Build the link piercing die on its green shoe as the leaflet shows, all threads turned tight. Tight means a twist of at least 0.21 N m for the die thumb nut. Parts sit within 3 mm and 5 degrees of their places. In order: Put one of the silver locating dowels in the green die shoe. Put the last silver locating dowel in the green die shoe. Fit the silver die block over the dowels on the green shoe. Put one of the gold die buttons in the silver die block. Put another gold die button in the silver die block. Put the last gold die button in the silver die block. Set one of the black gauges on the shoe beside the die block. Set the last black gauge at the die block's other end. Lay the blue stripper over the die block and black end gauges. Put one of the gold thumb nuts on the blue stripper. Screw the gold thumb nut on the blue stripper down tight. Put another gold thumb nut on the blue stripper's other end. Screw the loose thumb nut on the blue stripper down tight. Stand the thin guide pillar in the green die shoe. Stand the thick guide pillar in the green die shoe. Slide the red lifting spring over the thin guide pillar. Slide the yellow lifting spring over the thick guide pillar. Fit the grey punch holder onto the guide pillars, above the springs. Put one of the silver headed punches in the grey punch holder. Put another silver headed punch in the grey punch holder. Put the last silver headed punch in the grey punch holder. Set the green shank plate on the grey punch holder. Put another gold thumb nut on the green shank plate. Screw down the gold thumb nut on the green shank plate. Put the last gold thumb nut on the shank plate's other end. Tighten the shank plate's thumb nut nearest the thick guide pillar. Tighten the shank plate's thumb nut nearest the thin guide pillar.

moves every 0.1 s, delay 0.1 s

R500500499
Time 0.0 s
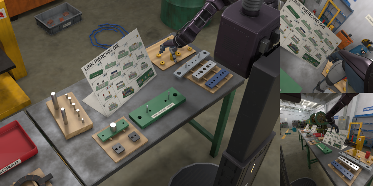C547 R533787583500600500431500572081t513490603i518589604m503590605r489590602l476588586e597710601

hold
Ri501500500r500491501l500498501
Rm501500500r500464495l502480506
Ri502500500m502500500r502446473l505455497
Rr502455456l506448474
Rl504466460
Rr501496480l502488467
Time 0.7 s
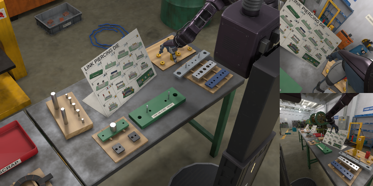C547 R533787583500600500431500572081t513490603i519589604m505590605r491537579l480544584e597710601

Rl500499487
Rr500501496l500500496
Rr500501496l500501498 B501503504
Rr500500498l501500499 B502512513
Rr500500499l500500499 B504524525
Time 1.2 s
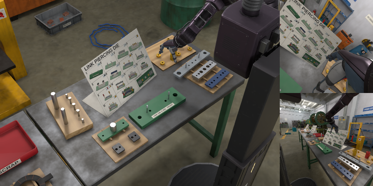C547 R532787582500600500430500572081t513489603i520589604m505590605r492534557l482532551e596710601

B506536537
B508546549
B509555557
B510561564
B510564568
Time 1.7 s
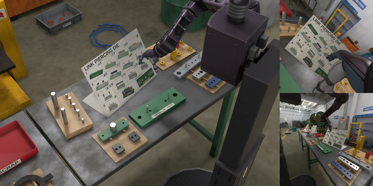C547 R503787559500600500421500561081t513489603i520589604m505590605r492534556l482532550e563710587

B509565570
B509565568
B509562565
R501499498 B509555558
B508547550
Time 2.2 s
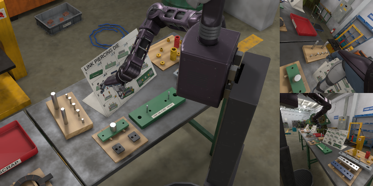C547 R462787511500600500408500539081t513489603i520589604m505590605r492534556l482532550e514710554

B506538540
B504526528
B503514515
hold
hold
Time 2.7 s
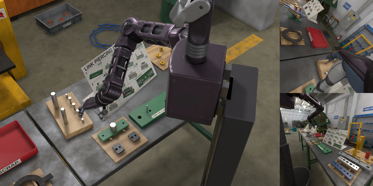C547 R445787481500600500404500527081t513489603i520589604m505590605r492534556l482532550e491710532

hold
hold
hold
hold
hold
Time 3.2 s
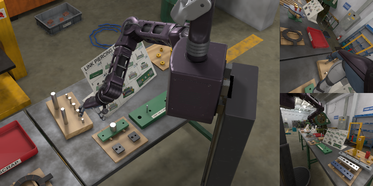C547 R446787483500600500404500527081t513489603i520589604m505590605r492534556l482532550e491710532

hold
hold
hold
hold
R500501498
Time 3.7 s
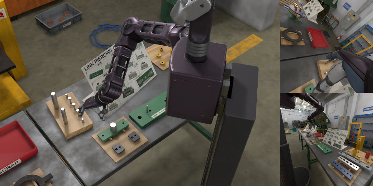C547 R446787483500600500404500527081t513489603i520589604m505590605r492534556l482532550e491710532

R501506499e500506501
R501513499e501514501
R501521499e501521500
R500526499e501524499
R500526499e500524499
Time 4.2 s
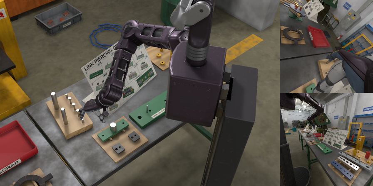C547 R446792483500600500404500527081t513489603i520589604m505590605r492534556l482532550e491715532

R500524499e500524500
R500522499e500523501
R500523499e501524501
R500522499e501523500
R501521499e500521500
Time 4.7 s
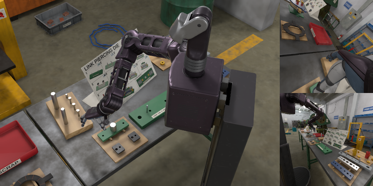C547 R446804483500600500404500527081t513489603i520589604m505590605r492534556l482532550e491727531

R501521499e500521500
R500520499e500521501
R500522499e500523501
R500522499e500523501
R501519499e500521502
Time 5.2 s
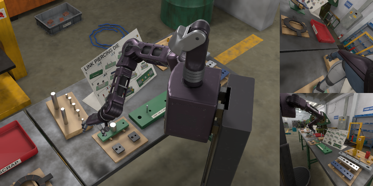C547 R445815483500600500404500527081t513489603i520589604m505590605r492534556l482532550e491738531

R501512499e500514502
hold
hold
hold
hold
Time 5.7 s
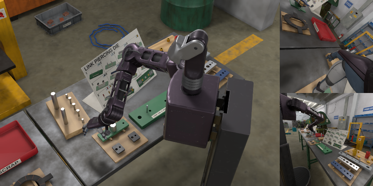C547 R446820483500600500404500527081t513489603i520589604m505590605r492534556l482532550e491744532

hold
R500500499
R499499498
R496497497501498499500e502503501
R492494496502496498500e503506500
R488491497502495498500e505509501
R483488497502494497500e505510500
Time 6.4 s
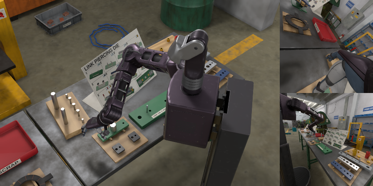C547 R444820482502600501403501524081t513489603i520589604m505590605r492534556l482532550e492745532

R481486499502492496500e507513500
R480483502502490496500e509514501
R479480507501489496500e511515502
R479478512500488496500e512515502
R480477519499487496500e513516502
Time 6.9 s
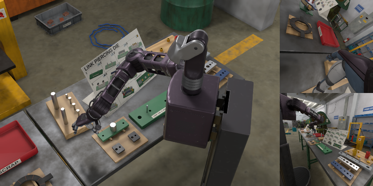C547 R435812483508600504401507511081t513489603i520589604m505590605r492534556l482532550e495751532

R482478524499486497500e515516502
R485479530498485498500e516515503
R488479534497485500500e516514503
R492481537497486502500e517513504
R495483538497487504500e517512504
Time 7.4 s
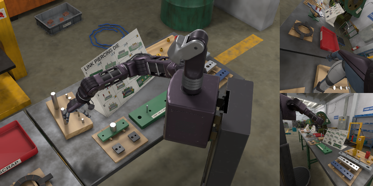C547 R426802496512599503402512487081t513489603i520589604m505590605r492534556l482532550e502758533

R498486537498488505500e516511503
R500488534498490506500e514509503
R502491529499492506500e512507503
R502493524500494505500e510505502
R502495517500496504500e507504501
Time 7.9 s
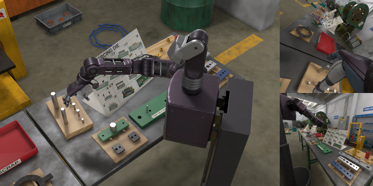C547 R425795513503600500405503468081t513489603i520589604m505590605r492534556l482532550e509763534

R501497509e504502501
R501499502500499501500
hold
hold
hold
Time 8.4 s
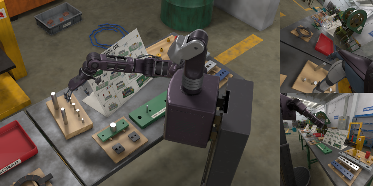C547 R425794518500600500407500464081t513489603i520589604m505590605r492534556l482532550e511764535

hold
hold
R501499498
hold
R501499498
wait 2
R501508499t500508501i500490501m500492500
R501517499t500512501i500485501m500488500
R501529499t500513501m500488500
R500536499t500512500i500489500m500488500
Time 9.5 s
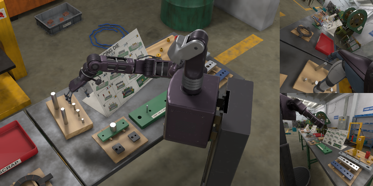C547 R426797518500600500407500464073t513496604i520580606m505583605r492534556l482532550e512765534

R500544499t500512500i500488500m500488500
R500548499t500513500i500488500m500488500
R501547499t500512500i500488500m500488500
R501542498t500511500i500495500m500488500
R501533499t500508500i500494500m500495500
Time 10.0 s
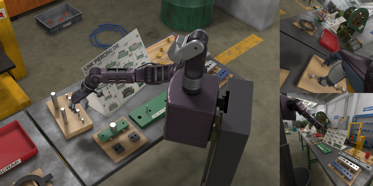C547 R425818518500600499407500464037t513514605i520562605m505565605r492534556l482532550e513771529

R501524499t500503500m500495500
R501514499t500500499i500498500m500499500
Rt501508498i500495499m500494498r500500499l501501499
Rt500500499i500499500m500499500l501500500
Rt500507499i500496499m500496499l500500499
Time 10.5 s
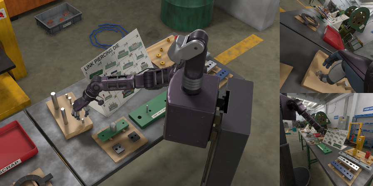C547 R426829518500600500407500464022t513522604i520556605m505557605r492534556l482533550e512774525

Rt499498501i500502500m500501501l500500501
hold
Rr500500501
R501503500m500501500
R501506500
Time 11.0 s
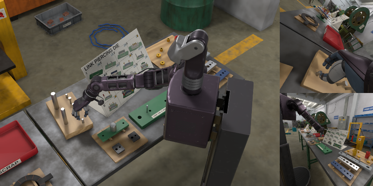C547 R426829518500600500407500464020t512523604i520556605m505556605r492534555l482533551e512774525

R501510500l500500499
R500511499
R500511499501500499500
R500509499
R500507499
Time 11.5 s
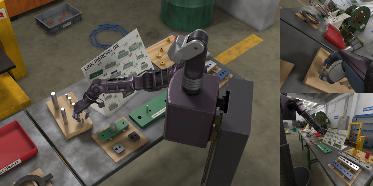C547 R426834519500600500407501464021t512523604i520556605m505556605r492534556l482533550e511775524

R501506499
hold
R501501499
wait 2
R500500499500500501500
R500501498499500501500
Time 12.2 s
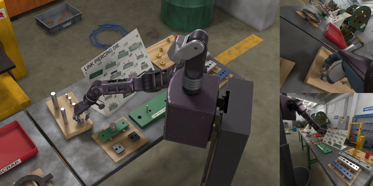C547 R426836519501600501407501464021t512523604i520556605m505556605r492534556l482533550e510775522

hold
hold
R500499499
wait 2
Rt500505500i500496500m500495500
hold
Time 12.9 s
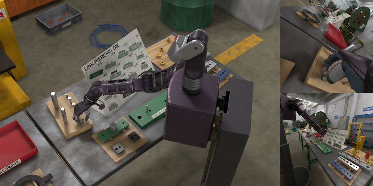C547 R426837519500600500407500464021t512523604i520556605m505556605r492534556l482533550e510775522

Ri500496500m500495500
Rt500504500i500496500m500495500
Rt500504500i500496500m500495500
Rt500504500i500496500m500495500
Rt500499500i500495500m500499500
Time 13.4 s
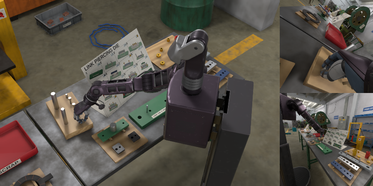C547 R426836519500600500407500464008t513529605i520550605m505548606r492534556l482533550e510775522

Rt500499500i500495500
Rt500503499i500499500m500498499
Rt501509497i499500499m500496498r500500498l500500499
R501496499t501508498m500497499l500500498
R501490499r500500497
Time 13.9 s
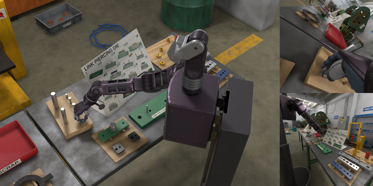C547 R426836519500600500407500464006t513529604i520548605m505547605r492534555l482533549e510775522

R501485499t500505499i500498499l501500498
R500482499i500497499r500500498l501501498
R501480499m500496498r500501498
R501477499
R507475501500502500500
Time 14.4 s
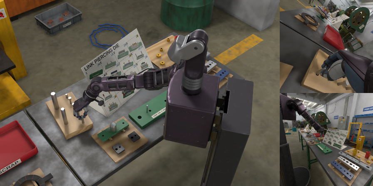C547 R426829518500600500407500464005t513530605i520548605m506547606r492534552l482534546e512774525

R516475503500507500500
R529477506500512500500
R540480509500517500500t500507498r500501499l500500499
R547483510500519500500
R549486510500520500500r500501498
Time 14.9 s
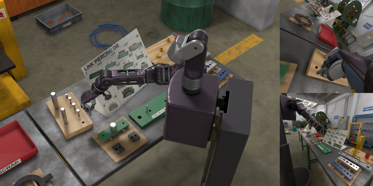C547 R438818522499600500402499482005t513530605i520548605m506547605r492535551l482534546e524774532

R549489511500520499500
R549491511500521499500
R548493511500521499500
R549494511500521500500
R550495512500521500500
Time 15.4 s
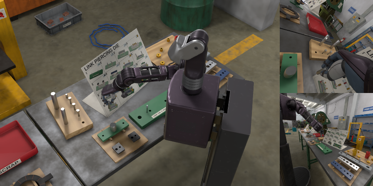C547 R462813527499600500401499517005t513530605i520548605m506547605r492535549l482534545e549772538

R550495512500521499500e547492495
R549495511500521499500e545492491
R549496511500521499500
R549496512500521499500
R549497512500522499500
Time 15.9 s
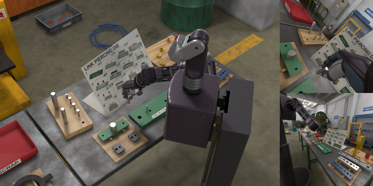C547 R486810533499600500413499550005t513530605i520548605m506547605r492535549l482534545e571767535

R548500512500521499500
R547505511500520499500
R539512509500517499500
R528519506500512499500
R515529504500507498500
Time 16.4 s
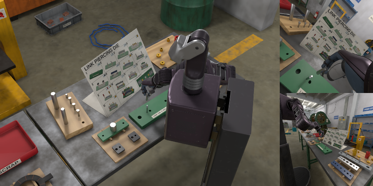C547 R507811539498600499433499574005t513530605i520548605m506547605r492535549l482534545e591765523

R506538501
R501540500e496514487
R499535499e496512489
R499523499e497508493
R499511499e499504496
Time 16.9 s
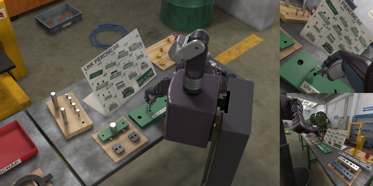C547 R510828539500600499436501577005t513530605i520548605m506547605r492535549l482534545e592770515

Re500501499
hold
R500500499
hold
hold
R498500500
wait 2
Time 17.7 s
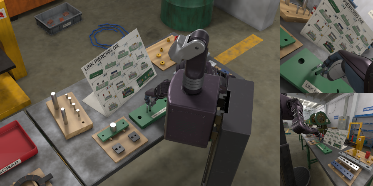C547 R510830539500600499436500577005t513530605i520548605m506547605r492535549l482534545e591771514

hold
R500501499502500500500
R500502498504500500500
R500504498
R499504499
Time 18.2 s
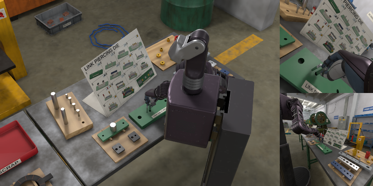C547 R510831539500600502436498577005t513530605i520548605m506547605r492535549l482534545e591772513

R499504500
R499504499
R499503499
R499503499
R499503499
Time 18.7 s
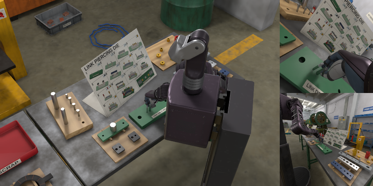C547 R510833539500600503436498577005t513530605i520548605m506547605r492535549l482534545e591773511

R499503499
hold
hold
hold
R499503499
R499505499
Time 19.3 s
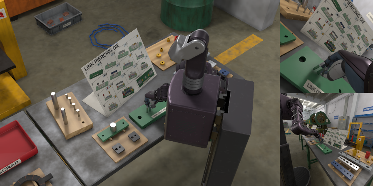C547 R510834539500600503436498577005t513530605i520548605m506547605r492535549l482534545e590774511

R499506499
R499505500
hold
hold
hold
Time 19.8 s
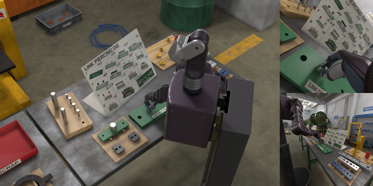C547 R510836539500600503436498577005t513530605i520548605m506547605r492535549l482534545e590775510

Rt500505499i500499500
Rt500502500m500499500
Rt500499500i500501500m500501500
Rt500497500i500503500m500503500
Rt500495500i500505500m500505500
Rt500493500i500508500m500509500r500500502l500500501
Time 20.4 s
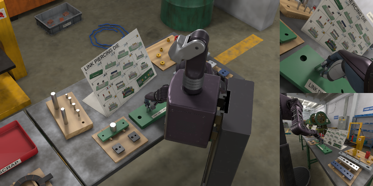C547 R510836539500600503436498577009t513528605i520550605m506549606r492535549l482534545e590775510

Rt500495500i500505500m500507500l500499502
Rm500504500l500498503
Rr500500502
Rl500499502
hold
Rr499500502
R499497499l500501501
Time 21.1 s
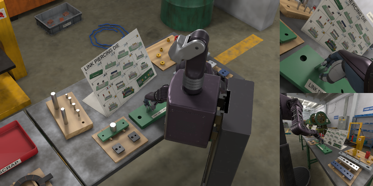C547 R510836539500600503436498577022t513522605i520556605m506557606r492535553l482532549e590775510

R500488499e503494506
R500478499r500499501e505490510
R499468499e506487512
R497461499e504487514
R489459502r500499501e496490519
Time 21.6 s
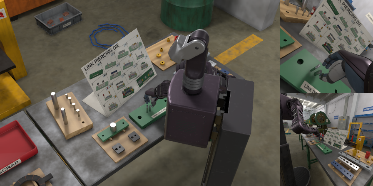C547 R510826539500600503436498577022t513522605i520556605m506557606r491534555l482533550e591772513

R479461505e485496525
R467462509e471501531
R459461511e461496542
R455461512499500500500e453474559
R458466512e453452566
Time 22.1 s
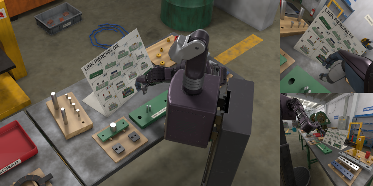C547 R497807543500600503436498577022t513522605i520556605m506557606r491534556l482533550e582769526

R473478509e468458546
Re487479519
hold
hold
hold
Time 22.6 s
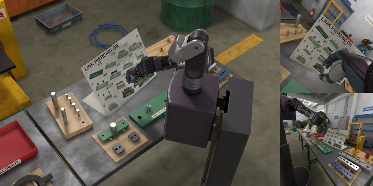C547 R488800546500600502436498577022t513522605i520556605m506557606r491534556l482533550e569756544

Re499491505
Re494475514
R499500499e490462521
Re486458521
Re485459518
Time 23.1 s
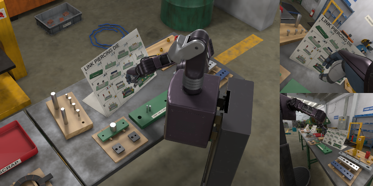C547 R488800546500600502436498577022t513522605i520556605m506557606r491534556l482533550e567748549

Re486464514
Re487471510
Re489478507
hold
hold
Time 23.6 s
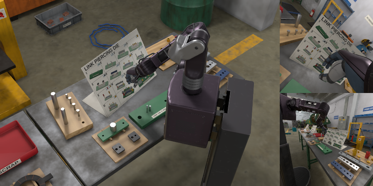C547 R488800546500600502436498577022t513522605i520556605m506557606r491534556l482533550e561733555

hold
R487490504500504500500
R475482507500508499500e489527497
R473482505499508500500e482519499
R481487503500505500500e481499503
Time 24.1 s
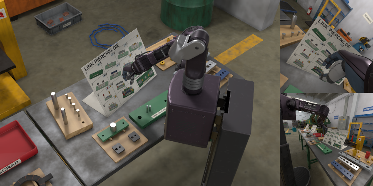C547 R482795548500600501442499581022t513522605i520556605m506557606r491534556l482533550e559737554

R487491501500504500500e483485506
R490491502500504500500e483480506
R491491502500505500500e483480505
R490492502500505500500e483482504
R490492503500505500500e484483503
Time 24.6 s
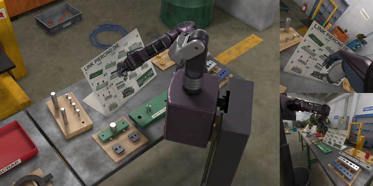C547 R476791549500600501448499586022t513522605i520556605m506557606r491534556l482533550e549732557

R489492502500504500500e484481503
R490491502500504500500e484481502
R485488504500506500500e478478501
R479483506500510500500
R473479508500512500500
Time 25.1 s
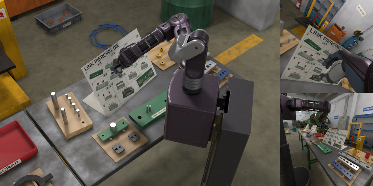C547 R470787551500600501456500590022t513522605i520556605m506557606r491534556l482533550e541723558

R469476509500514500500e459465492
R461470511501517500500e453458487
R456468513501519500500e451463482
R456475512500519500500e451476479
R461486511500517500500e457486479
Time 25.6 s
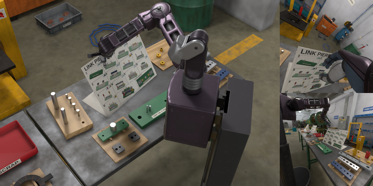C547 R452774557501600500482500598022t513522605i520556605m506557606r491534556l482533550e520707553

R469497508500514500500e463493480
R479502505500510501500e472497484
R489502502e486498491
hold
R501498498501500500500
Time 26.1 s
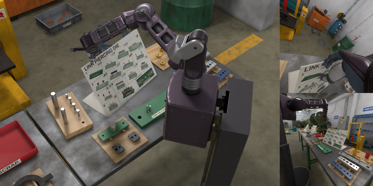C547 R440773561500600499500501600022t513522605i520556605m506557606r491534556l482533550e504703544

hold
hold
hold
R501500499
hold
R502499500
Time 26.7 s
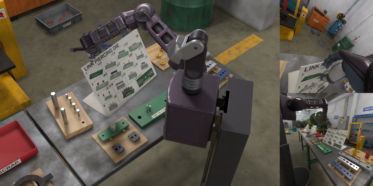C547 R440773561500600500500500600022t513522605i520556605m506557606r491534556l482533550e503703544

R502499499
hold
hold
hold
B502498502
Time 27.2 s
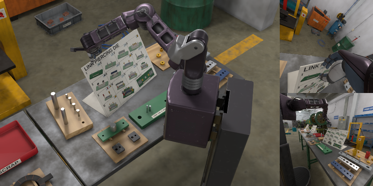C547 R441773561500600500500500600022t513522605i520556605m506557606r491534556l482533550e503703544

B510492512
B523482526
B534473538
B540469545
B541468546
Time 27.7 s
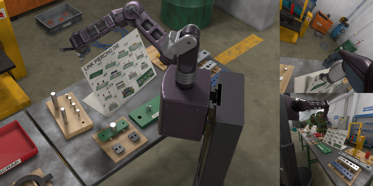C547 R423773562500600500492500600022t513522605i520556605m506557606r491534556l482533550e490703549

B536472540
B525481528
B512491514
hold
hold
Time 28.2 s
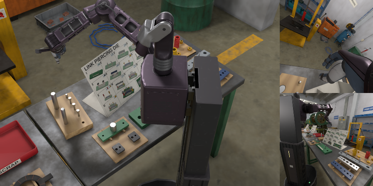C547 R399773561501600500482500598022t513522605i520556605m506557606r491534556l482533550e465703557

hold
hold
hold
hold
hold
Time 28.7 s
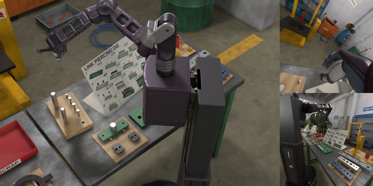C547 R400773562500600500482500598022t513522605i520556605m506557606r491534556l482533550e465703557

hold
hold
hold
R500510499
R500521499
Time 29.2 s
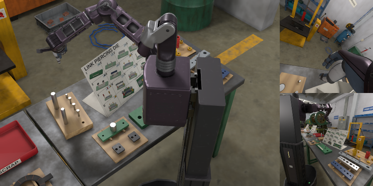C547 R400773561500600500482500598022t513522605i520556605m506557606r491534556l482533550e465703557

R499536498
R499547499
R500555499e487528491
R500558499e489536492
R501558498e492543492
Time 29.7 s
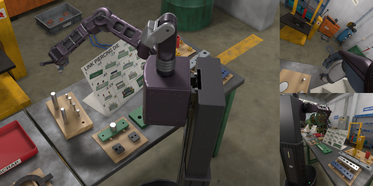C547 R399794561501600500482500598022t513522605i520556605m506557606r491534556l482533550e460713554

R502559499e496548492
R502558499e496547488
R501553499e498545486
R501543499e499536486
R501531499e501528489
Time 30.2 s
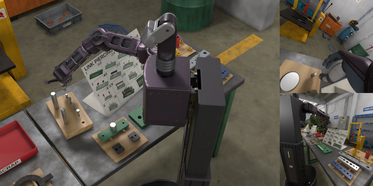C547 R399822561501600500482500598022t513522605i520556605m506557606r491534556l482533550e457735549

R501516499e500514493
hold
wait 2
R500499499
hold
R500503499
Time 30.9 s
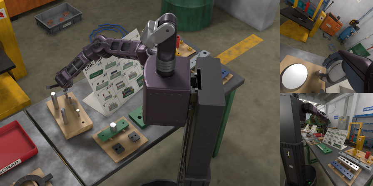C547 R400829561500600500482500598022t513522605i520556605m506557606r491534556l482533550e457742545

R500507499
R500510499
R501510499500500501500
R501511499
R501510499
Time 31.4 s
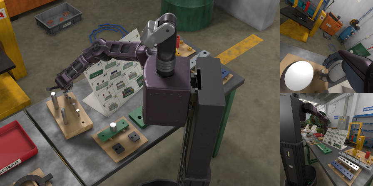C547 R399832561500600500482500598022t513522605i520556605m506557606r491534556l482533550e456745543

R501508499
R501505499
R501503499
hold
hold
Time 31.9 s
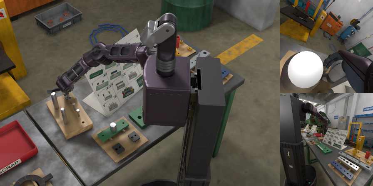C547 R399836561500600500482500598022t513522605i520556605m506557606r491534556l482533550e456749541

hold
hold
hold
R500498498
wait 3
R502500500500499500500
hold
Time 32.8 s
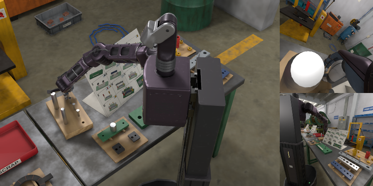C547 R399836561500600500482500598022t513522605i520556605m506557606r491534556l482533550e456749541

R502500500500500499500
hold
R501499499
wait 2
Rt500506500i500495500m500494500
hold
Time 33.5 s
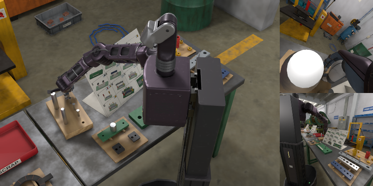C547 R399836561501600500481500598022t513522605i520556605m506557606r491534556l482533550e456749541

Rt500506500i499495500m500494500
Rt500506500i499495500m500494500
Rt500506500i500495500m500494500
Rt500506500i500495500m500494500
Rt500504499i500499500m499497499
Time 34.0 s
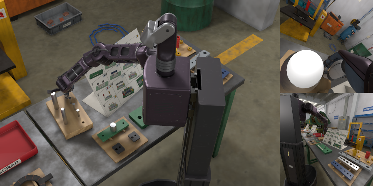C547 R399836561500600500481500598007t513529605i520549606m506549606r491534556l482533550e456749541

Rt500509497i499498499m499496498r500500499l501500499
R501496499m499496497r500500497l501500498
R501490499t500510497i499495499m500494498
R501485499l500500498
R501483499i499494498r500500498l500500498
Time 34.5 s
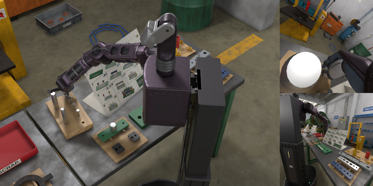C547 R399835561501600500481500598005t513531605i520549606m505548606r491533553l482533548e457748542

R501480499
R501477500
R501469500i499496499r500501498l500501499e504475515
R500458499e505467517
R500448499e507464519
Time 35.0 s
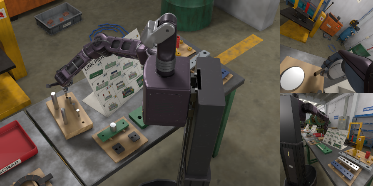C547 R400825561500600500481500598005t513530605i520547606m506547607r491534551l482533546e458740548

R501442499e509464519
R501441499e511465517
R501442499e511466514
R500447498500499500500
R501457497500498500500e507471506
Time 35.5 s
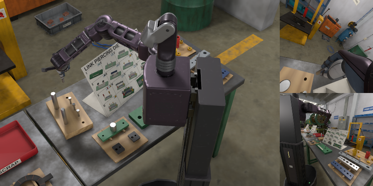C547 R399798561500600500481500598005t513530605i520548606m506547607r491534550l482534545e462722556

R502470492500495500500e504477503
R502481485500490499500
R502490478500485499500
R502496473500481500500
R503500471500480500500
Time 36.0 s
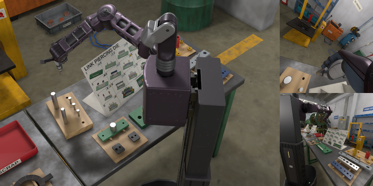C547 R400784557500600500469500595005t513530605i520548606m506547607r491534550l482534545e465712559

R503502470499480500500
R503503470499480500500
R503504470500479500500
R503505471500479500500
R503506470500479500500
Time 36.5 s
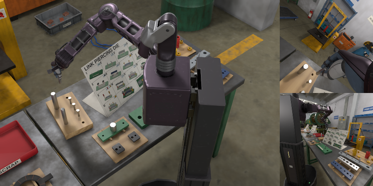C547 R401785543500600500439500579005t513530605i520548606m506547607r491534550l482534545e466712560

R503506470499479500500
R503506470500479500500
R503505471500479500500
R503505471500479501500
R503505470499479501500
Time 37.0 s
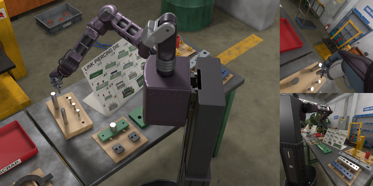C547 R402789529501600500415500552005t513530605i520548606m506547607r491534550l482534545e465714559

R503506470499479500500
R503506470500479500500
R503506470500479500500
R503510470500480500500
R503518471499480500500
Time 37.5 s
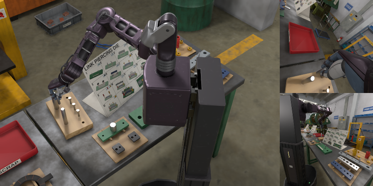C547 R403792514500600500402500519005t513530605i520548606m506547607r491534550l482534545e463716557

R503524471499480500500
R503525473500480500500
R503522476500483500500e491511490
R502517481500487501500e493508492
R502511487499492501500m499494496r500501499e495504494
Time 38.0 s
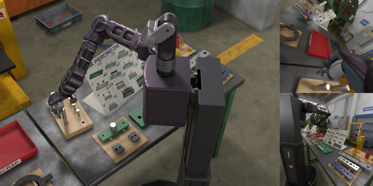C547 R404802501501600500401501485005t513530605i520548606m506547607r491534550l482534545e458722552

R501504493500496500500e497502496
R501500498500499500500
hold
hold
hold
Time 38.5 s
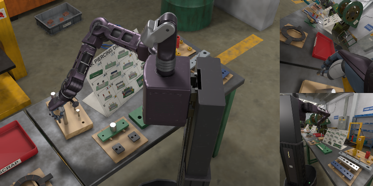C547 R404805498500600500402500478004t513530605i520548606m505547606r492535549l482534545e457723551

B496498497
B488495493
B478491488
B469488483
B461485478
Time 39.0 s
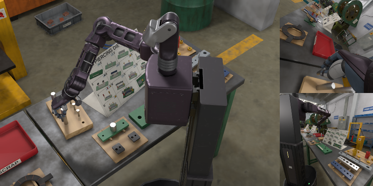C547 R409806502500600500402500480004t513530605i520548606m505547606r492535549l482534545e464723554

Rt499509497i499495498m500495498 B455482473
B448480470
B443478467
B438476464
B436476463
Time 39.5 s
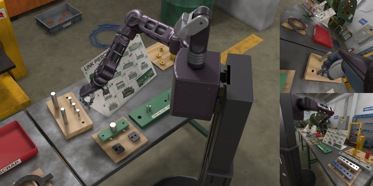C547 R440805521500600500401500490004t512530605i520547606m505547606r492535549l482534545e499723567

B433475462
B434475462
B435475462
B438476464
B441477466
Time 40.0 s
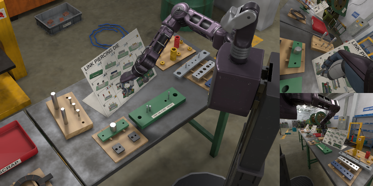C547 R486805542500600499400500504004t512530605i520547606m505547606r492535549l482534545e550723579

B445479468
B451482471
B459484476
B466486481
B474489485
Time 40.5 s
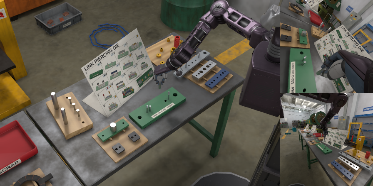C547 R524805554500600500401500515004t512530605i520547606m505547606r492535549l482534545e592723584

B483493490
hold
hold
hold
hold
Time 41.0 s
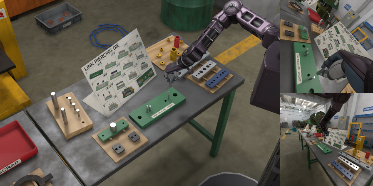C547 R535805556500600500402500518004t512530605i520547606m505547606r492535549l482534545e604723584

hold
hold
hold
hold
R496509499
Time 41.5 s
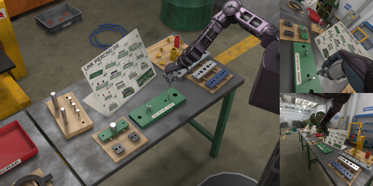C547 R535805557500600500402500518004t512530605i520547606m505547606r492535549l482534545e604723584

R493518500
R491525500
R492528500
R495535500
R498539499e494529490
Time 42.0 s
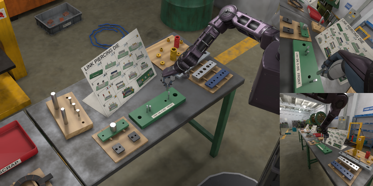C547 R531814557500600499402500518004t512530605i520547606m505547606r492535549l482534545e601730582

R500536499e495526490
R501528498501500500500
R501516499
hold
hold
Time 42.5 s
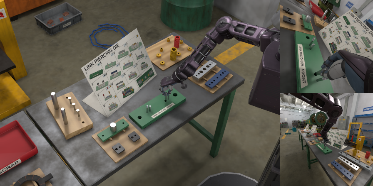C547 R531829557501600500402501518004t512530605i520547606m505547606r492535549l482534545e598741578

hold
R501501499500501502500
R501502499501501503500
R502504499501500502500
R501504499
R501505499
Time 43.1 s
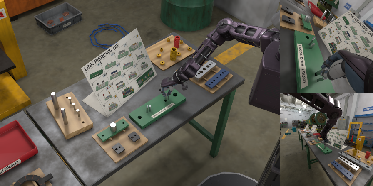C547 R531830557498600501402498519004t512530605i520547606m505547606r492535549l482534545e600743578

R500504498
R500504498
R500503498
R500503499
R500502499
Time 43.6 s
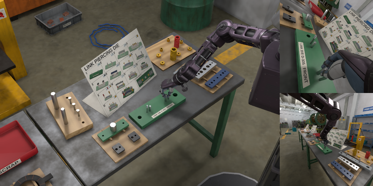C547 R531833557498600501402498518004t512530605i520547606m505547606r492535549l482534545e600745577

R501502499
hold
hold
R500499499
hold
R500500499
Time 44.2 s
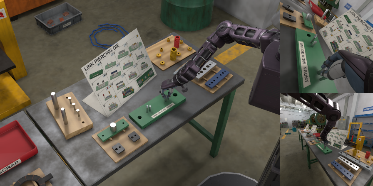C547 R531834557498600501402498518004t512530605i520547606m505547606r492535549l482534545e600746577

R500503499t501509497m500495498
R500505499
R500505499
R500503499
hold
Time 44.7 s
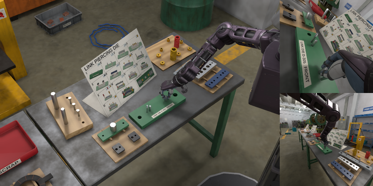C547 R531836557498600501402498518005t513530605i520547606m506547606r492535549l482534545e600747576

hold
hold
Rt500505499i500498499m500498499
Rt499500500i500499500m500499500
Rt500498500i500502500m500502500
Rt500496500i500504500m500504500
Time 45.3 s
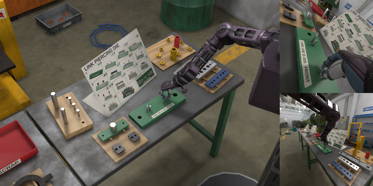C547 R531836557498600501402498518006t513529605i520547606m506547606r492535549l482534545e600748576

Rt500491499i501511499m500512499r500500501l500500501
Rt500479499i499518500m500519499r500500502l500499502
Rt500475499i499524500m500527499r500500503
Ri499521500l501499503
Rt500490500m500512500
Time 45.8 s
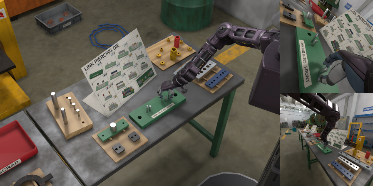C547 R531836557498600501402498518042t513511605i520565606m506566606r492535551l482533547e600748576

Ri500505500r500500502
Rl500500501
Rl500500501
Rr500499501
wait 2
R501499499r500500501
Rr500500501
hold
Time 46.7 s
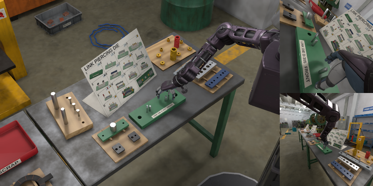C547 R531836557498600501402498518065t513501605i520578606m506578606r492534555l482533550e600748576

R500499499
R500498499
R500489499
R500479499
R500469499e502475511
R502464499e503471512
R506467504500502500500e508474513
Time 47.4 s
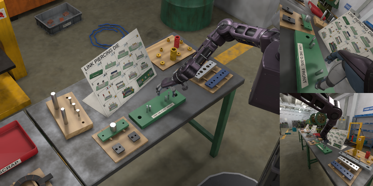C547 R531829557498600501402497518064t513501605i520578606m506578606r492534556l482533550e600742578

R512474511500504500500e515479514
R523484521499506499500
R533490531499509499500
R540498537500511500500
R542504539500512500500e543499515
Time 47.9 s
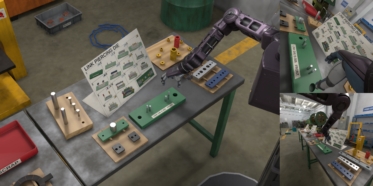C547 R539818565498600500403498526064t513501605i520578606m506578606r492534556l482533550e609733586

R542508540500512499500e539500511
R541508540500511499500e539498509
R542508540500511500500e539498507
R543508540500512500500
R542508540500512499500
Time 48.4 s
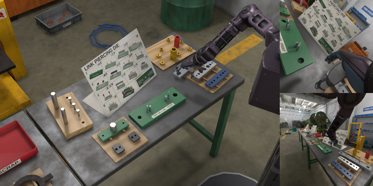C547 R560821585498600500410498544064t513501605i520578606m506578606r492534556l482533550e630733591

R541508540500512499500
R541508540500512500500
R542510539500512500500
R538513536500511500500
R534516532500510499500
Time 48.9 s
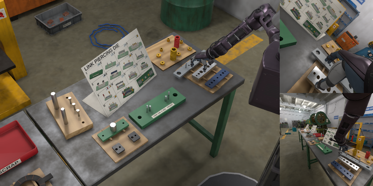C547 R580825605499600500421499562064t513501605i520578606m506578606r492534556l482533550e646733592

R523519522500507499500
R513519512e497509498
R504512503e495507499
R501505500e496502500
R500500499
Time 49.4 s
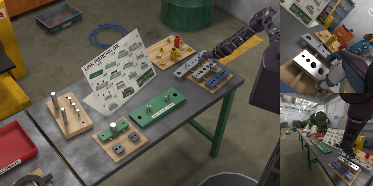C547 R591834615500600499428500569064t513501605i520578606m506578606r492534556l482533550e648736591

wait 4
R499500499
hold
hold
R499499500
hold
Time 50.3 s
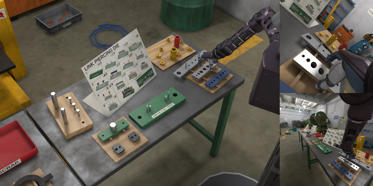C547 R591834615500600500428500569064t513501605i520578606m506578606r492534556l482533550e647736591

hold
R500503499501501500500
R499506500
R499509500
R499511500
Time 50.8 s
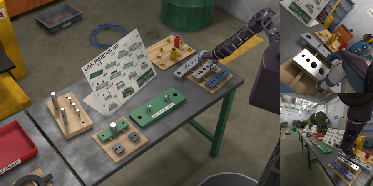C547 R590835616500600500428499570064t513501605i520578606m506578606r492534556l482533550e647738591

R499511499
R500509499
R500507499
R500505499
R500503499
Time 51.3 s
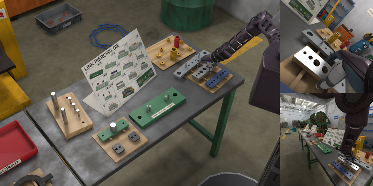C547 R590840616500600500428499570064t513501605i520578606m506578606r492534556l482533550e645741590

hold
hold
hold
Rt500503500i500497500m500495500
hold
Rt500503500i500497500m500495500
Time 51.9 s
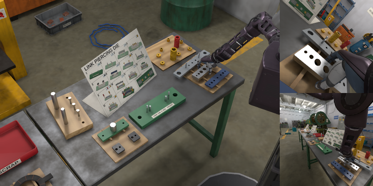C547 R590841616500600500428499570062t513502605i520576606m506576606r492534556l482533550e644742589

Rt500503500i500497500m500495500
Rt500503500i500497500m500495500
Rt500503500i500497500m500495500
Rt500503500i500496500m500495500
Rt500503500m500497500
Rt500503500i500496500m500500499
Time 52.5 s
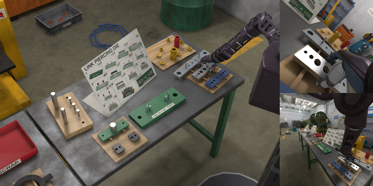C547 R590841616500600500428499570050t513507605i519570606m506568606r492534556l482533550e644742589

Rt500504500i500496500
Rt500499500i500496500
Rt500504500i500498500m499497500
Rt501518498i500491499m499490499r500500498l500500498
Rt502531493i499485497m499484496l501500498
R500495499t503534491i499483497m500483496r500500497
R500487499t503535490i498481496m500481495l501501498
R497478496r500500498
R491470491m499481494r500500498l500500498
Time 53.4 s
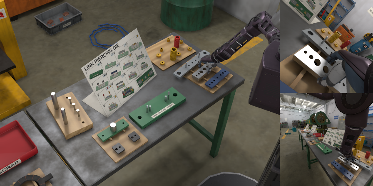C547 R590840616500600500428500570044t513510605i520567605m506567605r492534553l483533548e645741590

R482468481500501500500i499481496r500500498l500500498
R472465471
R463468463500501500500r500500498l500500498e483490503
R458474459500502500500e473495502
R457479457e465500500
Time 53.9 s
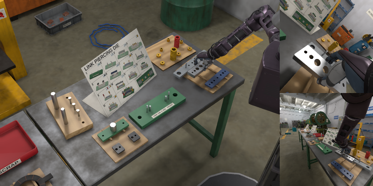C547 R580827607500600500429500571044t513510605i520567605m505567606r492534550l482533545e644734592

R457480456500502500500r500501498l500501499e463502498
R457480456e461502496
R457480456500502500500e457502493
R457481457e455502490
R457484457500502500500e455503487
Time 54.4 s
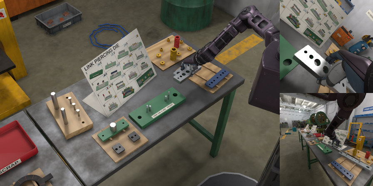C547 R559819586500600501432500573044t513510605i520567605m505567606r492535548l482534543e625735590

R457488456t502535489r499501499l500501499e452506482
R456492455500502501500e451506478
R457495455500502501500e451508473
R457497456500502501500e453509469
R459500457500502500500e457511466
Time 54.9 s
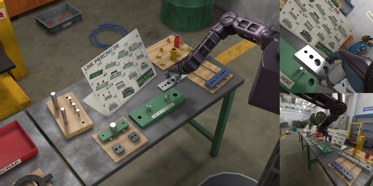C547 R537816565500600500434500575044t513510605i520567605m505567606r491536547l482535543e602738581

R462505461e462513464
R471510469500501500500e471514468
R483514481e483513477
R493512491e493511487
Re498504496
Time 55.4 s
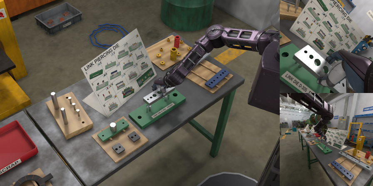C547 R521821549501600500436501577044t513510605i520567605m505567606r491536547l482535543e585745565

R501498499
R501496499500500501500
hold
hold
R501497499
R502498499501500500500
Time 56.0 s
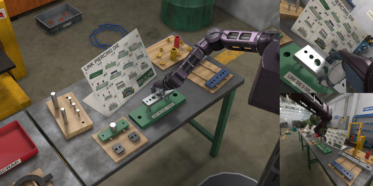C547 R520823548500600500436500577044t513510605i520567605m505567606r491536547l482535543e585746564

R502499499t501535490
R501500498
R500501498
R501500498
R501499499
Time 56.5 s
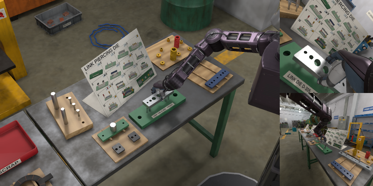C547 R520825548500600501436500577044t512510605i520567605m505567606r491536547l482535543e585747563

R501499499
R500499499
R500499499
hold
hold
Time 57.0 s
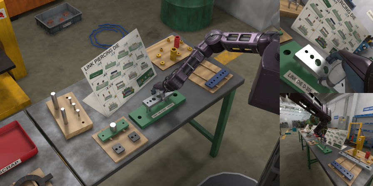C547 R520827549500600501436500577044t512510605i520567605m505567606r491536547l482535543e585748562

hold
hold
hold
R502495498
hold
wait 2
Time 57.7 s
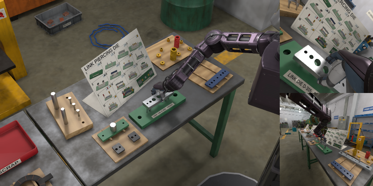C547 R521827549500600501437500577044t513510605i520567605m505567606r491536547l482535543e585749562

R501499498
R501503498
R500505499
R500503499
R501500497
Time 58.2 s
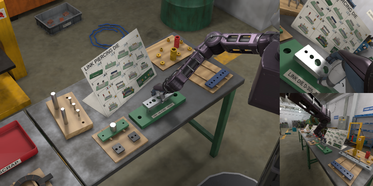C547 R520830549501600501436500577044t512510605i520567605m505567606r491536547l482535543e585750561

R502497496
R502496498
R502496500
R501496499
R500495497
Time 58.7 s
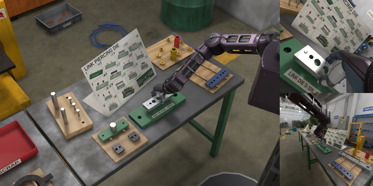C547 R521830549500600501436500577044t513510605i520567605m505567606r491536547l482535543e585751561

R501496497e497497499
R503496498e497497500
R502496499
R500496500
R500498499
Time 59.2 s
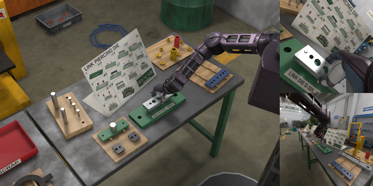C547 R521831549500600501436500577044t513510605i520567605m505567606r491536547l482535543e585750561

R501499498
hold
R501497498
hold
hold
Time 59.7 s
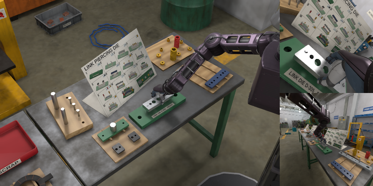C547 R521832549500600501436500577044t513510605i520567605m505567606r491536547l482535543e585751560

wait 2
R501499498
R501503498
R501507498
R501508498
R501508498
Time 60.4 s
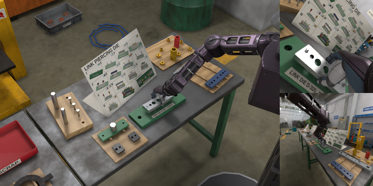C547 R521835548500600501437500577044t513510605i520567605m505567606r491536547l482535543e585753559

R501507499
R501505499
R501503499
hold
R501497498
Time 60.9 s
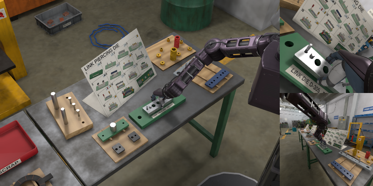C547 R521839549500600501437500577044t513510605i520567605m505567606r491536547l482535543e585756557

hold
hold
hold
R501499498t501527494i498485497m500486495
Rt500509499i499495500m500495499
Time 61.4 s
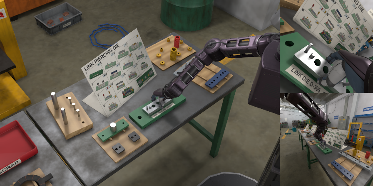C547 R521839549500600501437500577044t513510605i520567605m505567606r491536547l482535543e585756556

Rt500499500i500501500m500501500
Rt500497500i501503500m500503500
Rt500495500i501505500m500505500
R501499499t500489499i500511500m500511500r500500503l500499503
Rt500493500i500509500m500508500r500499503
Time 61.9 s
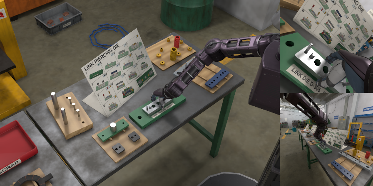C547 R521839548500600501436500577053t513506605i520572606m505572606r491536547l482535543e585756556

Rt500497500i500502500m500503500r500498506l501498505
Rt500502500r500500503l500500503
Rm500498500r500500503
Rl500500501
R500498499r500500502l500500501
R500496499
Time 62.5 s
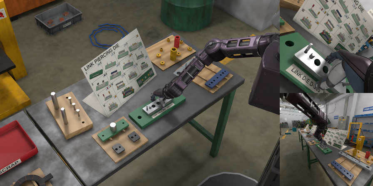C547 R521839548500600501436500577061t513503604i520576606m505576606r491535553l481534548e585756556

R500488499l501500501
R501480499r500500501e498486510
R503472502e499480515
R505469506r500499501
R511467517l500499501
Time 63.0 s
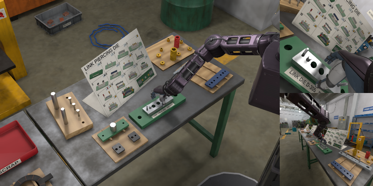C547 R521832549500600501436499577061t513503604i520576606m505576606r491535555l482534549e585751560

R516467527
R520472533
R521479535e524480529
R523488538e526484526
R525495543e531488525
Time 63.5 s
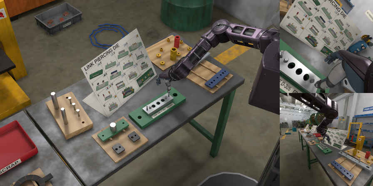C547 R529819562500600501436499577061t513503604i520576606m505576606r491534555l482533550e594741574

R528499547e535492523
R529500549500501500500e536492521
R530499549e537491519
R529500549e535492516
R529499550500500500500e533493513
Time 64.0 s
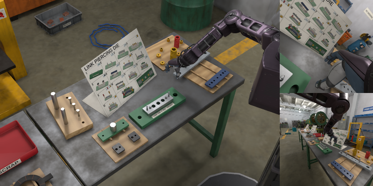C547 R542817585500600500437500578061t513503604i520576606m505576606r491534555l482533550e610736585

R529500550e532492511
R530500550e529493509
R529500550e525495507
R528501548e522496504
R526502544500500501500e515498503
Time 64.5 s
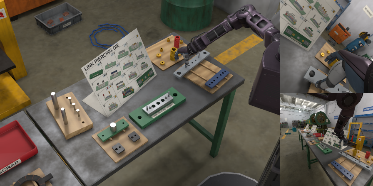C547 R556818610500600500437500577061t513503604i520576606m505576606r491534555l482533550e625733591

R521503535
R515502525
R508500513
hold
hold
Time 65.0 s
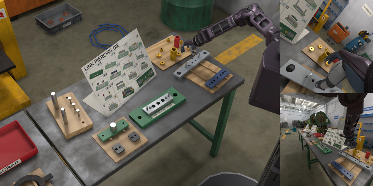C547 R565819626499600500437500577061t513503604i520576606m505576606r491534555l482533550e630732591

hold
hold
R500500499
R500501498
hold
hold
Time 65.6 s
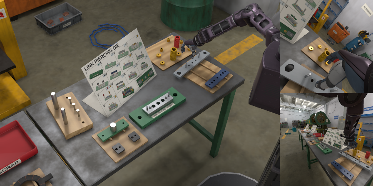C547 R565820626499600500437500577061t513503604i520576606m505576606r491534555l482533550e630732591

hold
R500499499 B501500500
B507497500
B519493500
B532488500
B543484500
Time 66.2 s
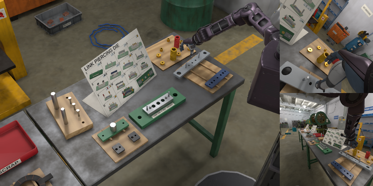C547 R563818630499600500437499577061t513503604i520576606m505576606r491534555l482533550e627733594

B552480500
B557478500
B558478500
B555480500
B549482500
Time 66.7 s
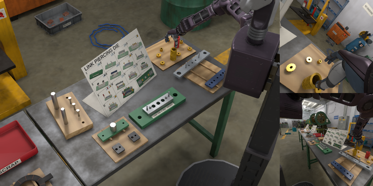C547 R542820654499600500437500577061t513503604i520576606m505576606r491534555l482533550e608733616

B540485500
B528489500
B515494500
hold
hold
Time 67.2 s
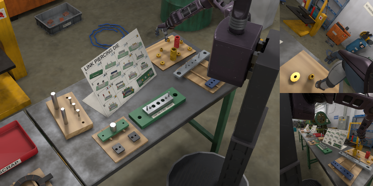C547 R530820666500600500437500577061t513503604i520576606m505576606r491534555l482533550e595732631

hold
hold
hold
hold
hold
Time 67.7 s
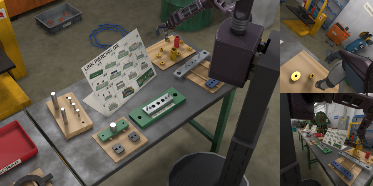C547 R531820666499600500437500577061t513503604i520576606m505576606r491534555l482533550e595732631

hold
hold
Re507506499
Re510513499
Re513517498
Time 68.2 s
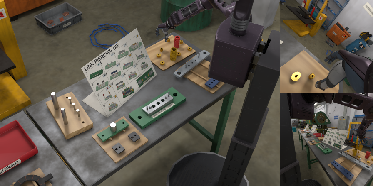C547 R530819666499600500437500577061t513503604i520576606m505576606r491534555l482533550e596733631

Re512517497
Re512517496
Re510517496
Re509517495
Re508517495
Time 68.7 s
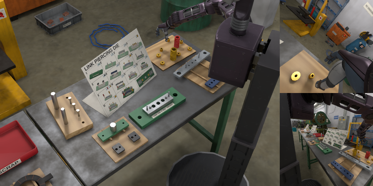C547 R531819666499600500437500577061t513503604i520576606m505576606r491534555l482533550e601741629

Re507518494
Re507518493
Re506519492
Re505520491
Re504521490
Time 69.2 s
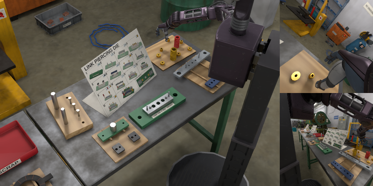C547 R531819666499600500437500577061t513503604i520576606m505576606r491534555l482533550e605750626

Re503521489
Re501522488
Re500523487
Re498523486
Re498518488
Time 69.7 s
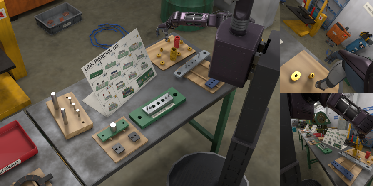C547 R531819666499600500437500577061t513503604i520576606m505576606r491534555l482533550e606760620

hold
hold
hold
R499508499t500505500i500498499m500496499
R499518500t500512500i500490499m500488499
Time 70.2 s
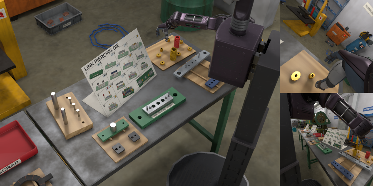C547 R531820666499600500437500577061t513503604i520576606m505576606r491534555l482533550e606765617

R499529500t500512500i500490500m500488500
R499533500t500501500i500499500m500498500
R500531499t500509499i499495500m500497499r500500499l501500499
R500524499t500503500i500495500m500497500r501500500l501500500
R500513499i500495500
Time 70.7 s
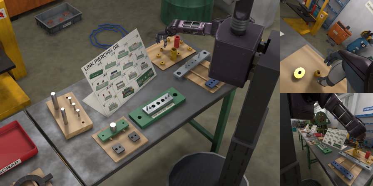C547 R530834666499600500437500577039t513514604i520567605m505566605r491534555l482533549e600769614

R500504499t500505500i500497500m500498500
Rt501518496i499492499m500492498r500500498l500501499
Rt500505499i500496499m500497499r499500500l500501500
Rt500495501i500501500m500501501l500500501
hold
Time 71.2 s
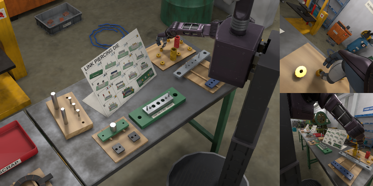C547 R530836666499600500437500577020t513526603i519558605m505559604r492534555l482533549e599770613

R500500499
R500502499
R500505499
R500508499
R501510500500499499500
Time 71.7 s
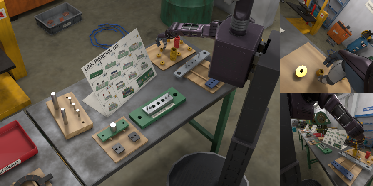C547 R530838666499600500437500577033t513517605i520562605m505562605r491534555l482533550e598771612

R501510500
R500508499
R500505499
R500502499
hold
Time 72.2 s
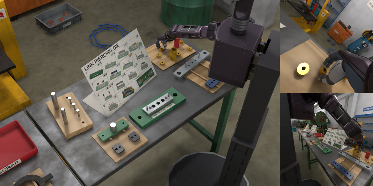C547 R531842666500600500436500577033t513517605i520562605m505562605r491534555l482533550e595771611

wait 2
Rt500507500i500495500m500495500
hold
Rt500507500m500494500
Rt500506500i500495500m500494500
Rt500506500i500495500m500494500
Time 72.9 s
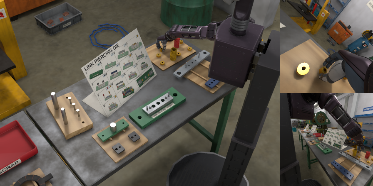C547 R530842666500600500436500577022t513523605i520558605m505558606r491534555l482533550e595771611

Rt500506499m500494499
Ri500495500m500494500
Rt500505498i500499499m500498499
Rt500509497i500497499m500497498r500500498l500500498
Rt501512497i499497499m500497498
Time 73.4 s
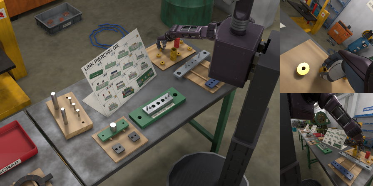C547 R530842666500600500436500577014t513526605i520553606m505552606r491534555l482533550e595771611

R500494499t501510497i499496499m500496498r500500497l501500498
R500484499i499495499m500495498l501500498
R500474496r500500498
R499469490500499500500r500500498l500500498
R498467480500497500500
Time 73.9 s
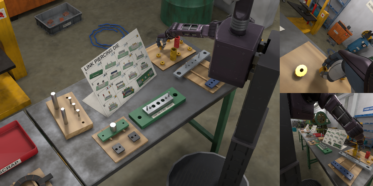C547 R530837666500600500436500577013t513528604i520554606m505553605r492533552l483533547e598770613

R496466468500495500500i499495498r500500498l500500498
R495466457500493500500
R494468450500492500500r500500498l500501498
R493470447500492500500
R492472446499491500500
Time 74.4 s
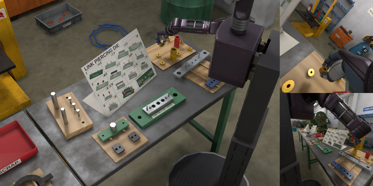C547 R529821651500600501430499571013t513528604i520554605m505552605r492533550l482533545e610769614

R492472445499491500500r500501499l500501499
R492472445499491500500e501498502
R493476446499491500500
R492481447499491499500e492499501
R492491447500491499500r500501499l500501499e489502499
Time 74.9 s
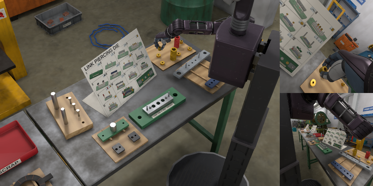C547 R525807625499600501420499560013t513528604i520554605m505552605r492534548l482535544e612768614

R491502444500491500500e487509493
R491510441499491500500
R492512440499490500500
R492512441500490500500r500501499e481512488
R491511440500490500500e473498501
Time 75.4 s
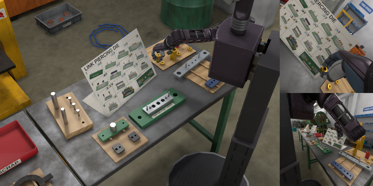C547 R521808598500600500412500548013t513528604i520554605m505552605r492535547l481536543e605774609

R491511441499491500500e462485511
R491512441499491500500e451477513
R492513441499490500500e442473508
R492512441500490499500e436472499
R493514443500491499500e440480487
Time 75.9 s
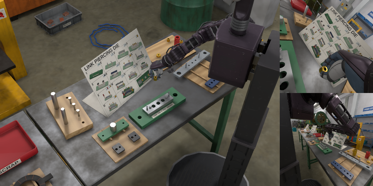C547 R517814569499600500406499533013t513528604i520554605m505552605r492536547l481536543e585769612

R493517446500491499500e454495476
R494521454499492500500e472508473
R496522467499495500500
R498524481500497500500
R500525491
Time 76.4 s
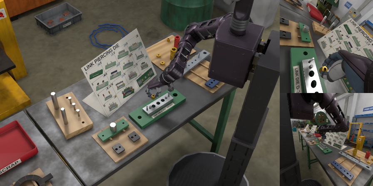C547 R514823545500600500402500520013t513528604i520554605m505552605r492536547l481536543e566767602

R500520497
hold
R500502500
Rt500508498
R500500499
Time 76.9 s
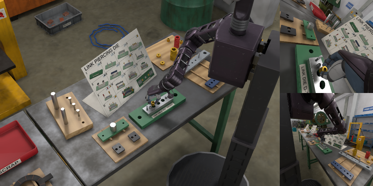C547 R514831543500600501402500519013t513528604i520554605m505552605r492536547l481536543e567771598

R500500499
R502501499500500501500
R504503499
R504505499500500501500
R502505499
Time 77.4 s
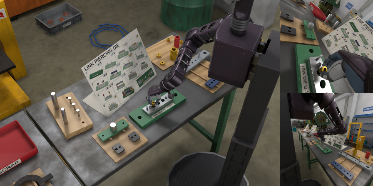C547 R515831543499600500402499519013t513527605i520554605m505552605r492536547l481536543e567771598

R500505499
R499505499
R499504499
R500504499
R500504499
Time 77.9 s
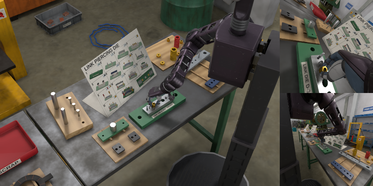C547 R515834543499600500402499519013t513527605i520554605m505552605r492536547l481536543e568772598

R500504499e498499500
hold
hold
hold
Rt500504499i500498500m500498499
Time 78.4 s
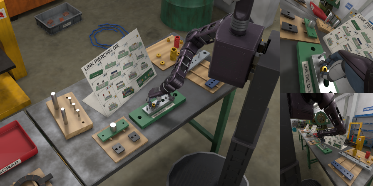C547 R515835543499600500402499519013t513527605i520554605m505552605r492536547l481536543e568772598

Rt501500500i500500501m500499500
Rt500498500i500502500m500502500
Rt500495500i500504500m500504500
Rt500490500i500509499m500508499r500500501l500500501
Rt500488500i500509500m500508500r500498505l501498503
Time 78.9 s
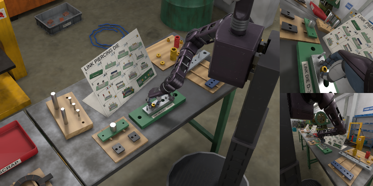C547 R515835543499600500402499519018t513526604i520557605m505555605r492536547l481536543e568772598

Rt500488500i500503500m500505500r500499504l501497504
Rt500491500r500498504l500499503
Rr500500504l500500502
Rl500500501
Rt500498500r500501503l500500501
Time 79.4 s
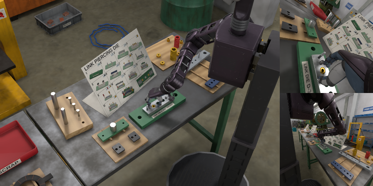C547 R515835543499600500402499519035t513514604i520561605m505562605r492534553l482534547e568772598

Rt500499500r500500502l500500501
Rt500500501l500500501
R500499499l501499503
R500490499t500506500i500498500m500497500r500500499l501499501
R500481500t500502500i500501500m500501500r499500500l500500502
R501474503500501500500m500501500
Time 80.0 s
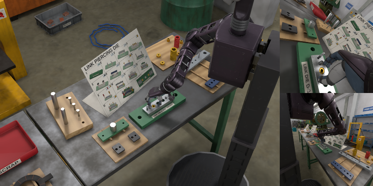C547 R515833543499600500402499519032t513516605i520561605m505560605r492534555l482533549e568772598

R503473508500502500500r500500501l500500501
R507476520500504500500e507486520
R512481534500507500500e516484528
R516488546500509500500e527483532
R518492553500510500500e534482533
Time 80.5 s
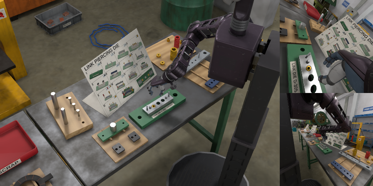C547 R518822553498600500403498525033t513516605i520562605m505562605r492534556l482533550e570766606

R520495556500511499500e538480532
R520496556500511499500e539479529
R519496556500511500500e540478525
R519496556500511500500e540477521
R519496556500511500500e539476518
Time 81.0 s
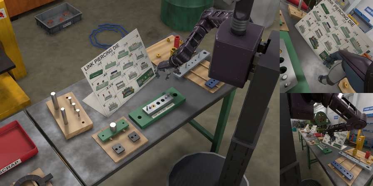C547 R528819581499600500410499543033t513516605i520562605m505562605r492534556l482533550e589756621

R519496555501511500500e537476515
R519497556501511500500
R519497556500511499500
R519497556500511499500
R519496555500511500500
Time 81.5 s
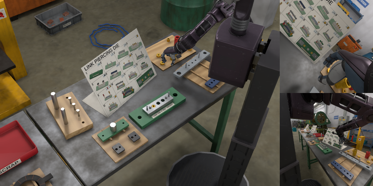C547 R537818609499600500419500559033t513516605i520562605m505562605r492534556l482533550e607745628

R520496556500511500500
R519496556500511500500
R519496556501511500500
R519496556501511500500
R519498556500511500500
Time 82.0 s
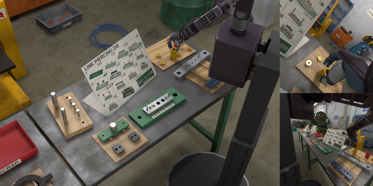C547 R547816637499600500431500573033t513516605i520562605m505562605r492534556l482533550e619736629

R519499555500511500500e505490501
R519499556500511500500
R519499556501511500500
R519501555501511500500
R518503553501510500500
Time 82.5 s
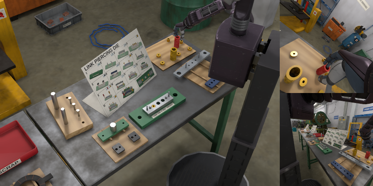C547 R556816665499600499446500584033t513516605i520562605m505562605r492534556l482533550e622732629

R515511545501509499500
R511521534501507499500
R507533521
R505540513500503500500
R503538506
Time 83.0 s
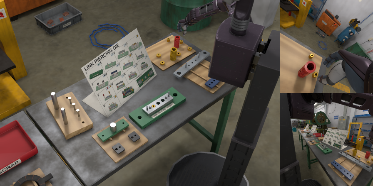C547 R563826684500600500456500590033t513516605i520562605m505562605r492534556l482533550e615738629

R501531503
R500518500
hold
hold
hold
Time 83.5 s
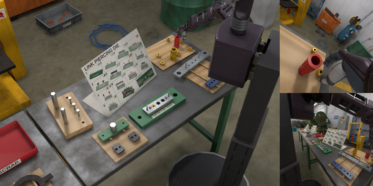C547 R563836686500600499458500591033t513516605i520562605m505562605r492534556l482533550e606747627

hold
hold
R500500498e504506497
Re507510496
Re509512495
Re508512495
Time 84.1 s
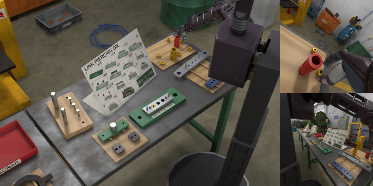C547 R563837685500600499458500591033t513516605i520562605m505562605r492534556l482533550e608749626

Re507512494
Re506512493
Re505513493
Re505514492
Re504515492
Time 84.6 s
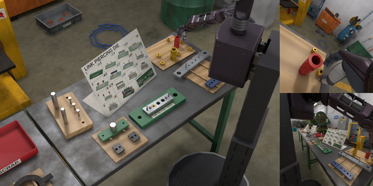C547 R563836685500600499457500590033t513516605i520562605m505562605r492534556l482533550e611755623

Re502515491
R499499499e501515490
Re500516490
Re499517489
Re497516488
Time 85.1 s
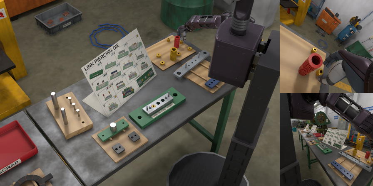C547 R563837685500600499458500591033t513516605i520562605m505562605r492534556l482533550e613762619

Re495516488
R500499499e494516488
Re495512491
hold
R500499499
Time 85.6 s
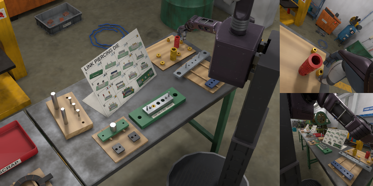C547 R563836685500600499458500591033t513516605i520562605m505562605r492534556l482533550e611770614

hold
hold
R500503499
R500506499501500499500
R500509499
R500510499
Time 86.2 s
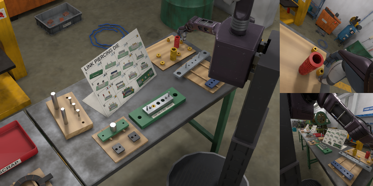C547 R563838686500600500458500591033t513516605i520562605m505562605r492534556l482533550e610770613

R500509498
R500506499
hold
hold
hold
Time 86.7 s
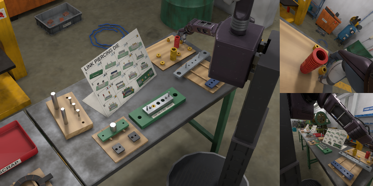C547 R563842686501600500458500591033t513516605i520562605m505562605r492534556l482533550e607771613

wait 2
Rt500506500i500495500m500495500
hold
Ri500495500m500495500
Rt500505500i500495500m500495500
Rt500504500i500495500m500495500
Rt500504500i500495500m500495500
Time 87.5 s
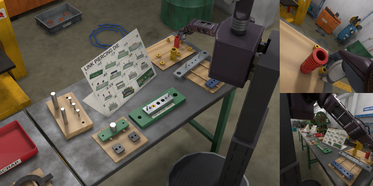C547 R563842686501600500458500591020t513523605i520556605m505555605r492534556l482533550e607771613

Rt500505500i500495500m500495500
Rt499500500m500495500
Rt500502499i500499499m500499499
R500500498t501507498i499497499m500498499r500500499l500500499
Rt501512496i499496498m500497498r500500497l500500498
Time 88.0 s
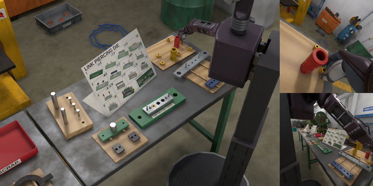C547 R563842686501600500458500591015t512524605i520552605m505551605r492534556l482533550e607771613

Rt501511497l501500498
R500493499l501500498
R500483499i499494499r500500498l501501498
R500469497t501508498r500500498
R499456494r500500498l500500498
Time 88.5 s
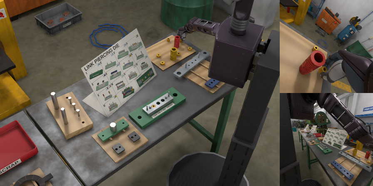C547 R563838686501600500458500591013t513526604i520553606m506551605r492534552l483533547e609771613

R498448491500499500500
R497447490500498500500t501509498r500500498l500500498
R495456483500496501500
R490471470499494500500
R486485455499491500500r500501498l500501498
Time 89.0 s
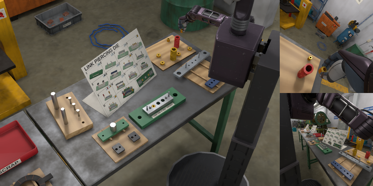C547 R562816680500600501454499589013t513526604i520552606m506551605r492534550l482533545e623765615

R483493445499490500500
R482497440499488500500
R481499440499488500500
R480501439499488500500r499501499l500501499
R480501439499488500500
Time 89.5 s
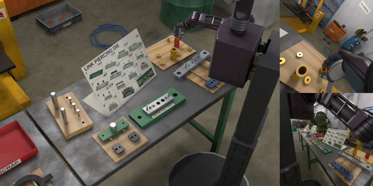C547 R554813654500600501439499579013t513526605i520552606m506551605r492535548l482534543e631766611

R480502439499488500500
R480502440500488500500
R481503440500488500500
R481503440499488500500
R480503440499488500500
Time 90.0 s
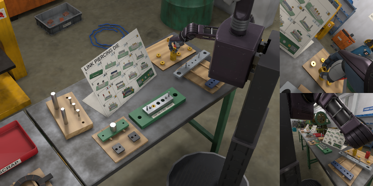C547 R544814624500600501425499566013t513526605i520552606m506551605r491536547l482535542e630774604

R480504441499488500500
R480504440500488500500
R481504440500488500500
R481503440500488500500
R481503441499488500500
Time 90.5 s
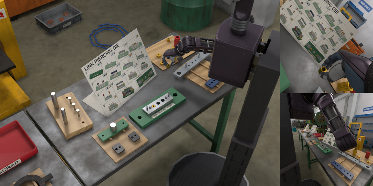C547 R535816595500600501413500549013t513526605i520552606m506551605r491536547l482535542e622783595

R483503447499489500500e480513481
R485502458499492500500e481503498
R488501467500493501500e474485530
R490501472500494501500e461467557
R492503475499495500500e449456562
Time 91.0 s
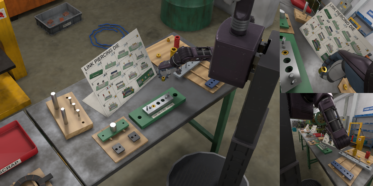C547 R527816573499600501406499535013t513526605i520552606m506551605r491536547l482535542e611787592

R491506469499494499500e437456545
R488510459499492499500e431464521
R486517454499491499500e443484497
R486524457499492499500e463503481
R491527468500494499500e482512479
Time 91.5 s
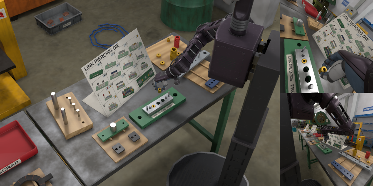C547 R522822555499600500403499523013t513526605i520552606m506551605r491536547l482535542e583771609

R496525482500496500500
R499517492
hold
hold
hold
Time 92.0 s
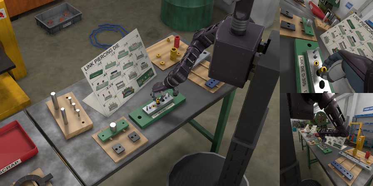C547 R520831549500600500402499519013t513526605i520552606m506551605r491536547l482535542e578775602

R501501499498500501500
R502503499497500501500
R502504499
R501505499499500501500
R500505499
R500505499
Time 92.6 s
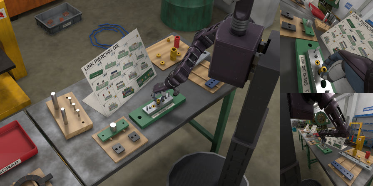C547 R521832548498600497402499519013t513526605i520552606m506551605r491536547l482535542e580775602

R500504499
R500504499
R500504499
R500504499
hold
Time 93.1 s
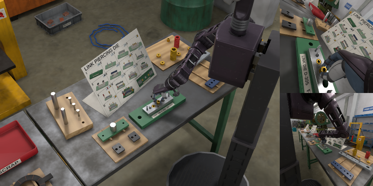C547 R521834548498600497402498519013t513526605i520552606m506551605r491536547l482535542e581776602

R500501499
hold
hold
Rt501507498i500495498m500498499
Rt500502500i500498500m500499500
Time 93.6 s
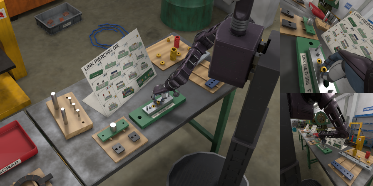C547 R521835548498600497402498519013t513526605i520552606m506551605r491536547l482535542e581776601

Rt500499500i500501500m500501500
Rt500497500i499503500m500503500
Rt500495500i500505500m500505500
Rt500491499i500510499m500510500r500500503l500499503
Rt500494500i500507500m500508500r500499503l500499502
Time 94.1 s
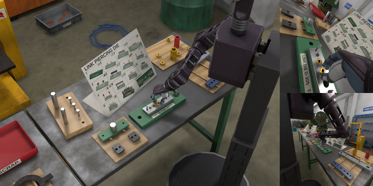C547 R521835548498600497402498519019t513523605i520555606m506554605r491536547l482535542e581776601

Rm500505500r500498506l501498505
Rr500500503l500499502
Ri500499500r500500503l501498503
Rr500500502l500499502
Rr500500502l501499502
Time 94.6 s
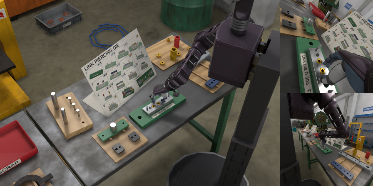C547 R521835548498600497402498519032t512517605i520561606m506561605r491534553l482532548e581776601

Rr500500502
Rl500500501
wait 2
R500492499l500501501
R500484499
R499475499e494491507
R499470499r500499500e492490508
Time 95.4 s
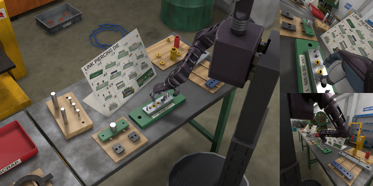C547 R521831549498600497402498519032t512517605i520561606m506561605r491534555l482533550e581776602

R499471499
R500477499
R500487499
hold
hold
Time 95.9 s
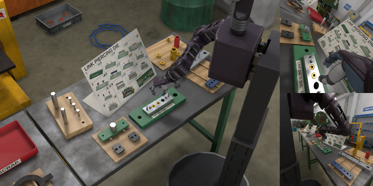C547 R521820549498600497402498519032t512517605i520561606m506561605r491533555l482533550e578772605

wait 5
B500499504
B500498515
B501496531
R499500500 B501494547
B501492559
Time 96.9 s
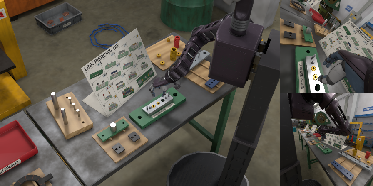C547 R520820546498600497401498514032t512517605i520561606m506561605r491533555l482533550e574772605

B501490567
B502490571
B502490569
B502491563
B501493552
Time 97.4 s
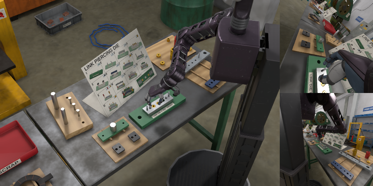C547 R515820530499600497400498490032t512517605i520561606m506561605r491533555l482533550e554772600

B501495538
B500497522
hold
R501500499
hold
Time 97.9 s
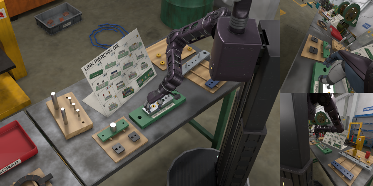C547 R514820522499600497402498478032t512517605i520561606m506561605r491533555l482533550e544772596

hold
hold
R502497509i500501500m500501500
R504495520
R506492535
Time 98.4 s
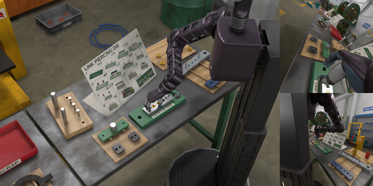C547 R514820524499600497402498479032t512517605i520561606m506562605r491533555l482533550e545772597

R508491545
R510493553e526472547
R511497556501500500500e530467547
R511498558
R510498558
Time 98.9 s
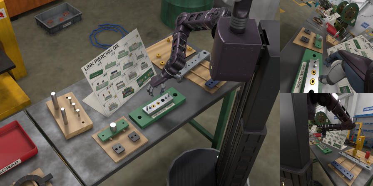C547 R518817548499600497402498479032t512517605i520562606m506562605r491533555l482533550e556761617

R510499558
R511499558
R510499556501502499500
R509499551501503499500
R505499531
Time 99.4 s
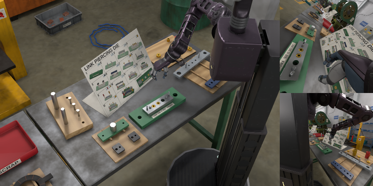C547 R523816577499600498402499480032t512517605i520562606m506562605r491533555l482533550e575742633

R502499513500501500500
hold
hold
hold
hold
Re505503500
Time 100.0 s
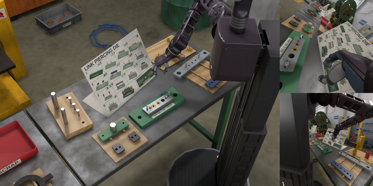C547 R524816583499600498402499481032t512517605i520562606m506562605r491533555l482533550e580737636

Re510508499
Re512509499
Re512510498
Re512510498
Re513511497
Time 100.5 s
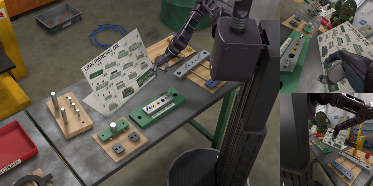C547 R524816583500600498402499481032t512517605i520562606m506562605r491533555l482533550e584740635

Re514512496
R500500499e515514495
Re516516494
Re518518492
Re520520490
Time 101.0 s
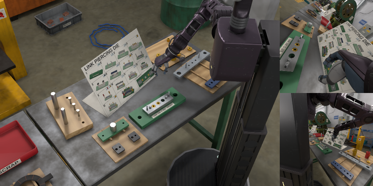C547 R524816582500600498402499481032t512517605i520562606m506562605r491533555l482533550e591747633

Re521523487
Re523527483
Re524531479
Re524533474
Re522535469
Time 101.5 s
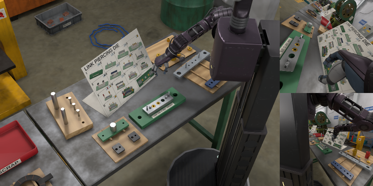C547 R524816583500600497402499481032t512517605i520562606m506562605r491533555l482533550e602759626

Re520534466
Re513525474
hold
hold
hold
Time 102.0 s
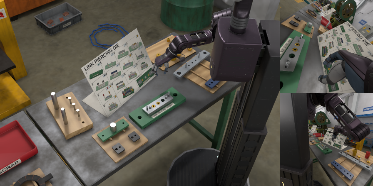C547 R525816582499600498402499481032t512517605i520562606m506562605r491533555l482533550e609772614

R502500517500508500500
R505499536501516500500
R508499548501521500500
R509499549501521500500
R509499550500521499500
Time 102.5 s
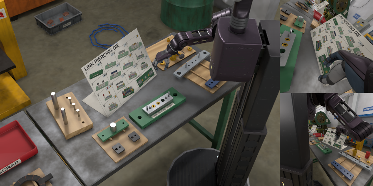C547 R526816594499600498400499498032t512517605i520562606m506562605r491533555l482533550e614770614

R508499549501521499500
R508500549501521499500
R508500549501522500500
R508501549501522500500
R508501549501521500500
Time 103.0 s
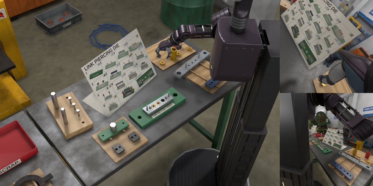C547 R531816618499600498406500533032t512517605i520562606m506562605r491533555l482533550e620768612

R508501549501521499500
R508500549501521499500
R508501549501521499500
R508501549501521500500
R508504549501521500500
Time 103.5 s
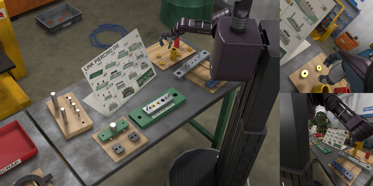C547 R535816643500600499423501564032t512517605i520562606m506562605r491533555l482533550e619770612

R508507549501521500500
R508512548501521500500
R508515549501521499500
R508518549501521499500
R508520549501521500500
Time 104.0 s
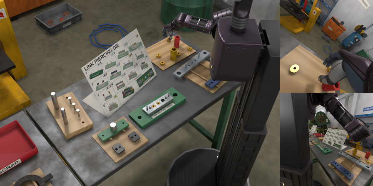C547 R539821667499600499450501587032t512517605i520562606m506562605r491533555l482533550e610772613

R507523546501520500500
R506525541501518500500
R504524529502513499500
R502521516502507499500
R501513506502503499500
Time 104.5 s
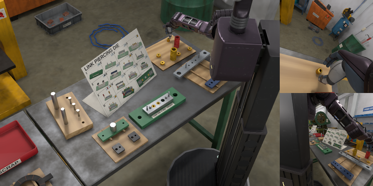C547 R543833689499600499479501598032t512517605i520562606m506562605r491533555l482533550e593773617

R500504501501501500500
hold
R500499499
hold
R500502500
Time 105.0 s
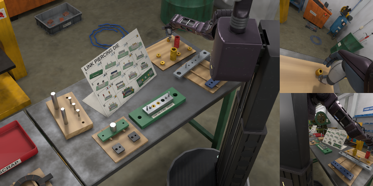C547 R543836691500600500482500598032t512517605i520562606m506562605r491533555l482533550e589773617

R499505500
R499508500
R499510500
R500510499
R500509499501499499500
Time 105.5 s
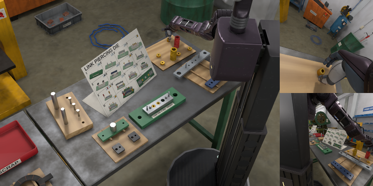C547 R543840691500600500482500598032t512517605i520562606m506562605r491533555l482533550e586773617

R500505499
R500502499500500500500
hold
hold
hold
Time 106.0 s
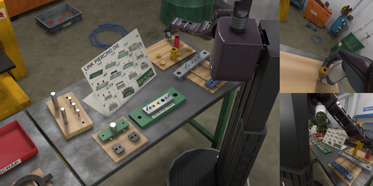C547 R543842691500600500482500598032t512517605i520562606m506562605r491533555l482533550e584773617

hold
hold
R499498498
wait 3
Rt500506500i500494500m500495500
R500499499
Rt500506500i500493500m500495500
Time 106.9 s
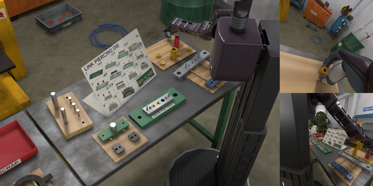C547 R543842691500600500482500598031t512518605i520561606m506561605r491533555l482533550e584773617

Rt500505500i500493500m500495500
Rt500505500i500493500m500495500
Rt500505500i500493500m500495500
Rt500501499i500498499m500495500
Rm500495500
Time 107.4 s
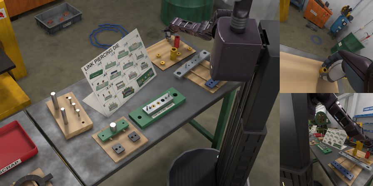C547 R543842691500600500482500598015t512525605i520552606m506553605r491533555l482533550e584773617

Rt501507498i499495498m500499499
Rt501513497i499493498m499498498r500501498l501500498
R500495498t501511498i499494499m499499499r500500497
R500487498
R501476499m500497499r500500498l500500498
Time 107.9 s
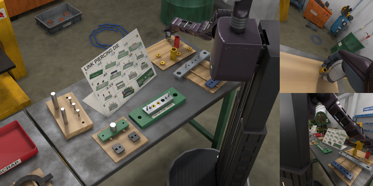C547 R543841691500600500482500598013t512526605i520551606m505552605r492534554l482533549e585773617

R501465499i499493498r500500498l500500498
R500459499e521490508
R499457498t502510498m500496498r500500498l500500498
R499461499t502511497i499493498r500501498
R500469499l501501498
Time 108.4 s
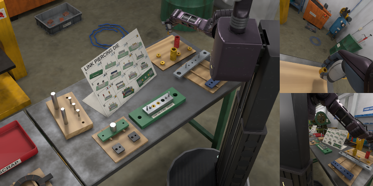C547 R543825691500600501482499598013t512526605i520551606m505552605r492534551l482533546e594770619

R500480499r500501498
Ri498492498l500501498
Rr500501498
hold
R500499499
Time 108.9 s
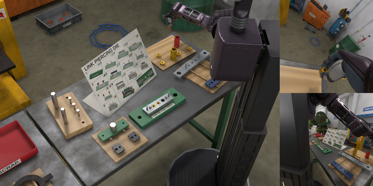C547 R543817691500600500482500598013t512526605i521550606m505552605r492535548l482534544e597768621

hold
B502505498
B505515495
B509527490
B513537486
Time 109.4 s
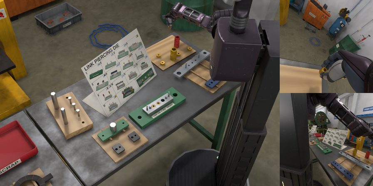C547 R543817690500600500482500598013t512526605i520550606m505552605r492535547l482534543e596768618

B516545483
B519553481
B521558479
B522562477
B523564476
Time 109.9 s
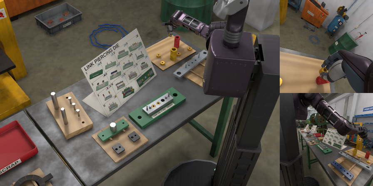C547 R543816669500600500488500599013t512526605i520550606m505552605r492535547l482534543e592768595

B523563476
B522561477
B520556479
B518552481
B515543484
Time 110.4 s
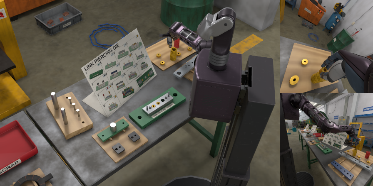C547 R541816642500600500497500600013t512526605i520550606m505552605r492535547l482534543e583768564

B512534487
B508523491
B504513495
hold
hold
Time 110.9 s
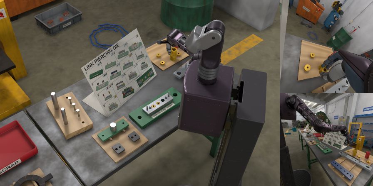C547 R539816629500600500501500600013t512526605i520550606m505552605r492535547l482534543e578768550

hold
hold
hold
hold
hold
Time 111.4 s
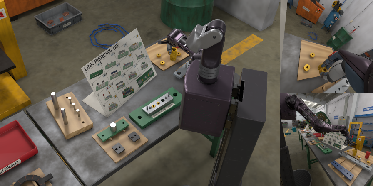C547 R539816629500600500501500600013t512526605i520550606m505552605r492535547l482534543e578768549

hold
R498499492500496500500t503511497i498491497r500501499l500501499
R497499484500492500500
R496500474500487500500
R495500468500484500500t503510498i498492497m500497499
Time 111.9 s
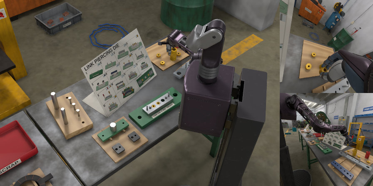C547 R539817626500600500496500600013t512526605i520550606m505552605r492536547l482535543e580768548

R494500463500481500500t502509498i499493497r500500501l501499501
R493500461500480500500
R493501459500479500500t501511497m500496499
R492501459499479500500
R492501459499478500500l500501500
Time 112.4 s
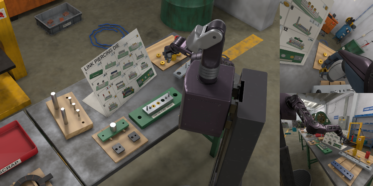C547 R536817609500600501466499594012t513526605i520548605m505552605r492536547l482534543e593770540

R492500460499478500500m500496498
R493501460499479500500r499500499
R493501459499479500500e520488493
R492501459500478500500
R492501460500478501500
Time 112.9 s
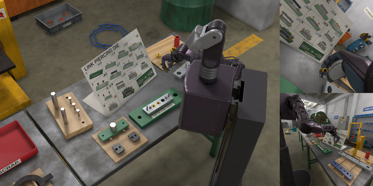C547 R533817590501600500435500576011t513526605i521548605m506552605r491536547l482535543e603767534

R492501460499479501500
R493501460499479500500
R492501459499479500500
R492502460500479500500
R492505461500479500500t500511497
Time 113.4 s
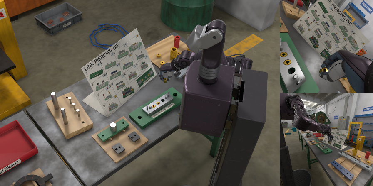C547 R529818570500600500412500548011t513526605i521548605m506552605r491536547l482535543e610761533

R493509463499480500500
R494516470499484500500
R496522478500489500500
R497525488500494500500
R498523495t501510497i498496499
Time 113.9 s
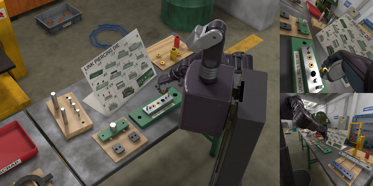C547 R527824554500600500402500520011t512526605i521548605m506552605r491536547l482535543e610759534

R499516499i498495499
hold
Rt501507498i499496499m500496499
Rr500500501l500499501
hold
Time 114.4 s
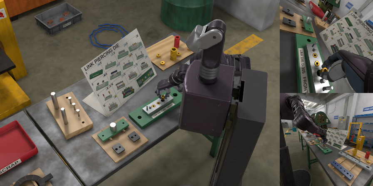C547 R527830553500600500402500518012t512526605i520549606m506553605r491536547l482535543e609761534

Rr500500502
hold
R499500500
hold
R499500500
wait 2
R499501498498500500500
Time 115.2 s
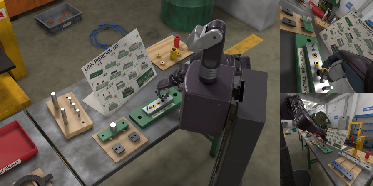C547 R527830553500600500402500518012t512526605i520549606m506553605r491536549l481534544e609761534

R499503497497500501500
R499505498497500501500
R499505498
R499505499
R499504499
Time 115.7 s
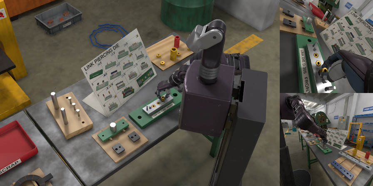C547 R526832553499600497402500518012t512526605i520549606m506553605r491536549l481534544e608761535

R499504499
R499504499
R499505500
R499504500
Rt500508498i500497499
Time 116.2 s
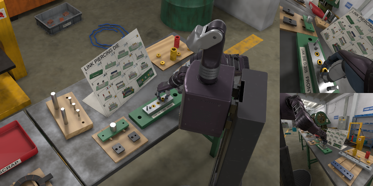C547 R527835553499600497402500518012t513526605i520549606m506552605r491536549l481534544e607762535

hold
hold
R499500499t500504499i500498499m500498499
Rt501500500i499500500m500499500
Rt500498500i499502500m500502500
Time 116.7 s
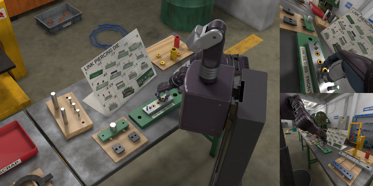C547 R527835553499600497402499518013t512525605i520549606m506553605r491536549l481534544e607762535

Rt500496500i500505500m500504500
Rt500490500i500514500m500511500r500500501l500500501
Rt500493500i500512500m500508500r500500502
Ri500507500m499505500r500498504l501498503
Rt500500499l501498503
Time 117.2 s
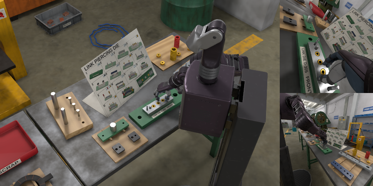C547 R526835553499600497402499518032t512517605i520561606m506562606r491536550l481534545e607762535

Rm500499500r500499502l501499503
Rm500499500r500500502
Rl500500502
Rr500500502
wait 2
R499490499t500488501i500511500m500512500
R499480499t500484501i500516500m500516500
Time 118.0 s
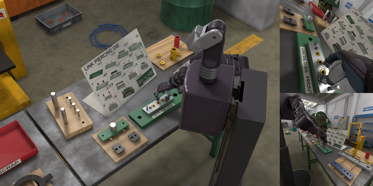C547 R527835553499600497402499518031t512518604i520561606m505561606r491534555l482532550e607762535

R497475497500498500500t500486500i500514499
R495475494500495500500i500507499
R490477489500489500500
R487479484500485500500
R484482480501482500500
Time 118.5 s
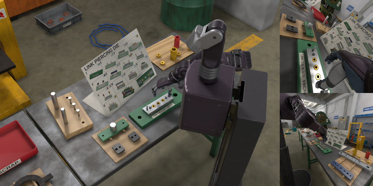C547 R525824551499600497401499511062t512502605i520577605m505577606r491534555l482532550e609756538

R483484478500480500500
R482487478500479501500
R483491478500479501500
R483495478500480501500
R483499478500480500500
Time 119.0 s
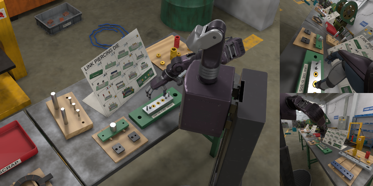C547 R517817541499600497402498478062t512502604i520577605m505577606r491534555l482532550e601748551

R482502478500479500500
R483503478500479500500
R483504478500479501500
R484505478500480501500
R483505478500480501500
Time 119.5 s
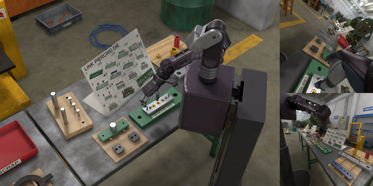C547 R509818531500600498416499446062t512502604i520577605m505577606r491534555l482532550e586746560

R483505478500479500500
R482504477500479500500
R483504477500480500500
R483505478500480501500
R483505478501479501500
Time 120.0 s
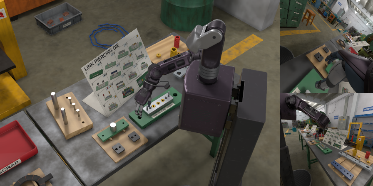C547 R501820520500600498440498420062t512502604i520577605m505577606r491534555l482532550e575759557

R483505478501479500500
R483504478500480500500
R483505478500480500500
R484505478500480500500
R484505478501480500500e463505493
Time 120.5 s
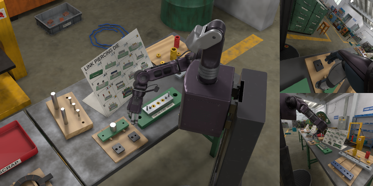C547 R493823510500600498471498404062t512502604i520577605m505577606r491534555l482532550e560770551

R484504478501479500500e460498497
R483504479501479500500e458495497
R483505478500480500500e459495494
R483505478500480500500e459493491
R484505478500480500500e459492489
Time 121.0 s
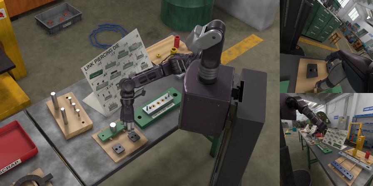C547 R485826499500600499506499400062t512502604i520577605m505577606r491534555l482532550e540770548

R485505478500479500500e459491486
R484506478500480500500e459491483
R484507478500480500500e459490480
R484509478500480500500e460490476
R485511479501480501500e463492472
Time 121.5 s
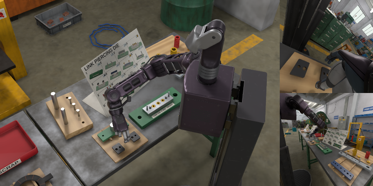C547 R477829489501600499540499408062t512502604i520577605m505577606r491534555l482532550e519766540

R486513481501482501500e468494470
R490515486501487500500e476497473
R494515491500492500500e484498480
R498510495e492499489
hold
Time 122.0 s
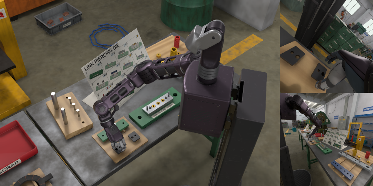C547 R471836481501600500562499422062t512502604i520577605m505577606r491534555l482532550e505763527

hold
hold
hold
hold
R501500498
hold
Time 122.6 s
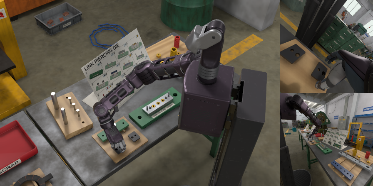C547 R471837481500600500563499422062t512502604i520577605m505577606r491534555l482532550e505763526

hold
hold
R501504499501499500500
R502507499e498500497
R502510498e497500496
R501510498e497500495
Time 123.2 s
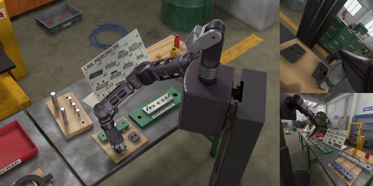C547 R471839481500600500564500423062t512502604i520577605m505577606r491534555l482532550e504764525

R500509498
R500507499
hold
hold
hold
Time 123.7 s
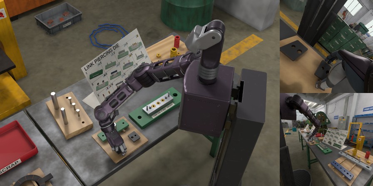C547 R471842481500600500564500423062t512502604i520577605m505577606r491534555l482532550e503764523

Rt500505500i500494500m500495500
hold
Rt500505500m500495500
Rt500505500i500495500m500495500
Rt500505500i500495500m500495500
Ri500495500m500495500
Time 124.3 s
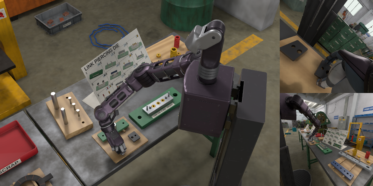C547 R471842481500600500564500423049t512508604i520570605m505570606r491534555l482532550e503764523

Rt500499500i500500501m500498500
Rt501506500i500498500m500498499
Rt501512499i499495500m500495499r500500498l501501498
Rt501517498i499492499m500493498
R501499499r500500498
R501492499t501516498i500491499m500492498r500500498l501500498
R500484499r500500498
R500479499r500500498l500500498
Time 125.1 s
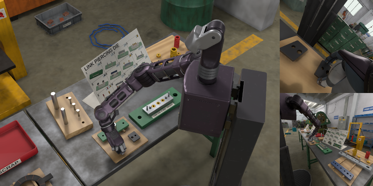C547 R471841481500600500564500423045t513510604i520568606m505568605r491534553l482533547e504764524

R501478499r500500498l500500498
R501485499
Ri499492499r500500498l500500498
hold
hold
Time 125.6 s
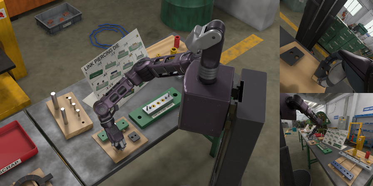C547 R471834481500600500564500423045t513510604i520568605m506568605r492534550l482533544e504761528

Rr500501498l500501499
B497500500
B487499500
B473498500
R504498498500500501500 B459497500
R505497498 B448497500
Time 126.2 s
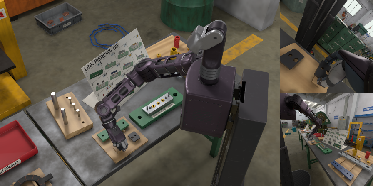C547 R475834480501600500564500423045t513510604i520568605m506568605r492535548l482534543e509761527

B441496500
B438496500
B440496500
B444497500
B452497500
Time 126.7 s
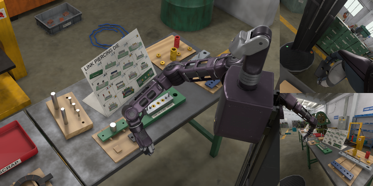C547 R507834473500600500564500423045t513510604i520568605m506568605r492535548l482534543e538761521

B464498500
B478498500
hold
hold
hold
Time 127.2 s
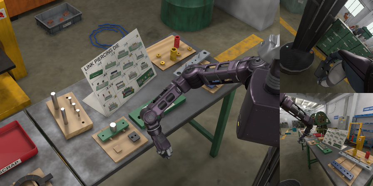C547 R523834469500600500564500423045t513510604i520568605m506568605r492535548l482534543e555761517

hold
hold
R502497501500503500500
R500496504500508500500
R498495509500513500500
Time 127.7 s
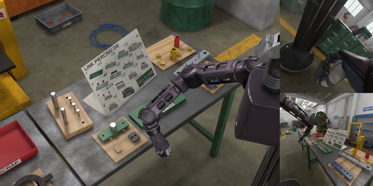C547 R522834470500600500563500422045t513510604i520568605m506568605r492535548l482534543e554761518

R498493512500516500500
R498492513500518500500
R498491513500520500500
R498492514500521500500
R497493514500521500500
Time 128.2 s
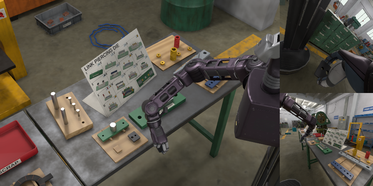C547 R521831476500600500539500408045t513510604i520568605m506568605r492535548l482534543e560759526

R497494515500520500500
R497494514500520500500e515493518
R497495515500521501500e514493517
R497495514500521501500
R498495514500520500500
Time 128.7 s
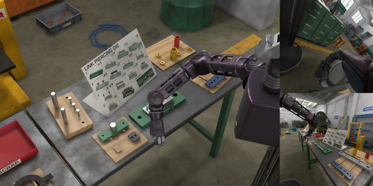C547 R519828483500600500505500400045t513510604i520568605m506568605r492535548l482534543e568757535

R498495514500520500500
R498495515500520500500
R497495515500521500500
R497495514500521500500
R498496514500520501500
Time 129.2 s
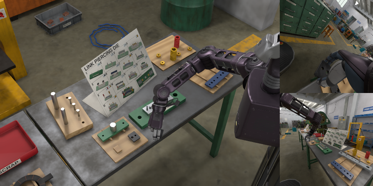C547 R518826491500600500470500405045t513510604i520568605m506568605r492535548l482534543e575754541

R498496514500520501500
R498495514500520500500
R497495514500521500500e509490509
R497495514500521500500e509491508
R497495514500520500500
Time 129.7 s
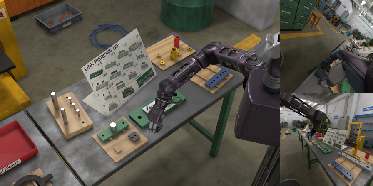C547 R516824499500600500439500421045t513510604i520568605m506568605r492535548l482534543e581751546

R497495515500520500500
R497495515501521500500
R498495514501521500500
R498495514500521500500
R497495514500521500500
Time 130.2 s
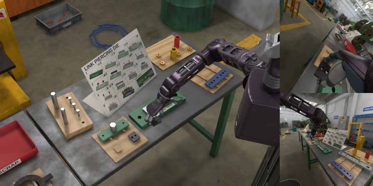C547 R514822507500600501416500446045t513510604i520568605m506568605r492535548l482534543e586750549

R497495515500521500500
R497495514500521500500
R497495514500520501500
R497496514500520501500
R497496514500521500500
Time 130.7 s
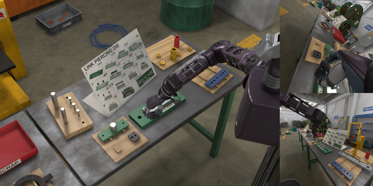C547 R513820514500600500402500479045t513510604i520568605m506568605r492535548l482534543e591753549

R497495514500521500500
R497495514500521500500
R497495514501520500500
R497495514501521500500
R497495514501521500500
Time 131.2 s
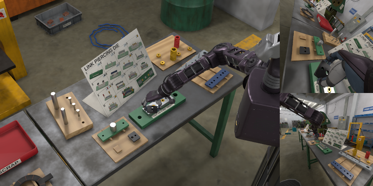C547 R511818522500600500401500514045t513510604i520568605m506568605r492535548l482534543e593755548

R498496514500521500500
R497497515500520500500
R497500514500520500500e494503497
R497502514501520500500
R497503514501521500500
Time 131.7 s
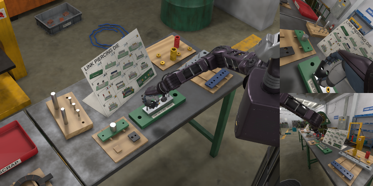C547 R510817529500600500412500547045t513510604i520568605m506568605r492535548l482534543e591758546

R497504514500520500500
R498507513500519500500
R498509511500516500500
R499513508501512500500
R499514504501507500500
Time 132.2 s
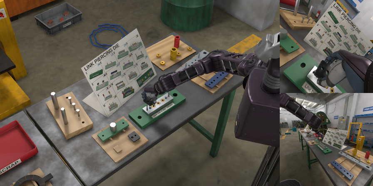C547 R508820536500600500432500573045t513510604i520568605m506568605r492535548l482534543e588762543

R500510501
R500504499
Rm499493499r500501499l500501500
hold
hold
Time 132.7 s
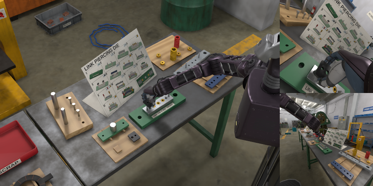C547 R508824538500600500437500577045t513510604i520568605m505568605r492535548l482534543e586764540

hold
hold
R500498499
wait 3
R499501499
R498502499t500516497m500493499
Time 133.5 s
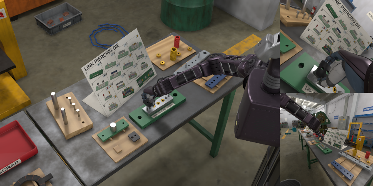C547 R508824538500600500437500577045t513510604i520568605m505568605r492536547l482535543e586764540

R498504499
R499504499
R501505499
R501504499
R501504499
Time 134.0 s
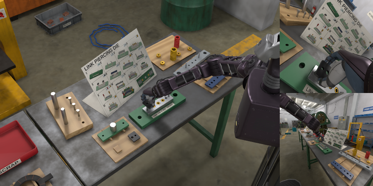C547 R507826538500600500437500577045t512510604i520568605m505568605r492536547l482535543e586765539

R500503499
R500503499
R500503499
hold
hold
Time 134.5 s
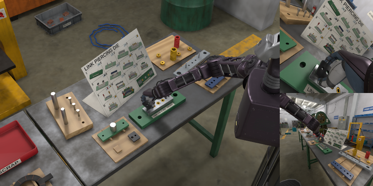C547 R507829538500600500437500577045t512510604i520568605m505568605r492536547l482535543e585766539

R501499498
hold
hold
hold
R500503499
R500506500
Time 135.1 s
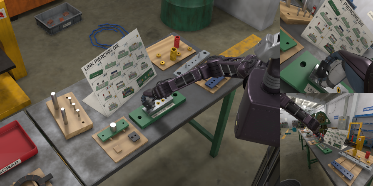C547 R507829538500600500437500577045t512510604i520568605m505568605r492536547l482535543e586766539

R500508500t502516498m500492499
R499506500
R500504498
R501501497
R502500498
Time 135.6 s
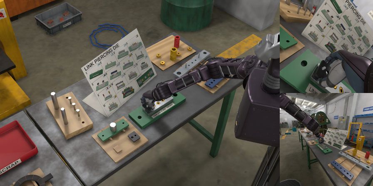C547 R507832538500600500437500577045t512510604i520568605m505568606r492536547l482535543e585767537

R501499501
R500499500
R498499498
R500499497
R503499499
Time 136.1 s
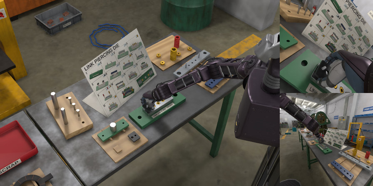C547 R507832538500600500437500577045t512510604i520568605m505568606r492536547l482535543e585767537

R502499500
R499500501
R498501500
R500503498
hold
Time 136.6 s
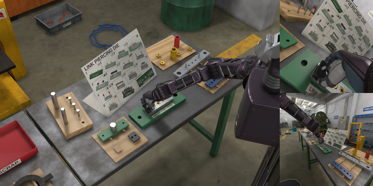C547 R507833538500600500437500577045t513510604i520568605m505568606r492536547l482535543e585767537

hold
hold
hold
R500502499
R500505499
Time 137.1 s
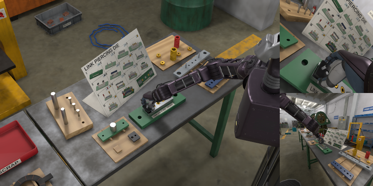C547 R507833538500600500437500577045t513510604i520568605m505568606r492536547l482535543e585768537

R501506499
R501505499
R500503499
hold
hold
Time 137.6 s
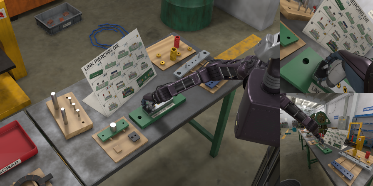C547 R507836538500600500437500577045t513510604i520568605m505568606r492536547l482535543e585769536

hold
Rt501508499i500496499m500496499
Rt501500500i500499500m500499500
Rt500498500i500502500m500502500
Rt500496500i500504500m500504500
Rt500492500i500510500m500510500r500500501l500500501
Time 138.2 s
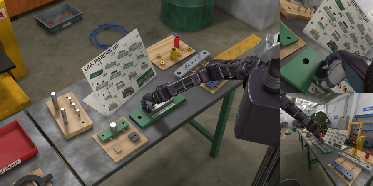C547 R507836538500600500437500577049t513507604i520569605m505569606r492536547l482535543e585769536

R501499499i500508500r500497503l500500503
Rt500496500m500505499r500498505l500499503
Rr500499503l501498505
Rr500500502
Rr500500502l500500502
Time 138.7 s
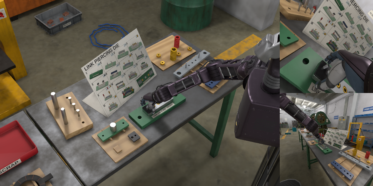C547 R507836538500600500437500577064t513501604i520577605m505577605r492534551l482534547e585769536

R500493499l500500501e499494504
R500484499r500500502l500500501
R500473499r500500502
R501465499
R499464495r500500502
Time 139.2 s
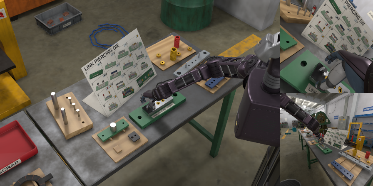C547 R507829538500600500437499577064t513501604i520577605m505577605r492534554l482533549e585766538

R495471488l501500501
R490481479
R487491471
R484501464e478508484
R482510457e471505480
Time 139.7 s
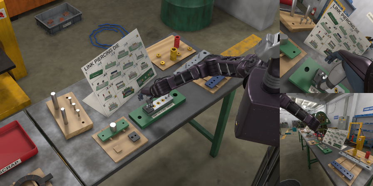C547 R504818529500600500437500577064t513501604i520577605m505577605r492534556l483533550e582764538

R479516451499500500500e464502476
R478519449e464503470
R478523449e467508464
R480525453
R485526464
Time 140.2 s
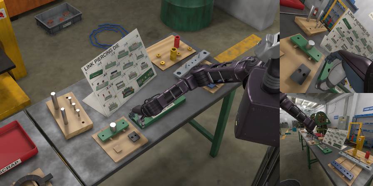C547 R493828506500600499437501577064t513501604i520577605m505577605r492534556l483533550e566767525

R491524477
R496518488
hold
hold
hold
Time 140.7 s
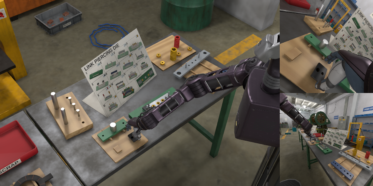C547 R489836498500600499437500577064t513501604i520577605m505577605r492534556l483533550e561771513

R501504499
R501508499501500500500
R501511499
R500511499
R500510499
R500507499
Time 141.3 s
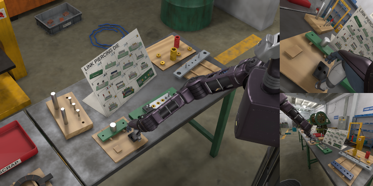C547 R489840498500600500437500577064t513501604i520577605m505577605r492534556l483533550e561772511

hold
R501501499
hold
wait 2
Rt500507500i500495500m500495500
hold
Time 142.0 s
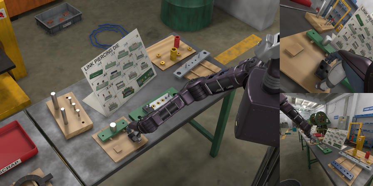C547 R490842498500600500437500577064t513501604i520577605m505577605r492534556l483533550e561773510

Rt500507500i500495500m500495500
Rt500506500i500495500m500495500
Rt500505500i500495500m500495500
Rt500505500i500495500m500495500
Rt500501500i500499500m500500501
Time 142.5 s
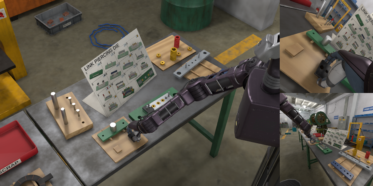C547 R490842498500600500437500577047t513509604i520569605m505569605r492534556l483533550e561773510

Rt500507500i499497500m500498500r500500499l500500499
Rt500513499i499495500m500495499r500500497l500500498
Rt501517498i499493499m500492498
R500495499t501515498l500500498
R500486499t501516498i500491499m500492498r500500498l500500498
R502476502r500500498
R507471508r500500498l501500498e505490524
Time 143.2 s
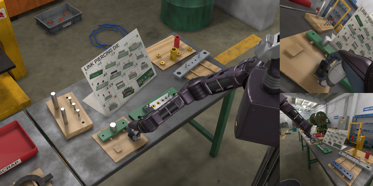C547 R489840498500600500437500577045t513511604i520569605m506569605r492534553l482533548e561773511

R515469519i499492500r500500498e511487534
R521469528e513476544
R527469536r500500498l500500498e515466550
R530471540e520463550
R531474540e523465544
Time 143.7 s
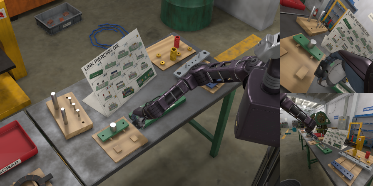C547 R497826508499600500437499577045t513511605i520568606m506569605r492533550l483533545e566764528

R530477538r500501499l500501499e526470537
R529483538e531476532
R530491539e535481527
R532497542r499501499l500501499e538483524
R534499545e540482522
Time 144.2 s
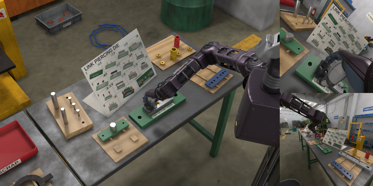C547 R511817528500600500437500577045t513511605i520568606m506569605r492534548l482534544e580750546

R534500546e542484519
R534501545
R532505543t502516498r500501499
R529509538
R522514529
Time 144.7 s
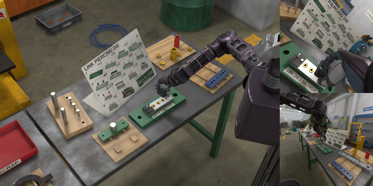C547 R527818550500600500437500577045t513511605i520568606m506569605r491535547l482535543e599743554

R512517516
R505515507
hold
hold
R500499498
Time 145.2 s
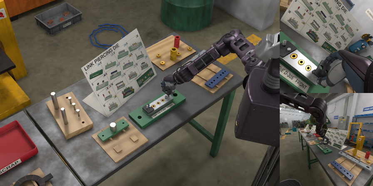C547 R534824559500600500437500577045t513511605i520569606m506569605r491536547l482535543e603743555

hold
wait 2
R500500499499500501500
R500502499498500502500
R501504499t500516498m499493499
R501505499
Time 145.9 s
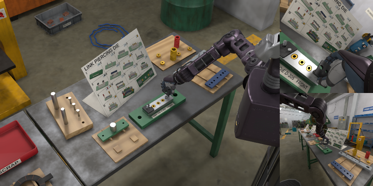C547 R533825559498600498437500577045t513511605i520569606m506569605r491536547l482535543e604743555

R500504499
R500503499
R500503499
R500503499
R500503499
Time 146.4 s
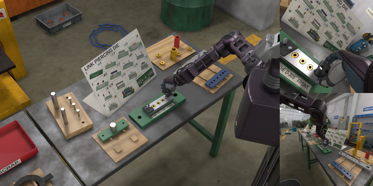C547 R534828559498600498437500577045t513511605i520569606m505569605r491536547l482535543e603744554

R500503499
hold
hold
hold
R501503499
R500506499
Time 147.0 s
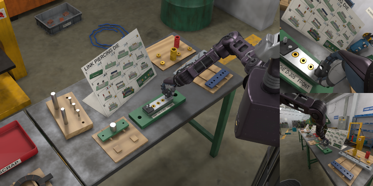C547 R533829559498600498437500577045t513511605i520569606m505569605r491536547l482535543e603745554

R499508499
R498506500
R500503498
R502501497
R502500498
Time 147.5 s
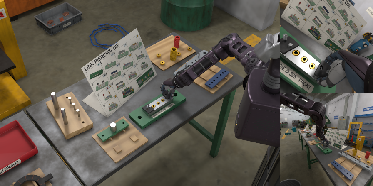C547 R533832559498600498437500577045t513511605i520569606m505569605r491536547l482535543e602747553

R501499501
R500499500
R499499498
R500500497
R502499499
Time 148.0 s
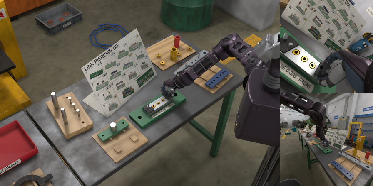C547 R533832559498600498437500577045t513511605i520569606m505569605r491536547l482535543e602747553

R501499500
R499500501
R499502499
R500503498
hold
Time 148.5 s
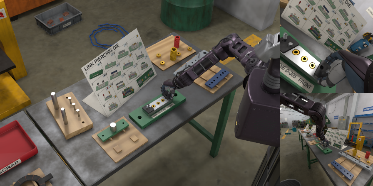C547 R533833559498600498437500577045t513511605i520569606m505569605r491536547l482535543e602747553

hold
hold
R500502499
R500505499
R500506499
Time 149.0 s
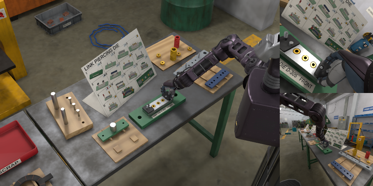C547 R534834559498600498437500577045t513511605i520569606m505569605r491536547l482535543e602748553

R500505499
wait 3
R500500499t500508499i500496499m500496499
Rt499500500i500499500m500499500
Rt500498500i500502500m500502500
Rt500496500i500504500m500504500
Rt500491500i500509500m500509500r500500501l500500501
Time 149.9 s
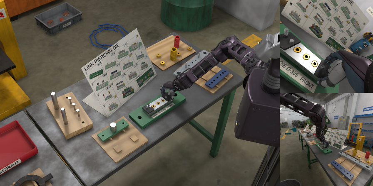C547 R533836559498600498437500577048t512509605i520570606m505570605r491536547l482535543e601749552

Ri500507500m500507500r500497503l501498503
R500499499t500495500i500504500m500504500r500498505l500498504
Rr500499503l500499502
Rr500500502l500498503
Rr500501503l501500504
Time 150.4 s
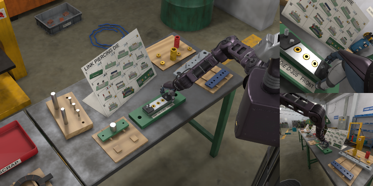C547 R533836559498600498437500577064t512501605i520577606m505577605r492534551l482533546e601749552

R501493499
R501484499r500501503
R500473499r500500502l500500501
R499465499
R504464501
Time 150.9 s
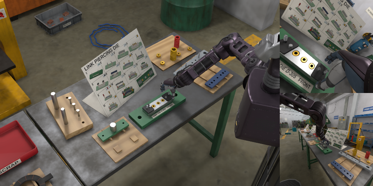C547 R534829559498600499437500577064t512501605i520577606m505577605r492534555l482533550e603746554

R512470506500499500500
R524481512
R535490519500498500500
R543498523500498500500
R549504526500498499500
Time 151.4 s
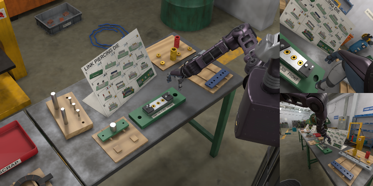C547 R544818565498600499435500576064t512501605i520577606m505577605r492534555l482533550e613736557

R540505521500498499500
R522504511
R506501502
hold
hold
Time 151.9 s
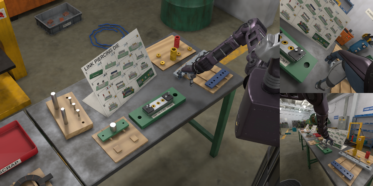C547 R557820572499600498434500575064t512501605i520577606m505577605r492534555l482533550e622729557

hold
hold
R499500500
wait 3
R500500499
hold
hold
Re502503499
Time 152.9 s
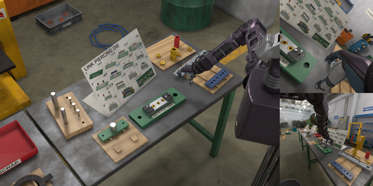C547 R557820572499600498434500575064t512501605i520577606m505577605r492534555l482533550e622729557

hold
Re505504498
R499499499e505505498
Re507508497
hold
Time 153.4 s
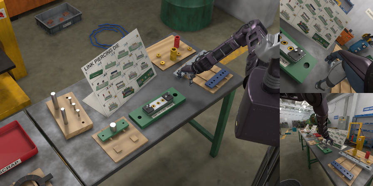C547 R557820572499600498434501575064t512501605i520577606m505577605r492534555l482533550e623731556

Re507508497
Re509511496
Re511513495
Re511515494
R499499499e513519492
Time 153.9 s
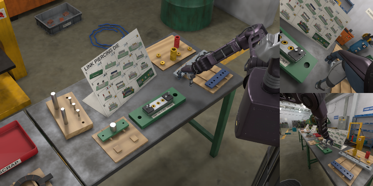C547 R557820572499600498434501575064t512501605i520577606m505577605r492534555l482533550e627736555

Re515524489
Re517530485
Re517534481
Re515539477
Re512541474
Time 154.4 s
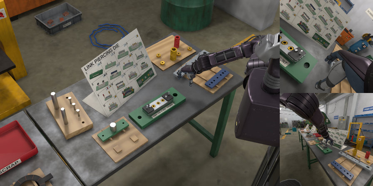C547 R556820572499600498434501575064t512501605i520577606m505577605r492534555l482533550e634748549

Re507542471
Re502542469
Re499536471
hold
hold
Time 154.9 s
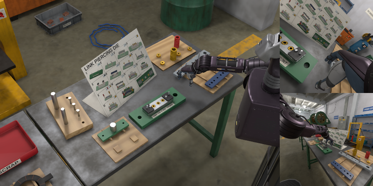C547 R557820572499600498434501575064t512501605i520577606m505577605r492534555l482533550e637767535

hold
R519503511501499500500
R539506522501498500500
R552508529501497500500
R552509528
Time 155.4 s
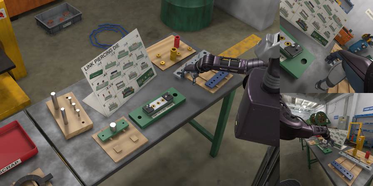C547 R563821576499600499433500574064t512501605i520577606m505577605r492534555l482533550e642766534

R552509529501498499500
R551510528500498499500
R550510528500497499500
R549511527e506474511
R546514526501498500500e500484509
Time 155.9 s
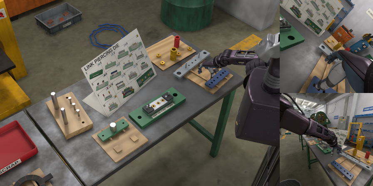C547 R589826590499600499429500571064t512501605i520577606m505577605r492534555l482533550e652753536

R541517523e496503502
R529519517502499499500
R515519508
R505513502
R500505499500500500500
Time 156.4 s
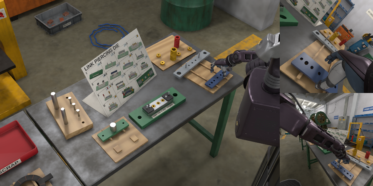C547 R607835600500600500428500569064t512501605i520577606m505577605r492534555l482533550e651754537

hold
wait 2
R499499499
R499500499
R499503499
R499508498
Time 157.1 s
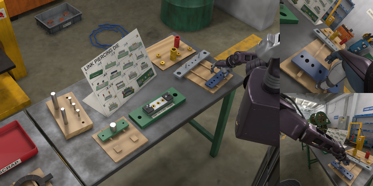C547 R607836601500600500428500569064t512501605i520577606m505577605r492534555l482533550e650756536

R499511498
R499511498500500499500
R499509499
R499507499
R498504498
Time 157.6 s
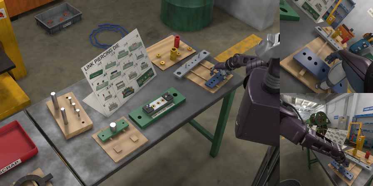C547 R607841600500600500428500569064t512501605i520577606m505577605r492534555l482533550e647760535

R499501498500500500500
hold
hold
hold
Rt500504500i500496500m500495500
hold
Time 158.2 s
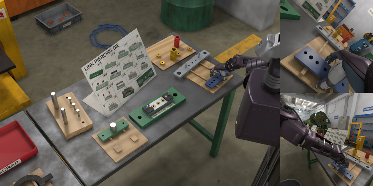C547 R607842600500600500428500569064t512501605i520577606m505577605r492534555l482533550e647761535

Rt500504500m500495500
Rt500504500i500496500m500495500
Rt500504500i500496500m500495500
Rt500504500m500495500
Rt500504500i500496500m501500500
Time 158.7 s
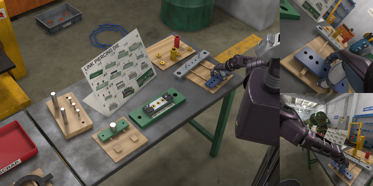C547 R607842600500600500428500569051t512507605i520571606m505570605r492534555l482533550e647761535

Rt500504500i500496500
Rt500499500i500496500m500501500
Rt501510499i500496499m500494499r500500499l500500499
Rt501521497i499490499m499488498r500500497l500500498
Rt502531493i499485498m499484496l501500498
R499494499l501500498
R500485499t503531492i499483497m500483496r500500498l501501498
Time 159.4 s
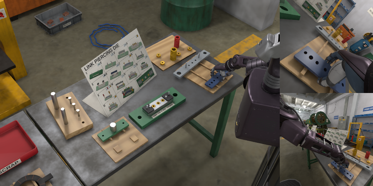C547 R607842600500600500428500569044t512511605i520568605m505568605r492534553l482533548e647761535

R496477498r500500498
R488472494r500500498l500500498
R477470486500501500500i498484497r500500498l500500498e509468513
R465472478e507479507
R456475472r500500498l500500498e505501496
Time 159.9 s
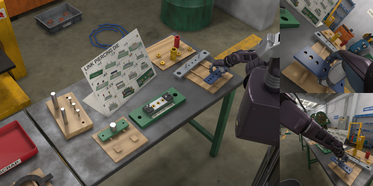C547 R602832597501600500428500570044t513511605i520568605m506568606r492534550l482533545e652751538

R453479470500502500500e501518489
R452481471500503500500e494523491
R452483471r500501499l500501499e488523494
R452483471500502501500e484521498
R451484470500502501500e480519500
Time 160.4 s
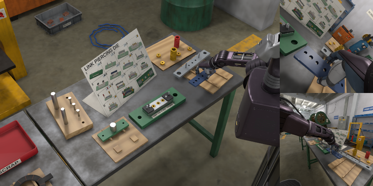C547 R579823584501600500430501572044t513511605i520568605m506568606r492534548l482534544e651757534

R451483470e475518503
R451484470500501500500r499501499l500501499e471517504
R452486470500502500500e468518504
R451491470e464516505
R451495469500502501500e460517502
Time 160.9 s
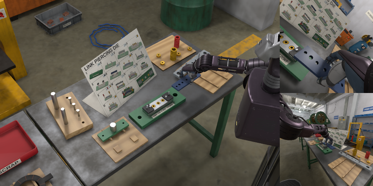C547 R556817569501600500433500574044t513511605i520568605m506568606r491536547l482535543e638767535

R450497469
R451498469500502501500
R451499469
R454503470500501500500
R459507474500501500500
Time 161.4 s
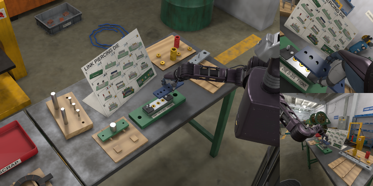C547 R531817555500600500435500576044t513511605i520568605m506568606r491536547l482535543e617777532

R469512480
R482515488
R493513494
hold
R501500498
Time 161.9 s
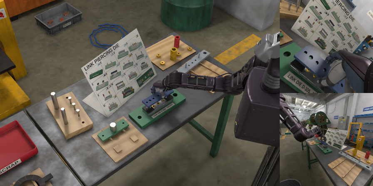C547 R520824548500600500436500577044t513511605i520568605m506568606r491536547l482535543e603783525

Rt501531491m499484495
R501497498500501500500
hold
hold
hold
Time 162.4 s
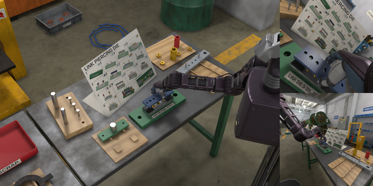C547 R520825548500600500437500577044t512511605i520568605m505568606r491536547l482535543e603783525

hold
hold
R501497499
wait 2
R501498499501500500500
R501500499502500499500
R501502498
R500502498
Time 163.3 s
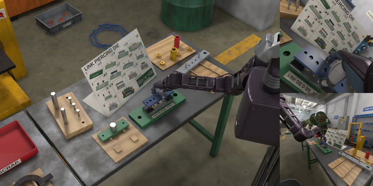C547 R521825548501600501437500577044t512511604i520568605m505568606r491536547l482535543e604783525

R500502498
R500502499
R501501499
R501501499
R501501499
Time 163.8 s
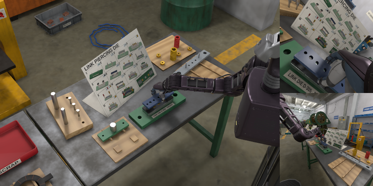C547 R520827548501600502437500577044t512511604i520568605m505568606r491536547l482535543e603784524

R500501499
hold
hold
hold
R501501498
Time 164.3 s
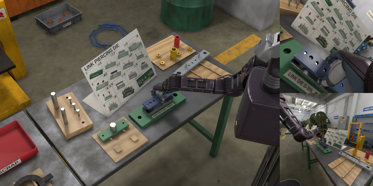C547 R520829548501600501437500577044t512511604i520568605m505568606r491536547l482535543e603784524

R501504498
R500506499
R499504500
R500501498
R502499497
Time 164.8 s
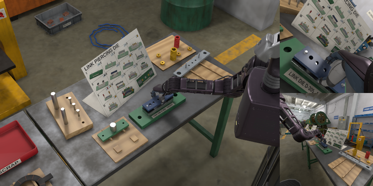C547 R520832549501600501437500577044t512511604i520568605m505568606r491536547l482535543e603784523

R502498498
R502498501
R500498500
R499497498
R500497498
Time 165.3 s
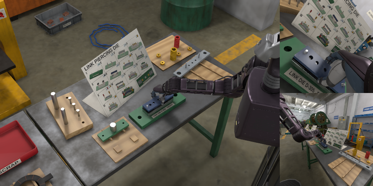C547 R520832548501600502437500577044t512511604i520568605m505568606r491536547l482535543e603784523

R503497498
R502498500
R499498500
R499501500
R501503498
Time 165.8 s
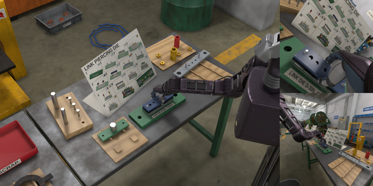C547 R520832549501600502437500577044t512511604i520568605m505568605r491536547l482535543e603785523

hold
R501500498
hold
hold
hold
R500499499t501516498i499492499m500492498
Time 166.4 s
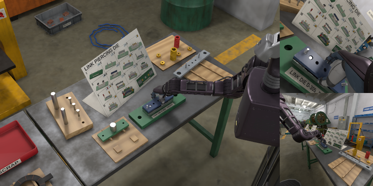C547 R521834548501600502437500577044t512511604i520568605m505568605r491536547l482535543e603785522

Rt500499500i500499500m500499500
Rt500498500i500502500m500502500
Rt500496500i500504500m500504500
Rt500491500i500510500m500510500r500500501l500500501
Rm500508500r501497503l501497503
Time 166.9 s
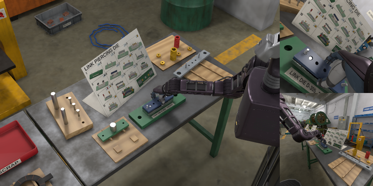C547 R520833548501600502437499577051t512507605i520570605m505571606r491536547l482535543e603785522

Rt500496500i500504500m500504500r500498505l500499503
Rt500501500i500499500r500499503l501498505
Rr500500502
R500499499r500500502l501499503
hold
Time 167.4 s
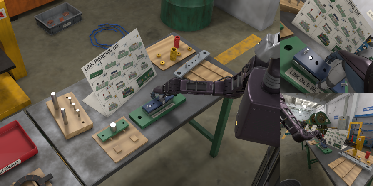C547 R521834548501600502437499577061t512502605i520576605m505576606r492534552l482533548e603785522

R500498499r500500502l500500501
R500493499r500500502l500500501
R501485499
R502477500r500500502
R504474503e505492513
R510473511
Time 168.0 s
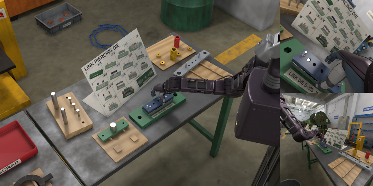C547 R521829548501600502437499577061t512502605i520576605m505576606r492533555l482532550e603784523

R518474521
R525478527499500500500
R527483529
R528491530
R529499532500499501500
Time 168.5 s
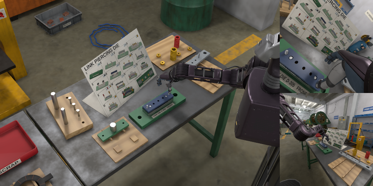C547 R530817558501600501437500577061t512503605i520576605m505576606r492533556l482532550e612778532

R527504530
R522504525
R514503516
R507501507
hold
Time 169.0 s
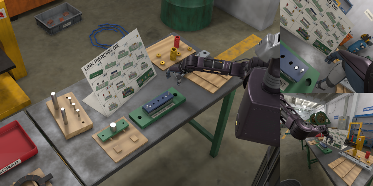C547 R541818572500600500436499577061t512503605i520576605m505576606r492533556l482532550e622772537

hold
R499500499
B501499500
B503494500
B508485500
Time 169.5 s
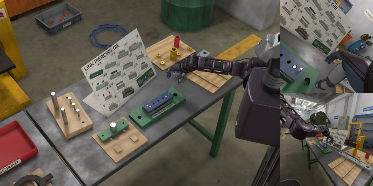C547 R542818573500600501436499577061t512503605i520576605m505576606r492533556l482532550e623771537

R500501501499500500500 B514474500
B519464500
R498502503 B523456500
B526450499
B528446499
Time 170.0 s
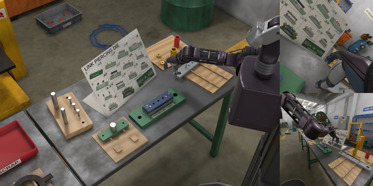C547 R538818592500600500436500577061t512503605i520576605m505576606r492533556l482532550e619771553

B529446500
B529446500
B526450499
B523456499
B519464500
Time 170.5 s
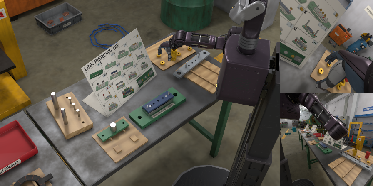C547 R532819623500600500436500577061t512503605i520576605m505576606r492533556l482532550e613771585

B514473500
B509483500
hold
hold
hold
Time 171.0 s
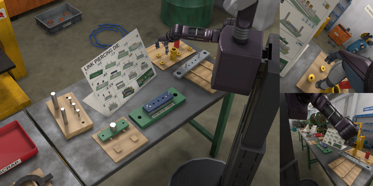C547 R529819634500600500436500577061t512503605i520576605m505576606r492533556l482532550e610771598

hold
hold
hold
hold
hold
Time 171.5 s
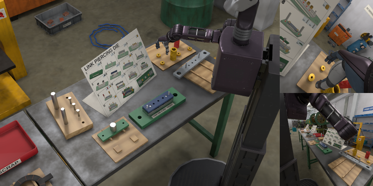C547 R530819634500600500436500577061t512503605i520576605m505576606r492533556l482532550e610771598

hold
hold
R500509500t500502500i500498500m500498500
R501520500t500508500i500493500m500492500
R502533501t501508500i500497500m500496499r500500499
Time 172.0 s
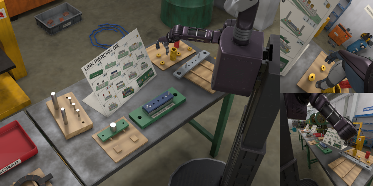C547 R530821634500600500436500577059t512503605i520575605m505575606r492533556l482532550e610772598

R502539501t500503500i500497500m500496500r500501500
R502537501t500503500i500495500m500495500
R501528500t500504500i500496500
R501516500t500504500i500495500m500495500
Rt500504500
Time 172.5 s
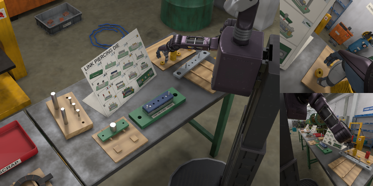C547 R530837635500600500436500577043t513511605i520567605m505567605r492534556l482532550e607777593

R500500499t501515498i499492499m500492498r500500498l500501499
Rt500506499i500497499m500497499r500499500l500501500
Rt500498500i500501500m500501500l500500501
R500502499r500500501
R500506499500501500500
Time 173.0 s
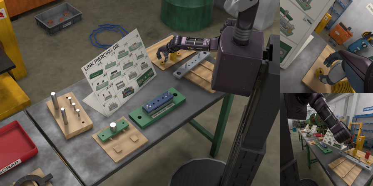C547 R531837635500600500436500577033t513518604i520564605m505563605r492533555l482533550e607778593

R500510498
R500511498
R500510499
R499509500
R500506499
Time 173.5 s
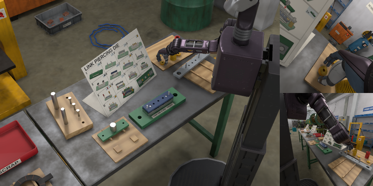C547 R531842635500600500437500578038t513514604i520565605m505565605r492534556l482533550e606779591

R500503499
hold
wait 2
Rt500506500i500495500m500495500
hold
Rt500506500i500495500m500495500
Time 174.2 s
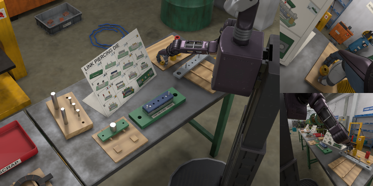C547 R531844635500600500437500578037t513515605i520564605m505564605r492534556l482533550e605780590

Rt500505500i500495500m500495500
Rt500504500i500495500m500495500
Rt500504500i500495500m500495500
Rt500499500i500495500m500499500
Rt500505499i500498499m500498499l500500499
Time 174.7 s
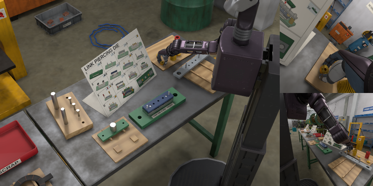C547 R531844635500600500437500578023t513521605i520557606m505557605r492534556l482533550e605780590

Rt501512497i499496499m500496498r500500498l501500498
hold
R500494499r500500497l501500498
R499484499i500494498m500494498l501500498
R500475496r500500498
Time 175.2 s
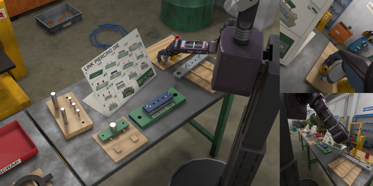C547 R531843635500600500437500578021t513523604i519557606m505557605r492534554l483533548e605780591

R501472490500498499500r500500498l500500498
R504473479500495499500
R505475465500492500500t501512497m499494498r500500498l500500498
R506478452500488500500t501514496i499494499m499493498r500500498
R505481443500486500500t501515496i499493499r500500498l500501498e523494498
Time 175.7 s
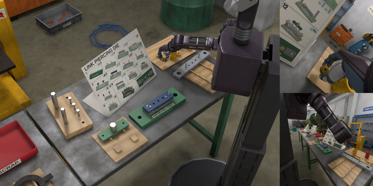C547 R532831628500600500433500574021t513523604i520556605m506556605r492534551l482533546e612776592

R503485439500485500500r500500498
R499488438499484500500m500492497r500501498
R496489437499484500500i498493498l500501499
R493490438499484499500
R489490438500484499500
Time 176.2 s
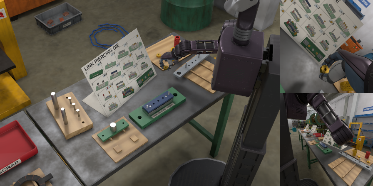C547 R533823599500600500416500555020t513523604i520555606m505556605r492534548l482534544e620776590

R485490440500483500500r499501499l500501499
R483490442499485500500
R482490447499488500500
R483492457500491500500
R487495471500495500500
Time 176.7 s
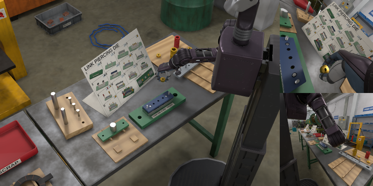C547 R526818571500600500405500533020t513523604i519556606m505556605r491535547l482535542e612783583

R491498481
R493499485t501510497i500495498m500495498r500501500
R492499485
R490498483e485502500
R487495478499498502500e467482534
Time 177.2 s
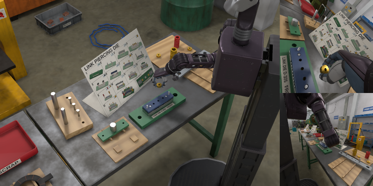C547 R521817560500600500404500528021t513523604i520555605m505556605r491536547l482535542e605788577

R490497481499499501500e451458564
R493501486t502513497i499494499m500494498e439443566
R495503490499501498500t502514497m500493498e437442548
R493501489500501498500t502515496e439449528
R492500487i499493498e444457513
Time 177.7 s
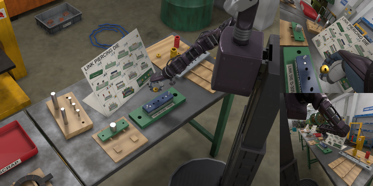C547 R517817552499600500404499527020t513523604i520556605m506556605r491536547l482535542e582771599

R491499486m499492497e449463504
R491499486e456470497
R487502482e459479488
R480506473e459491476
R478512470e466501472
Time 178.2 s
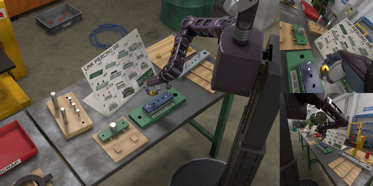C547 R512817545500600500404500528020t513523604i520555605m505556605r491536547l482535542e558754600

R484517477e480508477
R493516488
R498509496
R500502499t501512497m500494498
Rt500510497i499495498m500495498
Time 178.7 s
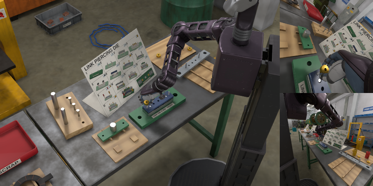C547 R505824537501600500404501528020t513523604i520555605m505556605r491536547l482535542e549757591

hold
Ri499495499
hold
Re495495499
Re486485497
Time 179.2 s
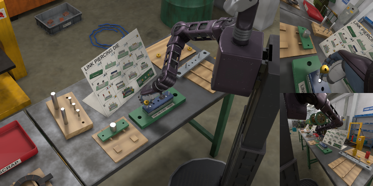C547 R505824536501600500404501528021t513523604i520556605m505556605r491536547l482535542e549757591

R500499498e478475494
Re475471491
Rt501513497i499494498m500493498e475470488
Rt502514496i499493498e475469485
Rt502515496e479473485
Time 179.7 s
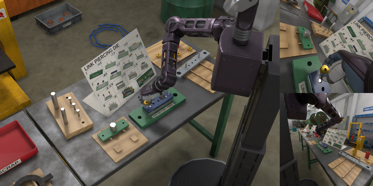C547 R505824536500600500404500528020t513523604i520555605m505556605r491536547l482535542e539746588

R500499500
Rt501513497i499494499
Rt501510498i499495499m500495498
hold
Rt501510497
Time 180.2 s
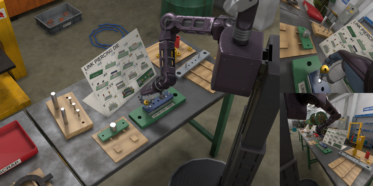C547 R505824537501600500404501528020t513523605i520555606m505556605r491536547l482535542e534739584

hold
R502501498501500500500e498500497
R504502498502500500500e497501495
R504503498e498502496
R502504499
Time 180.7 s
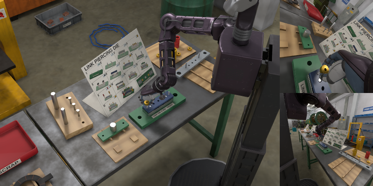C547 R506824536501600501404500528021t513523604i520555605m505556605r491536547l482535542e534739583

R501504499
R500504499
R500503498
R500503498
R501503499
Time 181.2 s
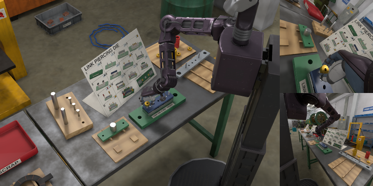C547 R506826537501600502404500528021t513523604i520555605m505556605r491536547l482535542e534741583

R501503499
hold
hold
hold
hold
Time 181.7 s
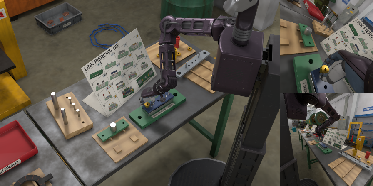C547 R506827536501600502404500528021t513523604i520555605m505556605r491536547l482535542e534742582

R501500499500479500500e513501518
R501500499500457499500e527502535
R501499500500443499500
R500499500499442500500t501513497i499494498m500494498
R500499499499441500500t502514496i499493497m500493497
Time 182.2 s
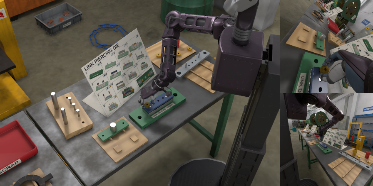C547 R506827536501600502404501473021t513523604i520555605m505556605r491536547l482535542e540741591

R500499498499442499500t502515496m500492497
R500499499500442499500i499493498
R500499499500441499500
R501499499500441499500m499493498e482492478
R501498498499441499500e486505479
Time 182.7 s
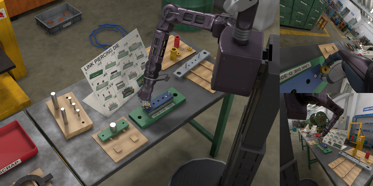C547 R506828536500600501468501405020t513522604i520555605m506555605r491536547l482535542e535729589

R501499499500442498500e491517481
R501499499500441499500e493526480
R501500499501441499500e494531477
R501500499501442499500
R501500499501443499500
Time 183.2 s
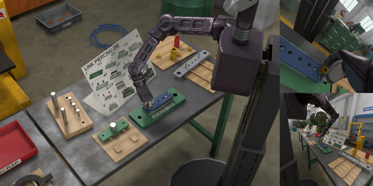C547 R506827536500600501562501421020t514522605i520554605m505555605r491536547l482535542e531737579

R500499499501442499500
R501499499501442499500t500516496
R501499498500442499500
R501499498500441499500
R501499499501442499500e491490469
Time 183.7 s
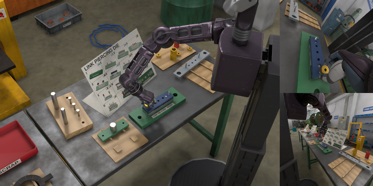C547 R506827536500600501600500507020t513522605i520554605m505555605r491536547l482535542e524741561

R501499499501442499500
R501499499500442499500e495490485
R501500499500441499500e498494495
R501500499500441499500e499495501
R501499499500441499500e500495507
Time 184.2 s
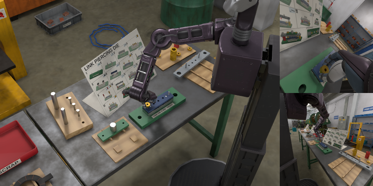C547 R506827537501600501550499587020t513522605i520555605m505555605r491536547l482535542e521737551

R501499499500442499500e501496513
R501499499500442499500e502497517
R501500499500442500500e502494517
R501499499500442500500
R502500499499445499500e504493522
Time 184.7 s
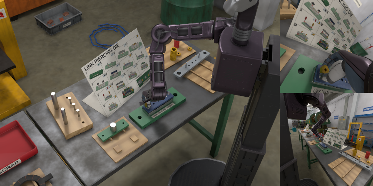C547 R506827536500600502456499590020t513522605i520555605m505555605r491536547l482535542e522734557

R502502499500464499500e506501524
R502504499500484500500e507510519
R501505499e505511509
R501505499t499515495e504510506
Rt499513496i499495499m500494498
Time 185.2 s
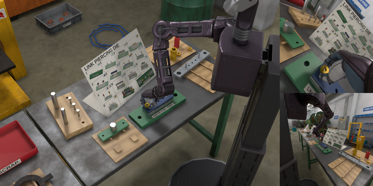C547 R506829536500600502423499564020t513523605i520555605m505556605r491536547l482535542e524735565

Rt499511497i499495499m500495498
Rt499512497m500494498
R501501500t499514496i499493498m500493497
Rm500492497
R501501500500512500500
R501501500500534500500e497506485
R501501500500553500500m500493497e493503471
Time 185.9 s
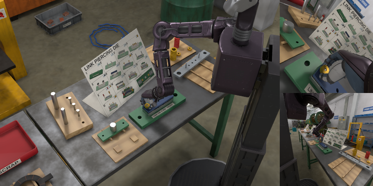C547 R506829536500600502426499567020t512523604i520555605m505556605r491536547l482535542e525737565

R501500500501560501500e492499467
R502500500501562501500e494500471
R502500500501562501500t502515496e497502479
R502500500500562501500e499504486
R502500499500562501500e500505490
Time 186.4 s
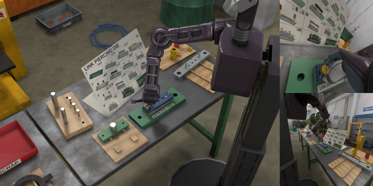C547 R506829536500600502513498599020t511523604i520554605m506556605r491536547l482535542e522738553

R502500499500561501500e502506498
R502500499500561501500
R502500499500561501500e505511515
R502500499500561501500
R502500498500561501500
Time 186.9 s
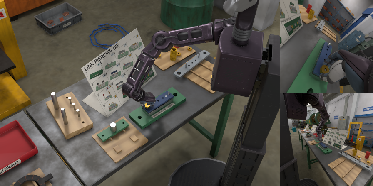C547 R506829537500600502592499538020t512523604i520554605m506556605r491536547l482535542e523741554

R502500499500561501500
R502500499500561501500
R501500499500561501500e521503550
R501500498500561501500
R501500498499561502500t503516495
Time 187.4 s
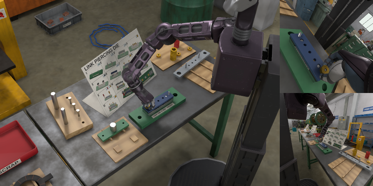C547 R506830537501600502579501439020t512522605i520554605m506556605r491536547l482535542e529743572

R501500498500561502500
R501500499500561502500
R501499499500555501500
R501499498499544501500
R500500498499535501500
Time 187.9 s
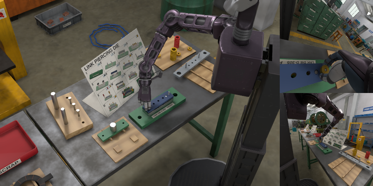C547 R506830537501600502490502401020t512523604i520554605m506556605r491536547l482535542e539738590

R500499497500531501500
R500499497500536501500e490486491
R500499498501546501500e499500499
R500499499502554501500e511519509
R501499499502558501500e520537512
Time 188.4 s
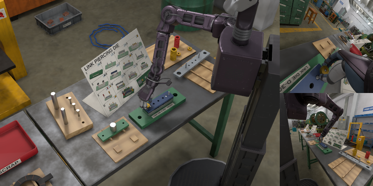C547 R506830536501600500431500427020t512521604i520553605m506555604r491536547l482535542e535731588

R501500500501560501500
R501500500501561501500t504517495i499496499m499495498
R501500499501557501500e501537480
R501500498501550500500e487518472
R501500497500544500500t502515496i499493498m500493498e462484454
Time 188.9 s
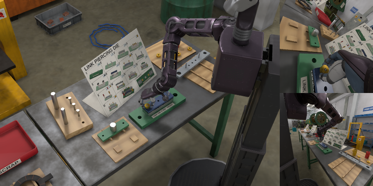C547 R506830536501600501402500519020t514523604i520555605m505556605r491536547l482535542e541749588

R501500499501545501500e450462438
R500499500502552501500e456462431
R500499500502548501500e474477446
R500499499501529500500
hold
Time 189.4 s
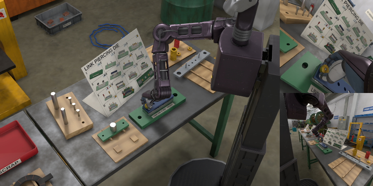C547 R506830536500600501446499584020t514524604i520556605m506556605r491536547l482535542e524738562

Rt500509497i498494498m500494498
hold
Rt500509498i499495499m500495499
R501499499500498500500t500504500i500498500m500498500
R501499499500497500500t501500500i501501500m500501500
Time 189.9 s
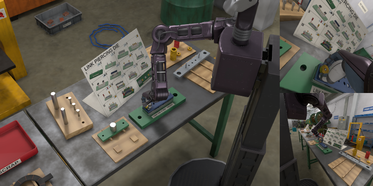C547 R506830536501600501454499589021t514523604i519556605m506556605r491536547l482535542e523738560

R501500499500496500500t500498500i500503500m500503500
R501500499500495500500t500496500i500505500m500505500
R501500500500491500500t499494500i500506500m500506500r500500502l500499501
R501500500500486500500t499495500m499504500r500500503l500498504e501498506
R500500499500471500500t499497500i500502500r500499503l500499503e508504523
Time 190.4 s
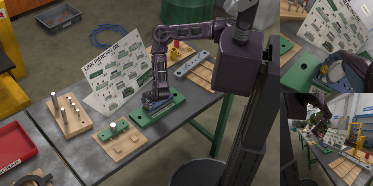C547 R506830536501600501446499584029t514519605i520561605m506561606r491536547l482535543e523737561

R500500499500454499500t499499500r500498505l501499505e516509540
R501500500499443499500t499500500r500499503e524508553
R502500500499440499500r500500503l500500503e530507556
R501499499499440500500r500500502e534505554
R500499499499440500500l500500501e528496543
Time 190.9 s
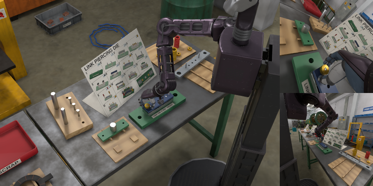C547 R506830536502600502403501526034t513516605i520563605m505563605r491535553l482533548e531740579

R500499499499439500500
R500499499499439500500r500499501
R500499499499439499500l501500501
R500500500499439499500
R500500500499439499500
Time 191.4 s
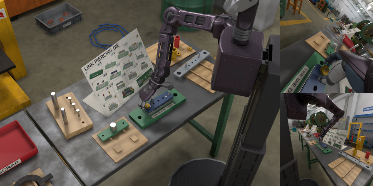C547 R506830536500600502427501432034t513516605i520563605m505563605r491534555l482533549e538733591

R501499500500440499500e490502486
R501499499500440499500e491513484
R501500499500440498500e494524482
R500500500501440498500e493528476
R500500501501440499500
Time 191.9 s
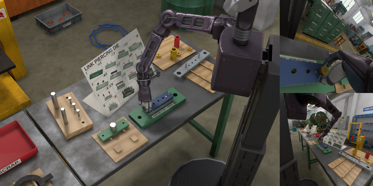C547 R506830536500600501521501402034t513516605i520563605m505563605r492534555l482533550e533736584

R500500499501440499500e486518460
R500500498500440499500
R501500498500440499500
R501499498501440499500
R501499498501440499500e486492458
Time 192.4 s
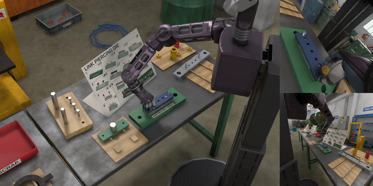C547 R506830537500600501594500466034t513516605i520563605m505563605r492534555l482533550e527745566

R500499498501440499500
R500499498500440499500
R501499498500440499500
R501499499500440499500e496491491
R501499499501440499500e498494499
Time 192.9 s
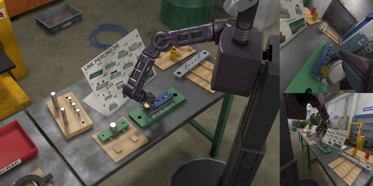C547 R506830536500600501578499563034t513516605i520563605m505563605r492534555l482533550e522740551

R500500499500440499500e500497507
R500500499500440499500e501497512
R500500499500441500500e502497517
R501500499500440500500
R500499499499441500500e500487515
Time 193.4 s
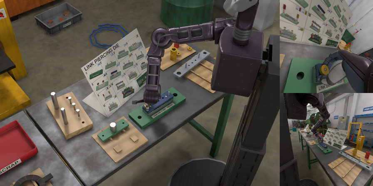C547 R506830537501600502487498599034t513516605i520563605m505563605r492534555l482533550e522737555

R501499499499443499500e504493524
R501499499500462499500
R501500499500483500500e504502513
hold
hold
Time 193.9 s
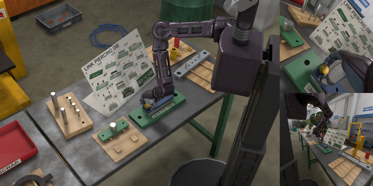C547 R506830537501600502423499563034t513516605i520563605m505563605r492534555l482533550e523734563

hold
hold
hold
R500500500
hold
hold
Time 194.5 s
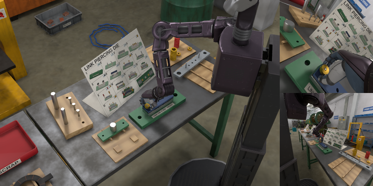C547 R506830536501600502423499564034t513516605i520563605m505563605r492534555l482533550e523735563

hold
Rt500505500i500495500m500495500
R501501499500501500500e503505507
Rt500505500i500495500m500495500e504508508
R500501500499501501500t500505500i500495500m500494500
R500500500499501501500t500504500i500495500m500495500
R501500499499506501500t499500500i500497500m500494500
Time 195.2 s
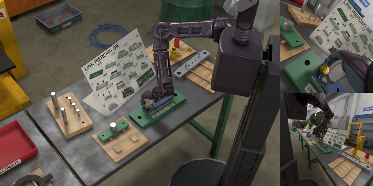C547 R506830537500600501424500564024t513521605i520557605m505557606r492534555l482533550e525737566

R500500499500524500500t500502499m500499499
R500500499500545500500t500508498i499496499m500497498r500500499l500500499e495506478
R500500498500558500500t502515496i499493498m500495497r500500498l500500498e492500469
R500499498501561500500t503518496i499493498m500494498e492497468
R500499498501562500500t504516496i499493498r500500497l501500498e496500477
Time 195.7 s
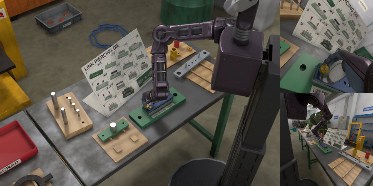C547 R506830537500600500464500593020t511522604i520555606m505554605r492534554l482533549e523738559

R499499499501562501500t505516496i498492498m500493498l501500498e498502483
R499499500500562501500r500500498e499504489
R499499500500561500500r500500498l500500498e501504495
R499499500500561500500e503505502
R499499501500562500500r500500498l500500498
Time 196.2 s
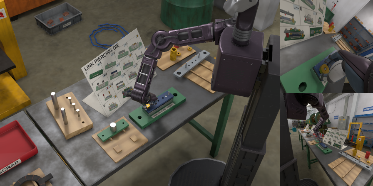C547 R506830536500600500562500578019t512523605i520555606m505553605r492533551l483533546e522740552

R500499501500562501500
R500499502501562500500i499491497r500501498l500500498
R501499502501562500500
R501499502500561500500e511499539
R501499502500562501500e517499548
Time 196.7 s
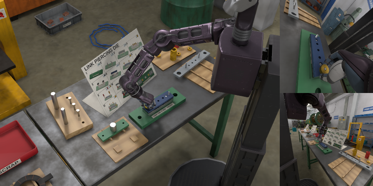C547 R506830536500600501599500486019t512522605i520555605m505553605r492534549l482533544e526744561

R501499502500561501500t506516495m500494498r500501499l500501499
R502499502500562500500
R502499501500562500500
R502499501500562500500
R503498501500562501500m499494497r499501499l500501500
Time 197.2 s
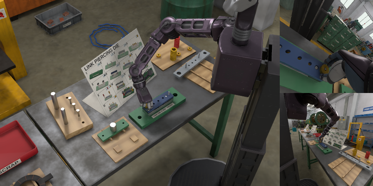C547 R505831536500600501538501408019t512522604i520555605m505553605r492535548l482534543e535743583

R503498499499562501500
R503498497498560500500
R503498498498552500500e489478493
R503498499500543500500e495492496
R503499499502537500500e502503502
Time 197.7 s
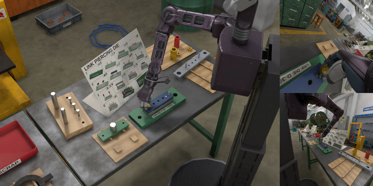C547 R505830536500600499443499418019t512521604i520554605m504553605r491536547l481535543e536732589

R503498498501540500500e509517506
R502498498500550500500e519534511
R502498498500558500500e524549507
R502498498501561500500
R502499498501556500500
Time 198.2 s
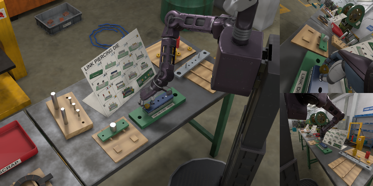C547 R506830537500600499402500481019t512522604i520555605m504553605r491536547l481535543e541743592

R502499497501546500500e493522477
R502499495500537500500e467487464
R501499496500535500500e451463450
R500498498501544500500e450457437
R500498498502551500500e464469439
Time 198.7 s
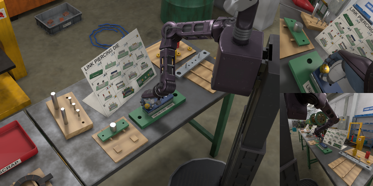C547 R506831537501600499416501555019t513523604i520556605m504554605r491536547l481535543e533747578

R499498498502539501500e481484460
R499498498501519501500
R499498499
hold
hold
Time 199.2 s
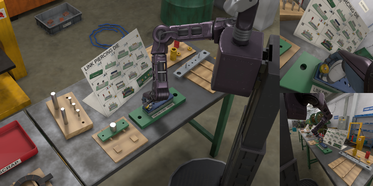C547 R507831537500600500453500588019t513523604i520556605m504554605r491536547l481535543e524739562

R499498499501498500500t502508498i499494499m500497499
R499498499500496500500t500501500i500499500m500499500
R499498499500495500500t500498500i500502500m500502500
R499498499500495500500t500496500i500504500m500504500
R499498499501492500500t500494500i500506500m500508500r500500501l500500501
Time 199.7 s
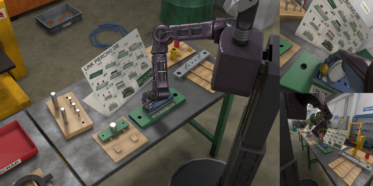C547 R506830537500600500450500587022t513522605i520557606m504554605r491536547l481535543e524739562

R500499499500485500500t500494500m501508500r500499503l500499503e502499508
R501499499500468500500t500497500m501505500l501497504e509504525
R501500500500453500500r500498505l501499503e518508542
R501500500500443500500r500500503l501498503e526509553
R501500500499440500500i500499500r500500503e532507556
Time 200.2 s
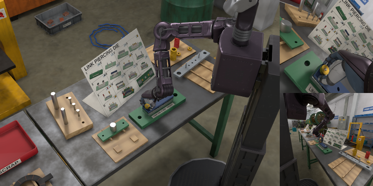C547 R506830536501600501420500560035t513516604i520563606m505563605r491535550l482533546e527739570

R501499499499439500500r500500503l501499502e536505554
R501499499500439501500r500500502e534500546
R500499499499439501500r500500502l500500501
R500499499499439501500
R499499499499440500500l500500501
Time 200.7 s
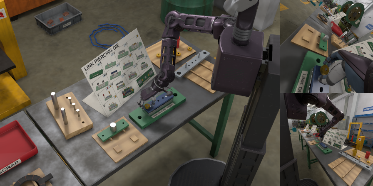C547 R506830536500600501407501464034t513516604i520562606m505563605r491534554l482532549e540740592

R500499499500439500500l500501501
R500499500500440499500
R501499500500439499500e485498481
R500499499500439499500r500499500e488511480
R501500500500439499500e492522480
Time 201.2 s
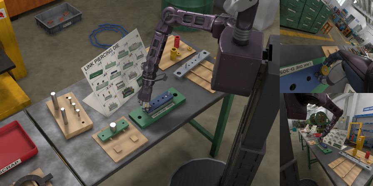C547 R506830536499600500482500402034t513516604i520562606m505563605r491534555l482533550e535732587

R500500500501440500500e493528477
R501500501501441500500
R501500500501440500500e487521462
R500500498501440499500t499500500
R500500498501440499500
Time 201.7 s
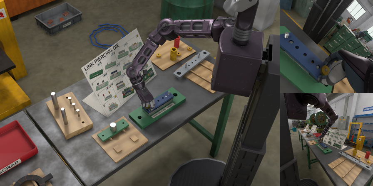C547 R506830537499600499574500433034t513516604i520562606m505563605r491533555l482533550e530743575

R500499498501440500500
R501499498501439500500e486492461
R501499498501439500500
R500499499501439500500
R501499499501440500500e494489483
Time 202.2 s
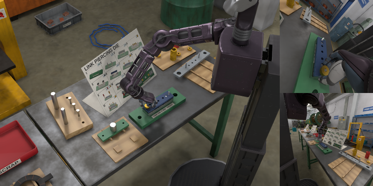C547 R506830537500600500596500528034t512516604i520562606m505563605r491533555l482533550e524742556

R501499499501440500500e496492491
R501500499501440500500e498494499
R500500499500440500500e500496508
R500500499500440500500e501497513
R500499499500441500500
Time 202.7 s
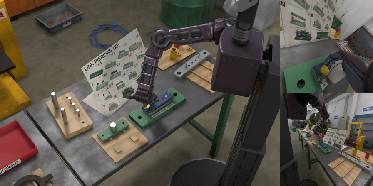C547 R506830537500600500526500597034t512516604i520562606m505563605r491533555l482533550e522738553

R500499498500441500500
R501499498500441500500e501488516
R501500499500444500500e507499530
R501500499500464500500
R501500500500484501500
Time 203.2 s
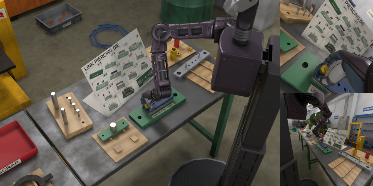C547 R506830536501600501432500573034t512516604i520562606m505563605r491533555l482533550e523734561

hold
hold
hold
R500500499500501500500t500505500i500493500m500495500e503505506
R500500500500502500500e504507508
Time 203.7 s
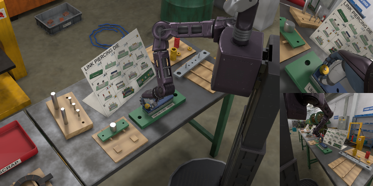C547 R506830536500600501422499563034t512516604i520562606m505563605r491533555l482533550e523734564

R500501500t500505500i500493499m500495500e504507508
Rt500504500i500498499m500495500e503506505
R501500499500501500500t500501500m500495500
R501500499500506500500t500499500m500495500
R501500499500525500500t501504499i499497499m500499499e499507491
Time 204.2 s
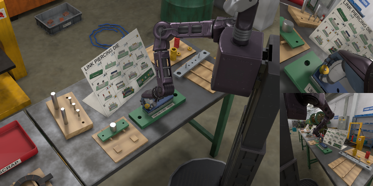C547 R506830537500600501424500565023t512521605i521557605m505556606r491533555l482533550e525737567

R501500499500545500500t501510498i499495499m500497498r500501498l501500499e494504477
R500500498500557500500t502515496i499493498m500496497r500500497l501500498e491499467
R499499498500561501500t502515496i499493499m500495498e492497469
R499499498501562501500r500500498l501500498e495500474
R499499499501562500500t504514496i499492498m500495498r500500498l501500498e498503482
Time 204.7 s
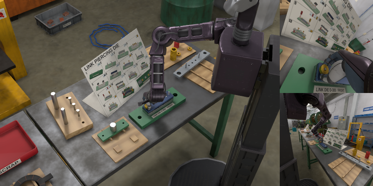C547 R506830537500600500484500599019t510523604i520555605m505554604r491534553l482533548e523738557

R499499500500562500500t505514496r500500498e500504490
R500499500500562500500r500500498l500500498e501505496
R500499500500562501500e502506502
R499499500500562501500t506514496i498493498r500500498l500500498
R500499501500562500500
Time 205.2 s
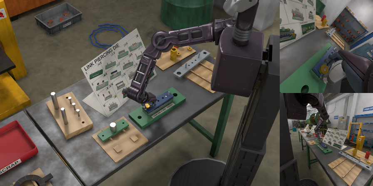C547 R506830536500600500577500564019t510523604i521555605m505554604r492534550l482533546e523741552

R500499501500561500500
R500499502500561500500r500501498l500501499
R501499502500561500500e511499540
R501499502500562500500e518499548
R502499502500562500500
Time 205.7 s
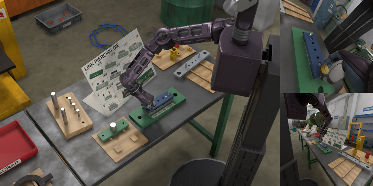C547 R506830536500600500594500467019t511523604i520555605m505553604r492534548l482534544e527744565

R502499502500562501500
R502499501500563501500t506514496r500501499l500501499
R502499501500562500500
R503498500499562500500
R503498499499562500500
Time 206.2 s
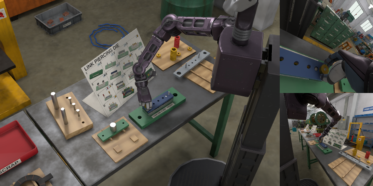C547 R505831536500600501519501402019t511523604i520555605m505554604r492535547l482535543e537741587

R503498497499561500500
R503498498499552501500e487476491
R503498499500544501500e495492496
R503499499501538500500e504505504
R503498498501542500500e510518507
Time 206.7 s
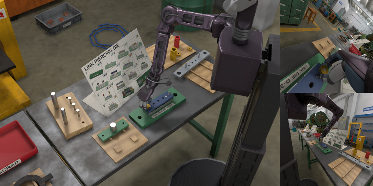C547 R505830537499600499433499426019t511522604i520555605m505553604r492535547l482535543e536731589

R502498497500551500500e520536511
R502499498500558500500e523549506
R502499498500561500500
R502498498501555500500
R502499496501545500500e492520477
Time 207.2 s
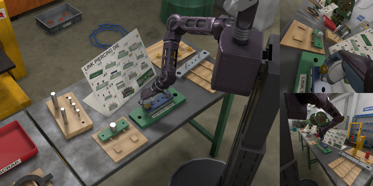C547 R506831537500600500400500503019t512522604i520555605m505553604r492535547l482535543e543748590

R502499495500536500500e467486464
R501499496500535500500e451463450
R500498497501542500500e452459439
R500498498502551500500e465470440
R499498498501539500500e481484460
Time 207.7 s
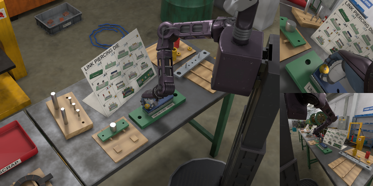C547 R506831537500600499426501567019t512524604i520556605m505554604r492535547l482535543e529743571

R499498498501519500500
hold
hold
hold
R499498498500498501500t503507499i500495499m500497500r500501500
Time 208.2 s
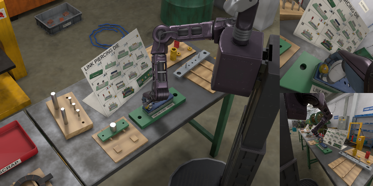C547 R507831537501600500453500588019t513523604i520556605m505554604r492535547l482535543e524739561

R499498499500496501500t500501500i500499500m500499500r500501500
R499498499500495500500t500498500i500502500m500502500r500499500
R499499498500495500500t500496500i500504500m500504500r500499500
R499498498500492500500t500495500i500506500m500507500r500499501l500500501
R500498499500485500500t500495500m500507500r500499503l500499503e502498508
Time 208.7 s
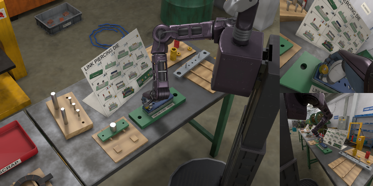C547 R506830537500600500449500586024t512521604i520558605m505556604r492535547l482535543e524738562

R500499500500469500500i500502500m500506500r499501505l501497504e509504524
R501500500500454500500m500502501r500499505l501498504e518509541
R501500500500445500500l500500503e523507549
R501500500500443500500r500499503l500500502e528505551
R501499499499442500500l500500502e532504550
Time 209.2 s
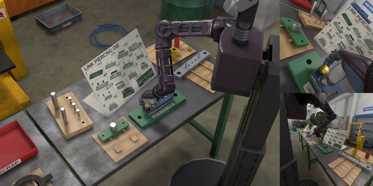C547 R506830536501600500411501545034t512516604i520563606m505563605r492534552l482533547e529740575

R501499499499442500500r500500502e534503546
R501499499499442501500
R500499500499442501500r500500501l500500501
R499499499499442500500
R499499499500442500500
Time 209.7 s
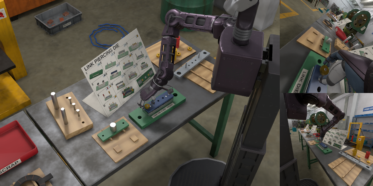C547 R506830536500600501413500451034t512516604i520562606m505563606r492533555l482533550e540738592

R500500499500442500500
R501500500500442499500
R501499500500442499500e488506482
R500498499500442499500e492517483
R500500500500442500500e495527482
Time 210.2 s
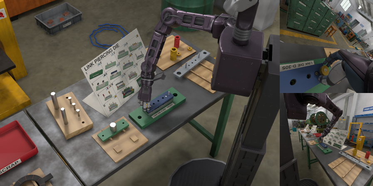C547 R506830536499600500492500400034t512516604i520562606m505563606r492534555l482533550e534733586

R500500500501443500500e492527475
R501500500501443500500
R501500499501443499500e486516460
R500500498501442499500
R500500498501442500500
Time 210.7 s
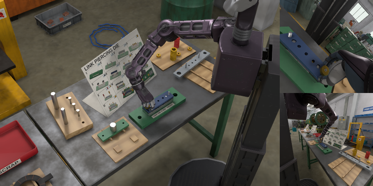C547 R506830537500600500578500437034t512516604i520562606m505563606r492534555l482533550e530743573

R501499498501442500500
R500499498501442500500e487491463
R501499498501443500500
R500499498501443500500
R501499498500443499500e495490485
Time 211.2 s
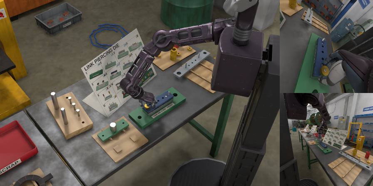C547 R506830537500600500595500530034t512516604i520562606m505563606r492534555l482533550e524742556

R501500499500446499500e497493492
R501500499500465500500
R501499499501485501500
R500499499
R501500499500500500500
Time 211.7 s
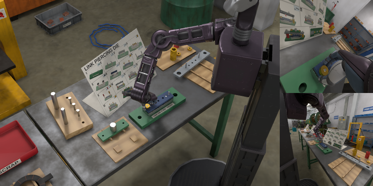C547 R506830537500600500553500585034t512516604i520562606m505563606r492534555l482533550e522739552

hold
R501500499
hold
Rt500504501i500494500m500494500
R501500499500501500500
Rt500505500i500494500m500494500
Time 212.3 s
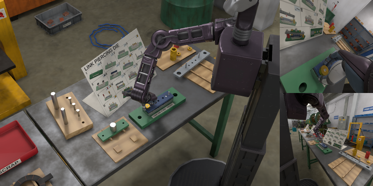C547 R506830537500600500553500585030t512517605i520560606m505560606r492534555l482533550e522739552

R501500499500502500500t500506500i500494500m500494500
Rt500502500i500494500m500494500
R500500499500502500500i500498500m500494500
R500500498500513500500t501514496i499493498m500494497r500500499l501500499
R500500498500532500500t503527490i498488495m499489494r500500498l501500498e501506500
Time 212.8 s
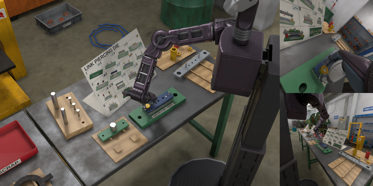C547 R506830537500600500556500583022t512519605i521555606m505554607r492534555l482533550e522739552

R500500498500548500500t504535484i497483493m499484491
R501500499500554500500r500500497l501500498e504507511
R501499499500556500500i497482493m499482491l501500498
R501499499500555501500r500500498
R501499499500555500500r500500498l500500498
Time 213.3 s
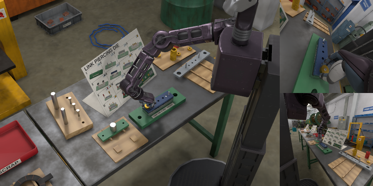C547 R506830536500600500599500515018t513523604i521554605m504554605r492533552l483533547e524743555

R501499499500556500500
R501499498500555500500t504533485r500500498l500500498
R501499498500555501500e519500546
R501499499500555501500
R501499499500556500500r500501498l500501499
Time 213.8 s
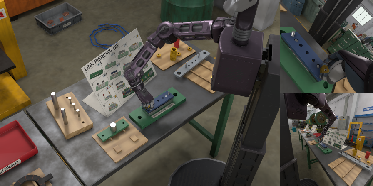C547 R506830537500600501570501429018t512523604i522553605m503554605r492533550l482533545e530744573

R501499499500556500500
R500499499500556500500
R500499499500556501500
R501499497499555501500
R501499498499544501500
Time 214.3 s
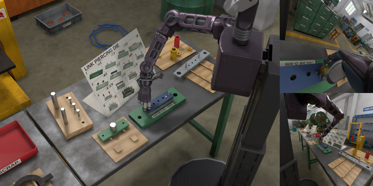C547 R506830536500600501483501402018t512523604i522552605m503554605r492534548l482534544e539739590

R500499499500524500500
hold
hold
R500499500500500501500
hold
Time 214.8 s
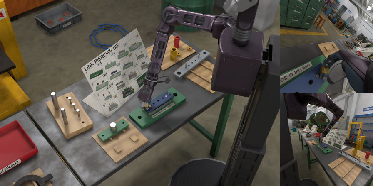C547 R506830536500600500454500411018t511523604i522552605m503554605r492534548l482534544e536732589

hold
R500498498500514500500e496495496
R500498499500529500500t507533485i495483493m501482491r499501499l500501499e496494496
R500499500501528500500
hold
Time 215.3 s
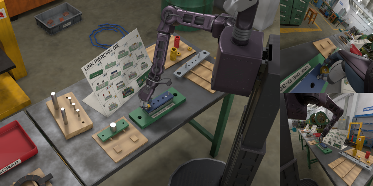C547 R506830536500600499434500425018t511523604i520552605m505555605r492535548l482534543e536731589

hold
hold
R500499500500517500500e505507505
R500499500500531500500e511517509
R501499500501527500500
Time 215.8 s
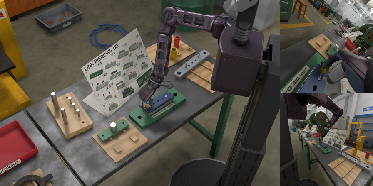C547 R506830536500600500421500439018t512523604i519553605m505554605r491535547l482535543e536732589

hold
hold
R501499501
hold
R500499501500509500500e507509505
R500499500500525500500e516525509
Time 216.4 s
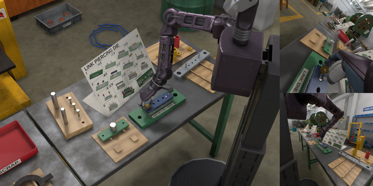C547 R506830536500600500412500453018t511523604i519553605m505555605r491535547l482535543e538736590

R501499501500529500500e518530508
R501499502500519500500
Rt510532485i498483493m499480490r500501500
hold
hold
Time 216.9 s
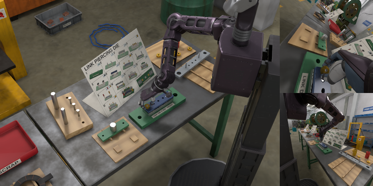C547 R506830536501600500402501481018t509523604i519552605m507556606r491535547l482535543e543745593

R501499501500517501500e508517499
R501499501500531501500t511533485
R501499501501527500500
R501499502501513500500
Rt513533485m494479490
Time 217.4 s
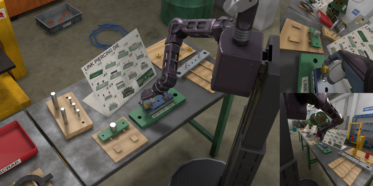C547 R506830536501600500400501508018t509523604i520552605m510556605r491536547l482535543e545751591

hold
hold
R502499502500509501500t514533484m494478489
R502499502500515501500
R502499502500513500500
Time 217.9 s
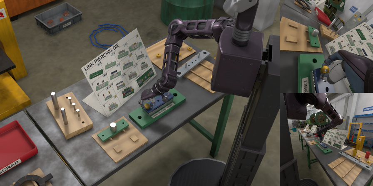C547 R506830536500600500401500514018t511523604i520552605m510556606r491536547l482535543e545752590

hold
hold
hold
R502499502501509501500t513533484i497484494m495477488
R502499502501516501500
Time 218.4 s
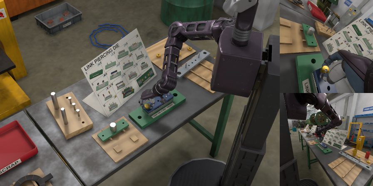C547 R506830536501600500403501524018t512523604i520552605m509556606r491536547l482535543e545754589

R502499502500514500500
Rt502532485m498481491
Rt493511494
Rt492509497i499485494m498483492
hold
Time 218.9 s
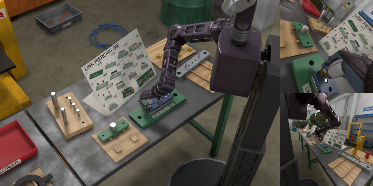C547 R504830536500600500407500538000t524546596i518548605m507552605r491536547l482535543e545757586

Rt493509496m498481492
R506497500t495506497i496485493m504486493
R506491499500500500500t492493503i496496497m504495497r500500501l500500501e497493502
R505486498t489477507i498507499m501509499r500498506l501498505e493487502
R504484496t489470508i499511499m500512499r500498507l501498506e489482500
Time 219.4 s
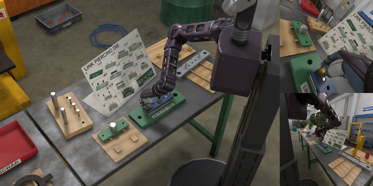C547 R505829537500600500408500539000t527546596i523551606m506550606r491536547l482535543e545756587

R502489496t491475505i499513500m500514500r500499506e489483499
R499495498i499508501m500508501r500500504l500500503
Rm500502501r500500502
hold
Rm500499500
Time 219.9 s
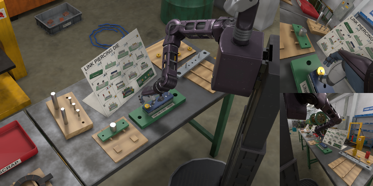C547 R506825536500600500408500538034t513516604i520563605m505564605r491534555l482533550e541750587

hold
hold
R500499498
R500499498
hold
hold
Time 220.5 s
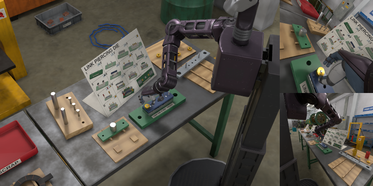C547 R506824536500600500408500538035t512515604i520563605m505563605r491534556l482533550e541750587

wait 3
R501503498
R501507499
R500510499
R500510499
R500509499
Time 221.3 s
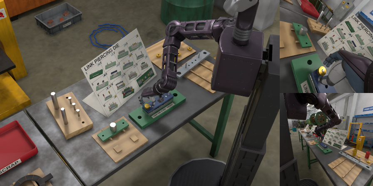C547 R506827536500600500408500538035t512515604i520563605m505563605r491534556l482533550e541751586

R501507499
hold
hold
hold
R500500499500498500500
R500500499500497500500
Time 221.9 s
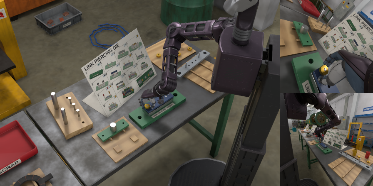C547 R506830536500600500408500538035t512515604i520563605m505563605r491534556l482533550e542753586

R500500499500496500500
R500500499500495500500
R500501499500492500500
R500502498500486500500e499492505
R501501498500473500500
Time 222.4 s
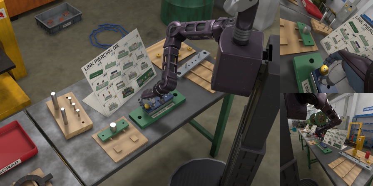C547 R506830536500600500405500531035t512515604i520563605m505563605r491534556l482533550e542752587

R501500499500461500500e508484519
R501499500500455500500e512484522
R501500500500455500500e510485518
R500499499500470500500
R500499499500487500500
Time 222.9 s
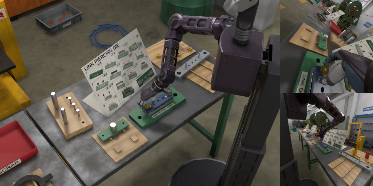C547 R506831536500600500404500470035t512515604i520563605m505563605r491534556l482533550e545745594

hold
hold
Rt500505500i500495500m500495500
hold
Ri500495500m500495500
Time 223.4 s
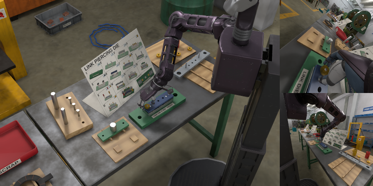C547 R506830536500600500408500460033t512516604i520562605m505562605r491534556l482533550e545744595

Rt500504500i500495500m500495500
Rt500504500i500495500m500499500
Rt500504500i500497500
Rt501505499i500496499m500496499
Rt502518494i499490497m499489496r500500498l500500498
Rt502523492i498487496m499487495
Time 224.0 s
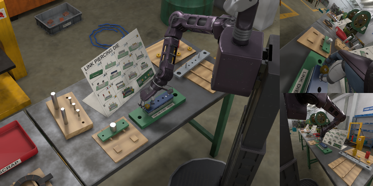C547 R506830536500600500408500460023t512522605i520556606m505558606r491534556l482533550e545744595

Rr500500497l501500498
Rt503523492i498486495m500488495l501501498
R500500499500505500500r500500498
R500500499500511500500r500500498l500500498
R501499499500515500500
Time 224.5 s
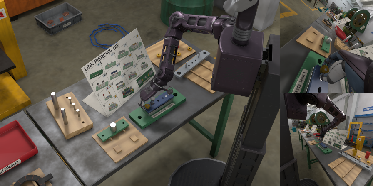C547 R506831536500600500407500464019t512523604i521555605m505555605r492534552l482534547e546744595

R501499499500515500500t504524491r500500498l500500498
R501500499500515500500
R500499499500516501500t507527489i497485495m499486494r500500498l500501498
R500499499500516501500t509530486i496484494m499484493r500501498
R500499499501516500500t511532486i496484494m499483493e499508494
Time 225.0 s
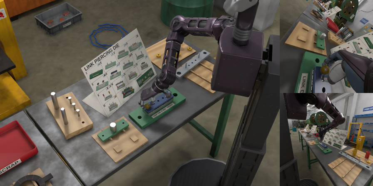C547 R506830536500600500401500489018t508524604i521553605m505556605r492534549l482534544e547750594

R500499500501515500500l500501499
R500500500500515500500t514531486m499482492r500501499
R501500500500510500500t515532485
hold
hold
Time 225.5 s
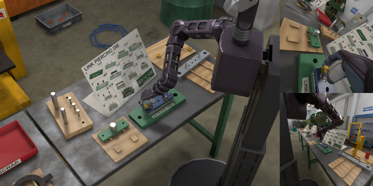C547 R506830535500600500400500509017t512524604i520552605m507556605r492535548l482535543e547754591

hold
R501500502500509500500t507531485r500501499
R501500502501515500500e497506493
R501500502501513500500
hold
Rt509530486m497480491
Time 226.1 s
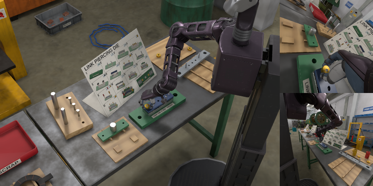C547 R506830535500600500402500522017t511525604i520552605m507557605r492536547l482535543e546756589

hold
hold
Rt505516495i499493498m500489496
Rt500501500i500501500m502499500
Rt500498500i500503500m502502500
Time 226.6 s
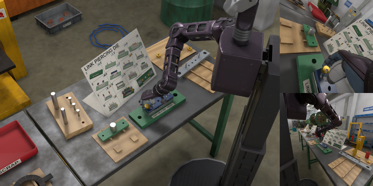C547 R506830535500600500403500523018t511524604i520552605m504557606r492536547l482535543e546756589

Rt500496500i500504500m501504500
Rt500492500i500508500m501507500r500500501l500500501
Rt501492500i499508500m500506499r500497503l500500503
Rt501495500i499508500m500502499r500498505l500499503
Rt501499500i500503500m500499499r500499503l501498505
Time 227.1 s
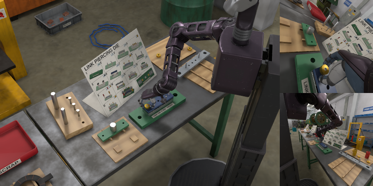C547 R506831537500600500403500524035t511516604i520562605m506565605r492534549l481535545e546756589

Rm500498500r500500502l501498503
R500499498i500498500r500500502l500499502
Rl500500501
Ri500499500r500500502l500500502
Rr500500502
R500498499t501498500i500503500m500502500
R500490499r500500502
R501481500i500502500
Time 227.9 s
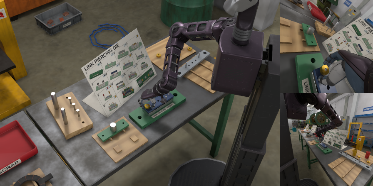C547 R506830536500600500403500524035t512515604i520563605m506563605r492534554l482533550e546756589

R502474501500501500500
R505473505500502500500
R511477517500504500500e509485518
R518483529500507500500e518485525
R523490541500510500500e529487530
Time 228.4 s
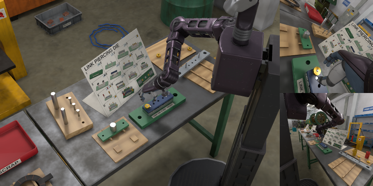C547 R508819539500600500403500526038t513514604i520565605m506565605r492534556l482533550e548750594

R526495547500512500500e536488531
R526498551500512499500e541487531
R524499552500512500500e542486528
R521500553501512500500
R519500554501513500500
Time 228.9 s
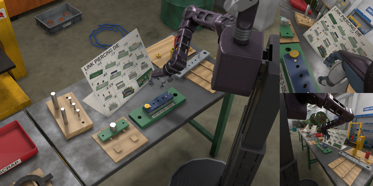C547 R520817562500600500410500544038t513514604i520565605m506565605r492534556l482533550e565743609

R517499554500513499500
R515499555500513500500
R513500556500513500500e535482511
R510500556501513500500
R507499556501512500500
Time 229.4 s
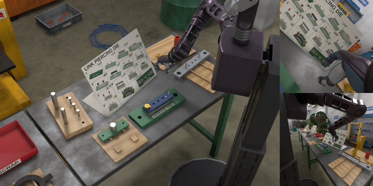C547 R528817590500600500422500562038t513514604i520565605m506565605r492534556l482533550e585736617

R505500557500512500500
R503505557500512500500
R501510555501512500500
R498515554501512500500e496500500
R496517554501512500500e488502499
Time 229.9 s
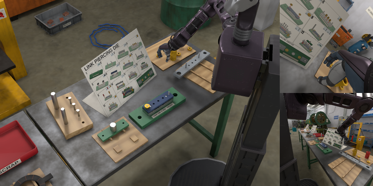C547 R530819618500600500436500577038t513514604i520565605m506565605r492534556l482533550e594732619

R494519553501512500500
R493521551501511500500
R493523547500510500500
R492524540501509500500
R494524527501506500500
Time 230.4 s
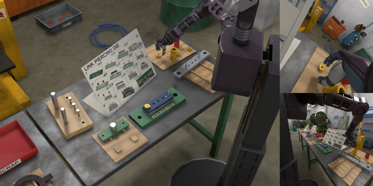C547 R528829644500600499452501588038t513514604i520565605m506565605r492534556l482533550e586736617

R496521515501504500500
R498513505
hold
hold
hold
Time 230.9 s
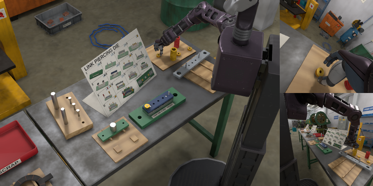C547 R526837653500600500458500591038t513514604i520565605m506565605r492534556l482533550e578743614

R500503498
R500506499
R500509499
R501509499
R501509499
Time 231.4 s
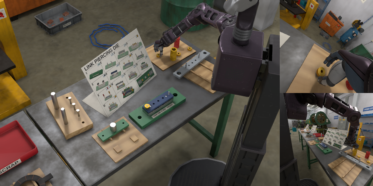C547 R526839652500600500458500591038t513514604i520565605m506565605r492534556l482533550e577745613

R500508498500499501500
R500506499
R500504499
R501502499
hold
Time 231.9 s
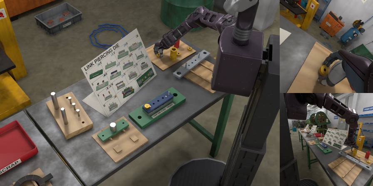C547 R526843652500600500457500590038t513514604i520565605m506565605r492534556l482533550e575748611

hold
hold
Rt500505500i500495500m500495500
R500500499
Rm500495500
Rt500504500i500495500m500495500
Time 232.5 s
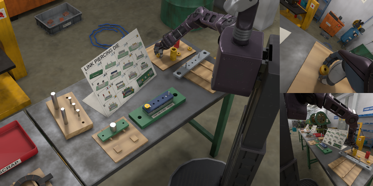C547 R526844652499600500457500590031t513518604i520561605m506561605r492534556l482533550e575749611

Rt500503500m500495500
Rt500503500i500495500m500495500
Rt500503500i500495500m500495500
Rt500499500i500495500m499500500
Rt500502500i500499500m499498500
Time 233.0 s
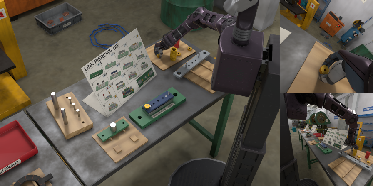C547 R526844652499600500457500590023t513520604i520555606m506555606r492534556l482533550e575749611

Rt500509498i499498499m499496498r500500499l500500499
Rt501515496i499496498m500493497r500500497l501500498
Rt501511498i499496499m500495498
R500494499t500511498i500495499m500494498l501500498
R500486499r500500498l500500498
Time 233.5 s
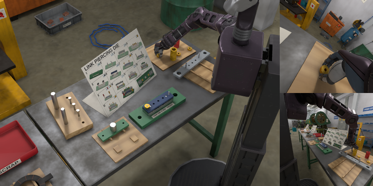C547 R526844652500600500457500590021t513522604i520555605m505555605r492534553l483533548e575749611

R500475499r500500498l500500498e508479510
R501466499t500511497m500493498r500500498l500500498
R501460498t501512496i499494498r500500498l500500498
R501457498t501514496m500492497r500500498
R500461498t501515496i498493498r500500498l500501498
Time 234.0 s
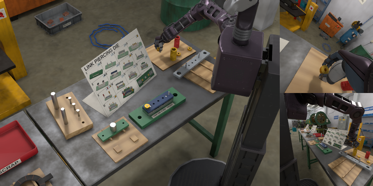C547 R526829652499600500457499590020t513522604i520554605m505555606r492534550l482533545e581739616

R500469499r500501498
R500480499m500492497
Rl500501499
hold
Rr499501499
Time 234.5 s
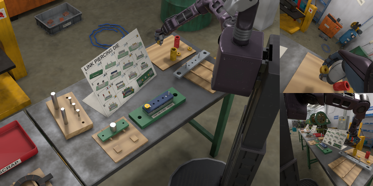C547 R526819652499600500457500590020t513522604i520554605m505555606r492534548l482535543e587732618

hold
B499500499
B493503489
B483509472
R503497498 B473515454
B468518445
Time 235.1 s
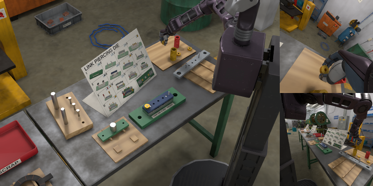C547 R537820653500600500462500593020t513522604i520554605m505555606r491535547l482535543e594732616

B468517445
B472515453
B482509470
hold
hold
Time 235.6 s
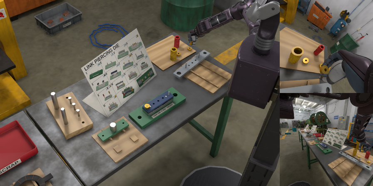C547 R574818649499600500477499597020t513522604i520554605m505555606r491535547l482535543e626732604

hold
hold
hold
hold
hold
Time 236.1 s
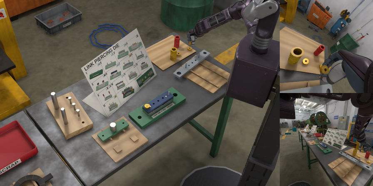C547 R573818650499600500477500597020t513522604i520554605m505555606r491535547l482535543e626732604

hold
R496499490500497500500
R491498478500493500500
R486497464500489500500
R482496455500486500500
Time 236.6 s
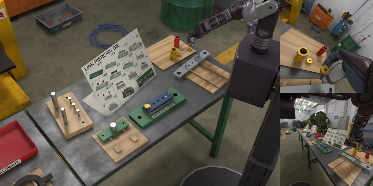C547 R570818645500600500471500596020t513522604i520554605m505555606r491535547l482535543e627731604

R479496449500483500500
R477497446500481500500
R477498444500481500500e493499501
R477498443500481500500e489501501
R476498443500481500500
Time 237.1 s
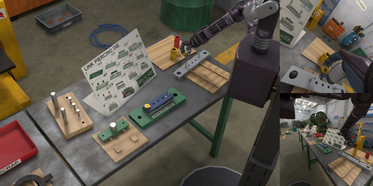C547 R560817620500600501444499583020t513522604i520554605m505555606r491535547l482535543e627731604

R476498444499481500500
R476498444499481500500
R477499443500481500500e476506499
R477499443500481500500
R476499444500482500500
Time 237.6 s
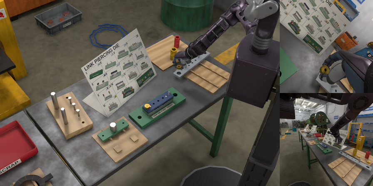C547 R549816592500600501421499561020t513522604i520554605m505555606r491535547l482535543e619734604

R476499443499481500500
R477501445500482500500e465509493
R479506449500483500500e465510491
R482510456500485500500e468512489
R488516469499490500500
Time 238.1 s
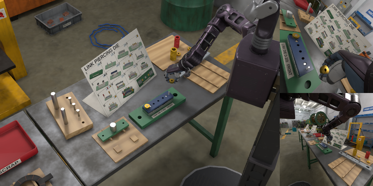C547 R537818566500600501406500535020t513522604i520554605m505555606r491535547l482535543e602739601

R494517484500495500500
R499512494i500494498r500501499
R500505498500499500500
hold
hold
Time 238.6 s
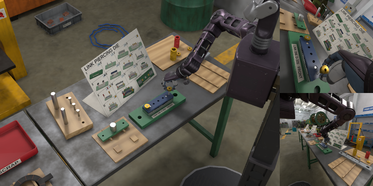C547 R535823560500600500404500528020t513522604i521554605m506555606r491536547l482535543e596744597

R500499499
hold
hold
R500499500
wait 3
R500501498501500499500
R500502497502500499500
R500504497
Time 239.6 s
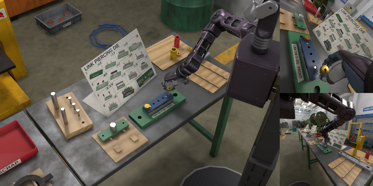C547 R535823561500600500404500528020t513522604i521554605m506555606r491536547l482535543e596744597

R500505498
R500505499
R500503499
R500503499
R500503499
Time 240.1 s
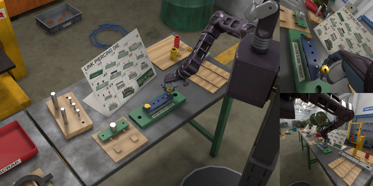C547 R535826560501600502404500528020t513522604i521554605m506555606r491536547l482535543e595745597

R500503499
R500503498
hold
hold
hold
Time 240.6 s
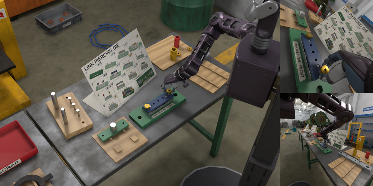C547 R535827560501600502404500528020t513522604i521554605m506555606r491536547l482535543e595747596

hold
hold
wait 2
R500500498500478499500e501486506
R500500498500455499500
R501500499499442499500t503514496m499491496e489463507
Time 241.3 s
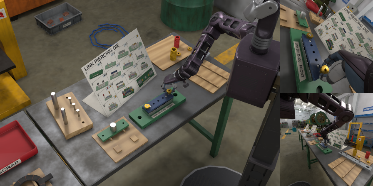C547 R535827560501600502402501520020t513522604i521554605m506555606r491536547l482535543e595745597

R501499498499441499500
R500499498499445499500
R499498498499451499500
R500498498499452499500e468487485
R500498498499448499500e477499486
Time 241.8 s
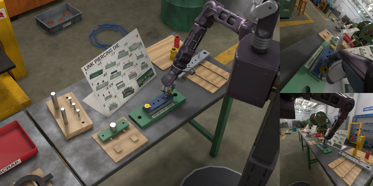C547 R535828560500600502426502432019t515522604i521554605m505554605r491536547l482535543e583729595

R501499498500443498500t499515496i499495499m500494498e481514486
R501499498500440498500e484523485
R501500499500440498500e484530482
R500500499500441498500e483530478
R500501499500441498500
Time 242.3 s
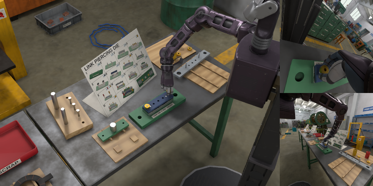C547 R535827560500600501513501401020t515522604i521554605m505554605r491536547l482535543e573735588

R500501498500441499500t499515496m500492497
R500500497500441499500
R500500497500441499500
R500500497500440499500
R500500497500440499500e480489476
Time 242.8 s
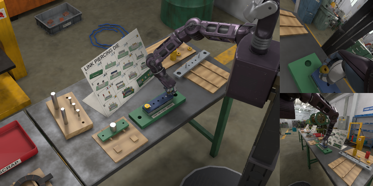C547 R535827560501600501590500457019t514522604i521554605m505555605r491536547l482535543e561741574

R500500497500440499500
R500500497500440499500
R501500497499441499500
R501500498499441499500t499514496
R501499498499441499500e496486498
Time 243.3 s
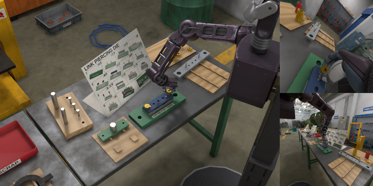C547 R535827560501600502584498555019t514522604i521554605m505555606r491536547l482535543e553735566

R501499498500441499500e502491506
R501500498499441499500e506495512
R500500498499441499500e514501522
R500500498499441499500e520503529
R501499498499441500500e523501531
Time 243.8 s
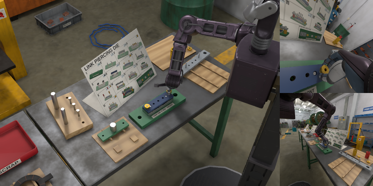C547 R535827560502600502498498600019t513522604i521554605m505555606r491536547l482535543e555730569

R501501498499451500500e523501528
R501503498499472500500e518504520
R501505498
R500506498
hold
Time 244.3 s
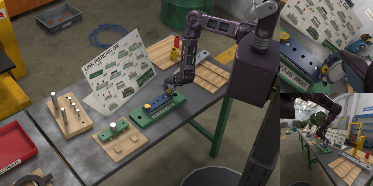C547 R535828560502600502437500578020t513523604i521554605m505555606r491536547l482535543e563732580

R501503499
hold
hold
hold
R501500499500524501500
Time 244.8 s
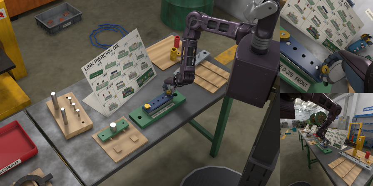C547 R535829560501600502437500578020t512523604i521554605m505556606r491536547l482535543e563733580

R501500499500547501500e491513486
R501500499501560501500e486513479
R501500498501562500500e483507476
R501500498501562501500e484503477
R501500498501562501500e487502480
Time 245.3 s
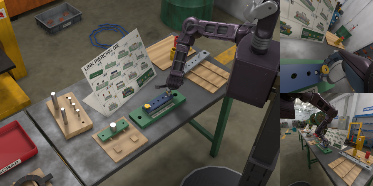C547 R535830560501600501514498599020t512523604i521554605m505556606r491536547l482535543e559737573

R501500498501561501500e491504485
R501500498501561501500e495505490
R501500498500561501500e498506495
R501500497500561501500
R501500497500561501500e508510508
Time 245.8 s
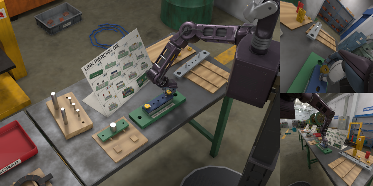C547 R535830560501600502593498538020t512523604i521554605m505555606r491536547l482535543e555739566

R501500497500561501500t501513496i498493498m500490496
R500500498500561501500
R500499498500561501500
R500499498501561501500
R500500498501561501500
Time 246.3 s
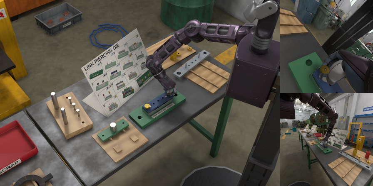C547 R535830560501600502579500439020t514522604i520554605m505555605r491536547l482535543e562743574

R500500498501561502500
R500499498500561502500
R500499499500561502500t500515496i499495498m500493497
R500499499500561501500
R499499499501561501500
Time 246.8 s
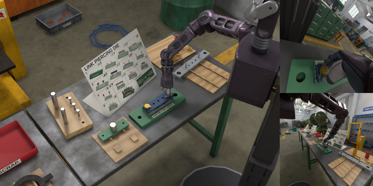C547 R535830560501600502488502401020t513521604i520553605m505554605r491536547l482535543e579740591

R499499498501560501500
R499499498500553502500
R499498498500545502500e487479497
R499499499500540502500e494492498
R499499499501545501500e506507502
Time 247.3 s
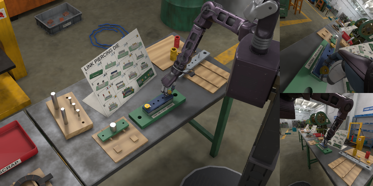C547 R535830560501600501415501448020t512521604i520553604m505554605r491536547l482535543e582730595

R499499499501554501500e517525504
R500499499502559500500e523542501
R501499499502561500500e518548494
R501499499501561500500
R501500498501561500500e480528478
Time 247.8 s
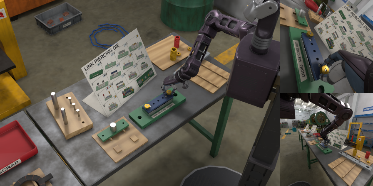C547 R535830560501600501408501538020t512522604i520554605m505556605r491536547l482535543e589743595

R501500496501553500500e449495472
R500500497501543501500t502513496i498493498m500490496e435471468
R500499499502536501500e441467467
R500498499502531500500e460480471
R500498499501520500500
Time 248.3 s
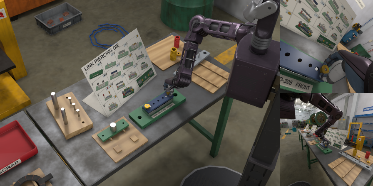C547 R535830560500600501462499592020t513523604i520555605m506556605r491536547l482535543e569741582

R500499498e492496493
hold
hold
R500499498500498499500t501512497i499493499m500491497
R500499498500496499500t500506499i500497500m500496499
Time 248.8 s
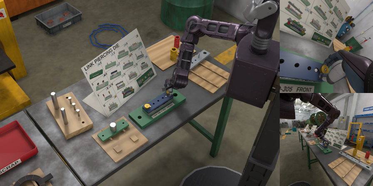C547 R535830560501600502473498596020t514523604i520555605m506555605r491536547l482535543e563739578

R501499498500495500500t500499500i500501500m500501500
R501499498500495500500t500497500i500503500m500503500
R500500498500492500500t500495500i500504500m500504500
R500500499500485500500t499494500i500506500m500506500r500500501l500499502
R500501499499469499500t499496500r500498505l500499503e514497515
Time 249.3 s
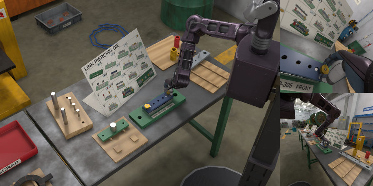C547 R535830560501600502463499593027t514519604i520559605m506559606r491536547l482535543e564738579

R500500499499452499500r500499504l501498504e531501528
R501500499499443499500i500501500m500500499r500499506l501499504e546504537
R501499499499440500500l500499503e553504537
R501499499499440500500r500499504l500500503e552503531
R500499499499439500500r500500502
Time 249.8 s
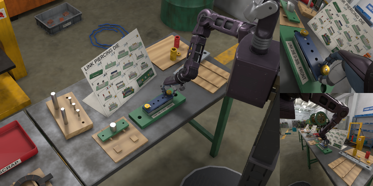C547 R535830560502600501406502535034t513516604i520563605m506562605r492534554l482533548e578738591

R500499499499439500500
R499499499499439500500r500500501
R500499500499439499500
R500499500499439499500
R500499500499440499500e480501489
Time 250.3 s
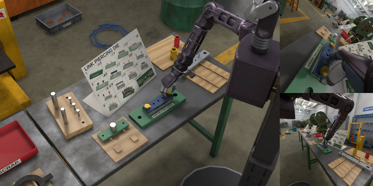C547 R535830560501600502422502438034t513516604i520563605m506562605r492534556l482533550e584732596

R500499499499440499500e484513488
R500500499499439498500e488524486
R501500500500440498500e484528482
R501500501501440498500
R500499500500440499500
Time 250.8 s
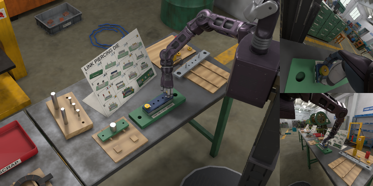C547 R535830560501600501512501401034t513516604i520563605m506562605r492534556l482533550e577739590

R499499498500440499500
R499500497500440498500
R500500498500440498500
R500499498500440499500
R500499498500440499500
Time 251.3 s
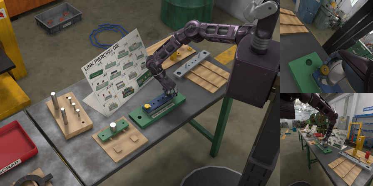C547 R535830560501600501591500458034t513516604i520563605m506562605r492534556l482533550e562743574

R500499498500440499500
R499499498500439499500
R500499498500440499500
R500499498500440499500e488481488
R501500498500441499500e492483493
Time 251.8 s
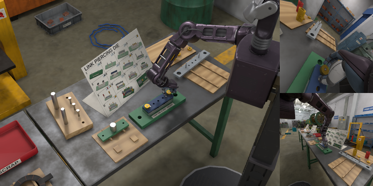C547 R535830560501600502583498556034t513516604i520563605m506562605r492534556l482533550e554738566

R501500498500441498500e499488502
R501500498499441498500e506495512
R500499499499440499500e513498522
R500499499499440500500e518502527
R500500499499441500500e520501528
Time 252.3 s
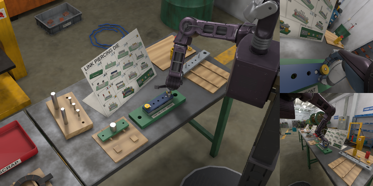C547 R535830560502600502496499600034t513516604i520563605m506562605r492534556l482533550e554733568

R500500499499444500500e523498530
R500499499500463500500
hold
hold
hold
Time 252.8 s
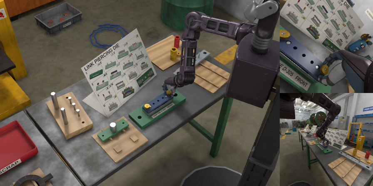C547 R535830560502600502437499578034t513516604i520563605m506562605r492534556l482533550e562732578

hold
hold
hold
R500500500e503502503
hold
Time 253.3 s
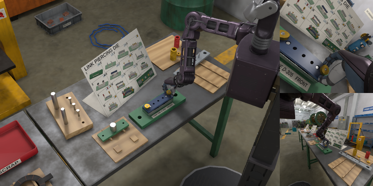C547 R535830560501600502438499578034t513516604i520563605m506562605r492534556l482533550e562732578

hold
hold
Rt500504500i500495500m500496500
R500500499499501501500e506505505
R501501499t500504500i500494500m500496500e509506508
Rt500504500i500494500m500496500e509508507
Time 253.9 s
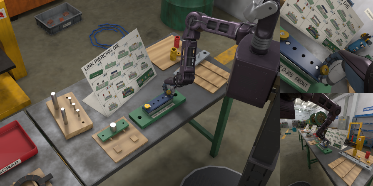C547 R535830560501600502438499579028t513518604i520559605m506560605r492534556l482533550e563733580

R500500499499501500500i500494500m500496500
R500500499499506501500t499503500i500499499m500496500
R500500499499525501500t499499500i500500499m500498500e494506492
R501500499500545500500t501506499i499496499r500500499e485506482
R500499498500557500500t502511498i499493499m499497499r500500497l500500498e479506474
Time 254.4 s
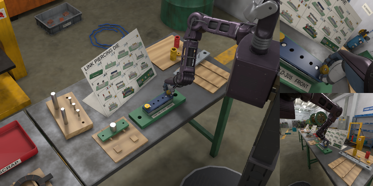C547 R535830561500600500449500586023t512520605i520556605m506555605r492534556l482533550e565736581

R499499498501561500500t503517496i499491498m499495498l501500498e482505476
R500499498501562499500t503515496e485504479
R500499499500562499500t503515496i498490498m500492497r500500498l501501498e488503482
R500499499500561500500r500500498e491503486
R500499499500562500500t503515496r500500498l500500498e495504490
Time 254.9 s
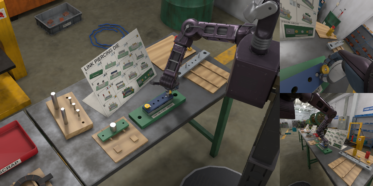C547 R535830560500600500545500589020t512522604i521554605m505555605r492534553l483533548e557738570

R500499498500561500500r500500498l500500498e498507495
R500499499500561500500e503507501
R500499499500561500500r500500498l500500498
R500499499500561500500
R500500499500560500500
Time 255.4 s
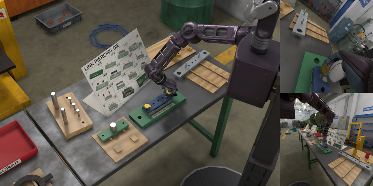C547 R535830560500600500600500505020t512522604i520554606m505555605r492534550l482534545e557742569

R500500499500561500500i499490497r500501498l500501499
R500499499500561501500
R500499499500561501500
R500499499500560501500
R500499499500561500500
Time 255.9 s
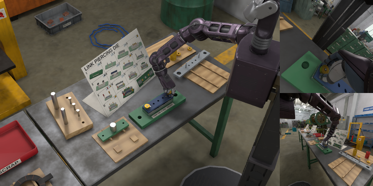C547 R535830560500600500556500417020t512522604i521554606m505555605r492535548l482535543e569744582

R501499499500561500500t503515496r500501499l500501499
R501499499500561501500
R501499499500560501500e526481520
R501499498500560501500
R500499497500560501500
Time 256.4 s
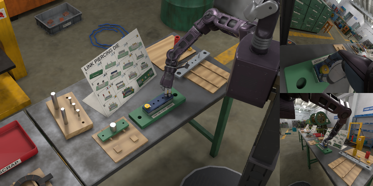C547 R535830560501600500457500410020t513522604i521554606m505555605r492535547l482536542e586739595

R500498497500559501500e485478497
R500498498500559501500t504516496m500495498r499501500e494495498
R501499499501560500500e508516501
R501499498501560500500e518536500
R502499498501560499500e518546495
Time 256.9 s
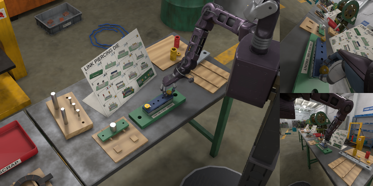C547 R534830560499600499400499490020t513520605i521552606m506553605r491536547l482536542e584734595

R502499499501560499500t504518495
R502499498500561499500e483530479
R501500495500556499500e451497472
R500500496501552500500e431472463
R500498498502541500500t503514496i497489496m499493498e442470466
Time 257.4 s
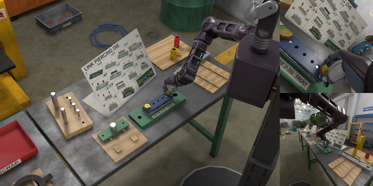C547 R535830560500600498439502579020t513523604i521554606m506556605r491536547l481536542e580748589

R500498499502524500500
hold
Re496497497
Rt503511497i499492498m500497499
hold
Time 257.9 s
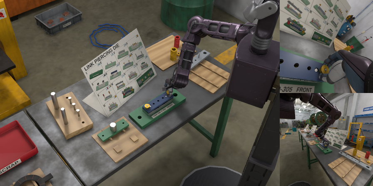C547 R535830561500600500473500596020t514522605i520554606m505554605r491536547l481536542e566741580

Rt502509498i499494498
R500499498500498500500t501504499i499497499m500499499
R500499498500497500500t500499500i500501500m500501500
R500499498500496500500t500497500i500503500m500503500
R500499498500495500500t500495500i500504500m500504500
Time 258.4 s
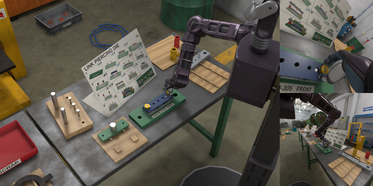C547 R535830560500600500471500596022t514521605i520555606m505556605r491536547l481536542e565740580

R500499499500492500500t499493500i500509499m500507500r500500501l500499501
R501499499500486500500t499497500i499506499m500505500r500498505l501498504
R501499499500470500500r500499504l501498505e513495514
R501499499500454500500r500498506l500499504e531500527
R501500499500444500500e546504535
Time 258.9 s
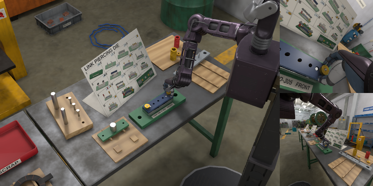C547 R535830560500600500450500587035t513515605i520563605m505562605r491535550l482534546e567738582

R501500499500440500500r500499504l500500501e554505535
R501499499500440500500r500500502l501500501e552503529
R500499499500439501500l501500501
R500499499499439501500l500500501
R499499499499439501500l500500501
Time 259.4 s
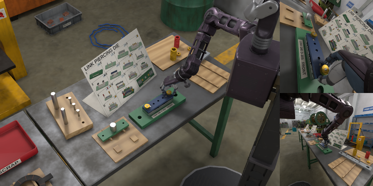C547 R535830560501600501400501507034t513516605i520563605m505563605r491534555l482533548e588739596

R500499500499439500500
R500499500500439500500
R500499500500440500500
R500499499500440500500l500500501e483511488
R500499499500440499500e486523486
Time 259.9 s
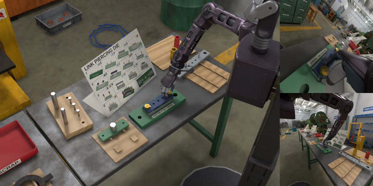C547 R535830560499600500443500418034t513516605i520563605m505563605r491534555l482533549e582732594

R502501500501440499500
R501501500501441499500l501499500
R500500499500440499500
R499499498500440499500
R499499498501440500500
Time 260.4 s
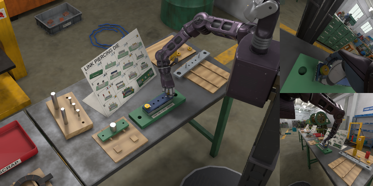C547 R535830560500600500539500408034t513516605i520563605m505563605r491534555l482533550e571741584

R500499498501440500500
R500499498501440500500
R500499498500439500500
R499499498500440500500
R500499497501440500500
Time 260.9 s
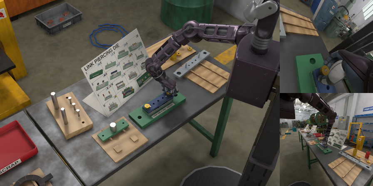C547 R535830561499600500599500485034t513516605i520563605m505563605r491534555l482532550e558741570

R500499497501440500500
R501500498501440500500
R500499499500440499500e495487497
R500499499500440500500e500492504
R500499499500440500500e507496513
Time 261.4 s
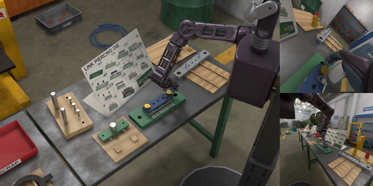C547 R535830560500600500564500577034t513516605i520563605m505563605r491534555l482532550e553734565

R501500499500441500500e513501520
R501500498500441500500e520504528
R500500498500441501500e521502528
R499499499500443502500e522498528
R500499499500461501500
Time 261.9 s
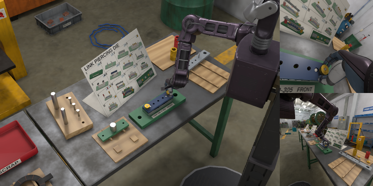C547 R535830560501600500468500595034t513516605i520563605m505563605r491534555l482532550e559733575

R500499499500482501500
R500500499
hold
R500500500500501500500
Rt499505500i500496500m500495500e504503503
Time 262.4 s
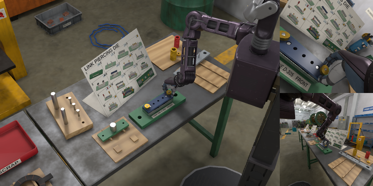C547 R535830560500600500437500578034t513516605i520563605m505563605r491534555l482532550e563732580

R500500499500501500500
R500501498500502500500t500505500m500495500e506508504
Rt500505500i500496500m500495500e506506505
Rt500504500m500495500
R501500499500501500500t500499500i500497501m501500500
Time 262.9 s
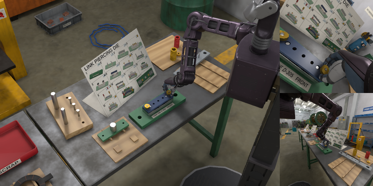C547 R535830560500600500439500579025t513521605i520559605m505557605r491534555l482532550e565735581

R500500499500512500500t500499500i500496501
R500500499500534500500t500502499i500501500m500498499e493509490
R500500499500551500500t501508499i500498499m500495499e482506478
R500499499501560500500t501513497i500497498m499493498r500500498l500500498e481505476
R500499499501561500500t502515496i499494498m500493497l501500498e483504477
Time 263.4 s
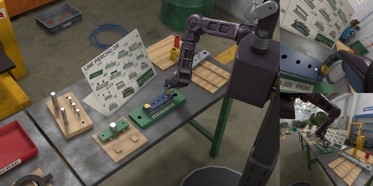C547 R535830560500600499472501596023t512521605i520557605m505556605r491534555l482532550e562737578

R500499499500562500500t502515496i499494498m499492497r500500497e487504481
R500499499500562500500t502515496l501500498e489502484
R500499499500561499500r500500498e492503487
R501499499500561499500m500492497r500500498l500500498e496505492
R501499499500561500500t502515496r500500498l500500498e500506497
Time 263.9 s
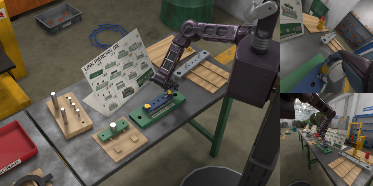C547 R535830560500600500569500572020t512522604i520555605m505555605r492534552l483533547e556739569

R501499499500561500500
R501498499500560500500r500500498l500501498
R501499499500561500500e514509516
R501499499500561500500
R500499498500561500500r500501498l500501499
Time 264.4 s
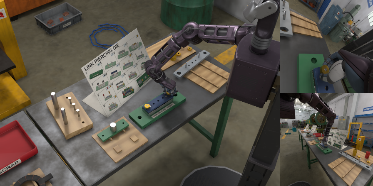C547 R535830560500600500597500477020t512522604i520555605m505555605r492533549l482533544e560743571

R501499499500561500500
R501499499500560501500
R501499499500561501500t502514496i499495499r500501499l500501499
R500498499500561501500t502515496m500491497
R500498499500561500500
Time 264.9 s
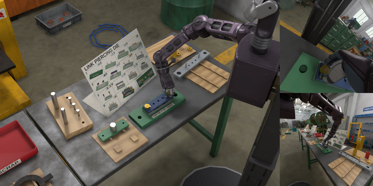C547 R535830560500600501530501404020t512522604i520555605m505556605r492534547l482535543e574743586

R500499498500561501500r500501500
R500499498500561501500
R500498497499560501500
R499498497499559501500e488473500
R499498497499559501500
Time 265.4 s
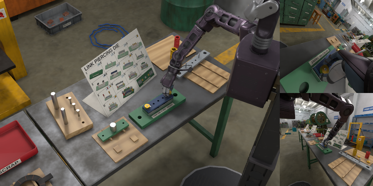C547 R535830560501600500433501426021t512522605i520556605m506555605r492536547l482535542e586735596

R499498499501559500500e497502498
R500498499501560500500e513525501
R501499499501560499500e522543500
R501499499501561499500t503518495i500497500m499493497
R501499499501560499500
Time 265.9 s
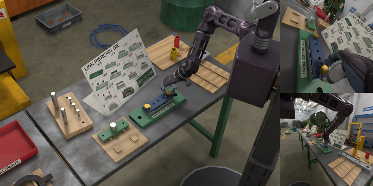C547 R535830560500600499402500519021t511521605i519554605m506554605r492536547l482535542e587739595

R500499497500559500500e473519477
R500500496500554500500t501516495i499495498e445488469
R500499498501549500500i499494498m500490496e433469463
R499498499502535500500e451473470
hold
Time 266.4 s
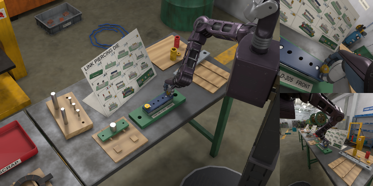C547 R535831560500600499458501591020t512523604i520556605m505556605r492536547l482535542e571743583

R500498500
R500498500500500500500t502514496i499495499m499490496
R500498499t501511497i499497499m499492497
Rt501508498i499498499m500495498
R500498499500498500500t500502500i500499500m501499500
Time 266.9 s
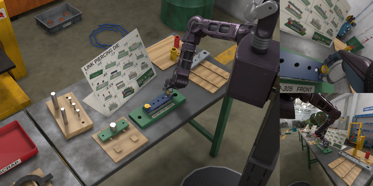C547 R535830560500600500473500596020t512522605i520555605m505555605r492536547l482535542e566741580

R500498499500496500500t500499500i500501500m501502500
R500499498500495500500t500497500i500504500m500504500
R500499498500494500500t500495500i500507500m500507500r500500501l500500501
R501499498500491499500t500495500r500500503l500499503
R500499499500483500500t500497500r500499503l501497503
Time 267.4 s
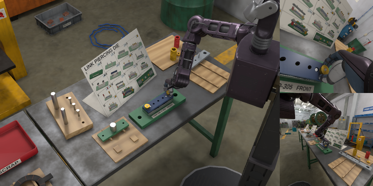C547 R535830560500600500467500594028t512519605i520559605m506559606r492536547l482535543e566740580

R500499499500466500500i500501500r500498505l500499503e516497516
R500499499500452500500r500499504e534501529
R502500499500444500500l500500502e548504535
R502500499500443500500r500500502e554506533
R501499499500442501500r500500502
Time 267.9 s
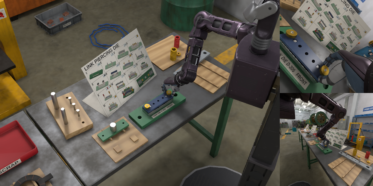C547 R535830560501600500420501559034t512516605i520563605m506563606r492534553l482534547e577739590

R499499499500442501500l500500501
R499499499499442501500l500500501
R500499499499442500500l500500501
R501499499499442500500l501500502
R501499500500442500500
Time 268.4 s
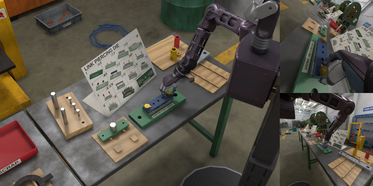C547 R535830560500600500406500467035t512516605i520563605m506563606r492534555l482533548e587734597

R500499499500442500500
R500499499500442500500e484512489
R499500498500442499500e485522486
R501501500501443499500
R501500501501443499500
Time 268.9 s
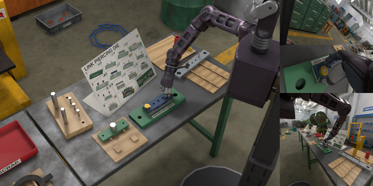C547 R535830560499600500476499403035t512516605i520563605m506563606r492534555l483533550e580736593

R500499499500443499500
R499499498500443499500
R499499498500443500500
R500499498501442500500
R500500498501442500500
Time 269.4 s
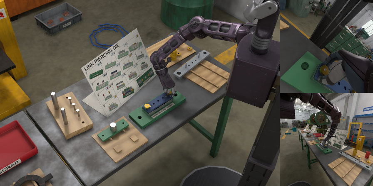C547 R535830560500600499566500425035t512516605i520563605m506563606r492534555l483533550e566742579

R500500497501442500500
R500499498500442500500
R500499498500442500500
R500499498501442500500
R500499498501443500500e487483487
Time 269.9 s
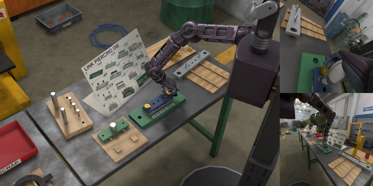C547 R535830561500600499599500513035t512516605i520563605m506563606r492534555l483533550e556740568

R500499498500449500500
R500499498500469500500
hold
R501500499
hold
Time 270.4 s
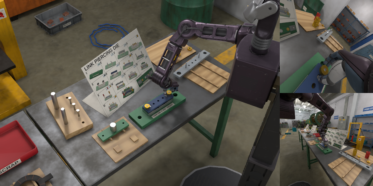C547 R535830560500600500569500572035t512516605i520563605m506563606r492534555l483533550e552734565

hold
hold
hold
R500499498
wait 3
Rt500506500i500495500m499494500
R501500499
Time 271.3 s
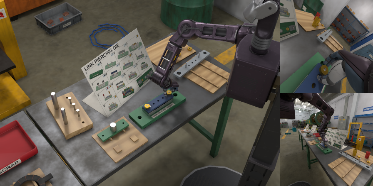C547 R535830560500600500570500572034t512516605i520563605m506563606r492534555l483533550e552734564

R501500499500501500500t500506500i500495500m500494500
Rt500505500i500495500m500494500
R500500499501502499500t500505500i500495500m500494500
R500500499501505499500t500505499i500498500m500497499
R500500499500522500500t502516495i499493498m500493496r500500499l500500499
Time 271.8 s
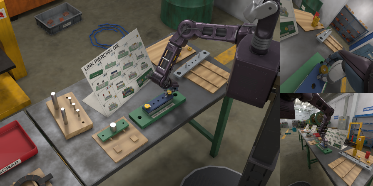C547 R535830560501600500571499570022t512521605i520556606m505555607r492534555l483533550e552734564

R500500499500541501500t504527489i498488496m499488493r500500497l500500498
R500500500500553500500t505532485i497484494m499484492
R501500500500555500500l500500498
R501499500500556500500t506532485i498482494m500484493r500500498l500500498
R501499500501556500500r500500498
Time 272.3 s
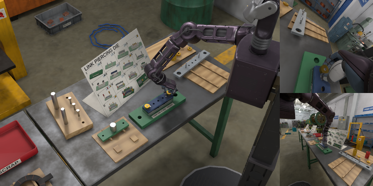C547 R535830560500600500600500504018t511524604i519556605m505554605r492534552l482533548e556740568

R501499500500556500500i498483494r500500498l501500498
R501499500500556501500
R502499500500557501500t508532485r500500498l500501498
R502499499500556500500
R502499499500556500500
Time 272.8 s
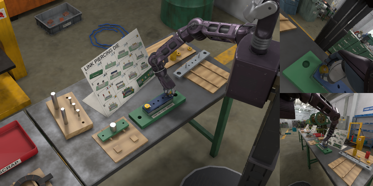C547 R535830560500600500561500421018t510524604i521555605m506554605r492534550l482534545e566743579

R502499499500556500500t509533485r499501498l500501498
R502499499500556501500e534489528
R502499499500556501500
R502499498500556500500
R502499498500553500500r500501499
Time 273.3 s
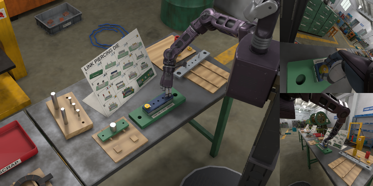C547 R535830560500600501472501404018t511524604i521555605m506554605r491535547l482535543e582739593

R502499498500535500500
R502499498500515501500t509533484
hold
hold
hold
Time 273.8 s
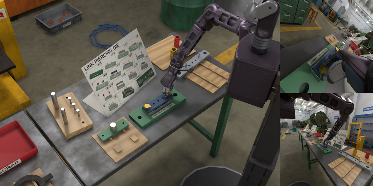C547 R535830561500600500436500423018t511524604i521555605m506554605r491536547l482535543e586735596

R501499497500516500500
R501499497500530500500
R502499497500526500500
R501499497500512500500
R501499497
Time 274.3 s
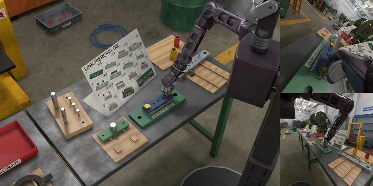C547 R535830561500600500417500445018t511524604i521555605m506554605r491536547l482535543e584732596

Rt510533484i497482493r500501500
hold
R501499496500509500500
R501499496500525500500e497498499
R501499497501529500500e500501500
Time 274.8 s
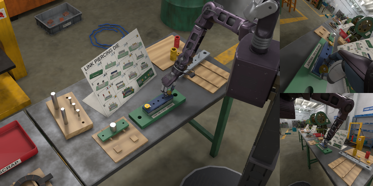C547 R535830561500600500412500452018t512524604i521555605m506554605r492536547l482535543e584731596

R502499497501518499500
hold
R501499497500501500500
hold
Rt512533484
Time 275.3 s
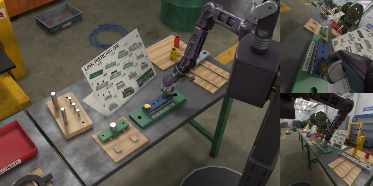C547 R535830561500600500404500473018t511524604i521555605m506554605r492536547l482535543e584732596

R501499497500503500500
R500499497500516500500e507508502
R501499496500529500500e515520503
R501499497501525500500e513519502
R501499497
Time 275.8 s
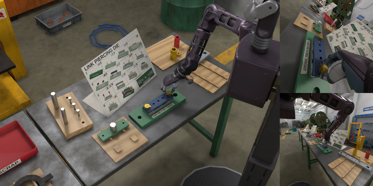C547 R535830561500600500400500497018t511524604i521555605m506554605r492536547l482535543e586735596

R501499497500503500500
hold
Rt512534483
R500499496500509500500e505509500
R500499496501525500500e512524498
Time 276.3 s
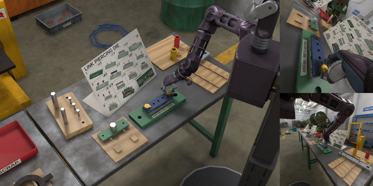C547 R535830561500600500400500503018t511524604i521555605m506554605r492536547l482535543e588737596

R500499497501529500500
R500499497500519500500
Rt514534483i496482493
hold
hold
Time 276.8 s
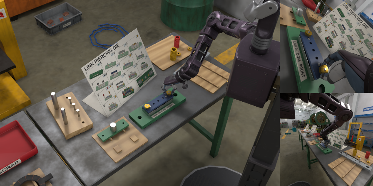C547 R535830561501600500405501532017t511524604i522554605m506554605r492536547l482535543e591745595

R500499497501517500500
R500499497501531500500
R500499496500526500500
R499499496500512501500
Rt517534482i495481492
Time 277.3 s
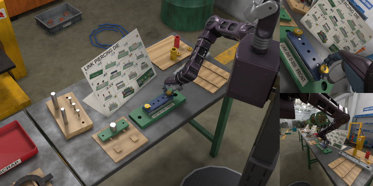C547 R535830561501600500418501557017t509524604i522554605m506554605r492536547l482535543e589749593

hold
hold
R500499497500508500500
R500499497500515500500e492505494
R499499497500513500500
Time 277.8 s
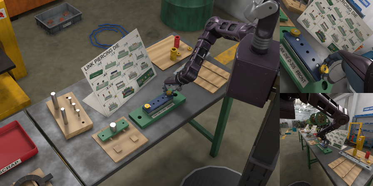C547 R535830561500600500422500562017t509525604i522554605m506555605r492536547l482535543e589750592

hold
hold
R499499497500509500500
R499499497500516500500e488502492
R499499497500514500500
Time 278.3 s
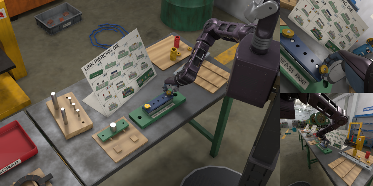C547 R535830561500600500431500573017t508525604i522554605m507555605r492536547l482535543e587752591

Rm498482492
hold
hold
R499499497500499500500t511518494i497490496m498490496
R499499497500498500500t499500500i500499500m499500500
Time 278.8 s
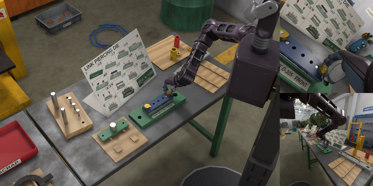C547 R535830561500600500437500578017t507525604i522554605m507555605r492536547l482535543e585752589

R500499497500497500500t500498500i500502500m500502500
R500499498500496500500t501496500i500505500m500504500
R500500498500492500500t504490500i500510500m500508499r500500501l500500501
R500500498501486500500t506490500i499510500m499508499r500497503l500498504e503492506
R501500499500474500500t505494501i498504501m499504500r500499504l500499503
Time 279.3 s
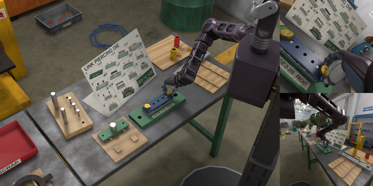C547 R535830560500600500430500571031t507518604i522561605m507561605r492536547l482535543e585751590

R500500499500462500500t504500500i498500500m499500500r500498506l501498503
R501500499500455500500l501499504
R501499499500453500500t501502500r500499504e518483514
R500499499500453500500e516485512
R500499499499456500500
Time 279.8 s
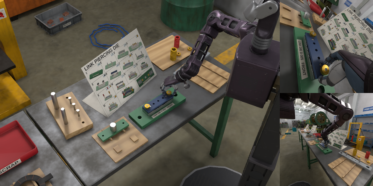C547 R535831560500600501401500513035t512516604i520563605m506563605r492534554l482532549e591744596

R500499500499470500500r500500501l500500501
hold
hold
hold
Rt500504500i500496500m500495500
hold
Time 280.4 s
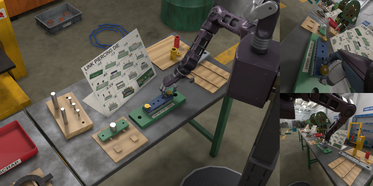C547 R535830560500600500402500479035t512516604i520563605m506563605r492534555l482532550e593739598

Rt500504500i500496500
Rt500504500i500496500m500495500
Rt500504500i500496500m500495500
Rt500504500i500496500
Rt500499500i500495500m500501500
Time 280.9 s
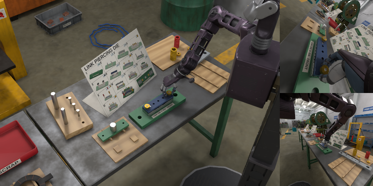C547 R535830560500600500402500479023t512521605i520557605m506557606r492534556l482532550e593739598

Rt501507498i499497499m499496498
Rt502520494i499492498m499490496r500500498l500501498
Rt503525491i498490496m499487495l501500498
R500499499501501500500t502523492r500500497
R500499499501506500500t502523492i498489496l501500498
R500499499500511500500r500500498
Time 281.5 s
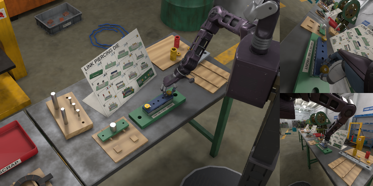C547 R535830560500600500402500480020t513523604i520555605m505556605r492534553l483532548e593739598

R500499499500514500500m500488495r500500498l500500498
R500500499500515500500
R500499500500515500500r500500498l500500498
R500499500500516500500t505525490i498489496m499485494r500500498
R500499500501516500500t506528488i498487496m499484493r500500498l500501498
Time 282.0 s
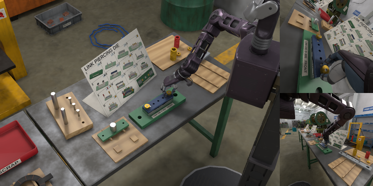C547 R535830560501600500400501504019t510523604i520554604m506556605r492533551l482533545e594743597

R500499500501516500500t507531486i498486495m498482492r500501498
R500500501500516500500
R501500501500515500500t509530486l500501499
R501499502501510500500m500481491r500501499e498503498
hold
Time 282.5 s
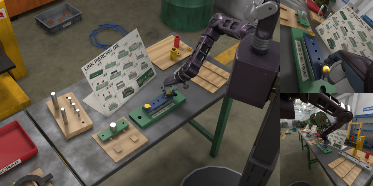C547 R535830559501600500404501528017t507525603i520552604m504557605r492534548l482534543e594748596

Rt512530487m500480491l500501499
hold
Rr499501499
Rt506516495i498494498m501489496r500501500
Rt499500500i500499500m501500500r500500501l500499500
Rt499498500i500502500m501503500r500499501
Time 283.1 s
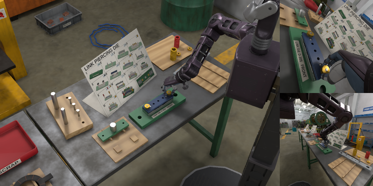C547 R535830559501600500404501529018t509525604i521553605m503557605r492536547l482535542e594748595

Rt499496500i500503500m500504500r500499500
Rt501492500i500507500m500507500r500500501l500500501
R500500500t503492500i499508500m501505500r500499504l501499504
Rt504495501i499508500m501501500r500499503
Ri498503500
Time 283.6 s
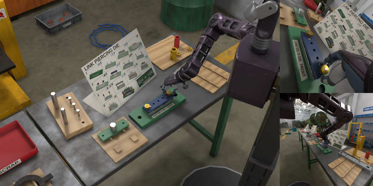C547 R535830560501600500405500530033t509517604i521560605m505564606r492535549l482534544e594748595

Ri499500500r500500502l500500504
Rt501501500
Rl500500503
Rr500500502
hold
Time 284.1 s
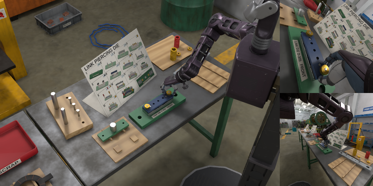C547 R535830560501600500405501530034t512516604i520563605m505563606r492534554l482533550e594748595

Rr500500502
hold
R500494499
R500485499
R500477499
R500475498e502484506
R500479499e501486505
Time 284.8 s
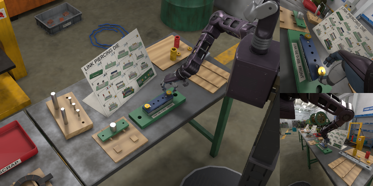C547 R535824560500600500405500530034t512516604i520563605m505563606r492534555l482533550e594745597

Re501492503
R500497499500500500500
hold
hold
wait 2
B503505500
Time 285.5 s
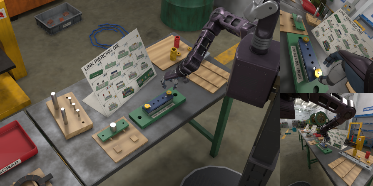C547 R535820560500600500405500530034t512516604i520563605m505563606r492534555l482533550e595742598

B509513500
B516522501
B521531501
B527540501
B531546501
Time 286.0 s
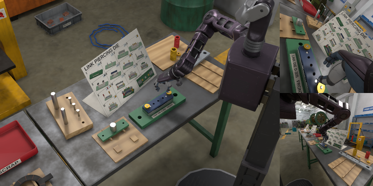C547 R524820554500600500405500530034t512516604i520563605m505563606r492534555l482533550e585742593

B535551501
B537555501
B538556502
B539557502
B538555501
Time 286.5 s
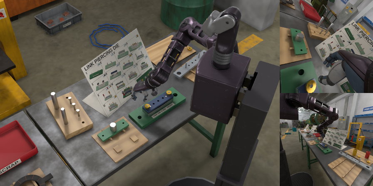C547 R493820538500600500404500529034t512516604i520563605m505563606r492534555l482533550e556742578

B535551501
B532547501
B528541501
B523533501
R502499499 B517525501
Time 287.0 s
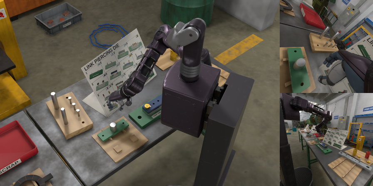C547 R466820523501600501404500529034t512516604i520563605m505563606r492534555l482533550e528742563

B511516501
B505507500
hold
hold
hold
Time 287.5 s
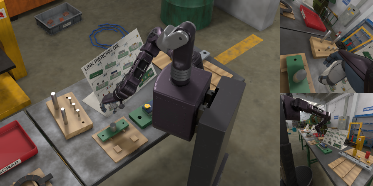C547 R460820520500600500404500529034t512516604i520563605m505563606r492534555l482533550e519742559

hold
hold
R490495498
R480491498500501500500
R465485497500502500500
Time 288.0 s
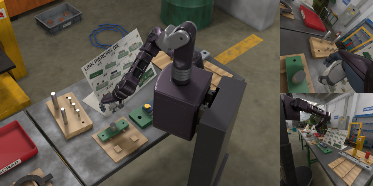C547 R458819520500600500404500529034t512516604i520563605m505563606r492534555l482533550e518741558

R454481497500502500500
R446476496500502500500e463484485
R444476496500503500500e461481482
R444475496
R445475496501503501500
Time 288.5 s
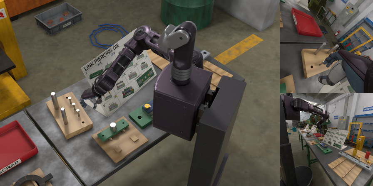C547 R434810519501600500406501533034t512516604i520563605m505563606r492534555l482533550e503735552

R451478496
R456484496500502501500
R460495497500502500500
R462505497500502500500
R471513497e480510474
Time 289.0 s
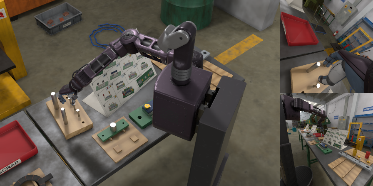C547 R411803518501600500407501536034t512516604i520563605m505563606r492534555l482533550e489732541

R482516498501501501500
R493512499
R499506499
R500501499500500501500
hold
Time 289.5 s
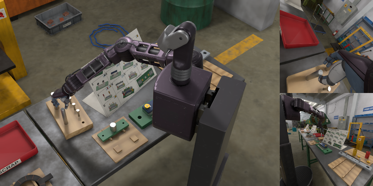C547 R404808517501600500407500538034t512516604i520563605m505563606r492534555l482533550e483736533

hold
R501505499
R502510499
R502515499
R501517499
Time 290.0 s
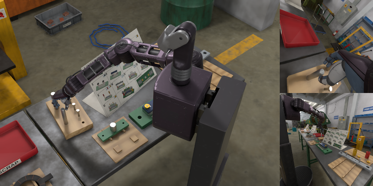C547 R404811517500600500407500537034t512516604i520563605m505563606r492534555l482533550e483737532

R500519499
R500518499
R501516499
R501514498
R501512499
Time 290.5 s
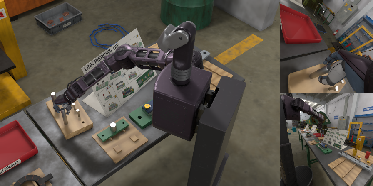C547 R404819517500600500407500537034t512516604i520563605m505563606r492534555l482533550e483743529

R500509499
hold
hold
hold
Rt500505500i500496500m500494499
hold
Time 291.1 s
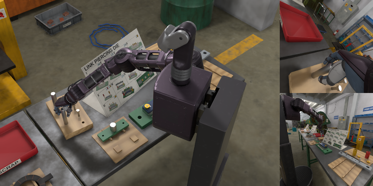C547 R404823517500600500407500537034t512516604i520563605m505563606r492534555l482533550e483746527

Ri500496500
Rt500504500i500496500m500495500
Rt500504500i500496500
Rt500504500i500496500m500496500
Rt500504500i500496500m500495500
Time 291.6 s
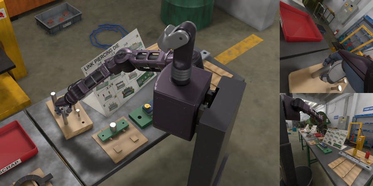C547 R404823517500600500407500537020t512523604i520556605m505554605r492534555l482533550e483746527

Rt500504500i500496500
Rt500499500i500496500m500500501
Ri500496501m500501500
Ri500496500
Rt501507499i500499500m500496499
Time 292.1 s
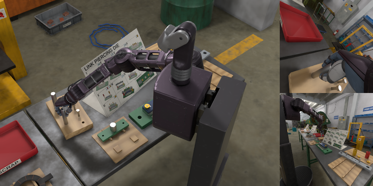C547 R404823517500600500407500537017t512523605i520551606m505553606r492534555l482533550e483746527

Rt501512497i499498498m500494498r500500498l500500498
Rt501510498i499499499m500495499
Rt501509498i499497498m500495498r500500497
R501494499t501510497i499495498l501500498
R501488499t501511497m499494497r500500498
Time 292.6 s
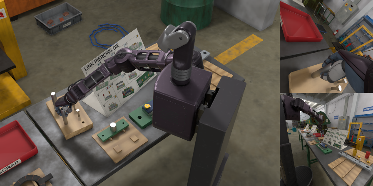C547 R404823517500600500407500537014t513525605i520551605m506552606r492534553l482533548e483746527

R500482499t501512497m499493497r500500498l501501498e499486507
R500481499t501513496r500500498l500500498
R500477498t501514495i499494498m500492496r500500498
R502476498t501515495r500500498l500500498
R509475500500499500500
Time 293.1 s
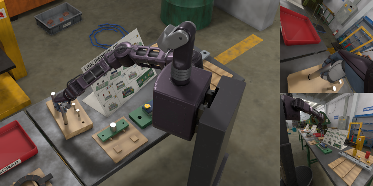C547 R404814517500600500407500537013t513526604i520551605m505552605r492534550l482533545e483741530

R520477502500498500500r499501498
R535481503500496500500l500501499e523482533
R547485504500494500500e529484536
R555490505500493500500e537487538
R558494506500493499500e541492535
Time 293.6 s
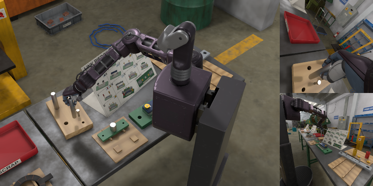C547 R419805519499600500405499532013t513526604i520551605m505552605r491535548l482535543e491733543

R559496506500492499500t500514495r500501499l500501499e544495532
R559496506500492499500e545495528
R559497505499492500500e548496525
R558497505499493499500e550496522
R559500505500493499500e550496518
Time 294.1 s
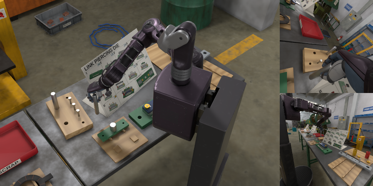C547 R447804523499600500402499520013t512526604i520551605m505552605r491535547l482536543e513730559

R559503506500493499500
R559505505500492500500
R559506505500492499500
R558508505500493499500
R557510505500493499500
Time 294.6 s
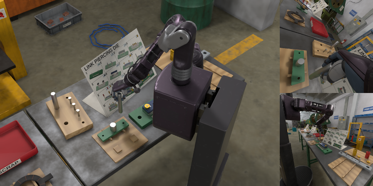C547 R476806526499600500400499507013t512526604i520551605m505552605r491535547l482536543e539730565

R550513505500494500500
R542516504500495500500
R528519502500496500500
R514519500
R504513500500499499500
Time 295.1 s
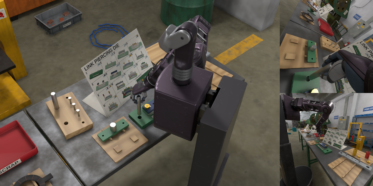C547 R496813528499600500400499499013t512526604i520551605m505552605r491535547l482536543e562730563

Rt500514496i499495499m499491496r500501500
hold
hold
hold
hold
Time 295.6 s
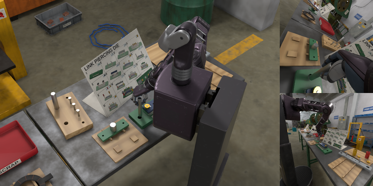C547 R497816528500600500400500498013t512526604i520551605m504552605r492536547l482536543e561731563

hold
R498499499
hold
hold
hold
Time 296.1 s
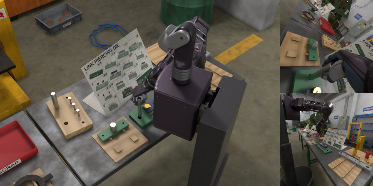C547 R496816528500600500400500498013t512526604i520551605m504552605r492536547l482536543e561731563

R500500499499500502500
R501502498497500503500
R501503498
R501504498499500501500
R500504499
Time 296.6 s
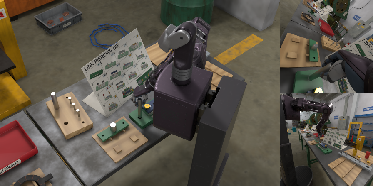C547 R496817528497600497400497498013t512526604i520551605m504552605r492536547l482536543e562732563

R500504499
R499503499
R499502499
R500502499t499514495m500490495
R500502499
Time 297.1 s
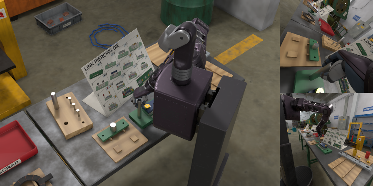C547 R496819528497600497400497498013t512526604i520551605m504552605r492536547l482536543e561733563

hold
R500500499
hold
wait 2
R500503499
R499506499
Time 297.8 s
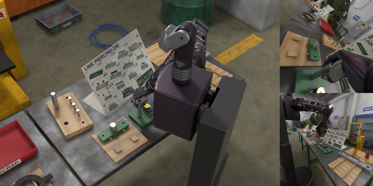C547 R496820528497600497400497498013t511526604i520551605m504552605r492536547l482536543e560734563

R499505499
hold
R500499499
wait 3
R500500499t501511497i500497499m500492497
Rt500504499i500499500m500497499
R500499499t500499500i500501500m500501500
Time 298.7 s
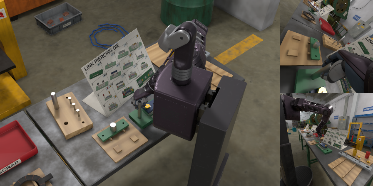C547 R496822528497600497400497498014t511525604i520551605m504552606r492536547l482536543e559735563

Rt500497500i500503500m500503500
Rt500495500i500505500m500505500
Rt501487500i500514500m500514500r500499504l500499503
Rt501489500m501512500r500499503l501498504
Rt501493500i500509500m501508500r500498506l501497504
Rr500500503l500499504
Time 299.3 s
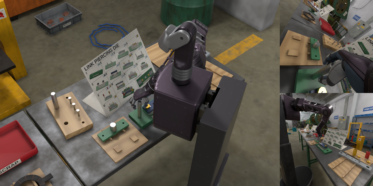C547 R496822528497600497400497498039t512514604i520564605m505565606r492535550l482534546e560735563

Rr500500503
Rr500500502l500500502
hold
R499498499r500500502
R499490499r500500501l500500501
R500481499
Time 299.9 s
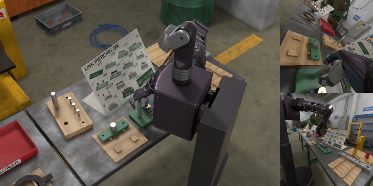C547 R496822528497600497400497498041t512513604i520566605m505566606r492534554l482533549e560735563

R500470499r500499501
R500464499
R500466499
R500474499
R499485499
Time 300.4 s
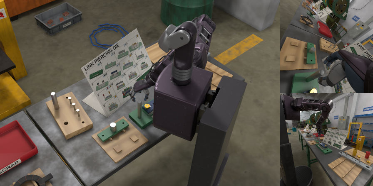C547 R497807528497600497400497498041t512513604i520566605m505566606r492534556l482533550e567728562

R499494499
hold
hold
B500499504
B501497516
B502494532
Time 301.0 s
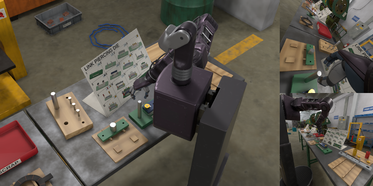C547 R496804528497600497400497498041t512513604i520566605m505566606r492534556l482533550e569727562

B503491548
B504488560
B504486567
B505486570
B505487567
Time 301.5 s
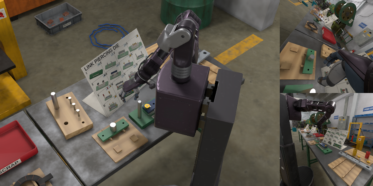C547 R483805524497600497402497480041t512513604i520566605m505566606r492534556l482533550e548727570

B504489560
B503491548
B502493533
B501497516
hold
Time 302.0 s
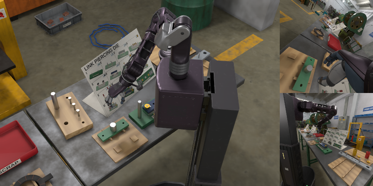C547 R469805517498600496408497461041t512513604i520566605m505566606r492534556l482533550e524727575

hold
hold
hold
hold
R490499502500503500500
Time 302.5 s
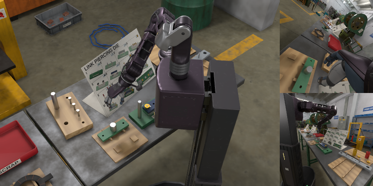C547 R468804516498600496408497461041t512513604i520566605m505566606r492534556l482533550e523727575

R480499505500506500500
R466498510501509499500
R457498514501512499500
R449497516501514499500
R446497517501516500500
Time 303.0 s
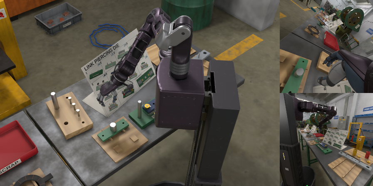C547 R457804520499600497404498471041t512513604i520566605m505566606r492534556l482533550e516727574

R444497517500516500500e464498491
R444497517501516500500
R444496517501516500500
R445496517501516500500
R445497518501516500500
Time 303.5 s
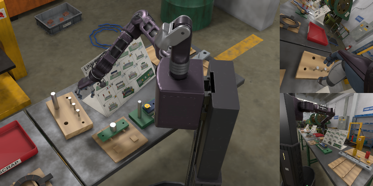C547 R430803529499600498400499497041t512513604i520566605m505566606r492534556l482533550e499727569

R445497518501516500500e463499480
R445497518501516500500e461499476
R446498517501516500500
R450503516502515500500
R456509514502513500500
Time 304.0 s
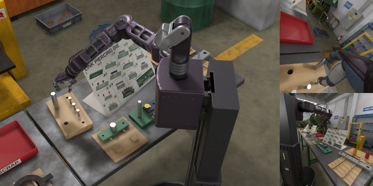C547 R402802538500600498403500524041t512513604i520566605m505566606r492534556l482533550e480727559

R469515510502509500500
R483517506501505501500
R494512503501502501500
R500505501
hold
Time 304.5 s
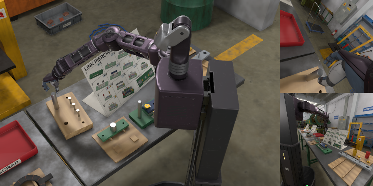C547 R388808543500600499407500538041t512513604i520566605m505566606r492534556l482533550e470733547

hold
hold
hold
R502499499
hold
hold
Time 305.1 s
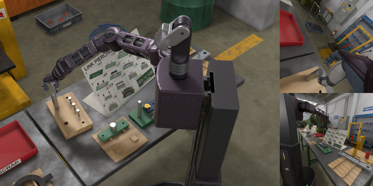C547 R389808543500600500407500537041t512513604i520566605m505566606r492534556l482533550e470733547

hold
R501505498
R501511498
R501517498
R500518499
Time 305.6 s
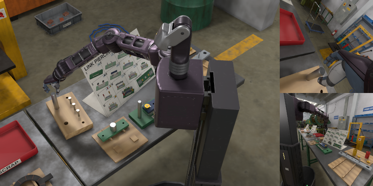C547 R389811543500600500407500537041t512513604i520566605m505566606r492534556l482533550e470735547

R501518499
R501516499
R501514499e496507492
R501510499
R501505499
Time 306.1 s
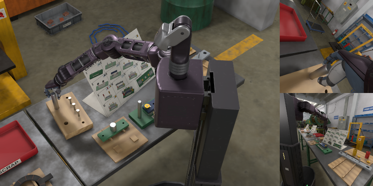C547 R389819543500600500407500537041t512513604i520566605m505566606r492534556l482533550e468740543

hold
hold
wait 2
Rt501505500i500495500m500494500
hold
Rt500505500i500495500m500494500
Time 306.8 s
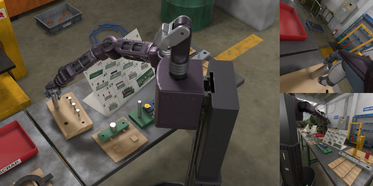C547 R389820543500600500407500537036t512515604i520564605m505563606r492534556l482533550e468741542

Rt500504500i500495500m500494500
Rt500504500i500495500m500494500
Rt500504500i500494500m500494500
Rt500504500i500494500m500494500
Rt500504500i500494500m500499499
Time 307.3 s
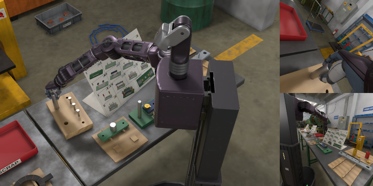C547 R389820543500600500407500537022t513521605i520556606m505555606r492534556l482533550e468741542

Rt500501500i500498500m500498499
Rt501510498i499496499m500495498r500500499l501500499
Rt501518495i498492497m499490497r500500497l501500498
hold
R501498499t501518495i499490497m499490497l501500498
R501493499m500490496r500500498l501500498
R501487499i499491497r500500498
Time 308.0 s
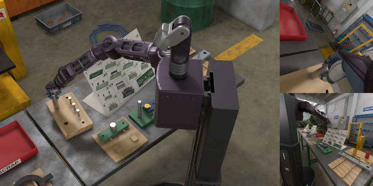C547 R389820543500600500407500537018t513522605i520553606m504552606r492533553l483533548e468741542

R500482499t502519494i498491497r500500498l500500498
R501479498500500500500t502522492i498490496m500489495r500500498l500500498
R501475498t503524491i498489496m500488494r500500498
R502473498t503525491i498488496r500500498l500500498
R507472495500499500500m499487494r500501498
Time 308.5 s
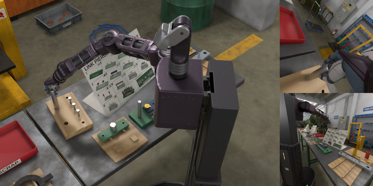C547 R389812543500600500407500538017t513523605i520553605m506553606r492533550l482533545e469736546

R515472491500497500500l500501499
R527470484500494500500
R537469478500492500500e524478527
R544470474500491500500t502524491r499501499l500501499e528479527
R546474473500490499500e527482523
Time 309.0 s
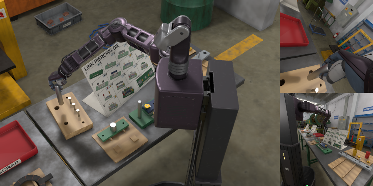C547 R399799537500600500405499530017t513523605i519553606m505552606r492534548l482534544e476727556

R545481473500490499500
R543488474500490499500
R545494473500490499500
R548498471499489499500t501524491r500501499
R549501471499489499500
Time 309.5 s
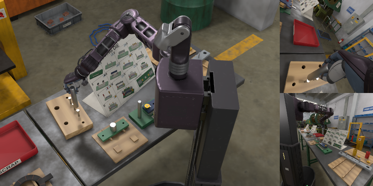C547 R421792524500600501401500514017t513523605i519553606m505552606r491535547l482535543e489723565

R546502473500490499500e515501508
R538502478500492499500
R528501483500494499500
R516500490
hold
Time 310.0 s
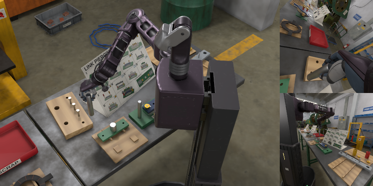C547 R439793514500600500400500500017t513523605i519553606m505552606r491536547l482535543e495724568

R501499498500499500500
R500498498
hold
B498498499
B494493494
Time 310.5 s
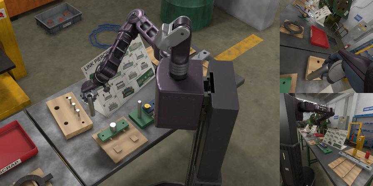C547 R440794514500600500400500499017t513523605i519553606m505552606r491536547l482535543e496725568

B487485487
B479477480
B472469475
B467463470
B462458465
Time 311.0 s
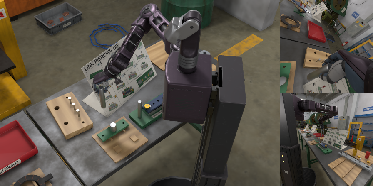C547 R455794530500600500400500505017t513523605i519553606m505552606r491536547l482535543e511725579

B457454461
R501498498 B454451458
B453450457
B453449456
B454450457
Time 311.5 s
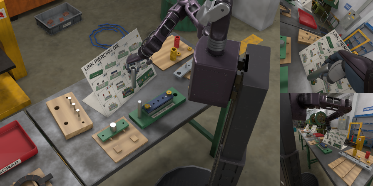C547 R493794564500600500402500520017t513523605i519553606m505552606r491536547l482535543e554725603

B456452459
B460457463
B464461467
B470467472
B476473478
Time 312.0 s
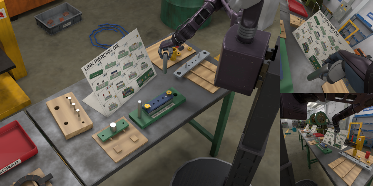C547 R533794590500600500406500533017t513523605i519553606m505552606r491536547l482535543e600725621

B483480484
B490488490
hold
hold
Rt500524491m500488494
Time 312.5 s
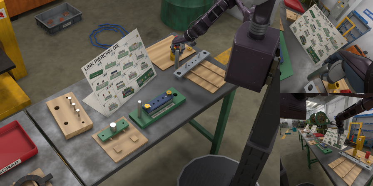C547 R546793597500600500407500537017t513523605i519553606m505552606r491536547l482535543e618725626

hold
hold
hold
hold
hold
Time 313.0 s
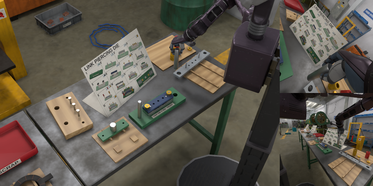C547 R545794597500600500407500537017t510523604i519553606m506553606r491536547l482535543e618725626

R500502490500497500500t504523492m499486494
R500507482500493500500
R500514470500489500500
R500518462500486500500
R500522455500483500500
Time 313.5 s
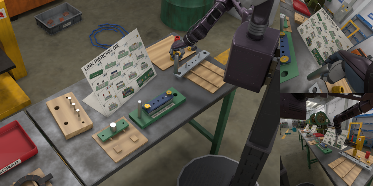C547 R545798589500600500404500527017t511523604i519553606m505553606r491536547l482535543e615727626

R499523453500482500500e473518494
R499522456500484500500e473519492
R500520463500486500500e477518491
R500518476500491501500e486515493
R501516487500495501500t504524491e493512495
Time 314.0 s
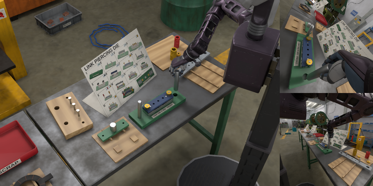C547 R544809570500600501400500501017t511523604i519553606m505553606r491536547l482535543e602736622

R501510495e498506498
hold
hold
hold
R500499499500500501500
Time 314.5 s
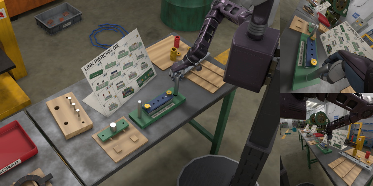C547 R545813568500600500400500499017t512523605i519553606m505553606r491536547l482535543e600740621

R500501499
R501503499500500501500
R501504499
R500504499
R500503499
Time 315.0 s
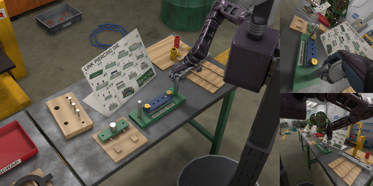C547 R545815568499600500400499498017t512523605i519553606m505553606r491536547l482535543e600741620

R500502498
R501502498
R500502499
R500501499
R500500499
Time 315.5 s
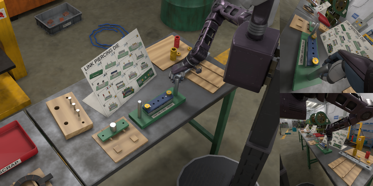C547 R545817568498600500400498498017t512523605i519553606m505553606r491536547l482535543e600743620

hold
hold
hold
R501502498
R501506498
hold
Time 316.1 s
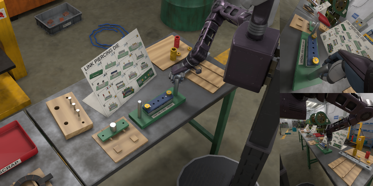C547 R545819568498600500400498499017t512523605i519553606m505553606r491536547l482535543e600743620

R500501499
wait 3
R500499499t501513496i499494498m500493497
Rt499500500i500499500m500499500
Rt500498500i500502500m500502500
Rt500496500i500504500m500504500
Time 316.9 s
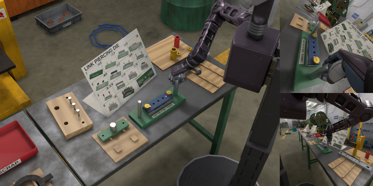C547 R545820568498600500400498498019t512522605i520553606m506553606r491536547l482535543e600744619

Rt501491499i500511499m500512499r500500501l500500501
Rt501486499i500516499m500518498r500498505l500499504
Rt500491500i500512500m500513499r500499504
Rm500506500
Ri500501500r500499503l501498503
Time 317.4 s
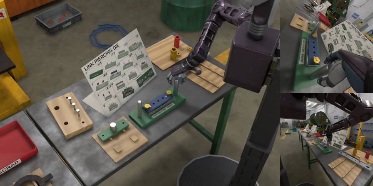C547 R545820568498600500400498498047t513509604i520568605m505570605r491534550l482534546e600744619

Rm500499500l501499503
Rr500499503l501499503
hold
R500499499r500500502
hold
R500493499
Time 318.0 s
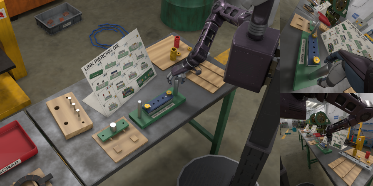C547 R545820568498600500400498498048t512509605i520569605m505570605r492533555l482532550e600744619

R500483499
R500472499e501483505
R500465499e501476507
R501466505501502500500
R502472517500507500500
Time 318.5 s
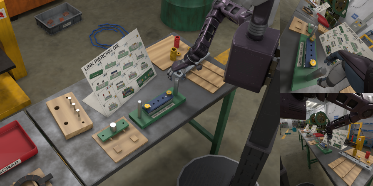C547 R545810568498600500400498498048t512509605i520569605m505569605r492533555l482532550e601738621

R503482531500512500500
R504492544500517500500
R505500553500520500500
R505506556500521500500e529492504
R505508557500521499500
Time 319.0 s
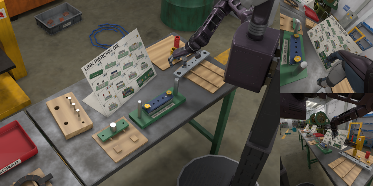C547 R546802585498600501402498520048t512509605i520569605m505570605r492533555l482532550e613731625

R505508557500521500500
R505507556500521500500
R506508556500522500500
R506508556500522500500
R505508557500522500500e503498500
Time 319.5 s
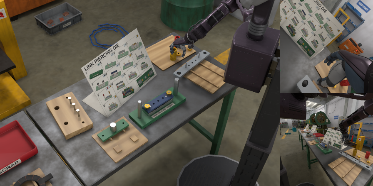C547 R549806613499600500415499553048t512509605i520569605m505570605r492533555l482532550e623729625

R505508557500521499500
R505507557501521499500
R505507556501521500500
R505508556501521500500
R505509556500522500500
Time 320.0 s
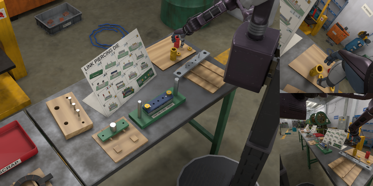C547 R552811642499600500440500580048t512509605i520569605m505569605r492533555l482532550e623729625

R505508556500522499500e479505499
R505511554501521499500e472508498
R504514551501519499500
R504518541501515500500
R503520526501510500500
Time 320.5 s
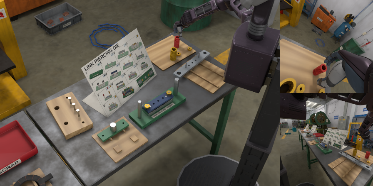C547 R554816669500600499472501596048t512509605i520569605m505570605r492533555l482532550e612733625

R501517512
R500509503501502499500
hold
hold
R501503498
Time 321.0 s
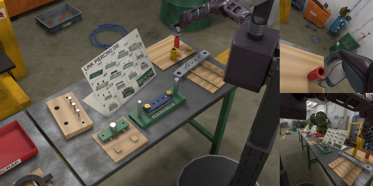C547 R555823677500600499482501598048t512509605i520569605m505569605r492533555l482532550e605739622

R501507498
R500510499501500501500
R500511499
R500510499
R501510498
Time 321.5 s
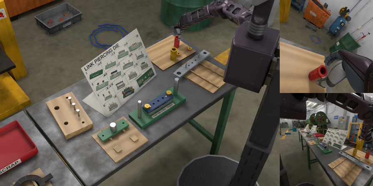C547 R555826677500600500482500598048t512509605i520569605m505569605r492533555l482532550e604742621

R501508498
R500506498
hold
R500500499
hold
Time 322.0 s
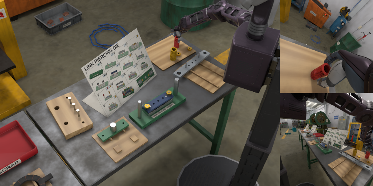C547 R555830677500600500482500598048t512509605i520569605m505569605r492533555l482532550e602745620

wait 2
Rt500505500i500495500m500495500
hold
Rt500505500i500495500m500495500
Rt500504500i500495500m500495500
Rt500504500i500495500m500495500
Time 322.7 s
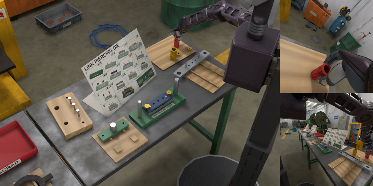C547 R555830677500600500482500598038t512514605i520564605m505564605r492533555l482532550e602745620

Rt500504500i500495500m500495500
Rt500504500i500495500m500495500
Rt500505500i500495500m500495500
Rt500501500i500499500m500499500
Rt501505499i500498499m500498499r500501499
Rt501510498i500497499m500497499r500500498l500500498
Rt501513497i499495499m500495498r500500497
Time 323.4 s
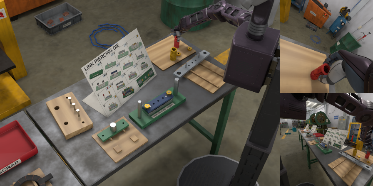C547 R555830677500600500482500598028t513518605i520558605m505559605r492534555l482532550e602745620

R500494498l501500498
R500484498i499493499m499493498r500500498l501500498
R500472496500499500500i499492498r500500498
R498464491500497500500r500500498l500500498e518471511
R494460482500495500500m500494498r500500498l500500498
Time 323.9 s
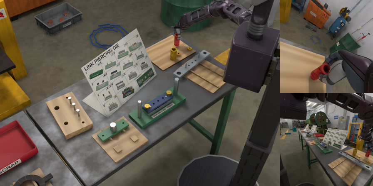C547 R555824676500600500481500598026t513519604i520558605m505558605r492533552l483532547e605741622

R490457471500493500500
R487457463500491500500t501512497r500500498l500501498
R485458460500490500500
R483466456499488499500
R481479451499487499500e504490501
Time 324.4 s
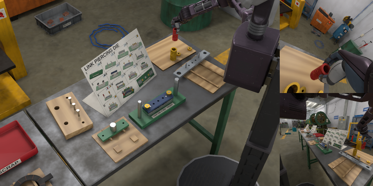C547 R549804662500600501468499595026t513519604i520558605m505557605r492533549l482533544e615728625

R479489445499485500500r500501499l500501499e496495500
R478493443500485500500e492495500
R478493442500484500500
R478492442500485500500
R478491442499485500500r500501499l500501500
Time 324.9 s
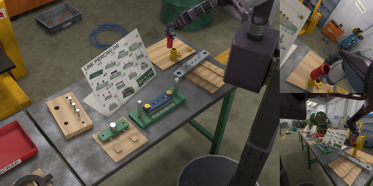C547 R539799635500600501445499584026t513519604i520558605m505557605r492534548l482534543e613725626

R478492442499485499500e478498497
R478493443499484499500e473498495
R478493442500484500500e470499493
R478493443500485500500t500512498r499501500e469499492
R478492442500485500500e467499490
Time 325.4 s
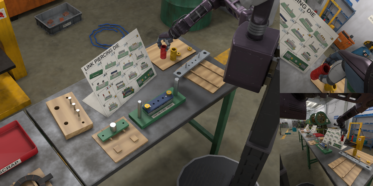C547 R528795608500600501425500567026t513519604i520558605m505557605r492535547l482535543e601725624

R478492443500485500500e466499488
R478492442499484500500e466499486
R479493443499485500500e465500483
R479492442500485500500e463498480
R479492443500485500500e464498478
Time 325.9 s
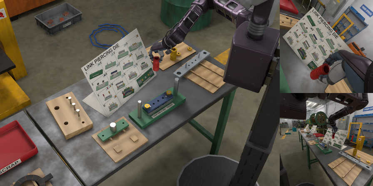C547 R517792580500600500411500545026t512519605i520557605m505557605r491536547l482535543e584725617

R478492443500484500500e464499474
R478492443500485500500e465498472
R479493443500485500500e466499469
R479493442499485501500e469498469
R479493442499484501500e471498467
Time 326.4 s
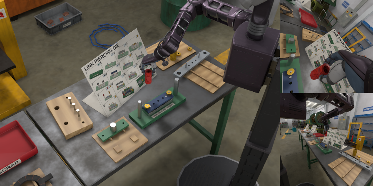C547 R506789552501600501402501521026t512519605i520557605m505557605r491536547l482535543e566724603

R480498445500485500500e472501464
R482505451500487500500e476505465
R487512463500490500500
R492517478500494501500
R497515490
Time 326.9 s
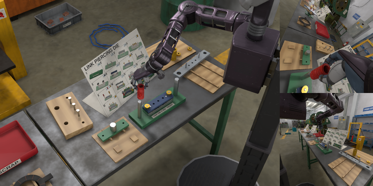C547 R497791529501600501400501499026t512519605i520557605m505557605r491536547l482535543e553725587

R500508497
hold
hold
R501499499
hold
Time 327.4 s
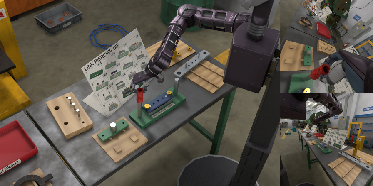C547 R497795528500600501400500498026t512519605i520557605m505557605r491536547l482535543e552729585

R500501500499500500500
R499502501499500499500
R499504500
R500504499
R501504499
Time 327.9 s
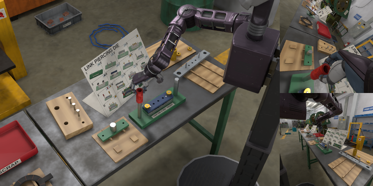C547 R496796529501600500400501498026t512519605i520557605m505557605r491536547l482535543e552730585

R501503499
R501503499
R501503499
R501503499
R501503499t502513497
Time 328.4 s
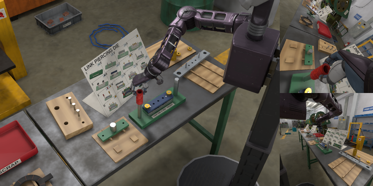C547 R496798529501600500400501498026t512519605i520557605m505557605r491536547l482535543e552731585

hold
hold
hold
R501505499
R501512499
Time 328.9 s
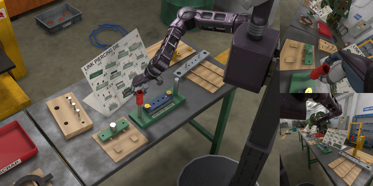C547 R496799529501600500400501498026t513519605i520558605m505557605r491536547l482535543e553732585

R501519499
R500522499
R501524499e501513495
R501525499
R501524499
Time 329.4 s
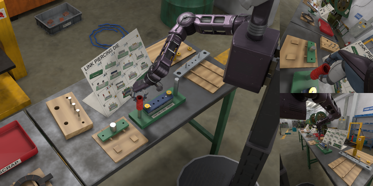C547 R496809529501600500400501498026t513519605i520558605m505557605r491536547l482535543e553738583

R501524498
R501522499
R501521499
R501519499
R501516499
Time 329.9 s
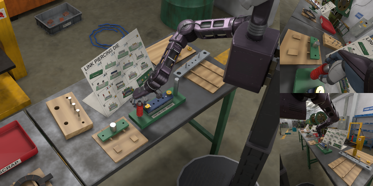C547 R496821528501600500400501498026t513519605i520558605m505557605r491536547l482535543e554746580

R501513499
R501510499e500504496
Rt500512497
hold
hold
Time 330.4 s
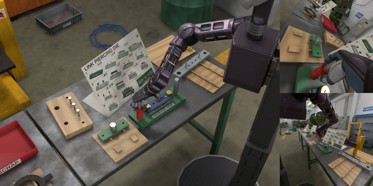C547 R496826528501600500400501498026t512519605i520558605m505557605r491536547l482535543e555750578

R500500499t500509498i499495499m501496499
Rt500503500i500498500m500499500
Rt500499500i500501500m500501500
R501499499t501497500i500503500m499503500
Rt501495500i500505500m500505500
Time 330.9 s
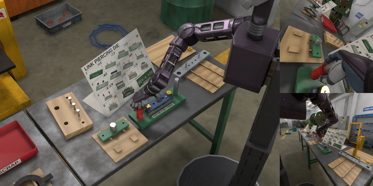C547 R496826528501600500400501498029t512517605i520558605m505558605r491536547l482535543e555750577

Rt501488500i500514500m500515500r500500501l500499503
Rt500491500i500511500m500512500r500498505
Rm500508500r500499504l501498504
Rl500499502
Rr500500502
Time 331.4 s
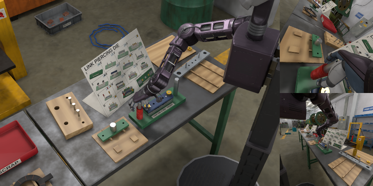C547 R496826528501600500400501498052t512507605i520571605m505572605r491534551l482534547e555750578

Rl500500501
Rr500500502
R500498499l501500501
R501489499r500500502l501500501
R501478499l500500501
R500464500l500500501
R500455500r500500501l500500501e495470512
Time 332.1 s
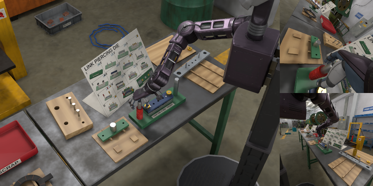C547 R497821528501600500400501498052t512507605i520571605m505572605r491534554l482533549e554748579

R501456501e496469512
R503463505500501500500e499473513
R509474517500504500500e507481521
R515484532500507500500e514487528
R520493544500510500500e522493535
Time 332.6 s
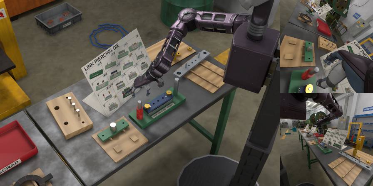C547 R498803533500600500400500502052t512507605i520571605m505572605r491534555l482533550e554735586

R523501552500511499500e527497537
R524505554500512499500e531500537
R524507555500512500500e533500535
R524507554501512500500
R524507554501512500500
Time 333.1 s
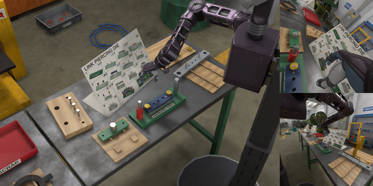C547 R509804559500600499402500521052t512507605i520571605m505572605r491534555l482533550e567733604

R525507554500512499500
R525507555500512500500e538498524
R524507554501512500500e537496521
R523507554501512500500e536496518
R524507554500513499500e537498516
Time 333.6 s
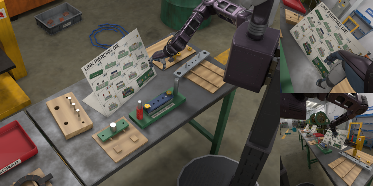C547 R521808587500600499408500540052t512507605i520571605m505572605r491534555l482533550e586733617

R524507555500513500500e537497514
R524507555501512500500e535498511
R524507554501512500500e533497509
R524506554501512500500e530497507
R524506555500512500500e526498505
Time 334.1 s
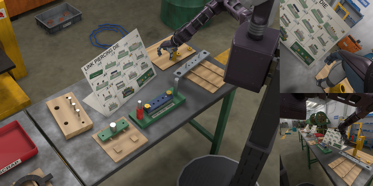C547 R533812614500600499419500559052t512507605i520571605m505572605r491534555l482533550e603732623

R524507554500512500500e525497504
R524509554500512500500e519500502
R522512550501512500500e513502501
R519515544501510500500
R514518530501507500500
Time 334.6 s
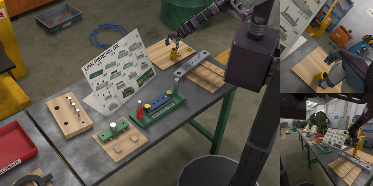C547 R544816640500600499432500574052t512507605i520571605m505572605r491534555l482533550e614731625

R508518517500504500500
R503512506
R501505501
R500500499501500500500
hold
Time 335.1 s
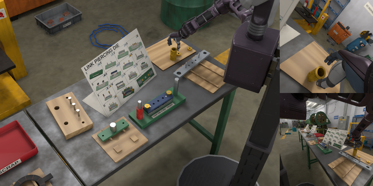C547 R547823647500600499436501577052t512507605i520571605m505572605r491534555l482533550e614735625

hold
R500503499
R501507499501501500500
R501510499
R501511498
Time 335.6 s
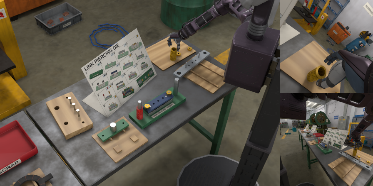C547 R547824647500600500437500577052t512507605i520571605m505572605r491534555l482533550e613736624

R500511498
R500510499
R500508499
R500506499
hold
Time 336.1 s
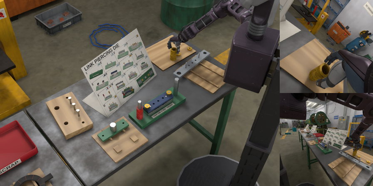C547 R548830647500600500437500578052t512507605i520571605m505572605r491534555l482533550e612739623

R500501499
hold
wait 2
Rt500505500i500495500m500495500
hold
Ri500495500m500495500
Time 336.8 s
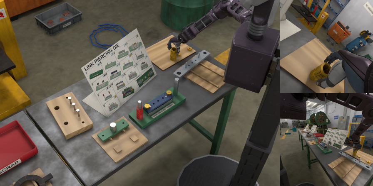C547 R548830647500600500437500578048t512509605i520569605m505570605r491534555l482533550e611740623

Rt500504500i500495500m501495500
Rt500504500i500495500m501495500
Rt500504500i500495500m500495500
Rt500504500i500495500m500495500
Rt500504500i500495500m500495500
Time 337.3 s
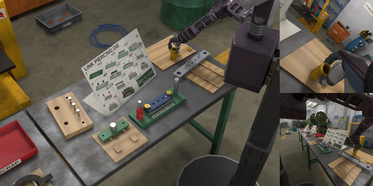C547 R548830647500600500437500578035t512514605i520562605m505562606r491534555l482533550e611740623

Rt500502500i500499500m500499500
Rt501507499i500498499m500498499r500500499
Rt501512498i500496499m500496498r500500498l501500498
Rt501512498i499494499m500494498
R500494499t501513498i499493499m500493498r500500498
R500485499r500500498l501500498
R500476497r500500498
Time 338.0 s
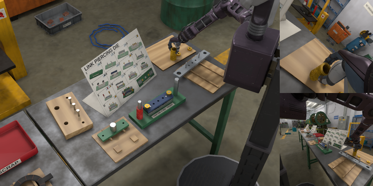C547 R548829647500600500437500577032t513516605i520561605m506561605r491534553l482533548e611740623

R500471493500498500500r500500498l500500498e509481505
R500469484500495500500
R499468472500491500500r500500498l500500498
R499470460500488500500
R498471452500485500500
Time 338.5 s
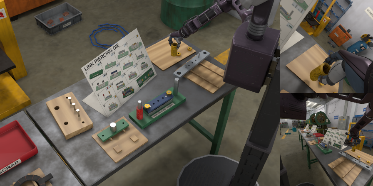C547 R547816640500600501431499572032t513516605i520561605m506561605r492534550l482533545e617732625

R498473448500483499500r500501498l500501498
R498474447499482500500
R497475445499482500500e504490501
R498475445499482500500e497490500
R497476445500482499500r500501499l500501500
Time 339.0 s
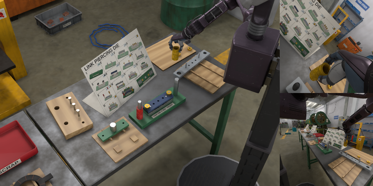C547 R546803615500600500413500550032t513516605i520561605m506561605r492535548l482534543e622727626

R498476446500482499500
R497476446499482500500
R498476445499483500500
R498478447499483500500e478494498
R498481450500484500500e473492497
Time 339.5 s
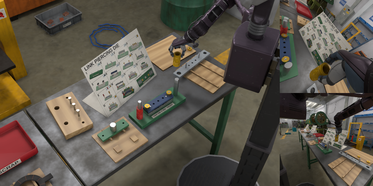C547 R545792589500600500402500522032t513516605i520561605m506561605r492536547l482535543e617724626

R498490455500485500500
R498501458499487500500
R499511467499489500500
R499516479
R500515490500497500500
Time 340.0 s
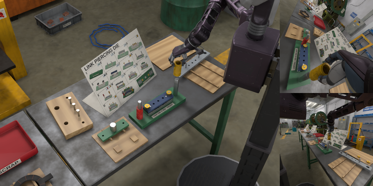C547 R544791570500600500400500500032t513516605i520561605m506561605r492536547l482535543e604724624

hold
hold
hold
R500501498
R500503498499500500500
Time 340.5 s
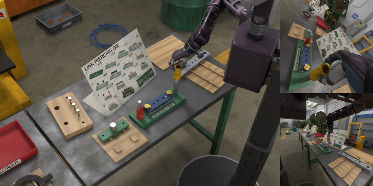C547 R544794568500600500400500498032t513516605i520561605m506561605r492536547l482535543e601727623

R500504498
R500505498
R500505498
R500505499
R500504499
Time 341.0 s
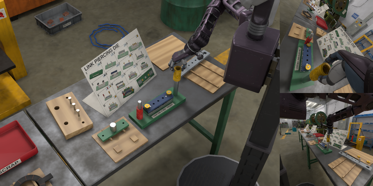C547 R544797568500600499400500498032t513516605i520561605m506561605r492536547l482535543e601729623

R500504499
R500503498t500513497
R500503499
hold
hold
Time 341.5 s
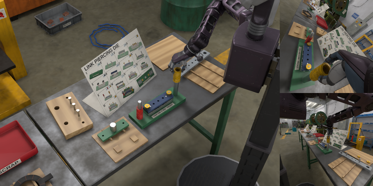C547 R544799568500600499400500498032t512516604i520561605m506561605r492536547l482535543e601730623

hold
R501505498
R500512498e497506498
R500519498e496510497
R500522499e497512497
R501524499
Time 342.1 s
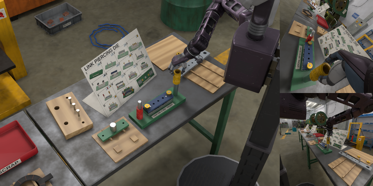C547 R544803568500600499400500498032t512516604i520561605m506561605r492536547l482535543e600733622

R501524499
R500525499
R500524499
R500523499
R500520498
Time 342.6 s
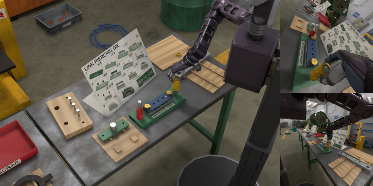C547 R544816568500600499400500498032t512516604i520561605m506561605r492536547l482535543e600741620

R500518499
R500515499e498508496
R501513499e497505497
R501510498e498505497
R500506499
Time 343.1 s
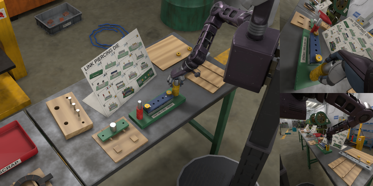C547 R544825568500600499400500498032t512516604i520561605m506561605r492536547l482535543e599746618

R500501499
hold
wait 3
R500500499t501506499i500497499m500497499
Rt500499500i500499500m500499500
Rt500498500i500502500m500502500
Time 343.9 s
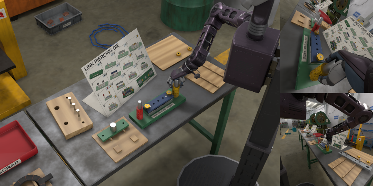C547 R545827568500600499400500498033t512515604i520561605m506561605r492536547l482535543e599747618

Rt500496500i500505500m500505500
Rt500492500i500510500m500510500r500500501l500500501
Rr500499504l500500503
Rt501496500m500505500r500499503l500499503
Rt501500500r500499505l501498505
R500499499r500499504l501498503
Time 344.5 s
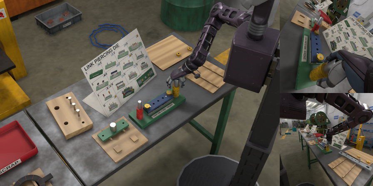C547 R545827568500600499400500498051t512507604i520570605m506571605r492535550l481535545e599747618

Rr500499504
Rr500500502l500500501
Rl500500502
Rr500500501
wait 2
R500489499t500493500i500507500m500507500
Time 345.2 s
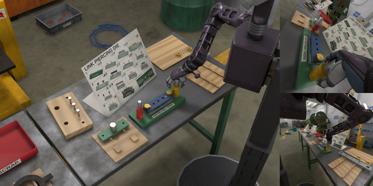C547 R545826568500600499400500498050t513508604i520571605m506571605r492534555l482533550e599747618

R500477499
R500463499
R500456499e502472509
R501457500
R502464504500502500500
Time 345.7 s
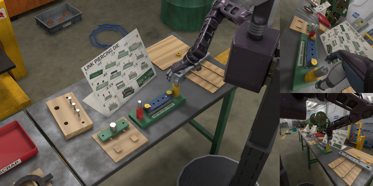C547 R545812568500600499400500498064t513501604i520578605m506578605r492534555l482533550e600740621

R507475514500506499500
R512484526500509499500
R518496537501513500500e538489508
R522507544501516500500
R524515548500518500500
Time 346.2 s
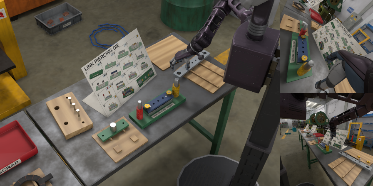C547 R550803580500600499401500513064t513501604i520578605m506578605r492534555l482533550e611731625

R525519550500518499500
R525519551501519500500
R525519551501519500500
R525519551501519500500
R525519551501518500500e522496497
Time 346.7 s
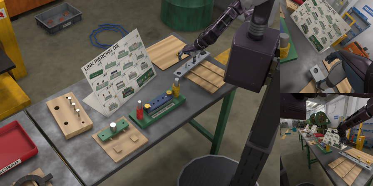C547 R562812605500600499410500543064t513501604i520578605m506578605r492534555l482533550e631731625

R523522548500517500500
R520525543500515500500
R518533537501513499500
R514537530501511499500
R510535520501508500500
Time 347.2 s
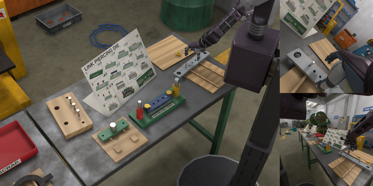C547 R573826627500600499424500565064t513501604i520578605m506578605r492534555l482533550e637732623

R505527511501505500500
R502516504
hold
R500500499500500500500
R500499499
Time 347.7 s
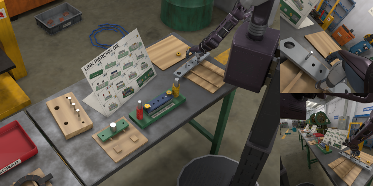C547 R575835631500600500428500569064t513501604i520578605m506578605r492534555l482533550e632738623

hold
R500501499
R500504500
R499508500
R499510500
R499510499
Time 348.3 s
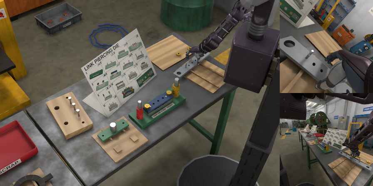C547 R575837632500600500428500569064t513501604i520578605m506578605r492534555l482533550e631739623

R500510499
R499509499
R500507499
R500504499
hold
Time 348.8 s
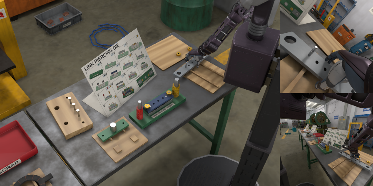C547 R575842632500600500428500569064t513501604i520578605m506578605r492534555l482533550e629742622

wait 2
Rt500505500i500495500m499495500
hold
Rt500505500m500495500
Rt500505500i500495500m500495500
Rt500505500i500495500m500495500
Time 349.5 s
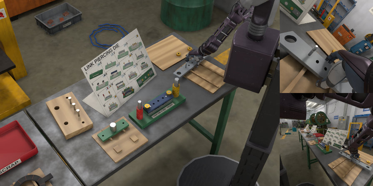C547 R575842632500600500428500569055t513505604i520573605m505573605r492534555l482533550e629743622

Ri500495500m500495500
Rt500504500i500499500m500499500
Rt500505500i500498500m500497499
Rt501518497i499491499m500491498r500500498l500500498
Rt502530493i499484498m500484496
R499495499t503534490i498482497m499482495r500500497l501500498
R499487499t503534490i498481497m499481495l501501498e503490502
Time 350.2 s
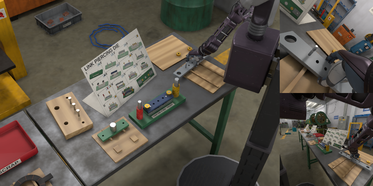C547 R575842632500600500428500569045t513511604i520569605m505569605r492534554l482533549e629743622

R500481498500498500500r500500498e507485503
R500476497501495501500r500500498l500500498
R502478494501490501500t502535489r500500498l500500498
R504486492500485500500t502518492i499487496m500487496r500500498
R504491491500481499500t500509497i500490497m500491498r500500498l500500498
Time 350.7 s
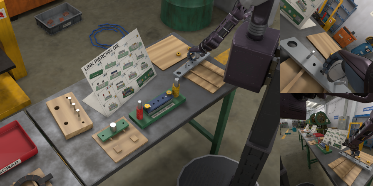C547 R575835631500600500423499564000t515542596i518551603m504551601r492534551l482533546e633737623

R503494492500483500500t497484509i502503503m501503505r500500505l500499505
Rt497485509i502503503m501505506l500499505
Rt498488507i501501502m501503504
Rt499498502i500496500m500498501
Rt500503501i500495500m500495500
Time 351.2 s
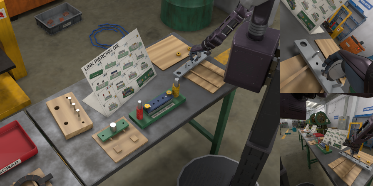C547 R576832628500600500412500547007t513532604i520553605m505550605r492534555l482533550e637735623

Rt500504500i500495500
Rt500500501i500499500m500500501
R499499500500502500500t500482500i500514500m500516500
R499498501500505500500t500470500i501525500m500528500
R498498503500509500500t500470499i500525500m500525500
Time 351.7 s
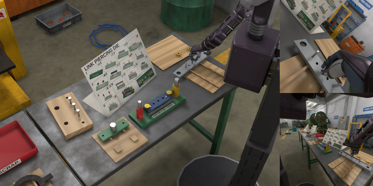C547 R576832628500600500412500548006t512531605i520550605m505549606r492534555l482533550e637735623

R497498505500512500500t500480499i499519499m500518499
R496500505500514500500
R496502505500515500500m500504500
R497506504500512499500i500501500
R498509503500508499500
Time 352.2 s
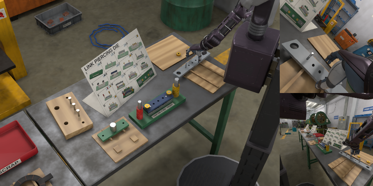C547 R575832631500600500424500564063t512501604i520577605m506577605r492534555l482533550e635736623

R499508501500504500500
hold
R500501499
hold
hold
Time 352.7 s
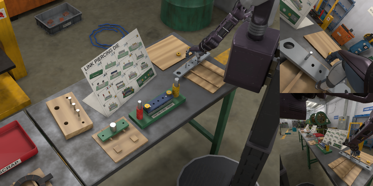C547 R575835632500600500429500570064t512501604i520577605m506578605r492534555l482533550e632738623

hold
hold
R499499500
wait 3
R500503499
R500506499
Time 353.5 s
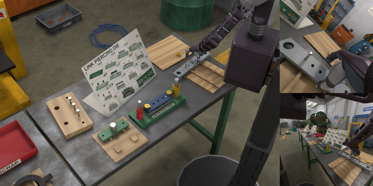C547 R575835632500600500429500570064t512501604i520577605m506577605r492534555l482533550e632738623

R500509499501501500500
R500511499
R500511499
R500510498
R500507499
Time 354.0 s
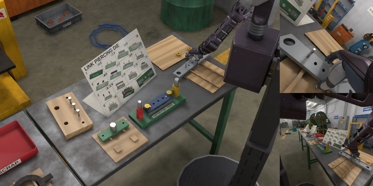C547 R575840632500600500429500571064t512501604i520577605m506577605r492534555l482533550e630741623

R500506499
hold
hold
hold
Rt500506500i500494500m500495500
hold
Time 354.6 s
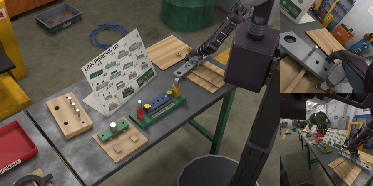C547 R575842632500600500429500571064t512501604i520577605m506577605r492534555l482533550e629743622

Rt500506500i500494500m500495500
Rt500505500i500494500m500495500
Rt500505500i500495500m500495500
Rt500505500i500495500m500495500
Rt500500501i500500501m500495500
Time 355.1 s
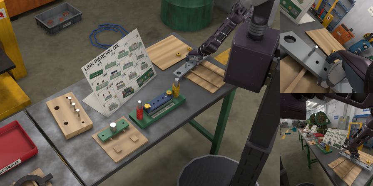C547 R575842632500600501429499571048t513509604i520569605m506569606r492534555l482533550e629743622

Rt500506500i500497500m500497499
Rt501520497i499491499m500491498r500500498l500500498
Rt503533492i499484497m499486496
R500498499t503535490i499483497m499484495r500500497l501500498
R500491499t503535489i499481496m499482494l501501498
R500484499500499500500r500500498
R500478498500496500500i498480496r500500498l500500498e509484503
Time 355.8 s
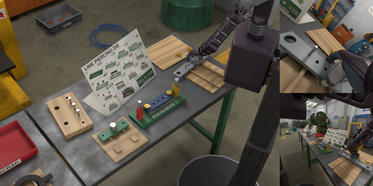C547 R575842632500600500429500571044t513511605i520568605m505568605r492534553l483533548e629742622

R500476495500492500500m500482495r500500498l500500498e511482503
R503477491500487500500t503527491i499486497r500500498e513486501
R504489491500483500500t501511496i499490498m500490499r500500498l500500498e513490500
R504494492500481500500t497485509i502504503m500504505r499500505l500499505
R503498494500486499500t497485509i501503503m500503505
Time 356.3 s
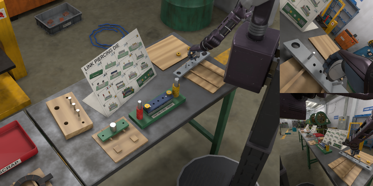C547 R575832630500600501419499558000t515543596i519550602m505549600r492534550l482533545e635735623

Rt498488507i501501502m500502504
Rt500499502i500498501m500497501
Rt500504500i500495500m500495500
Rt500505500i500495500m500495500
Rt500504500i500495500m500495500
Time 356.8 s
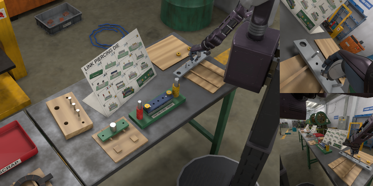C547 R576832628500600501412500548005t513532604i520550605m505549605r491534555l482532550e636734623

R500499499500501500500t500491500i500508500m500509500
R499499500500503500500t500476500i500521500m500520500
R498499502500506500500t500467500i501529500m500526500
R497499505500510500500i500523500m500520500
R497499506500513500500m500515499
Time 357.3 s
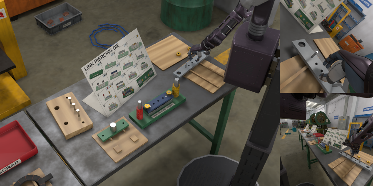C547 R576832629500600501414500551036t513516605i520565606m505563606r491534555l482532550e636734623

R497501506500514500500
R498504505500513500500m500504500
R498508504500510500500
R499509502500506500500
R499506500500503500500
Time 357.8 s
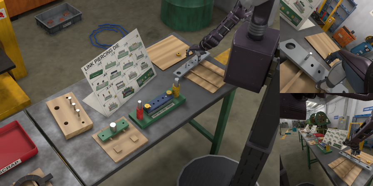C547 R575833632500600500427500568064t513501604i520577606m505578605r491534555l482532550e633736623

hold
hold
R500503498
R500507498
R500510498
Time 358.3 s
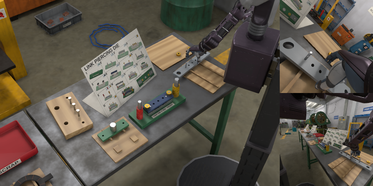C547 R575835632500600500428500570064t513501604i520577606m505577605r491534555l482532550e632738623

R500510499501500501500
R500510499
R499509499
R499508500
R500506500
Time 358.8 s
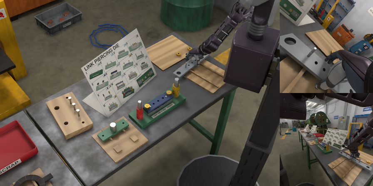C547 R575841632499600500428499570064t513501604i520577606m505577605r491534555l482532550e630742623

R500503499
hold
hold
hold
Rt500506500i500497500m500495500
hold
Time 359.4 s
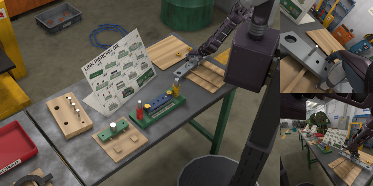C547 R575842632499600501428499570064t513501604i520577606m505577605r491534555l482532550e629743622

Rm500495500
Rt500505500i500497500m500495500
Rt500505500i500497500m500495500
Rt500505500m500495500
Rt500505500i500497500m500499500
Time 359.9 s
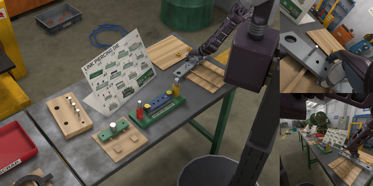C547 R575842632499600501428499570049t513509604i520572606m505570606r491534555l482532550e629743622

Rt500499500i500496500
Rt500499500
Ri500499500
Rt501513499i500495500m500493499r500500499l500501499
Rt502527495i499489498m500487497r500500498l501500498
Rt503536490i499483497m500482495
Rr500500497l501500498
R500495499t503535490i499482497m499481495l501500498
R499487499r500500498
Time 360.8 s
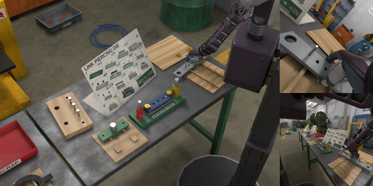C547 R575842632500600500428499570044t513512604i520568605m506569605r491534553l483533548e629743622

R500481499500498500500r500500498l500500498
R500476497500495500500
R502478494500490500500t502535489r500500498l500500498e512483502
R504486491500484500500t502520491i499487497m500487496r500501498l500500498e511487501
R504491491500481500500t501509496i499490497m500491498r500501498l500501498
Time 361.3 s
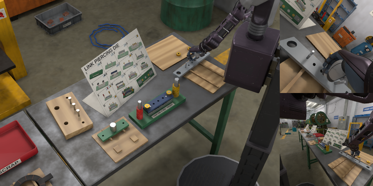C547 R575835631500600500424500565000t515542597i519552603m504551601r491533550l482533546e633737623

R503494492500483500500t497483509i501502503m501503505r500500506l500500505
Rt498485509i501502503m501504506
Rt498488507i501501502m501503504
Rt499498503i500496500m500497501
Rt500503501i500494500m500495500
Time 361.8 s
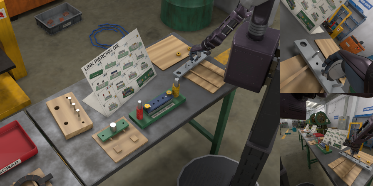C547 R576832628500600500412500547007t513532604i520552606m505550605r492533555l482533549e637734623

Rt500504500i500495500m500495500
Rt500501500i500498500m500499500
R499499500500502500500t500483500i500514500m500516500
R499499501500505500500t500471500i501524500m500525500
R498498503500509500500t500469500i500524501m500529500
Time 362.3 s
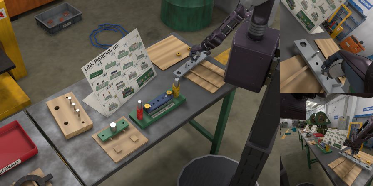C547 R576832628500600500412500548004t513532605i520549606m505548605r492534556l482533550e636735623

R497498505500512500500i499520499m500520499
R497499506500514500500
R497502506500514500500m500504500
R497506505500512499500
R498509503500508499500
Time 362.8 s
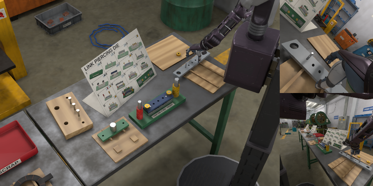C547 R575832631500600500423500564063t513501605i520577605m506577605r492534556l482533550e635735623

R499508500500504500500
R500504500
hold
hold
R499504499
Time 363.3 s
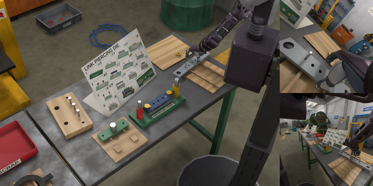C547 R575835632500600500429500570064t513501605i520578605m506578605r492534556l482533550e632738623

R499508499
R499512499
R500513499
R500513498
R500513499
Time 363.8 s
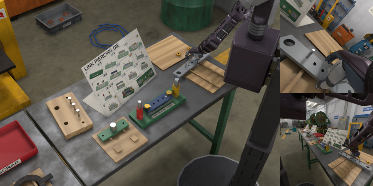C547 R574839632500600500428500570064t513501605i520578605m506578605r492534556l482533550e630741623

R500510499
R500508499
hold
hold
hold
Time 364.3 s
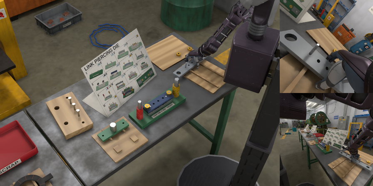C547 R575844632500600500428500570064t513501605i520578605m506578605r492534556l482533550e628744622

Rt500504500i500494501m500495500
hold
Ri500494500
Rt500503500m500495500
Rt500503500i500497500m500495500
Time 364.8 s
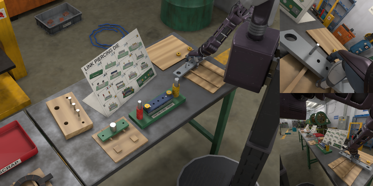C547 R575844632500600500428500570056t513504605i519572606m506574605r492534556l482533550e628744622

Rt500503500i500495500m500495500
Rt500503500m500495500
Rt500504500i500496500m500495500
Ri500501500m500495500
Rt500504500m500495500
Rt500498500m500495500
Rt500500499m500499500
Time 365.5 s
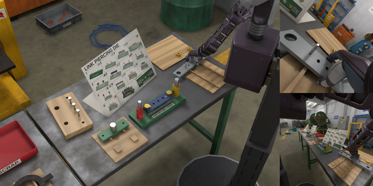C547 R575844632500600500428500570047t513509605i520569606m506568606r492534556l482533550e628744622

Rt501513498i500493499m499493498r500500499l500500499
Rt502527495i499486498m499487496r500500497l501500498
Rt503534491i499482497m499482495
Rl501500498
Rt503534490i499481496m500482495r500500498l501500498
Rr500500498
Rr500500498l500500498
hold
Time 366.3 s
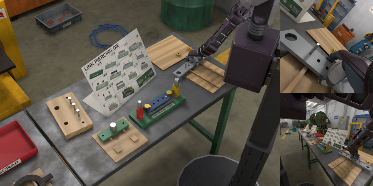C547 R575844632500600500429500570041t513512604i520566605m506566605r492533551l483533546e628744622

Rr500500498l500500498
hold
R499498499
R499497499r500501498l500501499
R499496499
R500494498
R500493498
R499491499501500500500e500493502
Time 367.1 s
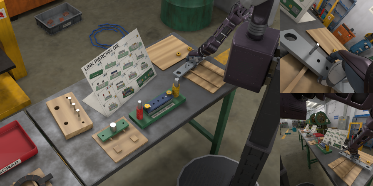C547 R575844632500600500429500570041t513512604i520566605m506565605r492534548l482534544e628744622

R499489500
R499489499
R501491498t502535489m499485495r500501499l500501499
R501488498
Ri498483497m499493498
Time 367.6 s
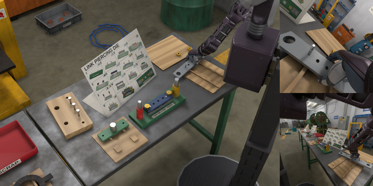C547 R574842632500600500429500570034t513514604i520564605m506558603r492534548l482534543e628742623

hold
Rt504532489r499501499
hold
hold
hold
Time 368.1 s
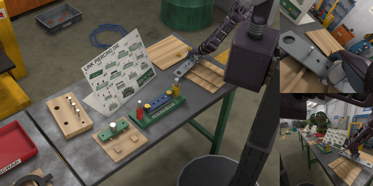C547 R574841632500600500428500570034t512515604i520564605m505558604r491536547l482535543e629741623

R501495497
hold
hold
hold
R501494498499500500500
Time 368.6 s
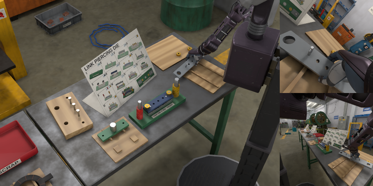C547 R575841632500600500429500570034t512515604i520564605m505558604r491536547l482535543e629741623

R501493497498500499500
R503491496496500498500
R503490494495500497500
R505490493493501496500
R505489492492501496500
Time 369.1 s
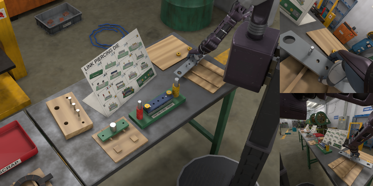C547 R575840631503600495429505570034t512515604i520564605m505559604r491536547l482535543e629740623

R505489492492500496500
R504489492492500496500
R505490492492500496500t504532489i498482496m500493499
R504490493493501497500
R503491495495500498500e504498500
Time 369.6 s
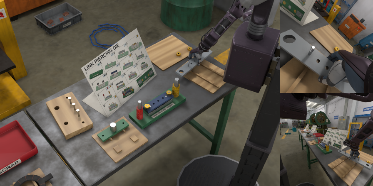C547 R578837627510598481430520569034t512515604i520564605m505559604r491536547l482535543e630735624

R501492496497500498500
hold
R500494498t505531489m500491497
hold
hold
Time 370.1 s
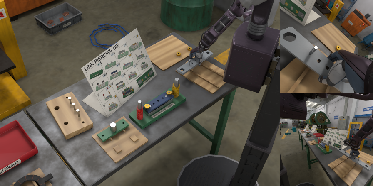C547 R579836626513596476431526568034t512516604i520564605m505560605r491536547l482535543e631734624

R501495497
R502495496502500500500
R503495493503500499500e505505498
R504494492503500498500e506505498
R505494490503500497500
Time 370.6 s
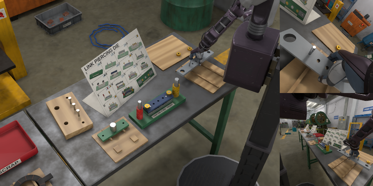C547 R579836625513597478431525568034t513516604i520564605m505560604r491536547l482535543e631735624

R505493491504500497500
R504494492503500498500
R502494494502500499500
R501495497501500499500
R500494498m500493499
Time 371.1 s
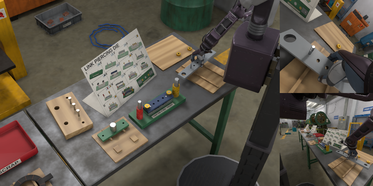C547 R581836622518597482432525569034t513516604i520564605m505559604r491536547l482535543e633736624

hold
hold
R500495498
Rt503531489m500491497
Re507506498
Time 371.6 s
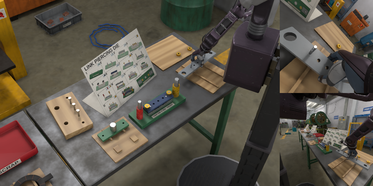C547 R581836621518597482433526569034t513516604i520565605m506560605r491536547l482535543e632736624

Re511509496
Re516512494
Re520516492
Re524519490
Re527523488
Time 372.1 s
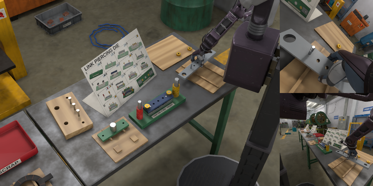C547 R581836621518597482433526569034t513516604i520564605m506560604r491536547l482535543e632736624

Re531526486
Re535530484
Re538534482
Rm499493498e542538479
Re543535480
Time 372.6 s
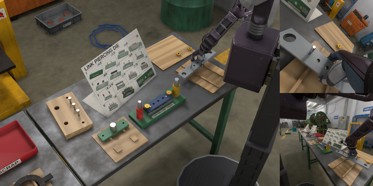C547 R581836621518597482433526569034t513516604i520564605m506560604r491536547l482535543e632736624

Re549547473
Re547540475
hold
hold
hold
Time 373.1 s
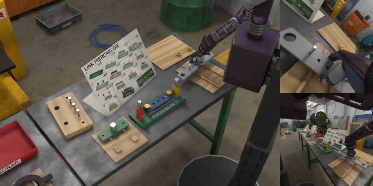C547 R580836619519596481432527568034t513516604i520565605m505560604r491536547l482535543e642747618

hold
hold
R498494499500499501500
R499494499500497502500
R500494499500496501500
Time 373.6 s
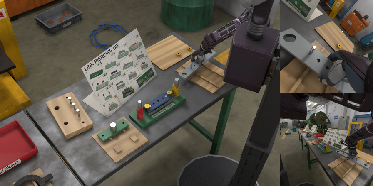C547 R582836621519597482432526569034t512516604i519565605m505560604r491536547l482535543e645748617

R500494498500494501500
R501494497500492500500
R501494496500490500500
R501494496500489500500
R501494495501488501500
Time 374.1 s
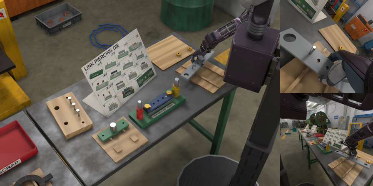C547 R582836621520597483425526560034t512516604i519565605m505560604r491536547l482535543e646747617

R502494495501486501500
R502495494500484500500
R502495494500482500500
R502494494501481500500
R502494494501480500500
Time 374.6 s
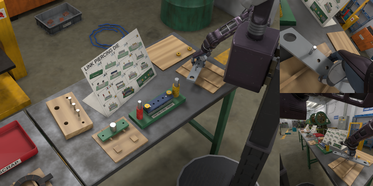C547 R583836619523597489412526540034t513516604i519565605m505560604r491536547l482535543e646745618

R502494493500480500500
R503495492500480500500
R503494492500480501500
R503494492500480500500
R502494492500480500500
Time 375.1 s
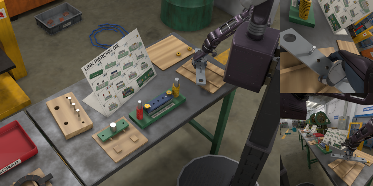C547 R585835616526597498404526508034t512516604i519565605m505560604r491536547l482535543e646742618

R503494491500480500500
R503494491501480501500
R503494491501480501500
R503495491500480500500m500493499
R503495491500480500500
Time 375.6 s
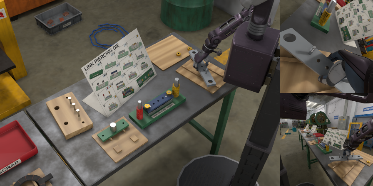C547 R586835614524597507407526475034t512516604i519565605m505560604r491536547l482535543e645741619

R502494491500480500500
R502494492500480500500
R502494492500480500500
R503495492500480500500
R502495492501480500500
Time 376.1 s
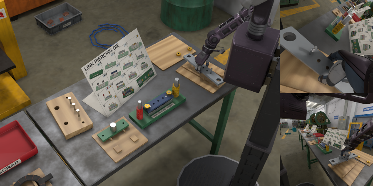C547 R588835611521597515420526445034t512516604i520564605m505561605r491536547l482535543e644741619

R502495493501480500500
R502494493500480500500
R502494494500480500500
R502495494500480500500e493500502
R501495494500480500500
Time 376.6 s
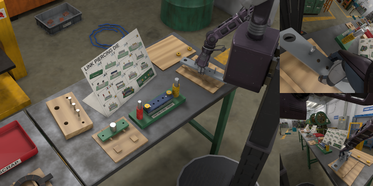C547 R589834608515596522444526422034t512516604i520565605m505561605r491536547l482535543e643742619

R501495495500480500500
R501494495500480500500
R501495496501480499500
R501495496501480499500
R500495497500480500500
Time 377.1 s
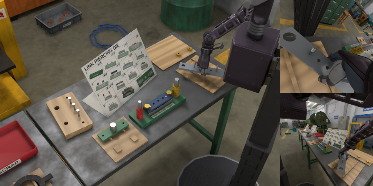C547 R589834607506596526474527407034t512516604i520565605m505561605r491536547l482535543e640743620

R500494497500480500500
R500495498500480500500
R500495497500480500500
R500495497500480500500
R500495497500480500500
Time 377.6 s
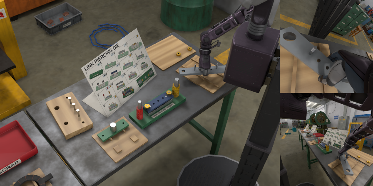C547 R589835607497596527507527404034t512516604i520564605m505561605r491536547l482535543e637745620

R501495498501481499500
R500495498501482499500
R500495498500483500500
R500495498500484500500
R501495498500486500500
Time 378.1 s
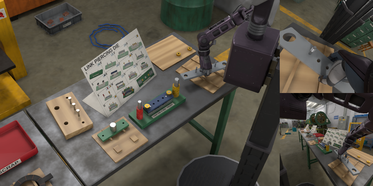C547 R588835607489596525537528411034t512516604i519565605m505561605r491536547l482535543e634747620

R501494497500488499500
R501495497500490499500
R501495497500491500500
R500495498500493500500
R500495498500495500500
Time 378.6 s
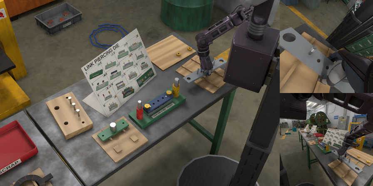C547 R588835606484596523554528421034t512516604i520565605m505561605r491536547l482535543e633748620

R500495498500496500500
R501495498
hold
hold
R501493498
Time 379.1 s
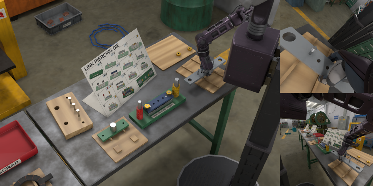C547 R588834606483596522559528424034t512516604i520564605m505561605r491536547l482535543e632748620

R500488498e500489502
R500480498e500481502
R500472498e501475501
R501467497e503472501
R501468498e503472501
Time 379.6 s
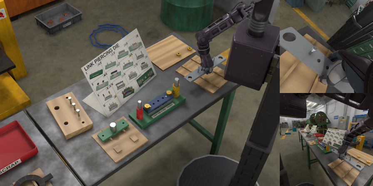C547 R588829607483596522559528424034t512516604i520565605m505561605r491536547l482535543e632743620

R501471498e502474501
R501473498e501475501
R500473498e501476501
R500475498e501477500
R500473498e501476500
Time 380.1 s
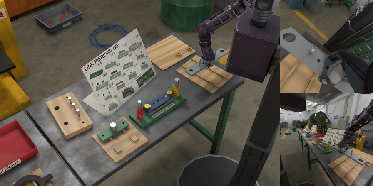C547 R588817607483596522559528424034t512516604i520565605m505561605r491536547l482535543e633731621

R501472497e501474500
R501471497e501474501
R501475497e501476500
R500481498e500481500
hold
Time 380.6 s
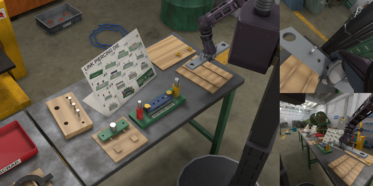C547 R588806606483596522559528424034t512516604i520565605m505561605r491536547l482535543e632720620

hold
hold
hold
R501494498
hold
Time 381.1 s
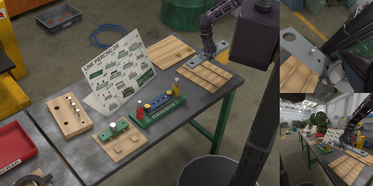C547 R588805607483596522559528424034t512516604i520565605m505561605r491536547l482535543e632718620

Rt505531488i498482496m500491498 B501503500
B505510500
B510519500
B516529500
B520539500
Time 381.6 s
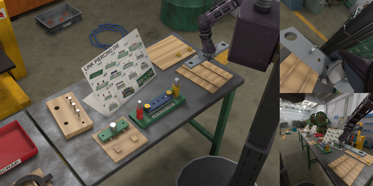C547 R586805604482596521559528424034t514517604i519565605m506561605r491536547l482535543e629718618

B524546500
B527552499
B530556499
Rt501530489 B531559499
B532560500
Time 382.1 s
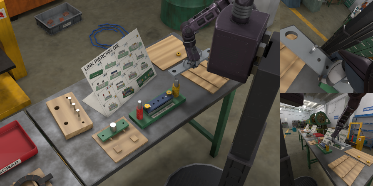C547 R561804588483596522559528424034t515517604i519565605m506561605r491536547l482535543e605718602

B531561500
B530558500
B528553499
B525547499
B521540500
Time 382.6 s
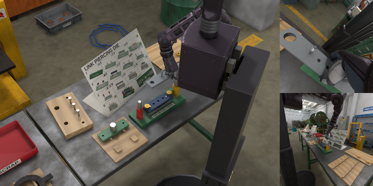C547 R532804568483596522559528424034t513517604i519565605m506561605r491536547l482535543e577718582

B517532500
B512523500
B506513500
hold
hold
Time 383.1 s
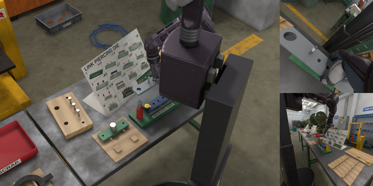C547 R518805559483596522558528424034t512517604i519565605m506561605r491536547l482535543e563717572

hold
hold
hold
hold
hold
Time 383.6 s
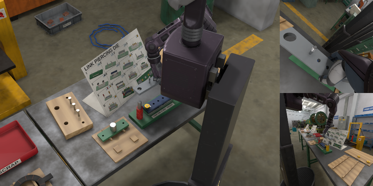C547 R519805559483596522558528424034t512517604i519565605m506561605r491536547l482535543e563718572

hold
hold
hold
hold
R500496495
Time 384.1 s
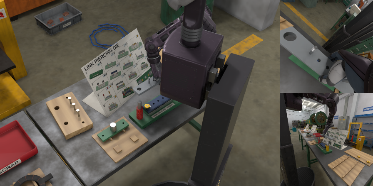C547 R519805559483596522558528424034t512517604i519565605m506561605r491536547l482535543e563718572

R501497493
R501499490
R501501488499500500500
R501503484
R502504483
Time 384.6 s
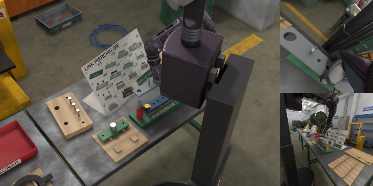C547 R519806556483596521558528424034t512517604i519565605m506561605r491536547l482535543e562719572

R501503483499499500500
R501502485
R501500488
R501499491
hold
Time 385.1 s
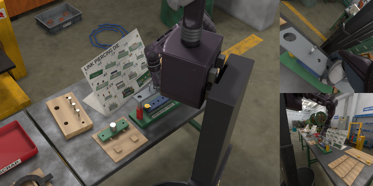C547 R519810550483596520559527424034t512517604i519565605m506561605r491536547l482535543e561722571

hold
hold
R501496498500501501500
R501498498
R501499498
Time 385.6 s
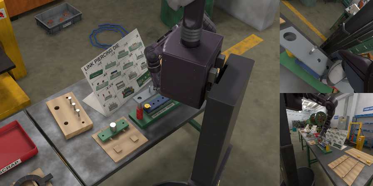C547 R519810549482596520559527424034t512517604i519565605m506561605r491536547l482535543e561723571

R501500498
R500500498
R500499498
R500498498
R501498497
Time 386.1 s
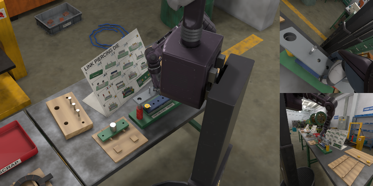C547 R519813549482596520558527423034t513517604i519565605m506561605r491536547l482535543e561724570

R501498497
R501498498i499482497m499490497
R501498498
R501498498
hold
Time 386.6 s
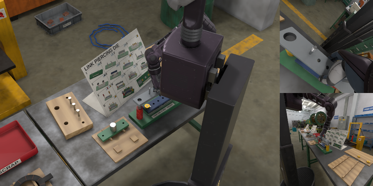C547 R519814549482596520558527423034t513517604i519565605m505561605r491536547l482535543e561724570

R500497498
hold
hold
hold
R501496498501500499500
R501498498
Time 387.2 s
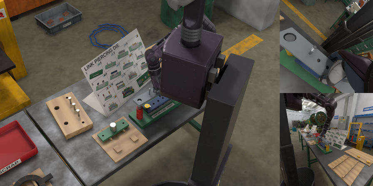C547 R519815549482596520558527423034t513517604i519565605m505561605r491536547l482535543e560725570

R500499498
R500500498
R500500498
R501500498
R501499498
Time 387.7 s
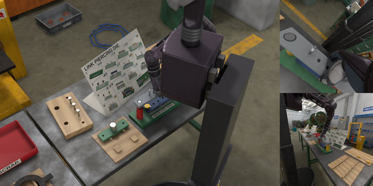C547 R519817549482596521558527423034t513517604i519565605m505561605r491536547l482535543e559726569

R501499497
hold
hold
hold
R500497498
R500499498
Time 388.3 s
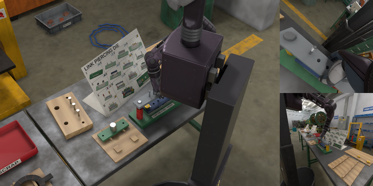C547 R519818549482596521558527424034t513517604i519565605m505561605r491536547l482535543e559727569

R501502498
R501503498
R501504498
R500503498
R500502498
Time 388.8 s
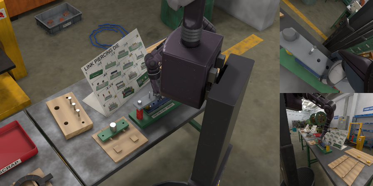C547 R519822549482596521558527423034t513517604i519565605m505561605r491536547l482535543e558729568

R500501498
R501499498
R501498497
hold
hold
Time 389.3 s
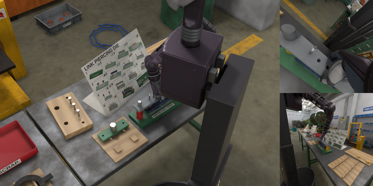C547 R519824549482596521558527424034t513517604i519565605m505560605r491536547l482535543e557730567

R500496498
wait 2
R500500499t501516496i499490499m500495499
Rt499500500i500499500m500499500
Rt500498500i500502500m500502500
Rt500497500i500504500m500505500
Rt500490500i500510501m500511500r500500501l500500501
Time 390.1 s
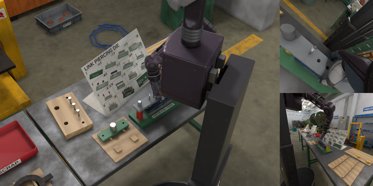C547 R519824549482596521558527423038t512514604i520567605m505562605r491536547l482535543e557731567

Rt501480499i500521499m500520499r500498505l500499504
Rt500484500i500513500m500516500r500499504
Rt500492500i500505500m500509500r500498504
Ri500496500r500500504l501499503
hold
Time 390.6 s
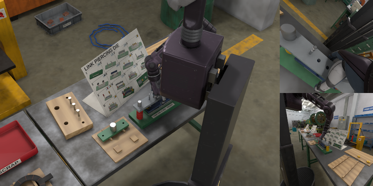C547 R519824549482596521558527423073t512496604i520583605m505581605r491534551l481534546e557731567

R501499499497500497500t500501500r500501503l501499502
R502497498492500493500r500500502l500500501
R501494498487500489500l500500501
R500491499485500488500l500500501
R499487500487500490500e487499501
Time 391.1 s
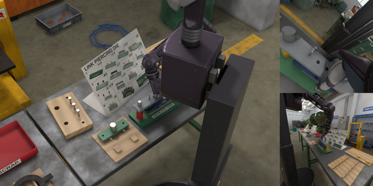C547 R520823548493599509560512421070t512498604i520580605m505581605r491534555l482533549e555731567

R499481500e493489507
R500473499498500498500e500479512
R501463499e506472515
R501455499e508467515
R500449499e509462515
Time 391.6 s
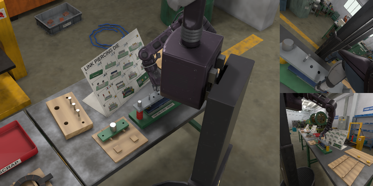C547 R520810548499600500561501421070t512498604i520580605m505581605r491534555l482533550e553725570

R500447499e509462513
R500450499e509466510
R500457498e508471507
R500467498e506476505
R500478499e504484503
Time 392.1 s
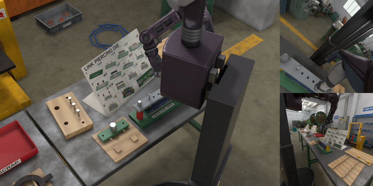C547 R521787548499600500561501421070t512498604i520580605m505581605r491534555l482533550e557708576

hold
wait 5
R499500499
hold
hold
hold
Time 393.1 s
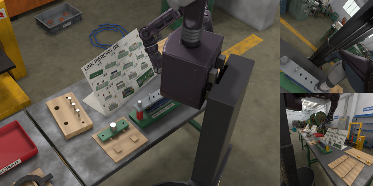C547 R521783548499600500561501421070t512498604i520580605m505581605r491534555l482533550e558704577

R500501499
R500506499e501507500
R499514499e501515500
R499522499e500522500
R500527499e499525500
R500529499e499526500
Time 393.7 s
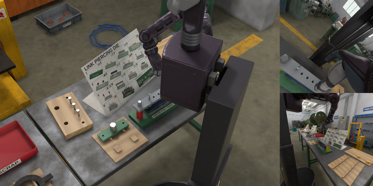C547 R520788548499600500561501421070t512498604i520580605m505581605r491534555l482533550e558709577

R500527499e500526500
R500525499e501525500
R500524499e501525500
R500524499e501525500
R500524499e501525500
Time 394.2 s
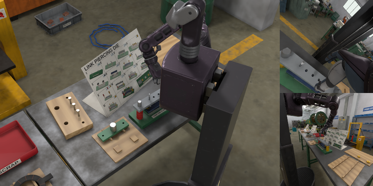C547 R521802548499600500561501421070t512498604i520580605m505581605r491534555l482533550e557722577

R500523499e501524500
R500519499e502522500
R500511499e503515500
hold
hold
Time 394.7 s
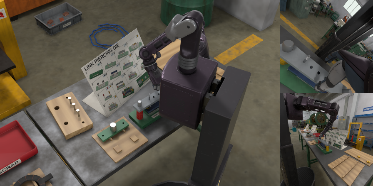C547 R521812548499600500561500421070t512498604i520580605m505581605r491534555l482533550e558733577

hold
hold
hold
R494492498500504500500t500511500i500488500m500489500
R488482496500508500500t500513500i500487500m500488500e497489502
R480470495500513500500t500512500i500488500m500488500e497487502
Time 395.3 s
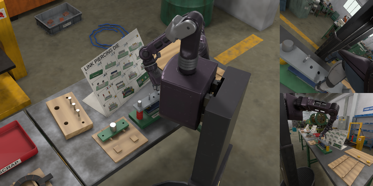C547 R520811548499600500560500420066t512499604i520578605m505579605r491534555l482533550e558733577

R475466494500516500500t500511500i500488500m500488500
R472473494500519500500t500511500i500490500m500489500
R470484494500520500500t500509500i500495500m500495500
R468493494499521500500t500503500i500497500m500496500
R468496493499521500500i501500500m500499500
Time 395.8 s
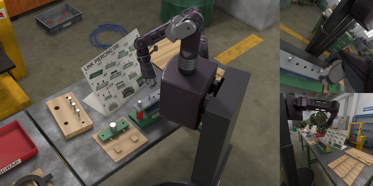C547 R508798546499600501535501407029t512518605i520559605m505560605r491534555l482533550e556728578

R468498493500521500500t501507498i500495499m500494498r500500499
R468498493500521500500t500502500i500499500m500499500r501500500
R469498493500521500500t501509498i499496499m500495498r500500499l500500499
R469498493500521501500t500498501i500501501m500502501r500500501l501500500
R469499493500521501500
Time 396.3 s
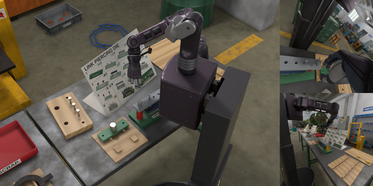C547 R492797543500600500500500400022t513522604i520557605m505557605r492534555l482533550e549729578

R469498493500521501500l500500501
R468498492500521500500i500501500
R468498493500521500500
R468498493500521500500
R469498493500521501500
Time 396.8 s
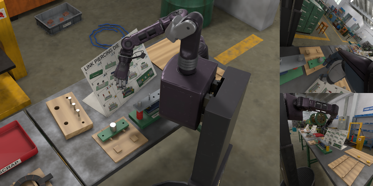C547 R477796540500600500465500406025t513521605i520558605m505558605r492534556l482533550e542730577

R469498492500521501500e483495498
R469498493500521501500
R469497493501521500500
R468498493501522500500
R469498492500521500500
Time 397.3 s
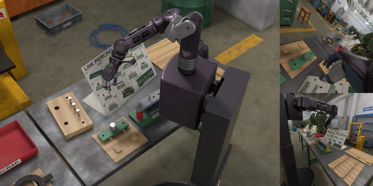C547 R461796537500600500434500425025t513520605i520558605m505558605r492534556l482533550e533729576

R469498492500521501500
R469498493500521501500
R468497493500522501500
R469498493500522500500
R469501493500521500500
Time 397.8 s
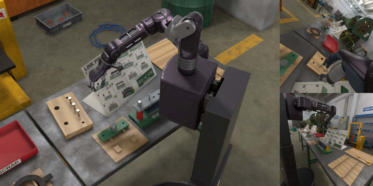C547 R446795534500600500412500453025t513520605i520558605m505558605r492534556l482533550e522727572

R470512493500521500500
R470525493501521500500
R470536493501521500500
R469542493500521500500e472534472
R471546493500520501500e474534469
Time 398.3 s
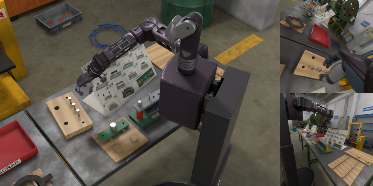C547 R430803531501600500401501486025t513520605i520558605m505558605r492534556l482533550e509735564

R474546493501519501500
R482540495501514500500
R490530497501508500500
R496517499
hold
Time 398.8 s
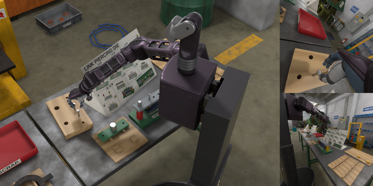C547 R419822529501600500401501512025t513520605i520558605m505558605r492534556l482533550e499750550

R501501499500501500500
hold
hold
R501504499
R501508499501500501500
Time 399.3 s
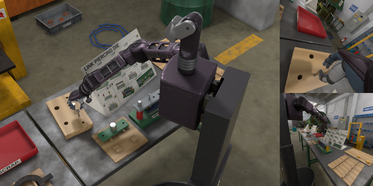C547 R419824529500600500401500513025t513520605i520558605m505558605r492534556l482533550e499751549

R501511499
R501511499
R501510499
R501508499
R500504499
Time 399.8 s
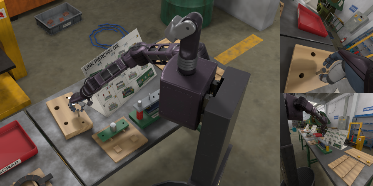C547 R419829529500600500401500513025t513520605i520558605m505558605r492534556l482533550e499754547

hold
hold
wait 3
R501499499
R502499499
hold
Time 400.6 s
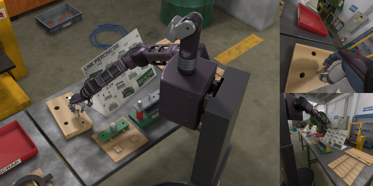C547 R419830529500600500401500513025t513520605i520558605m505558605r492534556l482533550e499755546

hold
hold
R499499499
R499499499500500499500
R499499498
hold
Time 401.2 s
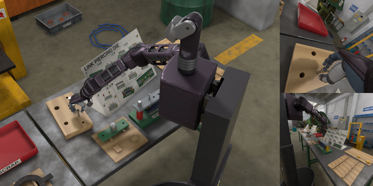C547 R419830529500600500401500513025t513520605i520558605m505558605r492534556l482533550e499755546

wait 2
Rt500506500i500495500m500495500
hold
Rt500506500i500494500m500495500
Rt500505500i500494500m500495500
Rt500505500i500494500m500495500
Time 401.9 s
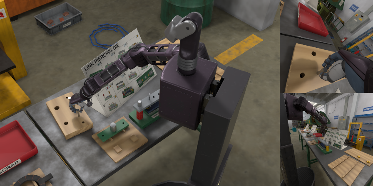C547 R419830529500600500401500513015t513526605i520553606m505554605r492534556l482533550e498755546

Rt500505500i500494500m500495500
Rt500500499i500499500
Rt500506498i499497499m500498499r500500499l501500499
Rt501508497i499497498m500498498r500500497l501500498
Rt501509497i499496498m500498498
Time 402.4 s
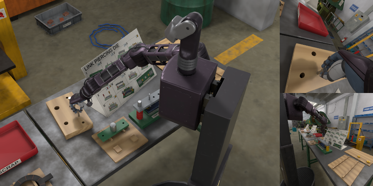C547 R419830529500600500401500513010t513527605i520549606m505550606r492534556l482533550e498755546

R501497499t501508498m500497499l500500498
R501491499r500500498l500500498
R500486499r500500498
R500483499
R500478499r500501498l500501499
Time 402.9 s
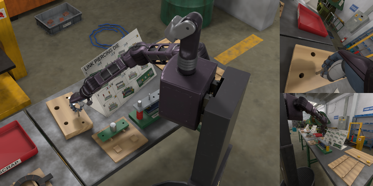C547 R419828529500600500401500513009t513528604i520549605m506550606r492534552l482533547e499753547

R500472498e501482512
R500462498e501477514
R501454498e503473516
R501447499e503470516
R500445499e502468514
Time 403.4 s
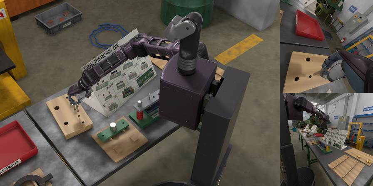C547 R419813529500600500401500514009t513528605i520549605m506550606r492535550l482534546e500745553

R500446499e501469511
R500449498e502471509
R500456498e502474507
R500467498
R501479499
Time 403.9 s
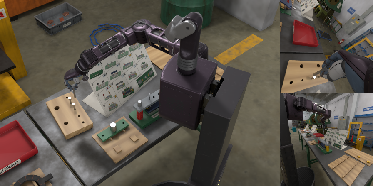C547 R419788529500600500401500513009t513528605i520549605m506550606r492535550l482534546e500730559

R500489499
Rm499496498r500500499l500501499
hold
hold
B499500499
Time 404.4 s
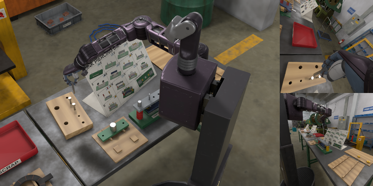C547 R419782529500600500401500513008t513528605i520549605m505550605r492535550l482534545e500727559

B491502489
B477506472
B463510455
R506495495500500501500 B457512447
B458511448
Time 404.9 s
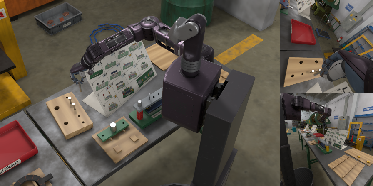C547 R430783533501600500402501521008t513529605i520549605m505550605r492535550l482535545e515727557

B467509459
B482505478
hold
hold
R498502502
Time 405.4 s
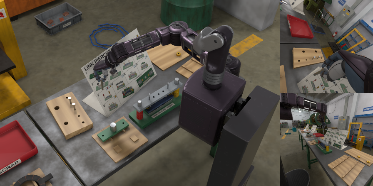C547 R452782535500600500405500532008t513529605i520549605m505550605r492535550l482535545e537727549

hold
hold
Rt499507498
hold
hold
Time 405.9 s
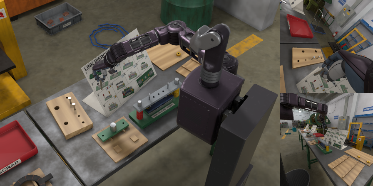C547 R451782536500600500405500532008t513529605i520549605m505550605r492535550l482535545e537727550

hold
hold
R508500504
R516503512
R527506521500499500500
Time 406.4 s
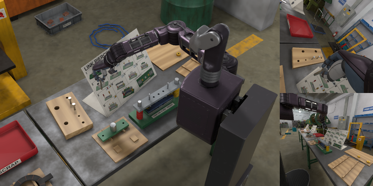C547 R451782536500600500405500532008t512529604i520549605m505550605r492535550l482535545e537727550

R536507526
R544508526
R550510524500499500500e550500515
R553511518e552499512
R555511512
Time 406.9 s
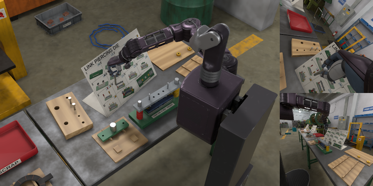C547 R469786548500600500405500531008t512529604i520549605m505550605r492535550l482535545e556729557

R556511503500499499500
R557511497
R557511490500498500500
R555511484
R549513480
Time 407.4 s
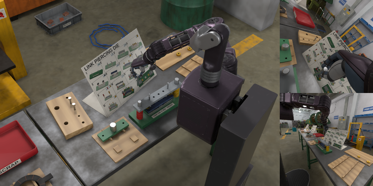C547 R497792551500600500404500529008t512529604i520549605m505550605r492535550l482535545e583729559

R540515480500499499500
R526518485t501507498
R513518491
R504513496
hold
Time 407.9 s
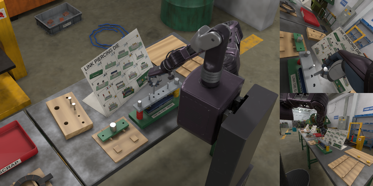C547 R514800543500600500404500528008t512529604i520549605m505550605r492535550l482535545e597732556

hold
hold
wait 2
R499500500
hold
hold
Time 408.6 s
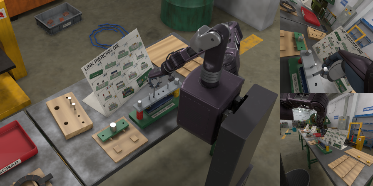C547 R514801543500600500404500528008t512529604i520549605m505550605r492535550l482535545e597732556

hold
R500501499501500501500
R500503498
R500504498501500501500
R500505498
R499505499e498499501
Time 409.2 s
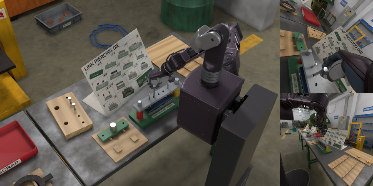C547 R514802543499600501404499528008t512529604i520549605m505550605r492535550l482535545e597733556

R499505499
R499504499
R500504499
R500503499
R500503499
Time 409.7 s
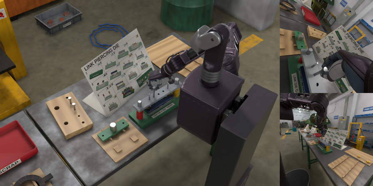C547 R514805543499600501404498528008t512529604i520549605m505550605r492535550l482535545e596734556

hold
hold
hold
R500504499
R500508499
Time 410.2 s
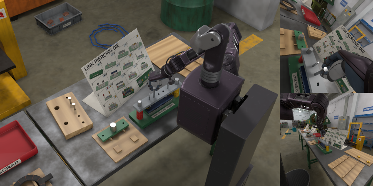C547 R514806543499600501404498528008t512529604i520549605m505550605r492535550l482535545e596734556

R499511499
R499512498
R500512498
R500511499
R500509499
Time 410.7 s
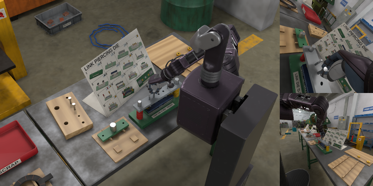C547 R514811543499600501404498528008t512529604i520549605m505550605r492535550l482535545e594737556

R500507499
hold
hold
hold
R499500499t500503499i500498499m500498499
Rt500501500i500499500m500499500
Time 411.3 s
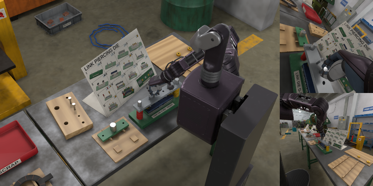C547 R515814543499600501404498528008t512529604i520549605m505550605r492535550l482535545e594738556

Rt500498500i500502500m500502500
Rt500496500i500505500m500505500
Rt500492500i500509500m500508500r500500501l500500501
Rm500507500r500500502l500498502
Rt500496500l500499503
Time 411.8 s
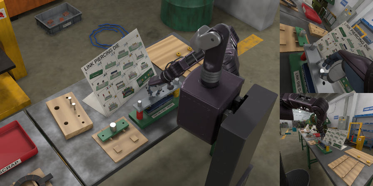C547 R514814543499600501404498528020t512523605i520555605m505556605r492535550l482535545e594738556

Ri500501500l500500502
Rm501500500r500500502l500500502
hold
hold
Rr500500502l501500501
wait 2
R500493499l500500501
R500486499r500499501
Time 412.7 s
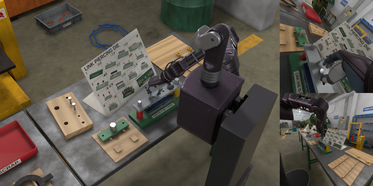C547 R514814543499600501404498528025t512520605i520558605m506558605r492535554l482533549e594738556

R500478499
R500475499
R499476499
R499481499
R499489499
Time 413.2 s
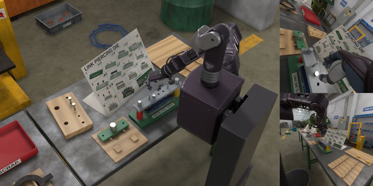C547 R515804543499600501404498528025t512520605i520558605m506558605r492534555l482533550e596734556

hold
R500499499
hold
hold
B504500504
B516500517
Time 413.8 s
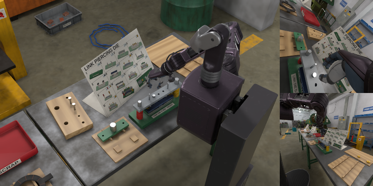C547 R514801543499600501404498528025t512520605i520558605m506558605r492534555l482533550e597733556

B531499533
B544499546
B549500550
B546500547
B535500537
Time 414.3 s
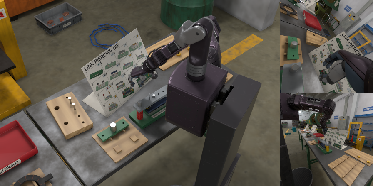C547 R489802547499600501401498516025t512520605i520558605m506558605r492534555l482533550e569733570

B519500521
hold
hold
hold
hold
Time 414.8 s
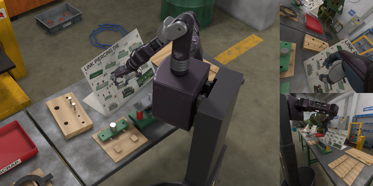C547 R475801547498600501400498509025t512520605i520558605m506558605r492534555l482533550e553732576

hold
hold
hold
hold
hold
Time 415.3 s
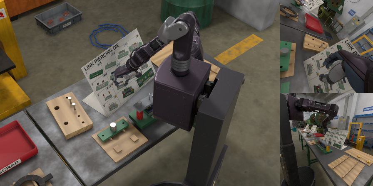C547 R474802547499600501400498509025t512520605i520558605m506558605r492534555l482533550e553733576

hold
R492498492500501500500
R484496485500502500500
R472494476500504500500
R463492471500505500500
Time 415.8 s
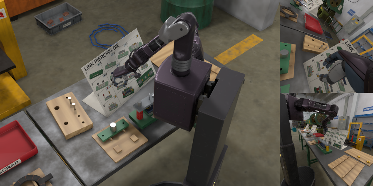C547 R472801545498600501401498510025t512520605i520558605m506558605r492534555l482533550e549734576

R455490470500507500500
R450488474500507500500e441506489
R446488480500508500500
R444489487500508500500
R445493494500508500500
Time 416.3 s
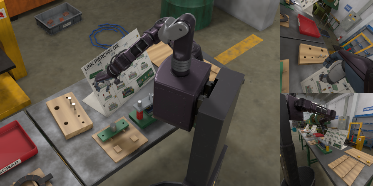C547 R450796533499600500402499521025t512520605i520558605m506558605r492534555l482533550e523738572

R445498502500507500500
R447507509500507500500e464503479
R450515514500506501500e467505478
R456521517501506501500
R463524518501505501500
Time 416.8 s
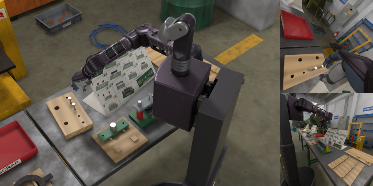C547 R423798534500600500406500533025t512520605i520558605m506558605r492534555l482533550e503740561

R477527513
R489529507
R498537503
R500542501
R501539499500501500500
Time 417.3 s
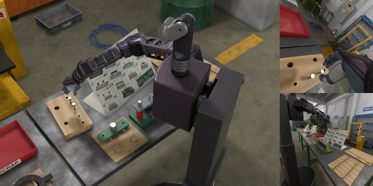C547 R412811540500600500407500537025t512520605i520558605m506558605r492534555l482533550e495747553

R501530499e497513488
R501517499
hold
hold
hold
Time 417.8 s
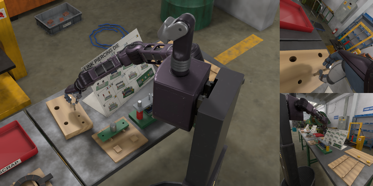C547 R412824540500600500407500538025t512520605i520558605m506558605r492534555l482533550e494753548

hold
R500499499
R500501499
R500505499
R500509499501499500500
R500511499
R500511498
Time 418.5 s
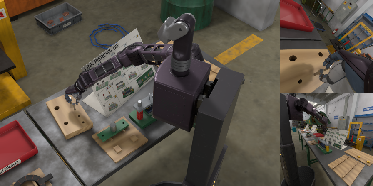C547 R412826540500600500407500537025t512520605i520558605m506558605r492534555l482533550e494754547

R501509498
R500505499
R500502499
hold
hold
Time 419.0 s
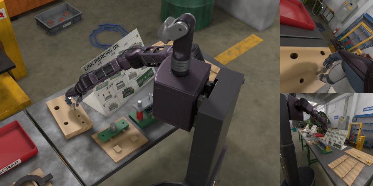C547 R412830540500600500407500537025t512520605i520558605m506558605r492534555l482533550e493756544

R501499499
hold
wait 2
R501499498499501500500
hold
hold
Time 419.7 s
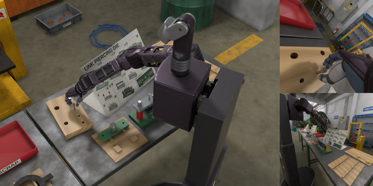C547 R412830540500600500407500537025t512520605i520558605m506558605r492534555l482533550e494756545

R501500499
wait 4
R501499498
hold
hold
hold
Rt500506500i500495500m500495500
hold
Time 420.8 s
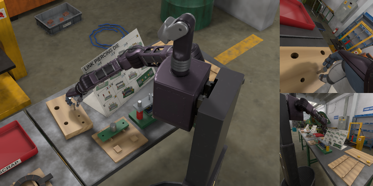C547 R413830540500600500407500538025t512520605i520558605m506558605r492534555l482533550e494756545

Ri500495500m500494500
Rt500505500i500495500m500494500
Rt500505500i500495500m500494500
Rt500505500i500494500m500494500
Rt500501500i500497500m500499500
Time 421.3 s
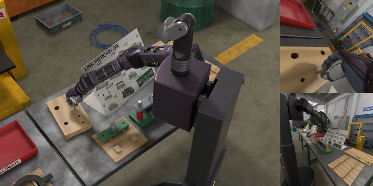C547 R413830540500600499407500538010t512527605i520550606m506550606r492534555l482533550e494756545

Rt501506498i499498499m499497498r500500499l500500499
Rt501508497i499498499r500500498l500500498
Rt501510497i499496498m500495498r500500497
R501496498m500496499l501500498
R501490498i499494498r500500498l501500498
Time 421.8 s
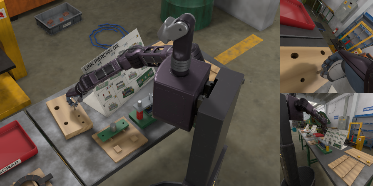C547 R413830540500600499407500538008t512528605i520550606m505549605r492534553l482533548e494756545

R500484499i499495499r500500498
R500482499
R500480499r500501498l500500498
R501478499
R500471498e502483512
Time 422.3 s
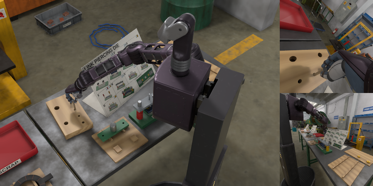C547 R413823540500600500407500538008t512528605i520549606m505548606r492534551l482533546e495753548

R501462499e503478515
R501458498e504476515
R503461497e504480513
R510468493500499500500e506483513
R521472488500497500500
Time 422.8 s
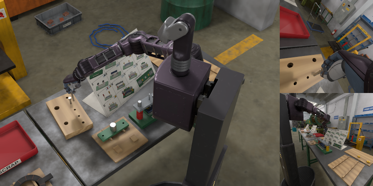C547 R414805540500600500407500538008t512528605i520549606m505548606r492534550l482533545e496744555

R534475483500495500500
R544477481500494500500
R552482483500494499500
R556490487500493499500
R558497494500492499500e543495522
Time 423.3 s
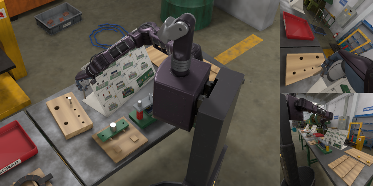C547 R433794532499600500405499530008t512528605i520549606m505548606r492534550l482533545e508739565

R559500502500492499500e548493521
R559500510500492499500e556491520
R557501517499492499500e562489517
R553501523499492499500
R547501527500493499500
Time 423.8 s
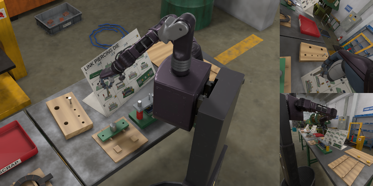C547 R461794537499600500401499517008t512528605i520549606m505548606r492534550l482533545e532736574

R539500527500494500500
R529500523500496500500
R518500515500497500500
R507500507t500508498i499494498l500501500
hold
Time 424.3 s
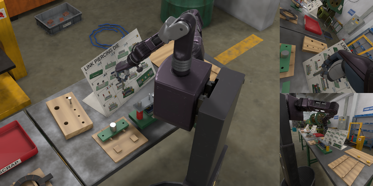C547 R476794548499600500400499509008t512528605i520549606m505548606r492534550l482533545e556730576

hold
hold
hold
hold
B496499496
B484498484
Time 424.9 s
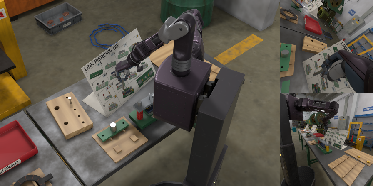C547 R476794548499600500400499509008t511528605i521549606m505548606r492534550l482534545e556730576

R502499498 B468496469
B456494456
B450493450
B453494453
B462495464
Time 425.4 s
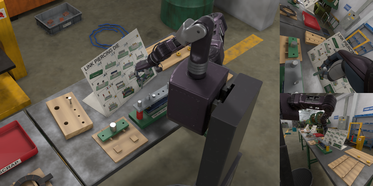C547 R504794549499600500402499521008t511528605i521549606m505548606r492534550l482534545e587729567

B478497478
hold
Rt502508498
hold
hold
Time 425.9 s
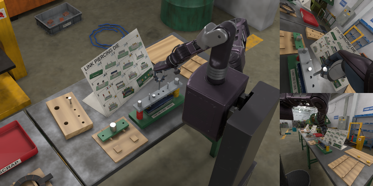C547 R520794548500600500404500528008t512528605i521549606m505548606r492534550l482534545e604730560

Rt502507498i498496498
Ri499496499
Rm500497499
Ri499496499r500500501l500500501
Rt500506499
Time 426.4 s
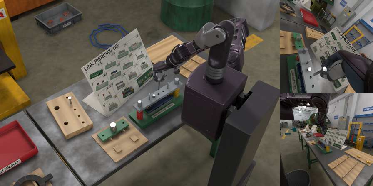C547 R520794548499600500404499527008t513528605i521549606m505548606r492534550l482534545e604730560

hold
hold
R501506500
R501513501
R501518501500501499500
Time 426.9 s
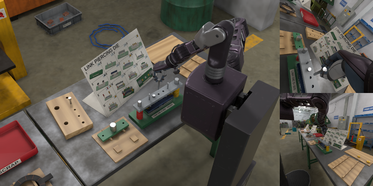C547 R520795548499600500404499527009t512527605i520549606m505548606r492535551l482534546e604730560

R501516500
R500510499
hold
hold
hold
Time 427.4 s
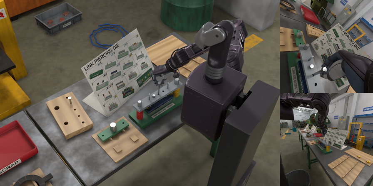C547 R521801548500600500404500528009t512527605i520549606m505548606r492535551l482534546e603732560

R500501499
R499503499500500499500
R499504499
R499505499500500499500
R500505499
R500505499
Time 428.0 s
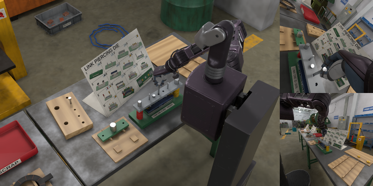C547 R520803548501600500404501528009t512527605i520549606m505548606r492535551l482534546e602733560

R500504499
R499503499
R499503499
R499503499
hold
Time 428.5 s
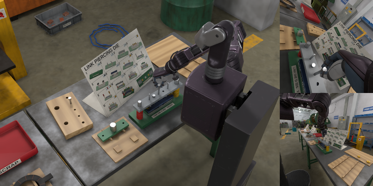C547 R520805548501600500404501528009t512527605i520549606m505548606r492535551l482534546e602734560

hold
hold
R500503499
R500508499t500507498
R500511499
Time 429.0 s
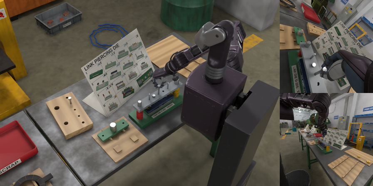C547 R520806548501600500404501528009t512527605i520549606m505548606r492535551l482534546e601734560

R500512499
R500512499
R499511499
R499509499
R500507499
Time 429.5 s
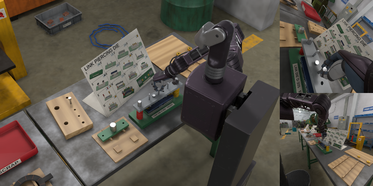C547 R520812548501600500404501528008t512528605i520549606m505548606r492535551l482534546e600737560

hold
hold
R499500499
Rt501508498
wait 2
Rt500506499i499497499m500498499
Rt500502500i500499500m500499500
Rt500499500i500501500m500501500
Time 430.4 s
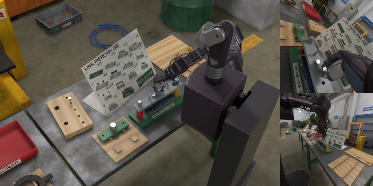C547 R520814548501600500404501528008t512528605i520549606m505548606r492535551l482534546e599738559

Rt500497500i500503500m500503500
Rt500495500i500505500m500505500
Rt501491499i500509499m500510499r500500502l500500501
Rt501495499i500507499m500508499r500499502l500499502
Rm500505499r500499504l500499502
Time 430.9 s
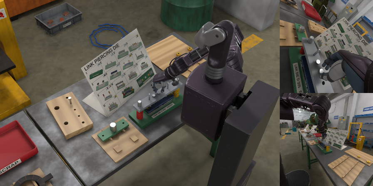C547 R520814548501600500404501528019t512522605i520554606m505554606r492534551l482534546e599738559

Ri500501500m500501500r500499502l501499502
Rt500501500r500500502l501499502
Rl500500501
Rl500500501
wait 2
R500491499
R500482499
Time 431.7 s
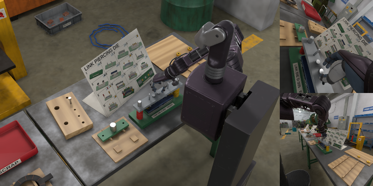C547 R520814548501600500404501528025t512521605i520558605m505558605r492534555l482533550e599738559

R500471499
R499466499
R499468499
R499474499
R500485499
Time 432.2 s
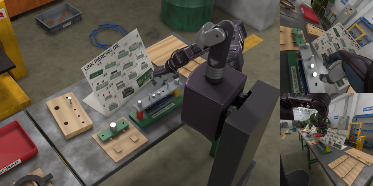C547 R520801548501600500404501528025t512521605i520558605m505558605r492534555l482533550e603733560

hold
hold
hold
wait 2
R498501499
hold
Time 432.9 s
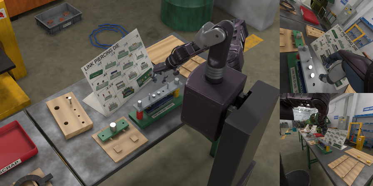C547 R521797548501600500404501528025t512521605i520558605m505558605r492534555l482533550e604731560

hold
hold
B501500501
B508503506
B521509516
B535515527
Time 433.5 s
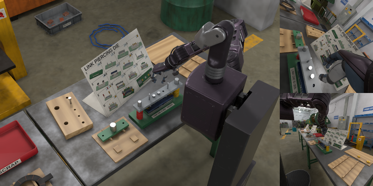C547 R519797548501600500404501528025t512521605i520558605m505558605r492534555l482533550e602731560

B545520535
R494501501 B551523540
B552524540
B547521537
B538517530
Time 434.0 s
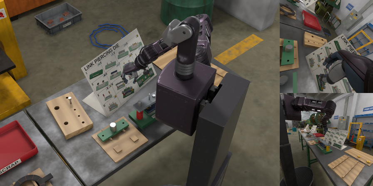C547 R481798548502600500401502515025t512521605i520558605m505558605r492534555l482533550e562731569

B525511520
B511505509
hold
hold
hold
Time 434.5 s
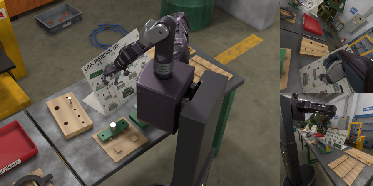C547 R462798545502600500400502509025t512521605i520558605m505558605r492534555l482533550e543731572

hold
hold
hold
hold
hold
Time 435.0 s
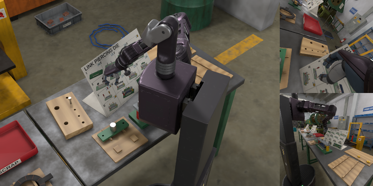C547 R463798545501600500400501509025t512521605i520558605m505558605r492534555l482533550e542731572

R493495494500502500500
R485489489500505500500
R474482484500509500500
R467477481500513500500
R460473481501515500500
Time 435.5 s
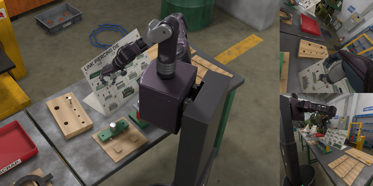C547 R458794542501600500401501515025t512521605i520558605m505558605r492534555l482533550e536732572

R456472483501517500500
R452474488501518500500e440492491
R452480494500519500500e442481488
R452488501500519501500e446474485
R452496508501520501500e452474483
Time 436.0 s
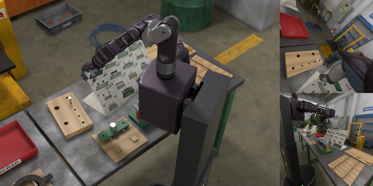C547 R436782535502600500410502543025t512521605i520558605m505558605r492534555l482533550e509730569

R453501516501520501500e457475481
R454503522501519500500e459477478
R458506527501518501500e466485479
R464510527501515501500e473497481
R476517521501511501500
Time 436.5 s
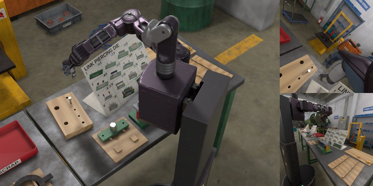C547 R413782544501600500429501570025t512521605i520558605m505558605r492534555l482533550e487719559

R487523513500506500500
R495532506500503501500
R499542502
R501551499
R501554498
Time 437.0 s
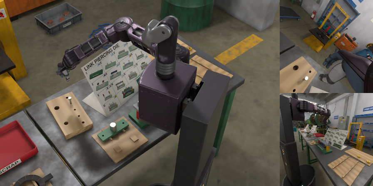C547 R406795551500600500437501578025t512521605i520558605m505558605r492534555l482533550e481727554

R501554498
R501549499
R501540499
R501529499
R501516499
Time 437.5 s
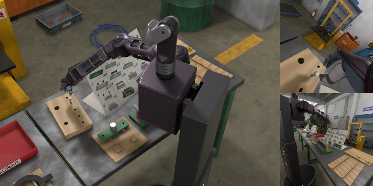C547 R406820551500600500437501578025t512521605i520558605m505558605r492534555l482533550e479743547

hold
hold
hold
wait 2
R501498499
hold
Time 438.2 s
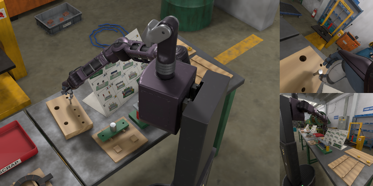C547 R406824551500600500437500578025t512521605i520558605m505558605r492534555l482533550e479746546

hold
hold
R500502498
R500506498
R500509498500499500500
R500509499
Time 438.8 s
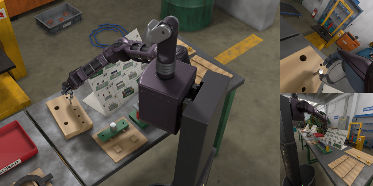C547 R406825551500600500437500578025t512521605i520558605m505558605r492534555l482533550e479747545

R500509499
R500508499
R500507498e497502495
R500505498
R500503499
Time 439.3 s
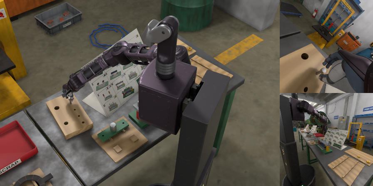C547 R406829550500600500436500577025t512521605i520558605m505558605r492534555l482533550e478749543

hold
hold
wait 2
Rt500505500i500495500m500495500
hold
Rt500505500i500495500m500495500
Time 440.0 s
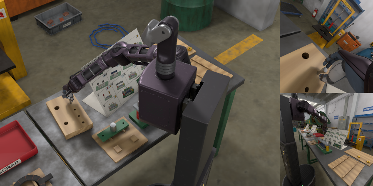C547 R406830551500600500436500577024t512521605i520558605m505558605r492534555l482533550e478750542

Rt500505500i500495500m500495500
Rt500505500i500495500m500495500
Rt500505500i500495500m500495500
Rt500501500i500495500m500494500
Rt500505498i499498499m500498498
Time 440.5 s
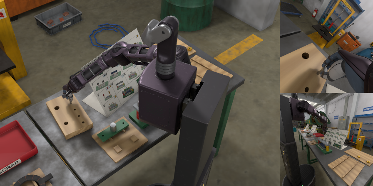C547 R406830551500600500436500577010t513528605i520550606m505550606r492534555l482533550e478750542

R501498499t501508497i499498499m500498498r500500498l500500498
R501494499
R500488499t501509498i499496499m500496499r500500497
R500484499l501500498
R500482498
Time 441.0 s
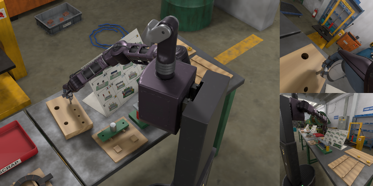C547 R406829551500600500436500577009t513529604i520550606m506550605r492534553l482533548e478748544

R501479498r499500498l500501498
R500473499
R500465499
R500456499r500501499e503472514
R501447498e504466515
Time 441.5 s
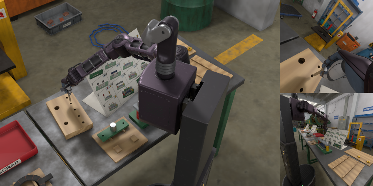C547 R406817551500600500436500577008t513529605i520550606m506549606r491534551l482534546e480742549

R501442498e505464514
R501440498e506465512
R500438498e505465509
R500439498e505465507
R500439498e504459503
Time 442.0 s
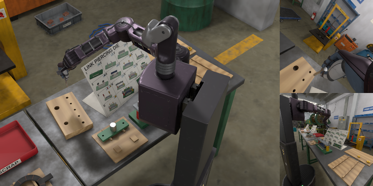C547 R406789550500600500436500577008t513529605i520550606m506549606r492534550l482534545e483725555

R500442498e502452498
R500447498e503452495
R500455498e503461494
R501466499e503475496
R501481499e502487498
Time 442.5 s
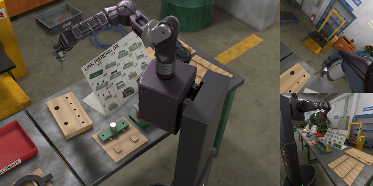C547 R406763550500600500436500577008t513529605i520550606m506549606r492534550l482534545e484704555

hold
R500498499
R500499498
hold
hold
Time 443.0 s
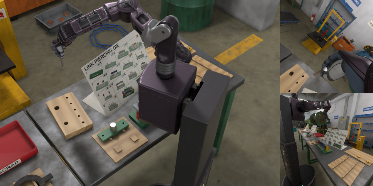C547 R406758550500600500436500577008t513529605i520550606m506549606r492534550l482534545e485700554

hold
hold
R501500498
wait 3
B497502496
R500499498 B490508485
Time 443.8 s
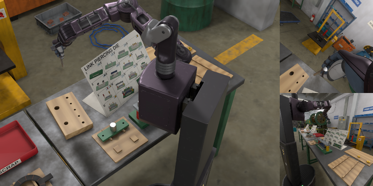C547 R406758550500600500436500577008t513529605i520550606m506549606r492534550l482534545e485700554

Rt500507498m499495498l500500499 B480516468
B471524452
B463531440
B459535433
B458536431
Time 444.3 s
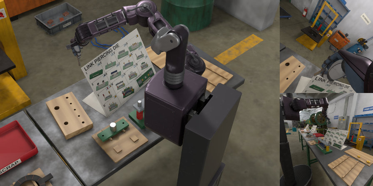C547 R429758551500600500449500586008t513529605i520550606m505549606r492535550l482534545e504700545

B459535432
R498501501 B463531439
B470525450
B479518465
B489509482
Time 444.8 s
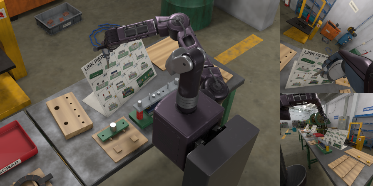C547 R462758546500600500469500595008t513529605i520550606m505549606r492535550l482534545e534701524

hold
hold
hold
hold
R500497495501500500500
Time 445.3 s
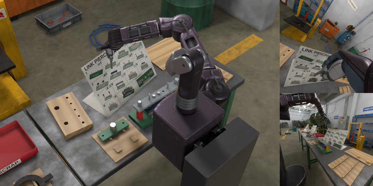C547 R464759547500600499471501596008t513529605i520550606m505549606r492535550l482534545e538700520

R500498496
hold
hold
hold
Rt499507498i500496499
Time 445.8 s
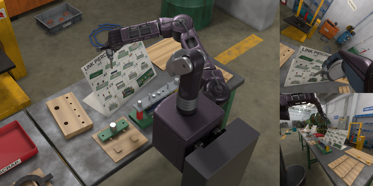C547 R464758547500600500471500596008t513529605i520550606m505549606r492535550l482534545e538700520

hold
R504501499500498500500
R510505500500494500500
R519511501500490500500
R527515501500486500500
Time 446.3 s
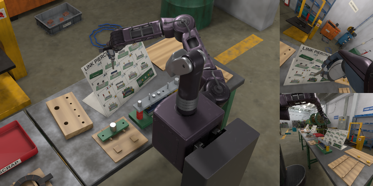C547 R466760547500600500466500594008t512529605i520549606m505549606r492535550l482534545e540701521

R532517501500483500500
R535519502500481500500
R536520502500480500500
R537521502500480500500e545511501
R536521502500480500500
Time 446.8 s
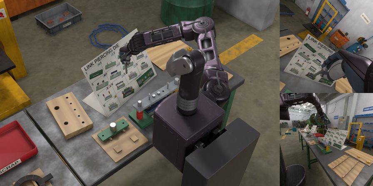C547 R482769548500600500439500580008t512529605i520549606m505549606r492535550l482534545e560706525

R536520502500481500500
R536520502500481500500
R536520503500480500500
R537521503499480500500
R536521503499480499500e531513491
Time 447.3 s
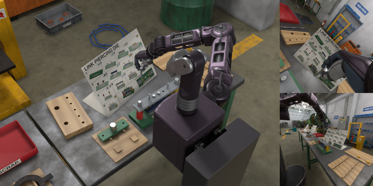C547 R500779550500600500416499555008t512529605i520549606m505549606r492535550l482534545e580712523

R536521503500480499500
R535520502501480500500
R535519502501481500500
R533518502500482500500
R528519502500484500500t501507498m500496498
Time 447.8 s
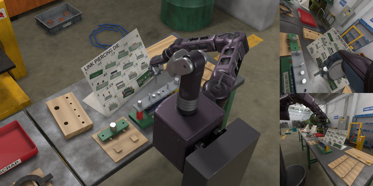C547 R518790552500600500403500525008t512529605i520549606m505549606r492535550l482534545e593718518

R522520501500487500500
R515521501500491500500
R509522500500495499500
R503516499
R500508498501499500500
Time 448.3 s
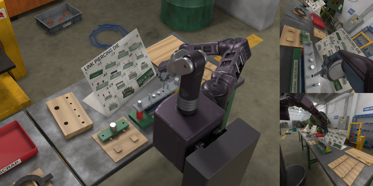C547 R527800553500600500400500509008t512528605i520549606m505549606r492535550l482534545e596724517

hold
hold
hold
Ri499496498
hold
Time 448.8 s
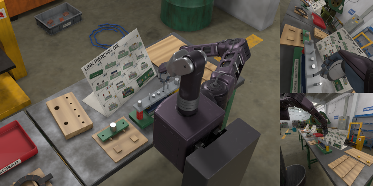C547 R527801553500600500400500509008t512528605i520549606m505549606r492535550l482534545e595725517

R499499500
hold
hold
hold
R500501498
R500502498
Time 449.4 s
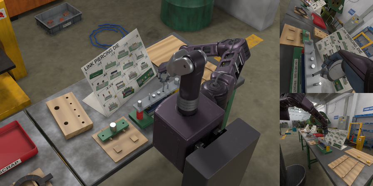C547 R527801553500600500400500509008t512528605i520549605m505549605r492535550l482534545e595725517

R500504498
R499505499
R499505499
R499504499
R500503498
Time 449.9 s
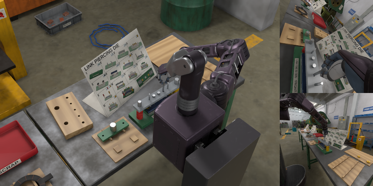C547 R527804553500600500400500508008t512528605i520549605m505549605r492535550l482534545e594726517

R500503498
R500503499
R500503499
hold
hold
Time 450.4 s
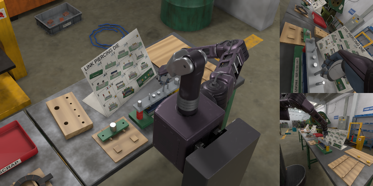C547 R527806553500600500400500509008t512528605i520549605m505549605r492535550l482534545e594727517

hold
R499503499
R499507499
R499511499
R499512499
R500512499
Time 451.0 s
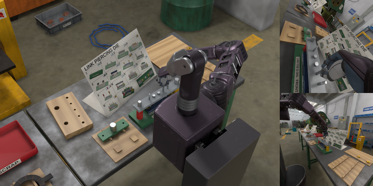C547 R527809553500600500400500509008t512528605i520549605m505549605r492535550l482534545e593729518

R500511498
R500509498
R499506499
R499503499
hold
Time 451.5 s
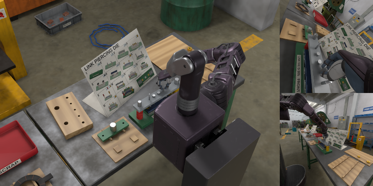C547 R527814553500600500400500509008t512528605i520549605m505549605r492535550l482534545e591732518

Rt502508498
hold
hold
Rt500504499i499498499m500498499
Rt499500500i500499500m500500501
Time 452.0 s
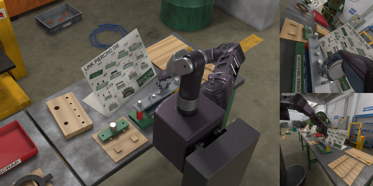C547 R527814553500600500400500509008t513528605i520549605m505549605r492535550l482534545e591732518

Rt499498500i500502500m500502500
Rt500496500i500504500m500504500
Rt500492499i500509500m500509499r500500501l500500501
Rr500499503
Rt500496500i500505500r500499504
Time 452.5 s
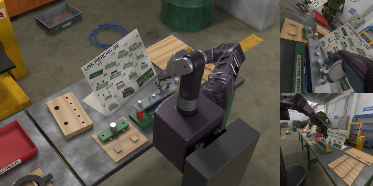C547 R527814553500600500400500509020t513523605i520555605m505555605r492534550l482534545e591732518

Rt500499500r500500504l500500501
Rr500500502l500500501
Rr500500502l500500501
Rl500500501
Rl500500501
Rl501500501
R500498499t500494500i500506500m500506500l501500501
R500490499t500482500i500518500m500518500l501499503e502491500
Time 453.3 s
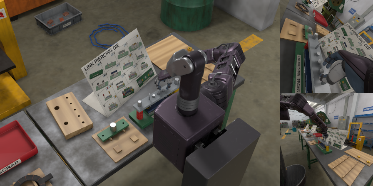C547 R527814553500600500400500509026t512520604i520558605m505559605r492534555l482534547e591732518

R499480498t500482500i500518500
R497472497
R494471495500501499500
R485474489500505499500
R474479481500510499500
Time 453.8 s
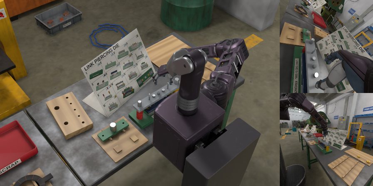C547 R526803552500600501400500510062t512502604i520577605m505576605r492534556l482533550e593726518

R465485473500513500500e492488504
R460490470500514500500
R457496468500515500500
R454500467500517500500e478521507
R452504466500518501500e473530507
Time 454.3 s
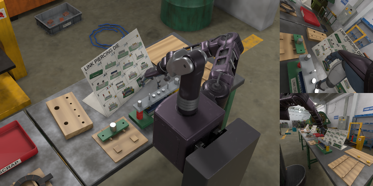C547 R508798539502600501405501531063t512501604i520577605m505577605r492534556l482533550e588721520

R453507466501518502500e465529507
R454512467501517502500e456524507
R456519468500516501500
R458525470500516500500
R459528470500515500500
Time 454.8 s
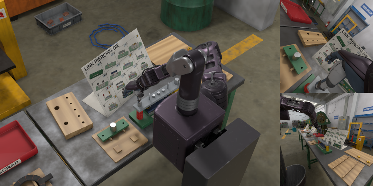C547 R486805524500600500418500557063t512501604i520577605m505577605r492534556l482533550e569735524

R460531470500515500500
R462532471500514500500e447529484
R467533474501512500500e452525482
R473532479501510500500e461523481
R483529486501507501500
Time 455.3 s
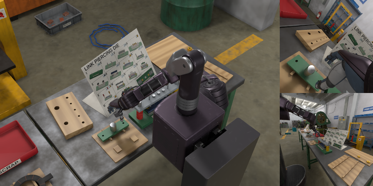C547 R467820510501600500433501574063t512501604i520577605m505577605r492534556l482533550e544750518

R492525493
R498517497
hold
hold
hold
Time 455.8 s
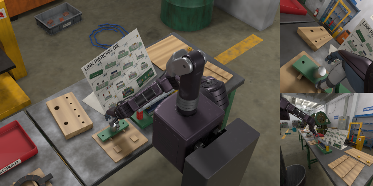C547 R464829508500600500437500577063t512501604i520577605m505577605r492534556l482533550e537757512

R500504499
R500509499
R499514499
R499516499499500500500
R500517499
R500517499
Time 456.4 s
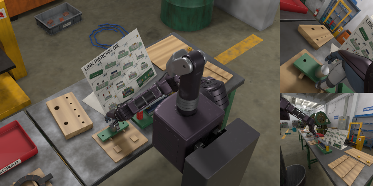C547 R464834508500600500437500577063t512501604i520577605m505577605r492534556l482533550e537760510

R500515499e495506494
R500513499
R500510499
R500508498
R499504498
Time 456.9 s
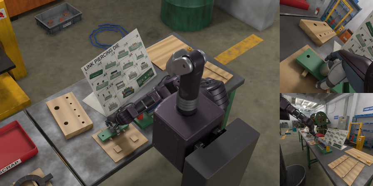C547 R464841508500600500437500577063t512501604i520577605m505577605r492534556l482533550e536763508

R499502499
hold
hold
R500499499
Rt500505500i500494500m500495500
hold
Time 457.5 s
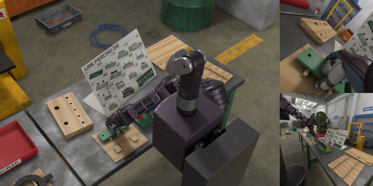C547 R464842508500600500437500577063t512501604i520577605m505576605r492534556l482533550e535764507

Rt500505500m500495500
Rt500505500i500494500m500495500
Rt500505500i500495500m500495500
Rt500505500i500495500m500495500
Rt500499500i499500500m501500500
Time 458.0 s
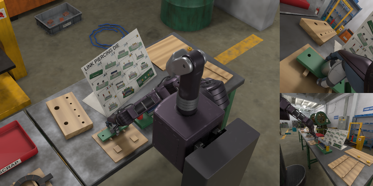C547 R464842508500600500437500577048t513509604i521569605m505569605r492534556l482533550e535764507

Rt501512499i499494500m500495499r500500499l500500499
Rt502526495i499488498m500488497r500500497l500500498
Rt503535490i499482497m499483495
R500495499t503533491l501500498
R500488499t503534490i498480496m500481495r500500498l501501498
R501476500r500500498
R504461502m500482495r500500498l500500498e508479517
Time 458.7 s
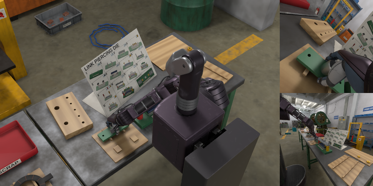C547 R464842508500600499437501577044t513511605i520568605m505568605r492533553l483533547e536764508

R509451505t503535489r500500498l500500498e513472522
R513441508e518468524
R516438510r500500498l500500498e521467522
R517438512e522466520
R518445512e522468516
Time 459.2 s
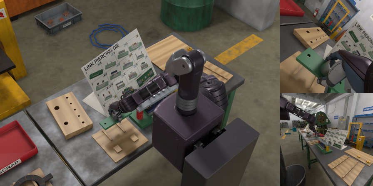C547 R469819511500600500437500577044t513511605i520567605m505567605r492533550l482533545e543751517

R518452512r500501499l500501499e522471513
R522464514e526475510
R529476520e534481507
R538485526e543484504
R544489530r499501499l500501499e549484501
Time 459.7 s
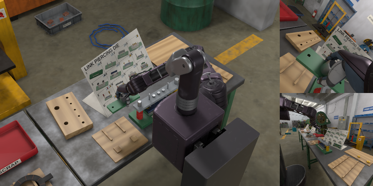C547 R479800519500600500437500577044t513511605i520567605m505567605r492534548l482534543e557739523

R548491532501500500500e552485497
R549494532e550487493
R548496532e548487490
R548497532e545489487
R546501531e538489487
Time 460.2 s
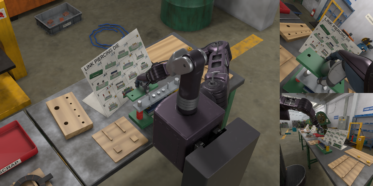C547 R502798535500600500437500577044t513511605i520567605m505567605r491535547l482535543e582732522

R542506528
R531510520
R518514511
R507512504
R501505500
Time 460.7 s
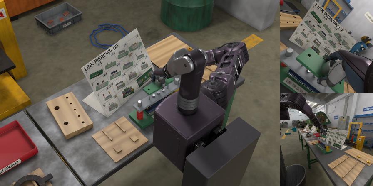C547 R520803548500600500436500577044t513511605i520567605m505567605r491535547l482535543e595730517

R500499498
Rt502535490i499482497r500501500
hold
hold
hold
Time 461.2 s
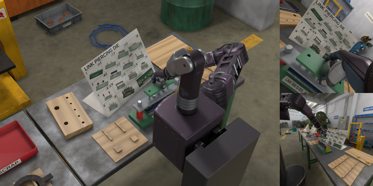C547 R521805548500600500437500577044t513511605i521567605m505567605r491536547l482535542e594731517

R499497499
R499499500499500500500
R500501499
R500502498
R500502498
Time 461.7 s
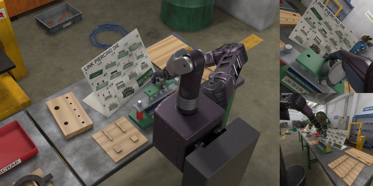C547 R520806549500600499437501577044t512511605i521567606m506567605r491536547l482535542e594731517

R500501498
R500500498
R500500498
R500500498
R500500498
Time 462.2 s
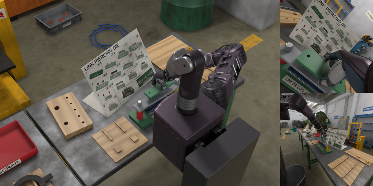C547 R521809549500600499437501577044t512511605i521567606m506567605r491536547l482535542e593732517

hold
hold
hold
hold
hold
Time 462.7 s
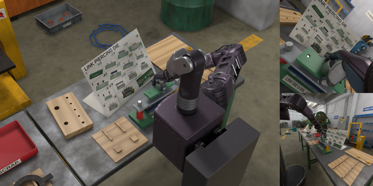C547 R521810549500600499437501577044t512511605i521567606m506567605r491536547l482535542e593733517

hold
R500496497
hold
hold
R500496498t504535489
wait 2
R500500498
R500503498
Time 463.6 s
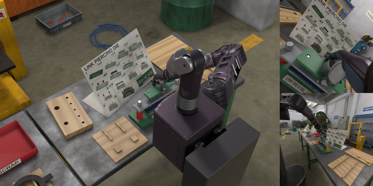C547 R521810548500600499437501577044t513511605i521567606m506567605r491536547l482535542e593733517

R499505499
R498503499
R499500498
R501498496
R502497497
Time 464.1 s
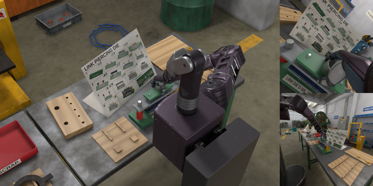C547 R520813549500600499437501577044t513511605i521567606m506567605r491536547l482535542e592734517

R501497499
R499496499
R498496497
R500496497
R502497498
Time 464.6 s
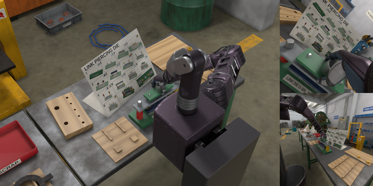C547 R520813548500600499437501577044t513511605i521567606m506567605r491536547l482535542e592734517

R501496499
R498497500
R498499499
R499501498
R501501497
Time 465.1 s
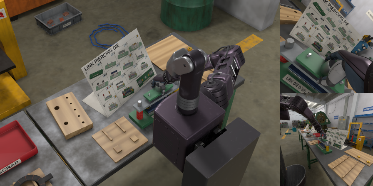C547 R520814549500600499437501577044t513511605i521567606m506567605r491536547l482535542e592735517

R501501497
hold
hold
hold
R500499498t501527494i498486498m499487497
Rt500509499i499495499m500495499
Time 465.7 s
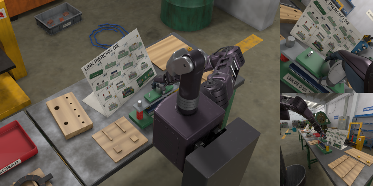C547 R521816548500600499437501577044t513511605i521567606m506567605r491536547l482535542e591735517

R500498498t500499500i500501500m500501500
Rt500497500i501503500m500503500
Rt500495500i501505500m500505500
Rt500489499i500512500m500512500r500500501l500499503
Rt500492500i499508500m500508500r500498505
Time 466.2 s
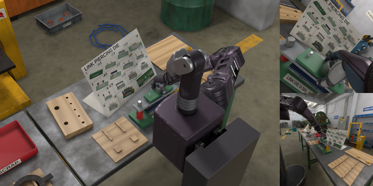C547 R521815548500600499437500577051t513507605i521571606m505571606r491536547l482535542e591735517

Rt500496500i499502500m500503500r500499504l501498505
Rt500501500l500499502
Rt500503500i499498500r500499503l501498503
hold
R499499499r500499503l501499502
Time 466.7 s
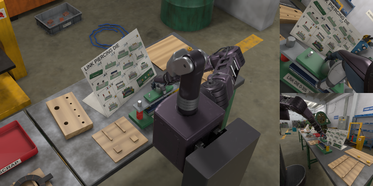C547 R521815548500600499437501577063t513501604i520576606m505577606r491534552l482533547e591735517

R499497499
R499489499
R500479499r500500501l500501501
R500468499
R499462499
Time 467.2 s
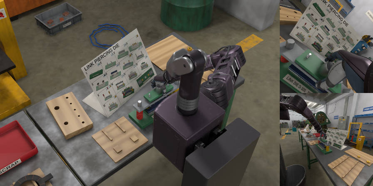C547 R521812548500600499437501577062t513502604i520576606m505577606r491533555l482532549e593734517

R499464499
R499471499e508486498
R499483499
hold
hold
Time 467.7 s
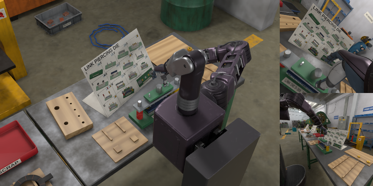C547 R521797548500600500437500577062t513502604i520576606m505577606r491533555l482533550e597727516

R500500499
hold
B500498501
B499494505
B499487511
B498479517
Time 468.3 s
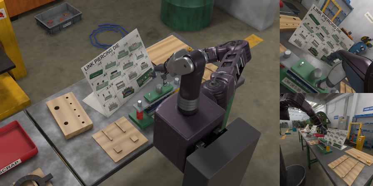C547 R520797549500600499436501577062t513502604i520576606m505577606r491533555l482533550e597727517

B498471523
B497465528
B497460532
B497454537
B497449541
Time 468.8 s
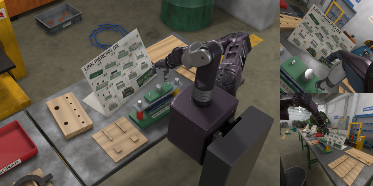C547 R521797557500600499429501570062t513502604i520576606m505577606r491533555l482533550e600727531

B497446544
B497443546
B497441548
B497439549
B497439548
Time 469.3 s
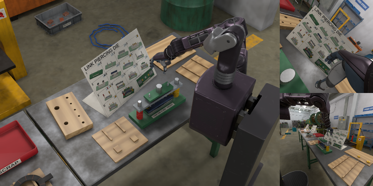C547 R520797570500600499418501557062t513502604i520576606m505577606r491533555l482533550e602727557

B496440548
B496442547
R499499498 B497444545
B497448542
B497451540
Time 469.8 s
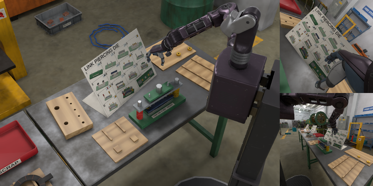C547 R517797584500600500409501542062t513502604i520576606m505577606r491533555l482533550e599727585

B497456536
B498462530
B498469525
B498475520
B498482515
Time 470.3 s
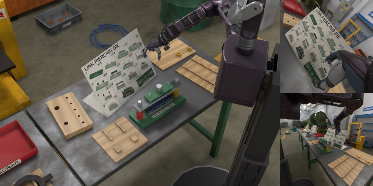C547 R513797593500600499405501531062t513502604i520576606m505577606r491533555l482533550e594727605

B499489509
hold
hold
hold
hold
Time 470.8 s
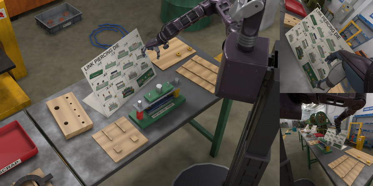C547 R512797594501600500404501529062t513502604i520576606m505577606r491533555l482533550e593727610

hold
R505502506500503500500t500508500i500493500m500492500
R510504512500507500500t500511500i500490500m500488500
R517507521500511500500i500490500
R522510527500515500500t500508500i500497500m500497499
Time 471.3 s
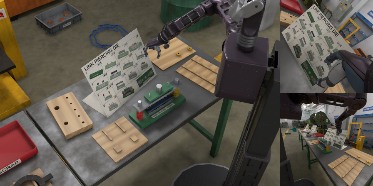C547 R514798598500600499406501535046t513510605i520569606m505568606r491533555l482533550e594727610

R525512533501517500500t499502500i500498500m500498500
R527513536501519500500t500509499i500494499m500494499r500500499l500500499
R528515537500519500500t500501500i500498500m500499500r500501500l501500500
R528517537500520500500t500498500
R528520537501520500500r500500501l500500501
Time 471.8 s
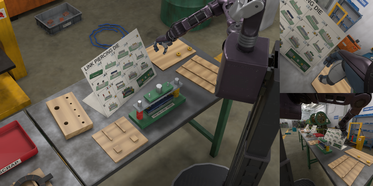C547 R527805615500600499421501561033t513518604i520563605m505563605r491534555l482533550e603727610

R528523537501520500500i500501500
R528525538500519500500t500499500
R528525538500519500500
R528524537501519499500
R528524536501520499500
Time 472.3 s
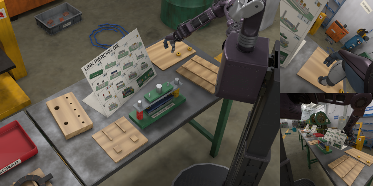C547 R541816634500600499445501584039t513514604i520565606m505565605r492534556l482533550e606729609

R528526537501520500500e490509499
R527528536501519500500e485512499
R524528534501517500500
R520528528500515500500
R514526518501510500500
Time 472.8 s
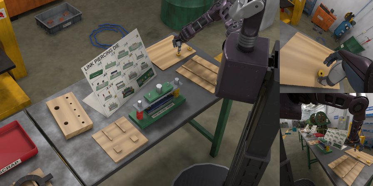C547 R554830652500600500474500597039t513514604i520565606m505565605r492534556l482533550e601735609

R508522509501506500500
R503513503
R501504500
hold
hold
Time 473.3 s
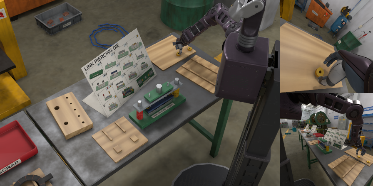C547 R557837656500600500481500598039t513514604i520565606m505565605r492534556l482533550e596741607

hold
hold
R499500499
hold
R499500499
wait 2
R500503498
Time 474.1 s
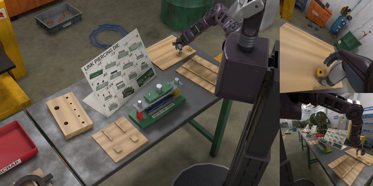C547 R556838656500600500481500598039t513514604i520565606m505565605r492534556l482533550e596742607

R500507498
R500511498
R500511498
R500510498
R500507499
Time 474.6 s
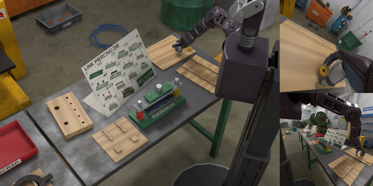C547 R556842656500600500481500598039t513514604i520565606m505565605r492534556l482533550e594745606

hold
hold
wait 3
Rt500505500i500494500m500495500
hold
Rt500505500i500494500m500495500
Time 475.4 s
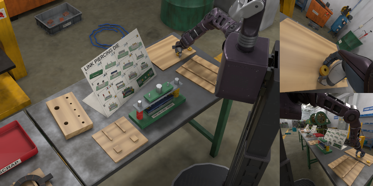C547 R556843656500600500481500598035t513515604i520562606m505563605r492534556l482533550e593747605

Rt500504500i500494500m500495500
Rt500504500i500494500m500495500
Rt500504500i500494500m500495500
Rt500505500i500499500m500495500
Rt500501500i500497499m500499500
Rt500506499i499495499m500498499r500500499l500500499
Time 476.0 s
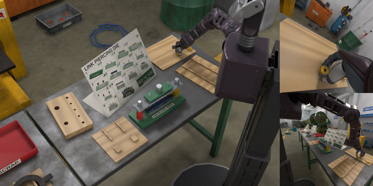C547 R556843656500600500481500598023t513520605i520555606m505556606r492534556l482533550e593747605

Rt501512497i499492498m500495498r500500497l501500498
hold
Rt501513497i499492498m499494498l501500498
R500496499r500500498l501500498
R500490499r500500498
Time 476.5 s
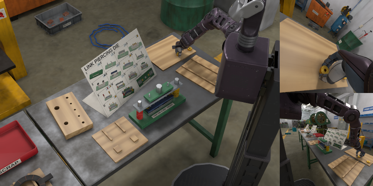C547 R556843656500600500481500598021t513521605i520554606m506555605r492534553l482533548e593747605

R500483499t501513497m500494498r500500498l500500498
R500481498r500500498l500500498
R500484499t501514496r500500498
R500491499r500500498l500500498
Ri499492498r500501498
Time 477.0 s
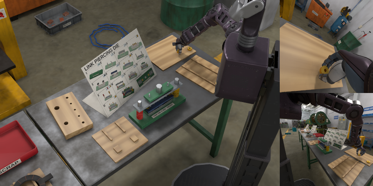C547 R556837656500600500481500598020t513521605i520553606m505555605r492533550l482533545e596741607

Rt501514496m500493497l500501499
Rl500501499
Rt501515496i498492497r500501499
R500495498l500501499e497495500
R500487498e497487500
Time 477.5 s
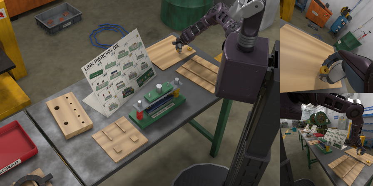C547 R556836656500600500481500598020t513522605i520553606m505555605r492534548l482534544e597741607

R500478499t501516495r500501499e499479500
R501472499e502475501
R501471499e503474501
R501474499e501476500
R499476498e499478500
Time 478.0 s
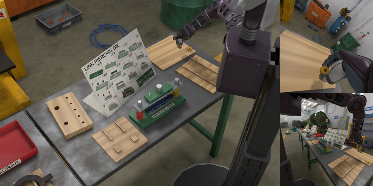C547 R556826656500600500481500598020t513522604i520553606m505555605r492536547l482535543e597731608

R499478498e498479500
R499480498e498481499
R500486499e495487498
Re496496499
hold
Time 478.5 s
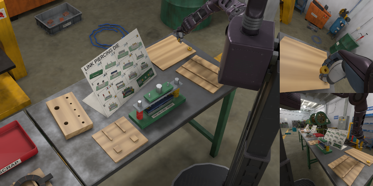C547 R556816656500600500481500598020t513522604i520553606m505555605r492536547l482535543e597721607

hold
hold
hold
R496497489500498500500
R492494478500495500500
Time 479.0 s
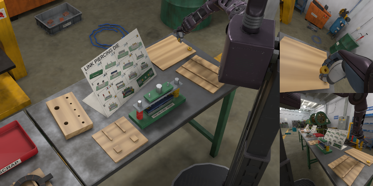C547 R556816656500600500481500598020t513522604i520553606m505555605r492536547l482535543e596721607

R486491465500491500500
R483488456500488500500
R479487449500486500500
R478487446500486500500
R477487444499485500500
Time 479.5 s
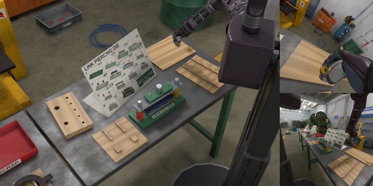C547 R550812639500600500466500594020t513522604i520553606m505555605r492536547l482535543e601717608

R477487444499485500500e496496501
R477486444499485500500
R477486444500485500500
R478487444500485499500
R478487445500485499500
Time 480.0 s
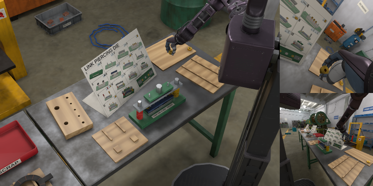C547 R538806612500600500444500583020t513522604i520553606m505555605r492536547l482535543e599716608

R477487444499485500500e480505498
R477486444499485500500e477505497
R477486444500485500500e473507495
R477486444500486500500e471509493
R477487444500486500500e468509491
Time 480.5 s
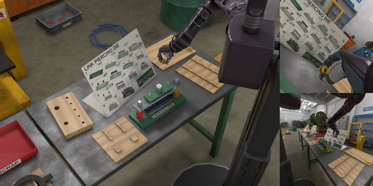C547 R527799585501600500425500566020t513522604i520553606m505555605r492536547l482535543e588719607

R477487444499485500500e466508489
R477487444499485500500e464508486
R478489445500485500500e462507484
R479494447500486500500
R481502450500487500500
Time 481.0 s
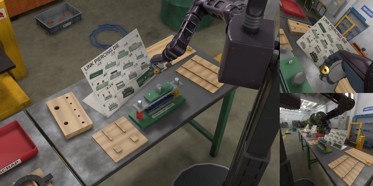C547 R516793558500600500411500546020t513522604i520553606m505555605r492536547l482535543e571723601

R483513458499489500500
R487523467500491500500
R492527478500494500500e487516483
R497524487e493513488
R499515495499499501500e498507495
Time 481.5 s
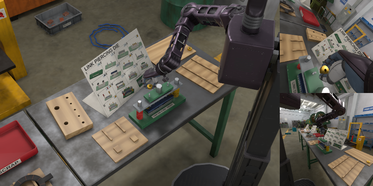C547 R508800540501600500404501529020t513522604i520553606m505555605r492536547l482535543e558731590

hold
hold
R501499499
hold
hold
hold
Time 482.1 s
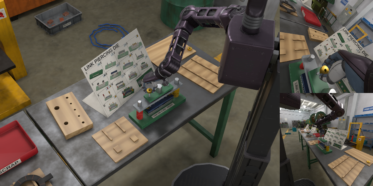C547 R508804538500600499404500528020t513522604i520553606m505555605r492536547l482535543e557733589

Re491490498
R500500498e482481496
Re477475494
Re477475492
Re477474490
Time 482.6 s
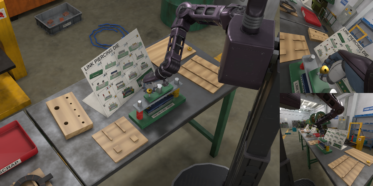C547 R508804538500600499404500528020t513522604i520553606m505555605r492536547l482535543e552727587

Re479476489
hold
hold
R501499500501500499500
hold
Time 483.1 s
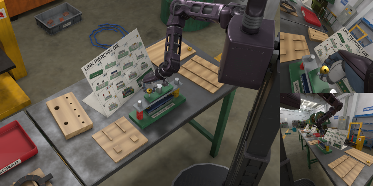C547 R508804538500600499404500528020t513522604i520553606m505555605r492536547l482535543e544719584

hold
R501501498
R501502497e503507501
R501504498501500501500t500515496i499491497m500492497e505510502
R501505499e506511502
R501505499
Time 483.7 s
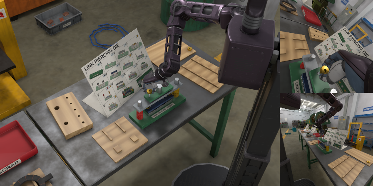C547 R508805538501600500404501528020t513522604i520553606m505555605r492536547l482535543e545721584

R501504499
R500503499
R500503499
R501504499
R501503499
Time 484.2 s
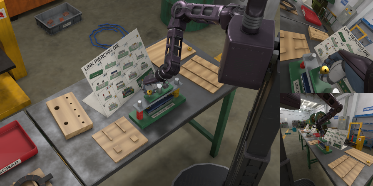C547 R508807538500600501404500528019t512522604i520552605m505555605r492536547l482535543e546723584

R501502499
hold
Rt502516496i498492498
hold
hold
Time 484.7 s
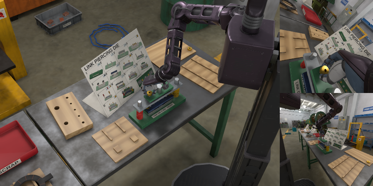C547 R508808538500600501404500528020t512522604i520553605m505555605r492536547l482535543e546724584

hold
hold
hold
hold
R502500499500478499500e516500515
R501500499500456499500e528499526
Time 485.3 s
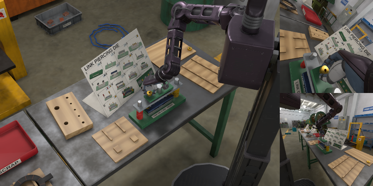C547 R508809538500600501404500527020t513522604i520553606m505555605r492536547l482535543e546724584

R501499500499443500500e521486524
R501499499499442501500
R501499499499442500500
R500499498500442500500
R500498499500441500500
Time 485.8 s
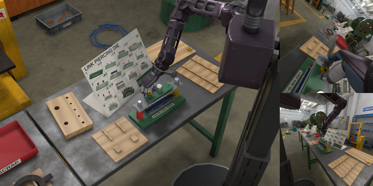C547 R509809538500600501421500439020t513522605i520553606m505555605r492536547l482535543e551717591

R500498499500442499500e473484477
R500498499500442499500
R501499499500441499500e484511479
R500499499500441499500e490522481
R500500500501442499500e493529480
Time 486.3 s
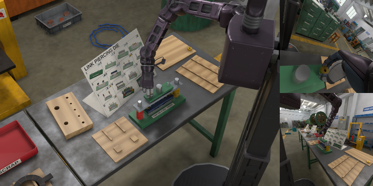C547 R509808538500600499508499400020t513521605i520553606m505554605r492536547l482535543e540712581

R500500500501443500500e488527473
R500500499501442500500
R500499499501442500500
R500499498501441499500
R500499498501441499500
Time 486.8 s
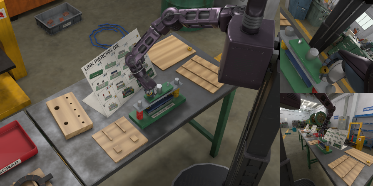C547 R509809539500600500586500450020t513522605i520553606m505554605r492536547l482535543e534722568

R500499498501441500500
R500499498500442500500
R500499498500441500500
R500499498501442500500e489484478
R500499498501441500500
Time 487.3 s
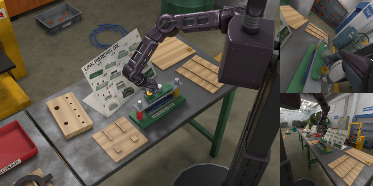C547 R509809539500600500590500544020t513522605i520553606m505554605r492536547l482535543e528720553

R501499498501442499500e494483489
R501499498500441499500e497487498
R501499498500442500500
R501499498500442500500t499516495m500493497e501492510
R501499498500442500500e505498520
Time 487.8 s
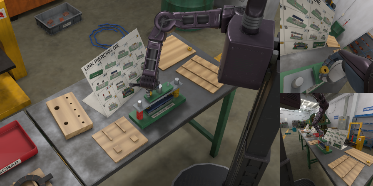C547 R508809539500600501513499599020t513522605i520553606m505554605r492536547l482535543e525713549

R501499498500442499500e509502530
R502500498499442499500e514506538
R502500498499446500500e519509544
R502502498499463501500
R502504499500484501500e508507514
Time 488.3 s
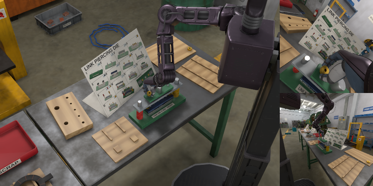C547 R508809538501600500428500569020t512522604i520553606m506555605r492536547l482535543e530714563

R502505499
R501505499t502516496
R501503499
hold
hold
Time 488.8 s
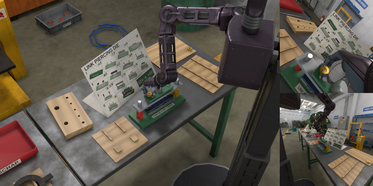C547 R508810538500600501423500564020t512522604i520553606m506555605r492536547l482535543e532716567

R502501499500523500500
R502501499500547500500e496513484
R502501499500560500500e490508472
R502501499500562500500e488501469
R502500499501562500500e490498472
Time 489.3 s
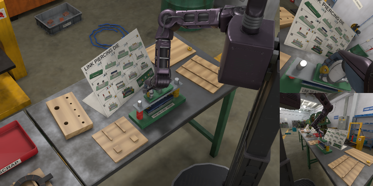C547 R508811539500600500471500596020t512522605i520553606m506555605r492536547l482535543e530719561

R502500498500563500500e493502477
R502500498500562500500e496504483
R502500498500562500500e499506490
R501500498500561500500e500507494
R501500498500562500500e503508502
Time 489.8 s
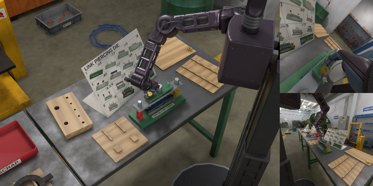C547 R508811539500600501569499572020t512522605i520553606m506555605r492536547l482535543e527720551

R501500498500561500500
R501500498500561500500
R501500498500561501500
R501501498500561501500
R500500498500561501500e516499538
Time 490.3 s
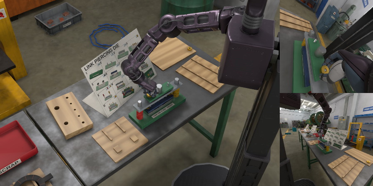C547 R509811539500600501597500476020t512522605i520553606m506555605r492536547l482535543e530724558

R500500498500561501500
R500500498500561501500
R500500499499561501500
R499500499499561501500t502516496i498491497
R499500499500561501500
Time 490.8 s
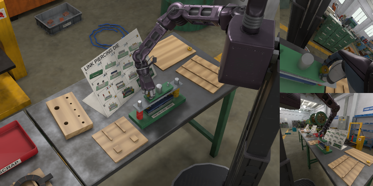C547 R509811538500600501529501404020t513522605i520553606m506555605r492536547l482535543e541722578

R500500499500562501500
R500500498500561501500
R499500498499561501500e490475497
R499499498499561501500e491488494
R499499499500561501500e504508502
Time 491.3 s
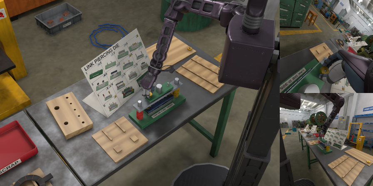C547 R508811538500600499432500427020t513521605i520552606m506554605r492536547l482535543e545712586

R500500499501561500500e517532507
R501500500501561500500e523547505
R502500500501560500500
R502500500501552500500t503517495m499493498
R501500499501544500500e492522480
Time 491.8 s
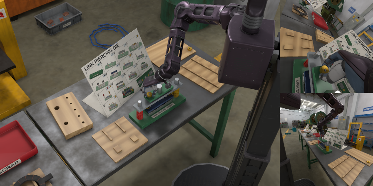C547 R508811538500600500402500521020t513522605i520554606m506555605r492536547l482535543e550726587

R502501497500540500500e475502472
R502501497500544500500e450474453
R501500499501549500500e444462441
R500499499502541500500t500513496i498488497m500491497e461473451
R501499499502523500500
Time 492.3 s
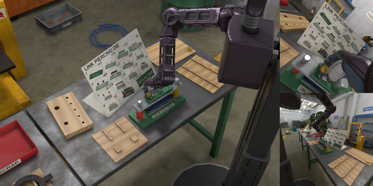C547 R508811538500600500444500583019t515523605i520554606m505555605r492536547l482535543e535723569

hold
hold
Rt500516495i499490496
Rt499511497i499493498m500495498
R501500498499497500500t500503499i500498499m500499499
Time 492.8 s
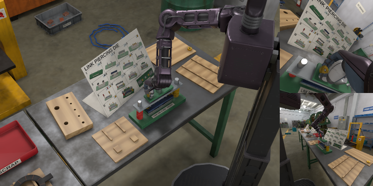C547 R508811539500600501454499589019t514522605i520553606m505555605r492536547l482535543e531720563

R501500498499496500500t500499500i499502500m500501500
R501500498499495500500t500497500i499504500m500503500
R501500498500494499500t499495500i500506500m500505500
R501500498500490499500t498492500i499510499m500508500r500498502l501498502
R500500498500483500500t499496500i500508499m500506500r500498505l500499504e505500510
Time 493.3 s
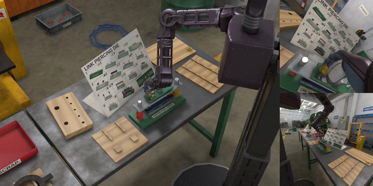C547 R509811539501600501448500585028t514518605i520559606m506559605r492536547l482535543e531720564

R500501499500467500500t499499500i500503500m500503500r500499504
R500501499499451500500i500499500r500500503l500500502e518498533
R501500499499442500500i500498500m500499500r500500502l500500501e530502546
R502499499499440500500l500500501e539505551
R501499500500440500500r500500502e540503545
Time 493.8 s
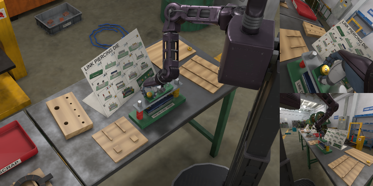C547 R509811538501600501405501533035t513516605i520563605m506563605r492534552l482533547e538719575

R500499499500439501500l500500501
R499499498499439501500r500500502l501499503
R499499498499439500500
R500499499499439500500l500500501
R500499500499440499500l500500501
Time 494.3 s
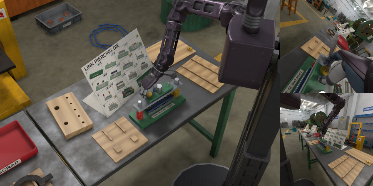C547 R508811538500600501423501436035t513516605i520563605m506563605r492534555l482532550e548715588

R501499500500439499500
R500499499500439499500e488511484
R500499498500439500500e491523483
R501500501501440499500
R501500501501441499500e482519468
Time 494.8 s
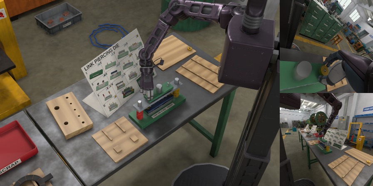C547 R508811538499600500514500401035t513516605i520563605m506563605r492534555l482533550e542717582

R500500499500440499500
R500500498500440499500
R500499497500440499500
R500499497501440500500
R500499498501439500500
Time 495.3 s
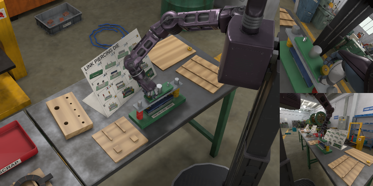C547 R509811539500600500591500459035t513516605i520563605m506563605r492534555l482533551e533724564

R500499498501439500500
R501499498500439499500
R501499498500440500500
R501499498500440500500
R501499498501441500500
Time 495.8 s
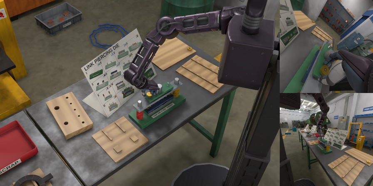C547 R509811539500600500582500558035t513516605i520563605m506563605r492534555l482533551e527721551

R501499499501440500500e495485495
R501500499500440500500
R501500499500441499500e501492510
R500499499500441499500e505497521
R500500499500441500500e511505534
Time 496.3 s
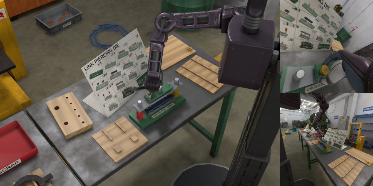C547 R509811538501600501494499600034t513516605i520563605m506562605r492534555l482533551e525714549

R501500499499441500500e517509543
R501500499499446501500e521510546
R501499499500465501500
R500500499500486501500e507503513
hold
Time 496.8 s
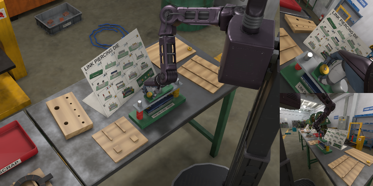C547 R509811538501600501423500564034t513516605i520563605m506562605r492534555l482533551e532717566

hold
hold
hold
hold
R500499500
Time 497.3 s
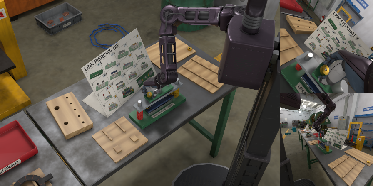C547 R509811538500600501423500564034t513516605i520563605m506562605r492534555l482533551e532717567

hold
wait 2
R500500499t500505500i500495500m500495500
R500500499500501500500
Rt500505500i500495500m500495500
R501500499500501501500t500505500i500495500m500494500
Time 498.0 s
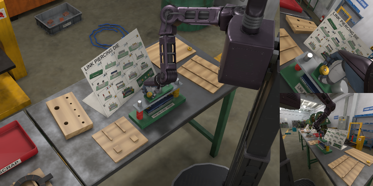C547 R508811539500600501423500564028t513519605i520560605m506559605r492534555l482533551e532717568

R501500499500501501500t499500500i500495500m500495500
R500500499500506500500t500499500i500495500m500494500
R500500499500525500500t500503499i500499500m500498499
R500500498500545500500t501511498i500498499m499497498r500500499l500500499e494511481
R501500498500558500500t502518495i499496498m499496497r500500497l501500498e488505470
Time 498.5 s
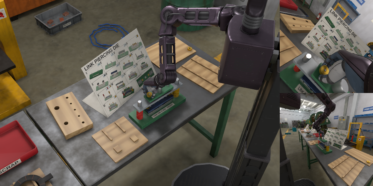C547 R508811539500600500432500574023t512518605i520554606m506554606r492534555l482533551e532719567

R500500498500561500500t503518495i499494498m499494497e486497467
R500499499500561500500i499493498m500493497l501500498e488496471
R499499500501562500500t504515496r500500498l500500498e493500478
R499499500501562500500r500500498l500500498e497503485
R500499500500562500500r500500498l500500498e499505491
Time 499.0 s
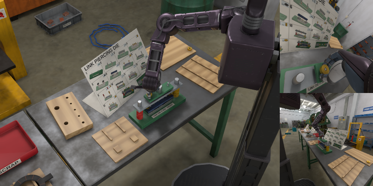C547 R509811538500600500526500597020t511522604i520555605m505554605r492534552l483533548e527720554

R499499500500561500500e501505496
R499499500500561500500r500500498l500500498e503507502
R500499500500561500500
R500499501500562501500
R500499501500562500500t504515496r499501499l500501499
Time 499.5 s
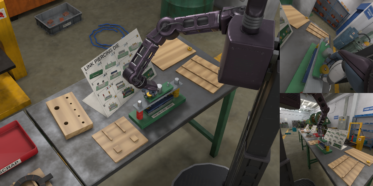C547 R509811538500600500596500527020t512522604i520555605m505554605r492534549l482533545e528723553

R500499501500562500500
R500499501500562500500e518498540
R501499501500562500500
R501499501500562500500i498492498m500493498r500501499l500501499
R501499501500562500500
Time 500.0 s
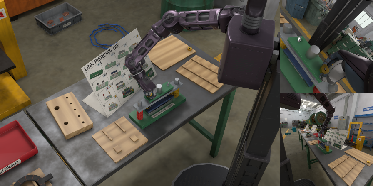C547 R508812538500600500572500431020t512522604i520555605m505554605r491534548l482534544e536725569

R501499500500562500500
R502499500500563501500
R502499500500562501500
R502499498499562501500
R501498497498562500500e490474498
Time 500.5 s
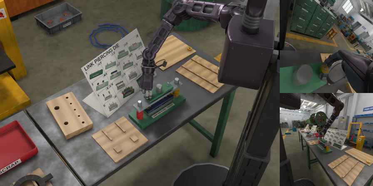C547 R508812539500600501477501403020t513522604i519556605m506554605r492535547l482535543e547719587

R501498498499562501500e491487495
R501499499500562500500e503507501
R501499499501562500500e516530506
R502499498501561499500e523546504
R502499499501560499500
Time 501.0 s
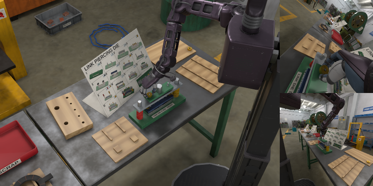C547 R508812539499600499404499471020t512520605i519554605m506553605r492535547l482535543e547718587

R502499499501555499500e501534483
R501499498501550500500e489522477
R501500495500547500500e463493463
R501499497500549500500e445469448
R500498498501548501500e447462444
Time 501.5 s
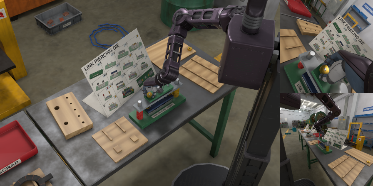C547 R509812539501600499418501558020t512522604i519555605m506554605r492535547l482535543e546731579

R499498499502535501500e470478462
hold
hold
hold
hold
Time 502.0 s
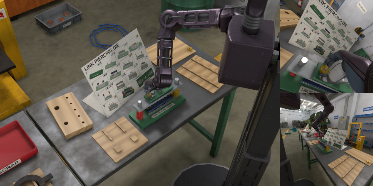C547 R509812539499600500453500588020t513522604i519555605m506554605r492535547l482535543e532721564

R499499498501499500500t502509498i500495499m500496499
R499499498500497500500t500501500i500499500m500499500
R499499499500496500500t500498500i500502500m500502500
R499499499500494500500t500496500i499504500m500504500
R500499499500491500500t500494500i500507500m500509500r500500501l500500501
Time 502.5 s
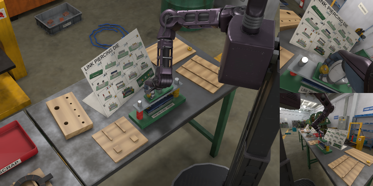C547 R509811539500600500451500587023t513520605i520556606m505555606r492535547l482535543e532721564

R500498499500485500500t500494500m500508500r500498503
R501499499500469500500t500498500i501503500m500505500r500499505l500499504e507495517
R501499499500453500500l500499503e519500533
R502500499500443500500r500500502e532505547
R501499500500440500500m500499500r500500502l500500501e539506549
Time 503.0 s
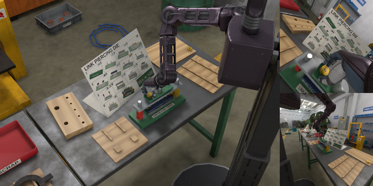C547 R508811538500600500420500560035t512515605i520563606m506563606r492534552l482534546e535719571

R501499500500439501500l501500501e541503546
R500499499500439501500r500500502e530493534
R500499499500440501500r500500502l500500501
R499499499499440500500l500500501
R500500499499439500500l500500501
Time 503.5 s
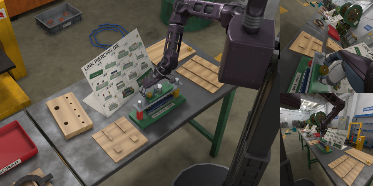C547 R508811538500600501407500464034t512516605i520563606m506563606r492534554l482534548e549718588

R501500499500440500500l500500501
R501499500500440500500
R500498499500440500500e487509484
R500499499500439499500e490521482
R501501501501439499500
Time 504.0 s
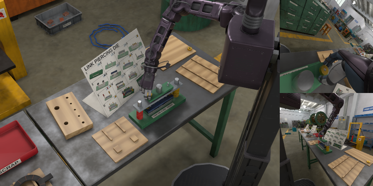C547 R508811538499600499481499402034t512516605i520563606m506563606r492534555l482534549e544715584

R501501501501440499500
R500499498501440500500
R500499497501440500500
R500499497501440500500
R501500498501440500500
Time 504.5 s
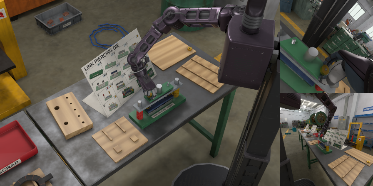C547 R508811539499600500574500433034t512516605i520563606m506563606r492534555l482534549e535722568

R501500498501440500500
R500499498501439500500
R500499498501440499500
R500499498501440500500
R501500498500440500500
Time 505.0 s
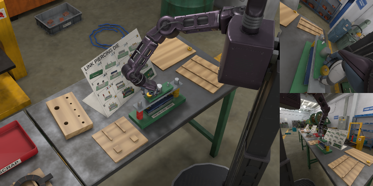C547 R508811539500600500596500528034t512516605i520563606m506563606r492534555l482534549e528722552

R501500498500440500500e494485491
R501499499501440500500e496487497
R501499499501441500500e499490505
R501499499500440500500e501493511
R501500499500441500500e505496521
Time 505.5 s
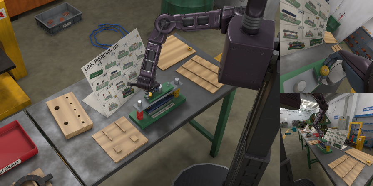C547 R508811539500600500526500597034t512516605i520563606m506562606r492534555l482534549e525715549

R501500499500441500500e509502529
R501500499500441500500e516509540
R500500498499444501500e518507541
R501500499499463501500
R501500499500484501500e506501512
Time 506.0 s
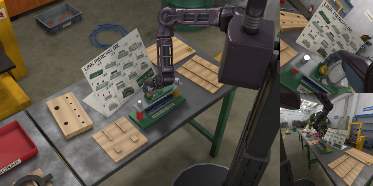C547 R508811539501600500433500574034t512516605i520563606m506562606r492534555l482534549e530716564

hold
hold
hold
hold
R500500500t500505500i500494500m500494500l501499501
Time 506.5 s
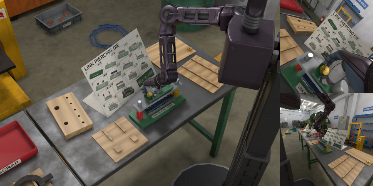C547 R509811538500600500423500563034t512516605i520563606m506562606r492534555l482534549e532716567

R500500499500501500500
R500500499500502500500t500505500i500494500m500494500
Rt500505500i500493500m500494500
R500500499500501500500t500505500i500493500m500493500
R501500499500505500500t500503499i500497499m500497499
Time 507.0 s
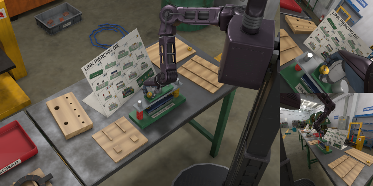C547 R508811539500600500424500565023t513520605i520556606m506556606r492534555l482533550e532717567

R501500499500524500500t501509497i499496498m499496497r500500499l500500499
R501500498500545500500t502515495i498494497m499494496r500500497l500500498e496513484
R500500498500558500500t502516496i498493498m500493497e490507473
R500499498501562500500t503516496i499492498l501500498e487499468
R499499499501562500500i499492498r500500498l501501498e489497471
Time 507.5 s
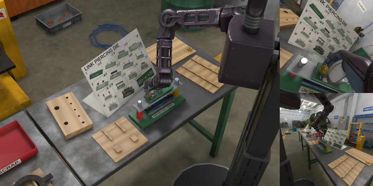C547 R509812539500600499464501593020t511522604i520555605m505553605r492534553l482533548e530720561

R499499499500562500500t504515496r500500498e493501478
R499499499500562500500t505515496m499494498r500500498l500500498e497503485
R499499499500562500500e499505490
R499499500500562500500r500500498l500500498e501507497
R499499500500562500500e503507503
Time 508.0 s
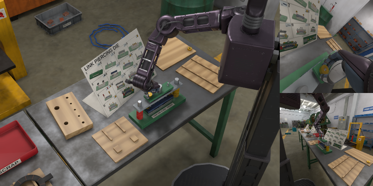C547 R509811538500600500563500578019t511522604i520555605m505554605r492534551l482533546e527721551

R499499500500561500500
R499499500501561501500t505515496i498491497r500501498l500501499
R500499501501561501500
R500499501500562500500
R500499501500562500500
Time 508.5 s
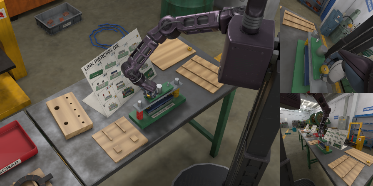C547 R509811538500600500599500486019t512523604i520555605m505554605r492534548l482534544e530725558

R500499501500562500500
R501499501500562501500r500501499l500501499e525491547
R501499501500562501500
R501499501500562501500
R501499500500561500500
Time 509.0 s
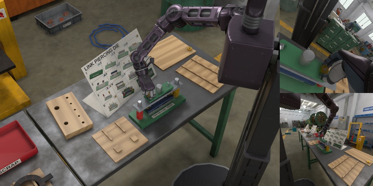C547 R508812538500600501538501407019t512523604i520555605m505554605r492535547l482535543e541723578

R501499500499562501500
R501499499499562501500
R501498498499562501500
R501498498499562501500e491486495
R501498498500562500500e504507502
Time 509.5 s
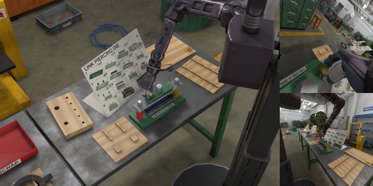C547 R508812538500600499439500420019t512522604i520555605m505553605r492535547l482535543e546714587

R501499499501561499500t505516496i499493498m500497499r499501500e517530507
R502499499501561499500e523546504
R502499499501561500500
R502499499501556500500e501535483
R501499497501551500500e487521475
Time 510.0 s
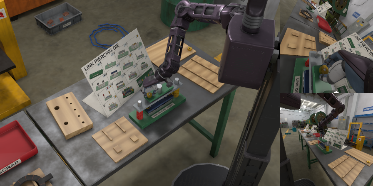C547 R508812539500600499401500512019t512522604i520555605m505553605r491536547l482535543e551727587

R501500495500549499500e460490461
R500499497500550500500e444467447
R499498499502548501500i498490497m500494498e449465445
R499498499502532501500e472480464
R499498499501514500500
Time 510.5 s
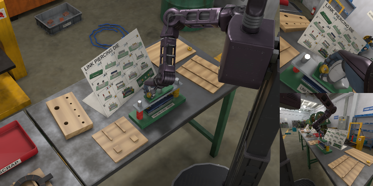C547 R509812539500600499443501582019t512523604i520556605m505554605r491536547l482535543e534723568

hold
hold
R499498499501500500500
hold
hold
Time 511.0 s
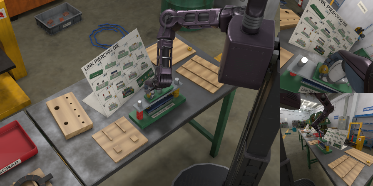C547 R509812539500600500453500588019t513523604i519555605m505553605r491536547l482535543e532721564

Rt502507498i500495499m500497499
Rt501500500i500499500m500499500
Rt500498500i500502500m500502500
Rt500496500i499504500m500505500
Rt500491500i500510500m500512500r500500501l500500501
Ri500508500m500512500r501497503l501497503
Rt500495500i501505500m501507500r500499504l500499503
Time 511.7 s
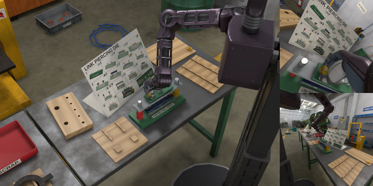C547 R508811539500600500453500588029t512518605i519560606m505559606r491536547l482535543e532721564

Rt500499500r500498504l501498505
Rr500501504
Rr500499504l501499503
Rr500500503
Rl500500501
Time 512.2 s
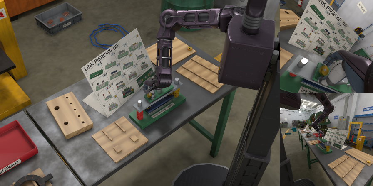C547 R508811539500600500453500588040t512513605i520565606m505566606r492534553l482533549e532721564

R500499499r500500501l500500501
hold
R501493499e498493500
R501485498e495483499
R500477500e495476502
R498475504e498476507
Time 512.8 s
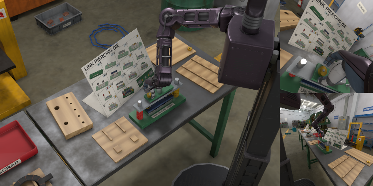C547 R508809539500600500453500588040t512513605i520565606m505566606r492534555l482532550e531718564

R495478515e503478515
R492484527500501500500e507481520
R492492539e512487525
R494501545500501500500e515492527
R501509548500501500500e521502531
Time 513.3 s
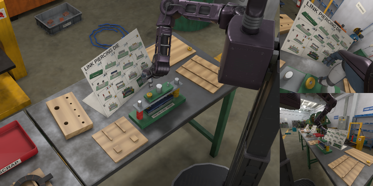C547 R506800548500600500454500589040t512513605i520565606m505566606r492534555l482532550e533708571

R509513550500502500500e532514539
R520515549e542521544
R529515547e547522542
R537514539500501501500e548519536
R541513531500502501500e548517530
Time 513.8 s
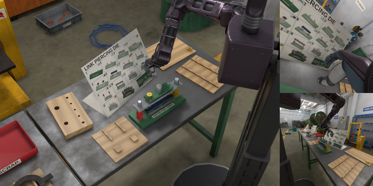C547 R511806573500600500456500590040t512513605i520565606m505566606r492534555l482532550e549714590

R539511523e543515523
R531507515501501500500e533510516
R520504509e522506510
R509502503
R503501500
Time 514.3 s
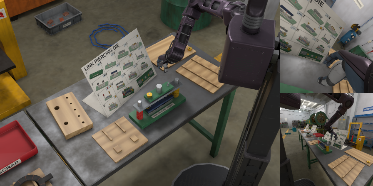C547 R528811584500600500458500591040t512513605i520565606m505566606r492534555l482532550e567720600

hold
hold
R500499499
hold
hold
R500499498
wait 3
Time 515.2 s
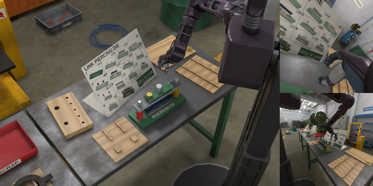C547 R528811584500600500458500591040t512513605i520565606m505566606r492534555l482532550e568720601

B502496496
B506487486
B512473473
B517461461
B520455454
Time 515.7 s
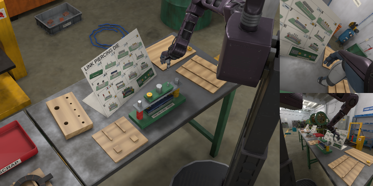C547 R532810595500600501463499593040t512513605i520565606m505566606r492534555l482532550e572720608

B520456454
B517462461
B512473472
B506487487
hold
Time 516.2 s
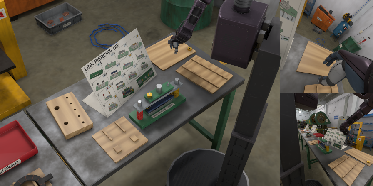C547 R546811627500600500476500597040t512513605i520565606m505566606r492534555l482532550e587720634

hold
hold
hold
hold
hold
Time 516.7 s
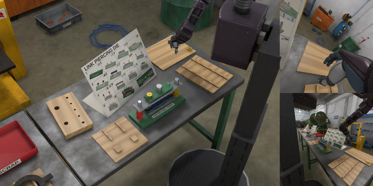C547 R545811626500600500476500597040t512513605i520565606m505566606r492534555l482532550e587720635

hold
hold
R505503505e510504501
R510508514e518506502
R518513524500501500500e525507503
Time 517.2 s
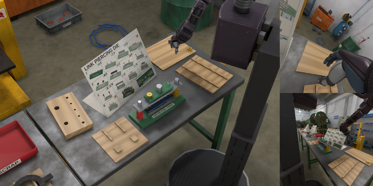C547 R546812627500600500476500597040t512513605i520565606m505566606r492534555l482532550e588720635

R522516530500502500500e528507502
R526519535e529508501
R527521538500502500500e528507500
R528522539
R529521540500502501500
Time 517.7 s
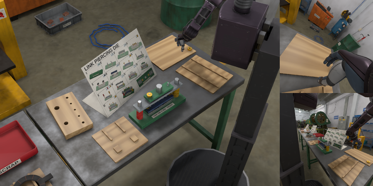C547 R558821644500600500478500598040t512513605i520565606m505566606r492534555l482532550e601724636

R529521540
R528521540501502500500
R526520536
R522518531
R516517521500501500500e495513495
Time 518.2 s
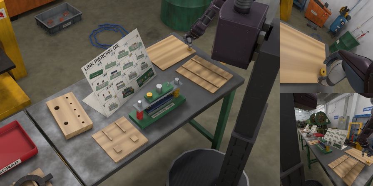C547 R572832663500600500481500598040t512513605i520565606m505566606r492534555l482532550e607728634

R508516512e492513494
R503510504e494509496
hold
hold
R500499499
hold
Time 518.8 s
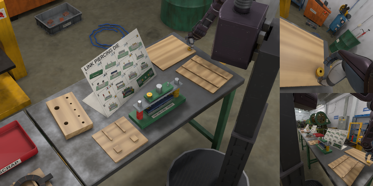C547 R575837668500600500481500598040t512513605i520565606m505566606r492534555l482532550e605733632

R500501499
R500504500
R500507500
R500509500
R500509500
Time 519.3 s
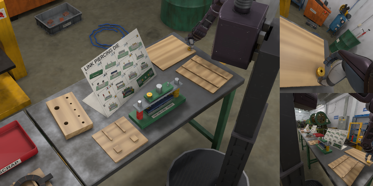C547 R575839669500600500481500598040t512513605i520565606m505566606r492534555l482532550e605734631

R500509499
R499508499
R499506499
R500504499
hold
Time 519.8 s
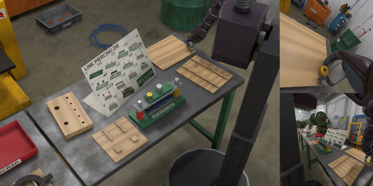C547 R575843669500600500481500598040t512513605i520565606m505566606r492534555l482532550e603738629

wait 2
Rt500505500i500494500m500494500
hold
Rt500505500i500494500m500494500
Rt500505500i500494500m500494500
Rt500505500i500494500m500494500
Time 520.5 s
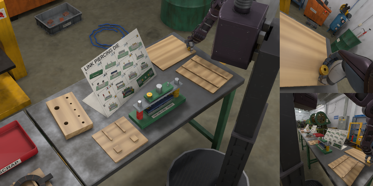C547 R575844669500600500481500598030t512517605i520559606m505560606r492534555l482532550e602739629

Rt500505500i500494500m500494500
Rt500500499i500498500m500494500
Rt500503499i500497499m500498499
Rt501510498i499494498m500496498r500500499l500501499
Rt502516496i499493498m499495497r500500497l501500498
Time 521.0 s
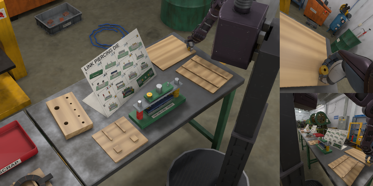C547 R575844669500600500481500598023t512519605i520555606m506554606r492534555l482532550e603739629

R499495499t501514497i499494498m500496498
R499487499t501512497l501500498
R500480499r500500498l501500498
R501477498r500500498
R500480498m499495498r500500498l500500498
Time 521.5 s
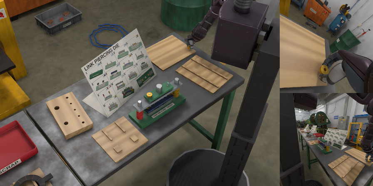C547 R575840669500600500481500598021t512521604i520554605m506554605r492534552l483533547e604735631

hold
Rt501512497i499493498r500500498l500500498
Rr500500498
Rt501513497m500494498l500501498
Rr500501498 B499501500
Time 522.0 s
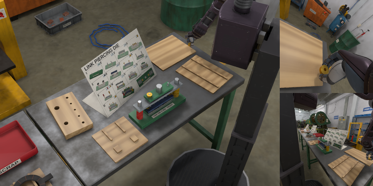C547 R575835668500600500481500598021t512521604i521554605m505554605r492533549l482533544e607731633

Ri498492498 B492505500
Rl500501499 B480513499
R501497497501500501500r499501499 B468522499
R503495495t501514497 B460528499
B457529499
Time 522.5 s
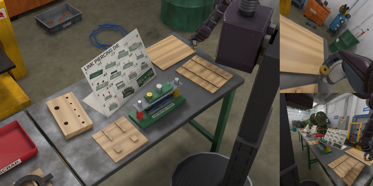C547 R580835659500600500482500598021t512521604i520554606m505554605r492535547l482534543e612731625

B461526499
B470520499
B484511500
hold
hold
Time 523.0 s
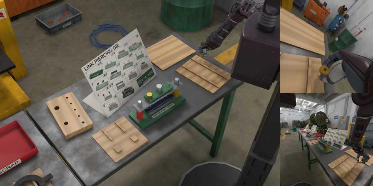C547 R590834641499600501482499598021t512521605i520554606m505554605r491535547l482535543e622731606

hold
hold
hold
hold
hold
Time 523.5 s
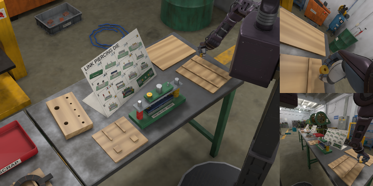C547 R590835642499600500482499598021t512521605i520554606m505554605r491535547l482535543e622731607

hold
R495493493500497500500
R490486484500494500500
R482479473500491500500
R477476465500488500500
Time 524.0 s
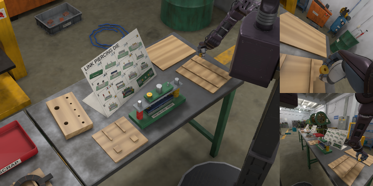C547 R587832639500600500477500597021t512521605i520554606m505554605r491535547l482535543e623729608

R471475458500485500500t501515496r500501500l500501500
R469476455500483500500t501516495i499491497m500494497e499488504
R468477453500482500500e494492503
R468478453500482500500e491492503
R468479453499482500500
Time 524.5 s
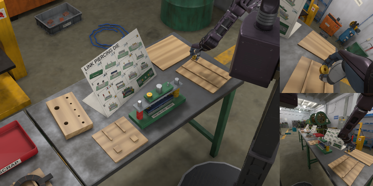C547 R573820618500600501452499588020t512521604i520554605m505554605r491536547l481535543e624723610

R467478452499482500500
R468478452500483500500t502514497i499492498m500494498
R468478453500483500500t502512497i499493498e479498500
R468478452500482500500t502513497e475498499
R468478453500482500500e472497498
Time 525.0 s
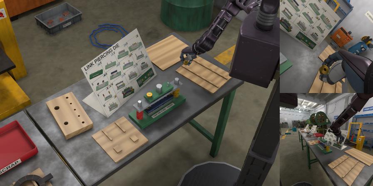C547 R557809596500600501428499570021t512521604i520554605m506554605r491536547l481535543e617722610

R468479453500482500500e470498497
R468480453499482500500e467497495
R468483452499482499500e464499492
R468487451500482500500e461502488
R470496454500484500500e462505486
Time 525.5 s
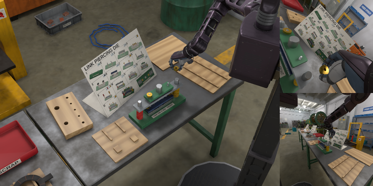C547 R542800573500600500411500545021t512521604i520554605m506554605r491536547l481535543e601721608

R473505460500486500500e466507485
R482513474499490500500t502514496i498492497e477510486
R491517486t502516496i498491497
R498512495500498500500
hold
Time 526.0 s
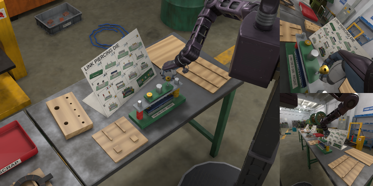C547 R532804559500600500404500528021t512521604i520554605m506554605r491536547l481535543e587725601

hold
hold
R500501497
R501502497499500499500
R501504497
R500504498500500499500
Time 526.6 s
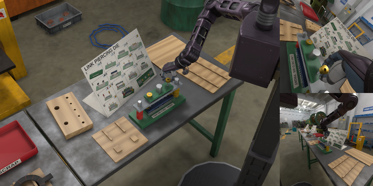C547 R532805558501600500404501528021t512521604i520554605m506554605r491536547l481535543e586726601

R500504499
R500503499
R500503499
R500503499
R500503499
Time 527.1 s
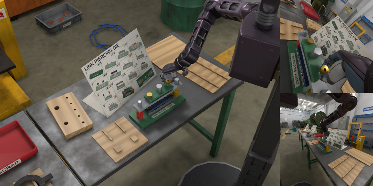C547 R532807558502600500404502528021t512521604i520554605m506554605r491536547l481535543e586727600

R500503499
R500502498
hold
hold
R500499499500478500500e502486507
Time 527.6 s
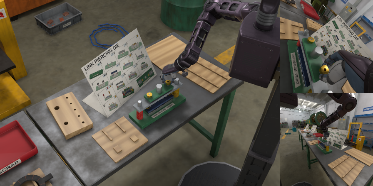C547 R532809558502600500404502528021t512521604i520554605m506554605r491536547l481535543e586728600

R500500499499455500500
R501499499499442500500
R501499499499440500500
R500499499499440501500
R499499499498440500500
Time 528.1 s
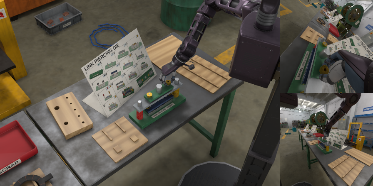C547 R532809558502600500408502462020t512521604i520554605m506554605r491536547l481535543e584717602

R499498499499440500500e463481478
R500498499499440500500
R501499499500439500500e477511479
R501500499500440499500e485522481
R501500499500440499500e486531479
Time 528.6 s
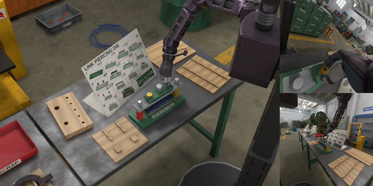C547 R532809558500600499484499401021t512521604i520554605m506554605r491536547l481535543e569711593

R501500500500440499500e485530475
R500500500500440500500
R500500499500440500500
R500500498500440500500
R500500498500440500500
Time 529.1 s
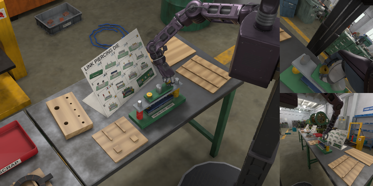C547 R532809558501600499575498434020t512521604i520554605m506555605r491536547l481535543e560722580

R500500499499440500500
R500499499499440500500
R500499498500440500500e486485480
R500499498500440501500
R500499499499440500500e492484491
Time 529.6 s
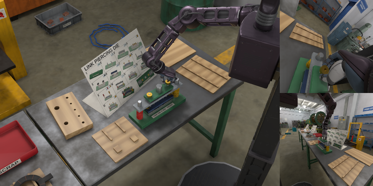C547 R532809558502600499596498529020t512521604i520554605m506555605r491536547l481535543e552719568

R500499499499441500500
R500500499499441500500e499490503
R501500498499441500500e503492510
R501500499499441500500e507496517
R501499499499441501500e514501527
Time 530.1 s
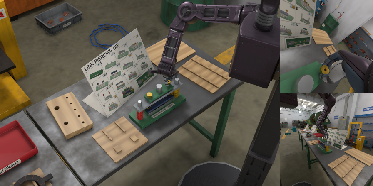C547 R532809558502600500525500597020t512521604i520554605m506555605r491536547l481535543e550712567

R500500499498441501500e523507538
R500500498498444501500e527509539
R500502499499463501500
R500504499500484501500
R500505499
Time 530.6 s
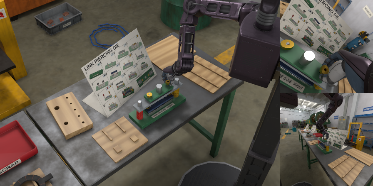C547 R532809558502600499439502579020t512521604i520554605m506555605r491536547l481535543e559714581

R500505498t502511498i499494499m499495499
hold
Rt502511497
Rt503513497i499493498m500494498
Rt502514496i499492497m500493497
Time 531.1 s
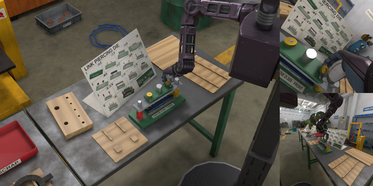C547 R532811558502600500437502577021t512521605i520554606m505555606r491536547l481535543e559715581

Rt502515495i499491497
R500500499500513500500
R500500499501535500500i499492498
R500500499501553500500e491514482
R500500499501560500500e485506475
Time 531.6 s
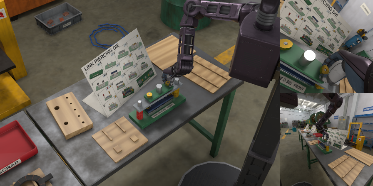C547 R532811558502600499453501588020t512521604i520553605m505554605r491536547l481535543e559718580

R500500498501561499500e483500472
R500500498502561499500e487500476
R500500498502562499500e490502479
R500500499501562500500e494504486
R500500499501561500500e498505492
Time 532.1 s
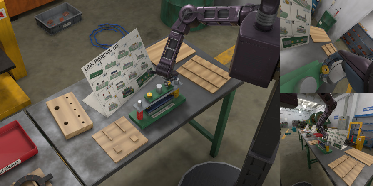C547 R532811558502600500552499586020t512522604i520554605m505555605r491536547l481535543e553719569

R500499499501561500500e501507498
R500499499501561500500
R500500499501561500500e510509513
R500500499501561500500
R500500499501561500500
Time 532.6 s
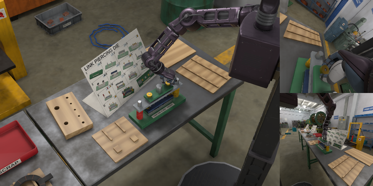C547 R532811558502600500600498498020t512522604i521554606m505555605r491536547l481535543e554723569

R500500499501561500500
R500500499501561500500t502512498
R500500499501562501500t503513497m500492497
R500499499501562501500t503515496i498491497e538495543
R500499499501562501500
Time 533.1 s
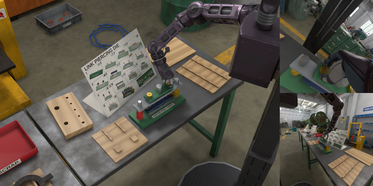C547 R532811558502600500549499413020t512522604i521554606m505555605r491536547l481535543e565723585

R500500499501561500500t502515496
R500499499501561500500
R500499498501560501500
R499499497501561501500
R499498498500561501500e487479496
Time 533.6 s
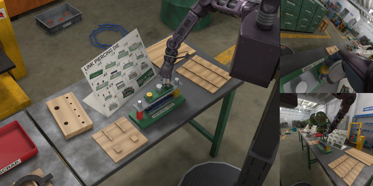C547 R532811558503600500449501414020t513522604i520554605m505554605r491536547l481535543e579717599

R499499499500562501500e496497498
R500499499502561500500i499494498m500495498e512522503
R501499499502561499500e519537503
R501499500502561498500
R501499499502559499500
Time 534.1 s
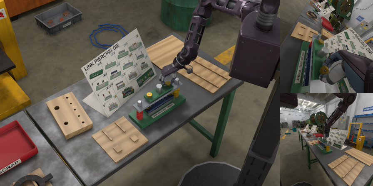C547 R532811558501600499400501501020t512521604i520553605m505554605r491536547l481535543e579719599

R501499498502557500500e489530479
R501500496501554499500e463503469
R500500497501555499500e439474456
R500499498502552500500e441468453
R500498499503535500500t501514496i498491497m499491497e465479468
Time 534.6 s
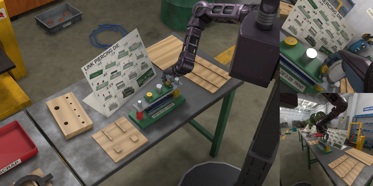C547 R532811558502600498444503583020t513522604i520554605m506555605r491536547l481535543e567725587

hold
R500499499
hold
Rt502514496i499492498m500493497
R500499498500499500500t501507498i499496499m500497499
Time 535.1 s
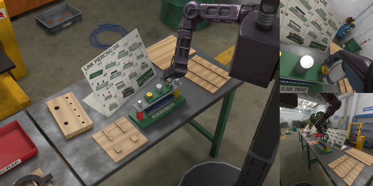C547 R532811558502600500472501596020t512522604i520554605m505555605r491536547l481535543e559720579

R500499499500497500500t500499500i500501500m500501500
R501499499500496500500t500498500i500503500m500502500
R501499499500495500500t500496500i500504500m500504500
R500500498500493500500t500494500i500507500m500507500r500500501l500499502
R500500498500489500500i500506500r500499503
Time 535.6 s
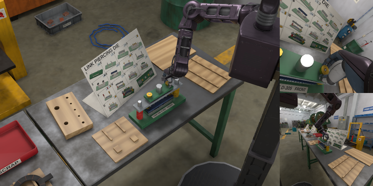C547 R532811558502600500468501595025t512519604i520557605m505557605r491536547l481535543e559720579

R500500499499476500500t501498500r500497504l501498504e509498513
R501500499499459500500r500499505l501498503e521500526
R501500499498446500500l501499504e535504537
R502500499498440501500t500501500r500500503l500500503e545505542
R501499500498439501500e549504540
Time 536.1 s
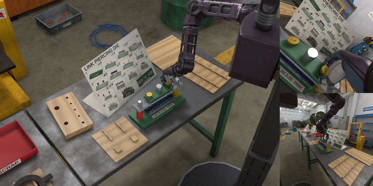C547 R532811558503600499426502567035t513515604i520563605m505563606r491534552l482533547e566720588

R501499499499439501500r500500502e546502533
R500499499499440501500l500500501
R499499499498440502500
R499499499498440501500r500500501
R500499499498440500500
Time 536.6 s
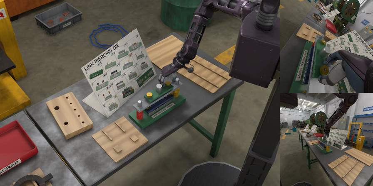C547 R532811558502600500404502471034t513516604i520563605m505563606r491534555l482533550e581717601

R500499499499439500500
R500499499499439500500m501500500e479502485
R499499497499439500500e484514484
R500500499499440499500e487523482
R501500500500440499500e484527477
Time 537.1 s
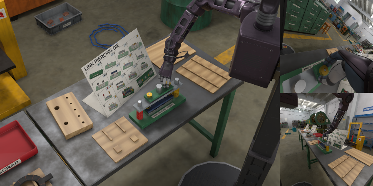C547 R532811558501600499475499403034t513516604i520563605m505563605r491534556l482533550e573715595

R501500501500440500500
R500500499500440500500
R500500498500441500500
R500499497500440500500
R500499498499440500500
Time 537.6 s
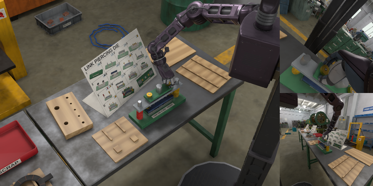C547 R532811558501600499569499428034t513516604i520563605m506563605r491534556l482533550e562724581

R500499498499439499500
R500499498500440500500e480490472
R499499497500440500500
R500499498500440500500
R500500498499440500500e493486492
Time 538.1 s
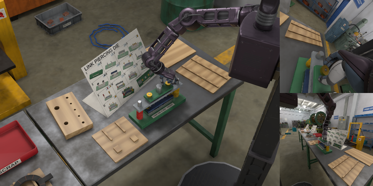C547 R532811558502600499598499521034t513516604i520563605m506563605r491534556l482533550e552721567

R501499498499440500500e497487500
R501499498499440500500e499490504
R501499499499441501500
R500500499499441501500e504492512
R500500499499441500500e511498523
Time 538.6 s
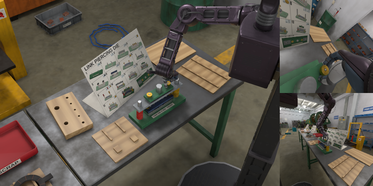C547 R532811558502600500533500594034t513516604i520563605m506563605r491534556l482533550e550715566

R500500499499441500500e519505533
R500500499498441501500e526508540
R501500499499454501500e525507535
R501500499500476501500
hold
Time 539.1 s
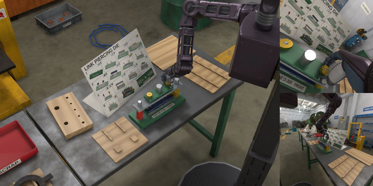C547 R533811558503600500442502581034t513516604i520563605m506563605r491534556l482533550e559716581

hold
hold
hold
hold
R501500500
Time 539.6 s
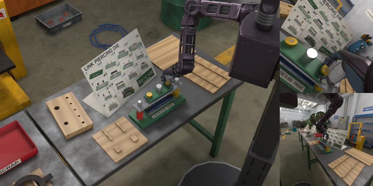C547 R532811558502600500437501578034t513516604i520563605m506563605r491534556l482533550e560716582

hold
hold
Rt500501500i500499500m500498500
R500500499500500501500t500505500i500495500m500495500
R500500499500501501500m500495500
R501500499500501501500i500495500m500494500
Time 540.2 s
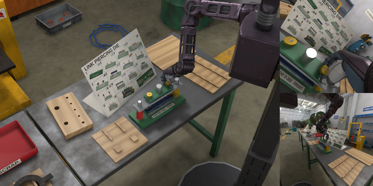C547 R532811558502600500437501578029t513518604i520560605m506560606r491534556l482533550e560717582

R501500499500502501500t500504500i500495500m500494500
Rt500499500i500495500m500494500
R500500499500505501500i500495500m500499500
R500500499500524501500t500505499i499498499m499497498
R500500498500545500500t501513497i499497498m499496497r500500498l501500498e491511483
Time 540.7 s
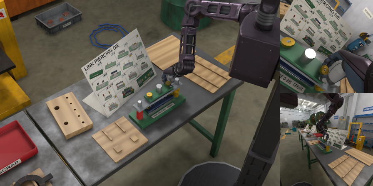C547 R532811559500600499442500582023t513519604i520554606m506554606r491534556l482533550e560717582

R500500498501558500500t502518495i499495498m499493497e483504473
R499499498501561500500m500495499r500500497e481498471
R499499499501562500500t503515496m500494498l501500498e484498474
R499499500500562500500i499493499r500500498e490500482
R499499500500562500500i499493498r500500498l500500498e494503487
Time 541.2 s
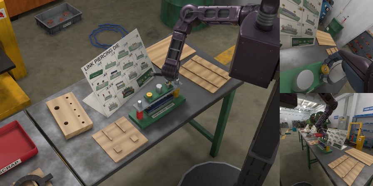C547 R533812558500600500535500594020t511522604i520555605m505554605r492534553l483533547e554720572

R499499500500561500500t504514497r500500498l500500498e498505493
R499499500500561500500e501506498
R499499501500561500500r500500498l500500498
R499499501500562500500e509509511
R500499501500562500500
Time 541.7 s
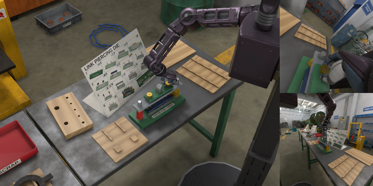C547 R533812558500600500598500518020t511522604i520555605m505554605r492534550l482533545e554723569

R500499501500562500500t505514496r500501498l500501499
R500499502500562500500
R501499502500562500500
R501499501500561500500
R501499501500561500500
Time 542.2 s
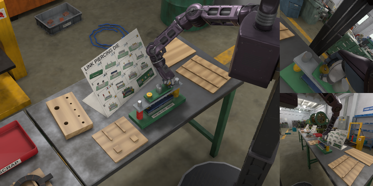C547 R532812558500600500565500424020t512522604i520555605m505554605r492534548l482534543e562726581

R502499501500562500500e536490538
R502499501500562501500
R502499500500562500500
R502499500500562500500
R502499498499562500500
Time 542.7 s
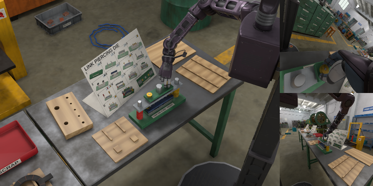C547 R532812558500600500468500405020t512522604i520555605m505554605r492534548l482534543e578721598

R501498497499562501500e489474499
R501498498499561501500
R501498499501562500500e499505498
R501498498501561500500t504515496i498494498m500496499r500501499l500501499e514528502
R502499499501561499500
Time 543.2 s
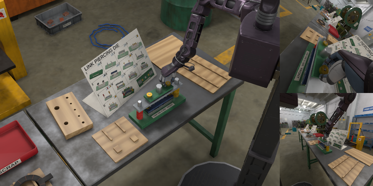C547 R532812558499600499402499481020t512521604i520554605m505552605r492534548l482534543e577714598

R502499499501561499500
R501499498501559499500
R500499497500556499500e481522476
R500500496500554499500e451490463
R499499497501554500500e436468453
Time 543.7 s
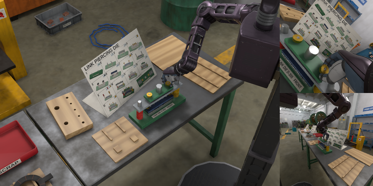C547 R533812558501600498430502571020t513522604i519556605m505554605r492535547l482535542e577730593

R499498499502544500500t502513497i499491498m500494498r500501500e449470458
R499498499502525500500
R499498500501509500500
hold
hold
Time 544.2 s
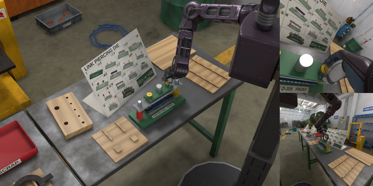C547 R533812558500600499472501596020t512522604i519555605m505554605r492536547l482535542e559721579

R499499499501498500500t502511497i499494498m500496498
R499499499501496500500t501504499i500498499m500499499
R499499499500496500500t500499500i500501500m500501500
R499499499500495500500t500497500i500503500m500504500
R499498499500492500500t500495500i500505500m500506500e503498505
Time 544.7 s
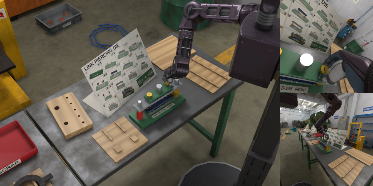C547 R533812558500600500468500595022t512520605i519556605m505554605r492536547l482535542e559721579

R500498499500485500500t500494500i500507500m500509500r500498502l500499503e507500509
R501499499500469500500t500497500i500505500m500506500r500498505
R501500499500452500500r500499504l501498505e522497527
R501500499500442500500r500500503l500499502e537502538
R502500499500441500500r500500502l501498503e548507542
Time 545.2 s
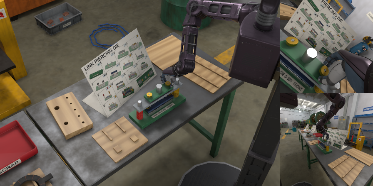C547 R532811558501600500426501568035t512515605i519563605m505563605r492534551l482534546e563719585

R502499499500440501500i501500500e549504538
R501499499500439501500r500500502l500500503e541499529
R500499499499439501500l500500501
R499499499499439501500r500500502l500500501
R499500499499439500500l500500501
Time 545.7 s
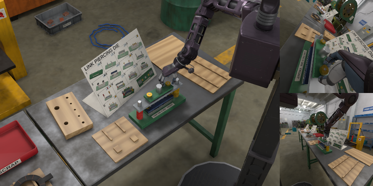C547 R533811558500600500404500473035t512515605i520563605m505563605r492534554l482533549e582719601

R500500499500440500500
R500499500500440500500
R500499499500439500500m501500500e482507486
R500499498500440500500m501501500e486519485
R501500499501440499500e486526481
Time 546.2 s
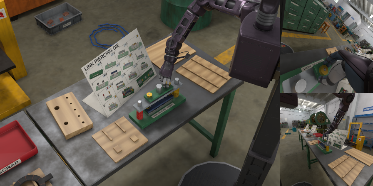C547 R532811558499600499473499404035t512515605i520563605m505562605r492534555l482533550e575715597

R501500500501440499500
R501500500501441499500
R500500498501441500500
R500500497501440500500
R500499497501440500500
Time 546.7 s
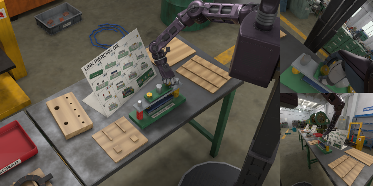C547 R533811559499600500567500426035t512515605i520563605m506563605r492534555l482533550e564723584

R500499498501440499500
R499499498501440500500
R500499498501440500500
R500499498501439500500
R500500498501440500500e487483483
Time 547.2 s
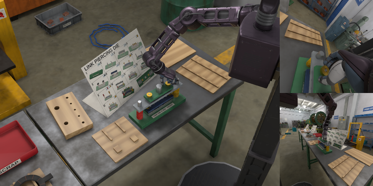C547 R533811559499600500598501519035t512515605i520563605m506563605r492534555l482533550e554722570

R501500498500441500500e490484489
R501499498500440500500e494485496
R501499499500441500500e498489502
R501500499501440500500e504494511
R501500499501441500500e509499519
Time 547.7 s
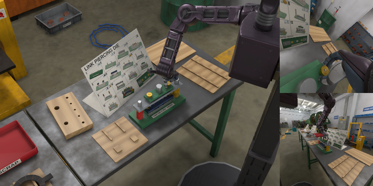C547 R532811558500600499535500594035t512515605i520563605m506563605r492534555l482533550e550715566

R500500498500441501500e514503526
R500500499499441501500e521506534
R500500499500445501500e528510539
R501499499500463501500
R500499499500484501500
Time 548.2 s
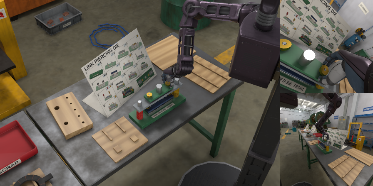C547 R533811558500600500442500582035t512515605i520563605m506563605r492534555l482533550e558716579

hold
hold
R500500499
hold
Rt500506500i500496500m500495500
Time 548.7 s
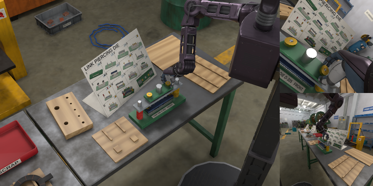C547 R532811558500600500437500577035t512515605i520563605m506563605r492534555l482533550e560717582

R500500499500501500500
R500500499i500496500m500495500
R500500499500501500500t500505500i500496500m500495500
R500500499500502500500t501500500i500496500m500495500
Ri500496500m500495500
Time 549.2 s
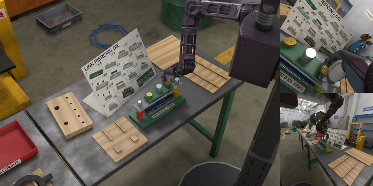C547 R533811558500600499438500578024t512521605i520558605m506557605r492534555l482533550e560717582

R500500499501505500500i500495500m499500500
R500500499500524500500t501508499i499499500m500498499
R500500498500545500500t501514497i499498499m500496498r500500498l501500498e492512484
R500500498500558500500t501519495i499495498m500493497e484506474
R499500498501561500500t503517495r500500498e482499472
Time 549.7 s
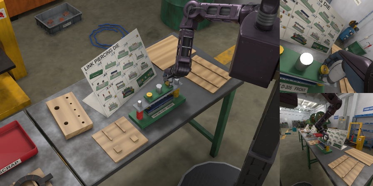C547 R533811558500600499473501596020t511522605i520555605m506554605r492534554l482533549e559720580

R499499499501562500500i499493498m499493498r500500498l501500498e485498475
R499499500500562500500t505515496r500500498e490500482
R499499501500562500500r500500498l501500498e494502487
R499499501500562500500r499500498l500500498e497504492
R499499501500561500500e501506498
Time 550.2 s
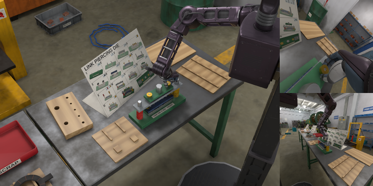C547 R533812558500600500570500572019t510523604i520555605m505553605r492534551l483533547e553720569

R499499501500561500500t505516496r500500498l500500498
R500499501500561500500e508510511
R500499501500562500500r500501498l500501498
R500499501500562500500
R501499502500562500500
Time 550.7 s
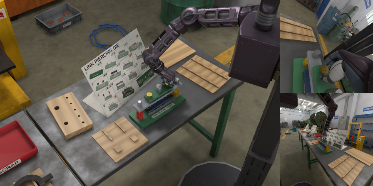C547 R532812558500600500597500477019t511523604i520555605m505553605r492534549l482533544e556724572

R501499502500561500500
R501499501500561500500t505515496r500501499l500501499
R501499501500562500500
R502499501500562500500e536490538
R502499501500562500500
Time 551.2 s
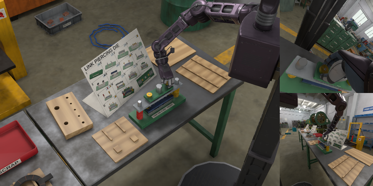C547 R532812558500600500529500404019t511523604i520556605m505554605r492536547l482534543e569725588

R502499500500562500500
R502499500500562501500
R502499498499562501500
R501498497499562501500e489474499
R500498498499562501500
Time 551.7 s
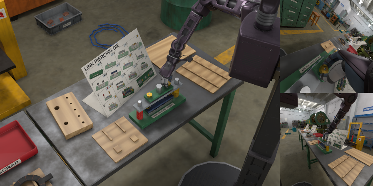C547 R532812558500600499432499426019t512523605i520556605m505553605r492536547l482535543e579716600

R500499499500562500500e499505498
R501499498501562500500e514528502
R502499499501561499500
R502499499501561499500
R501499498500558499500
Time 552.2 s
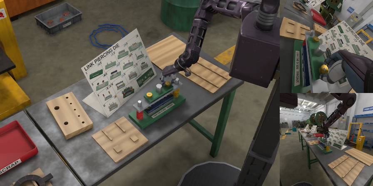C547 R532812559500600499402500521019t512522605i520555605m505553605r492536547l482535543e580721599

R500499497500555499500e482522477
R500500496500555499500e450489463
R500499497501555500500e435469452
R498498499502545500500e450470459
R498498499502525500500
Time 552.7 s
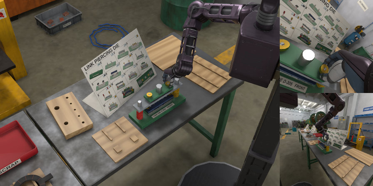C547 R533812558500600498459502591019t512523605i520556605m505554605r492536547l482535543e565724585

hold
hold
hold
R498498499501498500500t503511497i499494499m500495498
R498498499501496500500t501504499i500498499m500498499
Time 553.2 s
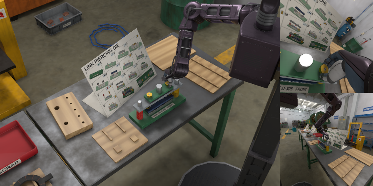C547 R533812558500600499472501596019t512523605i520556605m505553605r492536547l482535543e559721579

R498499500501495500500t500499500i500501500m500501500
R499499499500494500500t500497500i500503500m500503500
R499498499500491501500t500496500i500505500m500506500
R499498499500485501500t501493500i500507500m500509500r500500501l500500502e507500509
R500499500501470500500t501495500i500504500r500498505l500499502
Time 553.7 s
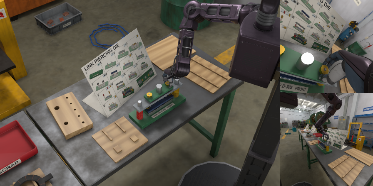C547 R532811558500600499461500592027t512519605i520560605m505558605r492536547l482535543e559720580

R501499499500454500500t501497500m501504500r500499504l500498505e523500527
R501499499500445500500l500500503e536502538
R501500499500443500500t500501500m501499500r500500502l500500502e546506541
R501499500500442501500l500500501e548504537
R501499500500442501500r500500502l500500501
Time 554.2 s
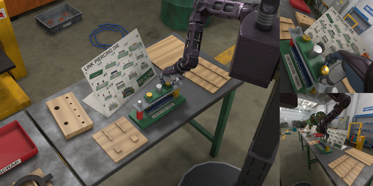C547 R532811558501600500407501536035t513516605i520563605m506563605r492534552l482534547e572721593

R500499499500443501500r500500502l500500501
R499499499500443501500l501500501
R499500499499442500500r500500502l501500501
R500499500500442500500
R501499500500442500500l500500501
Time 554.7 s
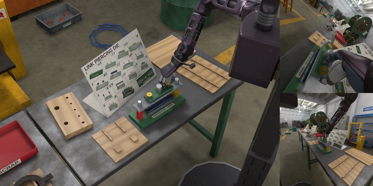C547 R532811558500600500418500443034t513516605i520563605m506562605r492534555l482533549e580715600

R500499500500443500500
R500500498500443499500e488516487
R499499498500443499500e488524484
R501500501501442499500
R501500500501443500500
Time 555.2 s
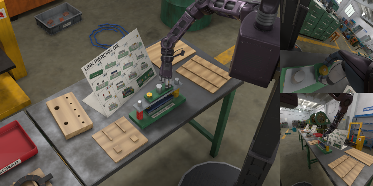C547 R532811558499600500502500400034t513516605i520563605m506562605r492534555l482533549e574719595

R500500498500443500500
R499500497500443500500
R499499497501443500500
R500499498501442500500
R500499498501442500500
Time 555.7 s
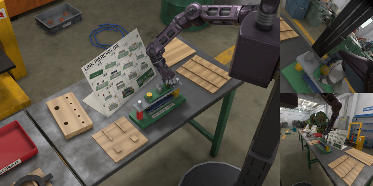C547 R533811558499600499583500445034t513516605i520563605m506562605r492534555l482533549e561724580

R500499498501442500500
R500499497501442500500
R500499497501443500500
R500499498501443500500e487482483
R500500498500447500500
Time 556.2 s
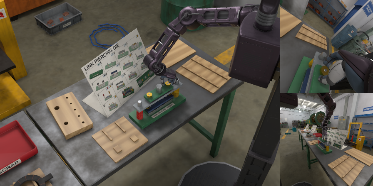C547 R532811558500600500592500539034t513516605i520563605m506562605r492534555l482533549e553721568

R500499498500464500500e495490495
hold
hold
R501500500
hold
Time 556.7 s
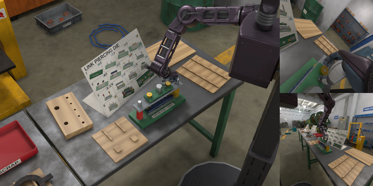C547 R532811558500600500569500573034t513516605i520563605m506562605r492534555l482533549e550717566

hold
hold
R501499498
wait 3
Rt500506500i500496500m500495500
R500501499
R500501499500501500500i500495500m500495500
Rt500501500i500495500m500495500
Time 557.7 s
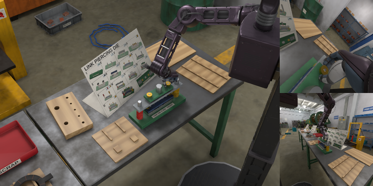C547 R532811558500600500569500572027t513520605i520560605m506559605r492534555l482533549e550717566

R501500499500502500500m500495500
R501500499501505500500i500495500m499500500
R501500499501522500500i500495500
R501500498500541500500i500497500
R500500498500553500500t501514496i499495498m500492497r500500499
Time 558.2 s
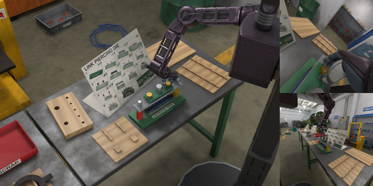C547 R533811558500600500577500564023t512520605i521555606m505557606r492534555l482533549e551718566

R500500498499555500500t503526491i497489496m500486495r500500497l500500498
R501500498500556500500t504534485i497484493m500482492
R501499498500556500500l501500498
R501499498500556500500i497484494m499482492r500500498l501501498
R500499499500555501500t503529488i497487495m498484493r500500498
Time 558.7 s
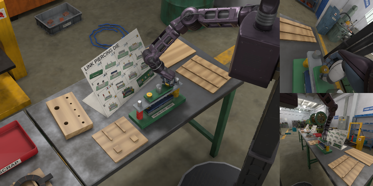C547 R533812558500600500597500476019t513523604i521553605m507555605r492534553l482533548e557725573

R500499499500555501500t502523492i497490497m498487495r500500498l500500498e522497532
R500499498500555500500r500500498l500500498
R500499499500555500500t502526490i498488496m498485494r500500498
R500499499500556500500t502524491i498488496m499486494r500500498l500500498
R500499499500556501500t502523492m499487495r500501498
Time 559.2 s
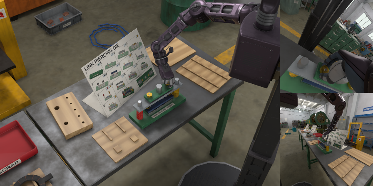C547 R533812558500600501538500407019t513523604i520554605m505555605r492534550l482534545e568724588

R500499499500555501500t502526490m500485494l500501499
R500499499500555501500t503529488i497486495m499484493l500501499
R500499499500552500500t503532486i497485494m499482492r499501499
R500499499499535500500
R500499500500516501500
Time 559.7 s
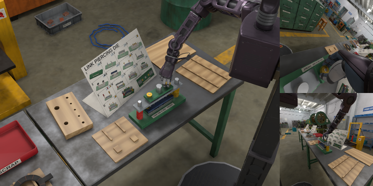C547 R533812558500600500448501415018t512523604i520554605m504555605r492535548l482535543e579717600

Rt504528488i498486495m502485493
Rt503524491i498488496m503487494
R499499499500499500500t504527489i498487495m502486493
R500499499t502522492i498489496m501487495
hold
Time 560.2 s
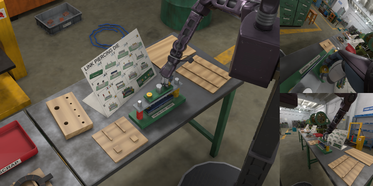C547 R533812558500600500437500423018t513523604i521554605m504555605r491536547l482535543e579715600

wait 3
R500499498
hold
hold
R500498498500517500500
R500498498500531500500
R500498498500526500500t503524491m500486494
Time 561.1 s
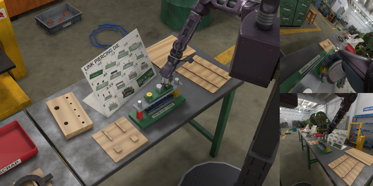C547 R533812558500600500432500427019t512523604i521553605m504555606r491536547l482535543e578714600

R500499499501512500500t505527489i497488496m500484492
Rt507530487i497486495m500483491
Rt507532486m500482491
Rm499482491
Rt507532486
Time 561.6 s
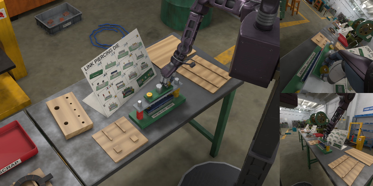C547 R533812558500600500417500445018t510523604i522553605m506555605r491536547l482535543e575712598

R500498498500501500500t506525490i496490496m498485493r500501499
R500498498500508500500t507524491e503501502
R500498499500514500500t507527489i496488496m500484493
R500499499500512500500t508531487i496486495m499483492
Rt508532485i496485494m499482491
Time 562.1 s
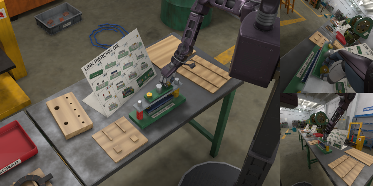C547 R533811558500600500412500452018t511523604i521553605m505555605r491536547l482535543e576712598

hold
hold
R499498499500517500500e504504502
R499498499500531500500e511515504
R500498499501527500500
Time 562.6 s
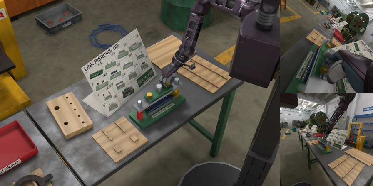C547 R533812558500600500407500462018t512523604i520553605m503554605r491537547l482535543e576713598

hold
R500499500500503500500
hold
hold
hold
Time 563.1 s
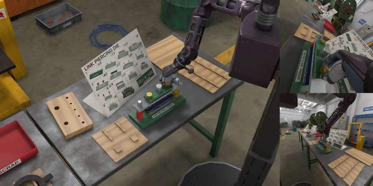C547 R533812558500600500401500485018t511524604i520553605m503554605r491537547l482535543e578717599

R500498499500517500500e511516502
R500498499500531500500e519529502
R501498499501527500500
R501499500501513500500
hold
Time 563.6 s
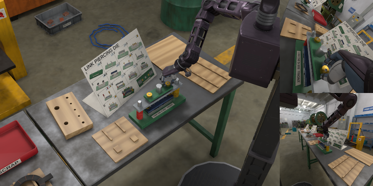C547 R532812558500600500401500512017t510524604i521553605m503554605r491537547l482535543e583724599

hold
R500498500500517500500e507517497
R500498500500531500500
R501498500500527500500
hold
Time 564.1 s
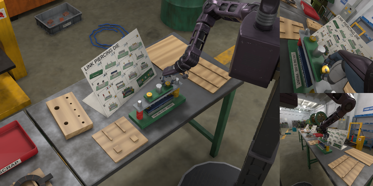C547 R532812558500600499406500534017t508524604i521553605m503555605r491537547l482535543e585730598

R501499500t513531486i496485494
hold
hold
Rt514532485i497483493
R501498498500505500500
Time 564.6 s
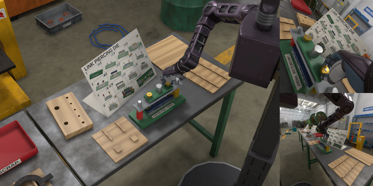C547 R532812558500600500410500543018t509524604i519554605m503553605r491537547l482535543e585732597

R500498498500512500500
R500498498500514500500
R501498498501509500500
hold
hold
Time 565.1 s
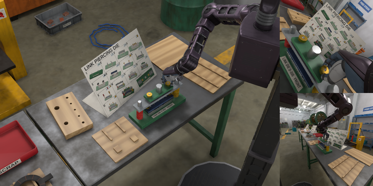C547 R532812558500600500416500555017t508524604i519554605m503553605r491537547l482535543e584734595

hold
R501499498500509500500t515532485m501484492
R501499498500515500500e494505493
R501498498500513500500
R500498498500507500500
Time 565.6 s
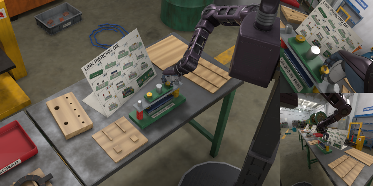C547 R532812558500600500422500562017t508524604i519554605m503553605r491537547l482535543e583735594

hold
hold
R501499496500509499500t517533484e477485493
R500499497500515499500e460472486
R500498498500513500500e466475487
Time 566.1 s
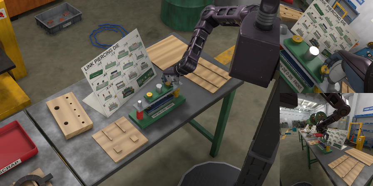C547 R533812558500600500427500568018t508524604i519554605m503554605r491537547l482535543e580734593

R500498499500507500500
hold
hold
hold
R500499498500509500500t519533483e485491490
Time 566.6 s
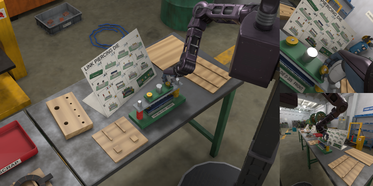C547 R533812558500600500435500576017t507524604i519554605m503553605r491537547l482535543e572728590

R500499498500516500500e475485483
R499498498501514500500
Rt518533484i498480493m501487494
R496498496500502500500t517531484i499479492m501492496
hold
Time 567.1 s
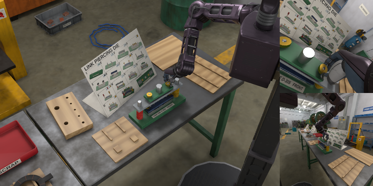C547 R534812559500600500446500584014t510525603i518556605m503548603r491537547l482535543e566724585

hold
R494498495500499500500t508516494i497489496m500496498
R494498495500497501500t499500500i499500500m499500500
R494498495500496501500t500498500i499502500m499502500
R495498496499495501500t501496500i500504500m500504500e499494501
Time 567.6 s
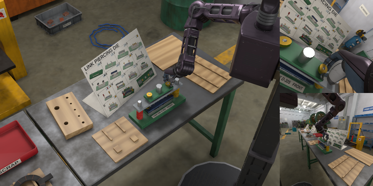C547 R534812559500600501445500584016t509524604i520557606m503548603r491537547l482535543e565724585

R497499496499491500500t503491500i500508500m500510501r500500501l500500501
R498500497500485500500t504492501i500508500m501512501r500497503l501498502
R499501498500471500500i500503500m502511501r500499504l500498504e514497516
R501501499500458500500t501499501i500499500m503507501r500498506l500499503e531502529
R502500500500449500500m502501501l500500502e544506535
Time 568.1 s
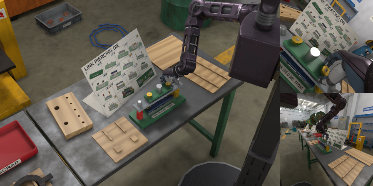C547 R532812557500600500423500564037t512514605i520565606m504563605r491535550l482533545e566722587

R502500500500447500500t500502500r500500503l500501503e547506533
R501499500500447500500r500500502e543503527
R501499500500450501500r500500502l500500501e531498519
R500499500500467501500l500500501
R500499500500485501500
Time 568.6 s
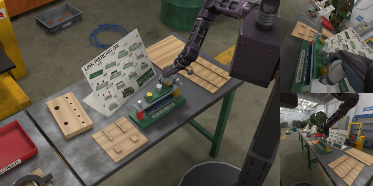C547 R533812558500600501401500485035t512516605i520563606m506563606r492534555l481534549e585723601

hold
hold
hold
R500500499
Rt500505500i500494500m500494500l501499501
hold
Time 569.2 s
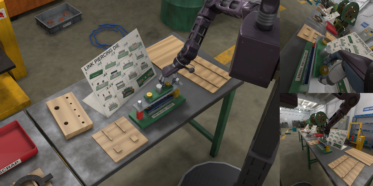C547 R533812558500600500402500479034t512516605i520563606m506563606r492534555l481534549e586722602

Rt500505500i500494500m500494500
Rt500505500i500494500m500494500
Rt500500499i500494500m500494500
Rm500499500
Rt501514497i499493498m499494497r500500499l500500499
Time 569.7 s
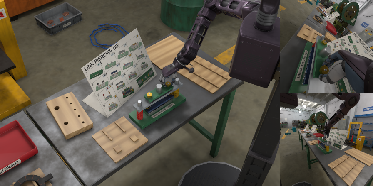C547 R532812558500600500402500479023t512520605i520555606m506556606r492534555l482533550e586722602

Rt503527491i498489495m499489494r500500497l500500498
Rt504531488i498487494m499486493l501500498
R501500499500505500500i498486494l501500498
R500499498500511500500t504529489i498484495m499486494r500500498l501501498
R500499498500515500500t505529488i497484494r500500498
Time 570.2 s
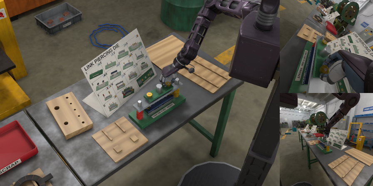C547 R533812558500600500402500480019t512523604i520554605m505554605r492534553l483533548e586723602

R500499498500516500500t506531487i497483494m500484493r500500498l500500498
R500499499500515500500t508533485r500500498l500500498
R500499499500515500500m500483492r500500498
R500499499500515500500t511533486r500500498l500500498
R500500499500516500500
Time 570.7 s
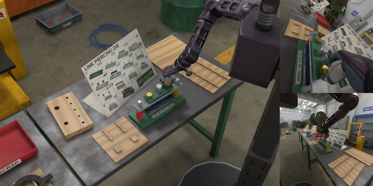C547 R532812558500600500400500506018t507523604i521553605m507555605r492534550l482533545e588727601

R500499499500516500500t514533485r500501498l500501499
R501499499501515500500
R501499500501510500500t517533485m496482491l500501499
hold
hold
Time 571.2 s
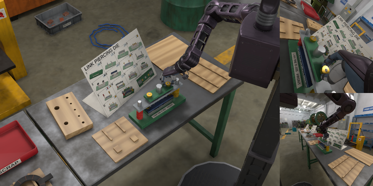C547 R532812557500600500404500529017t511524604i521551605m507556606r492535548l482534543e588732599

R501500502t509532485r500501499l500501500
hold
R501500501500505500500
R500499501500512500500e496504496
R500499501500514500500i496484493r499501500
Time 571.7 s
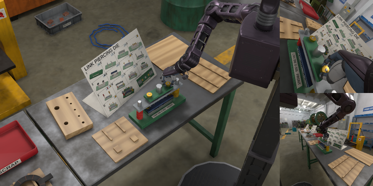C547 R533812557500600500405500531016t514524604i521552605m501555605r492535547l482535543e588732598

hold
R500500501501504500500
hold
hold
R500499502500509500500
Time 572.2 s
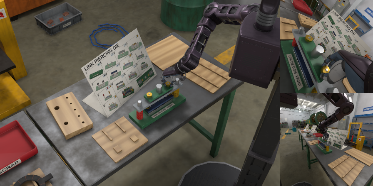C547 R532812557500600500409500542016t511524604i521552605m501555605r491536547l481536543e586734597

R501499502500515500500
R501500502501513500500
R501500502501507500500m503480490
hold
hold
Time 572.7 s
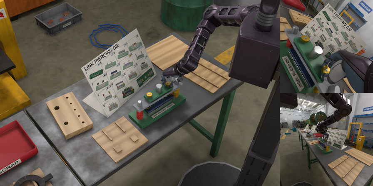C547 R532812557500600500416500554016t509525604i520551605m500556605r491536547l481536543e586736595

Rt507516495i498492497m505488495
Rt500499500i500499500m501500500
Rt500498500i500502500m501503500
Rt500496500i500505500m499505500
Rt502492500i500510500m500509500r500500501l500500501
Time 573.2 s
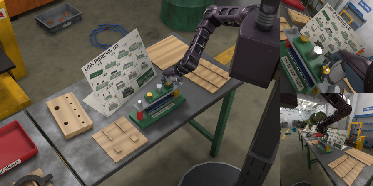C547 R532812557500600500416500554019t508522604i521552605m500556605r491536547l481536543e586736595

Rt504492500i500510500m502506500r500500503l501497503
Rt504495500i498508500m504502500r500499503l500499503
Rt503499500i498502500r500498506l501498504
Rt501501501i499499500m503499500l500499503
Rm502500500r500500503l501499503
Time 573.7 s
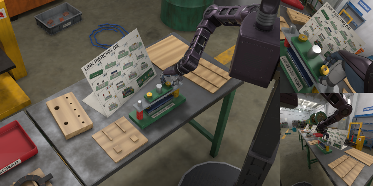C547 R533812558500600500416500555036t512515604i520564605m503563605r491535551l482534546e586736595

Rm502500500r500500502
hold
Rl500500501
hold
hold
Rr500500501
R499500499
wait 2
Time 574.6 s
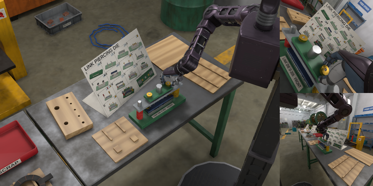C547 R533812558500600500416500555034t512516605i520562605m505562605r491534555l482533550e586736595

hold
R500492499
R500483499e499489505
R500474499e498484508
R501470499e499483508
R500472498e500485508
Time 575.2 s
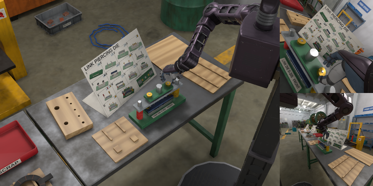C547 R532806558500600500416500555034t512516605i520562605m505562605r491534556l482533550e585733597

R500477499
R500487499
hold
hold
hold
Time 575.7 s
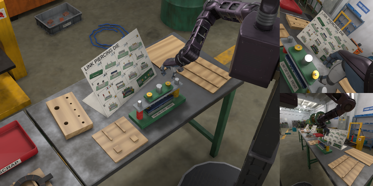C547 R532797558500600500416500555034t512516605i520562605m505562605r491534556l482533550e585728599

B502504500
B506515500
B512530500
B517542500
B520548500
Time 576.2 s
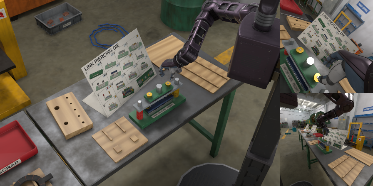C547 R529797555499600500416500555034t512516605i520562605m505562605r491534556l482533550e580728595

B519548500
B516541500
B511528500
B505513500
hold
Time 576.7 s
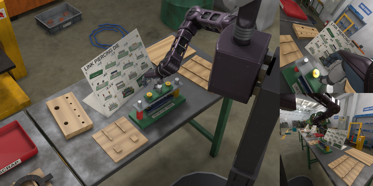C547 R508797537500600501416500555034t512516605i520562605m505562605r491534556l482533550e562728580

hold
R502500500
hold
hold
hold
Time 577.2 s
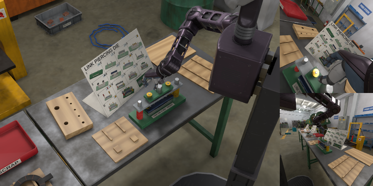C547 R509797538500600500416500555034t512516605i520562605m505562605r491534556l482533550e562728579

hold
hold
R500501499500497500500
R499504499500493500500
R499507500500489500500
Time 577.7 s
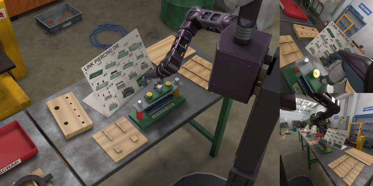C547 R509797538500600500416500554034t512516605i520562605m505562605r491534556l482533550e562728579

R500508501500486500500
R500509501500485500500
R500509501500485500500
R500511500500489500500
R500512500500493500500
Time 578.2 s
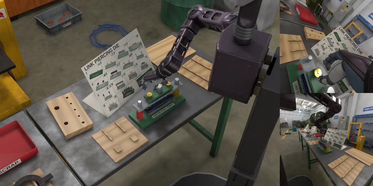C547 R509802538500600500406500534034t512516605i520562605m505562605r491534556l482533550e565727581

R500509499e499501499
hold
hold
hold
R500502499
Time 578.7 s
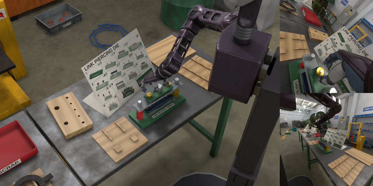C547 R509805539500600500404500528034t512516605i520562605m505562605r491534556l482533550e565728581

R500505499
R500508498
R500509498
R500509499
R500508499
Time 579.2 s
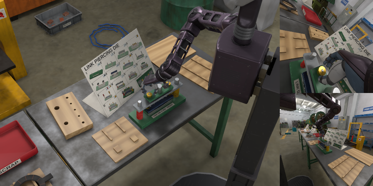C547 R509808539500600500404500528034t512516605i520562605m505562605r491534556l482533550e565729580

R500506499
R500505498
hold
hold
hold
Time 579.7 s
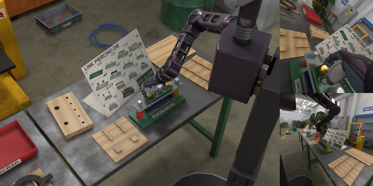C547 R509811538500600500404500528034t512516605i520562605m505562605r491534556l482533550e565731579

R500499499500498501500
R500499499500497501500
R500500499500496500500
R500500499500495500500
R500500499500491500500
R500499499501485500500e500489505
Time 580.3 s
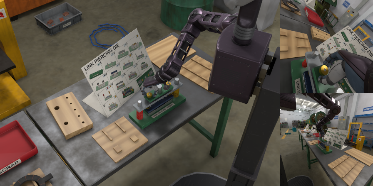C547 R509811538500600500403500523034t512516605i520562605m505562605r491534556l482533550e566731580

R500500499501469500500
R500500499500453500500e492470508
R500500499500443500500
R500499499500441500500
R500499499500441499500
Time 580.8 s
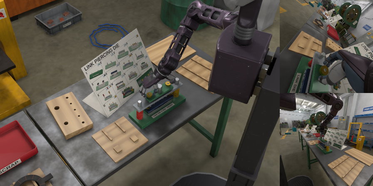C547 R508811538499600500406499465034t512516605i520562605m505562605r491534556l482533550e563721582

R500499499500440499500
R499498499500440500500e467492478
R500498499500440500500e477508480
R502500499501440499500e484520481
R502500500502441499500e485527479
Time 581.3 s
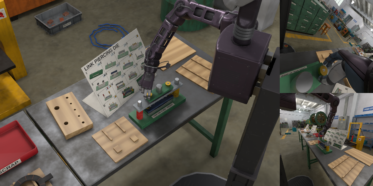C547 R508811538498600499479499402034t512516605i520562605m505562605r491534556l482533550e547713574

R501501500502441499500e484528474
R500500499501441499500
R500500498501441499500
R500500497501440500500
R500500497501440500500
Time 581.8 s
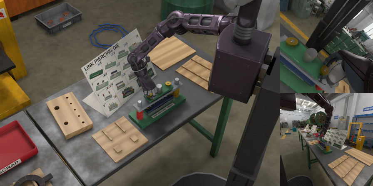C547 R508811539500600500571500430034t512516605i520562605m505562605r491534556l482533550e538723561

R500500498501440500500
R500500498501440500500
R501500498501444500500
R500499497500463500500
R500499498500484500500
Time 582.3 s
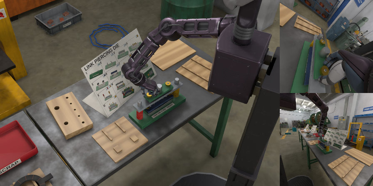C547 R508811539499600500598501522034t512516605i520562605m505562605r491534556l482533550e530721548

hold
R501500499
hold
R501500498t500506500i500495500m500495500
hold
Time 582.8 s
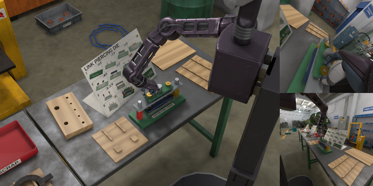C547 R508811539499600500594501535034t512516605i520562605m505562605r491534556l482533550e529720547

R501501498500501500500t500506500m500495500
Rt500506500i500495500m500495500
R501501499500502499500t500501499m500495500
Ri500495500m500495500
R501501499501513500500t501509498i499498499m500497499
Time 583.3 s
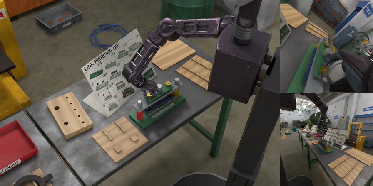C547 R509811539500600500594500533022t512521605i520556605m505555606r491534556l482533550e529721547

R501500498501531500500t503523493i498493497m500493496r500500498l501500498
R500500499500547500500t505534486i498487495m499487493
R501500500500553500500t506535485i498485495m499486493r500500497
R502500500500555500500t507533485i498484495m499485493l501500498
R502499499500555500500t509532486r500500498
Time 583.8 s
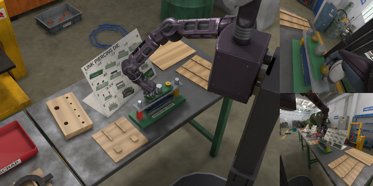C547 R508811538500600500596500472018t508524604i521554605m505555605r491534553l482533548e532724551

R502499499500555500500t511532485r500500498l500500498e521497532
R501500498500556501500t513533485i497486495m499484493r500500498l500500498
R501500498500556501500
R501499499500555500500t514533485r500500498l500501498
R501499499500555500500
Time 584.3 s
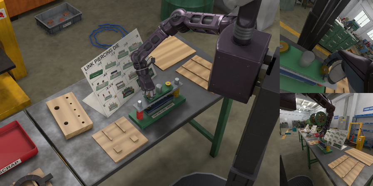C547 R508812539500600501536501407018t507524604i521553605m506555605r492534551l482533545e543723567

R501499499500555500500
R501499498500556501500t515533484r500501498l500501499
R501499498499556501500
R502499498499544501500
R502499498500525500500
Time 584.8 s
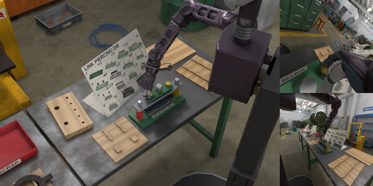C547 R508811539500600500448500415018t507524604i521554605m506555605r492535548l482534543e555718579

R501499498500509500500t516533484i496485494m499483492r500501499l500501499
hold
hold
R501499498500508500500t517533484i497484494
R501499498500515500500
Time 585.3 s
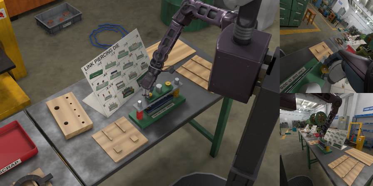C547 R508811539500600500437500423018t508524604i520555605m506555605r492536547l481535543e556715580

R501499498501513500500
hold
hold
R502499497500501500500t517534483
hold
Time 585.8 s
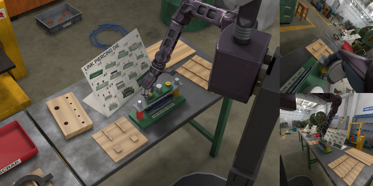C547 R508811539500600500427500431019t509524604i520555605m506555605r492536547l481535542e554713579

hold
hold
R500499498500517500500t510533484
R500499499500531500500t499526488i498484493m498482491e496497498
R503499502501527500500t490508497i499488495m499486494
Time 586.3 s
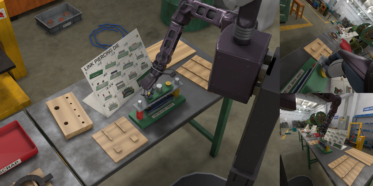C547 R508812537500600500419500441000t527550593i518548603m506550604r492536547l481535542e553713579

R505499504501513500500t491504500
Ri499490497
R504500504t491506498i499489496m499486493
Rt491506497i499487496m498484493
Rt491507496i499487495m498484492
Ri498487495
Rt490501499i498491497m498487494r500501498l500501499
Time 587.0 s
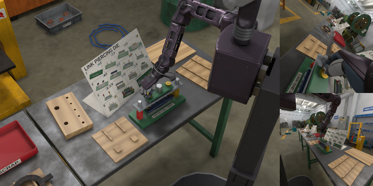C547 R508811537500600500410500456000t526550595i519547604m507550605r492536547l481535542e553712578

Rt489494503i499496500m498491497
Rt492487505i500499501m499494498
R504496504t491485506i500502502m500497499r500499501l500499500
R503490504t490477506i501509502m500504499r500499503l501498504e504493504
R502487504t492473506i501515502m500509499r500498506l501497505e505491505
R502487502t493476504i501512501m499509499l501498507e505490505
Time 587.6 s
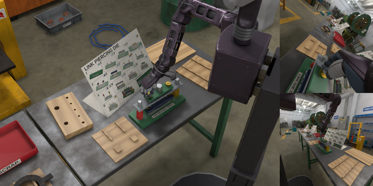C547 R508810538500600500410500456001t520539599i519552607m506554607r492536547l481535542e553711579

R501491500i500509499e503493503
R500495498i500504499r500500502
Rt499498501i500501499r500500502
Ri500499499l500500501
Rt499501501i501498498r500500502
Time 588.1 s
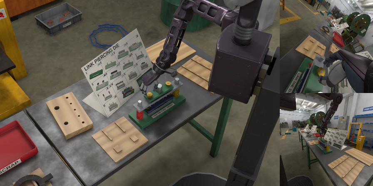C547 R509806539500600500410500457036t513515603i519565607m505563606r492534553l482533549e554708580

hold
Rr500500502
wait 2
R500503498
R500507499
R500510499
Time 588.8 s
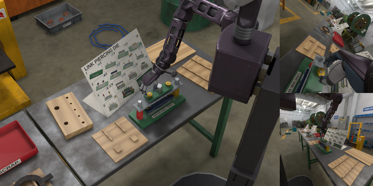C547 R509806539500600500410500456034t512516604i520563605m505563606r492534555l482533550e554709580

R500510499e505513501
R499508499e505512501
R500506499e505510501
R500503499
hold
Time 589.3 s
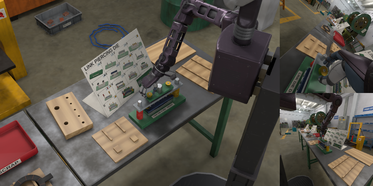C547 R508811539500600500410500456034t512516604i520563605m505563606r492534555l482533550e556714580

hold
hold
R500500499500499500500
R500500499500497500500
R500500499500496500500
R500499498500495500500
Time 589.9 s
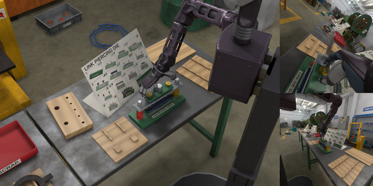C547 R508811539500600500411500454034t512516604i520563605m505563606r492534555l482533550e556714580

R500501498500491500500
R500502498
R500502498500513500500
R500500498500535501500e516519505
R502500499501532500500e518521505
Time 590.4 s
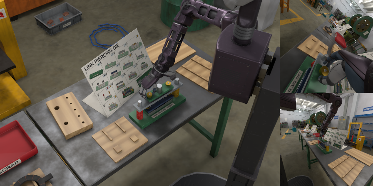C547 R508812538500600500409500458034t512516604i520563605m505563606r492534555l482533550e556715580

R503500500501516499500
hold
hold
hold
hold
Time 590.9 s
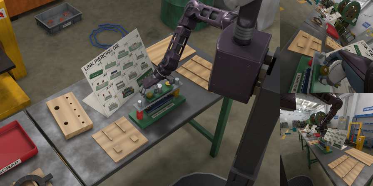C547 R508812538501600500402501479034t512516604i520563605m505563606r492534555l482533550e560720581

Rt500504500i500496500m500494499
hold
Rt500504500i500496500
Rt500504500i500496500m500496500
Rt500501500i500496500m500496500
Rt500499500i500496500
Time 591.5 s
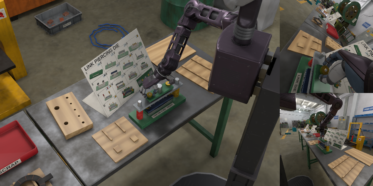C547 R509812538501600500402501479026t512519604i520558605m505557605r492534555l482533550e560720581

Ri500496500m500501500
Ri500496500
Ri500496500
Rt501508499i499498499m500496499
Rt502518495i498493497m500491497r500500498l500500498
Rt502517496i498494498l501500498
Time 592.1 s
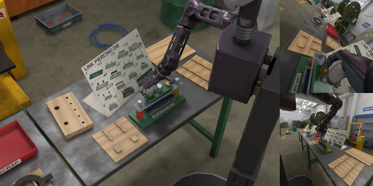C547 R508812538501600500402501479022t512520604i520554605m505555605r492534555l482533550e560720581

R500499499500503501500t501518495i499491497m500492497r500500498
R500499499500509501500t501520494i499489497m500490496r500500498l501500498e507509501
R500499499500513500500t502523492i498489496r500500498
R500499499500515500500t502524492i498488496m499488495r500500498l500500498
R500499499500515500500t503526491i498487496m499486495r500500498l500500498
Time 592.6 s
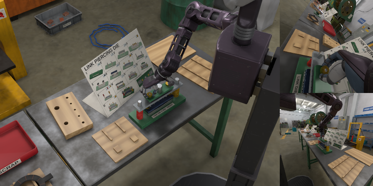C547 R509812538500600500400500491019t512522604i520553605m506555605r492534552l483533547e562723581

R500499500501515500500r500500498
R500499500501516500500t505526490m499485494r500500498l500500498
R500500500500516500500t506528489i497488495m499484493r500500498
R500500500500516500500t507531486i496487494m499482491r500500498l500501498
R500500501500515500500
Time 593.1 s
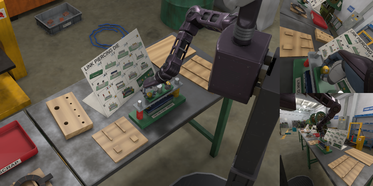C547 R508812538500600500401500517017t509523604i521550605m506555605r492534549l482533544e563727580

R501500501501512500500r499501499
R501500501501507500500t510531487i498487495m497481491l500501499
hold
hold
Rt512531486i497488495m496480490r500501499
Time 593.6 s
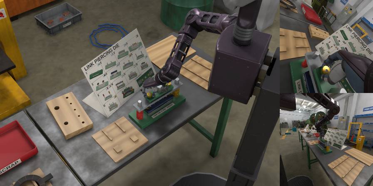C547 R508812538500600500404500530017t508523604i520550604m508556605r491535548l482535543e562730578

R501500501500502500500
R501500502500509500500
R501499501500514500500t511531486m505484492
R500499501500512500500
Rt510530487i497485494
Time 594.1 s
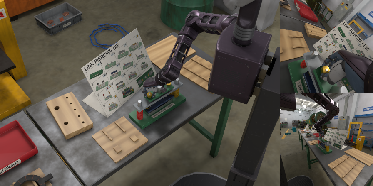C547 R508812538500600500408500540017t510524604i521552605m502554605r491536547l482535542e562732577

Rm501482492
hold
hold
R500500499501509500500
R500500499500515500500e494506493
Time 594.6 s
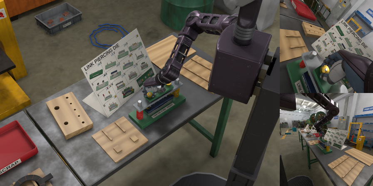C547 R509812538500600500410500543017t511523604i522552605m504555605r491536547l482535542e562733577

R500500499500513500500
hold
Rt513530486m500481490
hold
hold
Rt507516495i497492497m500490496
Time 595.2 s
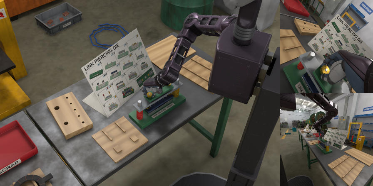C547 R508812538500600500416500554018t509523604i522551605m505555605r491536547l482535542e560734575

Rt499500500i499500500m499500500
Rt500498500i500502500m499502500
Rt500496500i500504500m500504500
Rt502492500i501510500m500508500r500500501l500500501
Rt504493501i498511500m501508500r500497503l500499502
Rt504496501m501503500r500499505l501498505
Ri498503500r500499503l500499503
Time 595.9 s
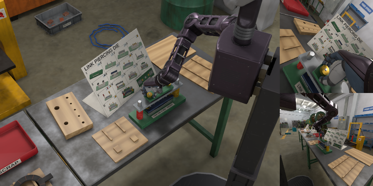C547 R509812539500600500417500555036t510515604i522562605m505564606r492534549l482534544e561734575

Rt501501500i499499500r500500502
Rt501501500r500500502l500500501
hold
Rl500500501
Rr500500502l500500501
Rl500500501
R500499498500499500500r500500502l500500501
R500499499500497500500l500500501
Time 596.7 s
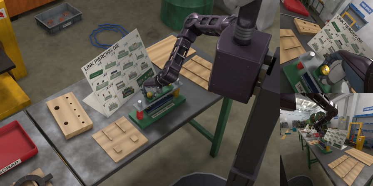C547 R508812538500600500416500555035t513515605i520562605m505563605r492534554l482533548e560734575

R500500499500496500500l501500501
R500500499500495500500
R500500499500492500500l501500501
R500499499500487500500
R500499499500479500500
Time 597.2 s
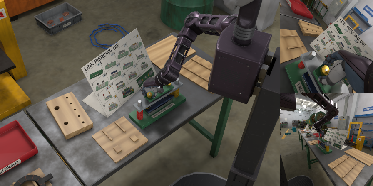C547 R508812538500600500411500546035t513515605i520562605m505563605r492534555l482533549e561733576

R500500499500472500500e504484510
R500500499500469500500
R500499499500470500500
R500499499500480500500
hold
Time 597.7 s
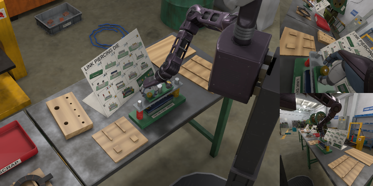C547 R508812538500600500400500502035t513515605i520562605m505563605r492534555l482533550e563727580

R501500499
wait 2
Rt500505500i500495500m500495500
hold
Rt500505500i500495500m500494500
Rt500505500i500495500m500494500
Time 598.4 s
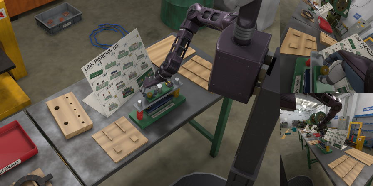C547 R509812538500600500400500499028t513519605i520559605m505559606r492534555l482533550e563725581

Rt500505500i500495500m500494500
Rt500500499i500495500m500499500
Rt500499500i499495500m500500499
Rt500509498i499497499m500495498
Rt502523493i498492497m499488495r500500498l500500499
Rt502527491i498490496m499486495l500500498
R500499499500503500500i498489496r500500497
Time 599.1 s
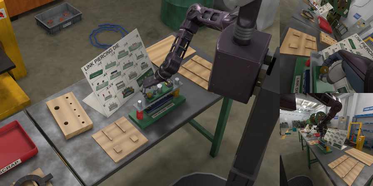C547 R508812538500600500400500499020t513522605i520553605m505555605r492534555l482533549e563725581

R500499499500508500500l501500498
R500500499500513500500r500500498l501500498
R500500500500515500500r500500498e497506496
R500500500501515500500t504526490m500486494r500500498l500500498
R500499500501516500500t505529489i498488496m500484493r500500498l500500498
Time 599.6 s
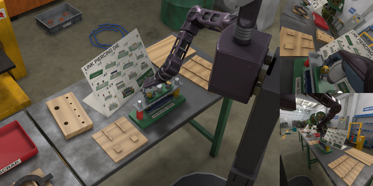C547 R508812538500600500401500513018t511523604i520552605m505555606r492534552l483533546e563728580

R500499500500516500500t507532486i498487495m499482492r500500498
R500500500500516500500t508533485i498486494m498481491r500500498l500500498
R501500501500516500500t510533485i498487495r500501498l500501499
R501500501501516500500l500501499
R501499501501513500500
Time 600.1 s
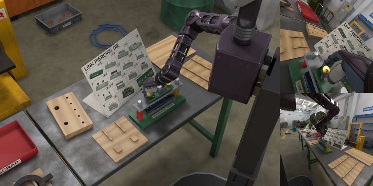C547 R508812538500600500408500538017t507524604i520550604m504556606r492534549l482534544e562732577

hold
Rt514532485m500479490r500501499l500501499
hold
hold
R500499501500509500500i496486494m505483492r499501499e496501497
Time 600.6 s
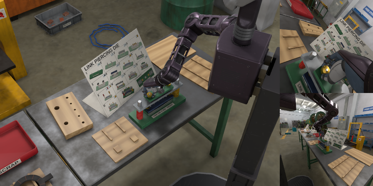C547 R508812538500600500412500548015t508525604i521551605m499554605r492535547l482535543e562734576

R500499501500515500500
R500499501500513500500
hold
Rt514531485i496484493m502482490
hold
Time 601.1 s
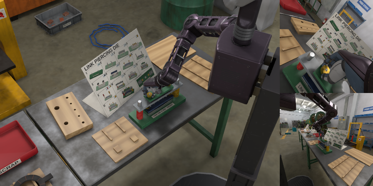C547 R508812538500600500419500559016t508525604i521552605m502555606r491536547l482535542e560735575

R500500500
R500500500500505499500
R500499500500513499500e491501493
R500499500500515500500e487498492
R501500501501510500500
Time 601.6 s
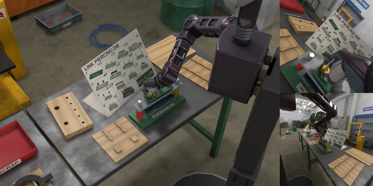C547 R508812538500600500423500564016t508524604i521551605m500554605r491536547l482535542e559736573

R501499501
Rt516532485m505480491
hold
Rt513525491i497488495m502483493
Rt504509498i498495498m495492497
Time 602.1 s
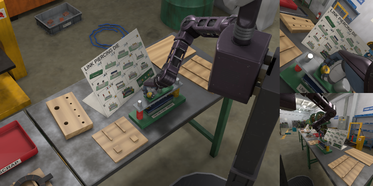C547 R508812538500600500429500570018t508524604i522551605m508556606r491536547l482535542e557735572

Rt499500500i499501500m494499499
R501500500t499497499i500503500m497502499
Rt500496499i500505500m497505499
Rt504492500i500510500m500509500r500499503l500499503
Rt505494501i499510500m503506500l501497503
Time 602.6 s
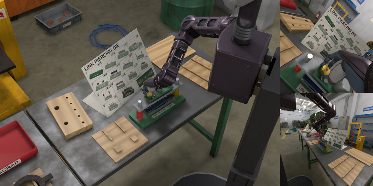C547 R508812538500600500429500571023t507521603i522555605m501558605r491536547l482535542e557735572

Rt505496501i498507500m504502500r500498506l500499504
Rt503500501i498502501m503499500r500499503l501498503
Ri499499500m502499500
Rr500500502l501499502
Ri500499500
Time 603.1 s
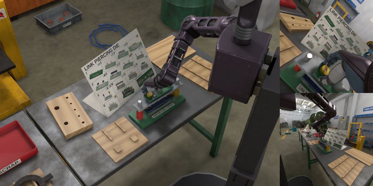C547 R508812538500600500429500571035t512516605i520563605m505563605r491534552l482532547e557735572

hold
Rr500500502l500500501
R500499499500499500500l500500501
R500499499500498500500
R500500499500496500500
R500500499500496500500l500501501
R500500499500494500500
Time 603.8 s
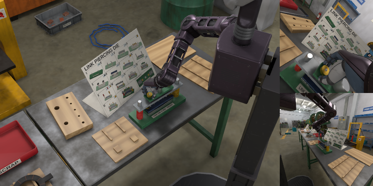C547 R508812538500600500427500569034t512516605i520563605m505563605r491534555l482532549e557735572

R501500499500490500500
R501500499500481500500
R500499499500470500500e506483513
R500499499500463500500
R501499499500459500500
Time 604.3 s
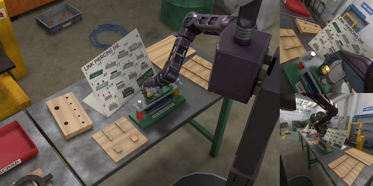C547 R508812538500600500412500548034t512516605i520563605m505563605r491534555l482533550e559731576

R501500499500459500500e513484514
R500500499500458500500e511485512
R500499499499467500500e508490508
R500499500499482500500
hold
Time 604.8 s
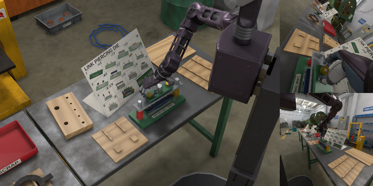C547 R509812538500600501401500483034t512516605i520563605m505563605r491534555l482533550e563724582

hold
hold
Rt500506500i500495500m500495500
hold
Rt500506500i500494500m500495500
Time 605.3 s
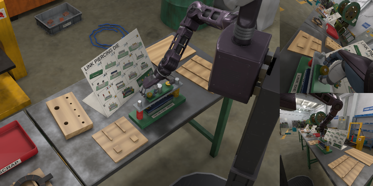C547 R509812538500600500402500479030t512518605i520560605m505561605r491534555l482533550e564723582

Rt500506500i500494500m500495500
Rt500500499i500494500m500495500
Ri500499500m500495500
Rt501514496i499494498m500495498r500500499l500500499
Rt503528491i498489496m500490495r500500498l500500498
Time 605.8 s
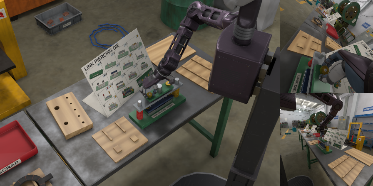C547 R508812538500600500402500479023t512519604i520555606m505555606r491534555l482533550e564723582

Rt504536485i498484494m500486493l501500498
Rr500500498l501500498
R499499498500503500500i497483494m499485493r500500498l501501498
R499499498500509500500r500500498
R499499498501513500500t505533485r500500498l500500498
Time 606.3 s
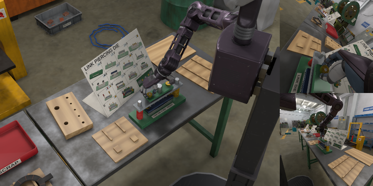C547 R509812539500600500402500481019t511523604i521554605m505555605r491534552l482534547e564723582

R499499498501515500500
R499499499500515500500t508533485r500500498l500500498
R499499499500516500500
R499499499500516500500
R499499499501515500500t511533485r500501498l500501498
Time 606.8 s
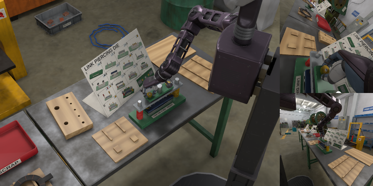C547 R509812538501600500400501507018t507524604i520553605m504555605r492534550l482534545e565728581

R500499499501515500500
R500499500500516500500t515534485m500484493
R500499500500513500500
Rt517534484m499484492r500501499e497501498
hold
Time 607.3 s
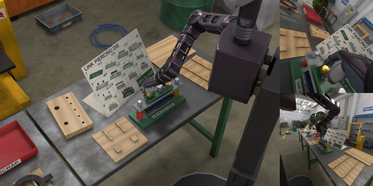C547 R509812538500600500404500529017t504524604i520552605m506555605r492535548l482535543e565732579

Rt519534484i497485494m499483492
hold
Rt514527490i498488496m500488495
Rt505510498i499496499m499496499
Rt499499500i500501500m499501500
Rt500497500i499503500m499503500
R500500499500501500500t500495500i500505500m499505500
Rt505491500i500509500m500510500r500500503l500500501
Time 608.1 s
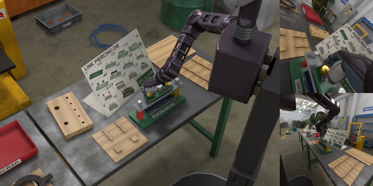C547 R508812538500600500404500529021t504522604i521554605m504557605r492535547l482535543e565732579

Rt507492500i499508500m501505500r500499503l500498505
Rt507497500i499505500m502502500r500499506l500499503
hold
Rm501499500r500499504l501499502
Rt501501501l501499503
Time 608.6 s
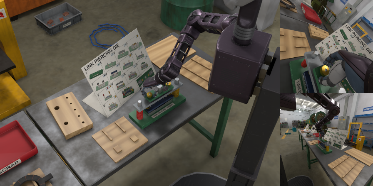C547 R508812538500600500405500530036t511515604i520563605m505563605r492534553l481534546e565732579

Rr500500502
Rr500500501
Rt501501500l500500501
hold
R500499499500498500500
R500499499500496500500
R500500499500495500500
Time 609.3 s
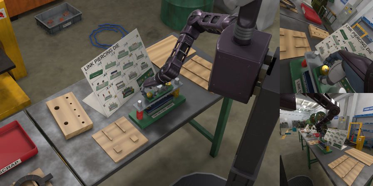C547 R508812538500600500404500529034t513516605i520563605m505563605r492534555l482532550e565732579

R500500499500493500500
R500500499500490500500
R500499499500485500500
R500499499500481500500
R500499499500483500500e500489505
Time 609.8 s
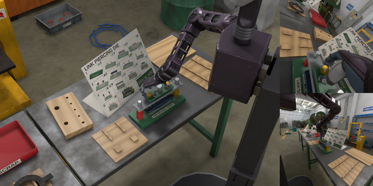C547 R508812538501600500401501514034t513516605i520563605m505563605r492534555l482532550e565730580

R500500499500490500500
hold
hold
hold
Rt500505500i500495500m500495500
hold
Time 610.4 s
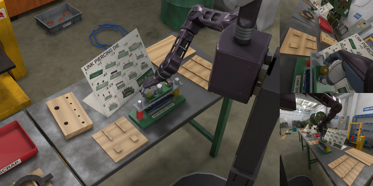C547 R508812538501600500400501499034t513516605i520563605m505563605r492534555l482532550e565727581

Rt500505500i500495500m500495500
Rt500500499i500495500m500495500
Rt500499500i500495500m500495500
Ri500495500m500495500
Ri500495500m500500499
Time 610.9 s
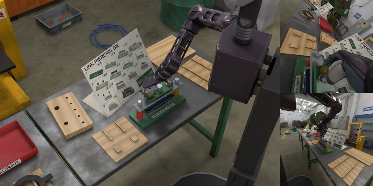C547 R508812538501600500400501499024t513519604i520555605m505556606r492534555l482532550e565727581

hold
Rt501514497i499494498m500493497r500500499l500500499
Rt502525492i498489495m499487495r500500497l500500498
R501500499500501500500t502525492i498488495l501500498
R501499499501506500500i498487495m499488495l501501498
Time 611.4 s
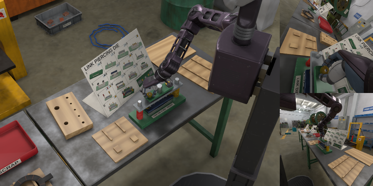C547 R508812538501600500400501499019t514521604i520552605m505554605r492534554l482533548e565727581

R501499499501511500500r500500498l501501498
R501499499500514500500t501524491m500487495r500500498
R501499500500515501500t502527490i497486495m500485494r500500498l500500498e499507496
R501499500500515501500t504530488i497485494m500483493r500500498l500500498
R501499500501516500500t505531487i497484494m499482492r500500498
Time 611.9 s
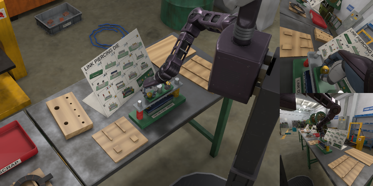C547 R508812538500600500402500518018t511522604i520551605m506555605r492534551l483533546e565730580

R501500500500516500500r500500498l500500498
R501500500500516500500t508531487m497481491r500501498l500501499
R501499501500516500500
R501499501501515499500
R502500501501510499500
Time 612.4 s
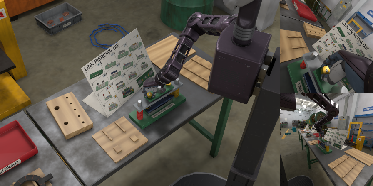C547 R508812538500600499410500543017t508523604i521549605m502555605r492535548l482534544e564735577

Rt511531486i497488494m502480490r499501499l500501499
hold
Rt511530487i496486494
Ri496484493r500501499
R500499501500505500500
R500499500500512500500e495504495
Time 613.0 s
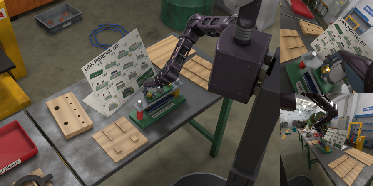C547 R508812538500600500412500548015t509524603i522550605m499553605r491536547l482535543e564736576

R500499500500514500500
R500499499501510500500i493484493
hold
Rt512529487i494484492m505481490
Ri496484493
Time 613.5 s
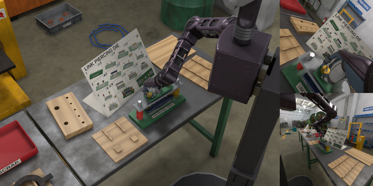C547 R508812538500600500420500560015t507524603i521550605m499553605r492536547l482535543e562738574

Rt511522493i497488495m504482491
Rt502508498i496495498m499493497
R500499498500500500500t497499500i498500500m496500500
Rt498497500i499502500m498504500
Rt500496500i499505500m497505500
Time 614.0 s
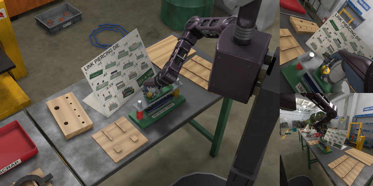C547 R508812538500600500420500560018t507522604i522551605m500554605r492536547l482535543e562738574

Rt503492500i500511500m501511500r500499503l500499503
Rt504494500i498512499m503508500
Rt504497500m505504500r500498506l501498505
Rt503500500i498502500r500500504l500500503
Rm503499500r500500503
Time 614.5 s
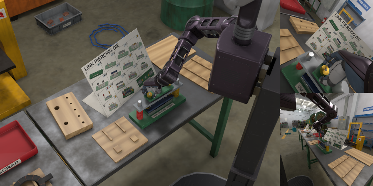C547 R509812539500600500420500560036t510515604i520564605m501564605r492535550l482534546e563738574

Ri500498501m502499500r500500502l500500501
R500500499m502499500l500500501
Rt501500501r500500502
Ri500499500l500500501
R500495499r500500501
R500485499r500499501
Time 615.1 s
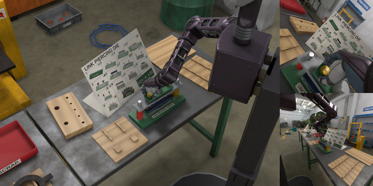C547 R508812538500600500420500560035t512515605i520563606m505562605r492534555l482534549e562738574

R501477499500499500500
R502474498500498500500e500485509
R505475496500495500500l501499501e501484509
R509476493500489500500
R513476492500484500500
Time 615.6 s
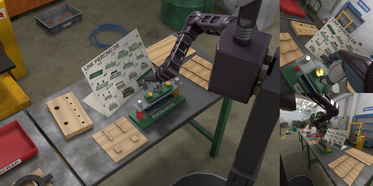C547 R509802538500600500418500558034t513516605i520563606m505562605r492534556l482534549e563732578

R515474491500482500500
R516473490500481500500
R516473490500481500500
R514477492500483500500e511479511
R511483493500487500500
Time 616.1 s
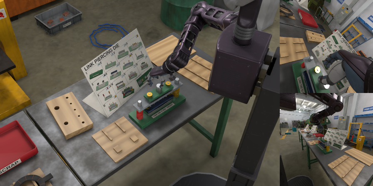C547 R516789534499600500405499531034t512516605i520563606m505562605r492533556l482533550e569724584

R507489495500492500500
hold
hold
hold
hold
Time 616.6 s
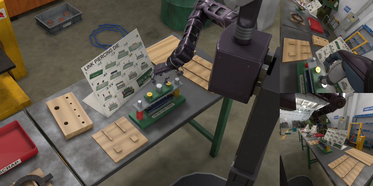C547 R520784532499600500402499519034t512516605i520563606m505562605r492533556l482533550e571719586

hold
hold
hold
hold
hold
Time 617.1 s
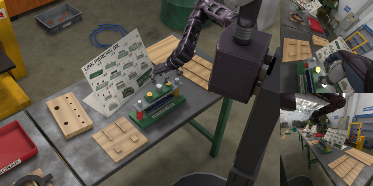C547 R520784533499600500402499519034t513516605i520563606m505562605r492533556l482533550e571719586

hold
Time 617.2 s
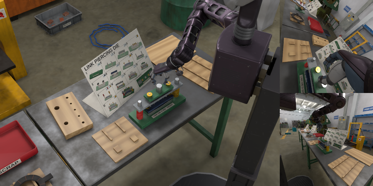C547 R520784533499600500402499519034t513516605i520563606m505562605r492533556l482533550e571719586

hold
hold
R500499499
done
